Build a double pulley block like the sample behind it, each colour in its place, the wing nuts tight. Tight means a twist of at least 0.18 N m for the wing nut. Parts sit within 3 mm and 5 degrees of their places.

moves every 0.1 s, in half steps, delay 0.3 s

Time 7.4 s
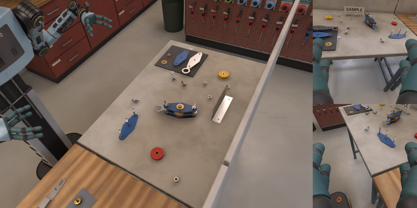C548 R368658382575531558560504420111t519434631i519566631m481566631r481434631e260667376 L412652532571524434434489426112t519566631i519434631m481434631r481566631e319667525

hold
B501502499
B505508495
B510516490
B515525484
B519533479
B524540475
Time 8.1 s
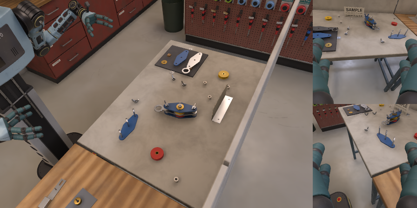C548 R368658382576531558559504420111t519434631i519566631m481566631r481434631e260667377 L414651532570524433433490426112t519566631i519434631m481434631r481566631e320667525

B528545472
B531550468
B533554465
B535557463
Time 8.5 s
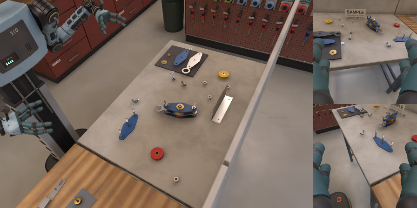C548 R377658387579531553555504417111t519434631i519566631m481566631r481434631e269667388 L431652534566524429429490430112t519566631i519434631m481434631r481566631e337667533

B537559462
B538560462
B537560462
B536558463
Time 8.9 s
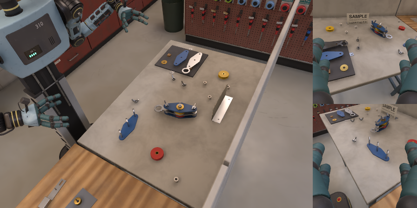C548 R393658393584531545546504411111t519434631i519566631m481566631r481434631e285667405 L461652535559524423423490438112t519566631i519434631m481434631r481566631e368667542

B534556464
B532552467
B529547470
B526542474
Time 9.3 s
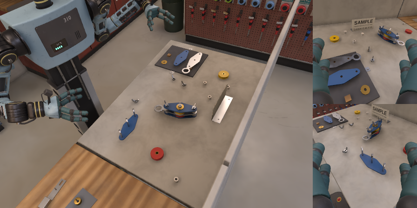C548 R414658400589531534535504406111t519434631i519566631m481566631r481434631e306667423 L500652531549524416415489448112t519566631i519434631m481434631r481566631e403667550

B521536477
B517528482
B512520487
B507512493
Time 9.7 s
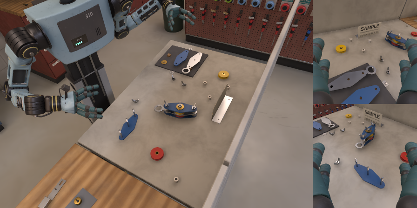C548 R427658402591531527527504404111t519434631i519566631m481566631r481434631e323667435 L523652526542524413412489455112t519566631i519434631m481434631r481566631e432667553

hold
hold
hold
R499500498
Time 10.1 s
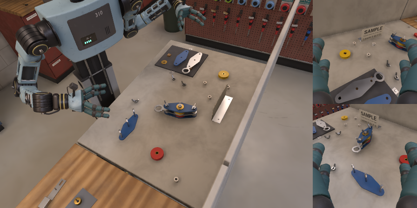C548 R434658402592531524523504403111t519434631i519566631m481566631r481434631e332666440 L535652523538525411410489458112t519566631i519434631m481434631r481566631e445667553

R506504491493502500500
R511510479486506501500
R514516462474510502500
R516522445462516504500
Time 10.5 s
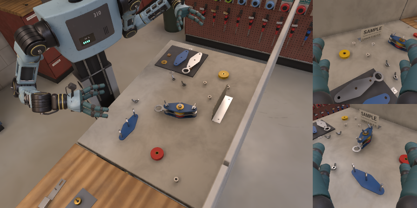C548 R433658402592531524523504403111t519434631i519566631m481566631r481434631e332667440 L534652523538524411410489458112t519566631i519434631m481434631r481566631e445667553

R519526425448520507500
R522526407434522510500
R523522392420524511500
R522516377405524514500
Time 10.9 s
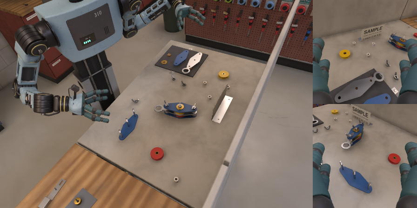C548 R436661396593535514518490402111t519434631i519566631m481566631r481434631e333667439 L534652523538524411410489458112t519566631i519434631m481434631r481566631e445667553

R521502366392526517500
R519484360377524521500
R517460361364522526500
R518436368351520533500
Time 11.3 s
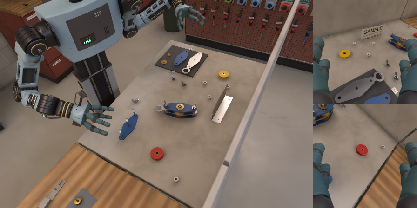C548 R439664379590541486509451413111t519434631i519566631m481566631r481434631e335668434 L534652523538524411410489458112t519566631i519434631m481434631r481566631e445667553

R521410383340518537500
R528388405330516544500
R537370436319512550500e536500452
R551360474312510558500e536496448
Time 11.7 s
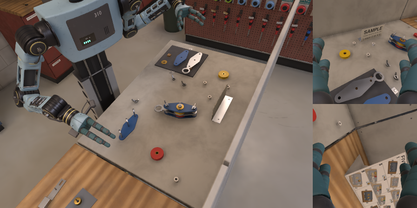C548 R442660359583532454510411456111t519434631i519566631m481566631r481434631e339668427 L534652523538524411410489458112t519566631i519434631m481434631r481566631e445667553

R565362513306506562500e534492446
R579376551303504568500e536490448
R592400584301502572500e534488449
R600436608300502574500
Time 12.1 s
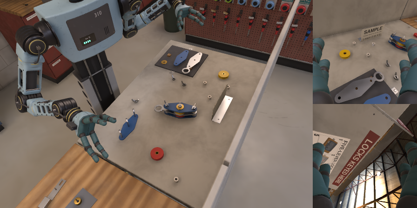C548 R447641345575497434534416542111t519434631i519566631m481566631r481434631e344669419 L534652523538524411410489458112t519566631i519434631m481434631r481566631e445667553

R604476620301500576500e531482449
R601520619303498578500e530478450
R596562606307496580500e528476451
R584596584313496582500e526474455
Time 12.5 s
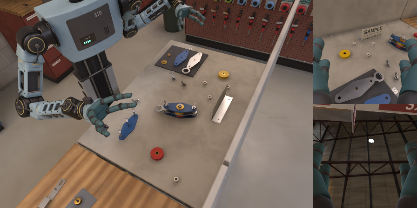C548 R462622358583464459551523583111t519434631i519566631m481566631r481434631e350667411 L534652523538525411410489458112t519566631i519434631m481434631r481566631e445667553

R568620556322494580500e524474456
R549634525332494580500e521472459
R531636494344494579500e518472461
R513630467357496576500e515472463
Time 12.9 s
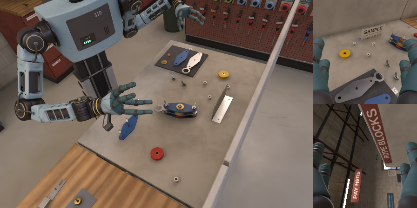C548 R476629373596474490527593526111t519434631i519566631m481566631r481434631e354664404 L534652523538525411410489458112t519566631i519434631m481434631r481566631e445667553

R498616448371498571500e513474467
R486598435387500566500e514478472
R479578430401500561500e512480476
R477560430416502554500e510482480
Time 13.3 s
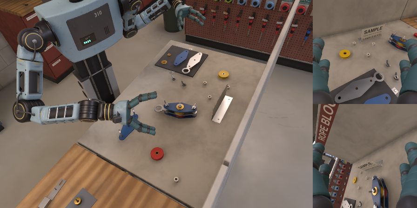C548 R483653374598518497484576437111t519434631i519566631m481566631r481434631e357660398 L534652523538525411410489458112t519566631i519434631m481434631r481566631e445667553

R476544435431502545500e508484484
R477530447447502536500e506488488
R482518461461502525500
R487510477477502515500
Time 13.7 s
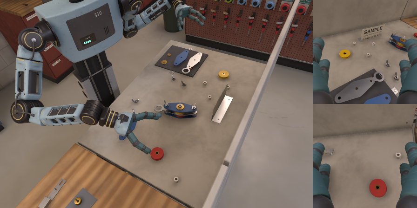C548 R481665365590541483468531410111t519434631i519566631m481566631r481434631e359656394 L534652523538525411410489458112t519566631i519434631m481434631r481566631e445667553

R493504488
hold
hold
hold
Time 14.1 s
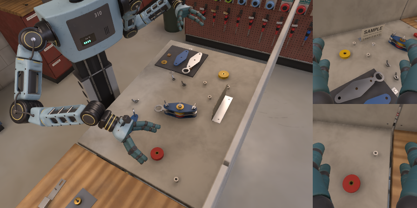C548 R478669357582549470465501406111t519434631i519566631m481566631r481434631e360655392 L534652523538525411410489458112t519566631i519434631m481434631r481566631e445667553

hold
hold
R497498502
hold
R497496502
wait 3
R502504506502500509500t500503500i500497500m500497500r500503500 L510488480511492504500t500497500i500504500m500504500r500496500
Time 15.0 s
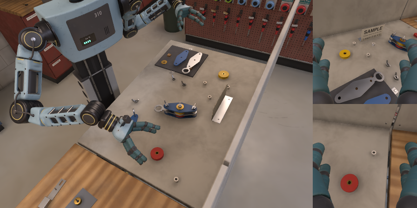C548 R478669357581550469464500407111t519434631i519566631m481566631r481434631e360655392 L534652523538525411410489458112t519566631i519434631m481434631r481566631e445667553

R506510511506502518500t500512500i500488500m500488500r500512500 L524484459522484509500t500488500i500512500m500512500r500488500
R509522516509504526500t500512500 L544496429531478514500t500488500i500512500m500512500r500488500
R513534517512504529500t500511500i500489500m500489500r500511500 L560520407533476517500t500489500i500511500m500511500r500489500
R515544519513504530500t500511500i500490500m500489500r500511500 L569540392535474519500t500489500i500511500m500511500r500489500
R517554522513504530500t500510500i500489500m500489500r500511500 L574554386535474519500t500489500i500511500m500511500r500489500
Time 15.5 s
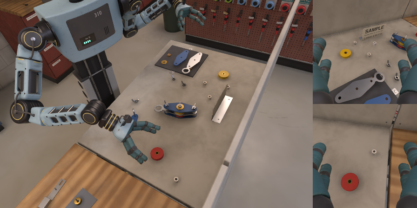C548 R478669357580552469464500407111t519436631i519564631m481564631r481436631e361654392 L535651522540527412411489456111t519564631i519436631m481436631r481564631e446666554

R517560522511504532500t500503500i500495500m500495500r500505500 L574564386533474517500t500489500i500511500m500511500r500489500e601498511
R515564523511504532500t500514499i500477499m500478499r500522499 L574568386535474519500t500489500i500511500m500511500r500489500e619502495
R515566523513504530500t500502500i500497500m500497500r500503500 L572574387533474520500t500489500i500511500m500511500r500489500
R515566523512506529500t500516498i500478497m500478497r500522497 L572576387533474523500t500488500i500511500m500511500r500489500
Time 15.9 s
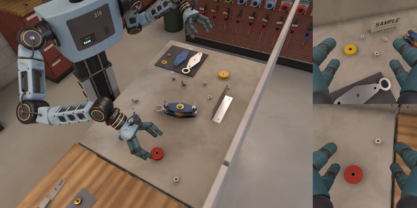C548 R480675359571565471462500407081t519452631i519550632m481550632r481451632e368654391 L545655507546546424418490444081t519548631i519451631m481451631r481549631e454665559

R516562521512506529500t500496500i500507500m500506500r500494500 L571580388531474524500t500488500i500512500m500512500r500488500e642494445
R515558519512504529500i500508500 L570582391531472524500t500494500i500511500m500511500r500489500e639492424
R512552516513504530500r500488500 L570586394531472524500t500496500i500506500m500506500r500494500e628490405
R508546514515504529500 L570588397531474524500t500497499i500503499m500503499r500497499
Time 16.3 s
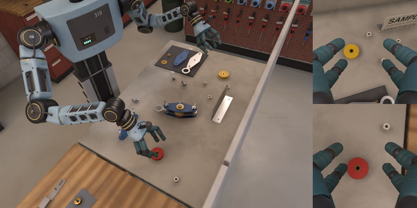C548 R483687363557579475460500408056t519463631i519535631m481535631r481465631e377655392 L558668487548566442428492431051t519532631i519465632m481465632r481535632e474665557

R506538511515504529500 L566590402531474527500t500498499i500502499m500502499r500498499e612470389
R503532508513504527500r500499500 L558592411529474528500e607454393
R502520503510504520500 L546586432527474529500i500501500m500501500r500499500e593448404
R500510503 L533574455523474527500e573450414
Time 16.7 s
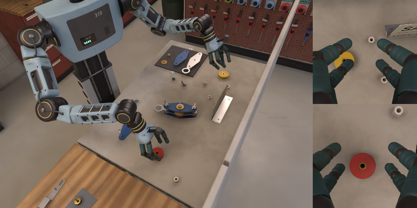C548 R485696366543588480457500410067t519458631i519542632m481541632r481458631e386654393 L569683470544581461439495421034t519524631i519474631m481474631r481526631e494664544

L520548477517482519500e547462439
L508524491e525478463
L502508499504496505500e512490483
hold
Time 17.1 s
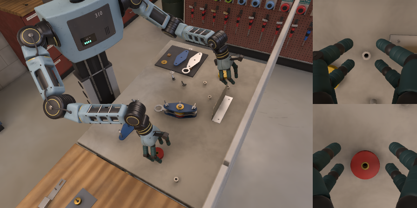C548 R486701367531594485456500410068t519458631i519543632m481542632r481457631e394652394 L577697458534592479451498413032t519524631i519476631m481476631r481524631e509657528

hold
hold
L497498500
hold
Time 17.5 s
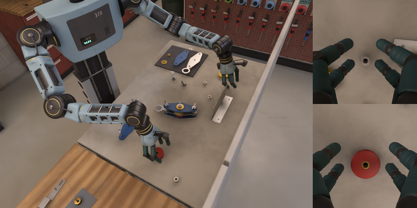C548 R486701367531594485455500411068t519458631i519543632m481542632r481457631e394651394 L578701457531594484455500411031t519524631i519476631m481476631r481524631e512655524

L496496501
R496500498 L494496499
hold
L496496501
hold
R496498501
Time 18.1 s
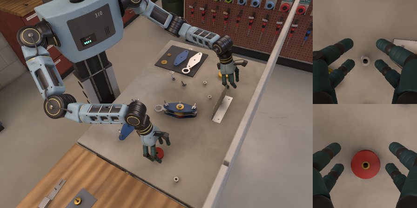C548 R486701367531594485455500411068t519458631i519543632m481542632r481457631e394652394 L578700457531594484455500411031t519524631i519476631m481476631r481524631e512655524

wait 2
L497514500
L497528500502498499500
L497534500
L497528500
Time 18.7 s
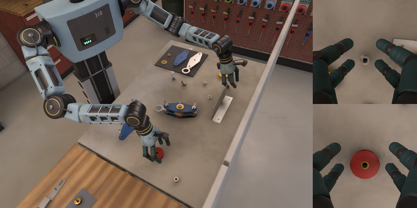C548 R485701367531594485455500411068t519458631i519543632m481542632r481457631e394652394 L578700457531594484455500411031t519524631i519476631m481476631r481524631e512655524

L497518500500500500500
hold
hold
hold
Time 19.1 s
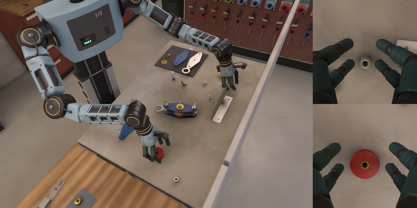C548 R485701367531594485455500411068t519458631i519543632m481542632r481457631e394652394 L578705457531594485456500410031t519524631i519476631m481476631r481524631e511655524

hold
Lt500491500i500510500m500510500r500490500
Lt500493499i500512497m500512497r500488497
Lt500498500i500503500m500503500r500497500
Lt500497501i500503501m500503501r500497501
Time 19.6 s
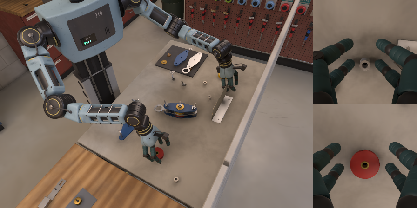C548 R485701367531594485455500411068t519458631i519543632m481542632r481457631e394652394 L578706457531594485456500410031t519524631i519476631m481476631r481524631e511656524

Lt500490496i500515494m500515494r500485494
Lt500478490i500533482m500533482r500467482
Lt500475486i500536475m500538474r500462474
Lt500486493i500521486m500532480r500468480
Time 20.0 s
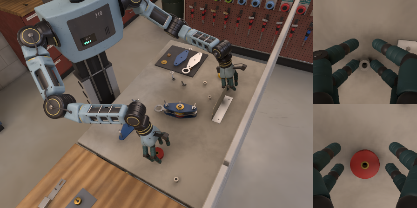C548 R485701367531594485455500411068t519458631i519543632m481542632r481457631e394652394 L578706457531594485456500410018t519518631i519483631m481483631r481517631e511656524

L496488501t500493497i500512493m500525487r500475487
L496470501500502500500t500499500i500503498m500516493r500484493
L493444500500508500500t500505502i500494503m500507498r500493498
L489416498500516500500t500509503i500488504m500501500r500498500
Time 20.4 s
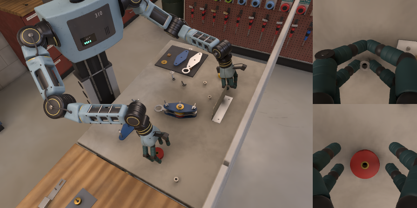C548 R485701367531594485455500411068t519458631i519543632m481542632r481457631e394652394 L578706457531594485456500410000t519507627i519497625m481487630r481513630e511656524

L476394495500524500500t500507502i500490503r500498499e517478512
L457378490500528500500t500499499i500500499m500509496r500490496e516478511
L434376483500530500500t500490496i500513494m500519492r500481492
L411384475500530500500t500483492i500524487m500528484r500472484
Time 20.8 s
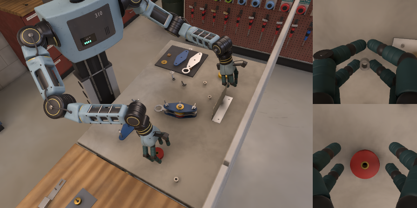C548 R485701367531594485455500411068t519458631i519543632m481542632r481457631e394652394 L578699457530594484453500412004t519512629i519492628m481486631r481515631e513654525

L390402468500530500500t500485493i500522487m500530482r500470482e512482509
L374422463501530502500t500492496i500513493m500526486r500474486e510484507
L364442460501530502500t500499499i500503498m500517492r500483492e508488501
L357458458501530502500t500505502i500494502m500508497r500493497e512486499
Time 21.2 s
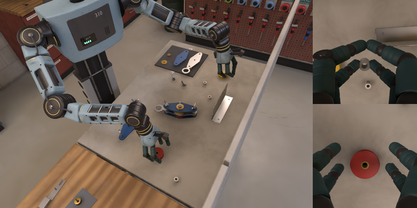C548 R485701367531594485455500411068t519458631i519543632m481542632r481457631e394651394 L570681454528594479440500420000t519508627i519497625m481486630r481513630e515651528

L352470457500530503500t500509503i500488504m500502499r500499499e507494490
L349482457500530503500t500507503e508492484
L348490455500530503500t500497499i500503499m500512495r500487495e506496475
L348498455501530502500t500486494i500519491m500524488r500475488e507496467
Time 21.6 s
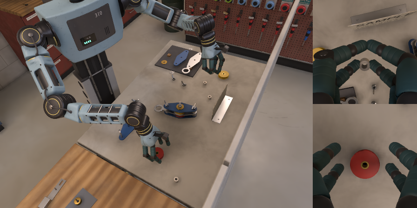C548 R485701367531594485455500411068t519458631i519543632m481542632r481457631e394651394 L550670448525594475428501431000t519510627i519496625m481486630r481514630e516649529

L348504455501530502500t500477488i500531480m500536477r500464477e504500456
L348510455500530503500t500484491i500523484m500534478r500466478e504500449
L348514455500530503500t500491496i500513492m500527485r500473485e501504442
L350518456500530503500t500498499i500504498m500519491r500481491e499502433
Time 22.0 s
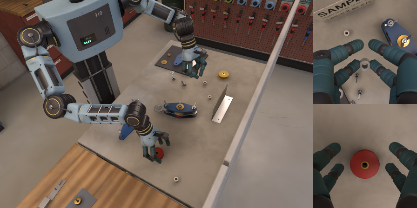C548 R485701367531594485455500411068t519458631i519543632m481542632r481457631e394651394 L527668441521594472418501443000t519509627i519494626m481486630r481514630e517648526

R498498501 L350522456500530503500t500504502i500495502m500509496r500490496e493504425
L350526456498530501500t500510504i500487505m500501500r500498500e491502419
L350532456498530501500t500508503i500489504e483504415
L350536456498530501500t500499499i500501499m500512495r500489495
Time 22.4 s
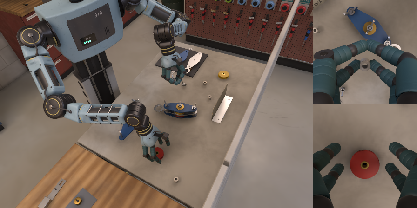C548 R485701367531594485455500411068t519458631i519543632m481542632r481457631e394651394 L504670434516594470410501456000t519508627i519497625m481487630r481514630e517648518

L356542456500530503500t500487494i500517491m500523489r500477489
L363548459500530503500t500480490i500528484m500532481r500468481e465508418
L382552467498530501500m500532480r500468480e470504435
L408556475498530501500t500491496i500513492m500528484r500472484
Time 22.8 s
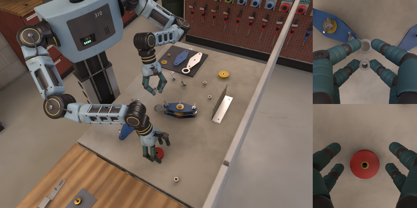C548 R485701367531594485455500411068t519458631i519543632m481542632r481457631e394651394 L482675427511594467404501471011t519515630i519488628m481485630r481514630e515649505

L438548485498526501500t500497499i500504498m500519491r500481491
L464532492t500504502i500495502m500510496r500490496
Lt500509503i500487505m500501499r500499499
Lt500508503m500502500
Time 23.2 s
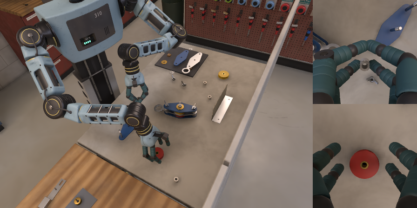C548 R485701366531594485455500411068t519458631i519543632m481542632r481457631e394651394 L463683421505594466401501486000t519508626i519498624m481487630r481513630e510650494

L498502501500502500500t500499499i500501499m500512495r500488495
L498500501t500487494i500518491m500524488r500476488
Lt500478488i500531480m500535477r500465477
Lt500482490m500536476r500464476
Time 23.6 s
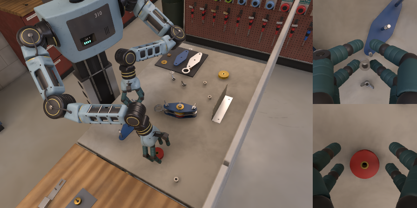C548 R485701366531594485455500411068t519458631i519543632m481542632r481457631e394651394 L458687420502594466400500493011t519515629i519488628m481485630r481515630e509651493

Lt500489494i500516490m500531481r500469481
L494500499t500495498i500507496m500523488r500477488
L487504490t500501501i500499501m500514494r500486494
L482508486t500508503i500490504m500505498r500495498
L482510486t500509504i500487505m500501500r500498500
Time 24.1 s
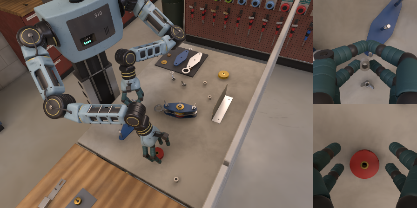C548 R485701366531594485455500411068t519458631i519543632m481542632r481457631e394651394 L458687420502594466400500494000t519508626i519498624m481487630r481513630e509651493

L487514490t500503502i500495503m500507498r500493498
L492518496t500490496i500512494m500520491r500480491
L497524500t500480489i500528483m500533480r500467480
L498528501t500482490i500526483m500534479r500466479
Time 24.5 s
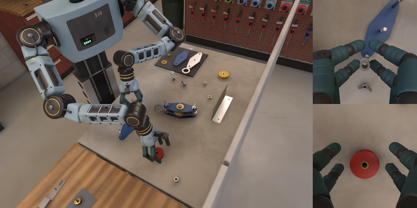C548 R485701366531594485455500411068t519458631i519543632m481542632r481457631e394651394 L456688418502594466400500494008t519514629i519490627m481485630r481515630e507652491

L500536503t500491495i500514491m500529483r500471483
L498544501t500497499i500505497m500520490r500480490
L500554503t500504502i500496502m500511495r500489495
L500558503t500510504i500487505m500501499r500499499
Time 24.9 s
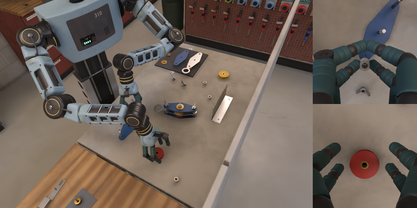C548 R485701366531594485455500411068t519458631i519543632m481542632r481457631e394651394 L456691417502594466400500494000t519507626i519497624m481487630r481513630e506652491

L500554503
L500540503t500499499i500501499m500512495r500488495
L498526501t500486494i500519491m500525488r500475488
Lt500477487i500532479m500536476r500464476
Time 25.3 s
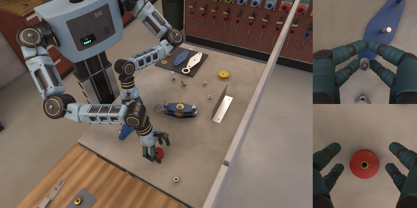C548 R485701366531594485455500411068t519458631i519543632m481542632r481457631e394651394 L455699417502594466400500494003t519512628i519493626m481486630r481514630e505654492

Lt500481489i500527481m500537474r500463474
Lt500489494i500516489m500531481r500469481
Lt500495498i500507496m500523488r500477488
Lt500502501i500499501m500514494r500486494
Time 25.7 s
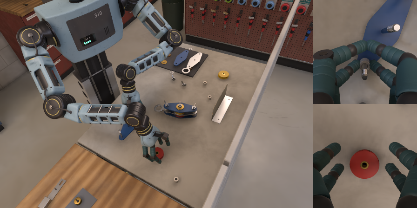C548 R485701366531594485455500411068t519458631i519543632m481542632r481457631e394651394 L456704417502594466400500494000t519508626i519497625m481487630r481513630e505656494

Lt500508503i500489504m500505498r500495498
Lt500509504i500487505m500502500r500499500
L500498503t500503502i500495503m500507498r500493498
L501500504t500490496i500513494m500521490r500479490
Lt500479489i500529482m500533479r500467479
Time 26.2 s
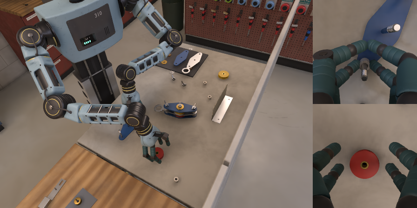C548 R485701366531594485455500411068t519458631i519543632m481542632r481457631e394651394 L455705417502594466400500494000t519510627i519496625m481486630r481514630e505656494

L501500504t500481489i500527482m500534478r500466478
Lt500490495i500515491m500530483r500470483
Lt500497498i500506496m500521489r500479489
Lt500503501i500497501m500512495r500488495
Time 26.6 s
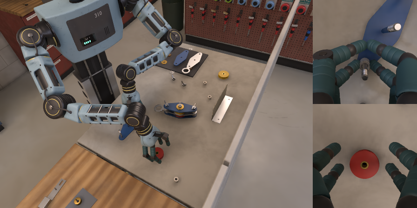C548 R485701366531594485455500411068t519458631i519543632m481542632r481457631e394651394 L456705418502594466400500494000t519508627i519497625m481487630r481513630e505656494

Lt500509503i500488504m500503499r500497499
R500500503 Lt500509504i500487505m500501500r500499500
R498514504498500501500 Lt500508503i500488505m500499500r500501500
R499526506 Lt500507502i500490503m500496500r500504500
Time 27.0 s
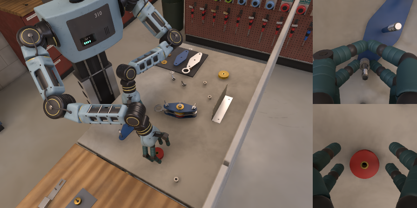C548 R485701366531594485455500411068t519458631i519543632m481542632r481457631e394651394 L456705418502594466400500494000t519509627i519497624m481486630r481514630e505656494

R498530504 Lt500506501i500491502m500494501r500507501
R498526504 Lm500494501
hold
R498508504 Lr500502500
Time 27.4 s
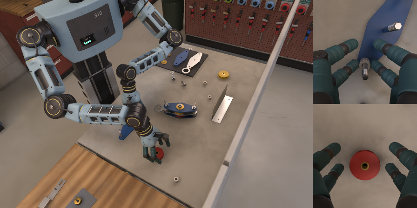C548 R485702367531594485455500411068t519458631i519543632m481542632r481457631e394652394 L456705418502594466400500494020t519519631i519483630m481484630r481516630e505656494

Lt500499500m500499500
Li500500501
R498500501 Li500501500
hold
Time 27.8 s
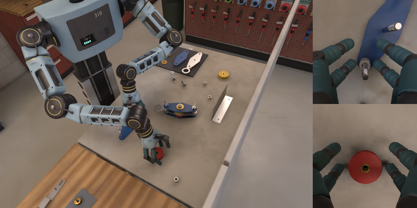C548 R485706367530594484455500411068t519458631i519543632m481542632r481457631e394652395 L456705418502594466400500494030t519523631i519477631m481478631r481522631e505656494

Rt500506500i500495500m500495500r500506500 L498496501
Rt500511500i500489500m500489500r500512500 L498480501
Rt500510500i500489500 L500460503
Rt500508499i500488498m500488498r500513498 L501430502500498500500e507486490
Rt500518495i500473492m500472492r500528492 L511410504500496500500e512480489
Rt500524492i500464486m500461485r500539485 L541408511500488500500
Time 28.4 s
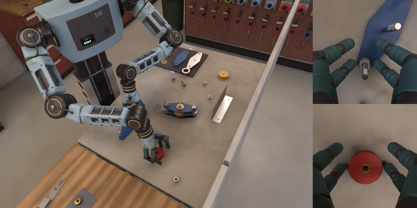C548 R485706367530594484455500411059t519463631i519539632m481538632r481462631e394653395 L456704418502594466400500494028t519522631i519478631m481478631r481522631e505655494

Rt500495501i500506501m500497499r500503500 L577422522500482500500
Rt500486504m500497500 L607442529500476500500
R500494503 L627460534500474500500
R500482503m500495500r500505500 L634474536500472500500
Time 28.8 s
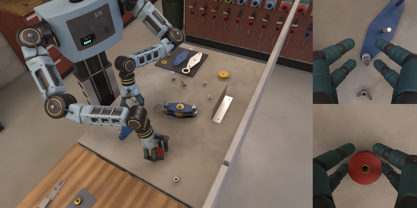C548 R485706367530594484455500411012t519483627i519512626m481533631r481467631e394652395 L458692418503594465400500492028t519522631i519478631m481478631r481522631e507653493

R498466504i500504501m500494499 L636482537502472499500
R493452508m500493499r500506500e495496494 L636488537502470499500
R485442514r500507499e488498491 L638492536502470499500
R475436527m500492499 L638498536502470499500
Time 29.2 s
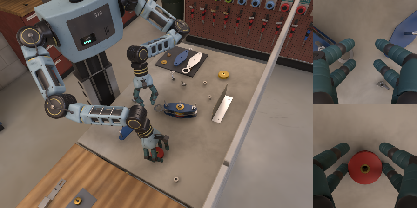C548 R485706367530594484455500411043t519470631i519529630m481534631r481466631e394652395 L476685422507594466402499479028t519522631i519478631m481478631r481522631e515648503

R465432539r500508499 L638500536499472498500
R453434551m500491499r500509499 L638504536499472498500
R445436560 L638508536499472498500
R440442566m500490499r500510499 L638512536502472499500
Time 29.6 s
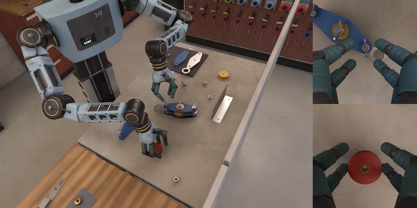C548 R484699368530594484455499411045t519470631i519531631m481534631r481466631e392652394 L495684427511594468406499465028t519522631i519478631m481478631r481522631e521642515

R437450569m500489499 L636518537502472499500
R435458573r500511499e456514501 L635524535502472499500
R435468573e456516506 L632532535499470498500
R438482567m500488498r500512498e459518509 L621544531499470498500
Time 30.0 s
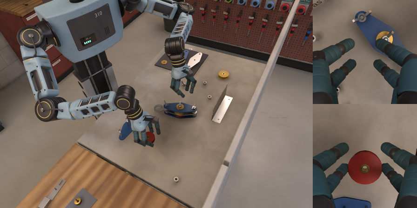C548 R477688377531594484455499411045t519470631i519531631m481534631r481466631e385653392 L520685433516594470413499450028t519522631i519478631m481478631r481522631e523638525

R445500560r500513498 L607554529499470498500
R458518544m500487498 L579564521500472497500
R473528531r500514498 L550564512500474497500
R485524517m500486497 L525548506500480497500
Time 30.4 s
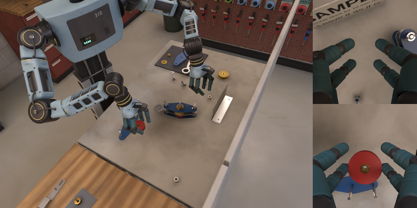C548 R468682387531594484455499411045t519470631i519531631m481533632r481466632e377655392 L538689437520594473421499439028t519522631i519478631m481478631r481522631e523635529

R490516507m500485497r500514497
R495506504502498499500r500515497
Rm500485497
Rm500484497r500516497
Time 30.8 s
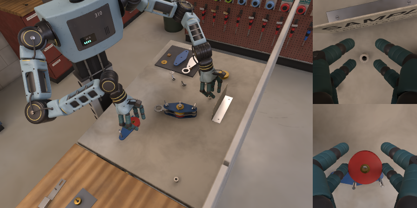C548 R462685394530594484455499411045t519470631i519531631m481533632r481467632e373657393 L552699441524594477432500427028t519522631i519478631m481478631r481522631e522638528

R497498500500500500500
R497498500m500483496r500517496
hold
Rm500482496 L497498500
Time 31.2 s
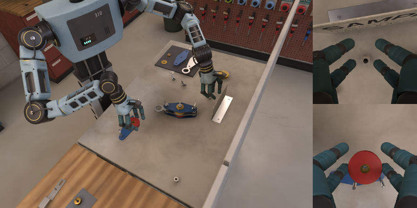C548 R462686394531594485456500410045t519470631i519531631m481533631r481467632e372657394 L552700441526594477434500425028t519522631i519478631m481478631r481522631e522638528

Rr500518496 L496498498
Rm500481496
hold
Rr500519496
Rm500480495r500519495
Rr500520495
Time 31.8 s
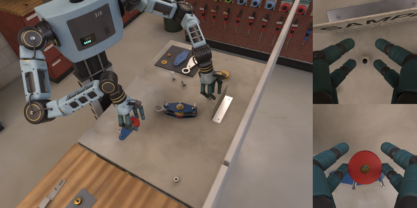C548 R462686394531594485456500410045t519470631i519531631m481533631r481467631e372657394 L552700440526594477434500425028t519522631i519478631m481478631r481522631e522639528

Rm500479495
R492500509
R481500522r500521495
R469502536m500478495
R460502546r500522495
R456504548m500477494
R460504546r500522494e472496499
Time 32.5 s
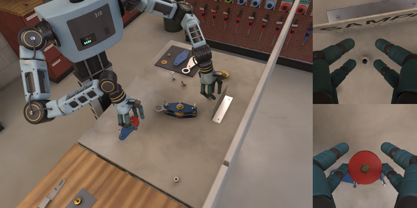C548 R461686396531594485456500410045t519470631i519531631m481533631r481467631e371657394 L552701440526594477434500425028t519522631i519478631m481478631r481522631e522639527

R468506537r500523494e477490493
R475506527m500476494
R485510517
R490516510m500475494r500524494
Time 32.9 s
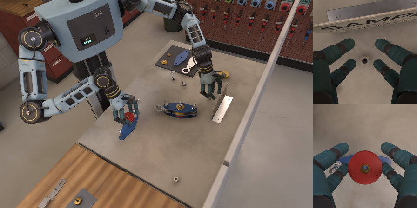C548 R455687403531594484456500410045t519470631i519531631m481533631r481467631e367658395 L552700440526594477434500425028t519522631i519478631m481478631r481522631e522639527

R495524504
R496528501
R497536502m500474493r500525493
R497548502
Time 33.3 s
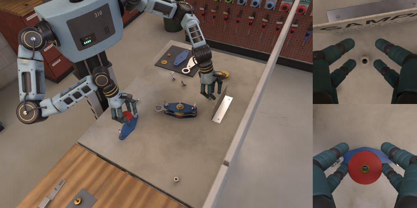C548 R453689405531594485456500410045t519470631i519531631m481533631r481467631e364657394 L552701440526594477434500425028t519522631i519478631m481478631r481522631e522638527

R498558501r500526493
R497564500m500473493
R497558500
R497544500m500472492r500527493
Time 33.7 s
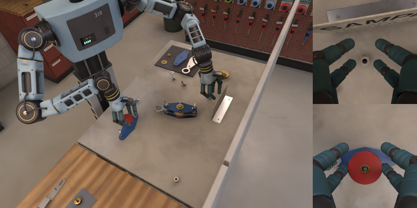C548 R452695406531594485456500410045t519470631i519531631m481533631r481467631e363658395 L552700440526594477434500425028t519522631i519478631m481478631r481522631e522638527

R498526501
hold
R498504501m500471492r500528492
hold
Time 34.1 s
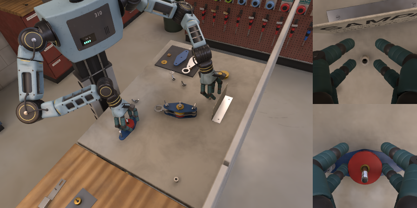C548 R452704405531594485456500410045t519470631i519531631m481533631r481467631e361659397 L552700440526594477434500425028t519522631i519478631m481478631r481522631e522638527

hold
Rm500470491r500529492
Rt500493500i500507500m500476494r500523494 L497500502
Rt500488500i500511500m500482496r500517496 L497514502
Rt500490500m500484496r500515497 L497526502
Rm500485497r500514497 L497532500
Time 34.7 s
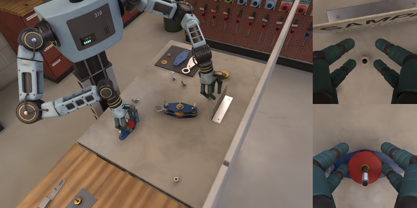C548 R452705405531594485456500410045t519470631i519531631m481533631r481467631e361660397 L552700440526594477434500425028t519522631i519478631m481478631r481522631e522638527

Ri500503500m500487497r500512498 L497526500
Rm500489498r500511498 L497516500
Rm500490498r500509498
Rm500492498r500508499
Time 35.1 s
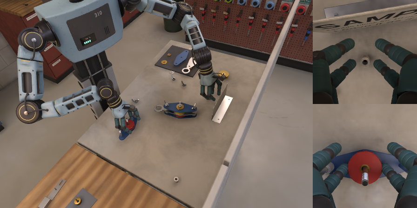C548 R452705405531594485456500410065t519459631i519540631m481533631r481467631e361660397 L552703441526594477434500425028t519522631i519478631m481478631r481522631e522639527

Rm500494499r500506499
Rm500495499r500505499
Rm500497499r500503499
Rm500498500r500502500
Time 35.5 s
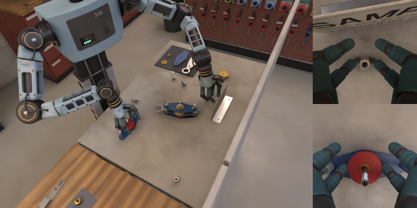C548 R452705405531594485456500410067t519458631i519542631m481533631r481466631e361660397 L552706440526594477434500425028t519522631i519478631m481478631r481522631e521640527

Rm500499500r500501500
Rm500501500r500499500 Lt500495500i500505500m500505500r500495500
Rm500502500r500498500
Rm500504500r500497500 Lt500495500m500505500r500495500
Rm500505500r500495500 Lt500495500i500505500m500505500r500495500
Rm500506500r500495500 Lt500497499i500505499m500506498r500495499
Rr500496500 Lt500489496i500516494m500517493r500484494
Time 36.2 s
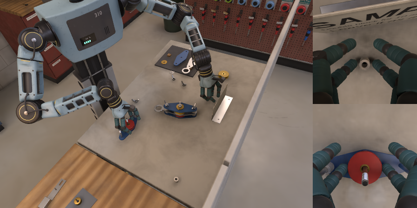C548 R452705405531594485456500410067t519458631i519542631m481535631r481465631e361660397 L552706440526594477434500425024t519520631i519480631m481480631r481520631e521640527

Rr500497500 Lt500484492i500524488m500525487r500475487
Lt500488495i500519491m500522489r500477489
R498490501 L498490501t500507503i500491504m500499501r500500501
R497472502 L498472501500502500500t500508504i500490505
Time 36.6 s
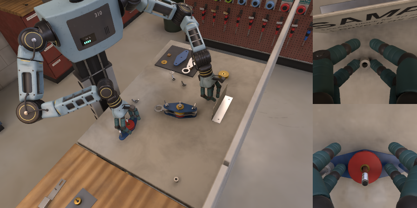C548 R452705405531594485456500410067t519458631i519542631m481540631r481460631e361660397 L552706440526594477434500425012t519514630i519486630m481485631r481515631e521640527

R497446500 L490448497500506500500m500499501
R497420500 L480426493500510500500
R502410489500504500500e524488482 L457414483500512500500r500498499
R509412468500506500500e530486480 L431412472500514500500r500497499
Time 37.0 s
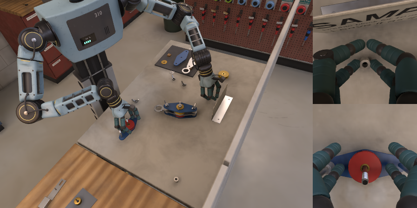C548 R452704405531594485456500410067t519458631i519542631m481542631r481458631e361659397 L552705440526594477434500425005t519512630i519491629m481485631r481516632e522640527

R517426447501508502500e533484480 L406418459500516500500
R523442427501510502500 L388430449500516500500m500502500
R527454417500512500500 L378442445500516500500
R528464411500512500500 L371456443500516500500r500497499
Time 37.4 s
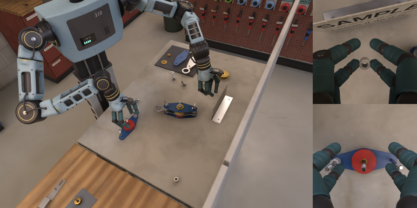C548 R453693405531594484455500411067t519458631i519542631m481542631r481458631e364657394 L548695439525594476430500428012t519514631i519486631m481484632r481515632e523637528

R529470410500512500500 L368464442500516500500m500503499
R530474407500512500500 L365472442500516500500
R530478407500512500500 L365476442500516500500
R531480406499512498500 L365482442501516502500m500504499r500497499e472526408
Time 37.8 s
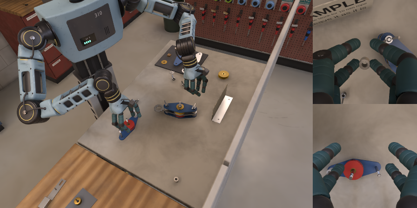C548 R456684394529594483450500413067t519458631i519542631m481542631r481458631e368654391 L532684431523594474424500435012t519515631i519486631m481484632r481515631e523638521

R531484406497512500500 L367486441501516502500e464526404
R530486404497512500500 L365490442500516500500m500504498
R531488406498510501500 L365492442498516501500
R531492406500510500500 L365496442498516501500r500496499
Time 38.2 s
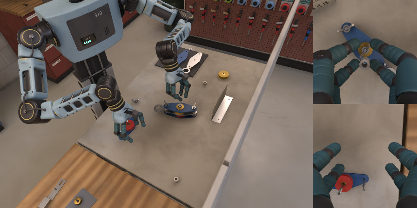C548 R462680377527594482444501417067t519458631i519542631m481542631r481458631e373650388 L508679421520594472418500442012t519515631i519486631m481485632r481515631e521641508

R531496406500512500500e551476494 L365500442498516501500
R531500406499512498500e553476497 L365502442498516501500e443490402
R531506409497512500500e556476500 L365504442498516501500m500504499e440486405
R530514411497512500500 L365510442498516501500
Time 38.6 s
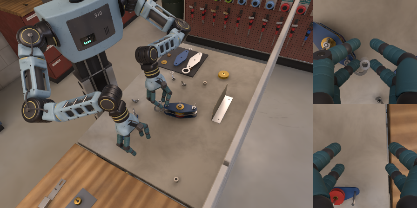C548 R467678362526595481439500421067t519458631i519542631m481542631r481458631e380646386 L487678411518594471414500450012t519515631i519486631m481485631r481515631e514644493

R526524422497512500500 L369516444500516500500r500495498
R519534440497512500500 L376522446500516500500
R512534460 L392530454498516501500m500505498
R505526481497506500500 L416538466498516501500
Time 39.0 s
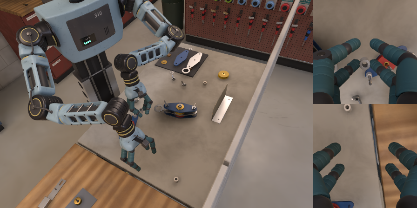C548 R472679347524595479434500425067t519458631i519542631m481542631r481458631e388642385 L466679402515594469410500457012t519515631i519486631m481485631r481515631e504643478

L444536480498514501500
L470526490
hold
R501498504500500500500
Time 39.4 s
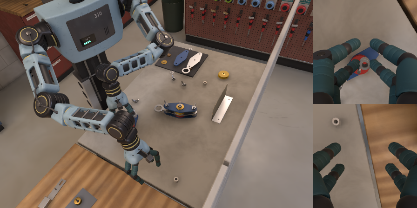C548 R474683339523595478431500428067t519458631i519542631m481542631r481458631e394640386 L450683394513594469407501464012t519515631i519486631m481485631r481514631e492642467

hold
R500498503 Lr500495498
Lm500505499
hold
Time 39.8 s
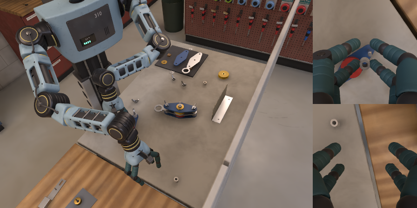C548 R475684338523595477430500429067t519458631i519542631m481542631r481458631e394640386 L445687392511594468405500468012t519515631i519486631m481485631r481515631e490643466

L501498504m500506499
R502498506 L502498506r500495498
Lm500506498
L502500506r500494498
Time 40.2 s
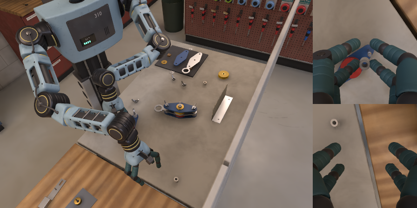C548 R475684338523595477430500429067t519458631i519542631m481542631r481458631e394640386 L445687392511594468405500468012t519515631i519486631m481485631r481514631e490643466

hold
R501498504
hold
hold
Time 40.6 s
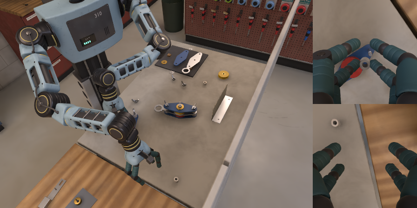C548 R475684338523595477430500429067t519458631i519542631m481542631r481458631e394640386 L445687392511594468405500468012t519515631i519486631m481486631r481515631e490643467

L497500492
L491502484
L488504481
L491508484m500506498
L494514492m500506497r500493499
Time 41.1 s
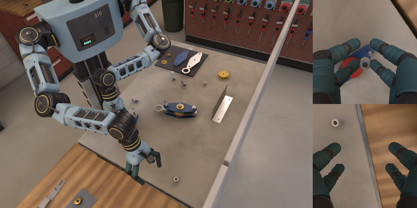C548 R475684339523595477430500429067t519458631i519542631m481542631r481458631e394640386 L445687392511594468405500468012t519515631i519486631m481486631r481515631e490643467

L498520497
L498526501r500493498
L500530503
L500538503
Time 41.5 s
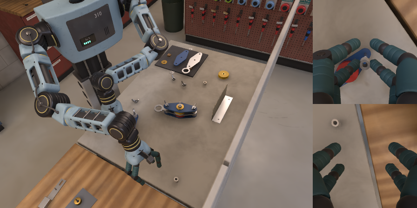C548 R475684339523595477430500429067t519458631i519542631m481542631r481458631e394640386 L443689389511594468405500468012t519515631i519486631m481486631r481515631e487643465

L500548503e491522512
L502556503
L501558504
L501548504r500493497
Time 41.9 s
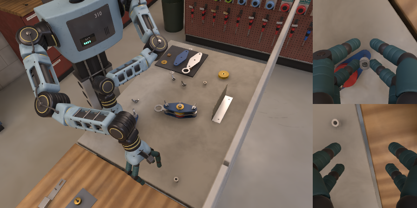C548 R475684339523595477430500429067t519458631i519542631m481542631r481458631e394640386 L443693389511594468405500468012t519515631i519486631m481485631r481514632e486644465

L500534503
Lm500507498
hold
hold
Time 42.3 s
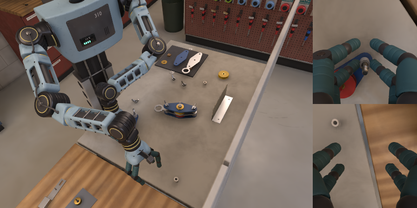C548 R475684339523595477430500429067t519458631i519542631m481542631r481458631e394640386 L443702389511594468405500468012t519515631i519486631m481486631r481514631e485647467

hold
Lt500506500i500494500m500501499r500499498
Lt500517500i500482500m500487499r500513498
Lt500526500i500473500m500472499r500527499
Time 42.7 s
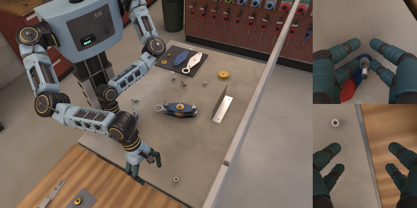C548 R475684339523595477430500429067t519458631i519542631m481542631r481458631e394640386 L443704389511594468405500468012t519515631i519486631m481485631r481514631e484648467

Lm500472499r500528499
Lm500483500r500518500
Lr500507500
Lr500502501
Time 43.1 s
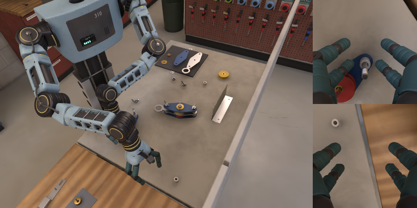C548 R475684339523595477430500429067t519458631i519542631m481542631r481458631e394640386 L443704389511594468405500468043t519530632i519471632m481474631r481525630e484648467

Lr500500501
L501496504
L501480504
L502460503
L505432506500496500500
L509414516500490500500
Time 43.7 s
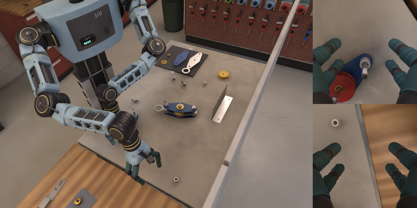C548 R475684339523595477430500429067t519458631i519542631m481542631r481458631e394640386 L443704389511594468405500468067t519542631i519458631m481458631r481542631e484648467

L530416543503476500500
L552432571505464504500
L571454597508454504500e574490541
L581470609508448504500e586480550
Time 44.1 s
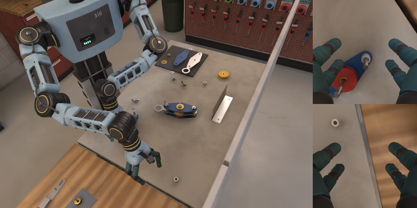C548 R475684339523595477430500429067t519458631i519542631m481542631r481458631e394640386 L444696390511594468406500467067t519542631i519458631m481457631r481542631e486646466

L586482616508446504500e591470556
L587488617508446504500e589470563
L585494618509446506500e580482575
L585496618509444506500e576482583
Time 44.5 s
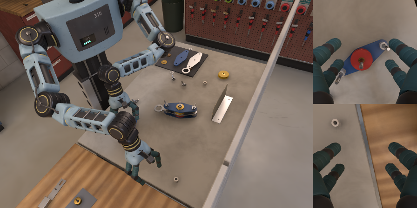C548 R475684339523595477430500429067t519458631i519542631m481542631r481458631e394640386 L453687402515595473415499448067t519542631i519458631m481457631r481542631e497644472

L585498618509444506500e572478591
L585500618508444507500
L587500617508444507500
L587502620506446508500
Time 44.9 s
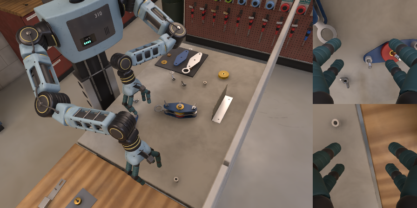C548 R475684339523595477430500429067t519458631i519542631m481542631r481458631e394640386 L466686419519596481433499426067t519542631i519458631m481457631r481542631e510640483

L587504620505446506500
L585506618505446506500
L585506618505444506500
R498498501 L585506618503444508500
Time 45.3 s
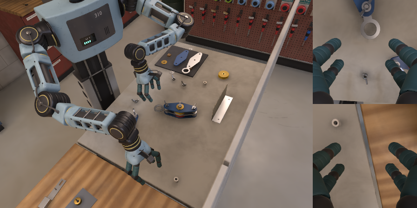C548 R475684339523595477430500429067t519458631i519542631m481542631r481458631e394640386 L478685435520597489454499411067t519542631i519458631m481457631r481542631e520638500

L587508617503444508500
L585508618502446509500
L584508617502446509500
L584508617500446507500
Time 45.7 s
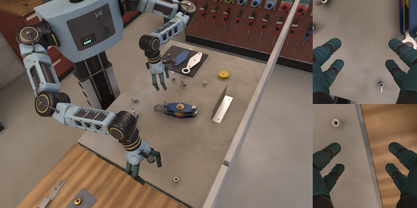C548 R475684339523595477430500429067t519458631i519542631m481542631r481458631e394640386 L493686455517598496485499401067t519542631i519458631m481457631r481542631e525634522

L586510616500446507500
L584512617500446507500
L585512614498446507500
L583514615498446507500
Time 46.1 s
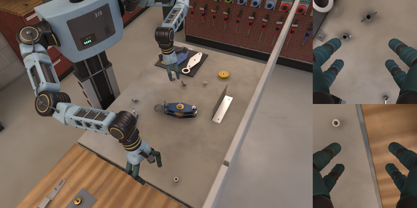C548 R475684339523595477430500428067t519458631i519542631m481542631r481458631e394640386 L505688471513599501511499401067t519542631i519458631m481457631r481542631e523623545

L583516615496446505500
L585520614496446505500
L581524609496446505500
L573530603495446506500
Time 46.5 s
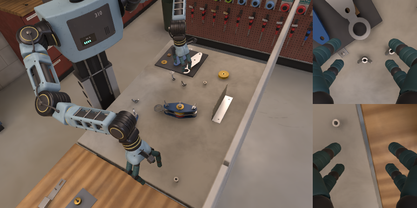C548 R475684339523595477430500428067t519458631i519542631m481542631r481458631e394640386 L520690491507600503543500410067t519542631i519458631m481457631r481542631e515608561

L559536584494448505500
L543538563495450504500
L525530539497464502500
L513516520498478501500
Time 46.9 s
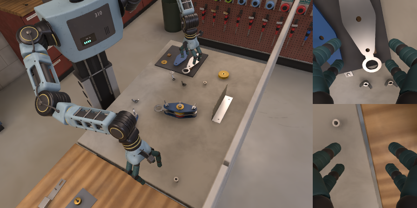C548 R475684339523595477430500429067t519458631i519542631m481542631r481458631e394640386 L533694508502600502567500426067t519542631i519458631m481457631r481542631e508599568

hold
hold
hold
hold
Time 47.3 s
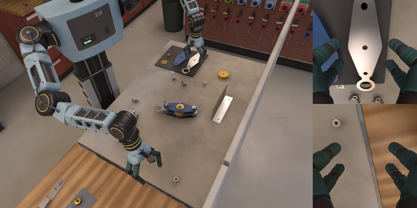C548 R475684339523595477430500429067t519458631i519542631m481542631r481458631e394640386 L539700516500600500582500442067t519542631i519458631m481457631r481542631e507598568

hold
hold
L495498496
hold
L495498496
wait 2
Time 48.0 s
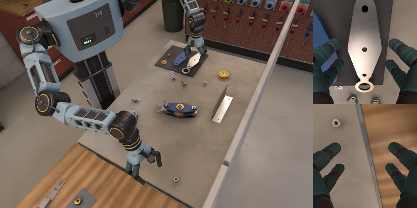C548 R475684339523595477430500429067t519458631i519542631m481542631r481458631e394640386 L540700516500600500583500444067t519542631i519458631m481457631r481542631e507598568

hold
L497510500
L496520501
L496526501
L496526501
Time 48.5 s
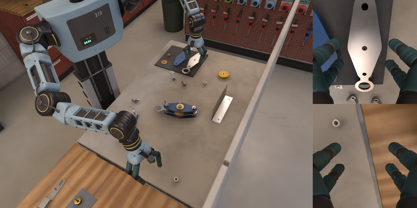C548 R475684339523595477430500429067t519458631i519542631m481542631r481458631e394640386 L539700516500600500583500443067t519542631i519458631m481457631r481542631e507599568

L497520500
L497514500
L497508500
hold
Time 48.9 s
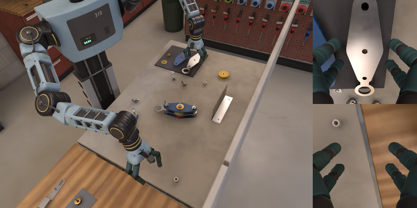C548 R475684339523595477430500429067t519458631i519542631m481542631r481458631e394640386 L539703516500600500582500443067t519542631i519458631m481457631r481542631e508600567

hold
hold
Lt500495500i500505500m500506500r500494500
L497498500t500489500i500511500m500513500r500488500
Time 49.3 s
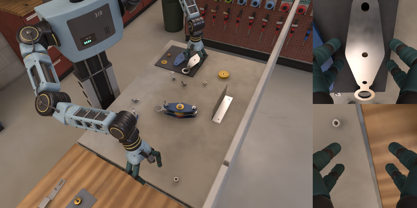C548 R475684339523595477430500429067t519458631i519542631m481542631r481458631e394640386 L539705516500600500582500443067t519542631i519458631m481457631r481542631e509601567

Lt500488500i500511500r500488500
Lt500497500i500505500m500505500r500495500
Lt500487497i500521495m500521496r500479495
Lt500475492i500538486m500538486r500462486
L497496500t500468487i500546477m500547477r500454477
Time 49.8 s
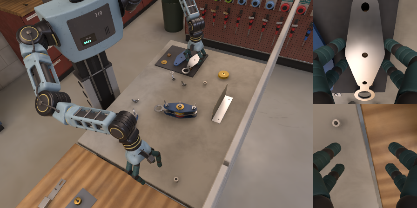C548 R475684339523595477430500429067t519458631i519542631m481542631r481458631e394640386 L539705516500600500582500443051t519533631i519466632m481466631r481533631e509601567

L496480498t500471490i500543480m500544480r500457480
L492462493t500475492i500541483m500541483r500461483
L477448473499498498500t499477493i500538485m500538485r500463485
L458440449t499478493i500537486m500537486r500465486e494496505
L437440420499496498500t499479494i500535487m500536487r500466487e505514496
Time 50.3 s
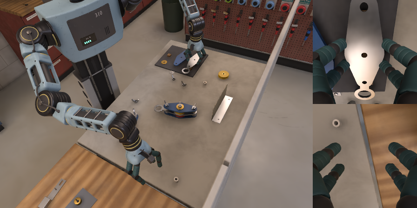C548 R475684339523595477430500429067t519458631i519542631m481542631r481458631e394640386 L539704516500600500583500444046t519530630i519468631m481468631r481530631e509601567

L424446400500496500500m500535487
L414456387500494500500r500467488
L409462381
L408468379500496500500
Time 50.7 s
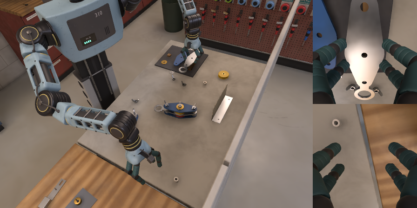C548 R475684339523595477430500429067t519458631i519542631m481542631r481458631e394640386 L533696507500600500583500445046t519531630i519468631m481468631r481531631e508600568

L407470378500496500500
L407474378500496500500
L405476376497494500500
L405478376497494500500
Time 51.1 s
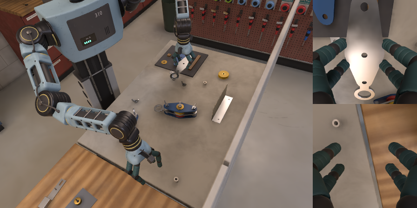C548 R475684339523595477430500429067t519458631i519542631m481542631r481458631e394640386 L519690489501600501585500447047t519531630i519468631m481468631r481531631e514608562

L404480377e534586356
L405480376498496501500e522576345
L404482374498496501500
L404484374497496500500
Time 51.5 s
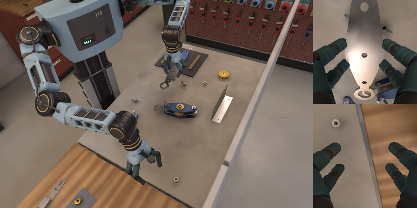C548 R475684339523595477430500429067t519458631i519542631m481542631r481458631e394640386 L505687470501600501586500449047t519531630i519468631m481468631r481531631e522622546

L403486376497496500500
L403488376499496498500
L403490376497496500500
L404494377498496501500
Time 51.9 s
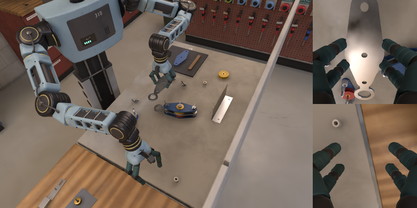C548 R475684339523595477430500429067t519458631i519542631m481542631r481458631e394640386 L491685450501600501587500451046t519531630i519468631m481468631r481531631e525634521

L404498377498494501500
L407504382
L412512388497496500500
L428524409497496500500
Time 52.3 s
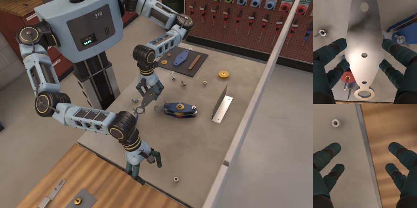C548 R475684339523595477430500429067t519458631i519542631m481542631r481458631e394640386 L476684430501600501589500454046t519531630i519468631m481468631r481531631e518639496

L445532431496496501500
L467526460
L484516482
hold
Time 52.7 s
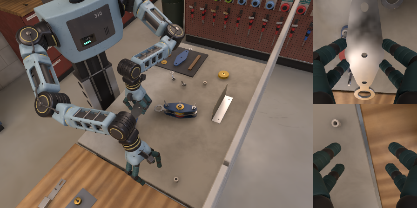C548 R475684338523595477430500429067t519458631i519542631m481542631r481458631e394640386 L463687413501600502590499456046t519531630i519468631m481468631r481531631e506640477

hold
hold
hold
hold
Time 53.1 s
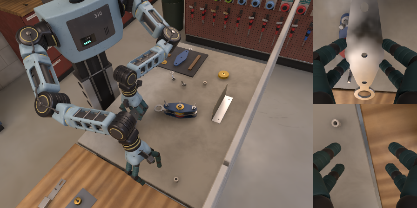C548 R475684338523595477430500429067t519458631i519542631m481542631r481458631e394640386 L460690410501600500590499457046t519531630i519468631m481468631r481531631e502641473

hold
L501498504
L502498506
hold
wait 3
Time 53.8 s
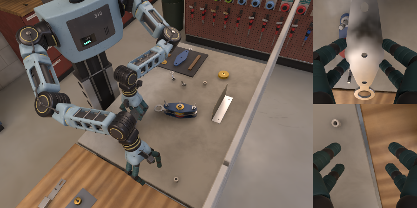C548 R475684338523595477430500429067t519458631i519542631m481542631r481458631e394640386 L460690410501600500590499457046t519531630i519468631m481468631r481531631e502641474

L478498497
L457500493500500503500
L442504489498500504500
L442506489498500504500
L453506491
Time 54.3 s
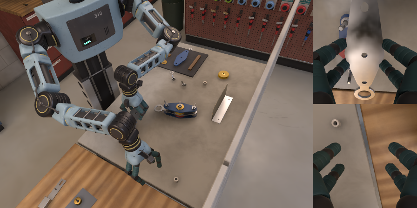C548 R475684338523595477430500429067t519458631i519542631m481542631r481458631e394640386 L460690410501600500590499457046t519531630i519468631m481468631r481531631e502641474

L468506494
L482504499498500501500
hold
hold
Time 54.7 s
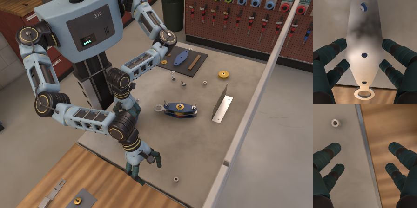C548 R475684338523595477430500429067t519458631i519542631m481542631r481458631e394640386 L451691408499600500590501457046t519531630i519468631m481468631r481531631e497642470

Lt500480495m500536486
hold
hold
L500504503
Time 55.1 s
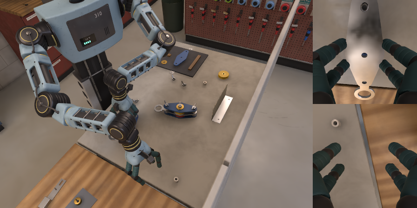C548 R475684338523595477430500429067t519458631i519542631m481542631r481458631e394640386 L449692407499600499590501457047t519531630i519468631m481468631r481531631e495642469

L501512502
L501520502
L500526503
L501530504
L501534504
L500538503498500501500
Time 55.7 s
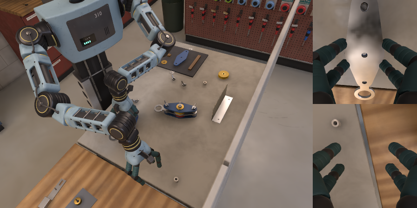C548 R475684338523595477430500429067t519458631i519542631m481542631r481458631e394640386 L449694407498600499590501457047t519531630i519468631m481468631r481531631e495643470

L500538503
L500532503
L500522503
L500512503
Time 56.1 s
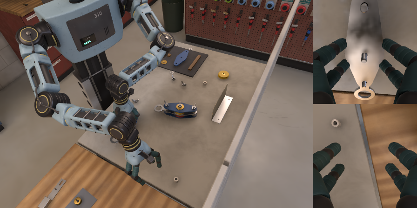C548 R475684338523595477430500429067t519458631i519542631m481542631r481458631e394640386 L449699407498600499590501457047t519531630i519468631m481468631r481531631e494645470

hold
hold
hold
hold
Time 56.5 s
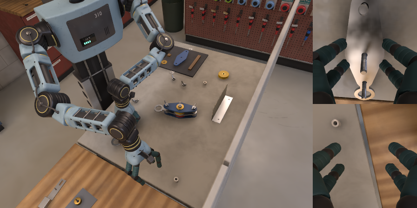C548 R475684338523595477430500429067t519458631i519542631m481542631r481458631e394640386 L449704407498600499590501457047t519531630i519468631m481468631r481531631e493646471

L501498504500500500500t500490498i500518496m500519495r500482496
Lt500499500i500501500m500499500r500501500
Lt500502500i500498500m500498500r500502500
Lt500504500i500496500m500496500r500504500
Lt500507500i500493500m500493500r500507500
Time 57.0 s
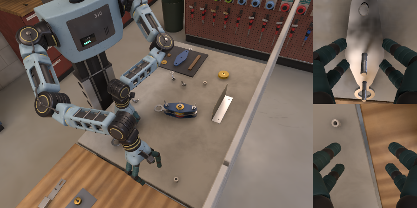C548 R475684338523595477430500429067t519458631i519542631m481542631r481458631e394640386 L449704407498600499590501457047t519531630i519468631m481468631r481531631e493646471

Lt500507500i500493500m500493500r500507500
Li500496500m500496500r500505500
Li500499500r500502500
R500496503 L501490502t499500501
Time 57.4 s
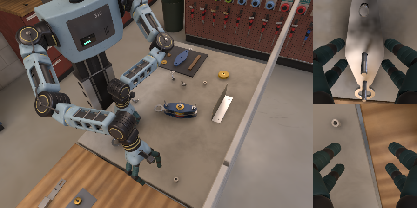C548 R475684338523595477430500429067t519458631i519542631m481542631r481458631e394640386 L449704407498600499590501457056t519536630i519463631m481464631r481536631e494646471

R500492503 L500472503
R500488503 L500458503496506498500
R498486504 L500450503492516496500
R498484504 L498446504485526494500
R498482504 L499442506481532492500
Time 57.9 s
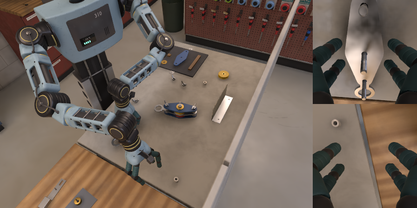C548 R475684338523595477430500428067t519458631i519542631m481542631r481458631e394640386 L449703407498600499590501457064t519540631i519460631m481460631r481540631e494646471

R500482503 L499438506477536493500
R500482503 L499436506477536493500
R500486503 L501436504476538495500
R500490503 L499438506476538495500
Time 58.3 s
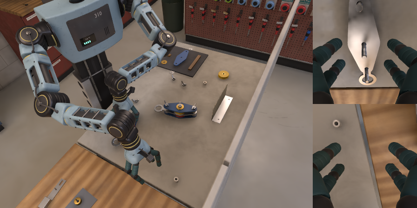C548 R475682339523595477430500429067t519458631i519542631m481542631r481458631e394639386 L449695407500600493585496447064t518540631i519460631m481460631r481540631e497643471

L501444504478538497500
L501448504476536498500
L501460504479530499500
L501474504
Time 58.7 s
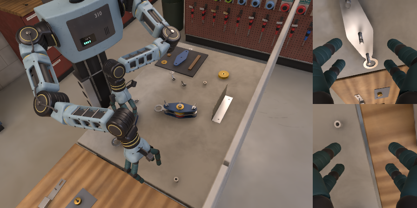C548 R475680338523595477430500429067t519458631i519542631m481542631r481458631e394638385 L449685407501598480572486433064t518540631i519460631m481460631r481540631e502639473

hold
hold
L498498501500502500500
hold
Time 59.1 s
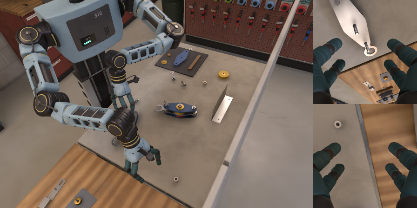C548 R475680338523595477430500429067t519458631i519542631m481542631r481458631e394638385 L449678408497595469560477423064t518540631i519460631m481460631r481540631e507637476

hold
hold
B501500504
B501500517
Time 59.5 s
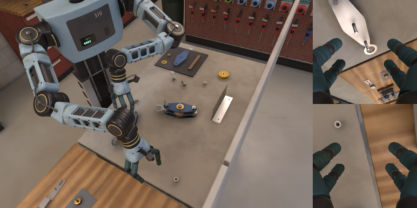C548 R475680338523595477430500429067t519458631i519542631m481542631r481458631e394638385 L449678407497595468559476423064t518540631i519460631m481460631r481540631e507636476

B501498535
B501496551
B502496561
B502496565
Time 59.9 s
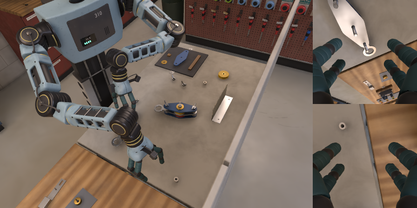C548 R478680339524595478431500427067t519458631i519542631m481542631r481458631e396638385 L450678408497595468560476424064t518540631i519460631m481460631r481540631e507636477

B502496563
B501496555
B501497541
B501498523
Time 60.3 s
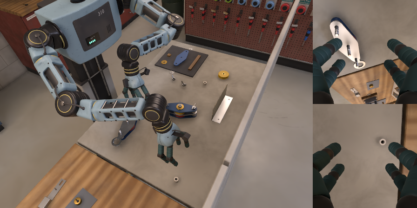C548 R506680355527595483447500415067t519458631i519542631m481542631r481458631e414638384 L466678417503595468574476437064t518540631i519460631m481460631r481540631e508636493

hold
hold
hold
hold
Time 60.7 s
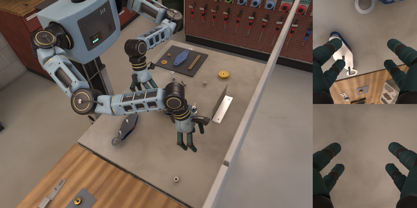C548 R519680365529595485456500410067t519458631i519542631m481542631r481458631e427638384 L473678423507595469580476445064t518540631i519460631m481460631r481540631e507636505

hold
R497488500t500506500i500494500m500494500r500506500 L514484512506510498500t500495500i500506500m500506500r500494500
R494480495499500498500t500512500i500488500m500487500r500512500 L534472522512518496500t500489500i500512500m500512500r500488500
R488478484t500512500i500488500r500512500 L563470540518526494500t500488500i500512500m500512500r500488500
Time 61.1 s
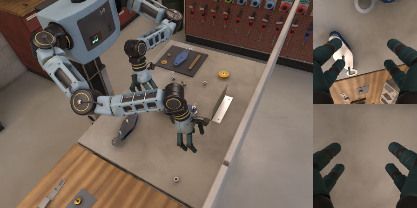C548 R519680365529595486455500410067t519458631i519542631m481542631r481458631e427638384 L473678422507595469580476444064t518540631i519460631m481460631r481540631e507636505

R482484473t500512500i500488500m500488500r500512500 L587480554521528494500t500489500i500512500m500511500r500489500
R475496464499500498500t500504499i500494499m500494499r500506499 L607494567521530491500t500491498i500513497m500513497r500487497
R473506458t500514496i500478494m500478494r500522494 L616508573521530491500t500497500i500504500m500504500r500496500
R469518453498500497500t500504499i500494499m500495499r500505499 L617516574520530490500t500490497i500514496m500513496r500487496
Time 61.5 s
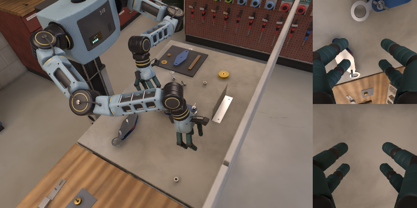C548 R518678364529594485456500410048t519468631i519533631m481532631r481467631e427638384 L477675425506596473575478438046t518531632i519469631m481469631r481531631e508634507

R467526450t500513496i500480493m500481494r500519494 L618522576522530489500t500501501i500498501m500498501r500502501
R466534448t500496503i500507503m500507503r500494503 L617526574520530487500
R467536450499500498500t500495503 L617528574520530487500t500505501
R468540451 L617532574519530485500
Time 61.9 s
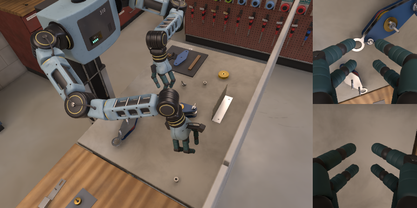C548 R514679356530594485456500410021t519480629i519517629m481517628r481482628e423638381 L496676437507598484561483423021t518519630i519482630m481481629r481518629e513630517

R469542453499500498500t500497500 L617534574519532485500
R470544455498500497500i500502500 L617538574518532484500
R473546458 L614542574518530484500
R474546462r500499500 L613546572515530483500
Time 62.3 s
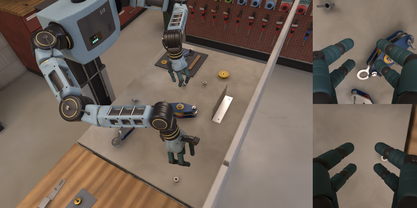C548 R509685348531594484456500410029t519477631i519523631m481523631r481478631e418639379 L515680448512599492546488412032t518524631i519476631m481476631r481523631e515627527

R479544469 L610550572514530482500
R483542475498500497500 L605554568514530482500
R487540483 L593558562514530479500
R489536488 L572560548513532480500
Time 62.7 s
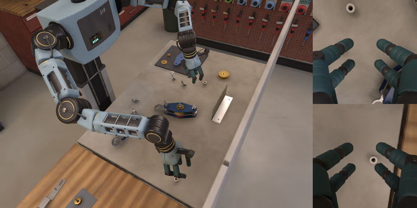C548 R505692341532593484456500410031t519476631i519524631m481524631r481477631e415641378 L534687459519598499530493405032t518524631i519476631m481476631r481524631e516626535

R492530493500502497500 L549558535511530479500
L527542519508522484500
R496510501
R497502502499500498500
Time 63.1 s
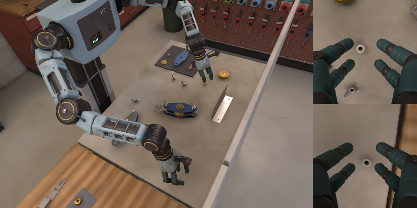C548 R503698338533593483456499410031t519476631i519524631m481524631r481476631e414642378 L548696468529596502514498401032t518524631i519476631m481476631r481524631e515627540

hold
hold
hold
hold
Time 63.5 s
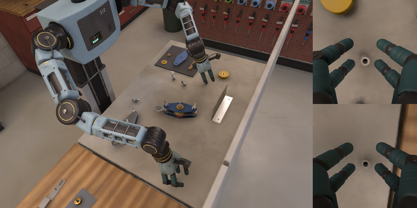C548 R503700338534592483455500411031t519476631i519524631m481524631r481476631e414643378 L551701470534594502506500400032t518524631i519476631m481476631r481524631e515628541

hold
R497498500
L497498500
hold
R496498501
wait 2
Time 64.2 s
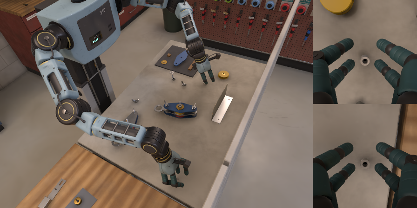C548 R503700338534592483455500411031t519476631i519524631m481524631r481476631e414643378 L551701470534594502506500400032t518524631i519476631m481476631r481524631e515628541

hold
R500514503
R501528502
R501532502
R501528502
R498516501500500500500
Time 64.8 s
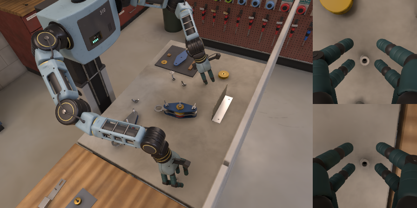C548 R503701338534592483455500411031t519476631i519524631m481524631r481476631e414643378 L551701470534594502506500400032t518524631i519476631m481476631r481524631e515628541

hold
hold
hold
L497514502
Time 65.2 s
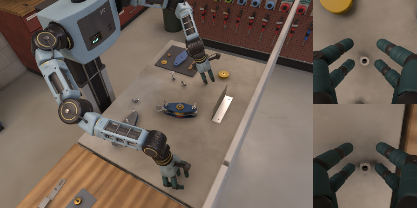C548 R503706338534592483455500411031t519476631i519524631m481524631r481476631e415644380 L551701470534594502506500400032t518524631i519476631m481476631r481524631e515628541

L497528502
L497534502
L498528501
hold
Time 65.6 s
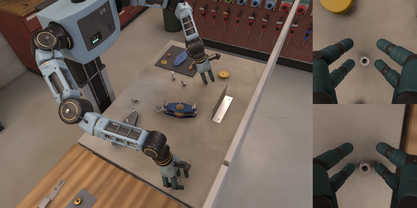C548 R503706338534592483455500411031t519476631i519524631m481524631r481476631e415644380 L551702470534594502506500400032t518524631i519476631m481476631r481524631e515628541

L498508501
hold
hold
hold
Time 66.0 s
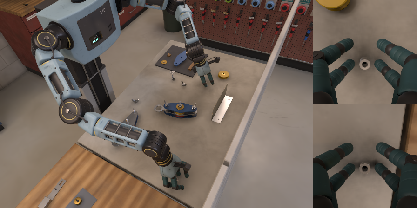C548 R503706338534592483455500411031t519476631i519524631m481524631r481476631e415644380 L551706470534594502506500400032t518524631i519476631m481476631r481524631e514630540

Rt500505500i500495500m500495500r500505500 Lt500494500i500505500m500506500r500495500
Rt500510500 Lt500490500m500510500
Rt500504500i500495500m500495500r500505500 Lt500495500i500505500m500505500r500495500
Rt500505500i500495500m500495500r500505500 Lt500495500i500505500m500505500r500495500
Ri500495500m500495500r500505500 Li500505500m500503500r500495500
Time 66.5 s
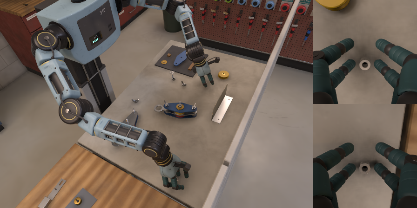C548 R503706338534592483455500411027t519479631i519522631m481522631r481478631e415644380 L551706470534594502506500400027t518521631i519478631m481479631r481522631e514631540

Rt500507498i500490497m500490497r500510497 Lt500498499i500504499m500504499r500497499
Rt500501500i500498500m500498500r500503500 Lt500491497i500514495m500514495r500487495
Rt500506498i500490496m500489496r500511496 Lt500486494i500521490m500522490r500478490
R498496504t500511496i500483492m500480491r500520491 L498496501500502500500m500521490
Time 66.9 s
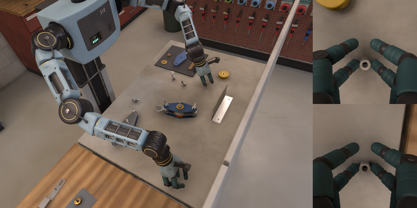C548 R503706338534592483455500411016t519485631i519517631m481517631r481483631e415644380 L551706470534594502506500400016t518515631i519483631m481484631r481517631e514631540

R497486502500498500500t500498501i500503501m500499500r500501500 L496482501500504500500t500507503i500492504m500499501r500500501
R497474502500496500500 L492464499500510500500r500500501
R498468501500492500500e502496499 L474448489500522500500m500499501
R498470501500486500500m500499500 L453440478500536500500r500498500
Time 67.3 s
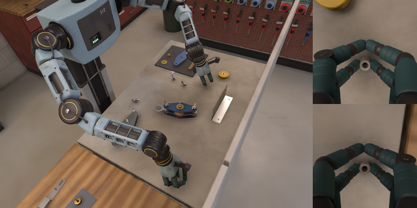C548 R503706338534592483455500411000t519493628i519505627m481514631r481486631e415644380 L551706470534594502506500400000t518507628i519495627m481487630r481514630e514631540

R497472502500482500500 L426442463500544500500
R498472501500480500500r500502499 L408444452500550500500r500497500
R497472500500480500500m500498499r500503499 L392452444500550500500
R497470500500480500500m500497499 L384458440500552500500m500502499
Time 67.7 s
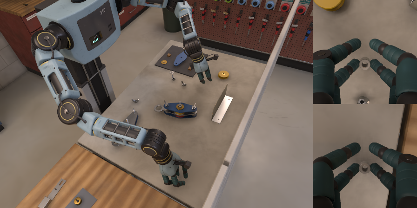C548 R503702338535593485460500408011t519486631i519514631m481515631r481484632e415644379 L547699468534594497493500400011t518514631i519487631m481485632r481516632e515628542

R498470501500480500500 L381464440500552500500e506490465
R497468502500480500500 L378468439501552502500r500497499
R497464502500480500500r500503499 L378470439501552502500m500503499
R497464500500480500500m500497499 L378472439501552502500r500497498
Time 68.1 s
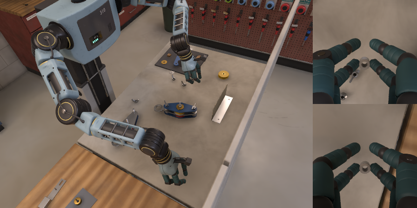C548 R503698338536593488468500405012t519486631i519514631m481515631r481485631e414642378 L533692460533594489470500405011t518514631i519486631m481484632r481515632e515626541

R497464500500480500500m500496499r500504499 L378476439500552500500m500503498
R498464501500480500500 L379478437498552501500m500504498
R498464501500480500500 L379480437498552501500
R498466501500480500500m500496499 L379480437498552501500
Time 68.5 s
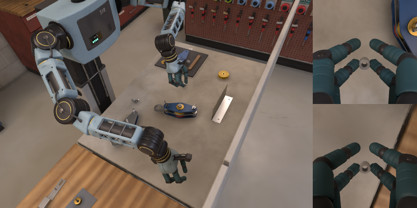C548 R503692338537593492480500402012t519486631i519514631m481515631r481485631e414640377 L512687449528594481442501419011t518514631i519486631m481484632r481515631e516625534

R497470502500480500500r500504499 L377484438500552500500
R497472502500480500500 L377486438500552500500m500504499
R497472502500480500500 L377490438500552500500r500496499
R500476503500482500500 L378494439498552501500
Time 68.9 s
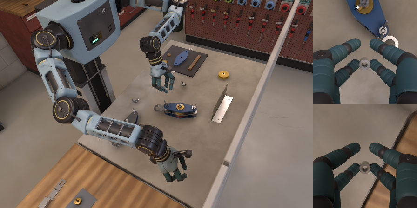C548 R503687338538593496491500400012t519486631i519514631m481515631r481485631e414638376 L493683438522594473422500438011t518514631i519486631m481485631r481515631e515625523

R500482503500486500500m500495498r500505498 L384502440498550501500
L393510446500552503500
L413522456498552501500m500505499
Rm500495499 L437530470498550501500
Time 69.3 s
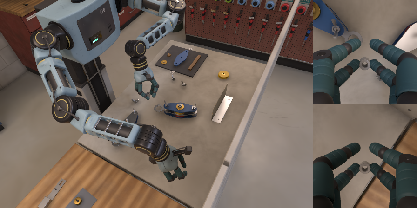C548 R503684337538593500500500400012t519486631i519514631m481515631r481485631e415636375 L476682429515594469409501459011t518514631i519486631m481485631r481515631e512626509

L462526484498536501500
Lr500495499
Rr500505498 L493506500r500495498
hold
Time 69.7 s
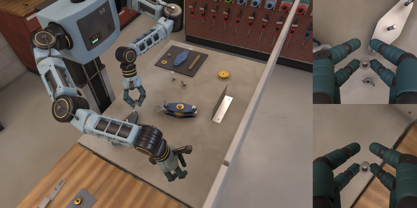C548 R503683337538593502504500400012t519486631i519514631m481515631r481485631e416635375 L460686421504594466401501488011t518514631i519486631m481485631r481515631e507627499

Rr500506498
Rm500494498 L500500503
hold
hold
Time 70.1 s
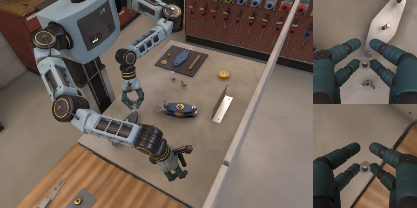C548 R503683338538593501504500400012t519486631i519514631m481515632r481485631e416635375 L459687420502594466400500494011t518514631i519486631m481485631r481515631e506628498

Lm500505498
R499498506m500494497 L501500504r500495498
Lm500506498
Lr500494499
hold
Rm500494498
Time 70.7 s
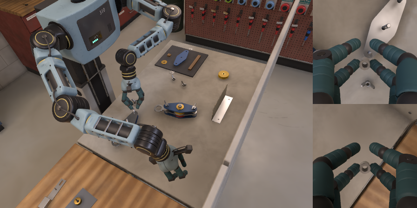C548 R503683337538593501504500400012t519486631i519514631m481515632r481485631e416635375 L459687420502594466400500494011t518514631i519486631m481485631r481515631e506628498

Lr500494498
hold
Rr500507498 L494500499
L487502493
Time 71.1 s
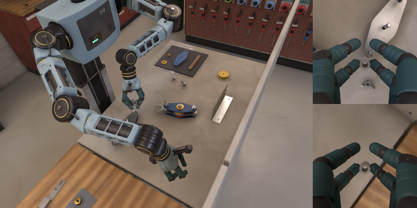C548 R503683338538593501504500400012t519486631i519514631m481514631r481485631e416635375 L459687420502594466400500494011t518514631i519486631m481485631r481515632e506628498

L482504489
Rm500493498 L483508488
L487512493
L492518496
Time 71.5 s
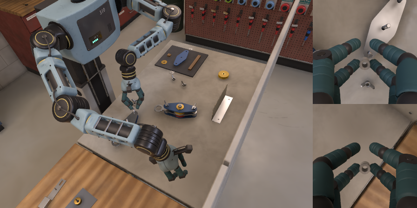C548 R503683338538593501504500400012t519486631i519514631m481514631r481485631e416635375 L459687420502594466400500494011t518514631i519486631m481485631r481514632e506628497

Rr500507498 L496522501r500494497
Rm500493498 L497526502
L500534503m500507498
L500542503
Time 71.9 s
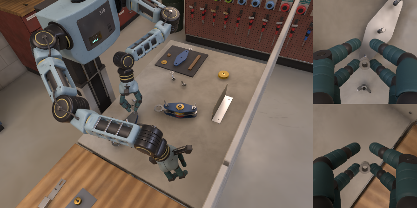C548 R503683338538593501504500400012t519486631i519514631m481514631r481485631e416635375 L456689418502594466400500494011t518514631i519486631m481485631r481514631e504629495

L500542503
Rm500493498 L500534503
Rr500508498 L500522503
hold
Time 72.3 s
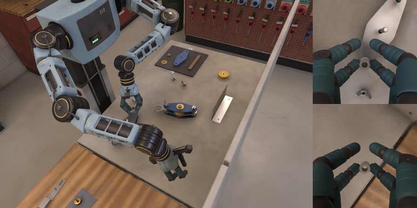C548 R503683338538593501504500400012t519486631i519514631m481514631r481485631e416635375 L456694418502594466400500494011t518514631i519486631m481486631r481514631e503631495

Lr500493498
hold
Rr500508497 Lm500507497
hold
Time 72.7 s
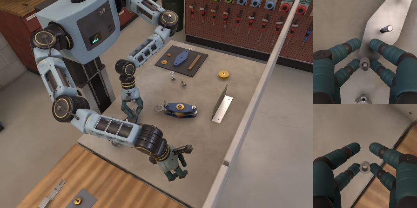C548 R503683338538593501504500400012t519486631i519514631m481515631r481486632e416635375 L456699418502594466400500494011t518514631i519486631m481486631r481515631e502633495

hold
hold
Rm500492497 Lt500501500i500498500m500506498r500494498
Rr500507496 Lt500513500i500486500m500492499r500507499
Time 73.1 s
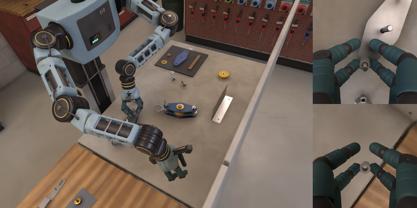C548 R503683338538593501504500400012t519486631i519514631m481515631r481486632e416635375 L456699418502594466400500494011t518514631i519486631m481486631r481515631e502634495

Lt500525500i500475500m500477499r500523499
Lt500525500i500475500m500469498r500530499
Rm500492497 Lm500478500r500522500
Lm500489500r500511500
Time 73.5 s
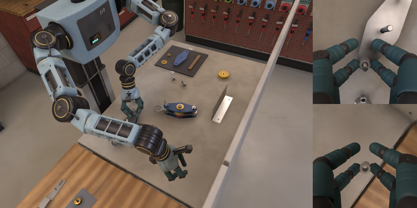C548 R503683338538593501504500400012t519486631i519514631m481515631r481486631e416635375 L456699418502594466400500494026t518522631i519479631m481482631r481518631e502634495

Lm500497501
hold
Rm500492497 Li500499500
R495490506 L500488503
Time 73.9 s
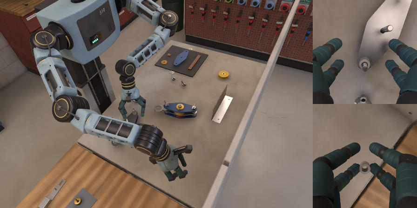C548 R503683338538593501504500400012t519486631i519514631m481514631r481485631e416635375 L456699418502594466400500494067t518542631i519459631m481457631r481543631e502634495

R490478510500496500500r500508498 L500470503
R481468517500494500500 L512452509500498500500
R469464529500494500500 L530438520500492500500
R456466541500492500500 L559438535499486498500
R445472550500492500500 L590450552500482500500
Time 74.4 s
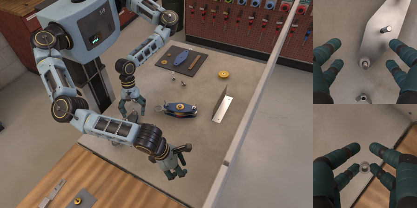C548 R503681338538593502505500400012t519486631i519514631m481514631r481485631e415635375 L456697418502594466400500494068t518542631i519458631m481457631r481543631e502633495

R438478557500492500500r500509497e426520486 L613466562499480498500
R433484561500492500500e424522490 L626478570500478500500
R433488564501492502500e423514491 L630488572500476500500
R430492563503492500500e424508493 L631494573500476500500
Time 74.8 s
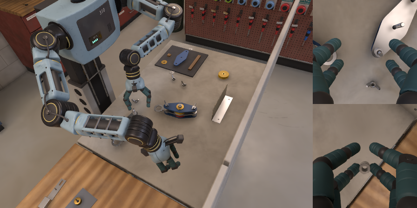C548 R496676344538592503508499400012t519486631i519514631m481514631r481485631e407637372 L466688423504594466401500487068t518542631i519458631m481457631r481543631e508628501

R429494562503492500500 L631498573499476498500
R430496563503492500500 L631498573499478498500
R430498563501492502500 L631502573499478498500
R430502563501492502500 L631502573499476498500
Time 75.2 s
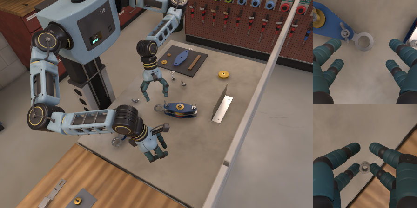C548 R486675353538592504512499401012t519486631i519514631m481514631r481485631e394639370 L486686433508594466403499475068t518542631i519458631m481457631r481543631e515625518

R430502563501492502500r500509497 L631506573499476498500
R430504563501492502500 L633506572500476497500
R430506563501492502500 L633508572500478497500
R429508562501492502500 L633510572502478499500
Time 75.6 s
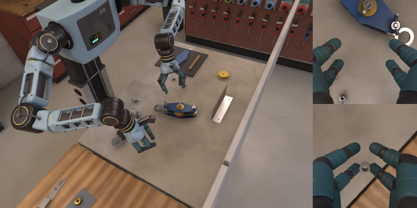C548 R477675361538592505516499401012t519486631i519514631m481514631r481485631e381638370 L504686443512593466406499465068t518542631i519458631m481457631r481543631e517623535

R431510561503492500500 L631512573499476498500
R432512562503492500500 L631512573499476498500
R432514562503490500500 L630514572499476498500e493490530
R432516562 L630516572499478498500
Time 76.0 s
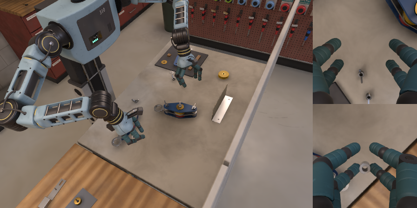C548 R465676372538592507520499402012t519486631i519514631m481514631r481486631e369632369 L528688455517593468412500453068t518542631i519458631m481457631r481543631e515621547

R432520559501492502500r500510497 L630520572499478498500
R435522557501492502500 L630522572499476498500
R443526551501492502500 L626526570500476497500
R450530543503492500500 L620532565500476497500
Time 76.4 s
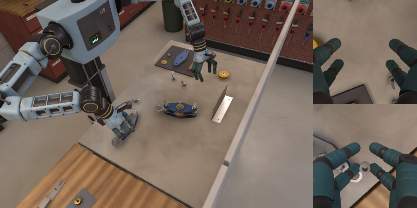C548 R456678380537592509524500403012t519486631i519514631m481514631r481486631e359620370 L546690464520593470418499443068t518542631i519458631m481457631r481543631e514620553

R463532534502492499500 L601540556500478497500
R473534523500492500500 L578546543500478497500
R481528515500494500500 L551538527500482497500
Rr500509496 L527524515500488497500
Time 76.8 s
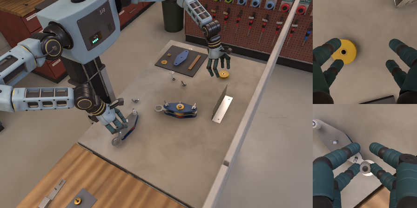C548 R446682389537592511528500404012t519486631i519514631m481514631r481486631e355606371 L569695476525593472426499432068t518542631i519458631m481457631r481543631e514621553

L509510506
R497502502500498500500
hold
hold
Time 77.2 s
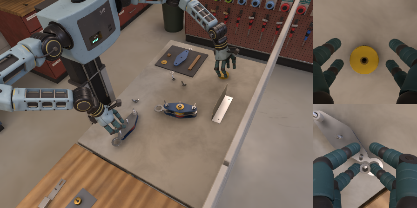C548 R444687391536592512531500405012t519486631i519514631m481514631r481486631e355604371 L577700481528593475433500426068t518542631i519458631m481457631r481543631e514624550

Rm500491497
hold
hold
R498500497 L497498500
hold
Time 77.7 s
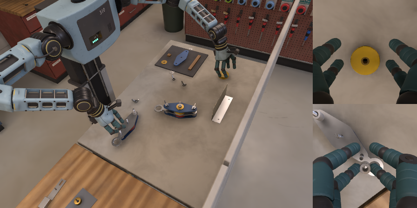C548 R444687391536592512532500405012t519486631i519514631m481514631r481486631e355604371 L577701481528593475433500426068t518542631i519458631m481457631r481543631e514624549

L497498500
hold
hold
R503502510
R509506518
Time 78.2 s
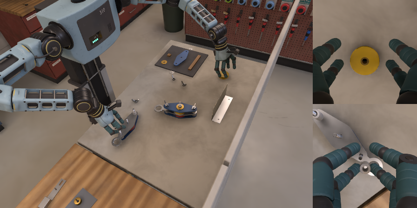C548 R444687391536592512532500405012t519486631i519514631m481515631r481486631e355604371 L577701481528593475433500426068t518542631i519458631m481457631r481543631e514624549

R510510520
R508512517m500490497
R504518512
R500522507
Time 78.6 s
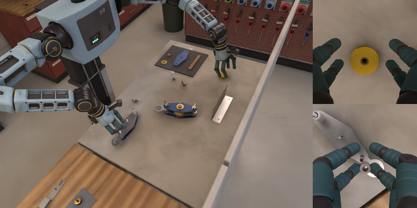C548 R445688392536592512532500405012t519486631i519514631m481515631r481486631e355606371 L577701481528593475433500426068t518542631i519458631m481457631r481543631e514624549

R498526504
R498530501
R498538501
R498542501
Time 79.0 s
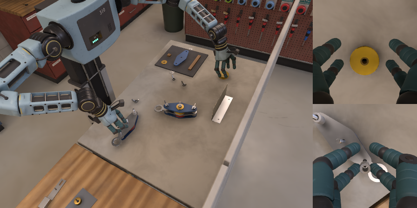C548 R446690394536592512532500405012t519486631i519514631m481514631r481486631e356612371 L577701481528593475433500426068t518542631i519458631m481457631r481543631e514624549

R498538501
R497528502
R498516501
hold
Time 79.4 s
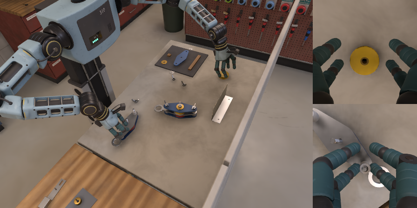C548 R446696394536592512532500405012t519486631i519514631m481514631r481486631e356617371 L577701481528593475433500426068t518542631i519458631m481457631r481543631e514624549

hold
Rm500490496
hold
hold
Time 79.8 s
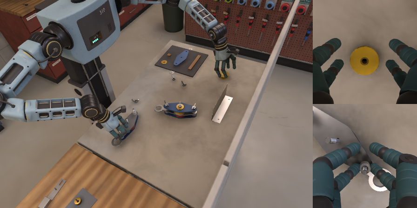C548 R446699394536592512532500405012t519486631i519514631m481514631r481486631e356620371 L577701481528593475433500426068t518542631i519458631m481457631r481543631e514624549

Rt500492500i500508500m500499497r500500498 L498514501498498501500
Rm500501497r500498498 L498528501
Rm500502498r500498498 L498532501
Rm500503499r500497499 L497528500
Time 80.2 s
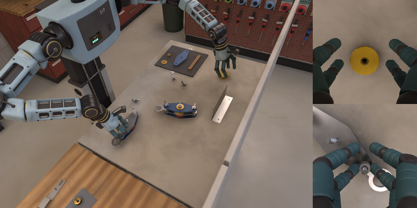C548 R446699394536592512532500405012t519486631i519514631m481514631r481486631e356620371 L577701481528593475433500426068t518542631i519458631m481457631r481543631e514624549

Rm500504500r500497500 L498516501499500498500
Rm500505502r500496501
Rm500505502
Rr500497501
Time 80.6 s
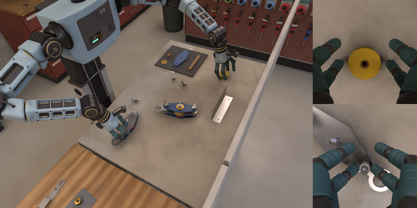C548 R446699394536592512532500405027t519478631i519522631m481517629r481482629e356620371 L577705481528593475434499425068t518542631i519458631m481457631r481543631e514626548

Rr500498501
hold
R498496501 Lt500494500i500505500m500506500r500494500
R497482502 Lt500488500i500511500m500512500r500488500
R497464502 Lt500496500i500506500m500507500r500493500
R497454500498500501500 Lt500486498i500523496m500523496r500476496
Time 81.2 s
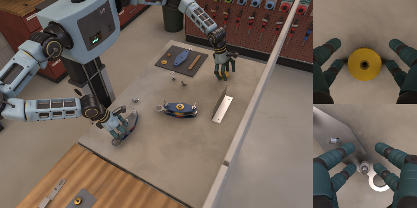C548 R446699394536592512532500405027t519478631i519522631m481522631r481478631e356620371 L577706481528592474434500425068t518542631i519458631m481457631r481543631e514627548

R497450500496500501500 Lt500497500i500504500m500504500r500496500
R498456497492502503500 Lt500486497i500519495m500521495r500480495
R497460492491502504500 Lt500503501i500494501m500503500r500498500
R496466485491502504500 Lt500504501m500503500r500497500
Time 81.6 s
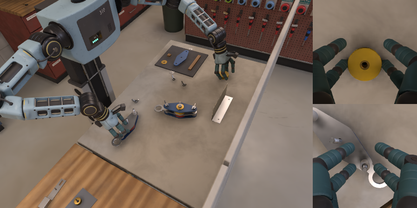C548 R446695394536592512532500405027t519478631i519522631m481522631r481478631e356617371 L577706481529592474434500425047t518532631i519469631m481467631r481533631e514627548

R495468481491502504500 L497496500m500504500
R495470476491502504500 L496482501500502500500
R494472472489502506500 L490464497500506500500m500505500r500495500
R494474469488502504500 L471450485500512500500m500506500r500494500
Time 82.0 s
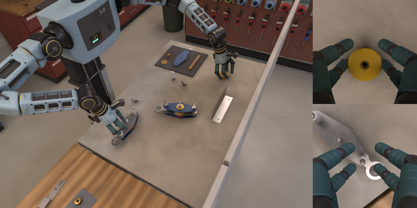C548 R445689393535593508531497405027t519478631i519522631m481522631r481478631e356613370 L577706481529592474434500425034t518527631i519476630m481467631r481533631e514627548

R493476468488502504500 L444442470500520500500m500506499
R493478465490502503500 L415444452500524500500m500507499r500493500
R492480463491500504500 L393448438500528500500r500493499
R494482462491500504500 L379454431500530500500m500507499r500492499
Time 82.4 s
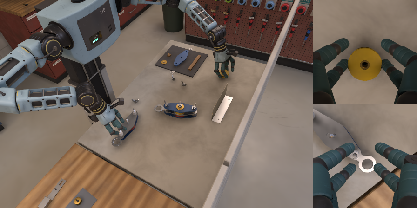C548 R445684388532595502530492405027t519478631i519522631m481522631r481478631e356609370 L576702480528592474432500427045t518531631i519469631m481467632r481534631e514625550

R494484462489502506500 L371460427500530500500m500508499e505484494
R494486462488502504500 L369466427500530500500r500491499
R494488462488502504500 L367470425501530502500
R492490460488502504500 L366474426501530502500m500509498r500490498
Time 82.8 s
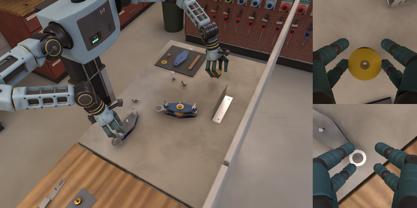C548 R444682383530595498530488405027t519478631i519522631m481522631r481478631e355606371 L564695473525592471424500435045t518531631i519469631m481467632r481533632e514622553

R492490460490502503500 L366474424501530502500
R492492460491502504500 L366476424498530501500m500510498r500489498
R492494460491502504500 L366476424498530501500
R492498463489502506500 L367478425498530501500m500511498r500489498
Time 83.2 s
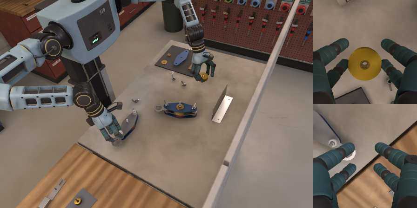C548 R443679376527596491529483406027t519478631i519522631m481522631r481478631e355605371 L541689460520592467414501450045t518531631i519469631m481467632r481533632e515620551

R493500465488502504500 L367480425500530500500e510500424
R493504468488502504500 L367482425500530500500m500512498
R494508472488500504500 L367484425500530500500r500488498
R495514476490500503500 L367484425498530501500m500513498r500488497
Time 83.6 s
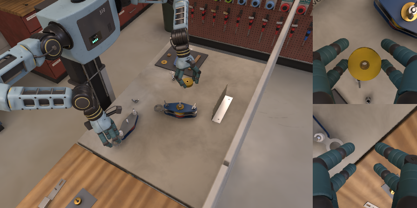C548 R442679370525596486529479406027t519478631i519522631m481522631r481478631e355604371 L521686447514592464407500464045t518531631i519469631m481467631r481533631e516621542

R497518482490502503500 L366486426500530503500r500487497
R497520490490502503500 L366488426500530503500m500514498
R498520494489502506500 L367490425500530500500
R499514498 L367492425500528500500m500515497r500487497
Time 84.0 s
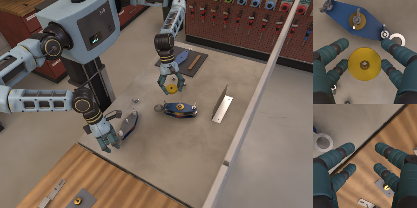C548 R441680365523595481529475408027t519478631i519522631m481522631r481478631e355606371 L503683437509592463403501477045t518531631i519469631m481467631r481533631e517621528

L367496425498528501500r500486497
L371502430498528501500
L379510434498530501500m500516497
R499498506499500498500 L400520445498530501500r500485497
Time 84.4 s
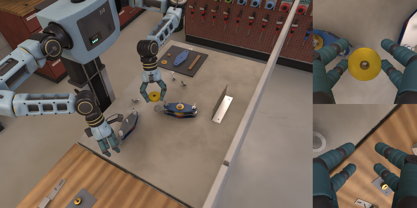C548 R441683362520595476529471409027t519478631i519522631m481522631r481478631e356611370 L482682425503593463400500493045t518531631i519469631m481467631r481532631e513623511

L424528460498528501500
L455524477498520501500m500517497
R500498503 L477516490r500484497
hold
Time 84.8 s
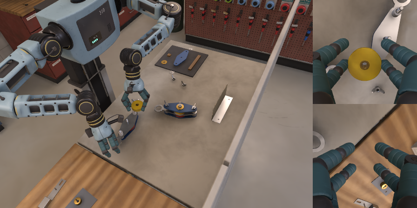C548 R441684362520595475529470409027t519478631i519522631m481522631r481478631e356612370 L460683412496593463401500511045t518531631i519469631m481467631r481532631e506625495

Lm500518497r500483497
Lm500518496
hold
L500498503m500518496r500482497
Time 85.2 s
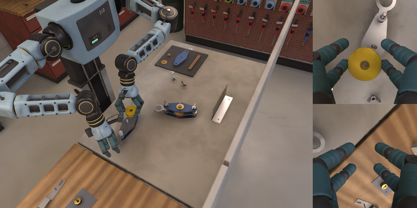C548 R441684362520595474528469409027t519478631i519522631m481522631r481478631e356612370 L454686409492593463402500519045t518531631i519469631m481467631r481532631e502626492

Lm500519496
R499498506 L501498504
L502498506r500481496
hold
Lm500520496r500480496
hold
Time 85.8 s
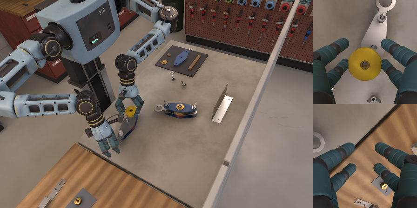C548 R441684362520595474528469409027t519478631i519522631m481522631r481478631e356612370 L454686409492593463402500519045t518531631i519469631m481468631r481533631e502627492

hold
L487500493m500520495r500479495
L474500482
L466502475m500521495r500478495
L465502474
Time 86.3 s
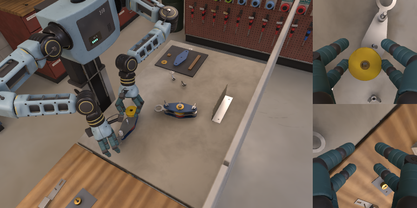C548 R441684363520595474528469409027t519478631i519522631m481522631r481478631e356612370 L455686409492593463402500519045t518531631i519469631m481468631r481533631e503626492

L473504481
L480506487r500477495
L489512496m500521494r500477494
L494518499m500522494
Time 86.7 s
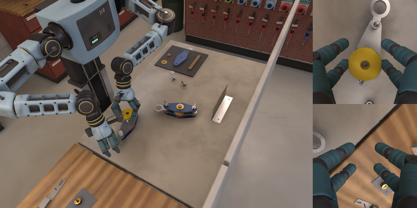C548 R441684363520595474528469409027t519478631i519522631m481522631r481478631e356612370 L450687405492593463402500519045t518531631i519469631m481468631r481533631e499627488

L498524501r500476494
R500500503 L498530501
L500540503
L500550503m500523494
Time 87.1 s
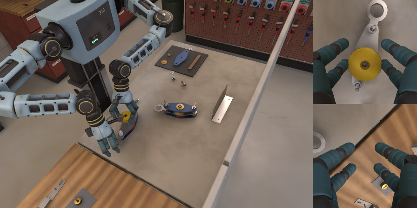C548 R441684363520595474528469409027t519478631i519522631m481522631r481478631e356612370 L448689404492593463402500519045t518531631i519469631m481468631r481533631e497628486

L500544503r500475493
L500532503
L500518503
Lr500474493
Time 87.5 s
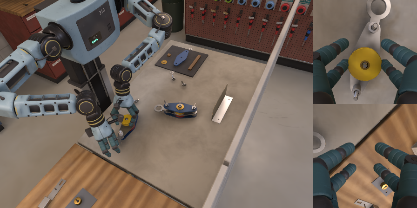C548 R441684363520595474528469409027t519478631i519522631m481522631r481478631e356612370 L448695403492593463402500519045t518531631i519469631m481468631r481532631e496630486

Lm500524493
hold
hold
Lt500511500i500489500m500513497r500485496
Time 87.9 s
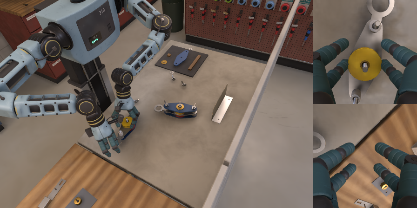C548 R441684363520595474528469409027t519478631i519522631m481522631r481478631e356612370 L448699403492593463402500519045t518531631i519469631m481468631r481532631e495632486

Lm500511497r500487497
Lm500510497r500488497
Lm500508498r500490498
Li500498500m500507499r500492499
Lm500505499r500494499
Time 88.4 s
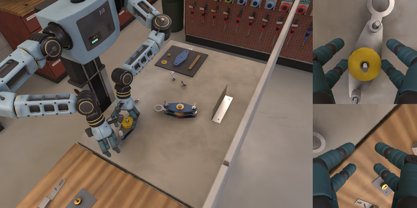C548 R441684363520595474528469409027t519478631i519522631m481522631r481478631e356612370 L448699403492593463402500519063t518540631i519461631m481467631r481532631e495632486

Lm500504500r500496499
Lm500502500r500497499
Lm500501500r500499500
Lm500499500r500500499
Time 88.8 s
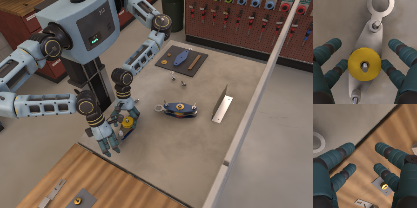C548 R441684363520595474528469409027t519478631i519522631m481522631r481478631e356612370 L448699403492593463402500519067t518541631i519459631m481466631r481533631e495632486

Lm500498500r500502500
Lm500496500r500503500
Lm500495501r500504501
Lm500494501r500506501
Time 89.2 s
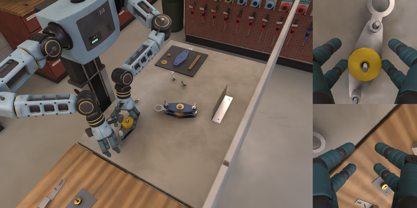C548 R441684363520595474528469409027t519478631i519522631m481522631r481478631e356612370 L448699403492593463402500519067t518541631i519459631m481465631r481534630e495632486

Lm500495500
Lr500504500
L498490504
L498472504
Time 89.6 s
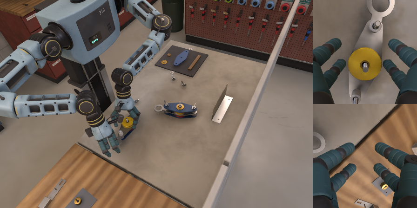C548 R441684363520595474528469409027t519478631i519522631m481522631r481478631e356612370 L448699403492593463402500519067t518541631i519459631m481460632r481539631e495632486

L505452514502502499500
L517436532503506498500
L535438562506508498500
L552448591509510498500
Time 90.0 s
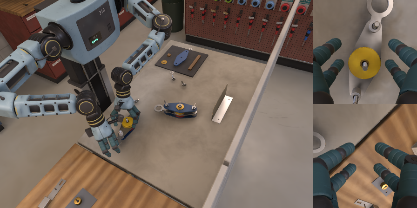C548 R441684363520595474528469409027t519478631i519522631m481522631r481478631e356612370 L448698403492593463402500519067t518541631i519459631m481458631r481542631e495632486

L567464615510510497500
L575476629512510499500
L578486635513510497500
L577492637513510497500
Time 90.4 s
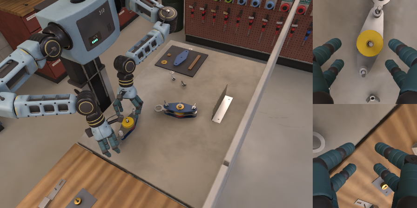C548 R441684362520595474528469409027t519478631i519522631m481522631r481478631e356612370 L454688413492594466403500523067t518541631i519458631m481458631r481542631e502627491

L577496637512512496500
L577498637512512496500
L577502637512512496500
L577504637513510497500
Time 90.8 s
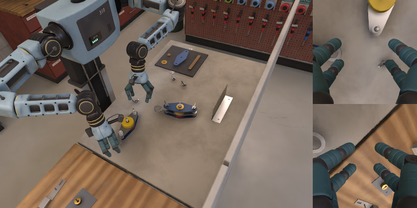C548 R441684363520595474528469409027t519478631i519522631m481522631r481478631e356612370 L466686433492595471404500529067t518541631i519458631m481458631r481542631e513623508

L577506637515510496500
L577506637515510496500
L577508637514512495500
L577510637512512496500
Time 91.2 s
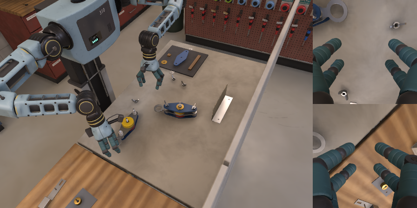C548 R441684363520595474528469409027t519478631i519522631m481522631r481478631e356612370 L478686453492597477406500534067t518541631i519458631m481458631r481542631e517619530

L576512639512512496500
L576512639512510496500
L577514637512510496500
L576516636514510495500
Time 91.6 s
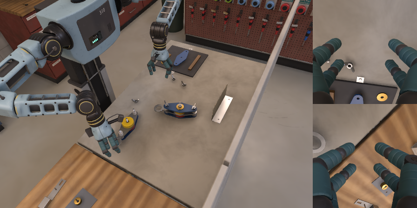C548 R441684363520595474528469409027t519478631i519522631m481522631r481478631e356612370 L489687472493598483408501539067t518541631i519458631m481458631r481542631e514616553

L576520636514510495500
L576522636512510493500
L575528634511510494500
L571534629511512494500
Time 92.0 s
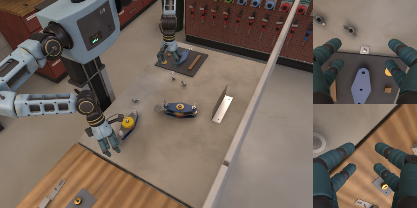C548 R441684363520595474528469409027t519478631i519522631m481522631r481478631e356612370 L502689492494599488410500544067t518541631i519458631m481458631r481542631e504614573

L562540614512512493500
L549546591512512493500
L533540560511508494500
L518528534
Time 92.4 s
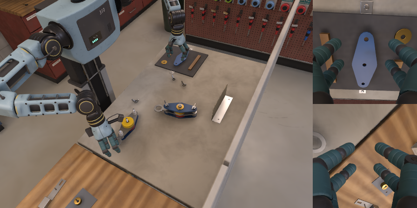C548 R441684363520595474528469409027t519478631i519522631m481522631r481478631e356612370 L515693515497600494414500550067t518541631i519458631m481458631r481542631e493613585

hold
L500504507502502499500
hold
hold
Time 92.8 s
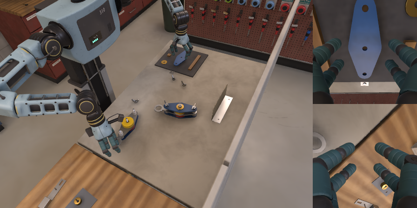C548 R441684363520595474528469409027t519478631i519522631m481522631r481478631e356613370 L520699524499600499416500554067t518541631i519458631m481458631r481542631e490613587

hold
L498510501
L497522500
L497528500
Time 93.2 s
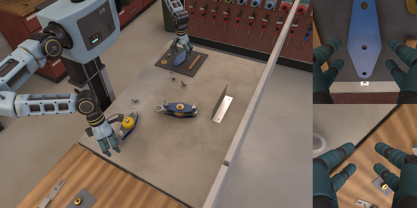C548 R441684363520595474528469409027t519478631i519522631m481522631r481478631e356612370 L520700525500600500416500555067t518541631i519458631m481458631r481542631e490613587

L497528500
L499522498
L498516501
hold
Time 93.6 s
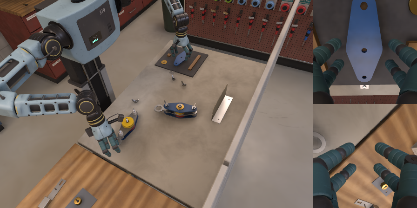C548 R441684363520595474528469409027t519478631i519522631m481522631r481478631e356612370 L520703525500600500416500555067t518541631i519458631m481458631r481542631e491613587

hold
hold
hold
hold
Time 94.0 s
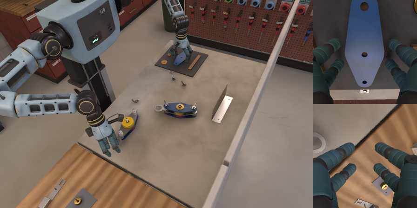C548 R441684363520595474528469409027t519478631i519522631m481522631r481478631e356612370 L520705525500600500416500555067t518541631i519458631m481458631r481542631e492614586

hold
L497500500
hold
hold
L497500500
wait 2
R498496501 Lt500489500i500512500m500512500r500488500
R498494501
R498492501 Lt500489500i500511500m500512500r500489500
R498490501 Lt500493498i500511498m500512498r500489498
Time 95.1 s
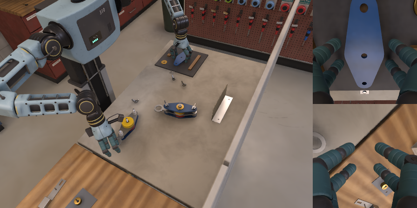C548 R441684363520595474528469409027t519478631i519522631m481522631r481478631e356612370 L520706525500600500416500555067t518541631i519458631m481458631r481542631e492614586

R498490501 Lt500482495i500529491m500529492r500471491
R498490501 Lt500471489i500544480m500544480r500456480
R497488500 Lm500543481r500458481
R496488501 L500496500t500475492i500541483m500540483r500461484
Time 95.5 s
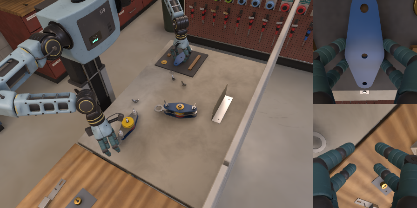C548 R441683363520595474528469409027t519478631i519522631m481522631r481478631e356612370 L520706525500600500416500555049t518532631i519467632m481467631r481533631e492614586

R496488501 L498482501500498497500t500477493i500538485m500538485r500464486
R497490502 L498464501500496497500t500478493i500537486m500536486r500465487
R498490501 L497444500500492500500t500479494i500535487m500535487r500466488
R497490500 L498430501500490500500t500480494m500534487r500467488
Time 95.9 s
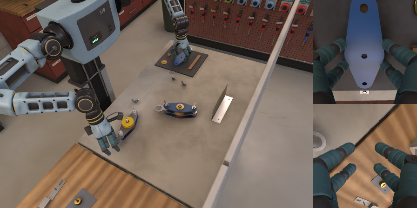C548 R441681363520594474528469409027t519478631i519522631m481522631r481478631e356611370 L520706525500600500416500555046t519530630i519468631m481468631r481531631e492614586

R497492500 L497414500500488500500i500534487
L498406501500486500500
L498408501500484500500
Re502502499 L498416501500486500500e481500512
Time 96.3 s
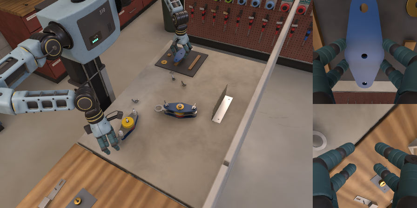C548 R441679363520595474528469409027t519478631i519522631m481522631r481478631e356609370 L520697525500600500414500551046t519530630i519468631m481468631r481531631e490613587

L498442501500490500500
hold
L498486501
hold
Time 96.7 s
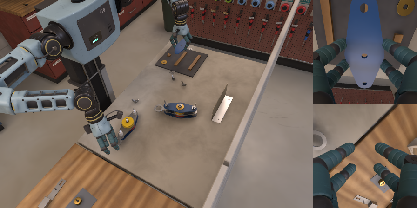C548 R441679363520595474528469409027t519478631i519522631m481522631r481478631e356609370 L520685525501600500411501545046t519530630i519468631m481468631r481531631e485611590

hold
hold
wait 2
R497500500
R496500498
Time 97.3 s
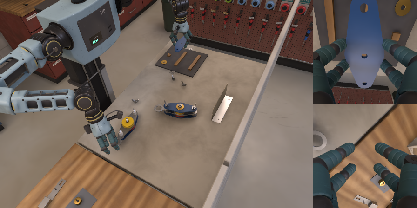C548 R441679363520595474528469409027t519478631i519522631m481522631r481478631e356609370 L520681525500600500410500543046t519530630i519468631m481468631r481531631e484611591

hold
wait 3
R498498501 B494494500
B484484500
L492494499i501535487m501534487r501467488 B473474500
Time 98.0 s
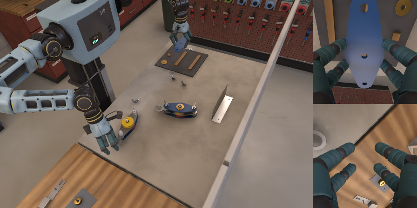C548 R441679363520595474528469409027t519478631i519522631m481522631r481478631e356608370 L520681525500600500410500543046t519530630i519468631m481468631r481531631e485611591

R482498496502500499500 B464466500
L485492497 B458461500
B457459500
B460462500
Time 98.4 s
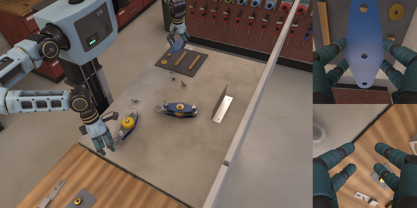C548 R435679361520595474529469409027t519478631i519522631m481522631r481478631e348607369 L514682523500600500410500543046t519530630i519468631m481468631r481531631e476611589

B467467501
B476476501
Li501535487m501534487r501467488 B486487500
R508500504 Li501535487m501534487r501467488
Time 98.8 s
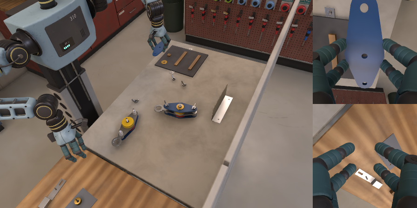C548 R408679356520595475528470409027t519478631i519522631m481522631r481478631e324608364 L487681518501600500410501543046t519530630i519468631m481468631r481531631e453611584

Li501535487m501534487r501467488
Li501535487m501534487r501467488
Lt499480495i501535487m501534487r501467488
Li501535487m501534487r501467488
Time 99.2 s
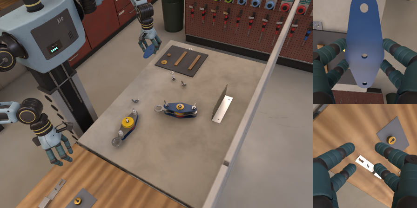C548 R398679354520595475528470409027t519478631i519522631m481522631r481478631e314609362 L478681516501600500410501543046t519530630i519468631m481468631r481531631e443611582

Li501535487m501534487r501467488
Li502535487m502534487r502467488
Li502535487m502534487r502467488
Li502535487m502534487r502467488
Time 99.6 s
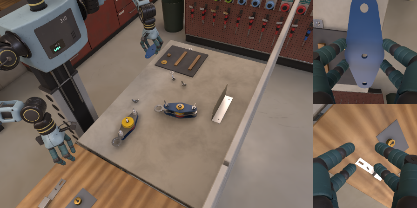C548 R400679354520595475529470409027t519478631i519522631m481522631r481478631e315609362 L479682516500600500410500543046t519531630i519468631m481468631r481531631e443611583

Li502535487m502534487r502467488
Li502535487m502534487r502467488
Li502535487m502534487r502467488
Li502535487m502534487r502467488
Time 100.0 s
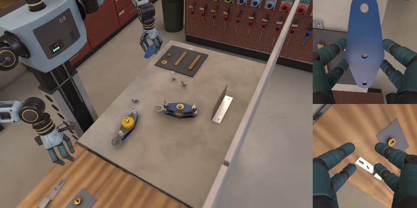C548 R400679354520595475529470409027t519478631i519522631m481522631r481478631e315609362 L479681516500600500410500543046t519531630i519468631m481468631r481531631e443611582

Li502535487m502534487r502467488
L496490491i502535487m502534487r502467488
L492474473i502535487m502534487r502467488
L486462445i502535487m502534487r502467488
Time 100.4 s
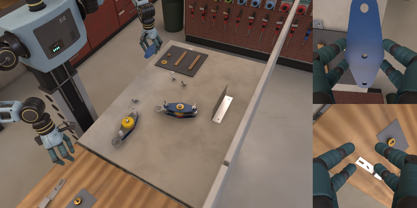C548 R400679354520595475529470409027t519478631i519522631m481522631r481478631e315609362 L479681516500600500410500543046t519531630i519468631m481468631r481531631e443611582

L480462412i502535487m502534487r502467488
L475470385i502535487m502534487r502467488
L471478369i502535487m502534487r502467488
L470486362i502535487m502534487r502467488
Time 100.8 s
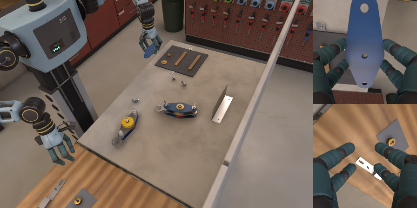C548 R400679354520595475529470409027t519478631i519522631m481522631r481478631e315609362 L478679514500600500410500543046t519531630i519468631m481468631r481531631e445611581

L468492359i502535487m502534487r502467488e595504380
L466496357i502535487m502534487r502467488e586500372
L466500357i502535487m502534487r502467488
L466502357i502535487m502534487r502467488
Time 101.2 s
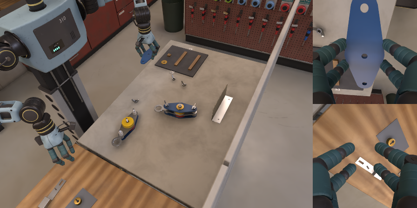C548 R400679354520595475529470409027t519478631i519522631m481522631r481478631e315609362 L475675494500600501410500543046t519531630i519468631m481468631r481531631e460612569

L466504357i502535487m502534487r502467488
L466506357i502535487m502534487r502467488
L468508359i502535487m502534487r502467488
L468510359i502535487m502534487r502467488
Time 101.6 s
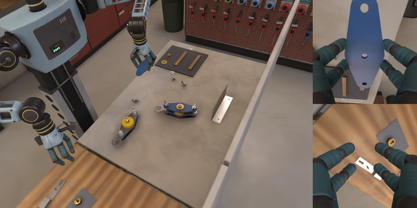C548 R400679354520595475529470409027t519478631i519522631m481522631r481478631e315609362 L470675472500600501410500543046t519531630i519468631m481468631r481531631e472613547

L468512359i502535487m502534487r502467488
L468514359i502535487m502534487r502467488
L468516359i502535487m502534487r502467488
L469520360i502535487m502534487r502467488
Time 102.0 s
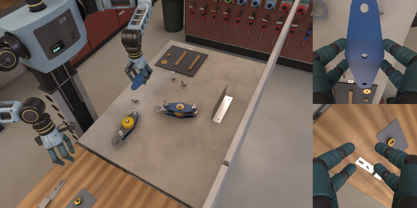C548 R400679354520595475529470409027t519478631i519522631m481522631r481478631e315609362 L465676449500600501410500543046t519531630i519468631m481468631r481531631e477614524

L469522360i502535487m502534487r502467488
L471528366i502535487m502534487r502467488
L471534373497500500500i502535487m502534487r502467488
L476540393i502535487m502534487r502467488
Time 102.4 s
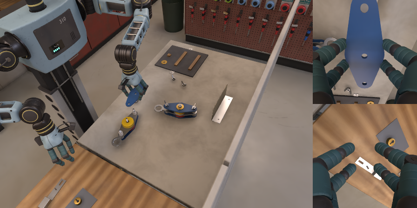C548 R400679354520595475529470409027t519478631i519522631m481522631r481478631e315609362 L461679430500600501410499543046t519531630i519468631m481468631r481531631e473617502

L481546416i502535487m502534487r502467488
L489540446i502535487m502534487r502467488
L495526474i502535487m502534487r502467488
Li502535487m502534487r502467488
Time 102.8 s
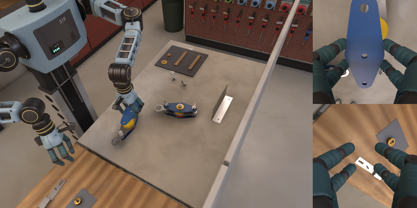C548 R400679354520595475529470409027t519478631i519522631m481522631r481478631e315609362 L455684406500600501410499543046t519531630i519468631m481468631r481531631e462620482

Li502535487m502534487r502467488
Li502535487m502534487r502467488
Li502535487m502534487r502467488
Li502535487m502534487r502467488
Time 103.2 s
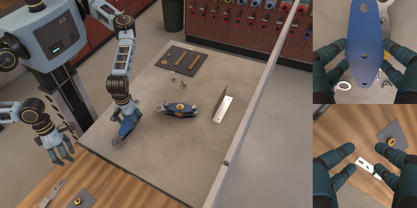C548 R400679354520595475529470409027t519478631i519522631m481522631r481478631e315609362 L454690399500600501410499543046t519531630i519468631m481468631r481531631e455622475

Li502535487m502534487r502467488
Li502535487m502534487r502467488
L501496504i502535487m502534487r502467488
Li502535487m502534487r502467488
Li502535487m502534487r502467488
Li502535487m502534487r502467488
Li502535487m502534487r502467488
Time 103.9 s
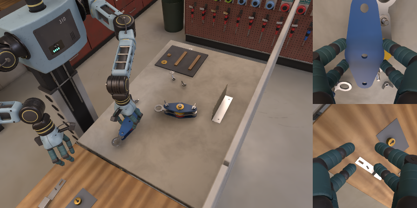C548 R400679354520595475529470409027t519478631i519522631m481522631r481478631e315609362 L454690399500600500410500543046t519531630i519468631m481468631r481531631e456623475

Li502535487m502534487r502467488
Li502535487m502534487r502467488
L498498507i502535487m502534487r502467488
L489500518i502535487m502534487r502467488
L480502533i502535487m502534487r502467488
L473504543500502500500i502535487m502534487r502467488
L473506543i502535487m502534487r502467488
L478508537i502535487m502534487r502467488
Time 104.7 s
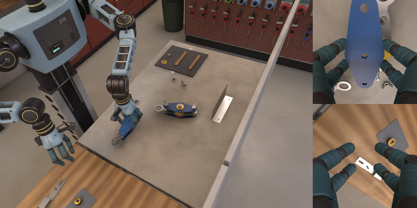C548 R400679354520595475529470409027t519478631i519522631m481522631r481478631e315609362 L454690400500600500410500543046t519531630i519468631m481468631r481531631e456623476

L482508526i502535487m502534487r502467488
L489506516i502535487m502534487r502467488
Li502535487m502535487r502467488
Li502535487m502535487r502467488
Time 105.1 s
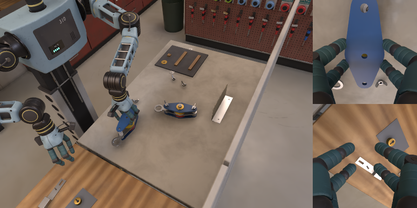C548 R400679354520595475529470409027t519478631i519522631m481522631r481478631e315609362 L450691406500600500410500544046t519531630i519468631m481468631r481531631e460623481

Li502535487m502534487r502467488
Li502535486m502534486r502467488
Li502535486m502535486r502467488
L498498504i502535487m502534487r502467488
L498504504i502535487m502534487r502466488
L498512504i502535486m502535486r502466487
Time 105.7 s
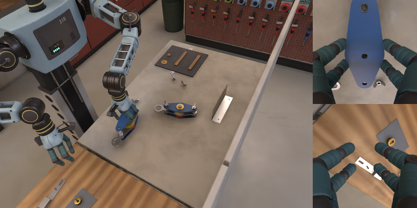C548 R400679354520595475529470409027t519478631i519522631m481522631r481478631e315609362 L449692407500600500410500543046t519531630i519468631m481468631r481531631e461624482

L498520504i502535486m502535486r502466487
L498524501i502535486m502535486r502466487
L500522503i502535486m502535486r502466487
L500518503i502535486m502535486r502466487
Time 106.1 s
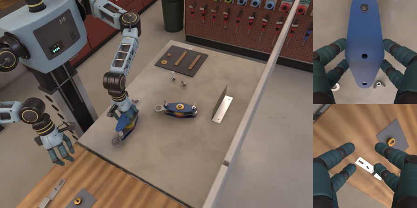C548 R400679354520595475529470409027t519478631i519522631m481522631r481478631e315609362 L449693407500600500410500543046t519531630i519468631m481468631r481531631e461624482

L498514504i502535486m502535486r502466487
L498512504i502535486m502535486r502466487
Li502535486m502535486r502466487
L500504503i502535486m502535486r502466487
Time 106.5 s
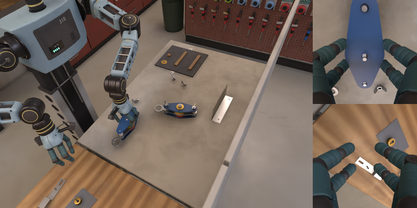C548 R400679354520595475529470409027t519478631i519522631m481522631r481478631e315609362 L449697407500600500410500544046t519531630i519468631m481468631r481531631e460626481

Li502535486m502535486r502466487
Li502535486m502535486r502466487
Li502535486m502535486r502466487
Li502535486m502535486r502466487
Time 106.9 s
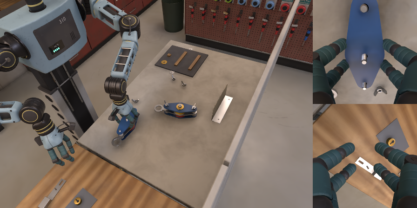C548 R400679354520595475529470409027t519478631i519522631m481522631r481478631e315609362 L449699407500600500410500544046t519531630i519468631m481468631r481531631e460627481

Rt500493500i500506500m500506500r500494500 Lt500484497i502527491m502527491r502474492
Rt500484500i500516500m500516500r500484500 Lt500495499i501510498m501510498r501491498
Lt500501500i500499500m500499500r500501500
Lt500503500i500497500m500497500r500503500
Lt500504500i500495500m500495500r500504500
Lt500508500i500493500m500493500r500507500
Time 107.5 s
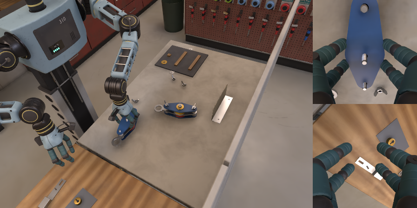C548 R400679354520595475529470409034t519474631i519525631m481525631r481475631e315609362 L449699407500600500410500544047t519531631i519468631m481468631r481532631e460627481

Lt500506500
L500500503i500497500m500497500r500504500
R500496503 L500498503
R501486504505494496500 L500482503
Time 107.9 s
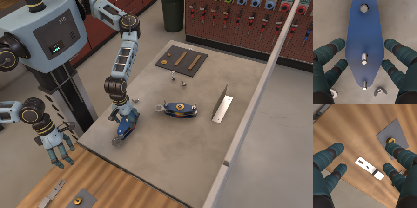C548 R400679354520595475529470409059t519462631i519537631m481537631r481462631e315609362 L449699407500600500410500544057t519537631i519463631m481463631r481537631e460627481

R504476509508486491500 L500464507500498500500
R514468515513480487500 L508446527499486498500
R523468523516478485500 L517440552499474498500
R537472532517478487500 L532446584498462497500
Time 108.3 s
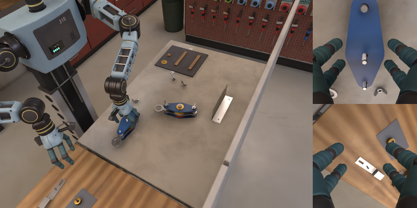C548 R400679354520595476529470409059t519462631i519538631m481538631r481462631e315608362 L449699407500600500410500544064t519540631i519460631m481460631r481540631e460626481

R548480539517478487500 L541458610496456498500
R555490546517478487500 L549470626496452498500
R558500549517478487500 L552480637497452500500
R559506548517478487500 L553486638499452498500
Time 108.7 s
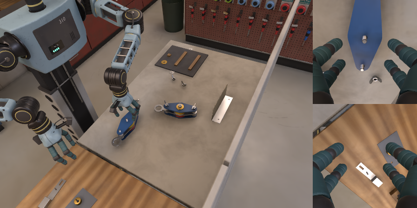C548 R403674357529595485537475411059t519462631i519538631m481538631r481462631e314601363 L451690413501600499406501534064t519540631i519460631m481460631r481540631e466622488

R559510548517478487500 L552490641500452500500
R560514549519478488500 L552494641500452500500
R559518551519478488500 L554498643498450501500
R559520551519478488500 L554500643498450501500
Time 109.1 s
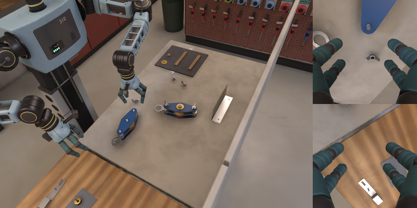C548 R411674363535593497545480413059t519462631i519538631m481538631r481462631e316616361 L458687430502600497401503512064t519540631i519460631m481460631r481540631e474620508

R559524551520478490500 L554502643498450501500
R559526548520478490500 L552504641501452502500e469484634
R555530546520478490500 L552506641501452502500
R550536542518478491500 L553508638501452502500
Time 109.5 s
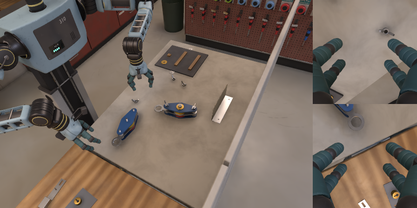C548 R421676370541591511554486417059t519462631i519538631m481538631r481462631e323632362 L466686451503600496401503486064t519540631i519460631m481460631r481540631e476618531

R544538537518478491500 L551510640501452502500
R536540531518478491500 L551512640501452502500
R527540522521478491500 L551514640502452503500
R518538514521478491500 L552516637502452503500
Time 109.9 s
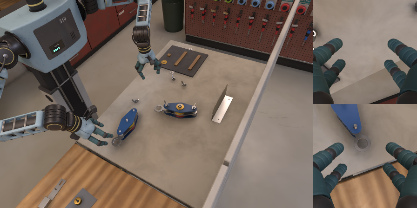C548 R431681379543586528564492424059t519462631i519538631m481538631r481462631e331643364 L476686475503600496409502458064t519540631i519460631m481460631r481540631e470616552

R510534507521480494500 L550520635502452503500
R505524504515486496500 L548526629502452503500
L547532620502450503500
L537540598502450503500
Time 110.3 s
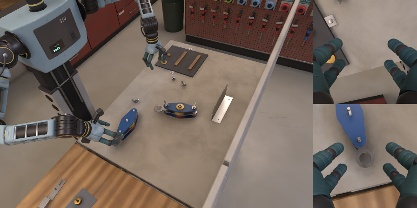C548 R436687383543580542573497432059t519462631i519538631m481538631r481462631e337649367 L485689496502600497423500436064t519540631i519460631m481460631r481540631e460615568

L527542572504454502500
L514532545503466500500
hold
hold
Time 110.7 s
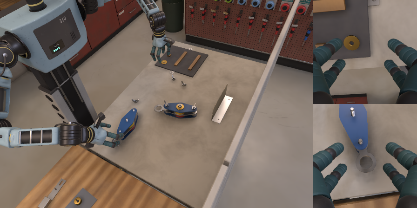C548 R437690383541577550577500436059t519462631i519538631m481538631r481462631e339651368 L492693515501600498443499418064t519540631i519460631m481460631r481540631e452614577

hold
hold
hold
hold
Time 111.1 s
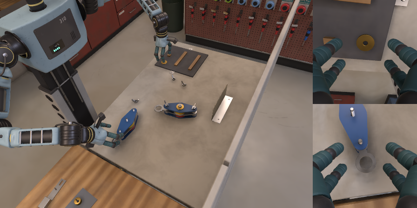C548 R437690383541577550577500436059t519462631i519538631m481538631r481462631e339651368 L495698521500600500455500411064t519540631i519460631m481460631r481540631e451614577

L498500497
L496500495
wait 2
L497498500
hold
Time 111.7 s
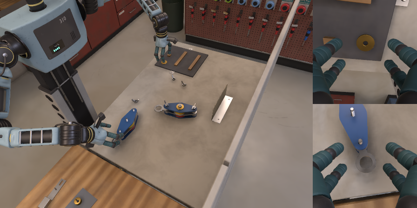C548 R437690383541577550577500436059t519462631i519538631m481538631r481462631e339651368 L494698521501600500455500411064t519540631i519460631m481460631r481540631e451614577

hold
Lt500501501i500498501m500498501r500501501
Lt500508502i500492502m500492502r500508502
Lt500517502i500483502m500483502r500517502
Lt500520500i500478500m500478500r500522500
Lt500517498i500482498m500482498r500518498
Li500489498m500489498
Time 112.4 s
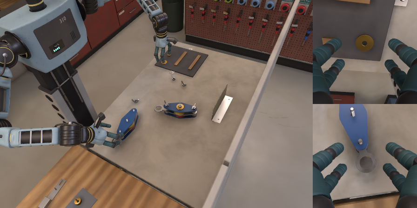C548 R437690383541577550577500436059t519462631i519538631m481538631r481462631e339651368 L494698520501600500455500411066t519541631i519459631m481459631r481541631e451614577

Lr500505499
hold
hold
L498506501t500487500i500512500m500512500r500488500
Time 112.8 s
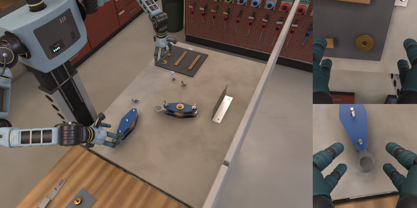C548 R437690383541577550577500436059t519462631i519538631m481538631r481462631e339651368 L494698520501600500455500411112t519565631i519436632m481436632r481564631e451614577

L498514501
L498522501501500502500t500488500i500511500m500511500r500489500
L498524501t500489499i500510499m500510499r500490499
L497526500t500488494i500510499m500511499r500490499
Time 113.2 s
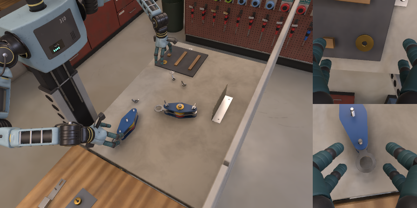C548 R437690383541577550577500436059t519462631i519538631m481538631r481462631e339651368 L494698520501600500455500411102t519558631i519440632m481440632r481560632e451614577

L497524500t500488488i500511495m500511494r500489495
L497522500t500483483i500512488m500513487r500488488
L498518501t500486486i500517483m500517483r500483483
L498512501t500490490i500514485m500514485r500486485
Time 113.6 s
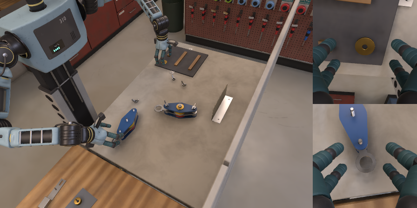C548 R437690383541577549577500436059t519462631i519538631m481538631r481462631e339651368 L494702520500600500455500411077t519545630i519451631m481451631r481549631e452615576

Lt500497496i500510488m500510489r500490488
Lt500498498i500504495m500503496r500496495
Li500502497m500502497r500498497
Li500502499m500502499r500498499
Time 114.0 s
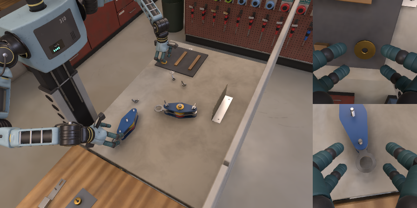C548 R437690383541577549577500436059t519462631i519538631m481538631r481462631e339651368 L494705520500600500455500410039t519526611i519471615m481471614r481529615e453615575

Lt500495498i500507497m500507497r500493497
L498502501t500499499i500503499m500502499r500497499
L500512500t500501500i500500499m500499499r500500499
L499526498m500497500
L499534498i500498500r500502500
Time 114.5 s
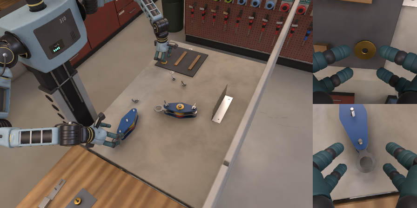C548 R437690383541577550577500436059t519462631i519538631m481538631r481462631e339651368 L494705521500600500455500411030t519523609i519477610m481477609r481523610e453616575

L497534500
L497526500
L498518501
L498510501
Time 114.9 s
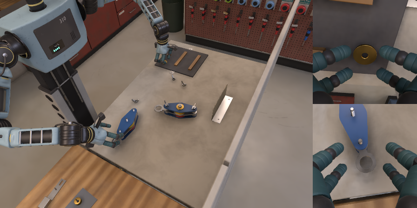C548 R437690383541577549577500436059t519462631i519538631m481538631r481462631e339651368 L494708520500600500455500410033t519525609i519476609m481475609r481524609e454616574

hold
hold
hold
Lt500495500i500505500m500505500r500495500
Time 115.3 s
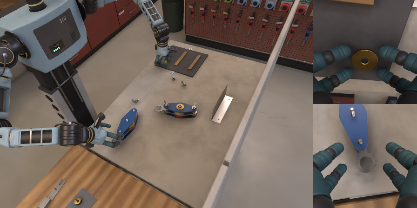C548 R437690383541577550577500436059t519462631i519538631m481538631r481462631e339651368 L494712520500600500455500410033t519525609i519475609m481475609r481525609e455617573

hold
Lt500495500i500505500m500505500r500495500
Lt500495500i500505500m500505500r500495500
Lt500495500i500505500m500505500r500495500
Lt500495500i500505500m500505500r500495500
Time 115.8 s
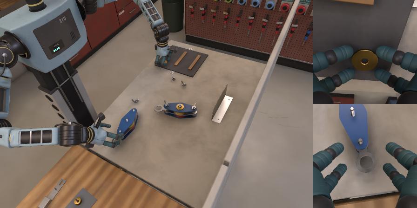C548 R437690383541577550577500436059t519462631i519538631m481538631r481462631e339651368 L494712520500600500455500410025t519520609i519479609m481479609r481521609e455617573

Lt500496501i500504501m500505501r500496501
Lt500496501i500504501m500504501r500496501
Lt500496501i500504501m500505501r500496501
Lt500499500i500501500m500501500r500499500
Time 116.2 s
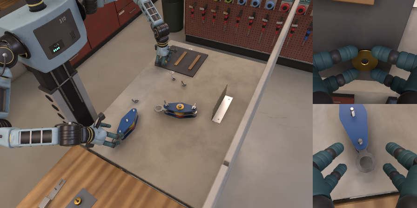C548 R437690383541577550577500436059t519462631i519538631m481538631r481462631e339651368 L494712520500600500455500410014t519514608i519485608m481484609r481515608e455617573

Lt500498498i500503497m500503497r500497497
Lt500497497i500505496m500505496r500496496
L498500501
L498488501i500504497
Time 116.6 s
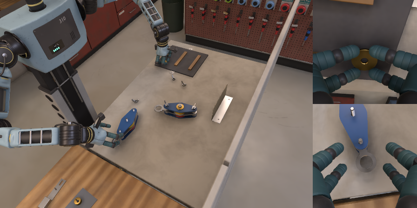C548 R437690383541577550577500436059t519462631i519538631m481538631r481462631e339651368 L494712520500600500455500411011t519513610i519486610m481486610r481513610e455617573

L498474497497498500500
L491454482494490495500
L481440462489478488500
L466436433485468484500
L456438406481464482500
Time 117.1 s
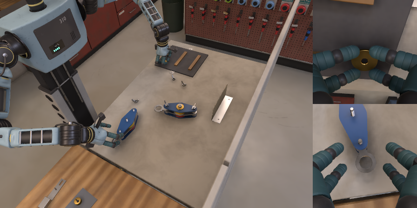C548 R437690383541577550577500436059t519462631i519538631m481538631r481462631e339651368 L494711520500600500455500411011t519513609i519486609m481486609r481514609e455617573

L449446383479462483500
L445454371479460486500e534504472
L442460365479460489500e549506452
L441464366478460491500
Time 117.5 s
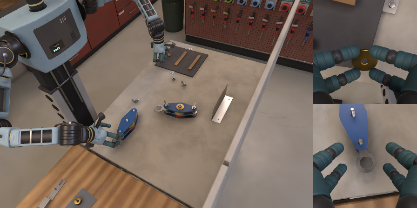C548 R437690384541577550577500436059t519462631i519538631m481538631r481462631e339651368 L492703514506600495466497406011t519513609i519486609m481486609r481514609e452615576

L440466365481460495500
L440470365482460496500
L441472364483460498500
L440474362486460501500
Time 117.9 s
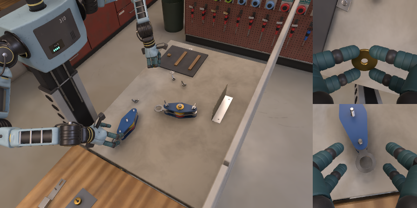C548 R437690383541577550577500436059t519462631i519538631m481538631r481462631e339651368 L484696494516598487486489402011t519513609i519486609m481486609r481514609e458616570

L440474362486460505500
L440476362489462508500e546522352
L440480362491462512500
L440480362495462514500
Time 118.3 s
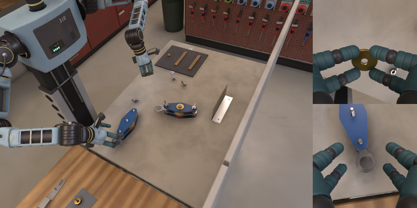C548 R437690383541577549577500436059t519462631i519538631m481538631r481462631e339651368 L474691470522596482509479403011t519513609i519486609m481486609r481514609e469620554

L440482362498460514500
L442484361501460517500
L440488359503460518500
L440492362506462521500
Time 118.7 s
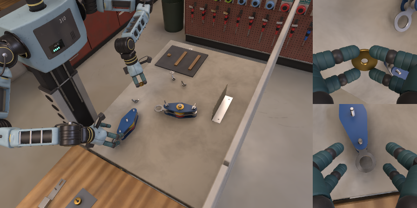C548 R437690383541577549577500436059t519462631i519538631m481538631r481462631e339651368 L465688448520596482530477408011t519513609i519486609m481486609r481514609e475624531

L442498365509462521500
L445506376510460523500
L457520397511460522500
L467530424511462522500
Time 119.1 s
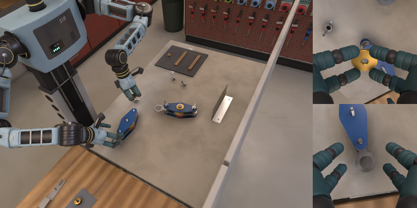C548 R437690383541577549577500436059t519462631i519538631m481538631r481462631e339651368 L457686429516598488549481415011t519513609i519486609m481486609r481514609e472627505

L482526456509472516500
hold
hold
hold
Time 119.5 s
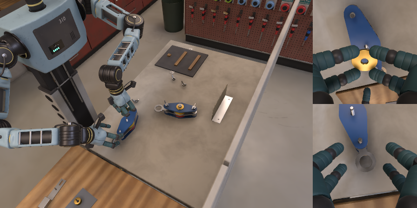C548 R437691383541577550577500436059t519462631i519538631m481538631r481462631e339651368 L448688408504600498570495428011t519513609i519486609m481486609r481514609e462629485

L500500503
hold
L500500503
L505508506
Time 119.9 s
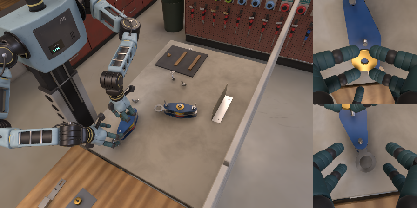C548 R437690383541577550577500436059t519462631i519538631m481538631r481462631e339651368 L447690406500600500575500433011t519513609i519486609m481486609r481514609e459630481

L510516513
L511526514
L508532511
L504534509
L502532506
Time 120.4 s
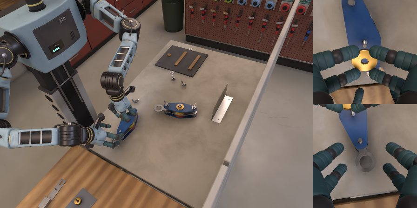C548 R437690383541576550577500436059t519462631i519538631m481538631r481462631e339651368 L448691406500600500575500433011t519513609i519486609m481486609r481514609e459630482

L501528504
L500526503
L500522503
L500518503
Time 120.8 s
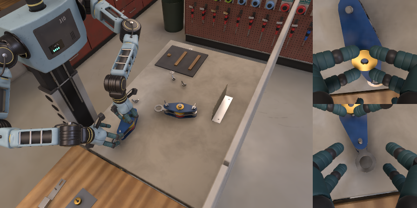C548 R437690383541576550577500436059t519462631i519538631m481538631r481462631e339651368 L449697407500600500575500433011t519513609i519486609m481486609r481514609e459633483

hold
L500506503
hold
hold
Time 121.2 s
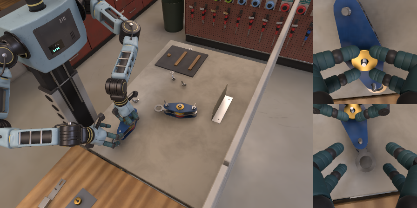C548 R437690383541577550577500436059t519462631i519538631m481538631r481462631e339651368 L449701407500600500575500433011t519513609i519486609m481486609r481514609e458634483

hold
hold
hold
L499498506
hold
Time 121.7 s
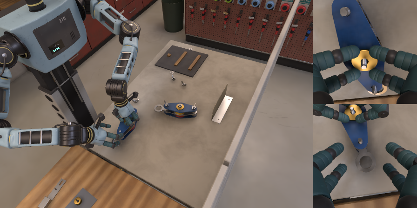C548 R437690383541576550577500436059t519462631i519538631m481538631r481462631e339651368 L449701407500600500575500433011t519513609i519486609m481486609r481514609e458634483

hold
L501498504
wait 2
Lt500499499i500502499m500502499r500498499
Lt500501500i500501500m500500499r500501500
Lt500502500i500498500m500498500r500502500
Lt500505500i500495500m500496500r500505500
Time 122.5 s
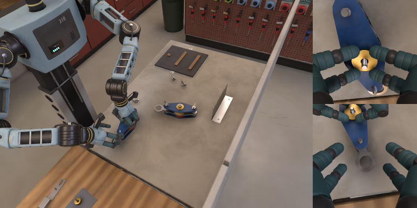C548 R437690383541576550577500436059t519462631i519538631m481538631r481462631e339651368 L449701407500600500575500433011t519513609i519486609m481486609r481514609e458634483

Lt500507500i500493500m500493500r500507500
Lt500506500
Lr500503500
Lm500499500
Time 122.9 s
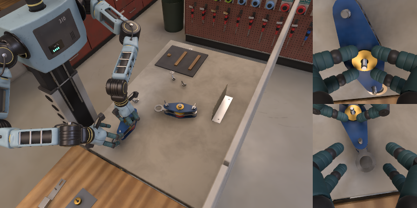C548 R437690383541577550577500436059t519462631i519538631m481538631r481462631e339651368 L449701408500600500575500433017t519516609i519483609m481483609r481517609e458634483

L498490504
L498472504
L508454511500492500500
L523438523500478500500
L544438544500466500500
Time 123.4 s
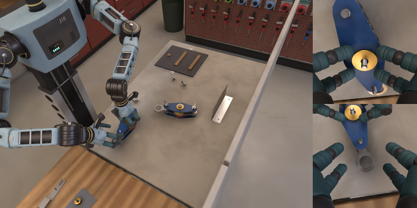C548 R437690383541576550577500436059t519462631i519538631m481538631r481462631e339651368 L449701408500600500575500433026t519521609i519479609m481479609r481521609e458634483

L568446566500456500500
L589458583500452500500
L598470592500450500500
L601478596500450500500
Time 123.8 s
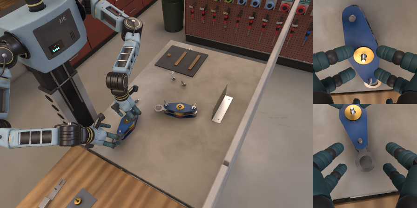C548 R437690383541576550577500436059t519462631i519538631m481538631r481462631e339651368 L452693410500600500580500440026t519521609i519479609m481479609r481521609e462631486

L602484598500450500500
L602488598500450500500
L604492600501450502500
L604496600501450502500
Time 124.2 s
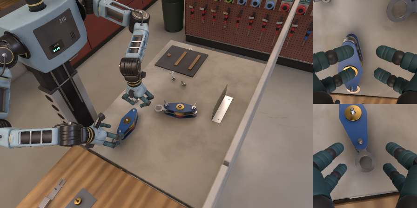C548 R437690383541576550577500436059t519462631i519538631m481538631r481462631e339651368 L464688421500600500592499460026t519521609i519479609m481479609r481521609e470629500

L602498598502450499500
L602500598502448499500
L602504598502448499500
L602508598500450500500
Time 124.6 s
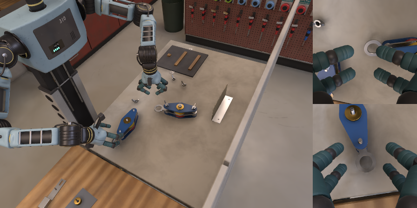C548 R437690383541576550577500436059t519462631i519538631m481538631r481462631e338651368 L481686436500600499599500486026t519521609i519479609m481479609r481521609e474628514

L602512598500450500500
L600518595500450500500
L594526590502450499500
L578534576502450499500
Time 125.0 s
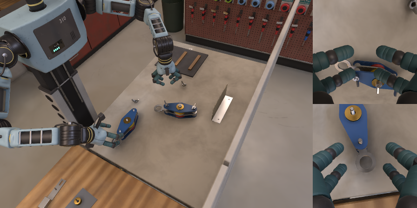C548 R437690383541576550577500436059t519462631i519538631m481538631r481462631e338651368 L497687451500600500599500514026t519521609i519479609m481479609r481521609e474628525

L559540558500450497500
L538538539500458497500
L519526521500472497500
hold
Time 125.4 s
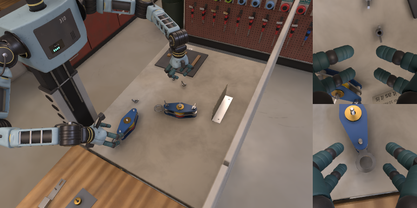C548 R437690383541577550577500436059t519462631i519538631m481538631r481462631e338651368 L514691466499600500590501543026t519521609i519479609m481479609r481521609e474628531

hold
hold
hold
hold
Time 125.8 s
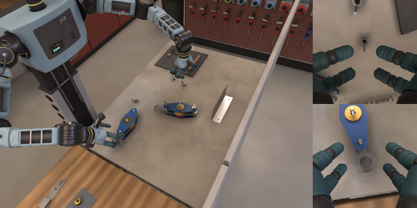C548 R437690383541577550577500436059t519462631i519538631m481538631r481462631e338651368 L519696471500600500581500559026t519521609i519479609m481479609r481521609e473629532

hold
hold
L497498500
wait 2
Lt500502503i500498503m500498503r500502503
Lt500511513i500489513m500489513r500511513
Lt500525520i500473521m500473521r500528521
Lt500538517i500462518m500463518r500538518
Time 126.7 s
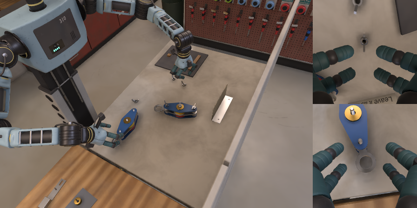C548 R437690383541577550577500436059t519462631i519538631m481538631r481462631e339651368 L519696471501600500581499559026t519521609i519479609m481479609r481521609e473629532

Lt500532509i500467510m500467510r500533510
hold
Lt500507500i500490500m500490500r500510500
hold
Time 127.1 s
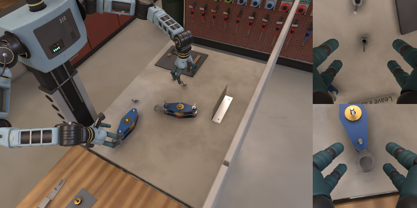C548 R437690383541577550577500436059t519462631i519538631m481538631r481462631e339651368 L519696471501600500581499559075t519547629i519455629m481455629r481545629e473629532

hold
L497506500t500488500i500512500m500512500r500488500
L497512500498500501500
L497518500t500490499m500510499r500490499
L498520501t500490499i500510499m500509499r500491499
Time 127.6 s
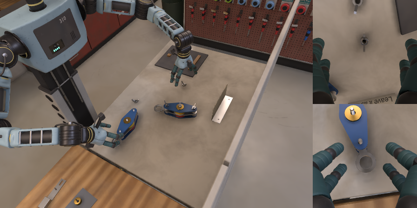C548 R437690383541577550577500436059t519462631i519538631m481538631r481462631e339651368 L519696471501600500581499559112t519566631i519434631m481434631r481566631e473629532

L497520502t500489499i500510499m500510499r500490499
L497518502t500488500i500511500m500511500r500489500
L497512502t500488500i500512500m500512500r500488500
L498506501t500487500i500512500m500512500r500488500
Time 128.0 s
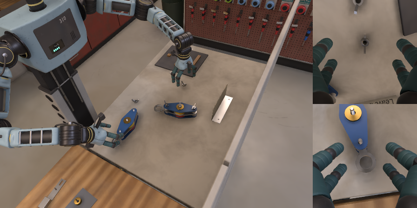C548 R437690383541577550577500436059t519462631i519538631m481538631r481462631e339651368 L519698471500600500581500559088t519552631i519447631m481447631r481553631e473630531

Lt500488500i500512500m500512500r500488500
Lt500488500i500512500m500512500r500488500
Lt500488500i500512500m500512500r500488500
Lt500490500i500512500m500512500r500488500
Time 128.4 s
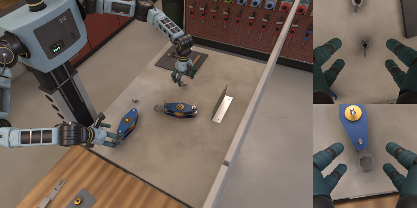C548 R437690383541577550577500436059t519462631i519538631m481538631r481462631e338651368 L519701471500600500581500559059t519536631i519461631m481461631r481540631e473631531

Lt500495500i500511500m500511500r500489500
Lt500497500i500506500m500506500r500494500
Li500502499m500502499r500498499
L498504501i500502500m500502500r500498500
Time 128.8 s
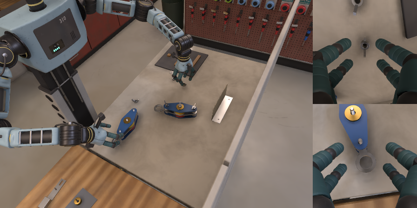C548 R437690383541577550577500436059t519462631i519538631m481538631r481462631e339651368 L519701471500600500581500559030t519521631i519475631m481475631r481526631e473631531

L498518501t500497499i500507498m500507498r500493498
L498530501501500502500t500493497i500513496m500513496r500487496
L497532500t500501500i500500501m500500501r500500501
L497526500t500503501i500496501m500496501r500504501
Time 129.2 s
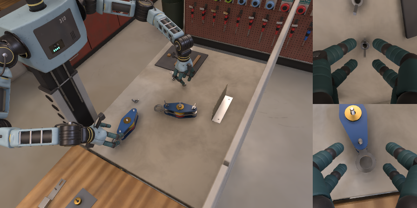C548 R437690383541577550577500436059t519462631i519538631m481538631r481462631e339651368 L519701471500600500581500559022t519518631i519480631m481480631r481520631e473631531

Li500494502m500494502r500506502
L497506502
hold
hold
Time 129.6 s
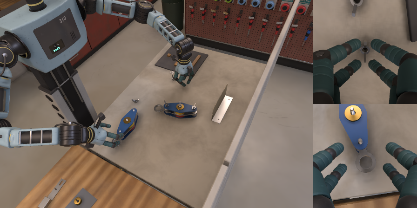C548 R437690383541577550577500436059t519462631i519538631m481538631r481462631e339651368 L519705470499600500581501559015t519517630i519485630m481485630r481515630e473633529

hold
Lt500496500i500505500m500505500r500495500
hold
Lt500496500i500505500m500505500r500495500
Lt500496500i500505500m500505500r500495500
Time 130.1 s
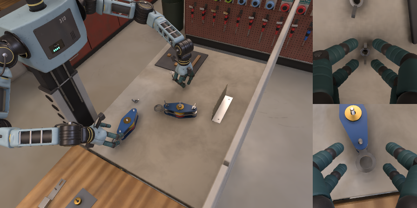C548 R437690383541577550577500436059t519462631i519538631m481538631r481462631e338651368 L519706471499600500581500559019t519518631i519483631m481483631r481518631e473633529

Lt500496500i500505500m500505500r500495500
Lt500496500i500505500m500505500r500495500
Lt500496500i500505500m500505500r500495500
Lt500496500i500505500m500501500r500499500
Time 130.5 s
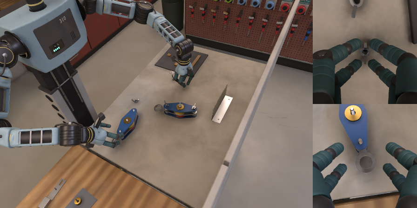C548 R437690383541577550577500436059t519462631i519538631m481538631r481462631e339651368 L519706471499600500581501559009t519513631i519488631m481488631r481512631e473633529

Lt500498499i500504498m500505498r500495498
Lt500487493i500522487m500523487r500477487
Lt500476485i500535473m500536473r500464473
Lt500472481i500540466m500541465r500459465
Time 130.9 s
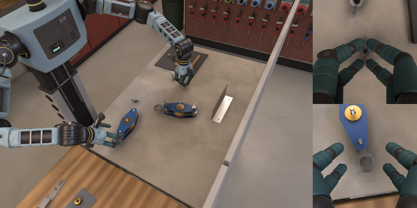C548 R437690383541577550577500436059t519462631i519538631m481538631r481462631e339651368 L519706471499600500581500559001t519509631i519492632m481491632r481509632e473633529

L498494501499502498500i500539466
L497478500498502497500t500474482
L492460496494504492500
L477444480488510484500
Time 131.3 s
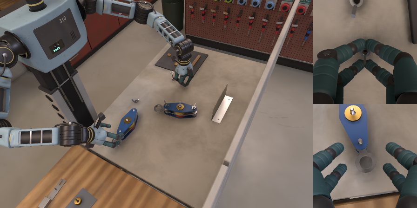C548 R437690383541577550577500436059t519462631i519538631m481538631r481462631e339651368 L519706471499600500581501559000t519507630i519494630m481494631r481507630e473633529

L457436460481514479500
L434434437479518476500
L417438420479518476500
L408446409482520476500
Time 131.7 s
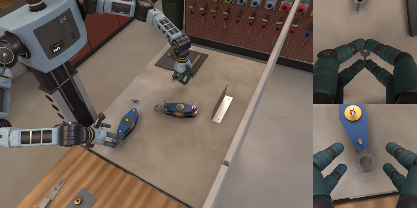C548 R437690383541577550577500436059t519462631i519538631m481538631r481462631e338651368 L518702470503600498582499557000t519507629i519494630m481494631r481507630e473632532

L403452403484520479500e506496478
L402458398488520481500e508498458
L401462397492520486500e509500440
L401468397497520490500e508502421
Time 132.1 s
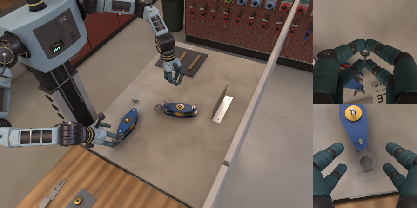C548 R437690383541577550577500436059t519462631i519538631m481538631r481462631e339651368 L508692458516598486587493550000t519507629i519494630m481494631r481507630e472630537

L400470395501518494500
L400472395506518501500
L399476394511518504500
L400480392514520509500
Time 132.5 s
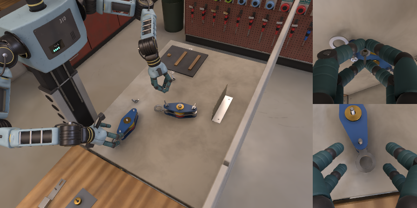C548 R437690383541577550577500436059t519462631i519538631m481538631r481462631e339651368 L493686442522595479591487540000t519507629i519494630m481494631r481507630e474630530

L402486394518520514500
L405496399521520517500
L414506407523520520500
L431522427524520525500
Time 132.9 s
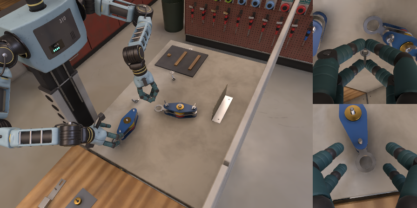C548 R437690383541577550577500436059t519462631i519538631m481538631r481462631e339651368 L475682423518597483595487529000t519507629i519494630m481494631r481507630e473630512

L451530449523518523500
L472524473515514516500
L487514490507508510500
L494504499t500475483i500539465m500540465
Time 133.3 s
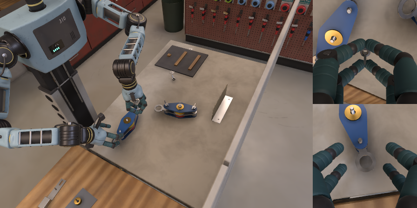C548 R437690383541577550577500436059t519462631i519538631m481538631r481462631e339651368 L464683410508599493598493519000t519507629i519494630m481494631r481507630e465629491

hold
hold
hold
hold
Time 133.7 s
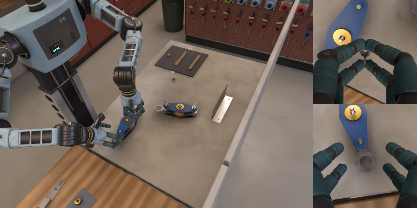C548 R437690383541577550577500436059t519462631i519538631m481538631r481462631e339651368 L460686406500600500599500513000t519507629i519494630m481494631r481507630e461629484

hold
L501498504
L502498506
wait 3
R503512508 L476500505
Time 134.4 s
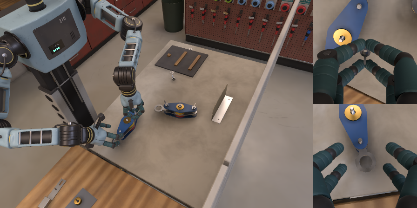C548 R437690383541576550577500436059t519462631i519538631m481538631r481462631e339651368 L460686406500600500599500513000t519507629i519494630m481494631r481507630e461630484

R506526511 L455500507
R508536514 L440502508
R508540514 L440502508
R508540514 L452502506
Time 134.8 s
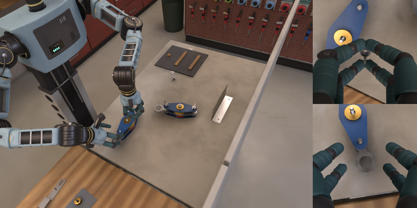C548 R437691383541576550577500436059t519462631i519538631m481538631r481462631e339651368 L459686407500600500599500513000t519507629i519494630m481494631r481507630e461630484

R507538512499500498500 L466502505
R504534509 L481510505
R502526506 L490516503
R501516504 L495522504
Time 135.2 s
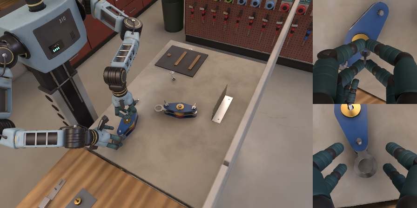C548 R439698385541576550577500436059t519462631i519538631m481538631r481462631e340653370 L450687407500600499599500513000t519507629i519494630m481494631r481507630e460631484

L500522503
L500520503
L500516503
hold
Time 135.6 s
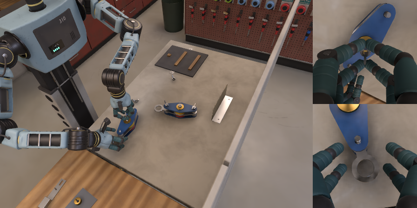C548 R439702386541576550577500436059t519462631i519538631m481538631r481462631e341655371 L449690408500600500599500513000t519507629i519494630m481494631r481507630e460632484

Lt500475484
hold
hold
L500500503
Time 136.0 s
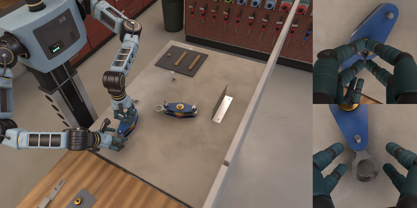C548 R439702386541576549577500436059t519462631i519538631m481538631r481462631e341655371 L449692407500600500599500513000t519507629i519494630m481494630r481507630e459633484

L500500503502500499500
R501498504
hold
R501498504
R501498504
hold
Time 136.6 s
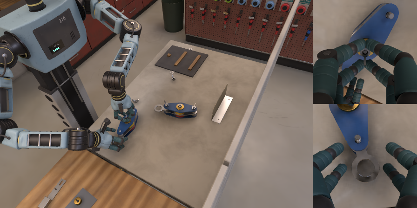C548 R439702386541576549577500436059t519462631i519538631m481538631r481462631e341655371 L449692407500600500599500513000t518507629i519494630m481494630r481507630e459633484

hold
hold
Rt500505500i500495500m500495500r500505500 L500500503500544500500
L500500503500588500500
Rt500505500i500495500m500495500r500505500 L500500503500624500500
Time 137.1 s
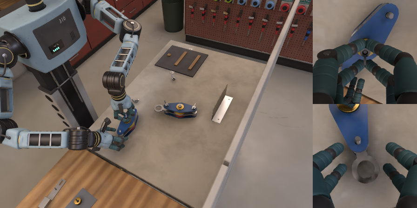C548 R440702386541576549577500436059t519462631i519538631m481538631r481462631e341655371 L449692407500600500599500513000t518507629i519494630m481494630r481507630e459633483

Rt500505500i500495500m500495500r500505500 L500500503500640500500
Rt500505500i500495500m500495500r500505500 L500500503500646500500
Rt500501500i500499500m500499500r500502500 L500500503502648499500
Rt500508498i500489498m500488498r500512498 L500500503502648499500
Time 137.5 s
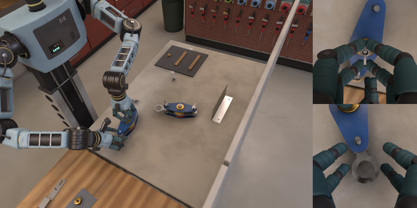C548 R440702386541576549577500436049t519468631i519533631m481533631r481467631e341655371 L449692407500600500595500470000t518507629i519494630m481494630r481507630e459632483

Rt500515496i500478494m500478494r500522494 L500500503500648500500
Rt500518495i500473491m500472491r500526491 L498500504500648500500
Rt500498501i500507502m500500501r500499500 L498500504500650500500
Rt500495502r500498501 L498500504500650500500
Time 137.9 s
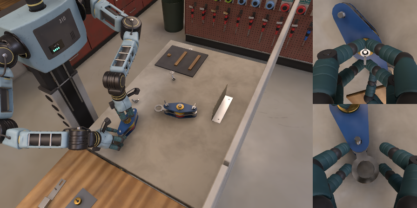C548 R440702386541576549577500436041t519471631i519529631m481530631r481471631e341655371 L449692407500600500554500416000t518507629i519494630m481494630r481507630e460630483

Rt500495502i500520505m500499500r500498501 L498500504500650500500
Rt500497501i500508502m500498500 L498500504500648500500
L498498504500642500500
Rt500501500m500498500 L498498504500604500500
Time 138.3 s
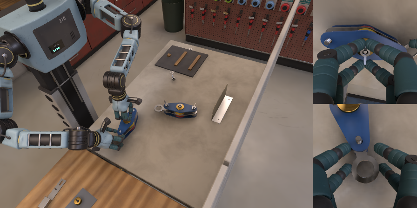C548 R440702386541576549577499436035t518472631i519523630m481530631r481471631e341655371 L449692407500600500468500405000t519507629i519494630m481494630r481507630e461627483

Rm500498500r500502500 L498498504500562500500
hold
Rt500501499m500497499
Rt500502499r500503500
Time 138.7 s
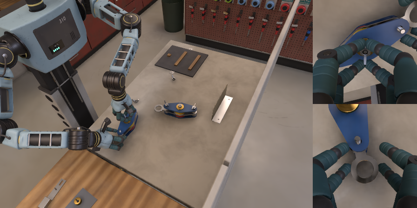C548 R440702386541576549577500436042t518470632i519529631m481529631r481470631e341655371 L449692408500600500415501448000t519507629i519494630m481494630r481507630e461625482

hold
Rr500503499 Lt500490494i500524485m500526482r500474484
Rr500503499 Lt500515499i500496502m500493499r500499500
Lt500512497i500494503r500499500
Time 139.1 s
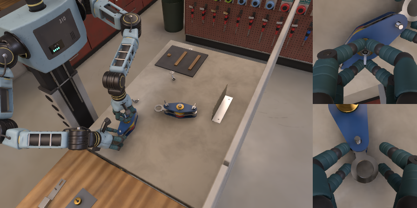C548 R440702386541576549577500436041t518471631i519529631m481529631r481471632e341655371 L449692408500600500411501454000t519507629i519494630m481494630r481507630e461625482

Rr500503499 Lt500512496i500492504m500493499
L500500503t500514500i500495502m500493498r500499499
Rr500504500 Lt500508503i500501500m500489501r500498499
Rt501502500m500496500 Lt500503503i500504498m500487501r500498498
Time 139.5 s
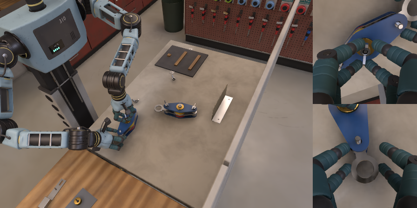C548 R440702386541576549577500436041t518472631i519529631m481529631r481471631e341655371 L449692408500600500411500454011t519519627i519491632m481488630r481507631e461625482

Lm500491502
Rm500496499r500504499 Lt500498501r500497499
hold
Rm500495499 L500498503r500497500
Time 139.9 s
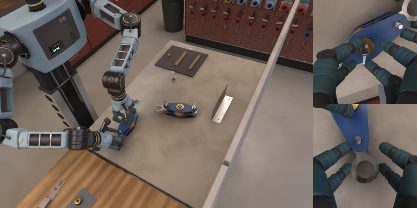C548 R440702386541576549577500436040t519472631i519529631m481529631r481471631e341655371 L449692408500600500411500454020t519527629i519491632m481477630r481507630e461625482

Rt499501499
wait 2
Rr500504499
Rt500501500m500495499 L500496503500498500500r500498499
L500482503500486500500
Rt500501501m500494499 L500468503498468501500
Rr500505499 L500468503498432501500r500499498
L500478503497396500500r500500499
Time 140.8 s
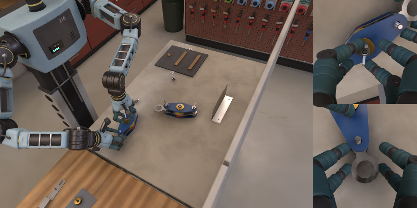C548 R440702386541576549577500436040t518472630i519529631m481529631r481471631e341655371 L449692408500600500411500454018t519526630i519492631m481474631r481507631e461625482

Rt501502500 L501490502499368498500t500501501m500499500r500502501
L500496503500356500500t500502501m500498500
L500498503500350500500r500502501
L500500503500350500500e494518499
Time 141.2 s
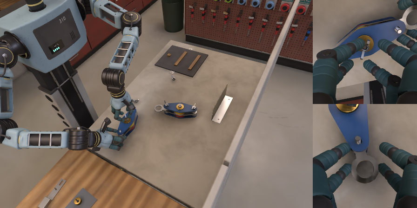C548 R440702386541576549577500436040t518472631i519529631m481529631r481471631e341655371 L449688407500600500429500430018t519526630i519492631m481474631r481505629e462624483

Rm500494499 L500500503500348500500
L500500503500348500500
L500498503500348500500
Rt500501499 L500498503500348500500
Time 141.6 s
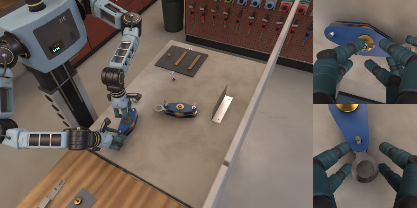C548 R440702386541576550577500436040t519472631i519529631m481529631r481471631e341655371 L449688407500600500499500400019t519528631i519492631m481472631r481507631e462625483

L500498503500348500500
Rr500506499 L500498503500348500500
Rt499501500m500493499r500506500 L498500504500348500500
L498500504500348500500
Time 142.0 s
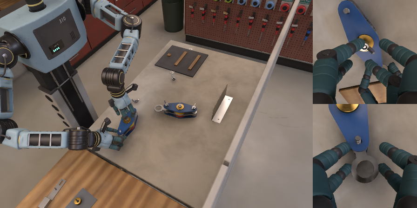C548 R440702386541576550577499436040t519472631i519529631m481529631r481471631e341655371 L449688407500600500572500431019t519528631i519492631m481472631r481508631e461628483

L500500503500348500500
Rr500506499 L500502503500356500500
L500516503500398500500
L500530503500452500500
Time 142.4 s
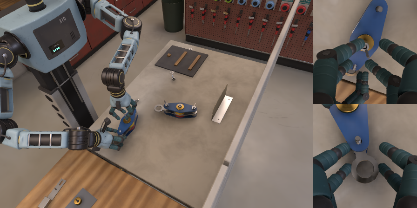C548 R440702386541576549577499436040t518472631i519529631m481528631r481472631e341655371 L449688407500600500600500505019t519528631i519492631m481472631r481508631e460630483

L500530503500526500500
Rt501502500 L500520503500588500500
L498506504500628500500
Rr500506498 L500500503500646500500
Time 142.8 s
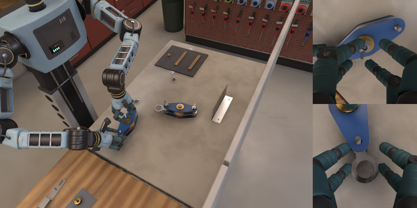C548 R440702386541576549577500436040t518472631i519529631m481528631r481472632e341655371 L449690407500600500579500562019t519528631i519492631m481472631r481508631e459632483

Rt500501500 L500500503500652500500i500501499r500500501
L500500503500654500500
Rm500492499 L500500503500656500500i500502498
L500498503500656500500i500504498r500499500
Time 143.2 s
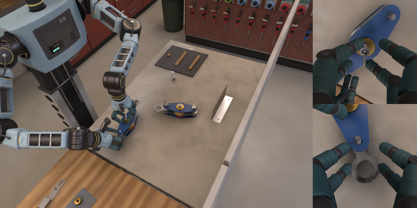C548 R440702386541576549577500436040t519472631i519529631m481529631r481472632e341655371 L449692407500600501598500522020t519528631i519491632m481472631r481508631e459632483

L501498504500656500500i500505497r500498499
L501498504498656501500i500506498r500499499
Rm500492498 L500498503498656501500i500506498
L500498503498656501500i500506499
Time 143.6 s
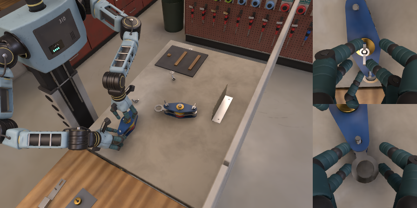C548 R440702386541576549577499436040t519472631i519529631m481528631r481472631e341655371 L449692407500600501582500443021t519528631i519491631m481472631r481509632e460629483

Rr500507499 L500498503500656500500i500505500
L500498503500656500500i500503500
L498498501500656500500i500501500
L500496503500646500500i500499500
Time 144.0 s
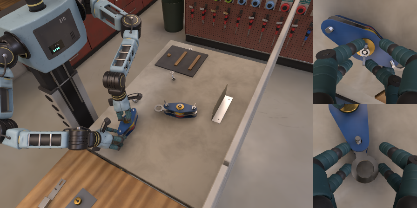C548 R440702386541576549577499436040t519472631i519529631m481528631r481472631e341655371 L449692408500600500513500401019t519528631i519493630m481472631r481508631e461627483

L500482503i500497500
L500468503500534500500i500497499
L500470503500460500500i500498499e501496502
L500480503500404500500i500500499r500498500e498506501
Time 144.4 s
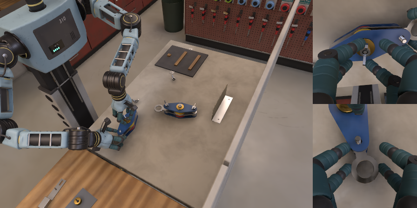C548 R440702386541576549577499436040t519472631i519529631m481528631r481472631e341655371 L449692408500600500428500431018t519528631i519493631m481472631r481508631e461625482

L498492504500370500500i500501500r500499500
L500496503500356500500
L500498503500350500500
L500498503499350498500r500501500
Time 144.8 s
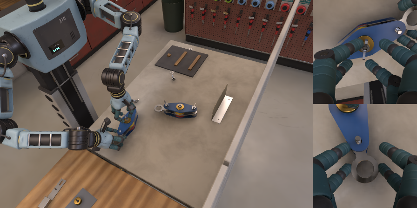C548 R440702386541576549577499436040t519472631i519529631m481528631r481472631e341655371 L449688407500600500428500430021t519528631i519490631m481472631r481508631e462624483

L500498503499348498500
L500500503500348500500
L500500503500348500500
Rm500492498 L500500503500348500500
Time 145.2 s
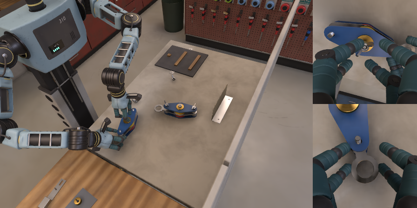C548 R440702386541576549577500436040t519472631i519529631m481528631r481472631e341655371 L449688407500600500499500400020t519528631i519491631m481472631r481508631e461625483

Rr500508499 L498498504500348500500
L498498504500348500500
Rt500501499 L500498503500348500500
L500500503500348500500
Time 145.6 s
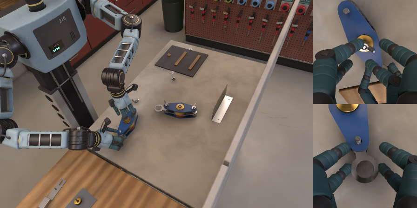C548 R440702386541576549577500436040t519472631i519529631m481528631r481472631e341655371 L449688407500600500572500431020t519528631i519491631m481472631r481508631e461627483

L500500503500348500500
L500502503500356500500
Rt500501500 L500516503500398500500
L498530504500452500500
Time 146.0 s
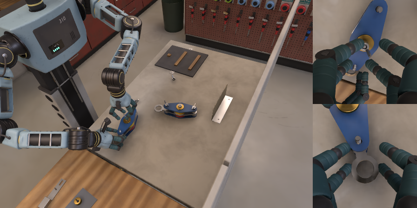C548 R440702386541576549577500436040t519472631i519529631m481528631r481472631e341655371 L449688407500600500600500505020t519528631i519491631m481472631r481508631e460629483

L500528503500526500500
L498518504500588500500
L500508503500628500500i500501500
Rt500501501r500508498 L500502503500646500500i500502500r500499500
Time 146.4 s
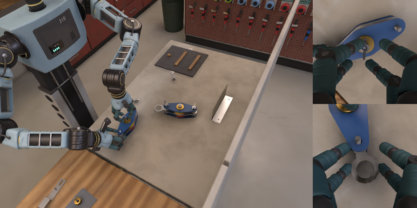C548 R440702386541576549577500436040t519472631i519529631m481528631r481472631e341655371 L449689407500600500580500560020t519528631i519491631m481472631r481508631e459632483

L500500503500652500500i500503500r500497499
L500500503500654500500i500505499
L500500503498656501500i500506499r500496499
Rm500491498 L500498503498656501500i500506498
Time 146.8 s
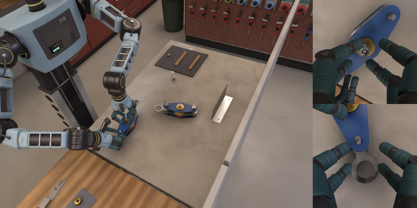C548 R440702386541576549577500436040t519472631i519529631m481528631r481472631e341655371 L449692407500600501599500512021t519528631i519490631m481472631r481509631e460631483

L500498503500656500500
L500498503500656500500i500502498r500499500
Rt500501499 L500498503500656500500i500500498r500502500
L500500503500656500500i500499498r500504501
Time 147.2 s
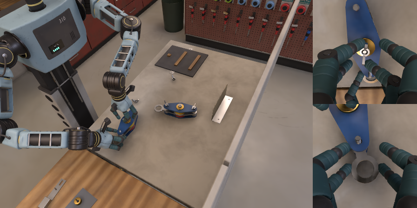C548 R440702386541576550577500436040t519472632i519529631m481528631r481472631e341655371 L449692407500600500576500435018t519528631i519494631m481472631r481506631e460628483

L500498503498656501500i500498498r500505500
L500498503498656501500i500499499r500504500
L500498503500656500500i500501500r500501500
L500498503500650500500i500504501r500497500
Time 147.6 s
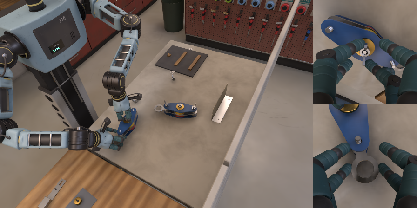C548 R440702386541576550577500436040t519472631i519529631m481528631r481472631e341655371 L449693407500600500502500400019t519528631i519492630m481472631r481508631e461626482

L500498503500610500500i500508501r500493499
L500500503500566500500r500490498
Li500508500r500490498
Li500505499r500492498
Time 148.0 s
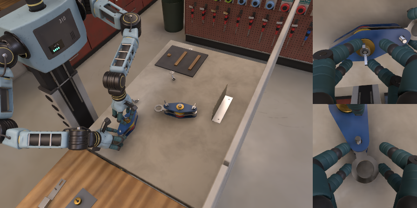C548 R440702386541576549577500436040t518472631i519529631m481528631r481472631e341655371 L449692408500600500435500424022t519528631i519489630m481472631r481512631e461625482

Li500501499r500496498
Li500494499r500500499
Rt501501500 L500494503498496501500i500492499r500505499
L500480503498486501500r500508499
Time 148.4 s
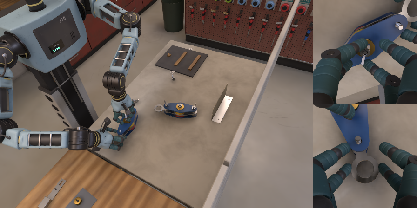C548 R440702386541576549577500436040t519472631i519529631m481528631r481472631e341655371 L449693407500600500411500454015t519528631i519497632m481472631r481504631e461624482

L498466504498468501500i500498500r500507500
L498468504500432500500r500502501
L498480504500394500500i500502500r500499501e500504500
Rt499501500m500490498 L500490503500368500500r500498501e497512500
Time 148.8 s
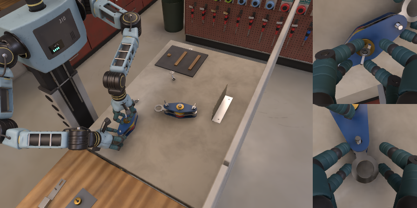C548 R440702386541576549577500436040t519472631i519529631m481528631r481472631e341655371 L449692407500600500412500452021t519528631i519491630m481472631r481507630e461624482

L500496503500356500500
L500498503500350500500
L500498503500348500500
L500500503500348500500i500500501
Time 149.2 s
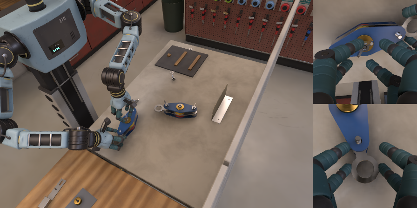C548 R440702386541576549577500436040t519472631i519529631m481528631r481472631e341655371 L449688407500600500442500418020t519528631i519491631m481472631r481509631e462623483

Rt500502501 L500500503499348498500
L500500503500348500500
L498498504500348500500
L500498503500348500500
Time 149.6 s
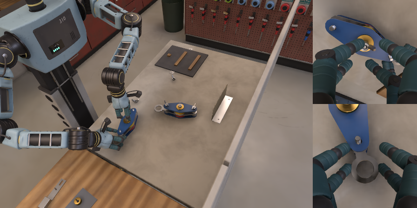C548 R440702386541576549577500436040t518472631i519529631m481528631r481472631e341655371 L449688407500600500509500400020t519528631i519492630m481472631r481508631e462625483

Rt500501499 L500498503500348500500
L500500503500348500500
L500500503500348500500
L500498503500348500500
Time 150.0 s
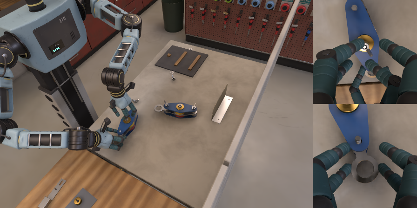C548 R440702386541576550577500436040t518472632i519529631m481528631r481472631e341655371 L449688407500600500585500447020t519528631i519492631m481472631r481508631e461627483

Rm500490499 L498502504500356500500
Rt501501500 L498516504500398500500
L500530503500452500500
L500530503500526500500
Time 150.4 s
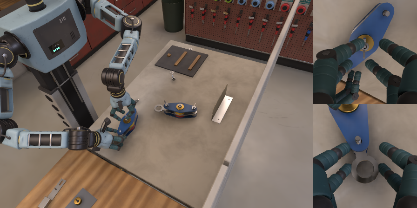C548 R440702386541576550577500436040t518472631i519529631m481528631r481472631e341655371 L449688407500600500597500525020t519528631i519492631m481472631r481508631e461629483

L500520503500586500500
Rt500502499 L500506503500628500500
Rm500490497 L498500504500646500500
L498500504500652500500
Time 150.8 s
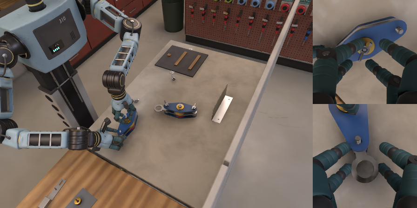C548 R440702386541576549577499436040t519472631i519529631m481528632r481472631e341655371 L449691408500600501579500561020t519528631i519492631m481472631r481508631e460631483

L500500503500654500500i500501499
L500500503500656500500i500502498r500498499
Rt499501500m500491498 L500498503500656500500i500503498r500497500
L500498503500656500500i500504498
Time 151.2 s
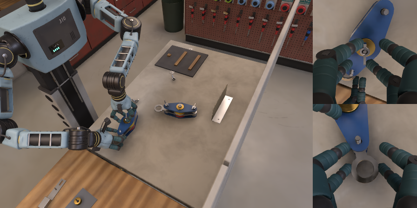C548 R440702386541576549577499436040t519472631i519529631m481528631r481472631e341655371 L449692407500600501600500502020t519528631i519491632m481472631r481509631e460629483

L500498503500656500500i500505498r500497499
L500498503500656500500r500497499
L500498503498656501500i500505499
L500498503498656501500
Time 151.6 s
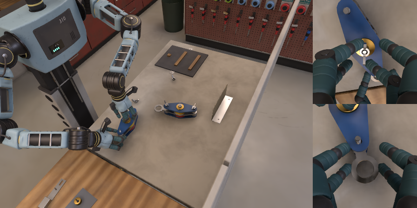C548 R440702386541576549577499436040t518472631i519529631m481528631r481472631e341655371 L449693407501600500569500427020t519528631i519491631m481472631r481508631e461627483

L500498503500656500500
Rt501502500 L500498503500656500500
L500496503500646500500
L500482503500596500500
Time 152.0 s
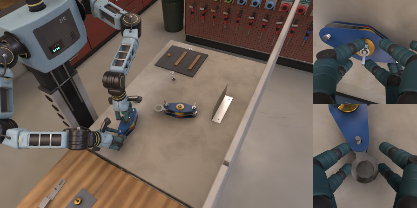C548 R440702386541576549577500436040t518472631i519529631m481528631r481472631e341655371 L449692407500600500492500400018t519528631i519493631m481472631r481507631e461625483

L500468503500534500500
Rt500501500 L498468504500460500500
Rr500509498 L500478503500406500500i500497501r500502500
L500490503500370500500
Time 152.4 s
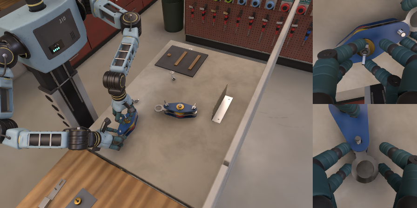C548 R440702386541576549577500436040t519472631i519529631m481528631r481472631e341655371 L449692407500600500419500441017t519528631i519494631m481472631r481506631e461624482

L500496503500356500500e496514498
L500498503500350500500
L498500504500350500500
L500500503499348498500
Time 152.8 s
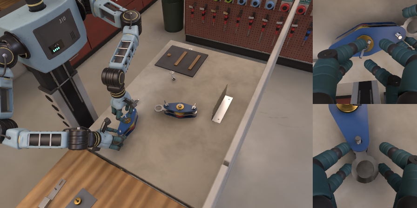C548 R440702386541576549577499436040t519472631i519529631m481528631r481472631e341655371 L449688407500600500443500418018t519528631i519494631m481472631r481507631e462622483

L500500503499348498500
L500498503500348500500
L498498504500348500500
L498498504500348500500
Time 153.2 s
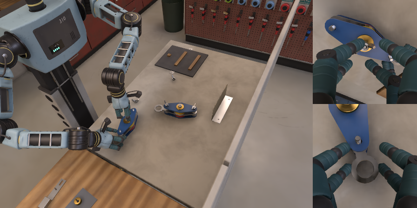C548 R440702386541576549577500436040t519472631i519529631m481528631r481472631e341655371 L449688407500600500519500402019t519528631i519492631m481472631r481508631e462625483

L500500503500348500500
L500500503500348500500
Rt499502500 L500500503500348500500
Rm500491497 L500498503500348500500
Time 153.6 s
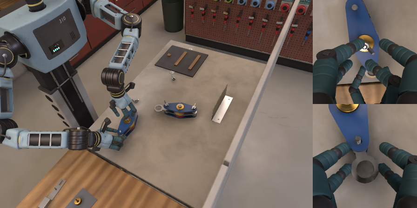C548 R440702386541576549577500436040t519472631i519529631m481528631r481472631e341655371 L449688407500600500585500447019t519528631i519492631m481472631r481508631e461626483

L500502503500356500500
L500516503500398500500
L498530504500452500500
Rt501501500m500490498 L500530503500526500500
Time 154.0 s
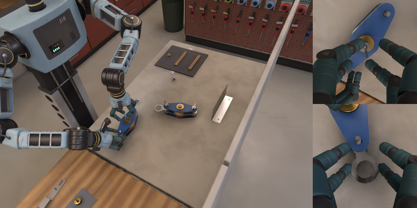C548 R440702386541576549577500436040t518472631i519529631m481528631r481472631e341655371 L449688407500600501597500525019t519528631i519492631m481472631r481508631e461628483

L500518503499586498500
L500508503500628500500
L500500503500646500500
Rm500490499 L500500503500654500500i500501499r500499500
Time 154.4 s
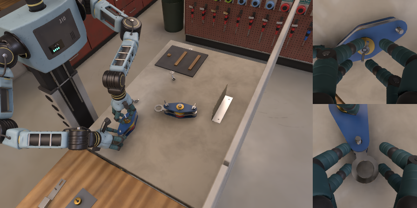C548 R440702386541576550577500436040t518472631i519529631m481528630r481472631e341655371 L449691407500600501579500562019t519528631i519492631m481472631r481508631e460630483

L500500503500656500500i500503498r500498500
L500500503500656500500i500504498
L498498504500656500500i500505498r500497499
L498498504500656500500
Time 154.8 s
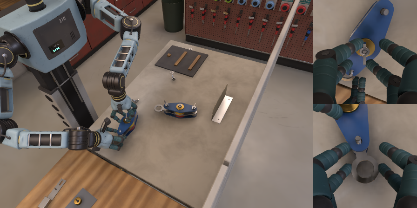C548 R440702386541576550577500436040t519472631i519529631m481528631r481472631e341655371 L449692407500600501600500492021t519528631i519491632m481472631r481509631e460629483

Rr500508499 L500498503498656501500i500505499
L500498503498656501500
L500498503500656500500r500499499
Rm500490498 L500498503500656500500i500502499r500500499
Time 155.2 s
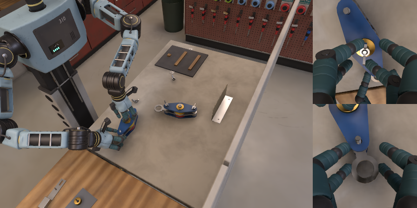C548 R440702386541576549577499436040t519472631i519529631m481528631r481472631e341655371 L449693407501600500569500427020t519528631i519492631m481472631r481508631e461627482

L500498503500656500500i500501500r500501500
L500498503500656500500i500499500r500501500
Rt500501499 L500498503500648500500
L500498503500610500500i500499499r500500501
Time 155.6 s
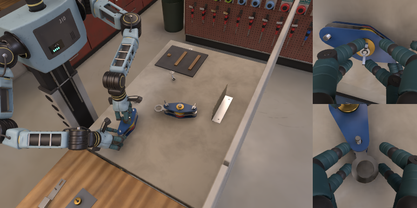C548 R440702386541576549577499436040t519472631i519529631m481528631r481472631e341655371 L449693408500600500482500402018t519528631i519493631m481472631r481507631e461625482

Rr500509498 Li500501499
Li500502498r500498500
L500500503i500504498r500496499
Li500505498r500495499
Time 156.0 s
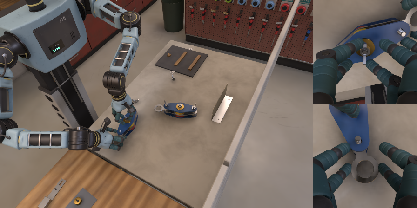C548 R440702386541576549577499436040t519472631i519529631m481528631r481472631e341655371 L449693407500600500418500443021t519528631i519491631m481472631r481509631e461623482

Li500505499r500495498
L500496503
Rt500501501 L500482503500488500500
L500468503500468500500
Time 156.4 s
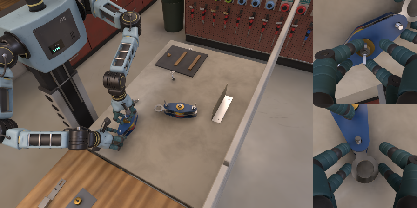C548 R440702386541576549577499436040t519472631i519529631m481528631r481472631e341655371 L449693407500600500412500453019t519528631i519492630m481472631r481508632e461623482

L500470503500432500500
Rm500490497 L500480503500394500500i500497501r500503501
L500492503500368500500
L500496503500356500500r500503501
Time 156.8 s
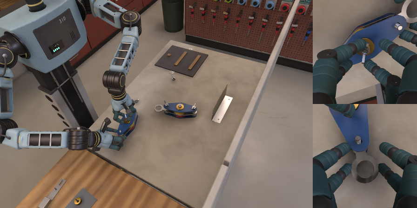C548 R440702386541576549577500436040t519472631i519529631m481528631r481472631e341655371 L449692407500600500413500451017t519528631i519494630m481472631r481506631e462623482

L500498503500352500500e496514498
L500498503500350500500
Rt500501499 L498498504500348500500
L498500504500348500500
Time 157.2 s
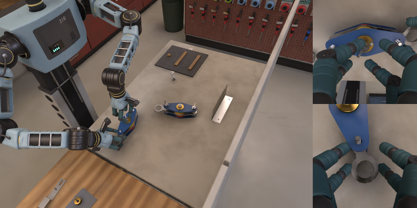C548 R440702386541576550577500436040t519472632i519529631m481528631r481472631e341655371 L449689407500600500451500413018t519528631i519493631m481472631r481507631e462622482

L500498503499348498500
Rm500490498 L500500503500348500500
L500500503500348500500
Rr500509497 L500500503500350500500
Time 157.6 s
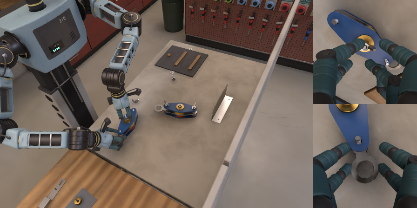C548 R440702386541576550577500436040t519472631i519529631m481528631r481472631e341655371 L449688407500600500529500404019t519528631i519492631m481472631r481508631e462624483

L500498503500350500500
L500498503500350500500
Rt499501500 L500498503500348500500
L498502504500356500500
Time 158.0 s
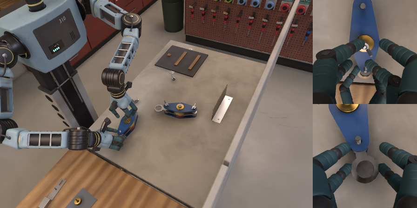C548 R440702386541576550577500436040t519472631i519529631m481528631r481472631e341655371 L449688407500600500590500455019t519528631i519492631m481472631r481508631e461626483

L498516504500396500500
Rt500501500r500509498 L500530503500452500500
L500530503500526500500
Rt501501500 L500520503500588500500
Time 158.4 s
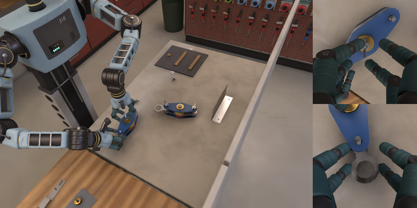C548 R440702386541576549577500436040t518472631i519529631m481528631r481472631e341655371 L449688407500600500590500543019t519528631i519492631m481472631r481508631e461628483

Rr500509499 L498508504500628500500
Rm500490499 L498500504500646500500
L498500504500652500500
L500500503500654500500i500502499
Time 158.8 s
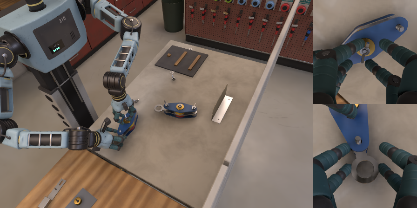C548 R440702386541576549577500436040t518472631i519529631m481528631r481472631e341655371 L449693407500600500588500548019t519528631i519492631m481472631r481508631e460630483

L500498503500656500500i500503499r500499499
L500498503500656500500i500504499r500498499
L500498503498656501500
L500498503498656501500i500505499r500497499
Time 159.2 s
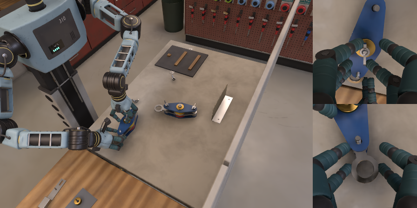C548 R440702386541576549577499436040t519472631i519529631m481528631r481472631e341655371 L449693407500600500598500481021t519528631i519491631m481472631r481509631e460628483

Rm500490497 L500498503500656500500
L500498503500656500500
L500498503500656500500i500502498
L500498503500656500500i500501498r500499500
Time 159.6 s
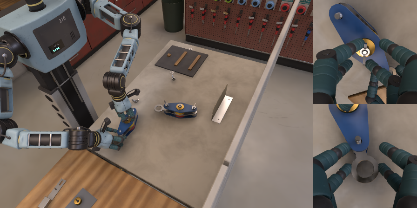C548 R440702386542576549577499436040t519472631i519529631m481528632r481472631e341655371 L449693407500600500552500414019t519528631i519492631m481472631r481508631e461626482

L500498503500656500500i500500498r500501500
L500496503500646500500i500499499
L500482503i500499500r500502500
L500468503498534501500i500500501
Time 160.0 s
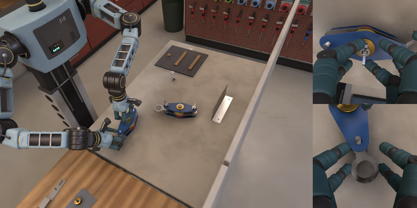C548 R440702386541576549577500436040t519472631i519529631m481528631r481472631e341655371 L449693407500600500461500408019t519528631i519493631m481472631r481507631e461624482

Rm500490498 L500468503498460501500i500502501r500499500
L500478503500404500500r500497500
L500490503500370500500r500498500
L500498503500356500500
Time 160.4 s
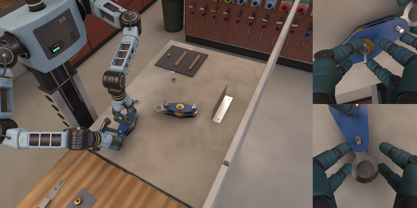C548 R440702386541576549577500436040t519472631i519529631m481528631r481472631e341655371 L449692407500600500416500445021t519528631i519490631m481472631r481510631e462622482

L498500504500350500500
Rt500502501 L498500504500350500500
L500498503500348500500
Rt500502500 L500498503500348500500i500499500e497516502
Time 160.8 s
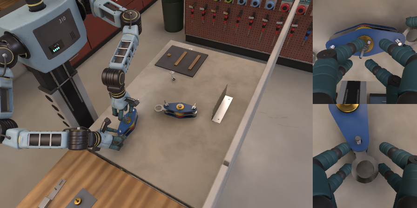C548 R440702386541576549577500436040t519472631i519529631m481528631r481472631e341655371 L449688407500600500459500409019t519528631i519492631m481472631r481508631e462622482

L500498503500348500500
L500500503500348500500
L500498503500348500500
L498500504500348500500
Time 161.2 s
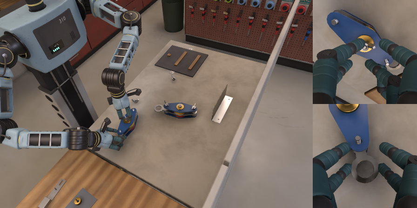C548 R440702386541576550577500436040t519472632i519529631m481528631r481472631e341655371 L449688407500600500538500407019t519528631i519492631m481472631r481508631e462623483

Rt500501499 L500500503500348500500
Rr500509498 L500498503500348500500
L500498503500348500500
L500502503502356499500
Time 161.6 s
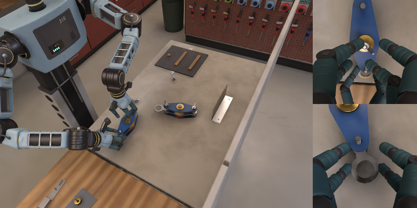C548 R440702386541576550577500436040t519472632i519529631m481528631r481472631e341655371 L449689407500600500593500464020t519528631i519492631m481472631r481508631e461625483

L500516503500398500500
L498530504500452500500
Rt500501500 L498530504500526500500
L498520504500586500500
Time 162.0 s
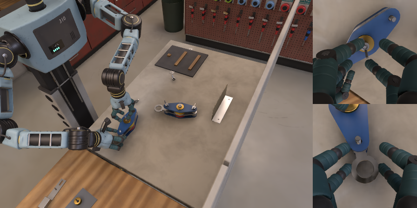C548 R440702386541576549577500436040t519472631i519529631m481528631r481472631e341655371 L449689407500600500590500543020t519528631i519492631m481472631r481508631e461627483

L500508503500628500500i500501499
L500502503500646500500i500502499r500499499
L500500503500654500500i500503498
L500498503500656500500i500504498
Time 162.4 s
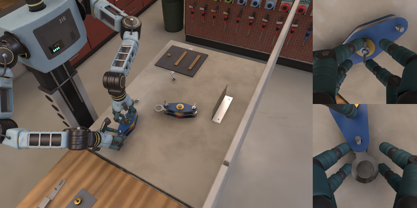C548 R440702386541576549577499436040t519472631i519529631m481528631r481472631e341655371 L449693408500600501588500548021t519528631i519491632m481472631r481509631e460629483

L500498503500656500500r500498499
L500498503498656501500i500504499
L500498503498656501500i500504500r500498499
L500498503500656500500
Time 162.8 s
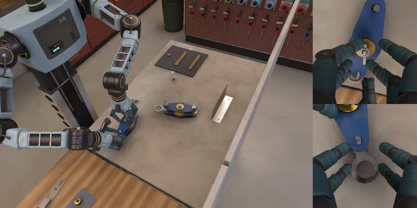C548 R440702386541576549577500436040t519472631i519529631m481528631r481472631e341655371 L449693407500600500598500481020t519528631i519492631m481472631r481509631e460627482

L500498503500656500500r500498500
L500500503500656500500
L500500503500656500500i500502499r500499501
L500498503500656500500i500500499r500501501
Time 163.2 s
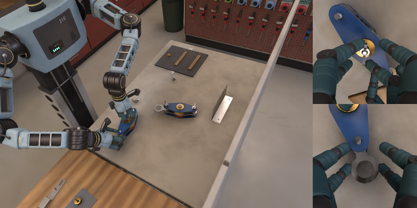C548 R440702386541576549577500436040t519472631i519529631m481528631r481472631e341655371 L449693407500600500551500414019t519528631i519492631m481472631r481508631e461625482

L500498503500656500500
L500498503498648501500i500499498r500502500
Rt500501501 L500500503498610501500i500499498
Li500500498r500500499
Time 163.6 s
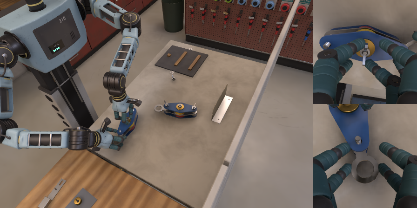C548 R440702386541576549577500436040t519472631i519529631m481528631r481472631e341655371 L449693407500600500461500408019t519528631i519493631m481472631r481508631e461624482

L500498503500528500500i500502499r500498498
L500498503i500504500r500496497
Rt500502499
hold
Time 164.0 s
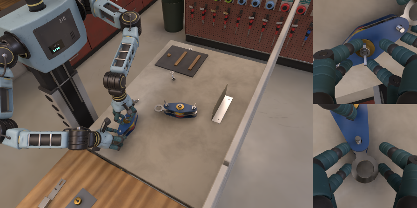C548 R440702386541576549577500436040t518472632i519529631m481528631r481472631e341655371 L449693407500600500413500451022t519528631i519490630m481472631r481510632e461623482

L498496504500498500500
L498482504500486500500
L498468504500468500500
Rt501501500 L498468504500432500500
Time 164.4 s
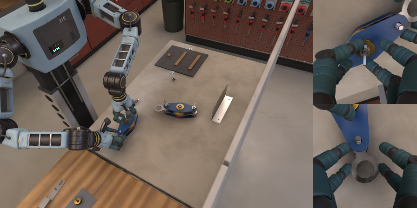C548 R440702386541576550577500436040t518472631i519529631m481528631r481472631e341655371 L449693407500600500411500454019t519528631i519492631m481472631r481508630e461623482

L500478503500396500500i500499501r500501502
L500490503500368500500
L500496503500356500500
Rt500501499 L500498503500350500500
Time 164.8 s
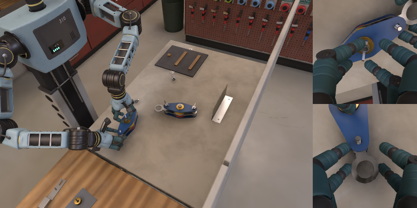C548 R440702386541576549577500436040t519472631i519529631m481528631r481472631e341655371 L449690407500600500419500442018t519528631i519493630m481472631r481507629e462621482

L500500503500348500500
L500500503502348499500
Rt499501500 L500498503502348499500
L500498503500348500500
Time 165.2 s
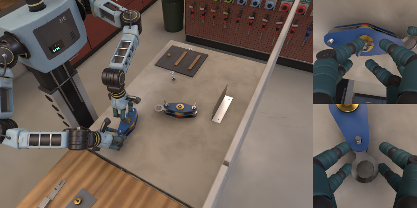C548 R440702386541576549577500436040t519472631i519529631m481528631r481472631e341655371 L449689407500600500478500402020t519528631i519492631m481472631r481508631e462622482

L500498503499348498500
L498500504500348500500
L498500504500348500500
L500500503500348500500
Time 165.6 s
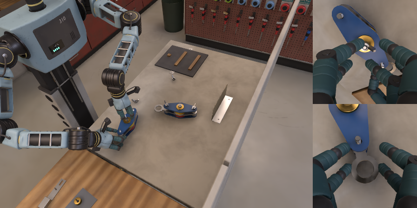C548 R440702386541576549577500436040t518472631i519529631m481528631r481472631e341655371 L449689407500600500556500417020t519528631i519492631m481472631r481508631e462623482

L500498503500348500500e496518501
L500498503500348500500
L500502503500356500500
L500516503500398500500
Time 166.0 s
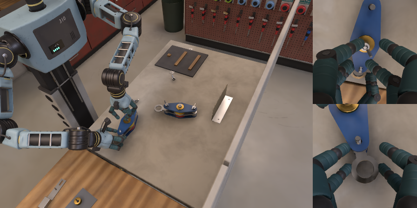C548 R440702386541576549577500436040t518472631i519529631m481528631r481472631e341655371 L449689407500600500597500474020t519528631i519492631m481472631r481508631e462624483

Rt501502500 L500530503500452500500
L498530504500526500500
Rr500509497 L498518504500586500500
L498508504500628500500
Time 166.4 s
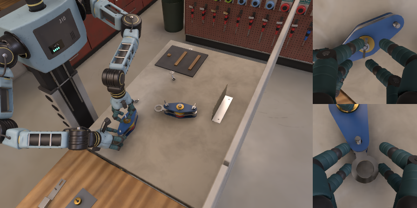C548 R440702386541576549577500436040t518472631i519529631m481528631r481472631e341655371 L449689407500600500583500556020t519528631i519492631m481472631r481508631e461627483

L500502503500646500500
Rt500501500r500509498 L500500503500652500500i500501499r500499499
L500500503500654500500i500502498r500498499
L500498503498656501500i500503498r500497499
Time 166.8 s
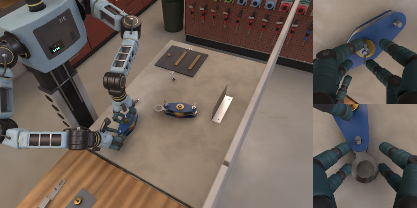C548 R440702386541576549577499436040t519472631i519529631m481528631r481472631e341655371 L449693408500600501595500531020t519528631i519491632m481472631r481509631e460628483

L500498503498656501500i500504498r500496499
Rt499501500 L500498503500656500500r500495499
L497498502500656500500i500504499
Rr500509499 L497498502500656500500
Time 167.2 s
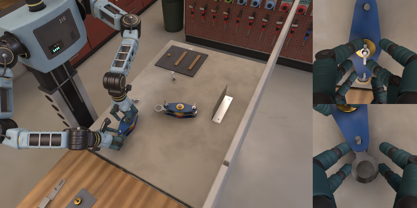C548 R440702386542576549577499436040t519472631i519529631m481528631r481472630e341655371 L449693408500600501592500461020t519528631i519491631m481472631r481509631e461626482

L500498503500656500500
L500498503500656500500
L500498503498656501500
L500498503498656501500
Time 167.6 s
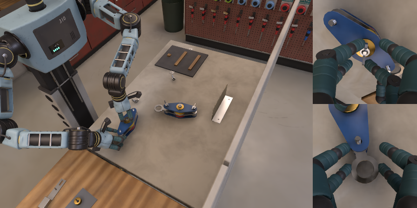C548 R440702386542576549577499436040t518472631i519529631m481528631r481472631e341655371 L449693407500600500533500406018t519528631i519493630m481472631r481506631e461625482

Rt501502500 L500498503498650501500
L500498503500610500500
L500498503500566500500
hold
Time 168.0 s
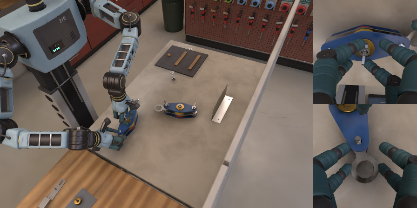C548 R440702386541576549577500436040t518472631i519529631m481528631r481472631e341655371 L449693407500600500443500418018t519528631i519493630m481472631r481506631e461623482

Rt500501500
hold
hold
L500482503500486500500t500494500i500499500m500506500r500501500
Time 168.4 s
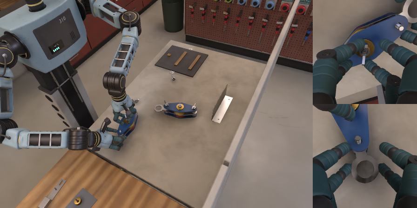C548 R440702386541576549577500436040t519472631i519529631m481528631r481472631e341655371 L449693407500600500412500452018t519528631i519493631m481472631r481506631e461623482

L500468503500468500500t500497500i500503499m500504500r500496499
L500466503499430498500t500490497i500516492m500517495r500483491
Rt500501499r500510498 L498478504499394498500t500481493i500518487m500529488r500482486
L499490506500366500500t500482493i500514488m500527488
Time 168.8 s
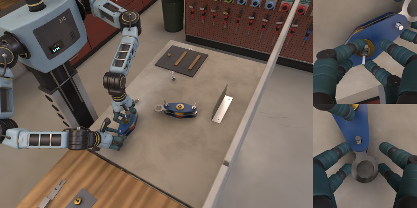C548 R440702386541576549577500436040t519472631i519529631m481528631r481472631e341655371 L449693407500600500411500454018t519528631i519493631m481472631r481506631e461622482

L501496504500354500500t500501503i500479506m500498503r500521505
L500498503500348500500i500479507m500495504
L500500503500346500500
L498500504500346500500
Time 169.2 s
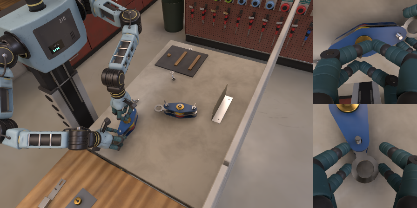C548 R440702386541576549577500436040t519472631i519529631m481528631r481472631e341655371 L449689407500600500442500418000t519514627i519503624m481488627r481498625e462621482

L500500503500346500500i500497501
L500498503500346500500
Rt499501500 L500498503500346500500
L500498503500346500500
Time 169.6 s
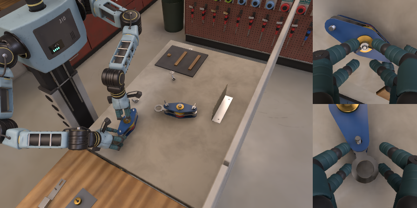C548 R440702386541576549577500436040t519472631i519529631m481528631r481472631e341655371 L449689407500600500520500402017t519517631i519484631m481483631r481516631e462622482

Rt500501501 L500500503500346500500
L500500503500346500500
L500502503500354500500
L500516503500392500500
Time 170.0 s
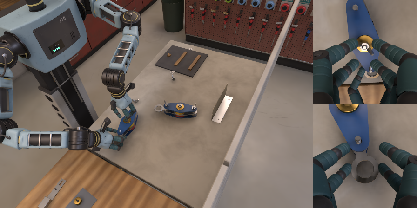C548 R440702386541576549577500436040t518472631i519529631m481528631r481472631e341655371 L449689407500600500586500448018t519517631i519483631m481483631r481517631e462623483

Rm500490499 L498530504
L498530504500472500500
Rt500502499
Rm500490498
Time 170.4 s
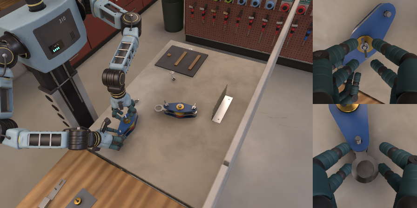C548 R440702386541576549577500436040t518472632i519529631m481528631r481472631e341655371 L449689407500600500599500516018t519517631i519483631m481483631r481517631e461625483

hold
hold
Lt500495500i500505500m500506500r500496500
Rt500501500m500490497
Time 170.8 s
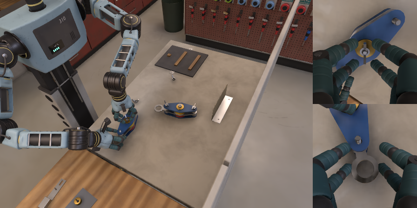C548 R440702386541576549577499436040t518472631i519529631m481528632r481472631e341655371 L449693407500600500594500535018t519517631i519483631m481483631r481517631e461627483

Rr500509498 Lt500495500i500505500m500506500r500496500
Lt500495500i500505500m500506500r500496500
Lt500495500i500505500m500506500r500496500
Lt500495500i500505500m500506500r500496500
Lt500495500i500505500m500501499r500496500
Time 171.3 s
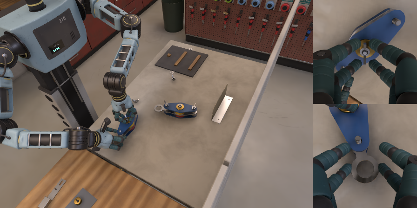C548 R440702386541576549577499436040t518472631i519529631m481528631r481472631e341655371 L449693408500600500594500535010t519513631i519487631m481487631r481514631e461627483

Lt500500499i500500499m500500499r500496500
Lt500493497i500509496m500510496r500493497
Lt500482490i500526484m500528484r500477486
Lt500473482i500539470m500540469r500464472
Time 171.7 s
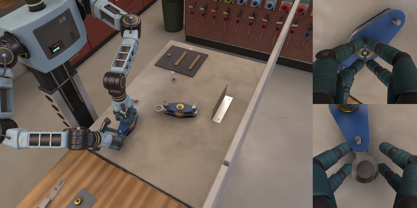C548 R440702386541576549577500436040t518472631i519529631m481528631r481472631e341655371 L449693408500600500594500534001t519508632i519491632m481491632r481509631e461627483

Lt500470479i500541465m500542463r500461467
Lt500471480m500542464
Rt501501499
hold
Lm500541464
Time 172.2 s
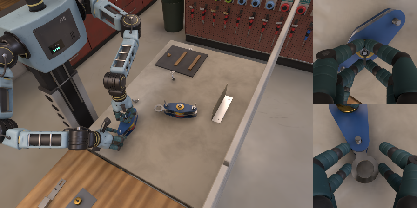C548 R440702386541576549577500436040t518472631i519529631m481528631r481472631e341655371 L449693407500600500594500534000t519506630i519493631m481494631r481507630e461627483

Rt500501500
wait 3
Rt500501501
L500496503
hold
hold
L500496503500540500500
L500496503500582500500
L500496503500614500500
Rt499501499m500489497 L500496503499628498500
L500496503499632498500
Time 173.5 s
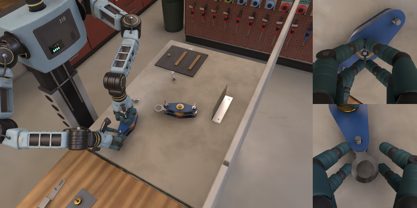C548 R440702386541576550577500436040t519472632i519529631m481528631r481472631e341655371 L449693407500600500594500534000t519506630i519493631m481494631r481507630e461627483

L498496504500634500500
Rm500490498 L498496504500636500500
L498496504498634501500
L498496504498618501500
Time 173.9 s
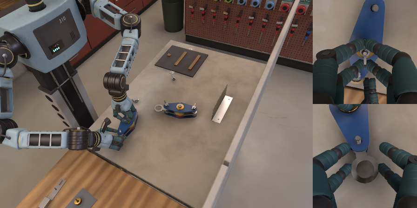C548 R440702386541576550577500436040t518472631i519529631m481528631r481472631e341655371 L449693407500600500595500469000t519506630i519493631m481494631r481507630e461625482

L498496504498596501500
Rt501501500m500491498r500510498 L498496504500564500500
hold
Rr500511498 Lt500473482m500540466r500460466
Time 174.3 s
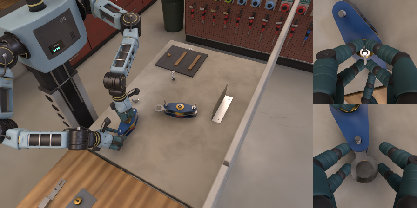C548 R440702386541576549577500436040t518472631i519529631m481527631r481471631e341655371 L449693407499600500552500415000t519506630i519493631m481495631r481508630e461624482

hold
Rm500492499
hold
L498496504498508501500
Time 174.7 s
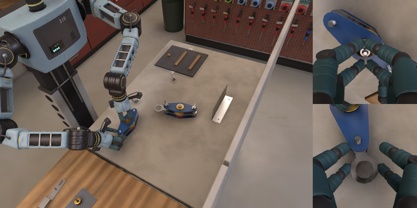C548 R440702386541576549577500436040t519472631i519529631m481527631r481471631e341655371 L449693407500600500528500404000t519506630i519493631m481495631r481508630e461624482

L498496504498536501500
Rr500512498 L497496502498568501500
Rm500493499r500512497 L497496502500582500500
L497496502500578500500
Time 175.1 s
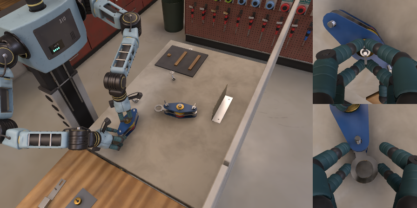C548 R440702386541576549577500436040t519472631i519529631m481527631r481471631e341655371 L449693407499600500525500403000t519506630i519493631m481495631r481508630e461624482

Rt499502500 L498496504500554500500
Rr500512497
hold
Rr500513497 L498496504498506501500i500542464m500537467r500458464
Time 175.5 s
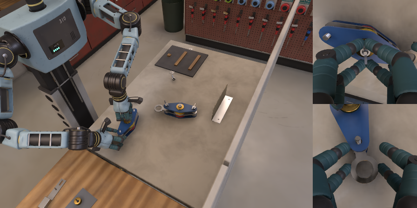C548 R440702386541576549577500436040t519472631i519529631m481527631r481471631e341655371 L449693407499600500491500400000t519505630i519492631m481496631r481509630e461623482

hold
Rt501501500m500493498
L495496504500504500500
L495496504500516500500
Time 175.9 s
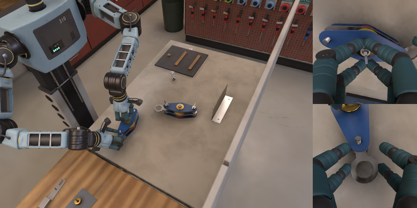C548 R440702386541576549577500436040t518472631i519529631m481527631r481471631e341655371 L449693407499600500479500402000t519505630i519492631m481497630r481510631e461623482

Rm500494499 L495496504500526500500
L495496504498526501500
hold
hold
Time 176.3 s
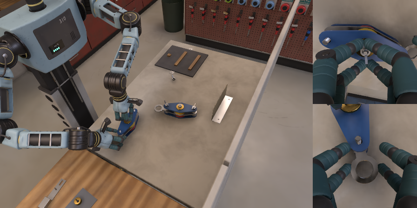C548 R440702386541576549577500436040t519472631i519529631m481527631r481471631e341655371 L449693407500600500476500403000t519505630i519492631m481497630r481510631e461623482

Rr500514497 Lt499474483m500537468
hold
hold
L496496505500516500500
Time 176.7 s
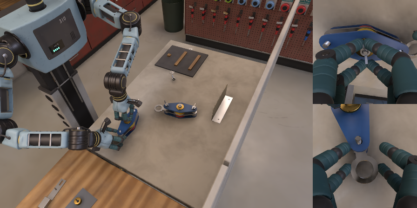C548 R440702386541576549577500436040t519472631i519529631m481528631r481471631e341655371 L449693407499600500468500405000t519505630i519492631m481497630r481510631e461623482

Rm500494499 L496496505500528500500
L495496504500528500500
Rt500500499
hold
Lt499475484i501543463m501537469r501458463
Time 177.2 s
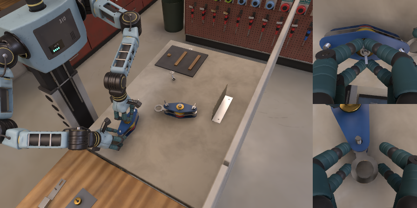C548 R440702386541576549577500436040t519472631i519529631m481528631r481471631e341655371 L449693407500600500463500407000t519505630i519492631m481497630r481510631e461623482

hold
Rt499501501m500495500
Rt499494501i500506500m500502500r500508498 Lt499481489i501536475m501529479r501465475
Rt500488501i500510500m500507500r500503499 Lt500493497i500514494m500511494r500486494
Rt500490500m500509500r500501499 Lt500501500i500499500m500499500r500501500
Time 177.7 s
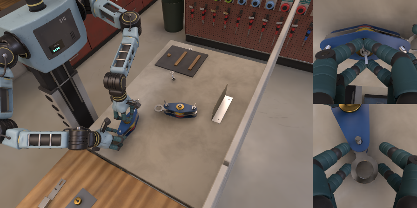C548 R440702386541576549577500436040t519472630i519529631m481528631r481471631e341655371 L449693407500600500456500410000t519504630i519491631m481497630r481510631e461623482

Rt500495500m500508500r500499499 L498496504t500503500i500497500m500497500r500503500
Rr500498500 Lt500505499i500496499m500495499r500504499
Rt500501500r500497500 Lt500514500i500489499m500484499r500512499
Rr500496500 Lm500486500r500510500
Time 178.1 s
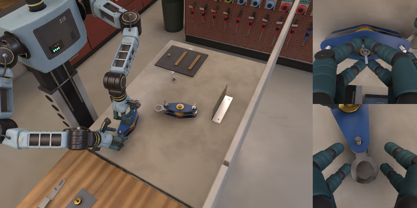C548 R440702386541576549577500436057t518462631i519536632m481533631r481471631e341655371 L449693407500600500456500410000t519505631i519490632m481496631r481512631e461623482

Rr500494501 Lt499508501i500495500r500504501
Lr500499500
Rr500496500 Lr500498500
hold
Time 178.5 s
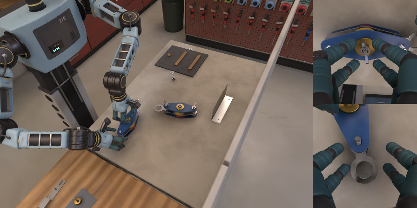C548 R440702386541576549577500436060t518462631i519538631m481538631r481467631e341655371 L449693407499600500455500411023t519519630i519479631m481482630r481522631e461623482

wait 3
R500480503 L498480504
R500462503 L499464506500498500500
R500442503 L503452510500486500500
R498436504497502500500 L512450519500470500500
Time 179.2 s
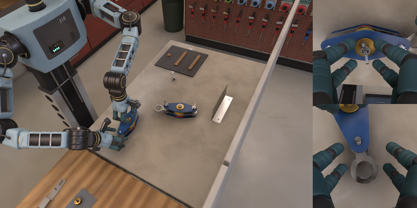C548 R440702386541576549577500436060t518462631i519538631m481538631r481462631e341655371 L449693407499600500455500411024t518520631i519480631m481480631r481520631e461623482

R498446504494506502500 L524458535500458500500
R498462504492510503500 L534466547500450500500
R499478506490512503500 L540478560500448500500
R501486504490514503500 L545484566500446500500
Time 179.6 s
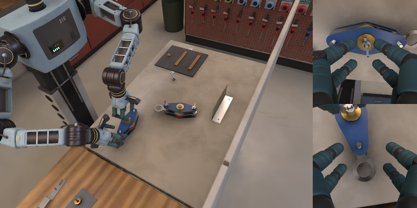C548 R440695386542577549577499436060t518462631i519538631m481538631r481462631e341653369 L449687408499600500460500408024t518520631i519480631m481480631r481520631e463620483

R501488504488514504500 L548490569500446500500
R498488504488514504500 L549494571500446500500
R498488504488514504500 L549498571501446502500
R498490504488514504500 L549500571501448502500
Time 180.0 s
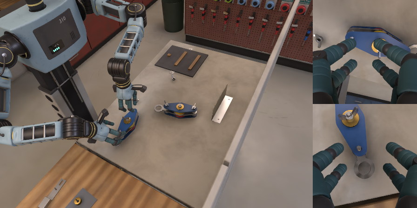C548 R440690386543580543573497432060t518462631i519538631m481538631r481462631e339651368 L455683416500600499487499401024t518520631i519480631m481480631r481520631e468618492

R500490503488514504500 L549502571501448502500
R500490503488514504500 L551504570502448499500
R500490503489514506500 L551506570502446499500
R498490504489514506500 L551506570502446499500
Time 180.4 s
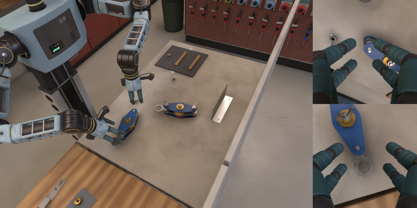C548 R440689386544583534567495426060t518462631i519538631m481538631r481462631e339650367 L463682426499600499516499401024t518520631i519480631m481480631r481520631e473617503

R498490504489514506500 L548508569500446500500
R498490504489514506500 L548508569500446500500
R500490503489514506500 L548510569500446500500
R500490503489514506500 L548510569500446500500
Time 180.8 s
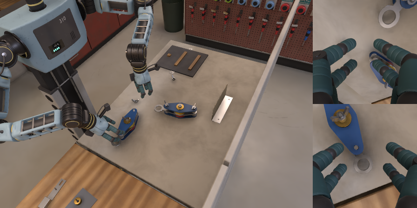C548 R440688386544586526562492422060t518462631i519538631m481538631r481462631e339649367 L471683437500600499544499410024t518520631i519480631m481480631r481520631e476618513

R500490503489514506500 L548512569503446500500
R500490503489514506500 L548512569503448500500
R498492504489514506500 L548514569502448499500
R500492503489514506500 L549514568500448500500
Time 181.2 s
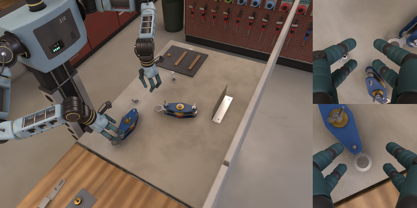C548 R440686386543589518556489418060t518462631i519538631m481538631r481462631e341649367 L479685447500600499568499426024t518520631i519480631m481480631r481520631e476618524

R498492504489514506500 L549516568500446500500
R500492503490514507500 L548516566500446500500
R500492503490514507500 L547518568502446499500
R500492503490514507500 L545518566502446499500
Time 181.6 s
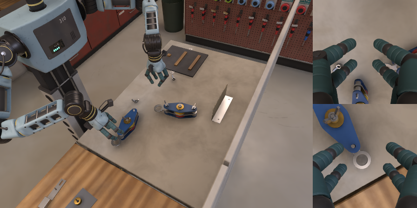C548 R440685386541591509550486415060t518462631i519538631m481538631r481462631e343649367 L487687458500600499586500448024t518520631i519480631m481480631r481520631e476619533

R498492501490514507500 L545522566502446499500
R498492501490514507500e526510508 L545524566500448500500
R498492504490512507500 L543526563500448500500
R498492504490512507500 L541528557500448500500
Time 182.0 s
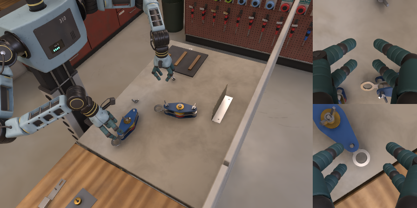C548 R440684386538592502545484412060t518462631i519538631m481538631r481462631e346650367 L494689467500600499596500472024t518520631i519480631m481480631r481520631e474619541

R500492503490514507500 L535530549500446500500
R498494501490514507500 L529532541502446499500
L520532530502446499500
R497498500 L510530520502450499500
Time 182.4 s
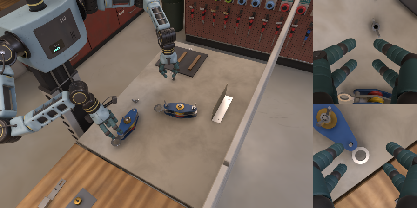C548 R440683387534594494539480410060t518462631i519538631m481538631r481462631e350651368 L502694478500600499600500504024t518520631i519480631m481480631r481520631e472620546

L504522512500462500500
hold
hold
hold
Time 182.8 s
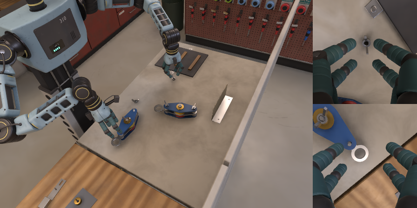C548 R440683387531595489534478409060t518462631i519538631m481538631r481462631e353651369 L506699483500600500596500529024t518520631i519480631m481480631r481520631e471622548

R498498501
hold
hold
hold
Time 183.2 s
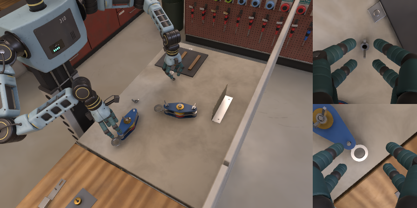C548 R440683386530595488534478409060t518462631i519538631m481538631r481462631e353651369 L506701484500600500591500541024t518520631i519480631m481480631r481520631e471623548

R497500500 L499498498
R496502498 L498498497
hold
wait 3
L497514500
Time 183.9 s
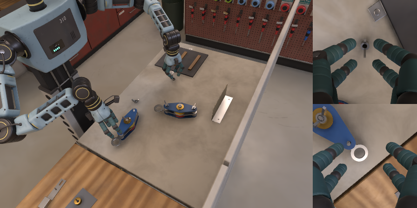C548 R440683386530595488534478409060t518462631i519538631m481538631r481462631e353651369 L506701484500600500591500541024t518520631i519480631m481480631r481520631e471623548

L497528500
L497534500
L497528500500500497500
hold
hold
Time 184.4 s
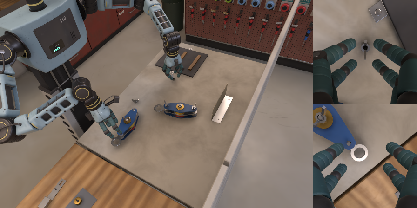C548 R440683386530595488534478409060t518462631i519538631m481538631r481462631e353651369 L506703483499600500591501541024t518520631i519480631m481480631r481520631e471623547

hold
L498500501
hold
hold
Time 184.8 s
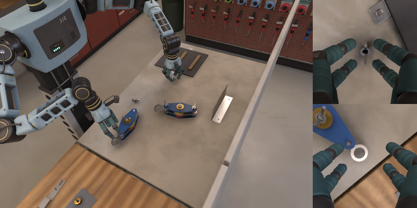C548 R440683386530595488534478409060t518462631i519538631m481538631r481462631e353651369 L506706483500600500591499541024t518520631i519480631m481480631r481520631e471625547

hold
R502480519502508506500t500506500i500494500m500494500r500506500 Lt500495500i500505500m500504500r500495500
R509466541503516510500t500512500i500488500m500488500r500512500e560496509
R519468578505524514500t500512500i500488500m500488500r500512500e590486512 Lt500495500i500505500m500504500r500495500
R527482608507526515500t500513500i500488500m500488500r500512500e606474517 Lt500495500i500505500m500504500r500495500e504494495
R531500630508526517500t500506500i500489500m500489500r500511500e614468524 Lt500495500i500505500m500504500r500495500
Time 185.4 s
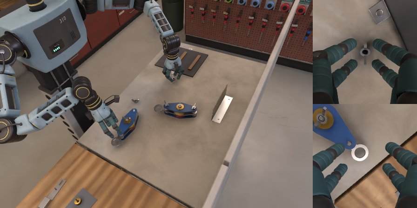C548 R440682387530595488533478408057t518463631i519537631m481537631r481463631e354651369 L506706484501600500591499541022t518519631i519481631m481480631r481519631e471625547

R532516641509526516500t500506500i500494500m500495500r500505500e617464534 Lt500495500i500505500m500504500r500495500
R532528644509526516500i500495500m500495500r500505500e613464542 Lt500495500i500505500m500504500r500495500
R531538643511528514500t500507498i500492497m500492498r500507498e605474558 L497496500t500495500i500505500m500504500r500495500
R531546640511528514500t500502500i500498500m500499500r500501500 L497480500500504500500t500495500i500505500m500504500r500495500
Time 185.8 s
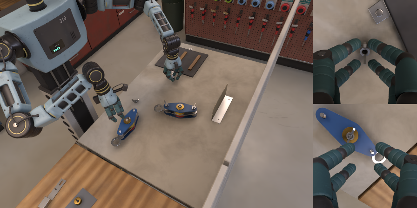C548 R444679404519597489521484403026t518479631i519522632m481521631r481479631e369649371 L506706484501600500591499541007t518511631i519488631m481486631r481512631e471624547

R532552637513528513500m500501500r500500501 L497460500500510500500t501500500i500500499m500504501r500495500
R529560631511526512500t500498501i500502501m500502501r500499501 L497430500500520500500t500498499i500504499m500501500r500498500
R525568619513526510500 L497406500500532500500t500486493i500521489m500518491r500482490
R519570591513526510500 L497390500500542500500t500476485i500536476m500533477r500467476
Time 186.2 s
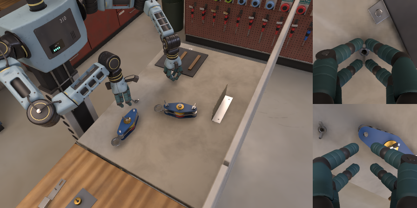C548 R450685426509599491507490401017t518484631i519517631m481517631r481483630e386645379 L506705484501600500591499540001t518507632i519490632m481490631r481508631e471624547

R513568563514526509500 L496392501500544500500t500470478i500542464m500540466r500460464
R505548536512520506500 L496420498501534502500t500471479i500542464r500461466
R501528517 L496452498t500472480
hold
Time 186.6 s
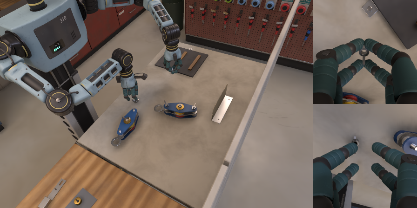C548 R454696443502600496493496400019t518482631i519518631m481518631r481482631e395648394 L506691484501600500597499525000t518505630i519492631m481492630r481505631e471619549

hold
hold
R497500500500500500500
hold
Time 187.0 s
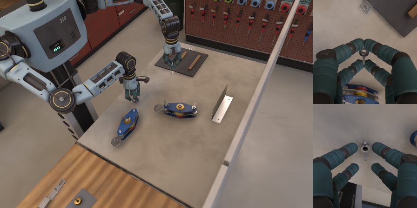C548 R455701446500600500487500401019t518482631i519518631m481518631r481482631e396650398 L506684484500600500599500513000t518505630i519492631m481492630r481505630e471616551

hold
R498514497
R498528497
R498534497
R497528500
R497518500
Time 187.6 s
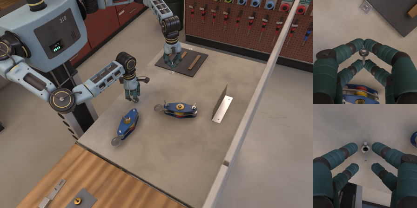C548 R455701446499600500486500401019t518482631i519518631m481518631r481482631e395650398 L506684484500600500599500513000t518505630i519492631m481492630r481505630e471616551

R497508500
Lt500473481
hold
hold
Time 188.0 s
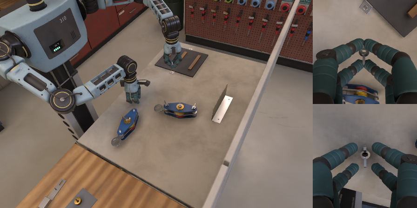C548 R455706446499600500486500401019t518482631i519518631m481518631r481482631e395651399 L506684484500600500599500513000t518505630i519492631m481492630r481505630e471616551

hold
hold
R496498498
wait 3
Rt500506500i500494500m500494500r500505500 L492484493494500492500
L487472487489500486500
Rt500506500i500494500m500494500r500505500 L478462474484500482500
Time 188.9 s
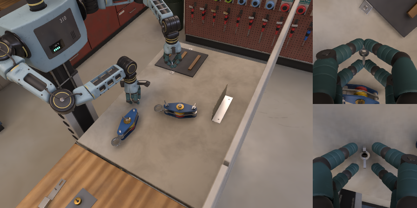C548 R455706446499600500486500401019t518482631i519518631m481518631r481482631e395651398 L506684484500600500599500513000t518505630i519492631m481492630r481505630e471616551

R497498500t500506500i500494500m500494500r500505500 L466462463483500481500
Rt500506500i500494500m500494500r500505500 L457466447483500481500
Rt500506500i500494500m500494500r500505500 L451470436484500482500
Rt500501500i500499500m500494500r500505500 L447476427485500484500
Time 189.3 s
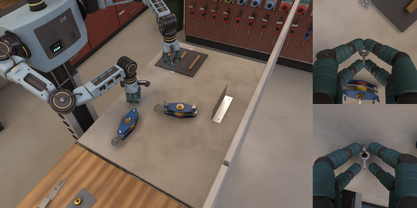C548 R455706446499600500486500401008t518488632i519513631m481513631r481487631e395651398 L505681482505600496599495513000t518505630i519492631m481492630r481505630e470616553

R497496500t500507497i500490496m500491496r500508497 L445480424486500485500e514496472
R497484500499500496500t501519489i500473484m500475484r500525485 L442484424487500487500
R496466495498502491500t501528481i500460469m500462469r500538470 L441488422489500488500
R489446483498504481500t500530478i500458463m500460465r500541465e483500468 L441492422491500492500t500473482i500542463m500539466
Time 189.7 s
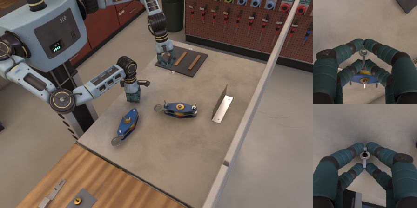C548 R455706446499600500487500401001t518492632i519509632m481508632r481491632e395651398 L499676473515598487598486514000t518505630i519492631m481492630r481505630e470615553

R482434466498508474500t499527481i500460466m500463469r500538469 L441492422492500493500
R472430441499510468500t499522486i500465474m500469477r500531477 L441494419
R465430418499512468500t499524484i500462470m500466473r500535473 L441496419
R459436400499514473500t499527481i500459465m500463468r500538469 L441498419500500500500
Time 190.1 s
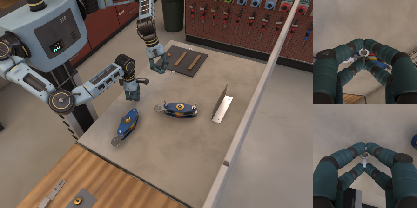C548 R455702445504600499486500401000t519495630i519508631m481505631r481493630e394651396 L490674461522596481597481515000t518505630i519492631m481492630r481505630e472615547

R456442390500514480500t499528480i500458463m500461466r500539467 L442500421502500503500
R454450384500514487500 L444502420504500505500e508504406
R455458381501512494500e418478429 L445504421506500508500e503502402
R453466380501512504500 L445508421507500510500e498502398
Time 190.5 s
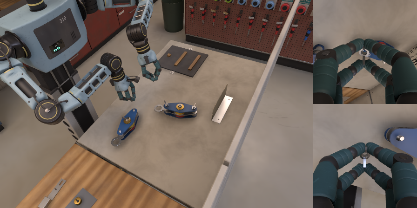C548 R451691435520598498480502402000t519495630i519508631m481505630r481493630e385650384 L482673448523595480597480516000t518505630i519492631m481492630r481505630e475616536

R455474378503512513500 L443510422510500513500
R457486384504512522500 L445514424511502514500
R463498395505512526500 L448518429514500515500
R471516419504514532500t499526483i500460467m500464470r500537470 L454524437515500516500
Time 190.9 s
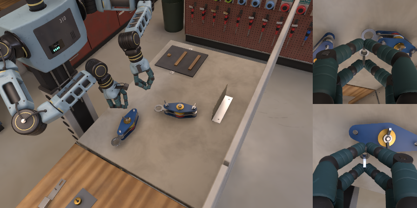C548 R444684417525597497474504404000t519495630i519508631m481505630r481493630e372647372 L473674436520596483597483515000t518505630i519492631m481492630r481505630e476617521

R480528445504512535500t499521487i500466475m500470478r500531478 L462528446516500518500
R490526470503510528500t499520488i500466476m500471479r500530479 L472532461516500521500
L481532475516500521500
R498506497 L490524487
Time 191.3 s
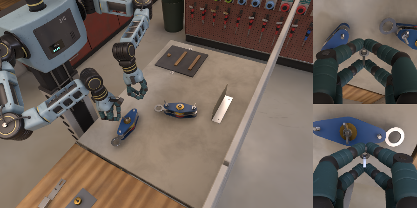C548 R439683401515599499468503405000t519495630i519508631m481505630r481493630e364643366 L466677426513598489598488514000t518505630i519492631m481492630r481505630e474618505

L495512496506500508500t500474483
R497500502
hold
hold
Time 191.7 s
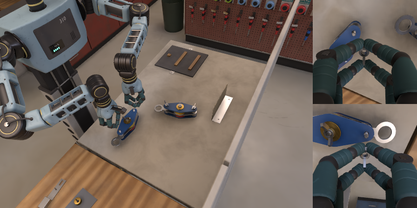C548 R437687395500600500463500407000t519494630i519508631m481505631r481493630e366643367 L461682419502600499599498514000t518505630i519492631m481492630r481505630e470621496

hold
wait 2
R501500504 L501500504
hold
hold
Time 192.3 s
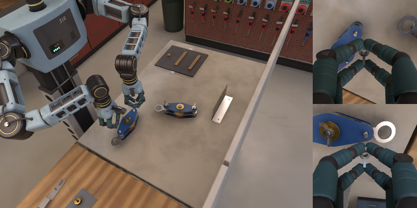C548 R436687395500600500462500407000t519494630i519508631m481505631r481493630e366643367 L461683419500600500599500514000t518505630i519492631m481492630r481505630e469622495

hold
hold
R508498497 L488502507
R518498491 L478506514
R524500489 L472514516
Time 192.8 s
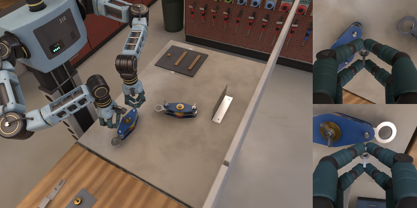C548 R437687396500600500462500407000t519494630i519508631m481505631r481493630e366643367 L462683419500600500599500514000t518505630i519492631m481492630r481505630e470622495

R524502489 L473520518
R518502491 L478522514
R514502495 L483524511501500502500
R508508497t499520489i501466475m501470479r501530479 L489524506
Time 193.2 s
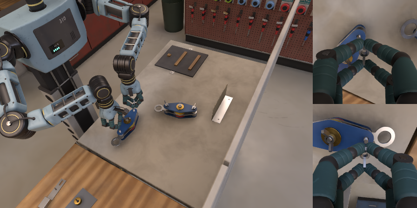C548 R439688394500600500462500407000t519494630i519508631m481505631r481493630e368643367 L459684420501600500599499514000t518505630i519492631m481492630r481505630e470622496

R503516500 L495526504
R500522500 L497526502m501540465
R498522501 L498524501
R498520501 L498520501
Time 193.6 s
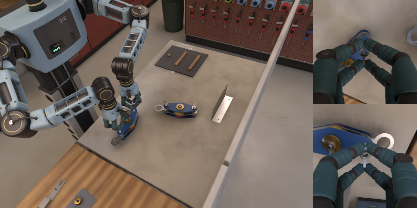C548 R442688393500600500463500407000t519494631i519508631m481505631r481493630e370643368 L456688422500600500599500514000t518505630i519492631m481492630r481505630e470624497

R498516501 L500516503
hold
hold
hold
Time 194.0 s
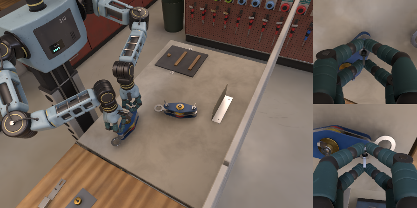C548 R442692393500600500462500407000t518494631i519508631m481505631r481493630e369644368 L456692422500600501599500514000t518505630i519492631m481492630r481505630e469626496

hold
R500500503500544500500 L500498503500544500500
R500500503500588500500 L500498503500590500500
R500500503500626500500e501526517 L500498503500626500500
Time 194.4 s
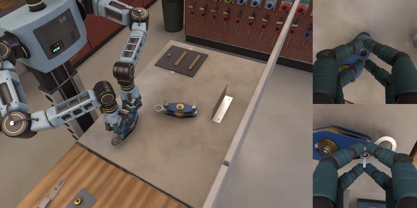C548 R442693393500600500462500407000t518494631i519507631m481505631r481493630e369644368 L456693422500600500599500514000t518505630i519492631m481492630r481505630e469627496

R498498501500640500500t499522487i501465473m501469477r501532477 L500498503500640500500
R498500501500646500500t499525485i501462469m501465473r501535473 L500498503500646500500
R498498501500648500500t499527482i501459464m501463468r501538468 L498498504500648500500
R497498500500648500500t500528481i501458462m501461466r501540466e501518514 L498498504500648500500
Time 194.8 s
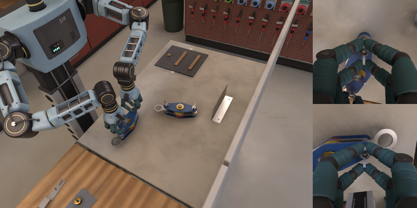C548 R442693393500600500433500426000t518494631i519507631m481505631r481493630e369646369 L456693422500600500598500479000t518505630i519492631m481492630r481505630e469626496

R497498500500648500500i501458462m501461466r501539466 L499498506500648500500
R497498500500648500500i501459462m501462466r501539466e502504503 L499498506500650500500
R494498499501650502500 L499498506500650500500
R496498498501650502500e503496498 L499498506500650500500
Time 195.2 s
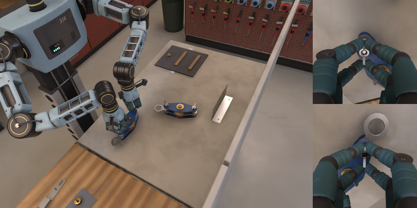C548 R442693393500600500400500494000t518494631i519507631m481505630r481493630e369650372 L456693421500600500554500416000t518505630i519492631m481492630r481505630e469624496

R496498498501650502500 L499498506501648502500t500474483m501539465r501461465
R497498500498648501500e502492496 L500498507501648502500
R497498500498642501500 L502498506500642500500
R497498500500604500500 L502498506500604500500
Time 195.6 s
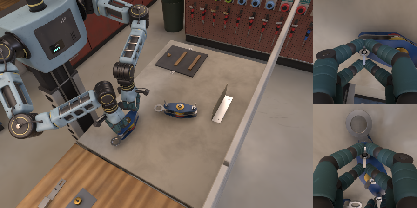C548 R442693393500600501426500568000t519494631i519507631m481505630r481493630e369651373 L456693421500600500478500403000t518506630i519493631m481492630r481505630e469623495

R497498500500562500500 L499498506500562500500
Rt499528482i501458463m501462467r501539467
hold
hold
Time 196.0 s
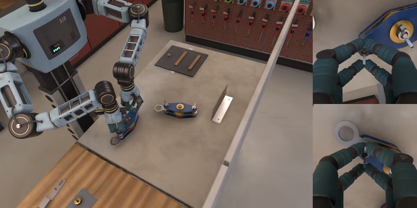C548 R442693393500600501496499600000t519494631i519507631m481505630r481493630e369651373 L456693421500600501415500447000t518506630i519493631m481492630r481505630e470621495

Ri501458463m501462467r501539467
Ri501458462m501462467r501539467 Lt500489493i501527483m501525482r501476485
Ri501458462m501462467r501539467 Lt500516500i500498501m500493499r500504502
Ri501458462m501462467r501539467 Lt500513498r500505503
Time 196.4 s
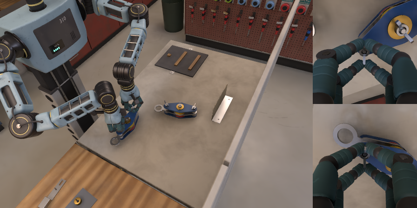C548 R442693393500600501504499600000t519494631i519507631m481505630r481493630e369652374 L456693421500600501411500454000t518506630i519493631m481492630r481505630e470621495

Ri501458462m501462467r501539467 Lt500513497i500496502m500493498r500505503
Ri501458462m501462467r501539467 L498498501t500517499m500492498
Ri501458462m501462467r501539467 Lt500511502i500499500m500488501r500499499
Ri501458462m501462467r501539467 L498498501t500505503i500501499m500487503
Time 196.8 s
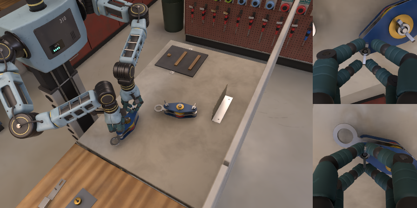C548 R442693393500600501504499600000t519494631i519507631m481505630r481493630e369652374 L456693422500600501411500454007t518516630i519493631m481488629r481508632e470621495

Ri501458462m501462467r501539467 Lr500498498
Ri501458462m501462467r501539467
Ri501458462m501462467r501539467
Rt498528482i501458462m501462467r501539467
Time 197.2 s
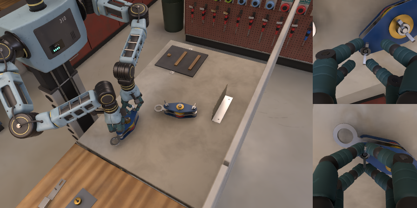C548 R442693393500600500504500600000t519494631i519507631m481505630r481493630e369652374 L456693422500600501411500453023t518530630i519491632m481477629r481509633e470621495

Ri501458462m501462467r501539467
Ri501458462m501462467r501539467
Ri501458462m501462467r501539467
Ri501458462m501462467r501539467
Rt500512494i501471480m501477487r501525484
Rt501495501i500507499m500504502r500493499
Rt502493501m500505503r500493499
Rt501494501i500507499m500505503r500493499
Rt500498501i500508499r500492499
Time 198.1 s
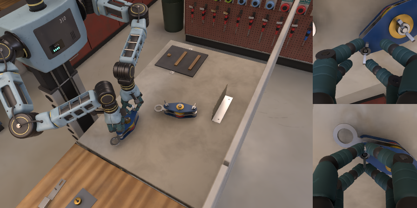C548 R442693393500600500504500600000t518494631i519507631m481505630r481493630e369652374 L456693422500600501411500453021t518529631i519492631m481472631r481509631e470621495

Rt499503500i500511501m500499500r500489501
Rt499504499i500513501m500497498r500487501
Ri500511501r500490502
Rt500502499m500498498
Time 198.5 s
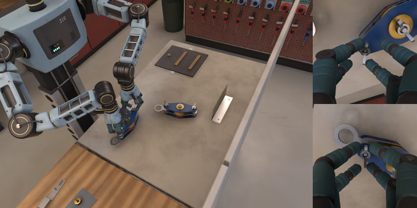C548 R442693393500600500504500600010t520487632i519514630m481510634r481486629e369652374 L456693422500600501411500453021t518529631i519492631m481472631r481508631e470621495

Rt500501500i500503501m500498497
hold
Rm500497497
hold
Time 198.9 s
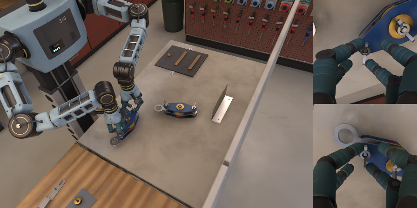C548 R442693393500600500503500600019t519491631i519526631m481509632r481474630e369652374 L456693422500600501411500453021t518529631i519492631m481472631r481508631e470621495

Rm500496498
Rm500496500
R498496501500498500500m500495501 L498496501500498500500
R496482501500486500500m500495501 L500482500499486498500
R496468501498468501500m500496501e507470480 L499468498499468498500
R496468501498432501500m500497500e508456471 L500470500499432498500
R496478501500396500500m500499499 L500480500499396498500
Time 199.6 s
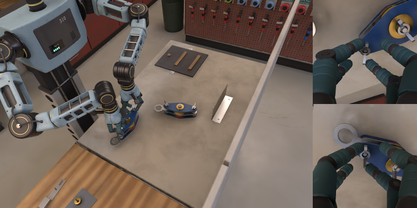C548 R442693393500600500503500600020t519492631i519528631m481508631r481473631e369652374 L456693422500600501412500453021t518529631i519492631m481472631r481508631e470621495

R497490502500370500500m500502499r500499500 L498490501499368498500
R497496502500356500500m500503499 L498496501500356500500
R497498502500352500500 L498498501500350500500
R498498501500350500500m500502500 L500500503500348500500
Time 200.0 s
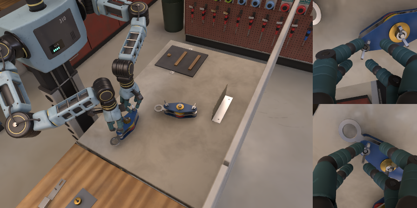C548 R441689393500600500474500597020t519492631i519528631m481504632r481473631e370647370 L456689421500600500429500430021t518529631i519492631m481472631r481508631e470620495

R498498501500348500500 L500500503500348500500
R500500503500348500500 L500500503499348498500
R500500503500348500500 L498498501500348500500
R498498501500348500500 L497498502500348500500
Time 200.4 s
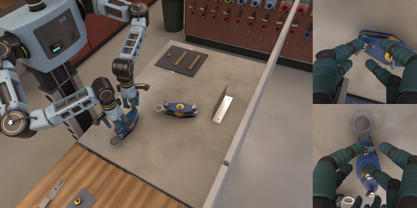C548 R441689393500600500419500559020t519492631i519528631m481507631r481472631e370642367 L457689421500600500489500401021t518529631i519492631m481472631r481508631e470621496

R498498501500348500500 L497498502500348500500
R498498501502348499500 L500500503500348500500e499504498
R497498502500348500500 L500500503500348500500
R498498501500350500500 L500500503500348500500
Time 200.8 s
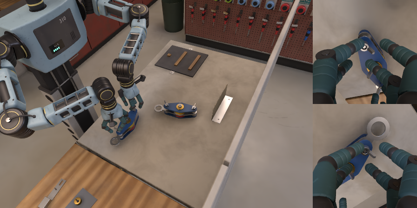C548 R441689393500600500404500472020t519492631i519528631m481508631r481472631e370638365 L456689421500600500572500431021t518529631i519492631m481472631r481508631e470623496

R497500502500348500500 L498498501500350500500
R498502501500356500500 L498502501500358500500
R500516503500398500500 L498516501500398500500
R498530501500452500500 L500530503500452500500
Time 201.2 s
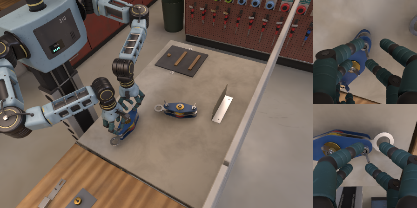C548 R441689393500600500446500416020t519492631i519528631m481508631r481472631e370635364 L457689421500600500600500495021t518529631i519492631m481472631r481508631e470623496

R500530503500526500500 L498530504500526500500
R498520501500586500500 L500518503500586500500
R498506501500628500500 L498508501500626500500
R498500501500646500500 L498502501500646500500
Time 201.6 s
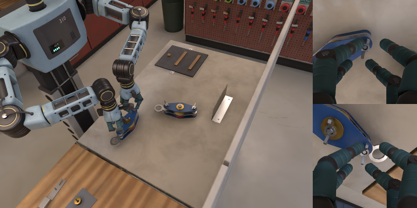C548 R441691393500600500514500401020t519492631i519528631m481508631r481472631e371633364 L456691421500600500579500562021t518529631i519492631m481472631r481508631e469626496

R497500502500654500500t500501499 L500500503500652500500i500502500
R500500503500656500500t500502499 L500500503500656500500r500498499
R500500503500656500500t500503499 L500500503500656500500i500504499r500497499
R500498503500656500500t500504499e497528512 L500500503500656500500i500506498r500498499
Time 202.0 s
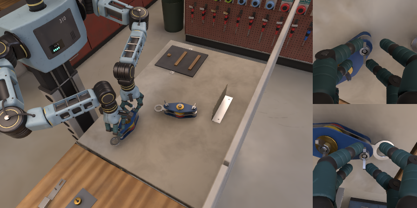C548 R441693393500600500462500408021t519491632i519528631m481508631r481472631e370636365 L456693421500600500599500513022t518529631i519491631m481472631r481509631e469626496

R498500501500656500500t500504499 L498498501500656500500i500507497
R498500501498656501500m500498499 L498498501498656501500
R498498501498656501500t499502499 L498498501498656501500r500501500
R498498501498656501500t499500500 L498498501498656501500i500503498
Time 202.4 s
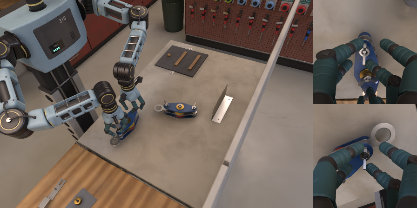C548 R441693393500600501406500467019t519492631i519528631m481509631r481472631e370639366 L456693421500600501576501435021t518529631i519492631m481472631r481508631e469624495

R498498501500656500500t499498500m500497499 L498498501500656500500i500502499
R498498501500656500500t500497501 L498498501500656500500i500500499
R498500501500656500500t501496501 L498498501500656500500i500499500
R498496501500646500500t501498500m500496499 L498496501500646500500
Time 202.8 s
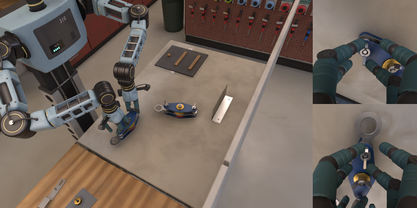C548 R441693393500600500412500548018t518494631i519528631m481508631r481472631e369644368 L457693421500600500503500400019t518529631i519494631m481472631r481508631e469622495

R500482503498596501500t501501500 L498482501r500498500
R498468501500532500500m500495498 L498468501500534500500i500503500r500497500
R498468501500460500500t500502500 L500468503500460500500i500504500r500496500
R498478501500404500500m500495497 L498478504500404500500i500505499r500496499
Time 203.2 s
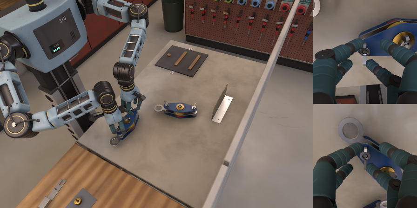C548 R441693393500600500476500597022t518490631i519528631m481509631r481472631e369648370 L457693421500600501428500430022t518529631i519491631m481472631r481509631e469621495

R498492501500372500500m500501500 L498490504500370500500i500501500r500500499
R498496501500356500500m500503501 L498496501499356498500i500499500r500502500
R500498503500352500500 L500498503499350498500i500498500
R498498501500350500500 L500500503500350500500
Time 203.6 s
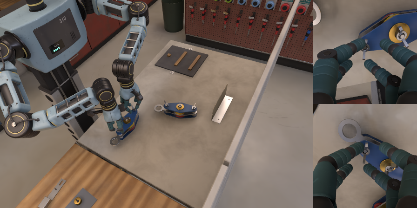C548 R441689393500600500474500597020t519492631i519528631m481504630r481472631e369646370 L457689421500600501429500430019t518529631i519494631m481472631r481506631e470619495

R498498501500348500500m500502501 L498500504500348500500e499504498
R497500502500348500500e501482492 L498500501500348500500
R498500504500348500500 L498498501500348500500
R500498503502348499500 L498498501500348500500
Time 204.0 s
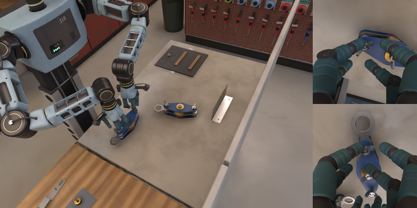C548 R441689393500600500419500559020t519492631i519528631m481507630r481472631e370642367 L457689421500600500489500401020t518529631i519493631m481472631r481507631e470620496

R498498501502348499500 L500498503500348500500
R498498501502348499500 L500500503500348500500
R498498501500348500500 L500500503500348500500
R498498501499348498500 L498500501500348500500
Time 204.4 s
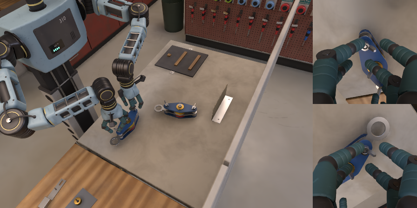C548 R441689393500600500404500472020t519492631i519528631m481508631r481472631e370639366 L456689421500600500572500431020t518529631i519492631m481472631r481508631e470621496

R500498503500348500500 L498498501500348500500
R497502502500356500500 L497502502500356500500
R498516501500398500500 L498516504500398500500
R498530501502452499500 L500530503500452500500
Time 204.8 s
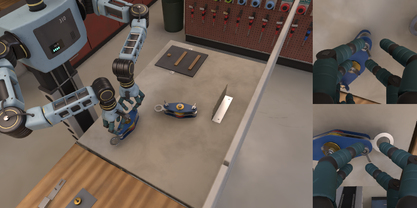C548 R441689393500600500455500411020t519492631i519528631m481508631r481472631e370635364 L457689421499600500600501505020t518529631i519492631m481472631r481508631e470623496

R498530501500526500500 L500530503500526500500
R500520503500586500500 L498520501500586500500
R498508501500628500500 L498508501500628500500
R498502501500646500500t500501499 L498502501500646500500
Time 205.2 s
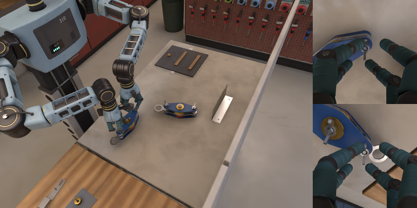C548 R441691393500600500514500401020t519492631i519528631m481508631r481472631e370634364 L456691421499600500579500562020t518529631i519492631m481472631r481508631e469625496

R498500501500654500500m500499500 L498500501500652500500r500498499
R498500501500656500500t499502498 L498500501500654500500r500497499
R498500501498656501500m500498499 L498500501500656500500i500501500
R500500503498656501500t499503499m500497499 L498498501500656500500i500502500r500496499
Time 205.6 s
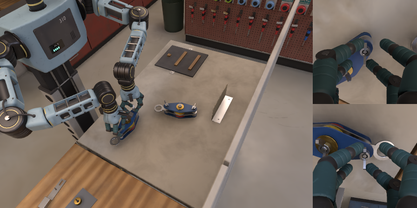C548 R441693393500600500462500408021t519491631i519528631m481509631r481472631e370637365 L456693421499600500599501513021t518529631i519491631m481472631r481509631e469625496

R498498501498656501500t500503500e499530516 L497498502500658500500
R498498501500656500500t501502501m500497499 L498498504498656501500
R497498502499656498500t502501501 L498498504498656501500
R498498504498656501500t502500501m500497498 L500498503498656501500
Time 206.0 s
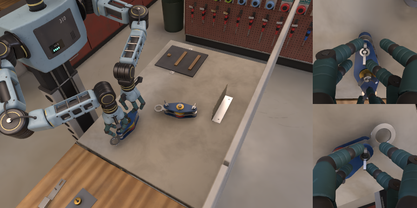C548 R441693393500600500406500467020t518492630i519528631m481508631r481472631e370640366 L457693421500600501576501435021t518529631i519491631m481472631r481508631e469623495

R500498503498656501500t502498501 L498498501500656500500
R500500503500656500500 L498500501500656500500
R498500501500656500500 L498500501500656500500
R498498501500648500500t498500499m500500501 L500500503500648500500
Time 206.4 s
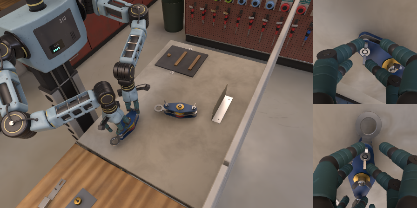C548 R441693393500600500408500538019t519493631i519528631m481508631r481472631e369644368 L456693421500600500513500401020t518529631i519492631m481472631r481507631e469622495

R498498501500610500500 L500498503500610500500
L500498503498566501500
Rt498501498m500497500
R501500502498510501500t498502498m500496499
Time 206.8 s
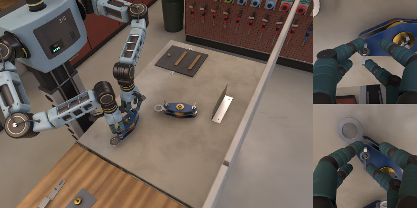C548 R441693393500600500476500597021t520491632i519528631m481508631r481472631e368649371 L456693421500600501428501431020t518529631i519492632m481472631r481507631e469621494

Rm500495498 L498498501500502500500
Rt500502500m500494497
R498498501500500500500t502502501m500495497
R498496501500498500500t504501502m500496497 L500496503500498500500
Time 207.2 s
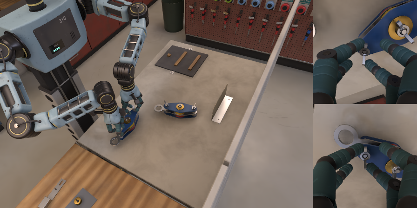C548 R441693393500600500503500600020t517492630i519528631m481509632r481472631e368650372 L456693421500600500411500454020t518529631i519492632m481472631r481507631e470620495

R498482501502486499500t505499502m500498497 L500482503499486498500
R498468501502468499500t502498501m500500498 L500468503499468498500
R498468501499432498500t499499500m500501500 L500470503499430498500i500500499r500502500e503484500
R498478504500394500500t497500499m500503502 L498480501500396500500i500499500e500488497
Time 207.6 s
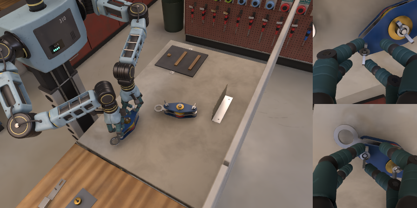C548 R441693393500600500504500600018t518493631i519528631m481506630r481472631e369650372 L456693421500600500411500453020t518529631i519492632m481472631r481507631e470620495

R500490503500368500500t498500499m500502502 L498490501500368500500i500499500
R498496501500356500500 L498496501500356500500r500501500
R498498501500352500500m500500501 L498498501500350500500
R498498501500350500500 L500500503500350500500
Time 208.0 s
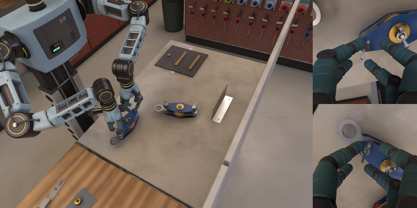C548 R441690393500600500483500598020t520492632i519528631m481506629r481472631e369647370 L457690421500600500424500436020t518529631i519493631m481472631r481507631e470618495

R497498502500348500500 L500498503500348500500
R498498501502348499500 L500500503500348500500
R497500502502348499500 L500500503500348500500
R498500501500348500500 L498500501500348500500
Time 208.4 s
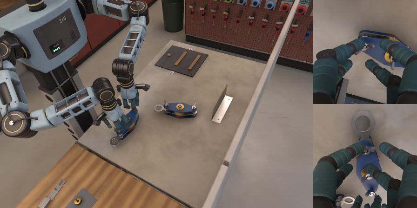C548 R441689393500600500414500551020t519492631i519528631m481508631r481472631e370643368 L457689421500600500499500400020t518529631i519492631m481472631r481508631e470619495

R498498501500348500500 L497498502500348500500
R500498503500348500500 L497498502500348500500
R500498503500348500500 L498498504500348500500
R500498503500348500500 L500500503500348500500
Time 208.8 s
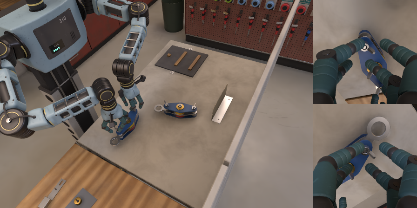C548 R441689393500600500404500472020t519492631i519528631m481508631r481472631e370639366 L457689421500600500572500431020t518529631i519492631m481472631r481508631e470620495

R498498501502348499500 L500500503500348500500
R498502501502356499500 L500502503500356500500
R497518502500398500500 L498516501500398500500
R498530501500452500500 L498530501500452500500
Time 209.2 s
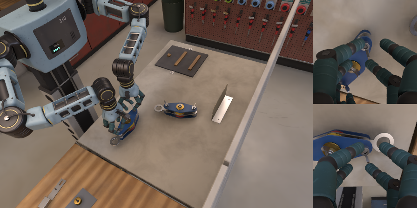C548 R441689393499600500455499411020t519492631i519528631m481508631r481472631e371635364 L457689421500600500600500505020t518529631i519492631m481472631r481508631e470622496

R498530501500526500500e499522508 L498530501500526500500
R500518503500586500500 L500518503500586500500
R500506503500628500500 L500508503500628500500
R498502504500646500500 L498502504500646500500
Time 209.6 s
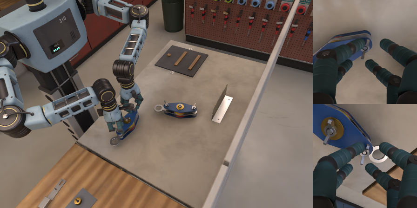C548 R441691393500600500514500401020t519492631i519528631m481508631r481472631e371634364 L456691421499600500579500562020t518529631i519492631m481472631r481508631e469624496

R498500501500654500500 L500500503500652500500r500499500
R498500501500656500500t499501499 L498498501500654500500i500502499r500498500
R498500501498656501500t499502499m500498499 L498500501500656500500i500503499r500497500
R498500501498656501500 L498500501500656500500i500504498r500497500e500486493
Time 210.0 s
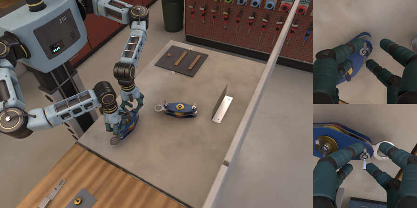C548 R441693393500600500462500408020t519491631i519528631m481509631r481472631e370638365 L457694421500600501599500513021t518529631i519491631m481472631r481509631e469624495

R500498503498656501500t499502500m500497498 L500498503500656500500i500505498r500497500
R500498503498656501500t500502500 L500498503500656500500
R500498503500656500500 L498498504500656500500r500499499
R500498503500656500500 L498498501498656501500r500500498
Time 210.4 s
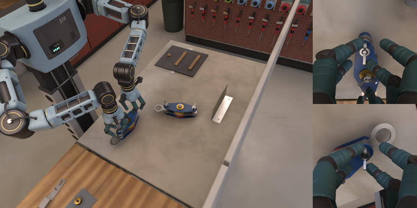C548 R441693393500600501406500467020t518492631i519528631m481508631r481472631e369641367 L457694421500600501576501435021t518529631i519492631m481472631r481508631e469622495

R500498503500656500500e497532520 L500498503498656501500i500503499r500501497
R498500501498656501500t501498500m500499501 L500498503500656500500i500502500r500502498
R498500501498656501500t501497500 L500498503500656500500i500501500r500501500
R498496501498646501500t501497500 L498496501500648500500i500501500r500500502
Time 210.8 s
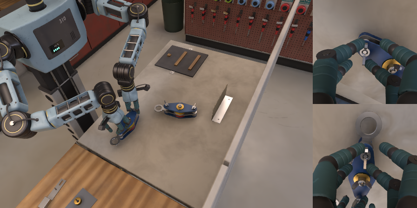C548 R441693393500600501412500548019t518493631i519528631m481509631r481472631e369645368 L457694421500600501503501400020t518529631i519493631m481472631r481507631e469621494

R498482501500596500500m500497500 L498482501500598500500i500501500r500497502
R498470501500532500500t500501500m500495499e508488494 L498470501500534500500r500495501
R498470501500460500500m500493497e508468481 L498470501500460500500i500501499r500495501
R498480501500404500500m500493496 L498478501500404500500i500501498r500494499
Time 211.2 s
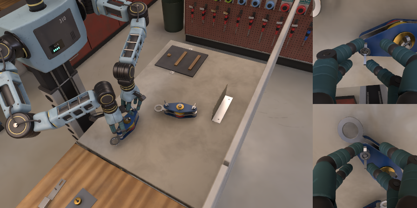C548 R441693393500600500476500597021t519490631i519528631m481510632r481472631e369649372 L457693421500600500428500430020t518529631i519492631m481472631r481510630e470620494

R498490501500372500500m500498498 L497490502500370500500i500500499r500499499
R498496501500356500500m500502500 L500496503500356500500i500499500r500502499
R500498503500352500500m500504501 L500498503500350500500r500504500
R497498502500350500500 L500498503500348500500r500503500
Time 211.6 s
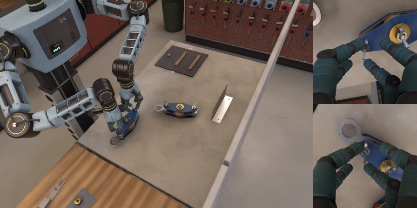C548 R441690393500600500474500597021t519491631i519528631m481505630r481472631e369647370 L457690421500600500429500430020t518529631i519493631m481472631r481505632e470618495

R498498501500348500500m500502501 L500500503500348500500
R497498502500348500500 L498500501500348500500e499502498
R500498503502348499500 L498500501500348500500
R498498501502348499500 L498498501500348500500
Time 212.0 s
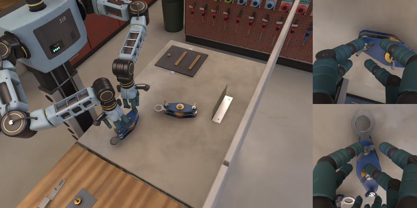C548 R442689393500600500414500551021t519491631i519528631m481507630r481472631e370642367 L457689421500600500499500400020t518529631i519492631m481472631r481507631e470619495

R498500501502348499500 L498498504502348499500
R498498501500348500500 L498498504502348499500
R498498504500348500500 L500500503500348500500
R500498503500348500500 L498500501499348498500
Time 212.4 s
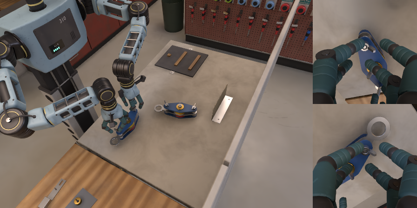C548 R441689393500600500402500482021t519491631i519528631m481508631r481472631e370638366 L457689421500600500565500424020t518529631i519492631m481472631r481508631e470619495

R498500504500348500500 L500500503500348500500
R498502501502356499500 L500502503500358500500
R498516501502398499500 L500516503500398500500
R498530501500452500500 L498530501500452500500
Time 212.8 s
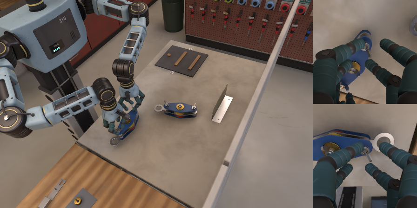C548 R441689393499600500446500416021t519491631i519528631m481508631r481472631e371635364 L457689421500600500600500495020t518529631i519492631m481472631r481508631e470620495

R498528501500526500500 L498530501500526500500
R498518501500586500500 L498518501500586500500
R498508501500628500500t499501500 L497508502500628500500
R498502501500646500500t499502500 L497502502500646500500
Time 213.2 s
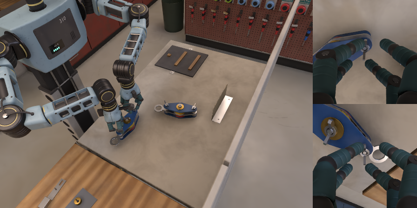C548 R441691393500600500514500401021t519491631i519528631m481508631r481472631e371633364 L457691421499600500579500562020t518529631i519492631m481472631r481508631e470622496

R500502503500654500500t499503499 L498500504500652500500i500502500r500499499
R500500503498656501500t499504499 L500498503500656500500i500503500
R498500501498656501500 L500500503500656500500r500497498
R498498501498656501500t500503499m500498499 L498500501500656500500i500504500
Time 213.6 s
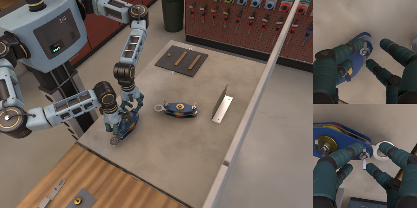C548 R441693393500600500471500404021t519491631i519528631m481508631r481472631e370636365 L457694421500600501597500523021t518529631i519491631m481472631r481509631e469623495

R497500502500656500500e495530514 L498500501500656500500r500496498
R497498502498656501500 L498498501498656501500
R498498501500656500500 L498498501498656501500
R500498503498656501500 L500498503500656500500
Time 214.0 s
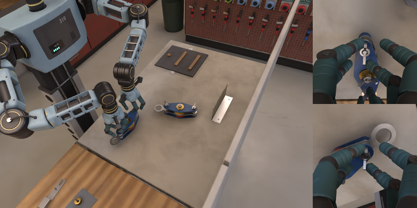C548 R442694393500600501406500466018t518493631i519528631m481508631r481472631e370639366 L457694421500600501576501435020t518529631i519492632m481472631r481508630e469621495

R500498503498656501500 L500498503500656500500
R500498503498656501500 L500498503500656500500
R498500501500656500500 L500500503500656500500
R500500503500648500500 L500500503500648500500
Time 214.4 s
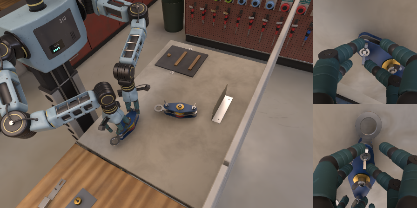C548 R441694393500600501412500547018t518494631i519528631m481508631r481472631e369644368 L457694421500600500503500400020t518529631i519493632m481472631r481506630e469620494

R500498503500610500500t501496501m500500501 L498498501500610500500
Rt502494501 L498498501500566500500i500497498r500503502
R498500501498528501500t502493501 Li500494499r500505503
R498500501t501497500m500498499 Li500492499r500505503
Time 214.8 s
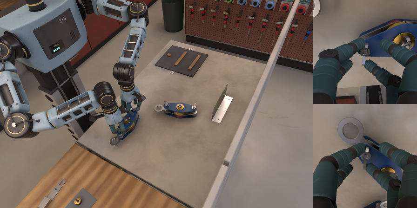C548 R441694393500600501466499594018t518494631i519528631m481508631r481472631e368648370 L457694421500600500435501424019t518529631i519493632m481472631r481506630e470619494

Rt499502500m500496498 Li500498499r500502501
Rt499504500m500495497 Li500502500r500499499
Rm500494496 Li500504500r500498499
Rm500493496 Lr500498499
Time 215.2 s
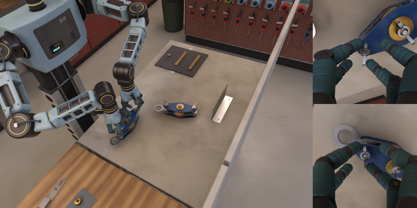C548 R441694393500600500503500600024t520488632i519528631m481510632r481472631e369649372 L457694421501600500411501453024t518529631i519489631m481472631r481510632e469619494

Li500502500
Rm500495498
Rm500497500
Rm500499501
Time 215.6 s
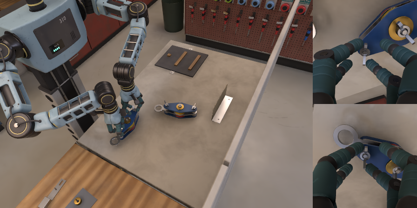C548 R441694393500600500504500600021t519491632i519528631m481507630r481472631e369649372 L457694421501600500411501454022t518529631i519491631m481472631r481509631e469619494

Rm500501502
R498490501499494498500m500502503 L500490503498492501500
R498474501499480498500m500503502 L498474504498480501500
R500468503499450498500 L498468504498450501500e505482506
R498474504500412500500m500500499 L497474502498412501500e503482500
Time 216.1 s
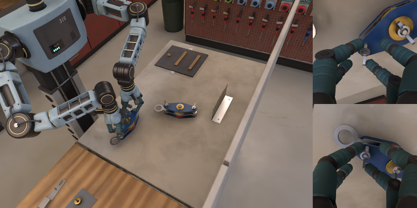C548 R441694393500600500503500600020t519491632i519528631m481507631r481472631e369649372 L457694421501600500411501454021t518529631i519491631m481472631r481509631e470619494

R497486502500380500500 L498486501500380500500e500494500
R498494501500362500500m500499498 L498494501500360500500e499502498
R498496501500354500500 L498496501500352500500
R498498501500350500500 L500498503500350500500
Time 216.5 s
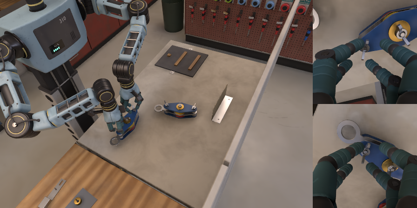C548 R442690393501600500482500598020t519491632i519528631m481509633r481472631e369647370 L456690421500600499423500436021t518529631i519491631m481472631r481509631e470617495

R498498501500348500500 L500500503500348500500
R498498501500348500500 L500500503500348500500
R500500503500348500500 L500500503500348500500
R498500501500348500500 L498498501500348500500
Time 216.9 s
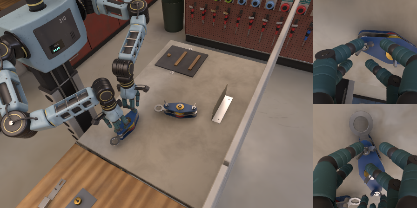C548 R441689393500600500419500559020t519491632i519528631m481508631r481472631e369643368 L456689421500600499489499401021t518529631i519491631m481472631r481509631e470617495

R498498501500348500500 L498498501500348500500
R498498501500348500500 L497498502500348500500e499504498
R498498504500350500500 L498500504500348500500
R498498504500350500500 L498500504500348500500
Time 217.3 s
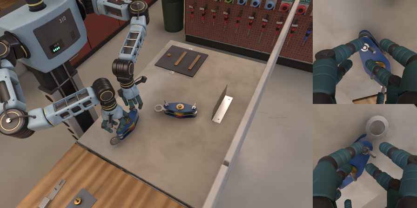C548 R441689393500600500402500482020t519491632i519528631m481508631r481472631e370639366 L457689421500600500565500424021t518529631i519491631m481472631r481509631e470618495

R498498504500348500500 L500500503500348500500
R498498501500348500500 L500498503500348500500
R498508501500374500500 L498508501500374500500
R498524501 L498524501500422500500
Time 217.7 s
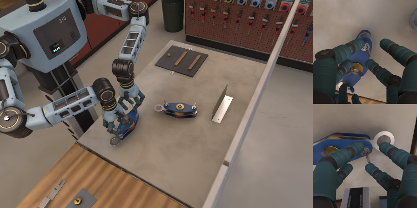C548 R441689393500600500446500416020t519491632i519528631m481508631r481472631e370635364 L456689421500600500600500495021t518529631i519491631m481472631r481509631e470619495

R498532501501490502500 L498532501500490500500
R498526501500558500500 L500526503500560500500
R498514501500610500500 L500514503500610500500
R500504503500638500500e496528511 L500504503500638500500
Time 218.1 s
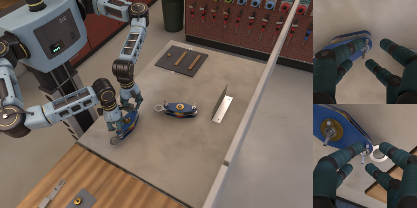C548 R441691393500600499512499401020t519491632i519528631m481508631r481472631e371633364 L456691421500600500580500561021t518529631i519491631m481472631r481509631e470621495

R500500503500650500500 L497500502500650500500
R500500503500654500500t499502498 L497500502500654500500i500502500r500499499
R498500501500656500500t499503498m500498500 L498500501500656500500i500503500r500498499
R498500501500656500500t499504497m500497500 L500498503500656500500i500504500r500497499
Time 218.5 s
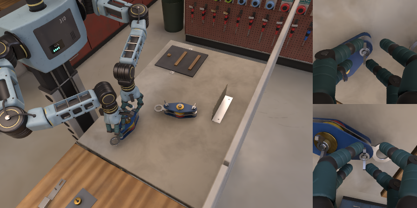C548 R441694393499600500481500402021t519491632i519528631m481508631r481472631e370636365 L457694421500600501595500532022t518529631i519491631m481472631r481509631e469622495

R498498501498656501500t499503498m500496500 L500498503500656500500i500505500r500496499
R498498501498656501500t500502499m500496500 L500498503500656500500r500496499
R498498501498656501500t501500501m500496499 L500498503500656500500r500496500e500490497
R500498503498656501500 L498498501500656500500
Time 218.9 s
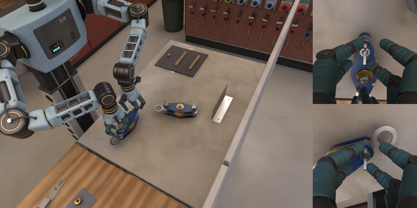C548 R441694393500600501410500457019t518493630i519528631m481509631r481472631e369640366 L457694421500600500583500444021t518529631i519492631m481472631r481509631e469621495

R500498503500656500500t501498502m500501499 L498500501498656501500
R500500503500656500500t500498502m500502498 L498500501498656501500
R498500501500656500500t500499501m500502498 L500500503500656500500
R500500503498656501500m500500497 L500498503500656500500
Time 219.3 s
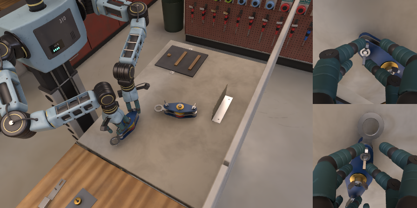C548 R441694393500600501404500528019t518493630i519528631m481507632r481472631e369644368 L457694421500600500524500403018t518529631i519494632m481472631r481507631e470619494

R498490501498624501500t500501498m500496497 L500490503500624500500
R500474503498568501500t500502497m500493498 L500474503500568500500
R498466501500496500500t499503497m500491500 L500468503500496500500
R498472504500430500500t499503498 L497472502500430500500
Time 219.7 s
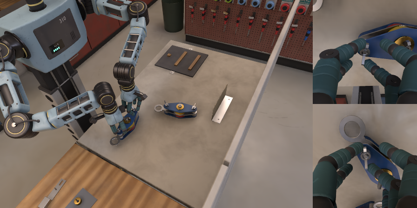C548 R441694393501600501457500590021t519491632i519528631m481511631r481472631e368648370 L457694421500600500444500417018t518529631i519494632m481472631r481505631e470619494

R497486502500384500500t500500501m500497502 L497484502500384500500i500496499r500503499
R498494501500362500500m500503502 L498494501500362500500r500504500e500494500
R498498501500352500500t501498502m500504501 L498498501500352500500i500497500r500503500
R498498501500350500500t500499501m500504500 L498498501500350500500
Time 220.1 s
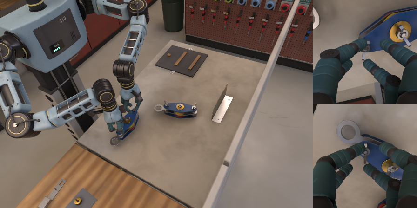C548 R441690393500600500482500598018t518494629i519528631m481504630r481472631e369648371 L457690421500600500424500435017t518529631i519496631m481472631r481505631e470617495

R498498501500348500500 L498498501500348500500
R498498501502348499500 L500498503500348500500
R498498504502348499500 L500500503500348500500
R500498503502348499500 L500500503500348500500
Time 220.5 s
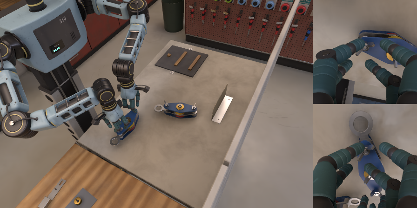C548 R441690393500600500419500559020t519492631i519528631m481507631r481472631e369643368 L457690421500600500489500401020t518529631i519492631m481472631r481508631e470616495

R498498501500348500500 L498500501500348500500
R498500501500350500500 L498498501502348499500
R498498501500350500500 L497498502502348499500
R498498501500348500500 L498500504500348500500
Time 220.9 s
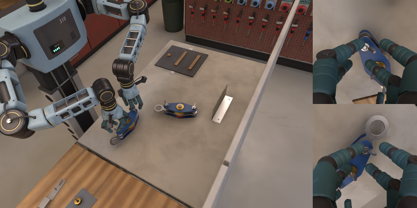C548 R441689393500600501402500482020t518492631i519528631m481508631r481472631e370639366 L457690421500600500565500424020t518529631i519492631m481472631r481508631e470617495

R500498503502348499500 L498500504499348498500
R500500503502348499500 L500500503499348498500
R500508503502374499500 L500508503500376500500
R498524501 L498524501
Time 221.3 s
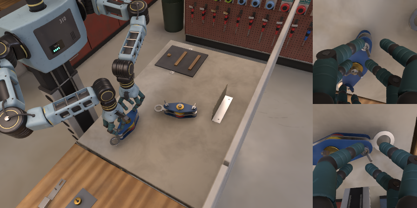C548 R441690393499600500437500422020t518492631i519528631m481508631r481472631e371636365 L457689421500600501599500485020t518529631i519492631m481472631r481508631e470618495

R497532502500490500500 L498532501500490500500
R498524501500560500500e497524510 L498524501500558500500
R498512501500610500500 L498512501500610500500
R498504501500638500500 L500504503500638500500
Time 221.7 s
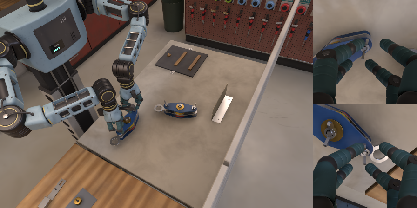C548 R442690393500600500508500400020t518492631i519528631m481508631r481472631e371634364 L457690421500600500582500557020t518529631i519492631m481472631r481508631e470619495

R498502501498650501500t501501500m500499500 L500500503500650500500
R498500501498654501500t501502499 L500500503500654500500
R498500501498656501500t501503499m500498500 L500500503500656500500i500501499r500498500
R500500503500656500500m500497499 L500500503500656500500
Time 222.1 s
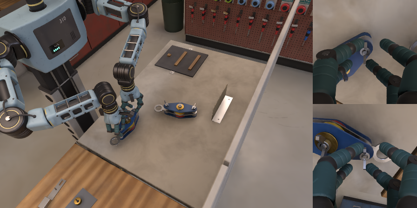C548 R441694393500600501480501402021t518491631i519528631m481509631r481472631e370637365 L457694421500600501595500532021t518529631i519492631m481472631r481509631e469620494

R498500501498656501500t499503499 L498500501500656500500i500502498r500497500
R498498501498656501500m500497498 L498500501500656500500i500503498r500497499
R498498501498656501500 L497498502500656500500
R498498504500656500500 L498498504500656500500
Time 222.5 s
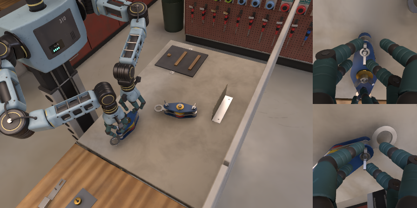C548 R441694393500600501410500457019t519493631i519528631m481508631r481472631e369641366 L457694421500600500583500444021t518529631i519491631m481472631r481508631e470620494

R500498503499656498500 L498498504500656500500e500490497
R500498503500656500500 L500498503500656500500
R500498503498656501500e501534524 L500498503500656500500
R500500503500656500500t500497501m500500501 L500498503498656501500
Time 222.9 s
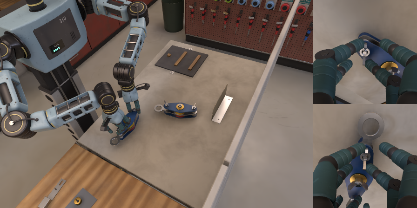C548 R441694393500600501404500528018t518494631i519528631m481508631r481472631e369644368 L457694421500600500524500403021t518529631i519492630m481472631r481507631e470619494

R500500503498632501500t501495502 L500498503500632500500
R498500501500588500500t501494502m500500501 L500498503500588500500
hold
Rt500501500m500496499
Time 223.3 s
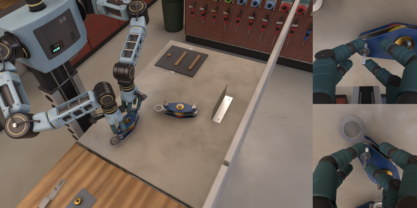C548 R441694393501600500466500594019t518493631i519528631m481508631r481472631e368649371 L457694421500600500435500424020t518529631i519492630m481472631r481507631e470617494

Rt499503499m500494498
Rm500493496
Rt500502499m500493496
Rm500494496
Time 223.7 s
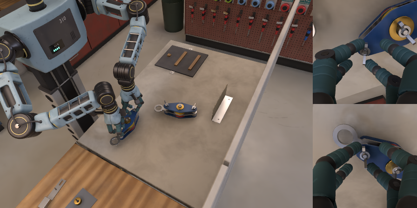C548 R441694393501600500503500600024t519488632i519528631m481510632r481472631e368651373 L457694421500600500412500453020t518529631i519493630m481472631r481508631e470617494

hold
Rm500497498 Li500499502r500501499
Rm500499500 Li500499503
R498496501m500501501 Lr500501499
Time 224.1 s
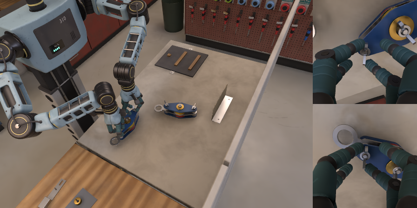C548 R441694393501600500504500600021t519491631i519528631m481506630r481472631e368651373 L457694421500600500411500453020t518529631i519493630m481472631r481508631e470617494

R498484501498490501500m500503503 L498486501500488500500i500500501
R498470501498474501500m500504503e512478489 L498470501500474500500i500500499r500500501
R500468503498438501500m500502502e513462477 L498468501500438500500
R498478504498402501500m500500499e511458474 L498478501500402500500i500500499
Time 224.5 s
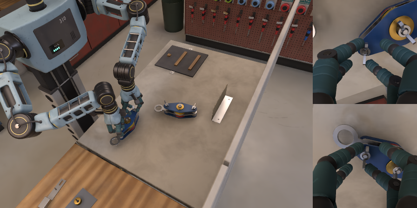C548 R441694393501600500504500600020t519491631i519528631m481507630r481472631e368651373 L457694421500600500412500453021t518529631i519491632m481472631r481509630e470617494

R498488504500372500500 L498490501500372500500r500499500
R497496502500358500500m500499499 L498496501500358500500
R498498501500352500500 L498498501500352500500
R498498501500350500500 L497498502500350500500
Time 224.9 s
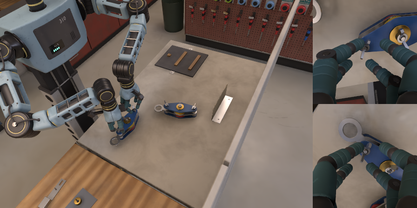C548 R441690393500600499470501595020t519491631i519528631m481509632r481472631e369647370 L457690421500600500433500426021t518529631i519492631m481472631r481509631e470615494

R498498501500348500500 L497498502500348500500
R498498501500348500500 L497500502500348500500
R498498501500348500500 L498500501500348500500e499498498
R498498501500348500500 L500500503500348500500
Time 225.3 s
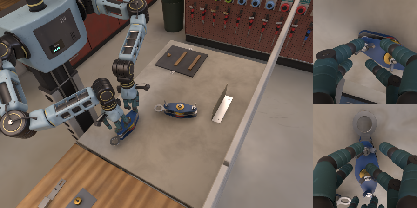C548 R441690393500600499416501554020t519491631i519528631m481509631r481472631e370642367 L457690421500600500495500400021t518529631i519492631m481472631r481508631e470616494

R498498501500348500500 L500498503499348498500
R500498503500348500500 L500498503500348500500
R498500504500348500500 L498498501500348500500
R500498503500348500500 L498498501500348500500
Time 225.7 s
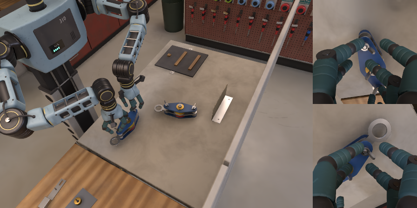C548 R441690393500600500403500476020t519491631i519528631m481509631r481472631e370638365 L457690421500600500569500428021t518529631i519492631m481472631r481508631e470616494

R498498501502348499500 L498500501500348500500
R498500501502352499500 L498500501500352500500
R498512501500388500500 L498512504500388500500
R497528502500438500500 L498528504500440500500
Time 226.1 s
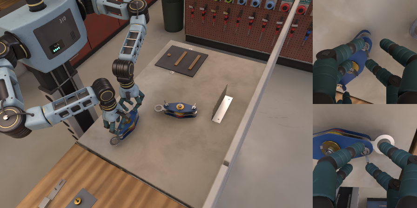C548 R441690393500600500460500408020t519491631i519528631m481509631r481472631e370635364 L457690421500600500599500512021t518529631i519492631m481472631r481508631e470616495

R500530503500512500500 L500532503500512500500
R498522501500576500500 L500522503500576500500
R500510503500622500500 L498510501500620500500
R498502501500644500500 L498502501500644500500
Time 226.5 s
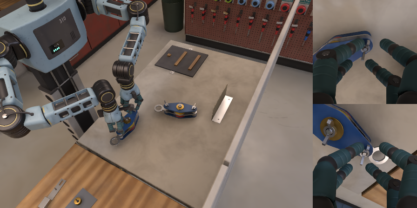C548 R441692393500600500515500401020t519491631i519528631m481509631r481472631e371633364 L456692421500600500578500562021t518529631i519492631m481472631r481508631e470618494

R497500502500652500500 L497500502500652500500
R497500502500654500500t499502499m500498499 L500500503500654500500i500501499r500498499
R498500501498656501500 L500500503500656500500i500502499
R500500503498656501500t499503499m500496498 L500500503500656500500i500503499r500497499
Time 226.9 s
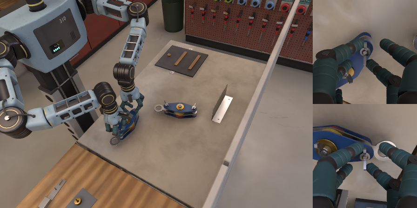C548 R442694393500600501456501410021t519491631i519528631m481509632r481472631e370636364 L457694421500600500600500507021t518529631i519491631m481472631r481509631e469619494

R500498503498656501500m500496498e499530516 L500498503500656500500r500497499
R500498503500656500500m500496498 L500498503498656501500i500504499r500497499
R500498503500656500500t501502500 L498498501498656501500
R500498503500656500500t502500501 L500498503498656501500
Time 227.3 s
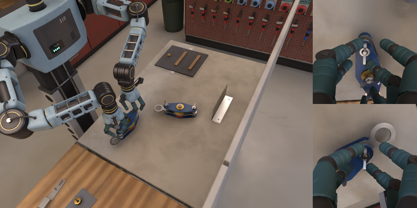C548 R441694393500600500404500472019t518492631i519528631m481508631r481472631e369639366 L457694421500600500572500431021t518529631i519492631m481472631r481508631e469619494

R500498503498656501500t502499501m500497500 L498498501500656500500e498490494
R498500501498656501500t501497501 L498498501500656500500
R498500501498656501500t500499500m500498500 L498500501500656500500
R498500501500654500500t499500500 L500500503500654500500i500499500r500501500
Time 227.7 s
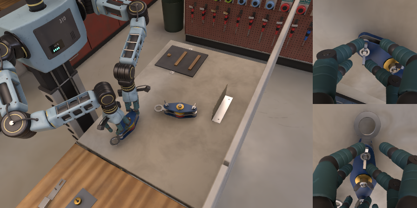C548 R441694393500600500410500544018t519493631i519528631m481508631r481472631e369644368 L457694421500600500507500400020t518529631i519493631m481472631r481507631e470618494

R500500500500620500500t499500499 L500498503500620500500r500503501
R498500501500574500500 L498498501500574500500i500499500r500504501
R498500501m500499499 Li500500499
Rm500499498 Li500502499r500500501
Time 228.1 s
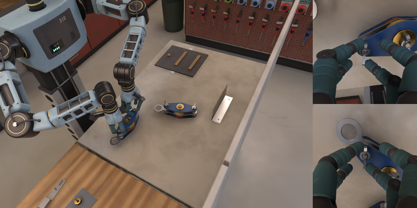C548 R441694393500600500472500596020t519492632i519528631m481508631r481472631e369648371 L456694421500600500431500428020t518529631i519492631m481472631r481507631e469617493

Li500504498r500498500
Rt500501500 Li500506498
R498498501t500495500i500490499m500509500r500509500 L498498501t500496500i500501500m500503500r500505499
R498484501500488500500t500491500i500489500m500511501r500511500 L498486501497490500500t500492500i500502499m500507500r500500498
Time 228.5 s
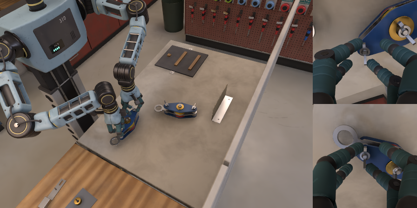C548 R441694393500600500504500600021t519491631i519528631m481508631r481472631e369649372 L457694421500600500412500453023t518529631i519490631m481472631r481511632e469617493

R498468501500474500500m500509501 L498470501497474500500t500490497i500515492m500516496r500482491
R498466501499442498500t500496500i500495500m500503500 L498468501499440498500t500482493i500529482m500530488r500466481
R498476501500408500500 L500476503500406500500t500480491i500533476m500532483r500465476
R498488501500382500500m500499500 L500488503500378500500t500503503i500480506m500496503r500520506
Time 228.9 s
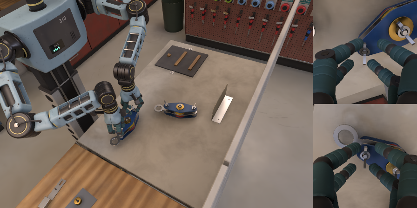C548 R441693393500600500501500600019t519485631i519520631m481516631r481480631e369649372 L457693421500600500413500451016t518523631i519491631m481476631r481511631e469617493

R498496501500370500500 L500494503500366500500t500502503r500522506
R498498501500364500500 L498498501500360500500t500502503r500521506
R498498501500362500500 L498500501500358500500r500511502
R497498502500362500500 L498500501500356500500
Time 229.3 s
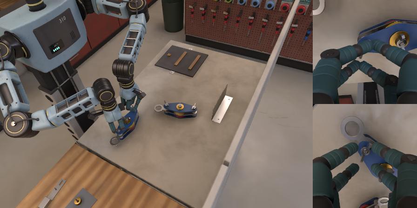C548 R441690393500600500455500590018t519483631i519517631m481517631r481483631e369646370 L457690421500600500446500416001t518516629i519499626m481486629r481502627e470615494

R498498501500362500500 L497500502500356500500e498498494
R500498503502362499500 L497498502500356500500t500499500m500501500r500500501
R500500503502362499500 L500498503500356500500r500499500
R498500501500362500500 L500498503500356500500
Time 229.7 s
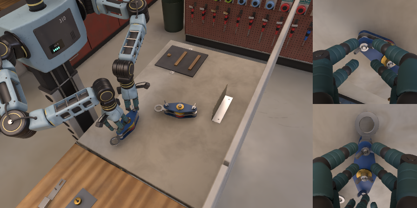C548 R441690393500600500411500545018t519483631i519517631m481517631r481483631e370642367 L457690421500600500509500400018t518518631i519484631m481482631r481517631e470616494

R498498501500362500500 L500498503502356499500
R498498501500362500500 L500500503502358499500
R498498504500362500500 L498500501500358500500
R498498501502362499500 L498500501500358500500
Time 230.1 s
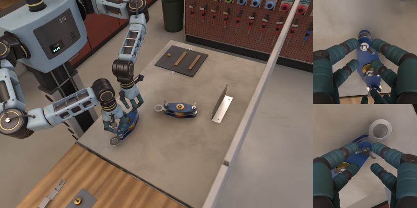C548 R441690393500600500407500464018t519483631i519517631m481517631r481483631e370638365 L457690421500600500582500443018t518517631i519483631m481483631r481517631e470615494

R497500502500364500500 L498500501500360500500
R498512501500396500500 L500512503500390500500
R498530501500436500500 L500528503
R498530501 L500530503
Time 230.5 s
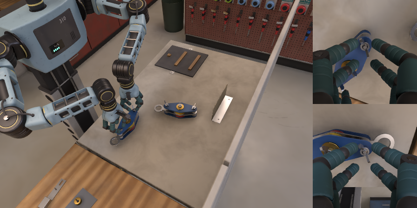C548 R441690393500600500456500410018t519483631i519517631m481517631r481483631e370635364 L457690421500600501599500516018t518517631i519483631m481483631r481517631e470616494

R500522503 L500522503
L497510502500496500500
hold
hold
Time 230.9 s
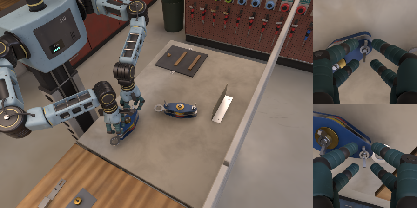C548 R441693393500600500491500400018t519483631i519517631m481517631r481483631e370635364 L457693421500600501586500551018t518517631i519483631m481483631r481517631e469618494

hold
Rt500503500i500496500m500497500r500503500 Lt500496500i500504500m500503500r500497500
Rt500505500i500495500m500495500r500505500 Lt500495500i500505500m500504500r500495500
Rt500505500i500495500m500495500 Lt500495500i500505500m500504500
Rt500505500i500495500m500495500r500505500 L500498503t500495500i500505500m500504500r500495500
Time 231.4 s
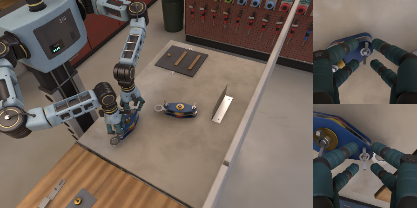C548 R441694393500600500492500400018t519483631i519517631m481517631r481483631e370635364 L456694421500600501585500552018t518517631i519483631m481483631r481517631e469618493

Rt500505500i500495500m500495500r500505500 Lt500495500i500505500m500504500r500495500
Rt500505500i500495500m500495500r500505500 Lt500500499i500505500m500504500r500495500
Rt500501500i500495500m500495500r500505500 Lt500501499i500505500m500504500r500495500
Rt500499500i500497500m500499500r500505500 Li500505500m500499500r500495500
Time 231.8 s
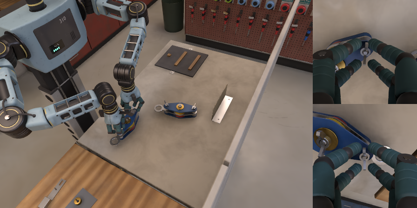C548 R441694393500600500491500400007t519489631i519512631m481512631r481488631e370635364 L457694421500600501585500552007t518512631i519488631m481488631r481512631e469618493

Rt500510495i500486493m500486493r500514493 Lt500489496i500514493m500513494r500487494
Rt500522487i500470480m500470480r500529480 Lt500478489i500529480m500529482r500471481
Rt500530479i500460465m500460465r500540465 Lt500470481i500539465m500540467r500461466
Rm500460466 Lt500471481m500540467r500462466
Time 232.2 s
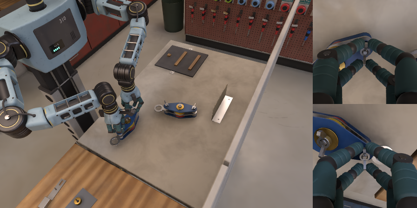C548 R441694393500600500491500400001t519491632i519508632m481509632r481491632e370635364 L457694421500600501585500552003t518511631i519493632m481490631r481508631e469618493

Rt499528481 Lr500463467
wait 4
L497496502
hold
hold
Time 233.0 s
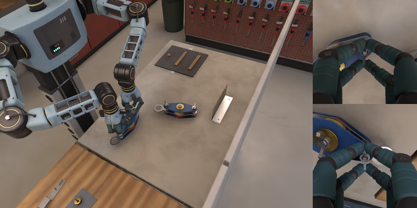C548 R442695393500600500491500400000t519493630i519506630m481507630r481493630e371635364 L457694421499600501585500552000t518508630i519495630m481492630r481505630e469618493

R497496502500542500500 L497496502499544498500
R497496502500584500500t499525484i500463470m500463470r500537470 L497496502498590501500
R498496501500620500500t499520489i500470478m500469478r500531478 L497496502498628501500
R498496501500634500500t499521488i500469477m500468477r500531477 L498496504498642501500
R498496501498640501500t499524486i500465473m500465473r500535473e498524511 L498496504498648501500
R498496504498640501500t500527483i500463468m500462468r500538468 L498496504498650501500
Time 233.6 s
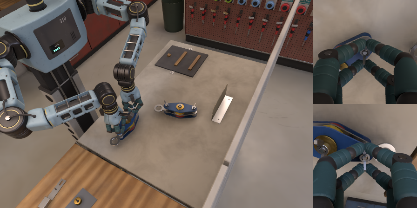C548 R441695393500600501468500405000t519493630i519506630m481507630r481493630e370636365 L457694421500600501596500528000t518508630i519495630m481492630r481505630e469618494

R498496504498642501500t500528482i500461466m500461466r500539466 L500496503498652501500
R500496503498638501500 L498496501498648501500
R498496504498624501500t499527482 L497496502498630501500
R500496503498600501500 L497496502498606501500
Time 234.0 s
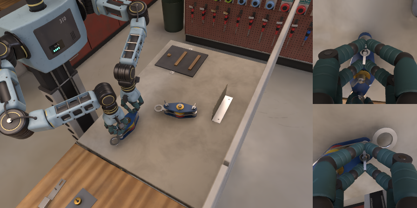C548 R441695393500600501412500452000t519493630i519506630m481507630r481494630e370639366 L457695421499600501588501452000t518508630i519495630m481492630r481505630e469618494

R500496503499566498500 L497496502498572501500
R500496503499536498500
hold
Lm500537469r500461466
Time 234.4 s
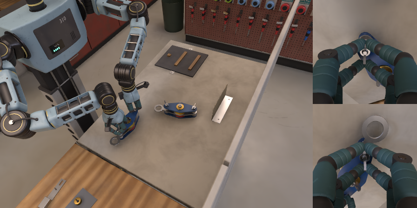C548 R441695393499600500400499509000t520494630i519505630m481507630r481494630e369642367 L457695421499600501543501410000t519508629i519495631m481493630r481506630e469618494

R501496504500502500500m500460466r500538467
hold
Ri500463467
L496496501498506501500
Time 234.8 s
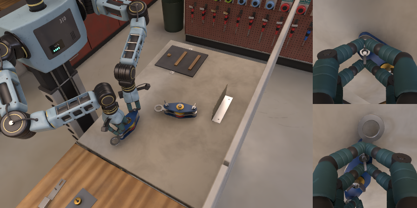C548 R441695393500600500403499525000t521496629i519504630m481507630r481494630e369643367 L457695421499600501527501404000t519506629i519493631m481494630r481506630e469618494

L496496501498538501500
L496496501498572501500t500475483i500540465e499494496
L496496501498588501500
L496496501498582501500
L496496501498558501500
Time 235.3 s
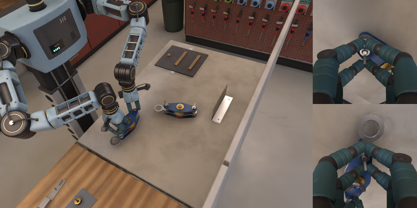C548 R441695393499600501403499525000t521496629i519504630m481507630r481494630e369643368 L457695421499600501523501403000t519506629i519493631m481494630r481506630e469618494

hold
Lt499477485i500542463m500534471r500460466
L497494502
hold
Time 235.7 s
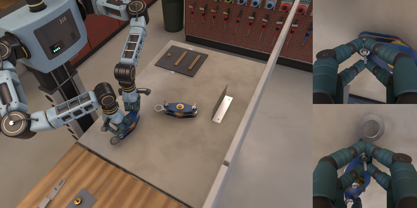C548 R441695393499600501403499525000t521496629i519505630m481507630r481494630e369643368 L457695421499600501482501402000t520505628i519492631m481495629r481508631e469617493

L496496501500502500500
Lt498478486i501543462m500532472
L496496501
Ri500463467 Lt498483490i501535474m500526480r500468477
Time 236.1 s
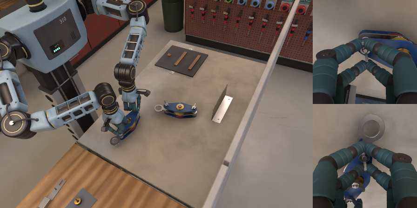C548 R441695393499600500403499525000t521496629i519505630m481507630r481494630e369643368 L457695421499600501476500403000t520505628i519492631m481498628r481506630e469617493

Rt498517489i500472478m500469477r500529478 Lt500494497i500513494m500510495r500488494
Rt498501498i500493494m500490494r500508494 Lt500501500i500499500m500499500r500501500
Rt498489502i500510500m500507500r500491500 Lt500503500i500497500m500497500r500503500
Rt498488502i500512501m500510500r500489501 Lt500505500i500496500m500495500r500504500
Rt498489503m500511501r500489502 Lt499509502i500494499m500491502r500507500
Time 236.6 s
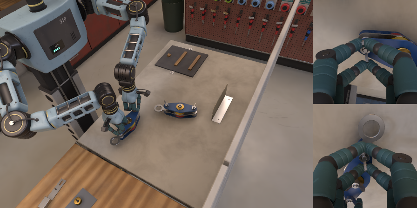C548 R441695393499600500403499525000t521495629i519505630m481508630r481494630e369643368 L457694421499600501475501403000t520505629i519490632m481497628r481508631e469617493

Rt499494501m500506501r500494501 Li500494498m500490502
Rt499498501m500502501 Lt499506502i500497499m500492502r500505500
Rr500501500 Lt499503501m500495501
Rt500501500m500499500r500501500 Lm500497501
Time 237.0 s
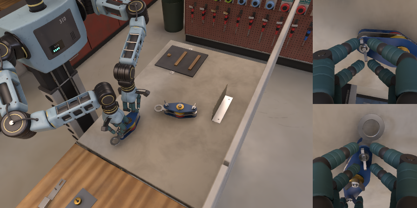C548 R441694393499600500403499525016t519483631i519515630m481517631r481483631e369643368 L456694421499600501475501403012t520512630i519484632m481490629r481513631e469617493

hold
hold
hold
Lm500499500
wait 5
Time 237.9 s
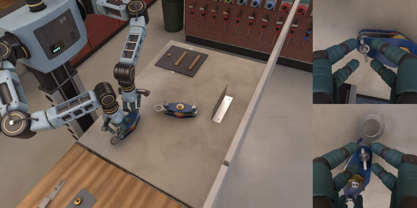C548 R441694393499600500403499525018t519483631i519517631m481517631r481483631e369643368 L457694421499600501475501403018t519516631i519482631m481483631r481517631e469617493

L500500503
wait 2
R501480504499486498500 L506482501499486498500
R502466506499476498500 L510468500499474498500
R502466506499476498500 L510466500497468500500
R501480504 L505480504497470500500
R500506503 L502506503500478500500
R498528501500500500500 L500528503500488500500
R498530501 L498530501
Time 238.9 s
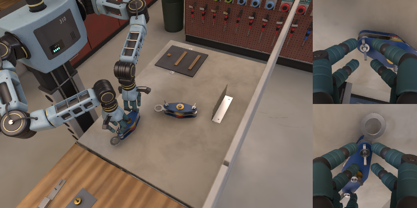C548 R442691393500600500401500516018t519483631i519517631m481517631r481483631e370642367 L458691421499600500485500401018t519516631i519482631m481483631r481517631e470615494

hold
hold
hold
hold
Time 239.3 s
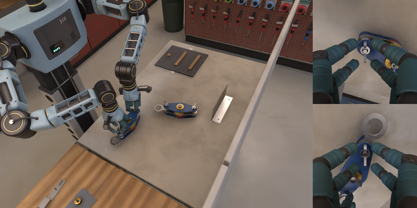C548 R442693393500600500401500514018t519483631i519517631m481517631r481483631e370642367 L458693421499600500494500400018t519516631i519482631m481483631r481517631e470617494

Rt500505500i500496501m500495500r500505500 Lt500495500i500504500m500505500r500495500
hold
Rt500505500i500496500m500495500r500505500 Lt500495500i500504500m500505500r500495500
Rt500505500i500495500m500495500r500505500 Lt500495500i500504500m500505500r500495500
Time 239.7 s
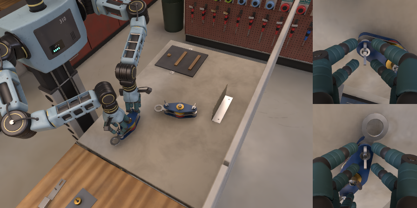C548 R442694393500600500401500514017t519483631i519517631m481517631r481483631e370643367 L458694421499600500494500400018t519516631i519482631m481483631r481517631e470617494

Rt500505500i500494500m500495500r500505500 Lt500495500i500504500m500505500r500495500
Rt500505500m500495500r500505500 Lt500495500i500504500m500505500r500495500
Rt500505500i500495500m500495500r500505500 Lt500499500i500505500m500505500r500495500
Rt500506497i500491496m500491496r500508496 Lt500500499m500500499r500500499
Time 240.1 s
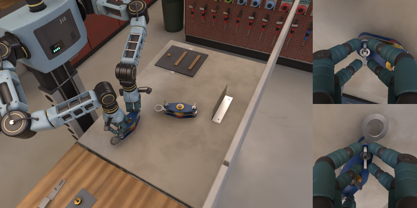C548 R442694393500600500401500514007t519489631i519512631m481512631r481489631e370643367 L458694421499600500494500400007t519510631i519487631m481488631r481511631e470617494

Rt500517490i500474484m500474484r500525485 Lt500498499i500501500m500502499r500498499
Rt500526482i500462470m500462470r500537471 L500500503t500486493i500516491m500519490r500481490
Rt500528480i500459465m500459465r500540466 Lt500475486i500531479m500534478r500466477
Rr500539466 Lt500470479i500540466m500542465r500458464
Ri500460466m500460466 Li500539467m500541465r500459465
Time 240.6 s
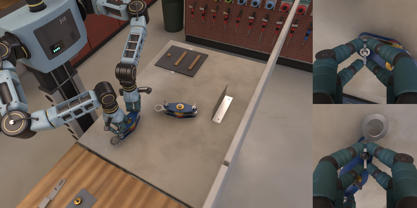C548 R442694393500600500401500514000t519493631i519508631m481508631r481493631e370643367 L458694421499600500494500400002t519509631i519491631m481491631r481509631e470617494

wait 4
R498494504
hold
hold
R498494504500518500500 L500498503499516498500
R500494503500532500500 L500498503499532498500
R500494503500532500500 L500498503499532498500
Lt500473482
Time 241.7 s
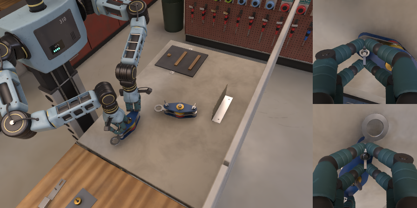C548 R442694393500600500401500514000t519494630i519507631m481507631r481494630e370643367 L458695421499600500494500400000t519506630i519493630m481493631r481506630e470617494

hold
Rt500527481m500460465r500537468 Li500540466m500538467r500458464
hold
R500494500499502498500
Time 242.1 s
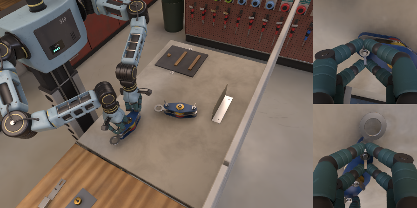C548 R442694394500600500403500526000t519494630i519507631m481508631r481495630e370643368 L459694421500600500482499402000t519505630i519492630m481494630r481507631e470617494

hold
hold
R502494499499512498500
R502494499499520498500
R502494499499520498500
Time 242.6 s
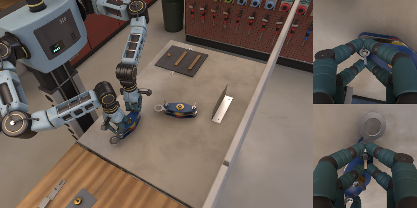C548 R441694394500600500404500528000t519494630i519507631m481508631r481495630e369643368 L459694421500600499480499402000t519505630i519491630m481495630r481508631e470617494

hold
hold
hold
hold
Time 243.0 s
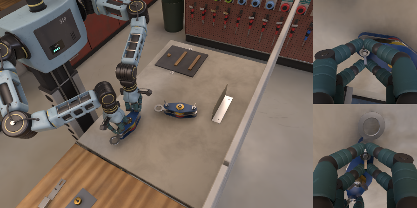C548 R442694394500600500406500533000t518494630i519507631m481508631r481495630e369644368 L459694421500600499480499402000t519505630i519491630m481495630r481508631e470617494

R500494500500512500500 Lt499475483i500541465r500458463
R500494500500520500500
R500494500500520500500
hold
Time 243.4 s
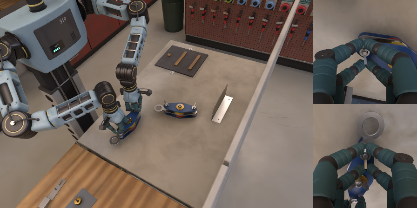C548 R442694394500600500407500537000t518494630i519507631m481508631r481495630e369644368 L459695421500600499480499402000t519505630i519491630m481495630r481508631e470617494

Rm500459464r500536469
hold
hold
Rt500521487i500468476m500466475r500529478 Lt500480489i500533476m500531478r500465475
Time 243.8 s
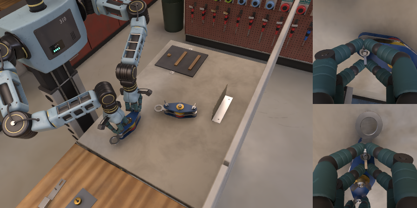C548 R441694394500600500410499544000t518494630i519507631m481508631r481495630e369644368 L459694421500600499480499402000t519505630i519492630m481495630r481508631e470617494

Rt500508497i500488494m500487494r500511495 Lt500493497i500513494m500512494r500487494
Rt500499500i500501500m500501500r500499500 Lt500501500i500499500m500499500r500501500
Rt500497500i500503500m500503500r500497500 Lt500503500i500497500m500497500r500503500
Rt500496500i500505500m500504500r500495500 Lt500505500i500496500m500495500r500504500
Rt500488500i500512500m500510499r500487500 Lt500513500i500488500m500486500r500511499
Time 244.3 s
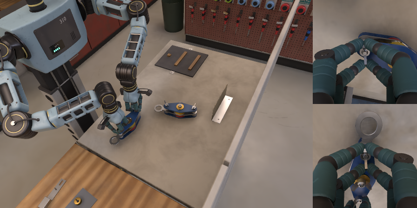C548 R442694394500600500410500545000t518493631i519508631m481510631r481495630e369644368 L459694421500600499480499402000t519506630i519491631m481494630r481509631e470617494

Ri500510500 Li500490500m500488500
Rt500493500m500506500 Li500495500m500492500r500506499
Rm500502500r500496501 Li500499500r500502500
hold
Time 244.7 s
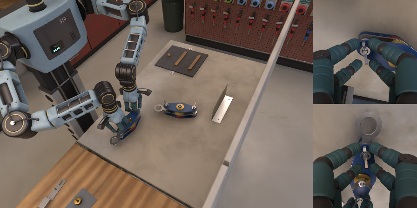C548 R442694393500600500411500545015t518484631i519516631m481517631r481486630e369644368 L458694421500600499479499402016t519515630i519483631m481485631r481517631e470617494

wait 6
R500500503
hold
hold
R498500501
hold
hold
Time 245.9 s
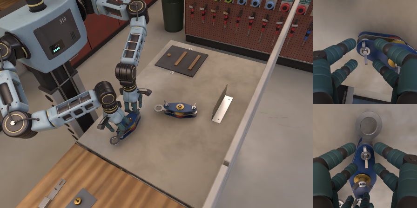C548 R442694393500600500411500545024t518480631i519520631m481521631r481480631e370644368 L458694421500600499479499402024t519520630i519480631m481480631r481521631e470617494

R498482501 L498480504
R498462501499500498500 L497464502
R494440495494500492500 L492450493500504500500
R488426484491500484500 L485448481501510502500
R479416469489500478500 L475456464500514500500
R470412450486500475500 L466468448502516499500
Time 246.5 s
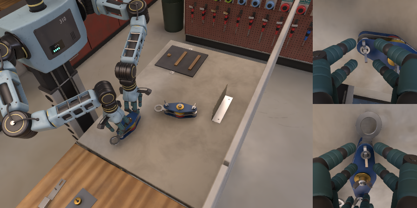C548 R442692393500600500411500545024t518480631i519520631m481521631r481480631e370643368 L458692421500600499479499402024t519520630i519480631m481480631r481521631e470616494

R463412438485500474500 L461486442502516499500
R461420432485500474500 L463498445500516500500
R462442434485500474500 L472512456500516500500
R468466444486500475500 L481520472500514500500
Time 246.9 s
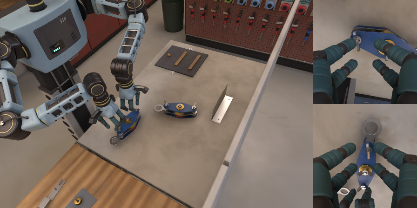C548 R440680389510599495411511545024t518480631i519520631m481521631r481480631e364639364 L455685416500600500473500404024t519520630i519480631m481480631r481521631e468613490

R478484464488500481500 L489518486499510498500
R488494481
hold
hold
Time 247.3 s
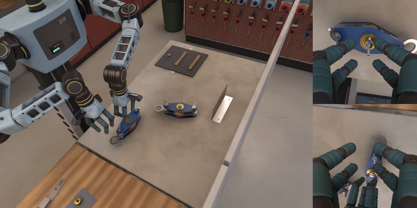C548 R434670378524596487414528544024t518480631i519520631m481521631r481480631e351633359 L450686408500600501465501406024t519520630i519480631m481480631r481521631e463615482

hold
hold
R498498504498486504500t500494500i500506500m500506500r500494500
R499496506495470506500t500482500i500518500m500518500r500482500
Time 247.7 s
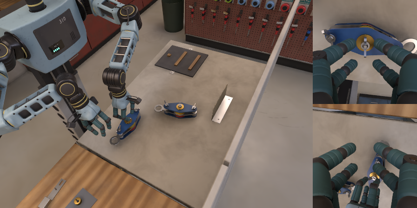C548 R433669376529594484416533543024t518480631i519520631m481521631r481480631e347632358 L450688407500600500463500407024t519520630i519480631m481480631r481521631e462616481

R500498507492458509500
R502502509490452510500
R500508510489452508500
R500510510489450508500i500502500m500502500
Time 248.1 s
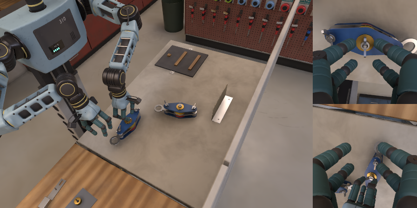C548 R433669376528595485412532535045t518469631i519530631m481530632r481470632e347632358 L450688407500600500463500407024t519520630i519480631m481480631r481521631e462616481

R500510510488450507500
R502510509488450507500
R502510509488452504500
R502512509487452503500
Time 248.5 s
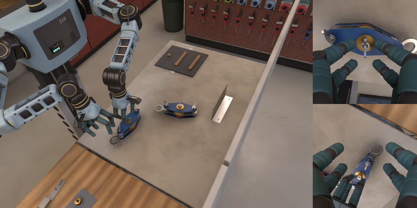C548 R433671377527595487404528509059t518462631i519538631m481538631r481463631e347632358 L450688407500600500463500407024t519520630i519480631m481480631r481521631e462616481

R500514510487452503500
R500514510487450503500
R500514510486450501500
R500514510486450501500
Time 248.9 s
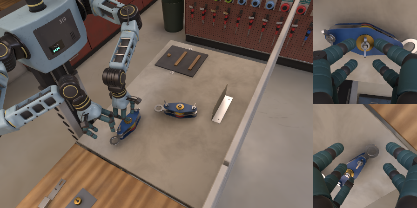C548 R433672378528595488405525481059t518462631i519538631m481538631r481462631e347631358 L450688407500600500463500407024t519520630i519480631m481480631r481521631e462616481

R500516510486452501500
R500516510486452498500
R501518512486452498500
R501518512486450495500
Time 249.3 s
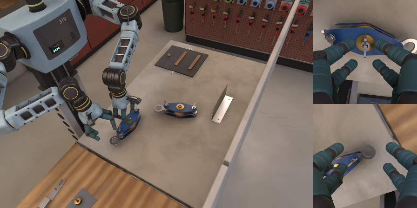C548 R434675379530595488414522455059t518462631i519538631m481538631r481462631e346631358 L450688407500600500463500407024t519520630i519480631m481480631r481521631e462616481

R501518512486450495500
R500518510488450494500
R500518510488452494500
R500518510488452494500
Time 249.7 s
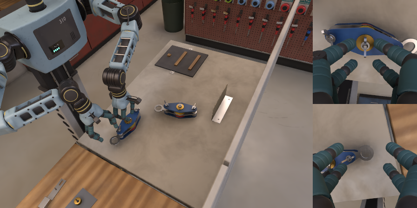C548 R434678380534593490429519432059t518462631i519538631m481538631r481462631e345631358 L450688407500600500463500407024t519520630i519480631m481480631r481521631e462616481

R500518510488452491500
R500518510488450491500
R499518508490450490500
R500516507490450490500
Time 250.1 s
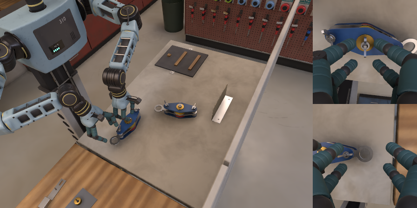C548 R434681381539592493447516417059t518462631i519538631m481538631r481462631e342631358 L450688407500600500463500407024t519520630i519480631m481480631r481521631e462616481

R500514507492452489500
R500514507492452489500
R499514506493452488500
R499514506493450488500
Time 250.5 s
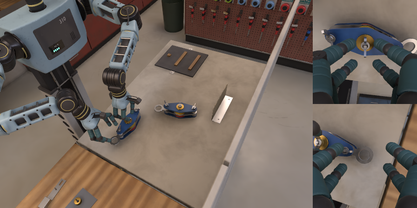C548 R435684382545589499475512404059t518462631i519538631m481538631r481462631e338630358 L450688407500600500463500407024t519520630i519480631m481480631r481521631e462616481

R499512506495450486500
R499512506495450486500
R501510504496452485500
R501510504496452485500
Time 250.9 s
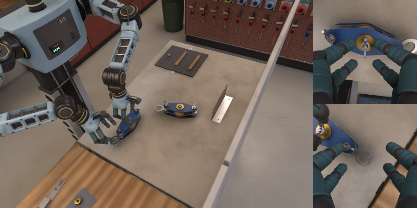C548 R435686383549587508502509400059t518462631i519538631m481538631r481462631e335629358 L450688407500600500463500407024t519520630i519480631m481480631r481521631e462616481

R501510504499452486500
R501510504499450486500
R500510503499450486500
R501508502501450484500
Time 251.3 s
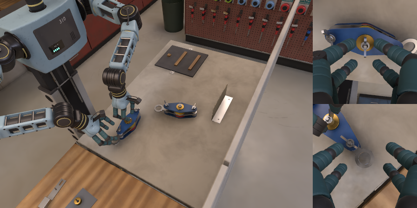C548 R435688384552583520529505404059t518462631i519538631m481538631r481462631e333628358 L450688407500600500463500407024t519520630i519480631m481480631r481521631e462616481

R501508502502450486500
R501506502502452486500
R500504503503466490500
hold
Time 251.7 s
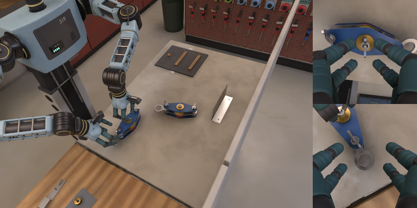C548 R435690384550579534553502415059t518462631i519538631m481538631r481462631e333629358 L450688407500600500463500407024t519520630i519480631m481480631r481521631e462616481

R500500503500492497500
hold
hold
hold
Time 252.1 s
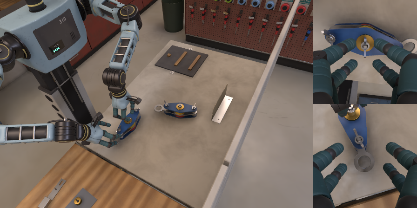C548 R435691384547577543567501426059t518462631i519538631m481538631r481462631e334631358 L450688407500600500463500407024t519520630i519480631m481480631r481521631e462616481

R502510506 L500510503
R506524511 L498520501500500503500
R508536514e520514503 L498526501
R510540513 L500526503
R508540511 L500520503
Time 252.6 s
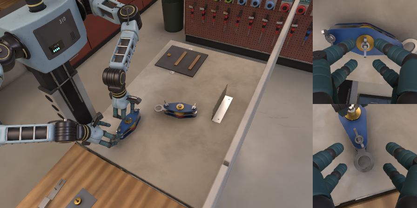C548 R435691384547576544568500427059t518462631i519538631m481538631r481462631e335631358 L450688407500600500463500407024t519520630i519480631m481480631r481521631e462616481

R506538511 L500514503
R504532509499498498500
R502524506
R501516504
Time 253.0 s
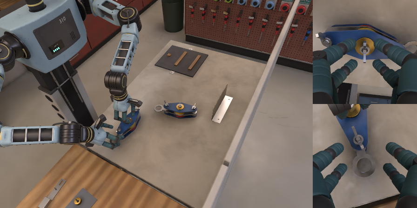C548 R437697386547576544568500427059t518462631i519538631m481538631r481462631e337633359 L450692407499600500463500407024t519520630i519480631m481480631r481521631e461618481

L500500503
hold
hold
hold
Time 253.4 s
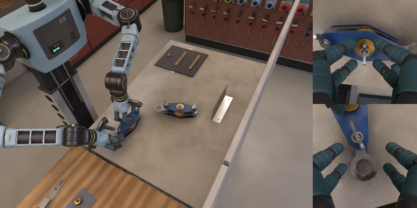C548 R438701386547576544569500427059t518462631i519538631m481538631r481462631e339635360 L450693407499600500463500407024t519520630i519480631m481480631r481521631e461619481

Rt500505500i500495500m500490500r500505500 Lt500497500i500505500m500504500r500495500
hold
Rt500505500i500495500m500495500r500505500 Lt500497501m500504500r500495500
Rt500505500i500495500m500496500r500505500 Lt500497501i500505500m500504500r500495500
Rt500505500i500495500r500505500 Lt500496500i500505500m500504500r500495500
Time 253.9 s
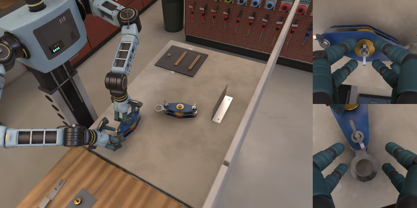C548 R438702387547576544569500427055t518464631i519536631m481534631r481464631e339636360 L450693407499600500463500407020t519519630i519482631m481482631r481519631e461619481

Rt500503500i500496499m500495499r500505499 Lt500495500m500504500r500495500
Rt500510498i500484496m500483495r500517496 Lt500495500i500505500m500504500r500495500
Rt500516495i500475492m500473490r500526491 Lt500495500i500505500m500504500r500495500
Rt500499500i500502501m500501500r500502500 Lt499495500i500505500m500504500r500495500
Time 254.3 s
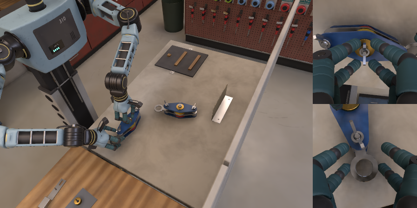C548 R438702387547576544569500427045t518470631i519531631m481529631r481469632e339636360 L450693407499600500463500407012t519515631i519487631m481486631r481513631e461619481

Ri500510503 Lt499495500i500499500m500504500r500495500
Rt501494502 Lt500497500i500499500m500502501r500500499
Lt500489494i500519490m500516491r500482490
Rt500499500 Lt500479487i500535477m500532478r500467477
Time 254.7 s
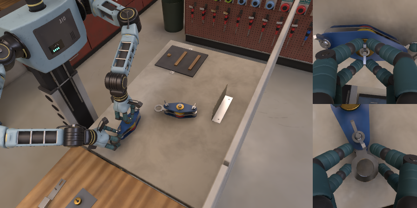C548 R438702387547576544569499427022t518476629i519515627m481528631r481472631e339636360 L450693407499600500463500407002t519509631i519491631m481490631r481509631e461619481

Rt500501500 Lt500472479i500542464m500541465r500459465
Rr500503500 Lt500473480i500541465
Lt500474481m500539467
Rr500504499 Lt500474482
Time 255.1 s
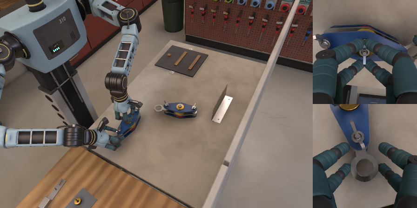C548 R438702387547576544569500427040t519472631i519528631m481529631r481470631e339636360 L450694407499600500463500407000t519506630i519493630m481493630r481506630e461619481

hold
Rm500499500r500504499
Rr500504499
Rm500498500
Rr500505499
hold
L499496506
hold
Rr500505499
Rm500497500
Rr500506499
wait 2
L500496503499524498500
L500496503499544498500
L500496503499544498500
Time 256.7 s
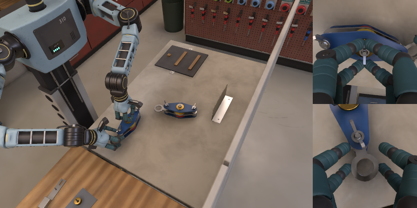C548 R438702387547576544569500427039t519472631i519528631m481529631r481471631e339636360 L450694407499600500463500407000t519506630i519493630m481493630r481506630e461619481

Rm500496499r500506499
Rr500507499
Rm500497499
hold
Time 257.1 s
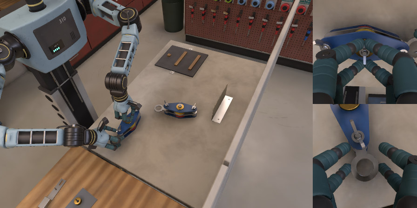C548 R438702387547576544569500427039t519472631i519528631m481528632r481471631e339636360 L450694407499600500449500414000t519506630i519493631m481493630r481506631e461619481

Rr500508499
L498496504500504500500
L498496504500512500500
Rr500509499 L498496504500520500500
L498496504498520501500t500475483m500538466
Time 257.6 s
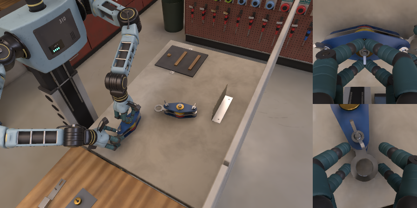C548 R438702387547576544569500427039t519472631i519528631m481528631r481470631e339636360 L450694407500600500445500416000t519506630i519493631m481493630r481506631e461619481

Rr500509498
Rr500510498
hold
Rm500498500
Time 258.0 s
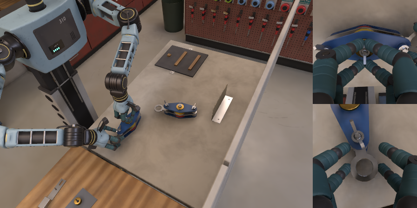C548 R438702387547576544569500427039t519472631i519528631m481528631r481471632e339636360 L450694407499600501440500420000t519506629i519492631m481494630r481507631e461619481

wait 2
L498496504499512498500
Rr500510497 L498496504499520498500
Rr500511497 L498496504500520500500
L498496504500514500500
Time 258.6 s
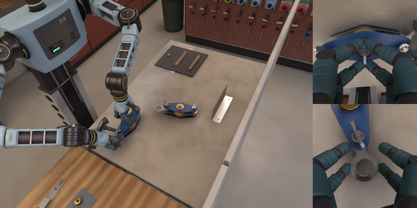C548 R438702387547576544569500427039t519472631i519528631m481528631r481471632e339636360 L450694407499600500438499422000t519506629i519492631m481494630r481507631e461619481

hold
hold
hold
L498496504500512500500
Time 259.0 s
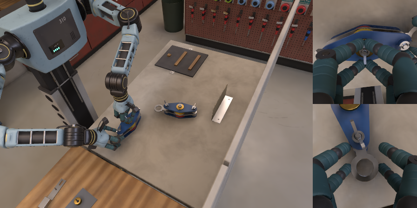C548 R438702387547576544569500427039t519472631i519528631m481528631r481471631e339636360 L450694407499600500432500427000t519506629i519492631m481494630r481507631e461619481

Rm500497499 L498496504500520500500
L498496504500520500500
hold
Rr500511498
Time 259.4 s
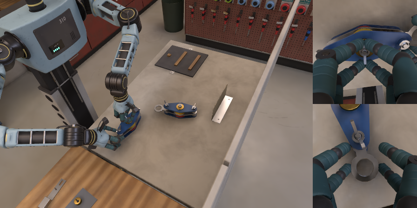C548 R438702387547576544569500427039t519472631i519528631m481528631r481471631e339636360 L450694407499600500430500428000t519505629i519492631m481494630r481507631e461619481

Lt500476485m500537468
hold
hold
Rt500490500i500510500m500508500r500501499 Lt500487493i500524486m500522487r500476486
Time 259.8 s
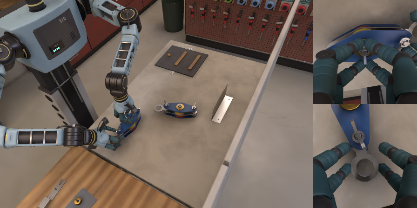C548 R438702387547576544569500427039t519472631i519528631m481528631r481471631e339636360 L450694407499600500426500433000t519505629i519492631m481494630r481507631e461619481

Rm500510500r500499499 Lt499500500i500499500m500501500r500501500
Rm500510500r500497499 Lt500502500i500498500m500498500r500502500
Ri500504500m500505500r500497499 L498496504t500504500i500497500m500496500r500504500
Rr500496500 Lt500511500i500491500m500489500r500510500
Rr500495500 Lt500512500i500489499m500488500r500511499
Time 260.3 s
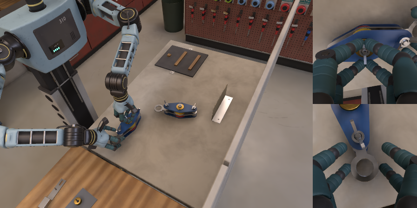C548 R438702387547576544569500427052t519465631i519534631m481533631r481470631e339636360 L450693407499600500426500433000t519506630i519491631m481493630r481509631e461619481

Rr500495501 Lt500508501i500492500m500491501r500507500
Li500497500
hold
Lt500501500
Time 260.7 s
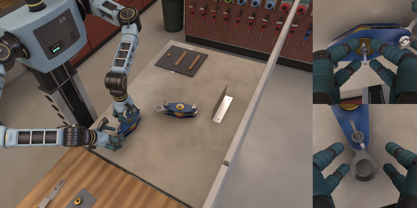C548 R438702387547576544569499427059t519462631i519537631m481538631r481466630e339636360 L450693407499600500425500434017t519516630i519483631m481484630r481517631e461618481

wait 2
R498480501 L500480503
R498458501498500501500 L501462504497500500500
R498432501495502504500 L502444509495500496500
R502412499489502506500 L505436519490500493500
R507402487479504509500 L510428533486500491500
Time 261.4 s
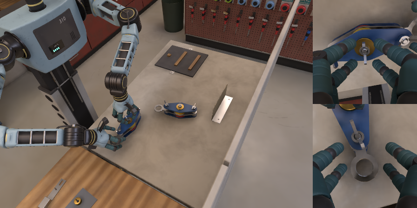C548 R438702387547576544569500427059t519462631i519537631m481538631r481462631e339635360 L450693407499600500425500434024t519520631i519480631m481480631r481520631e461618481

R512402473468506511500 L519426548484500489500
R519406455461506515500 L526428561482500489500
R522410443457508516500 L531432570483500491500
R525416433455508517500 L535438576484500489500
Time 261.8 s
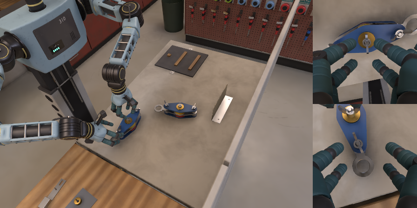C548 R438690386546579540568498427059t519462631i519537631m481538631r481462631e338631358 L451684409502600496425499434024t519520631i519480631m481480631r481520631e465613485

R527420429455508517500 L536442581484500489500
R527428427455508517500 L536452583483500488500e526468606
R527440427455508517500 L535464582483500488500
R526466435454508515500 L532488571483500488500
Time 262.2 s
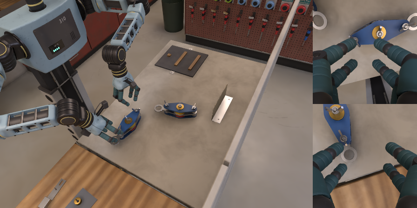C548 R440678378541588523566489426059t519462631i519537631m481538631r481462631e343626356 L455674417507599487425497434024t519520631i519480631m481480631r481520631e472606499

R523492447457508516500 L524510557484500489500
R515504466467506510500 L515518536
hold
hold
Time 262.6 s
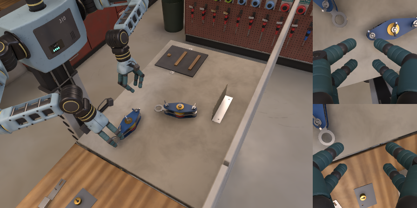C548 R445667365532595497565476428059t519462631i519537631m481538631r481462631e351623356 L461667430515596476424495435024t519520631i519480631m481480631r481520631e476602515

R499502498496500501500
hold
hold
hold
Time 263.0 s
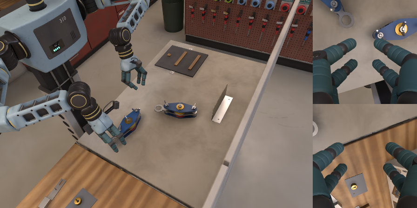C548 R447667360528595483564469430059t519462631i519537631m481538631r481462631e356622356 L464669434517594472424495435024t519520631i519480631m481480631r481520631e476603522

hold
L498500501
hold
hold
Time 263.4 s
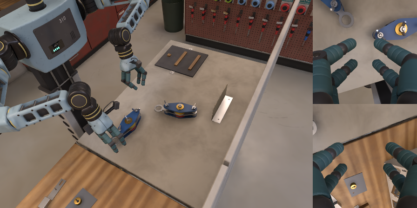C548 R447667360528595482564468430059t519462631i519537631m481538631r481462631e356622356 L464669434517595472424495435024t519520631i519480631m481480631r481520631e476603521

hold
R498498501
hold
hold
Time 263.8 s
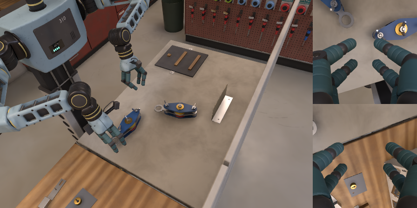C548 R447667360528595482564468430059t519462631i519537631m481538631r481462631e356622356 L464669434517595472424495435024t519520631i519480631m481480631r481520631e476603521

hold
hold
hold
hold
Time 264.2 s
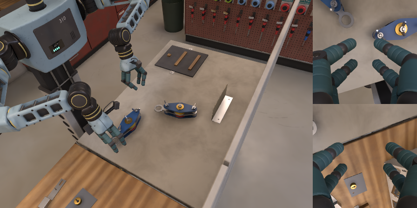C548 R447667360528595483564468430059t519462631i519537631m481538631r481462631e356622357 L464669434517595472424495435024t519520631i519480631m481480631r481520631e476603521

done
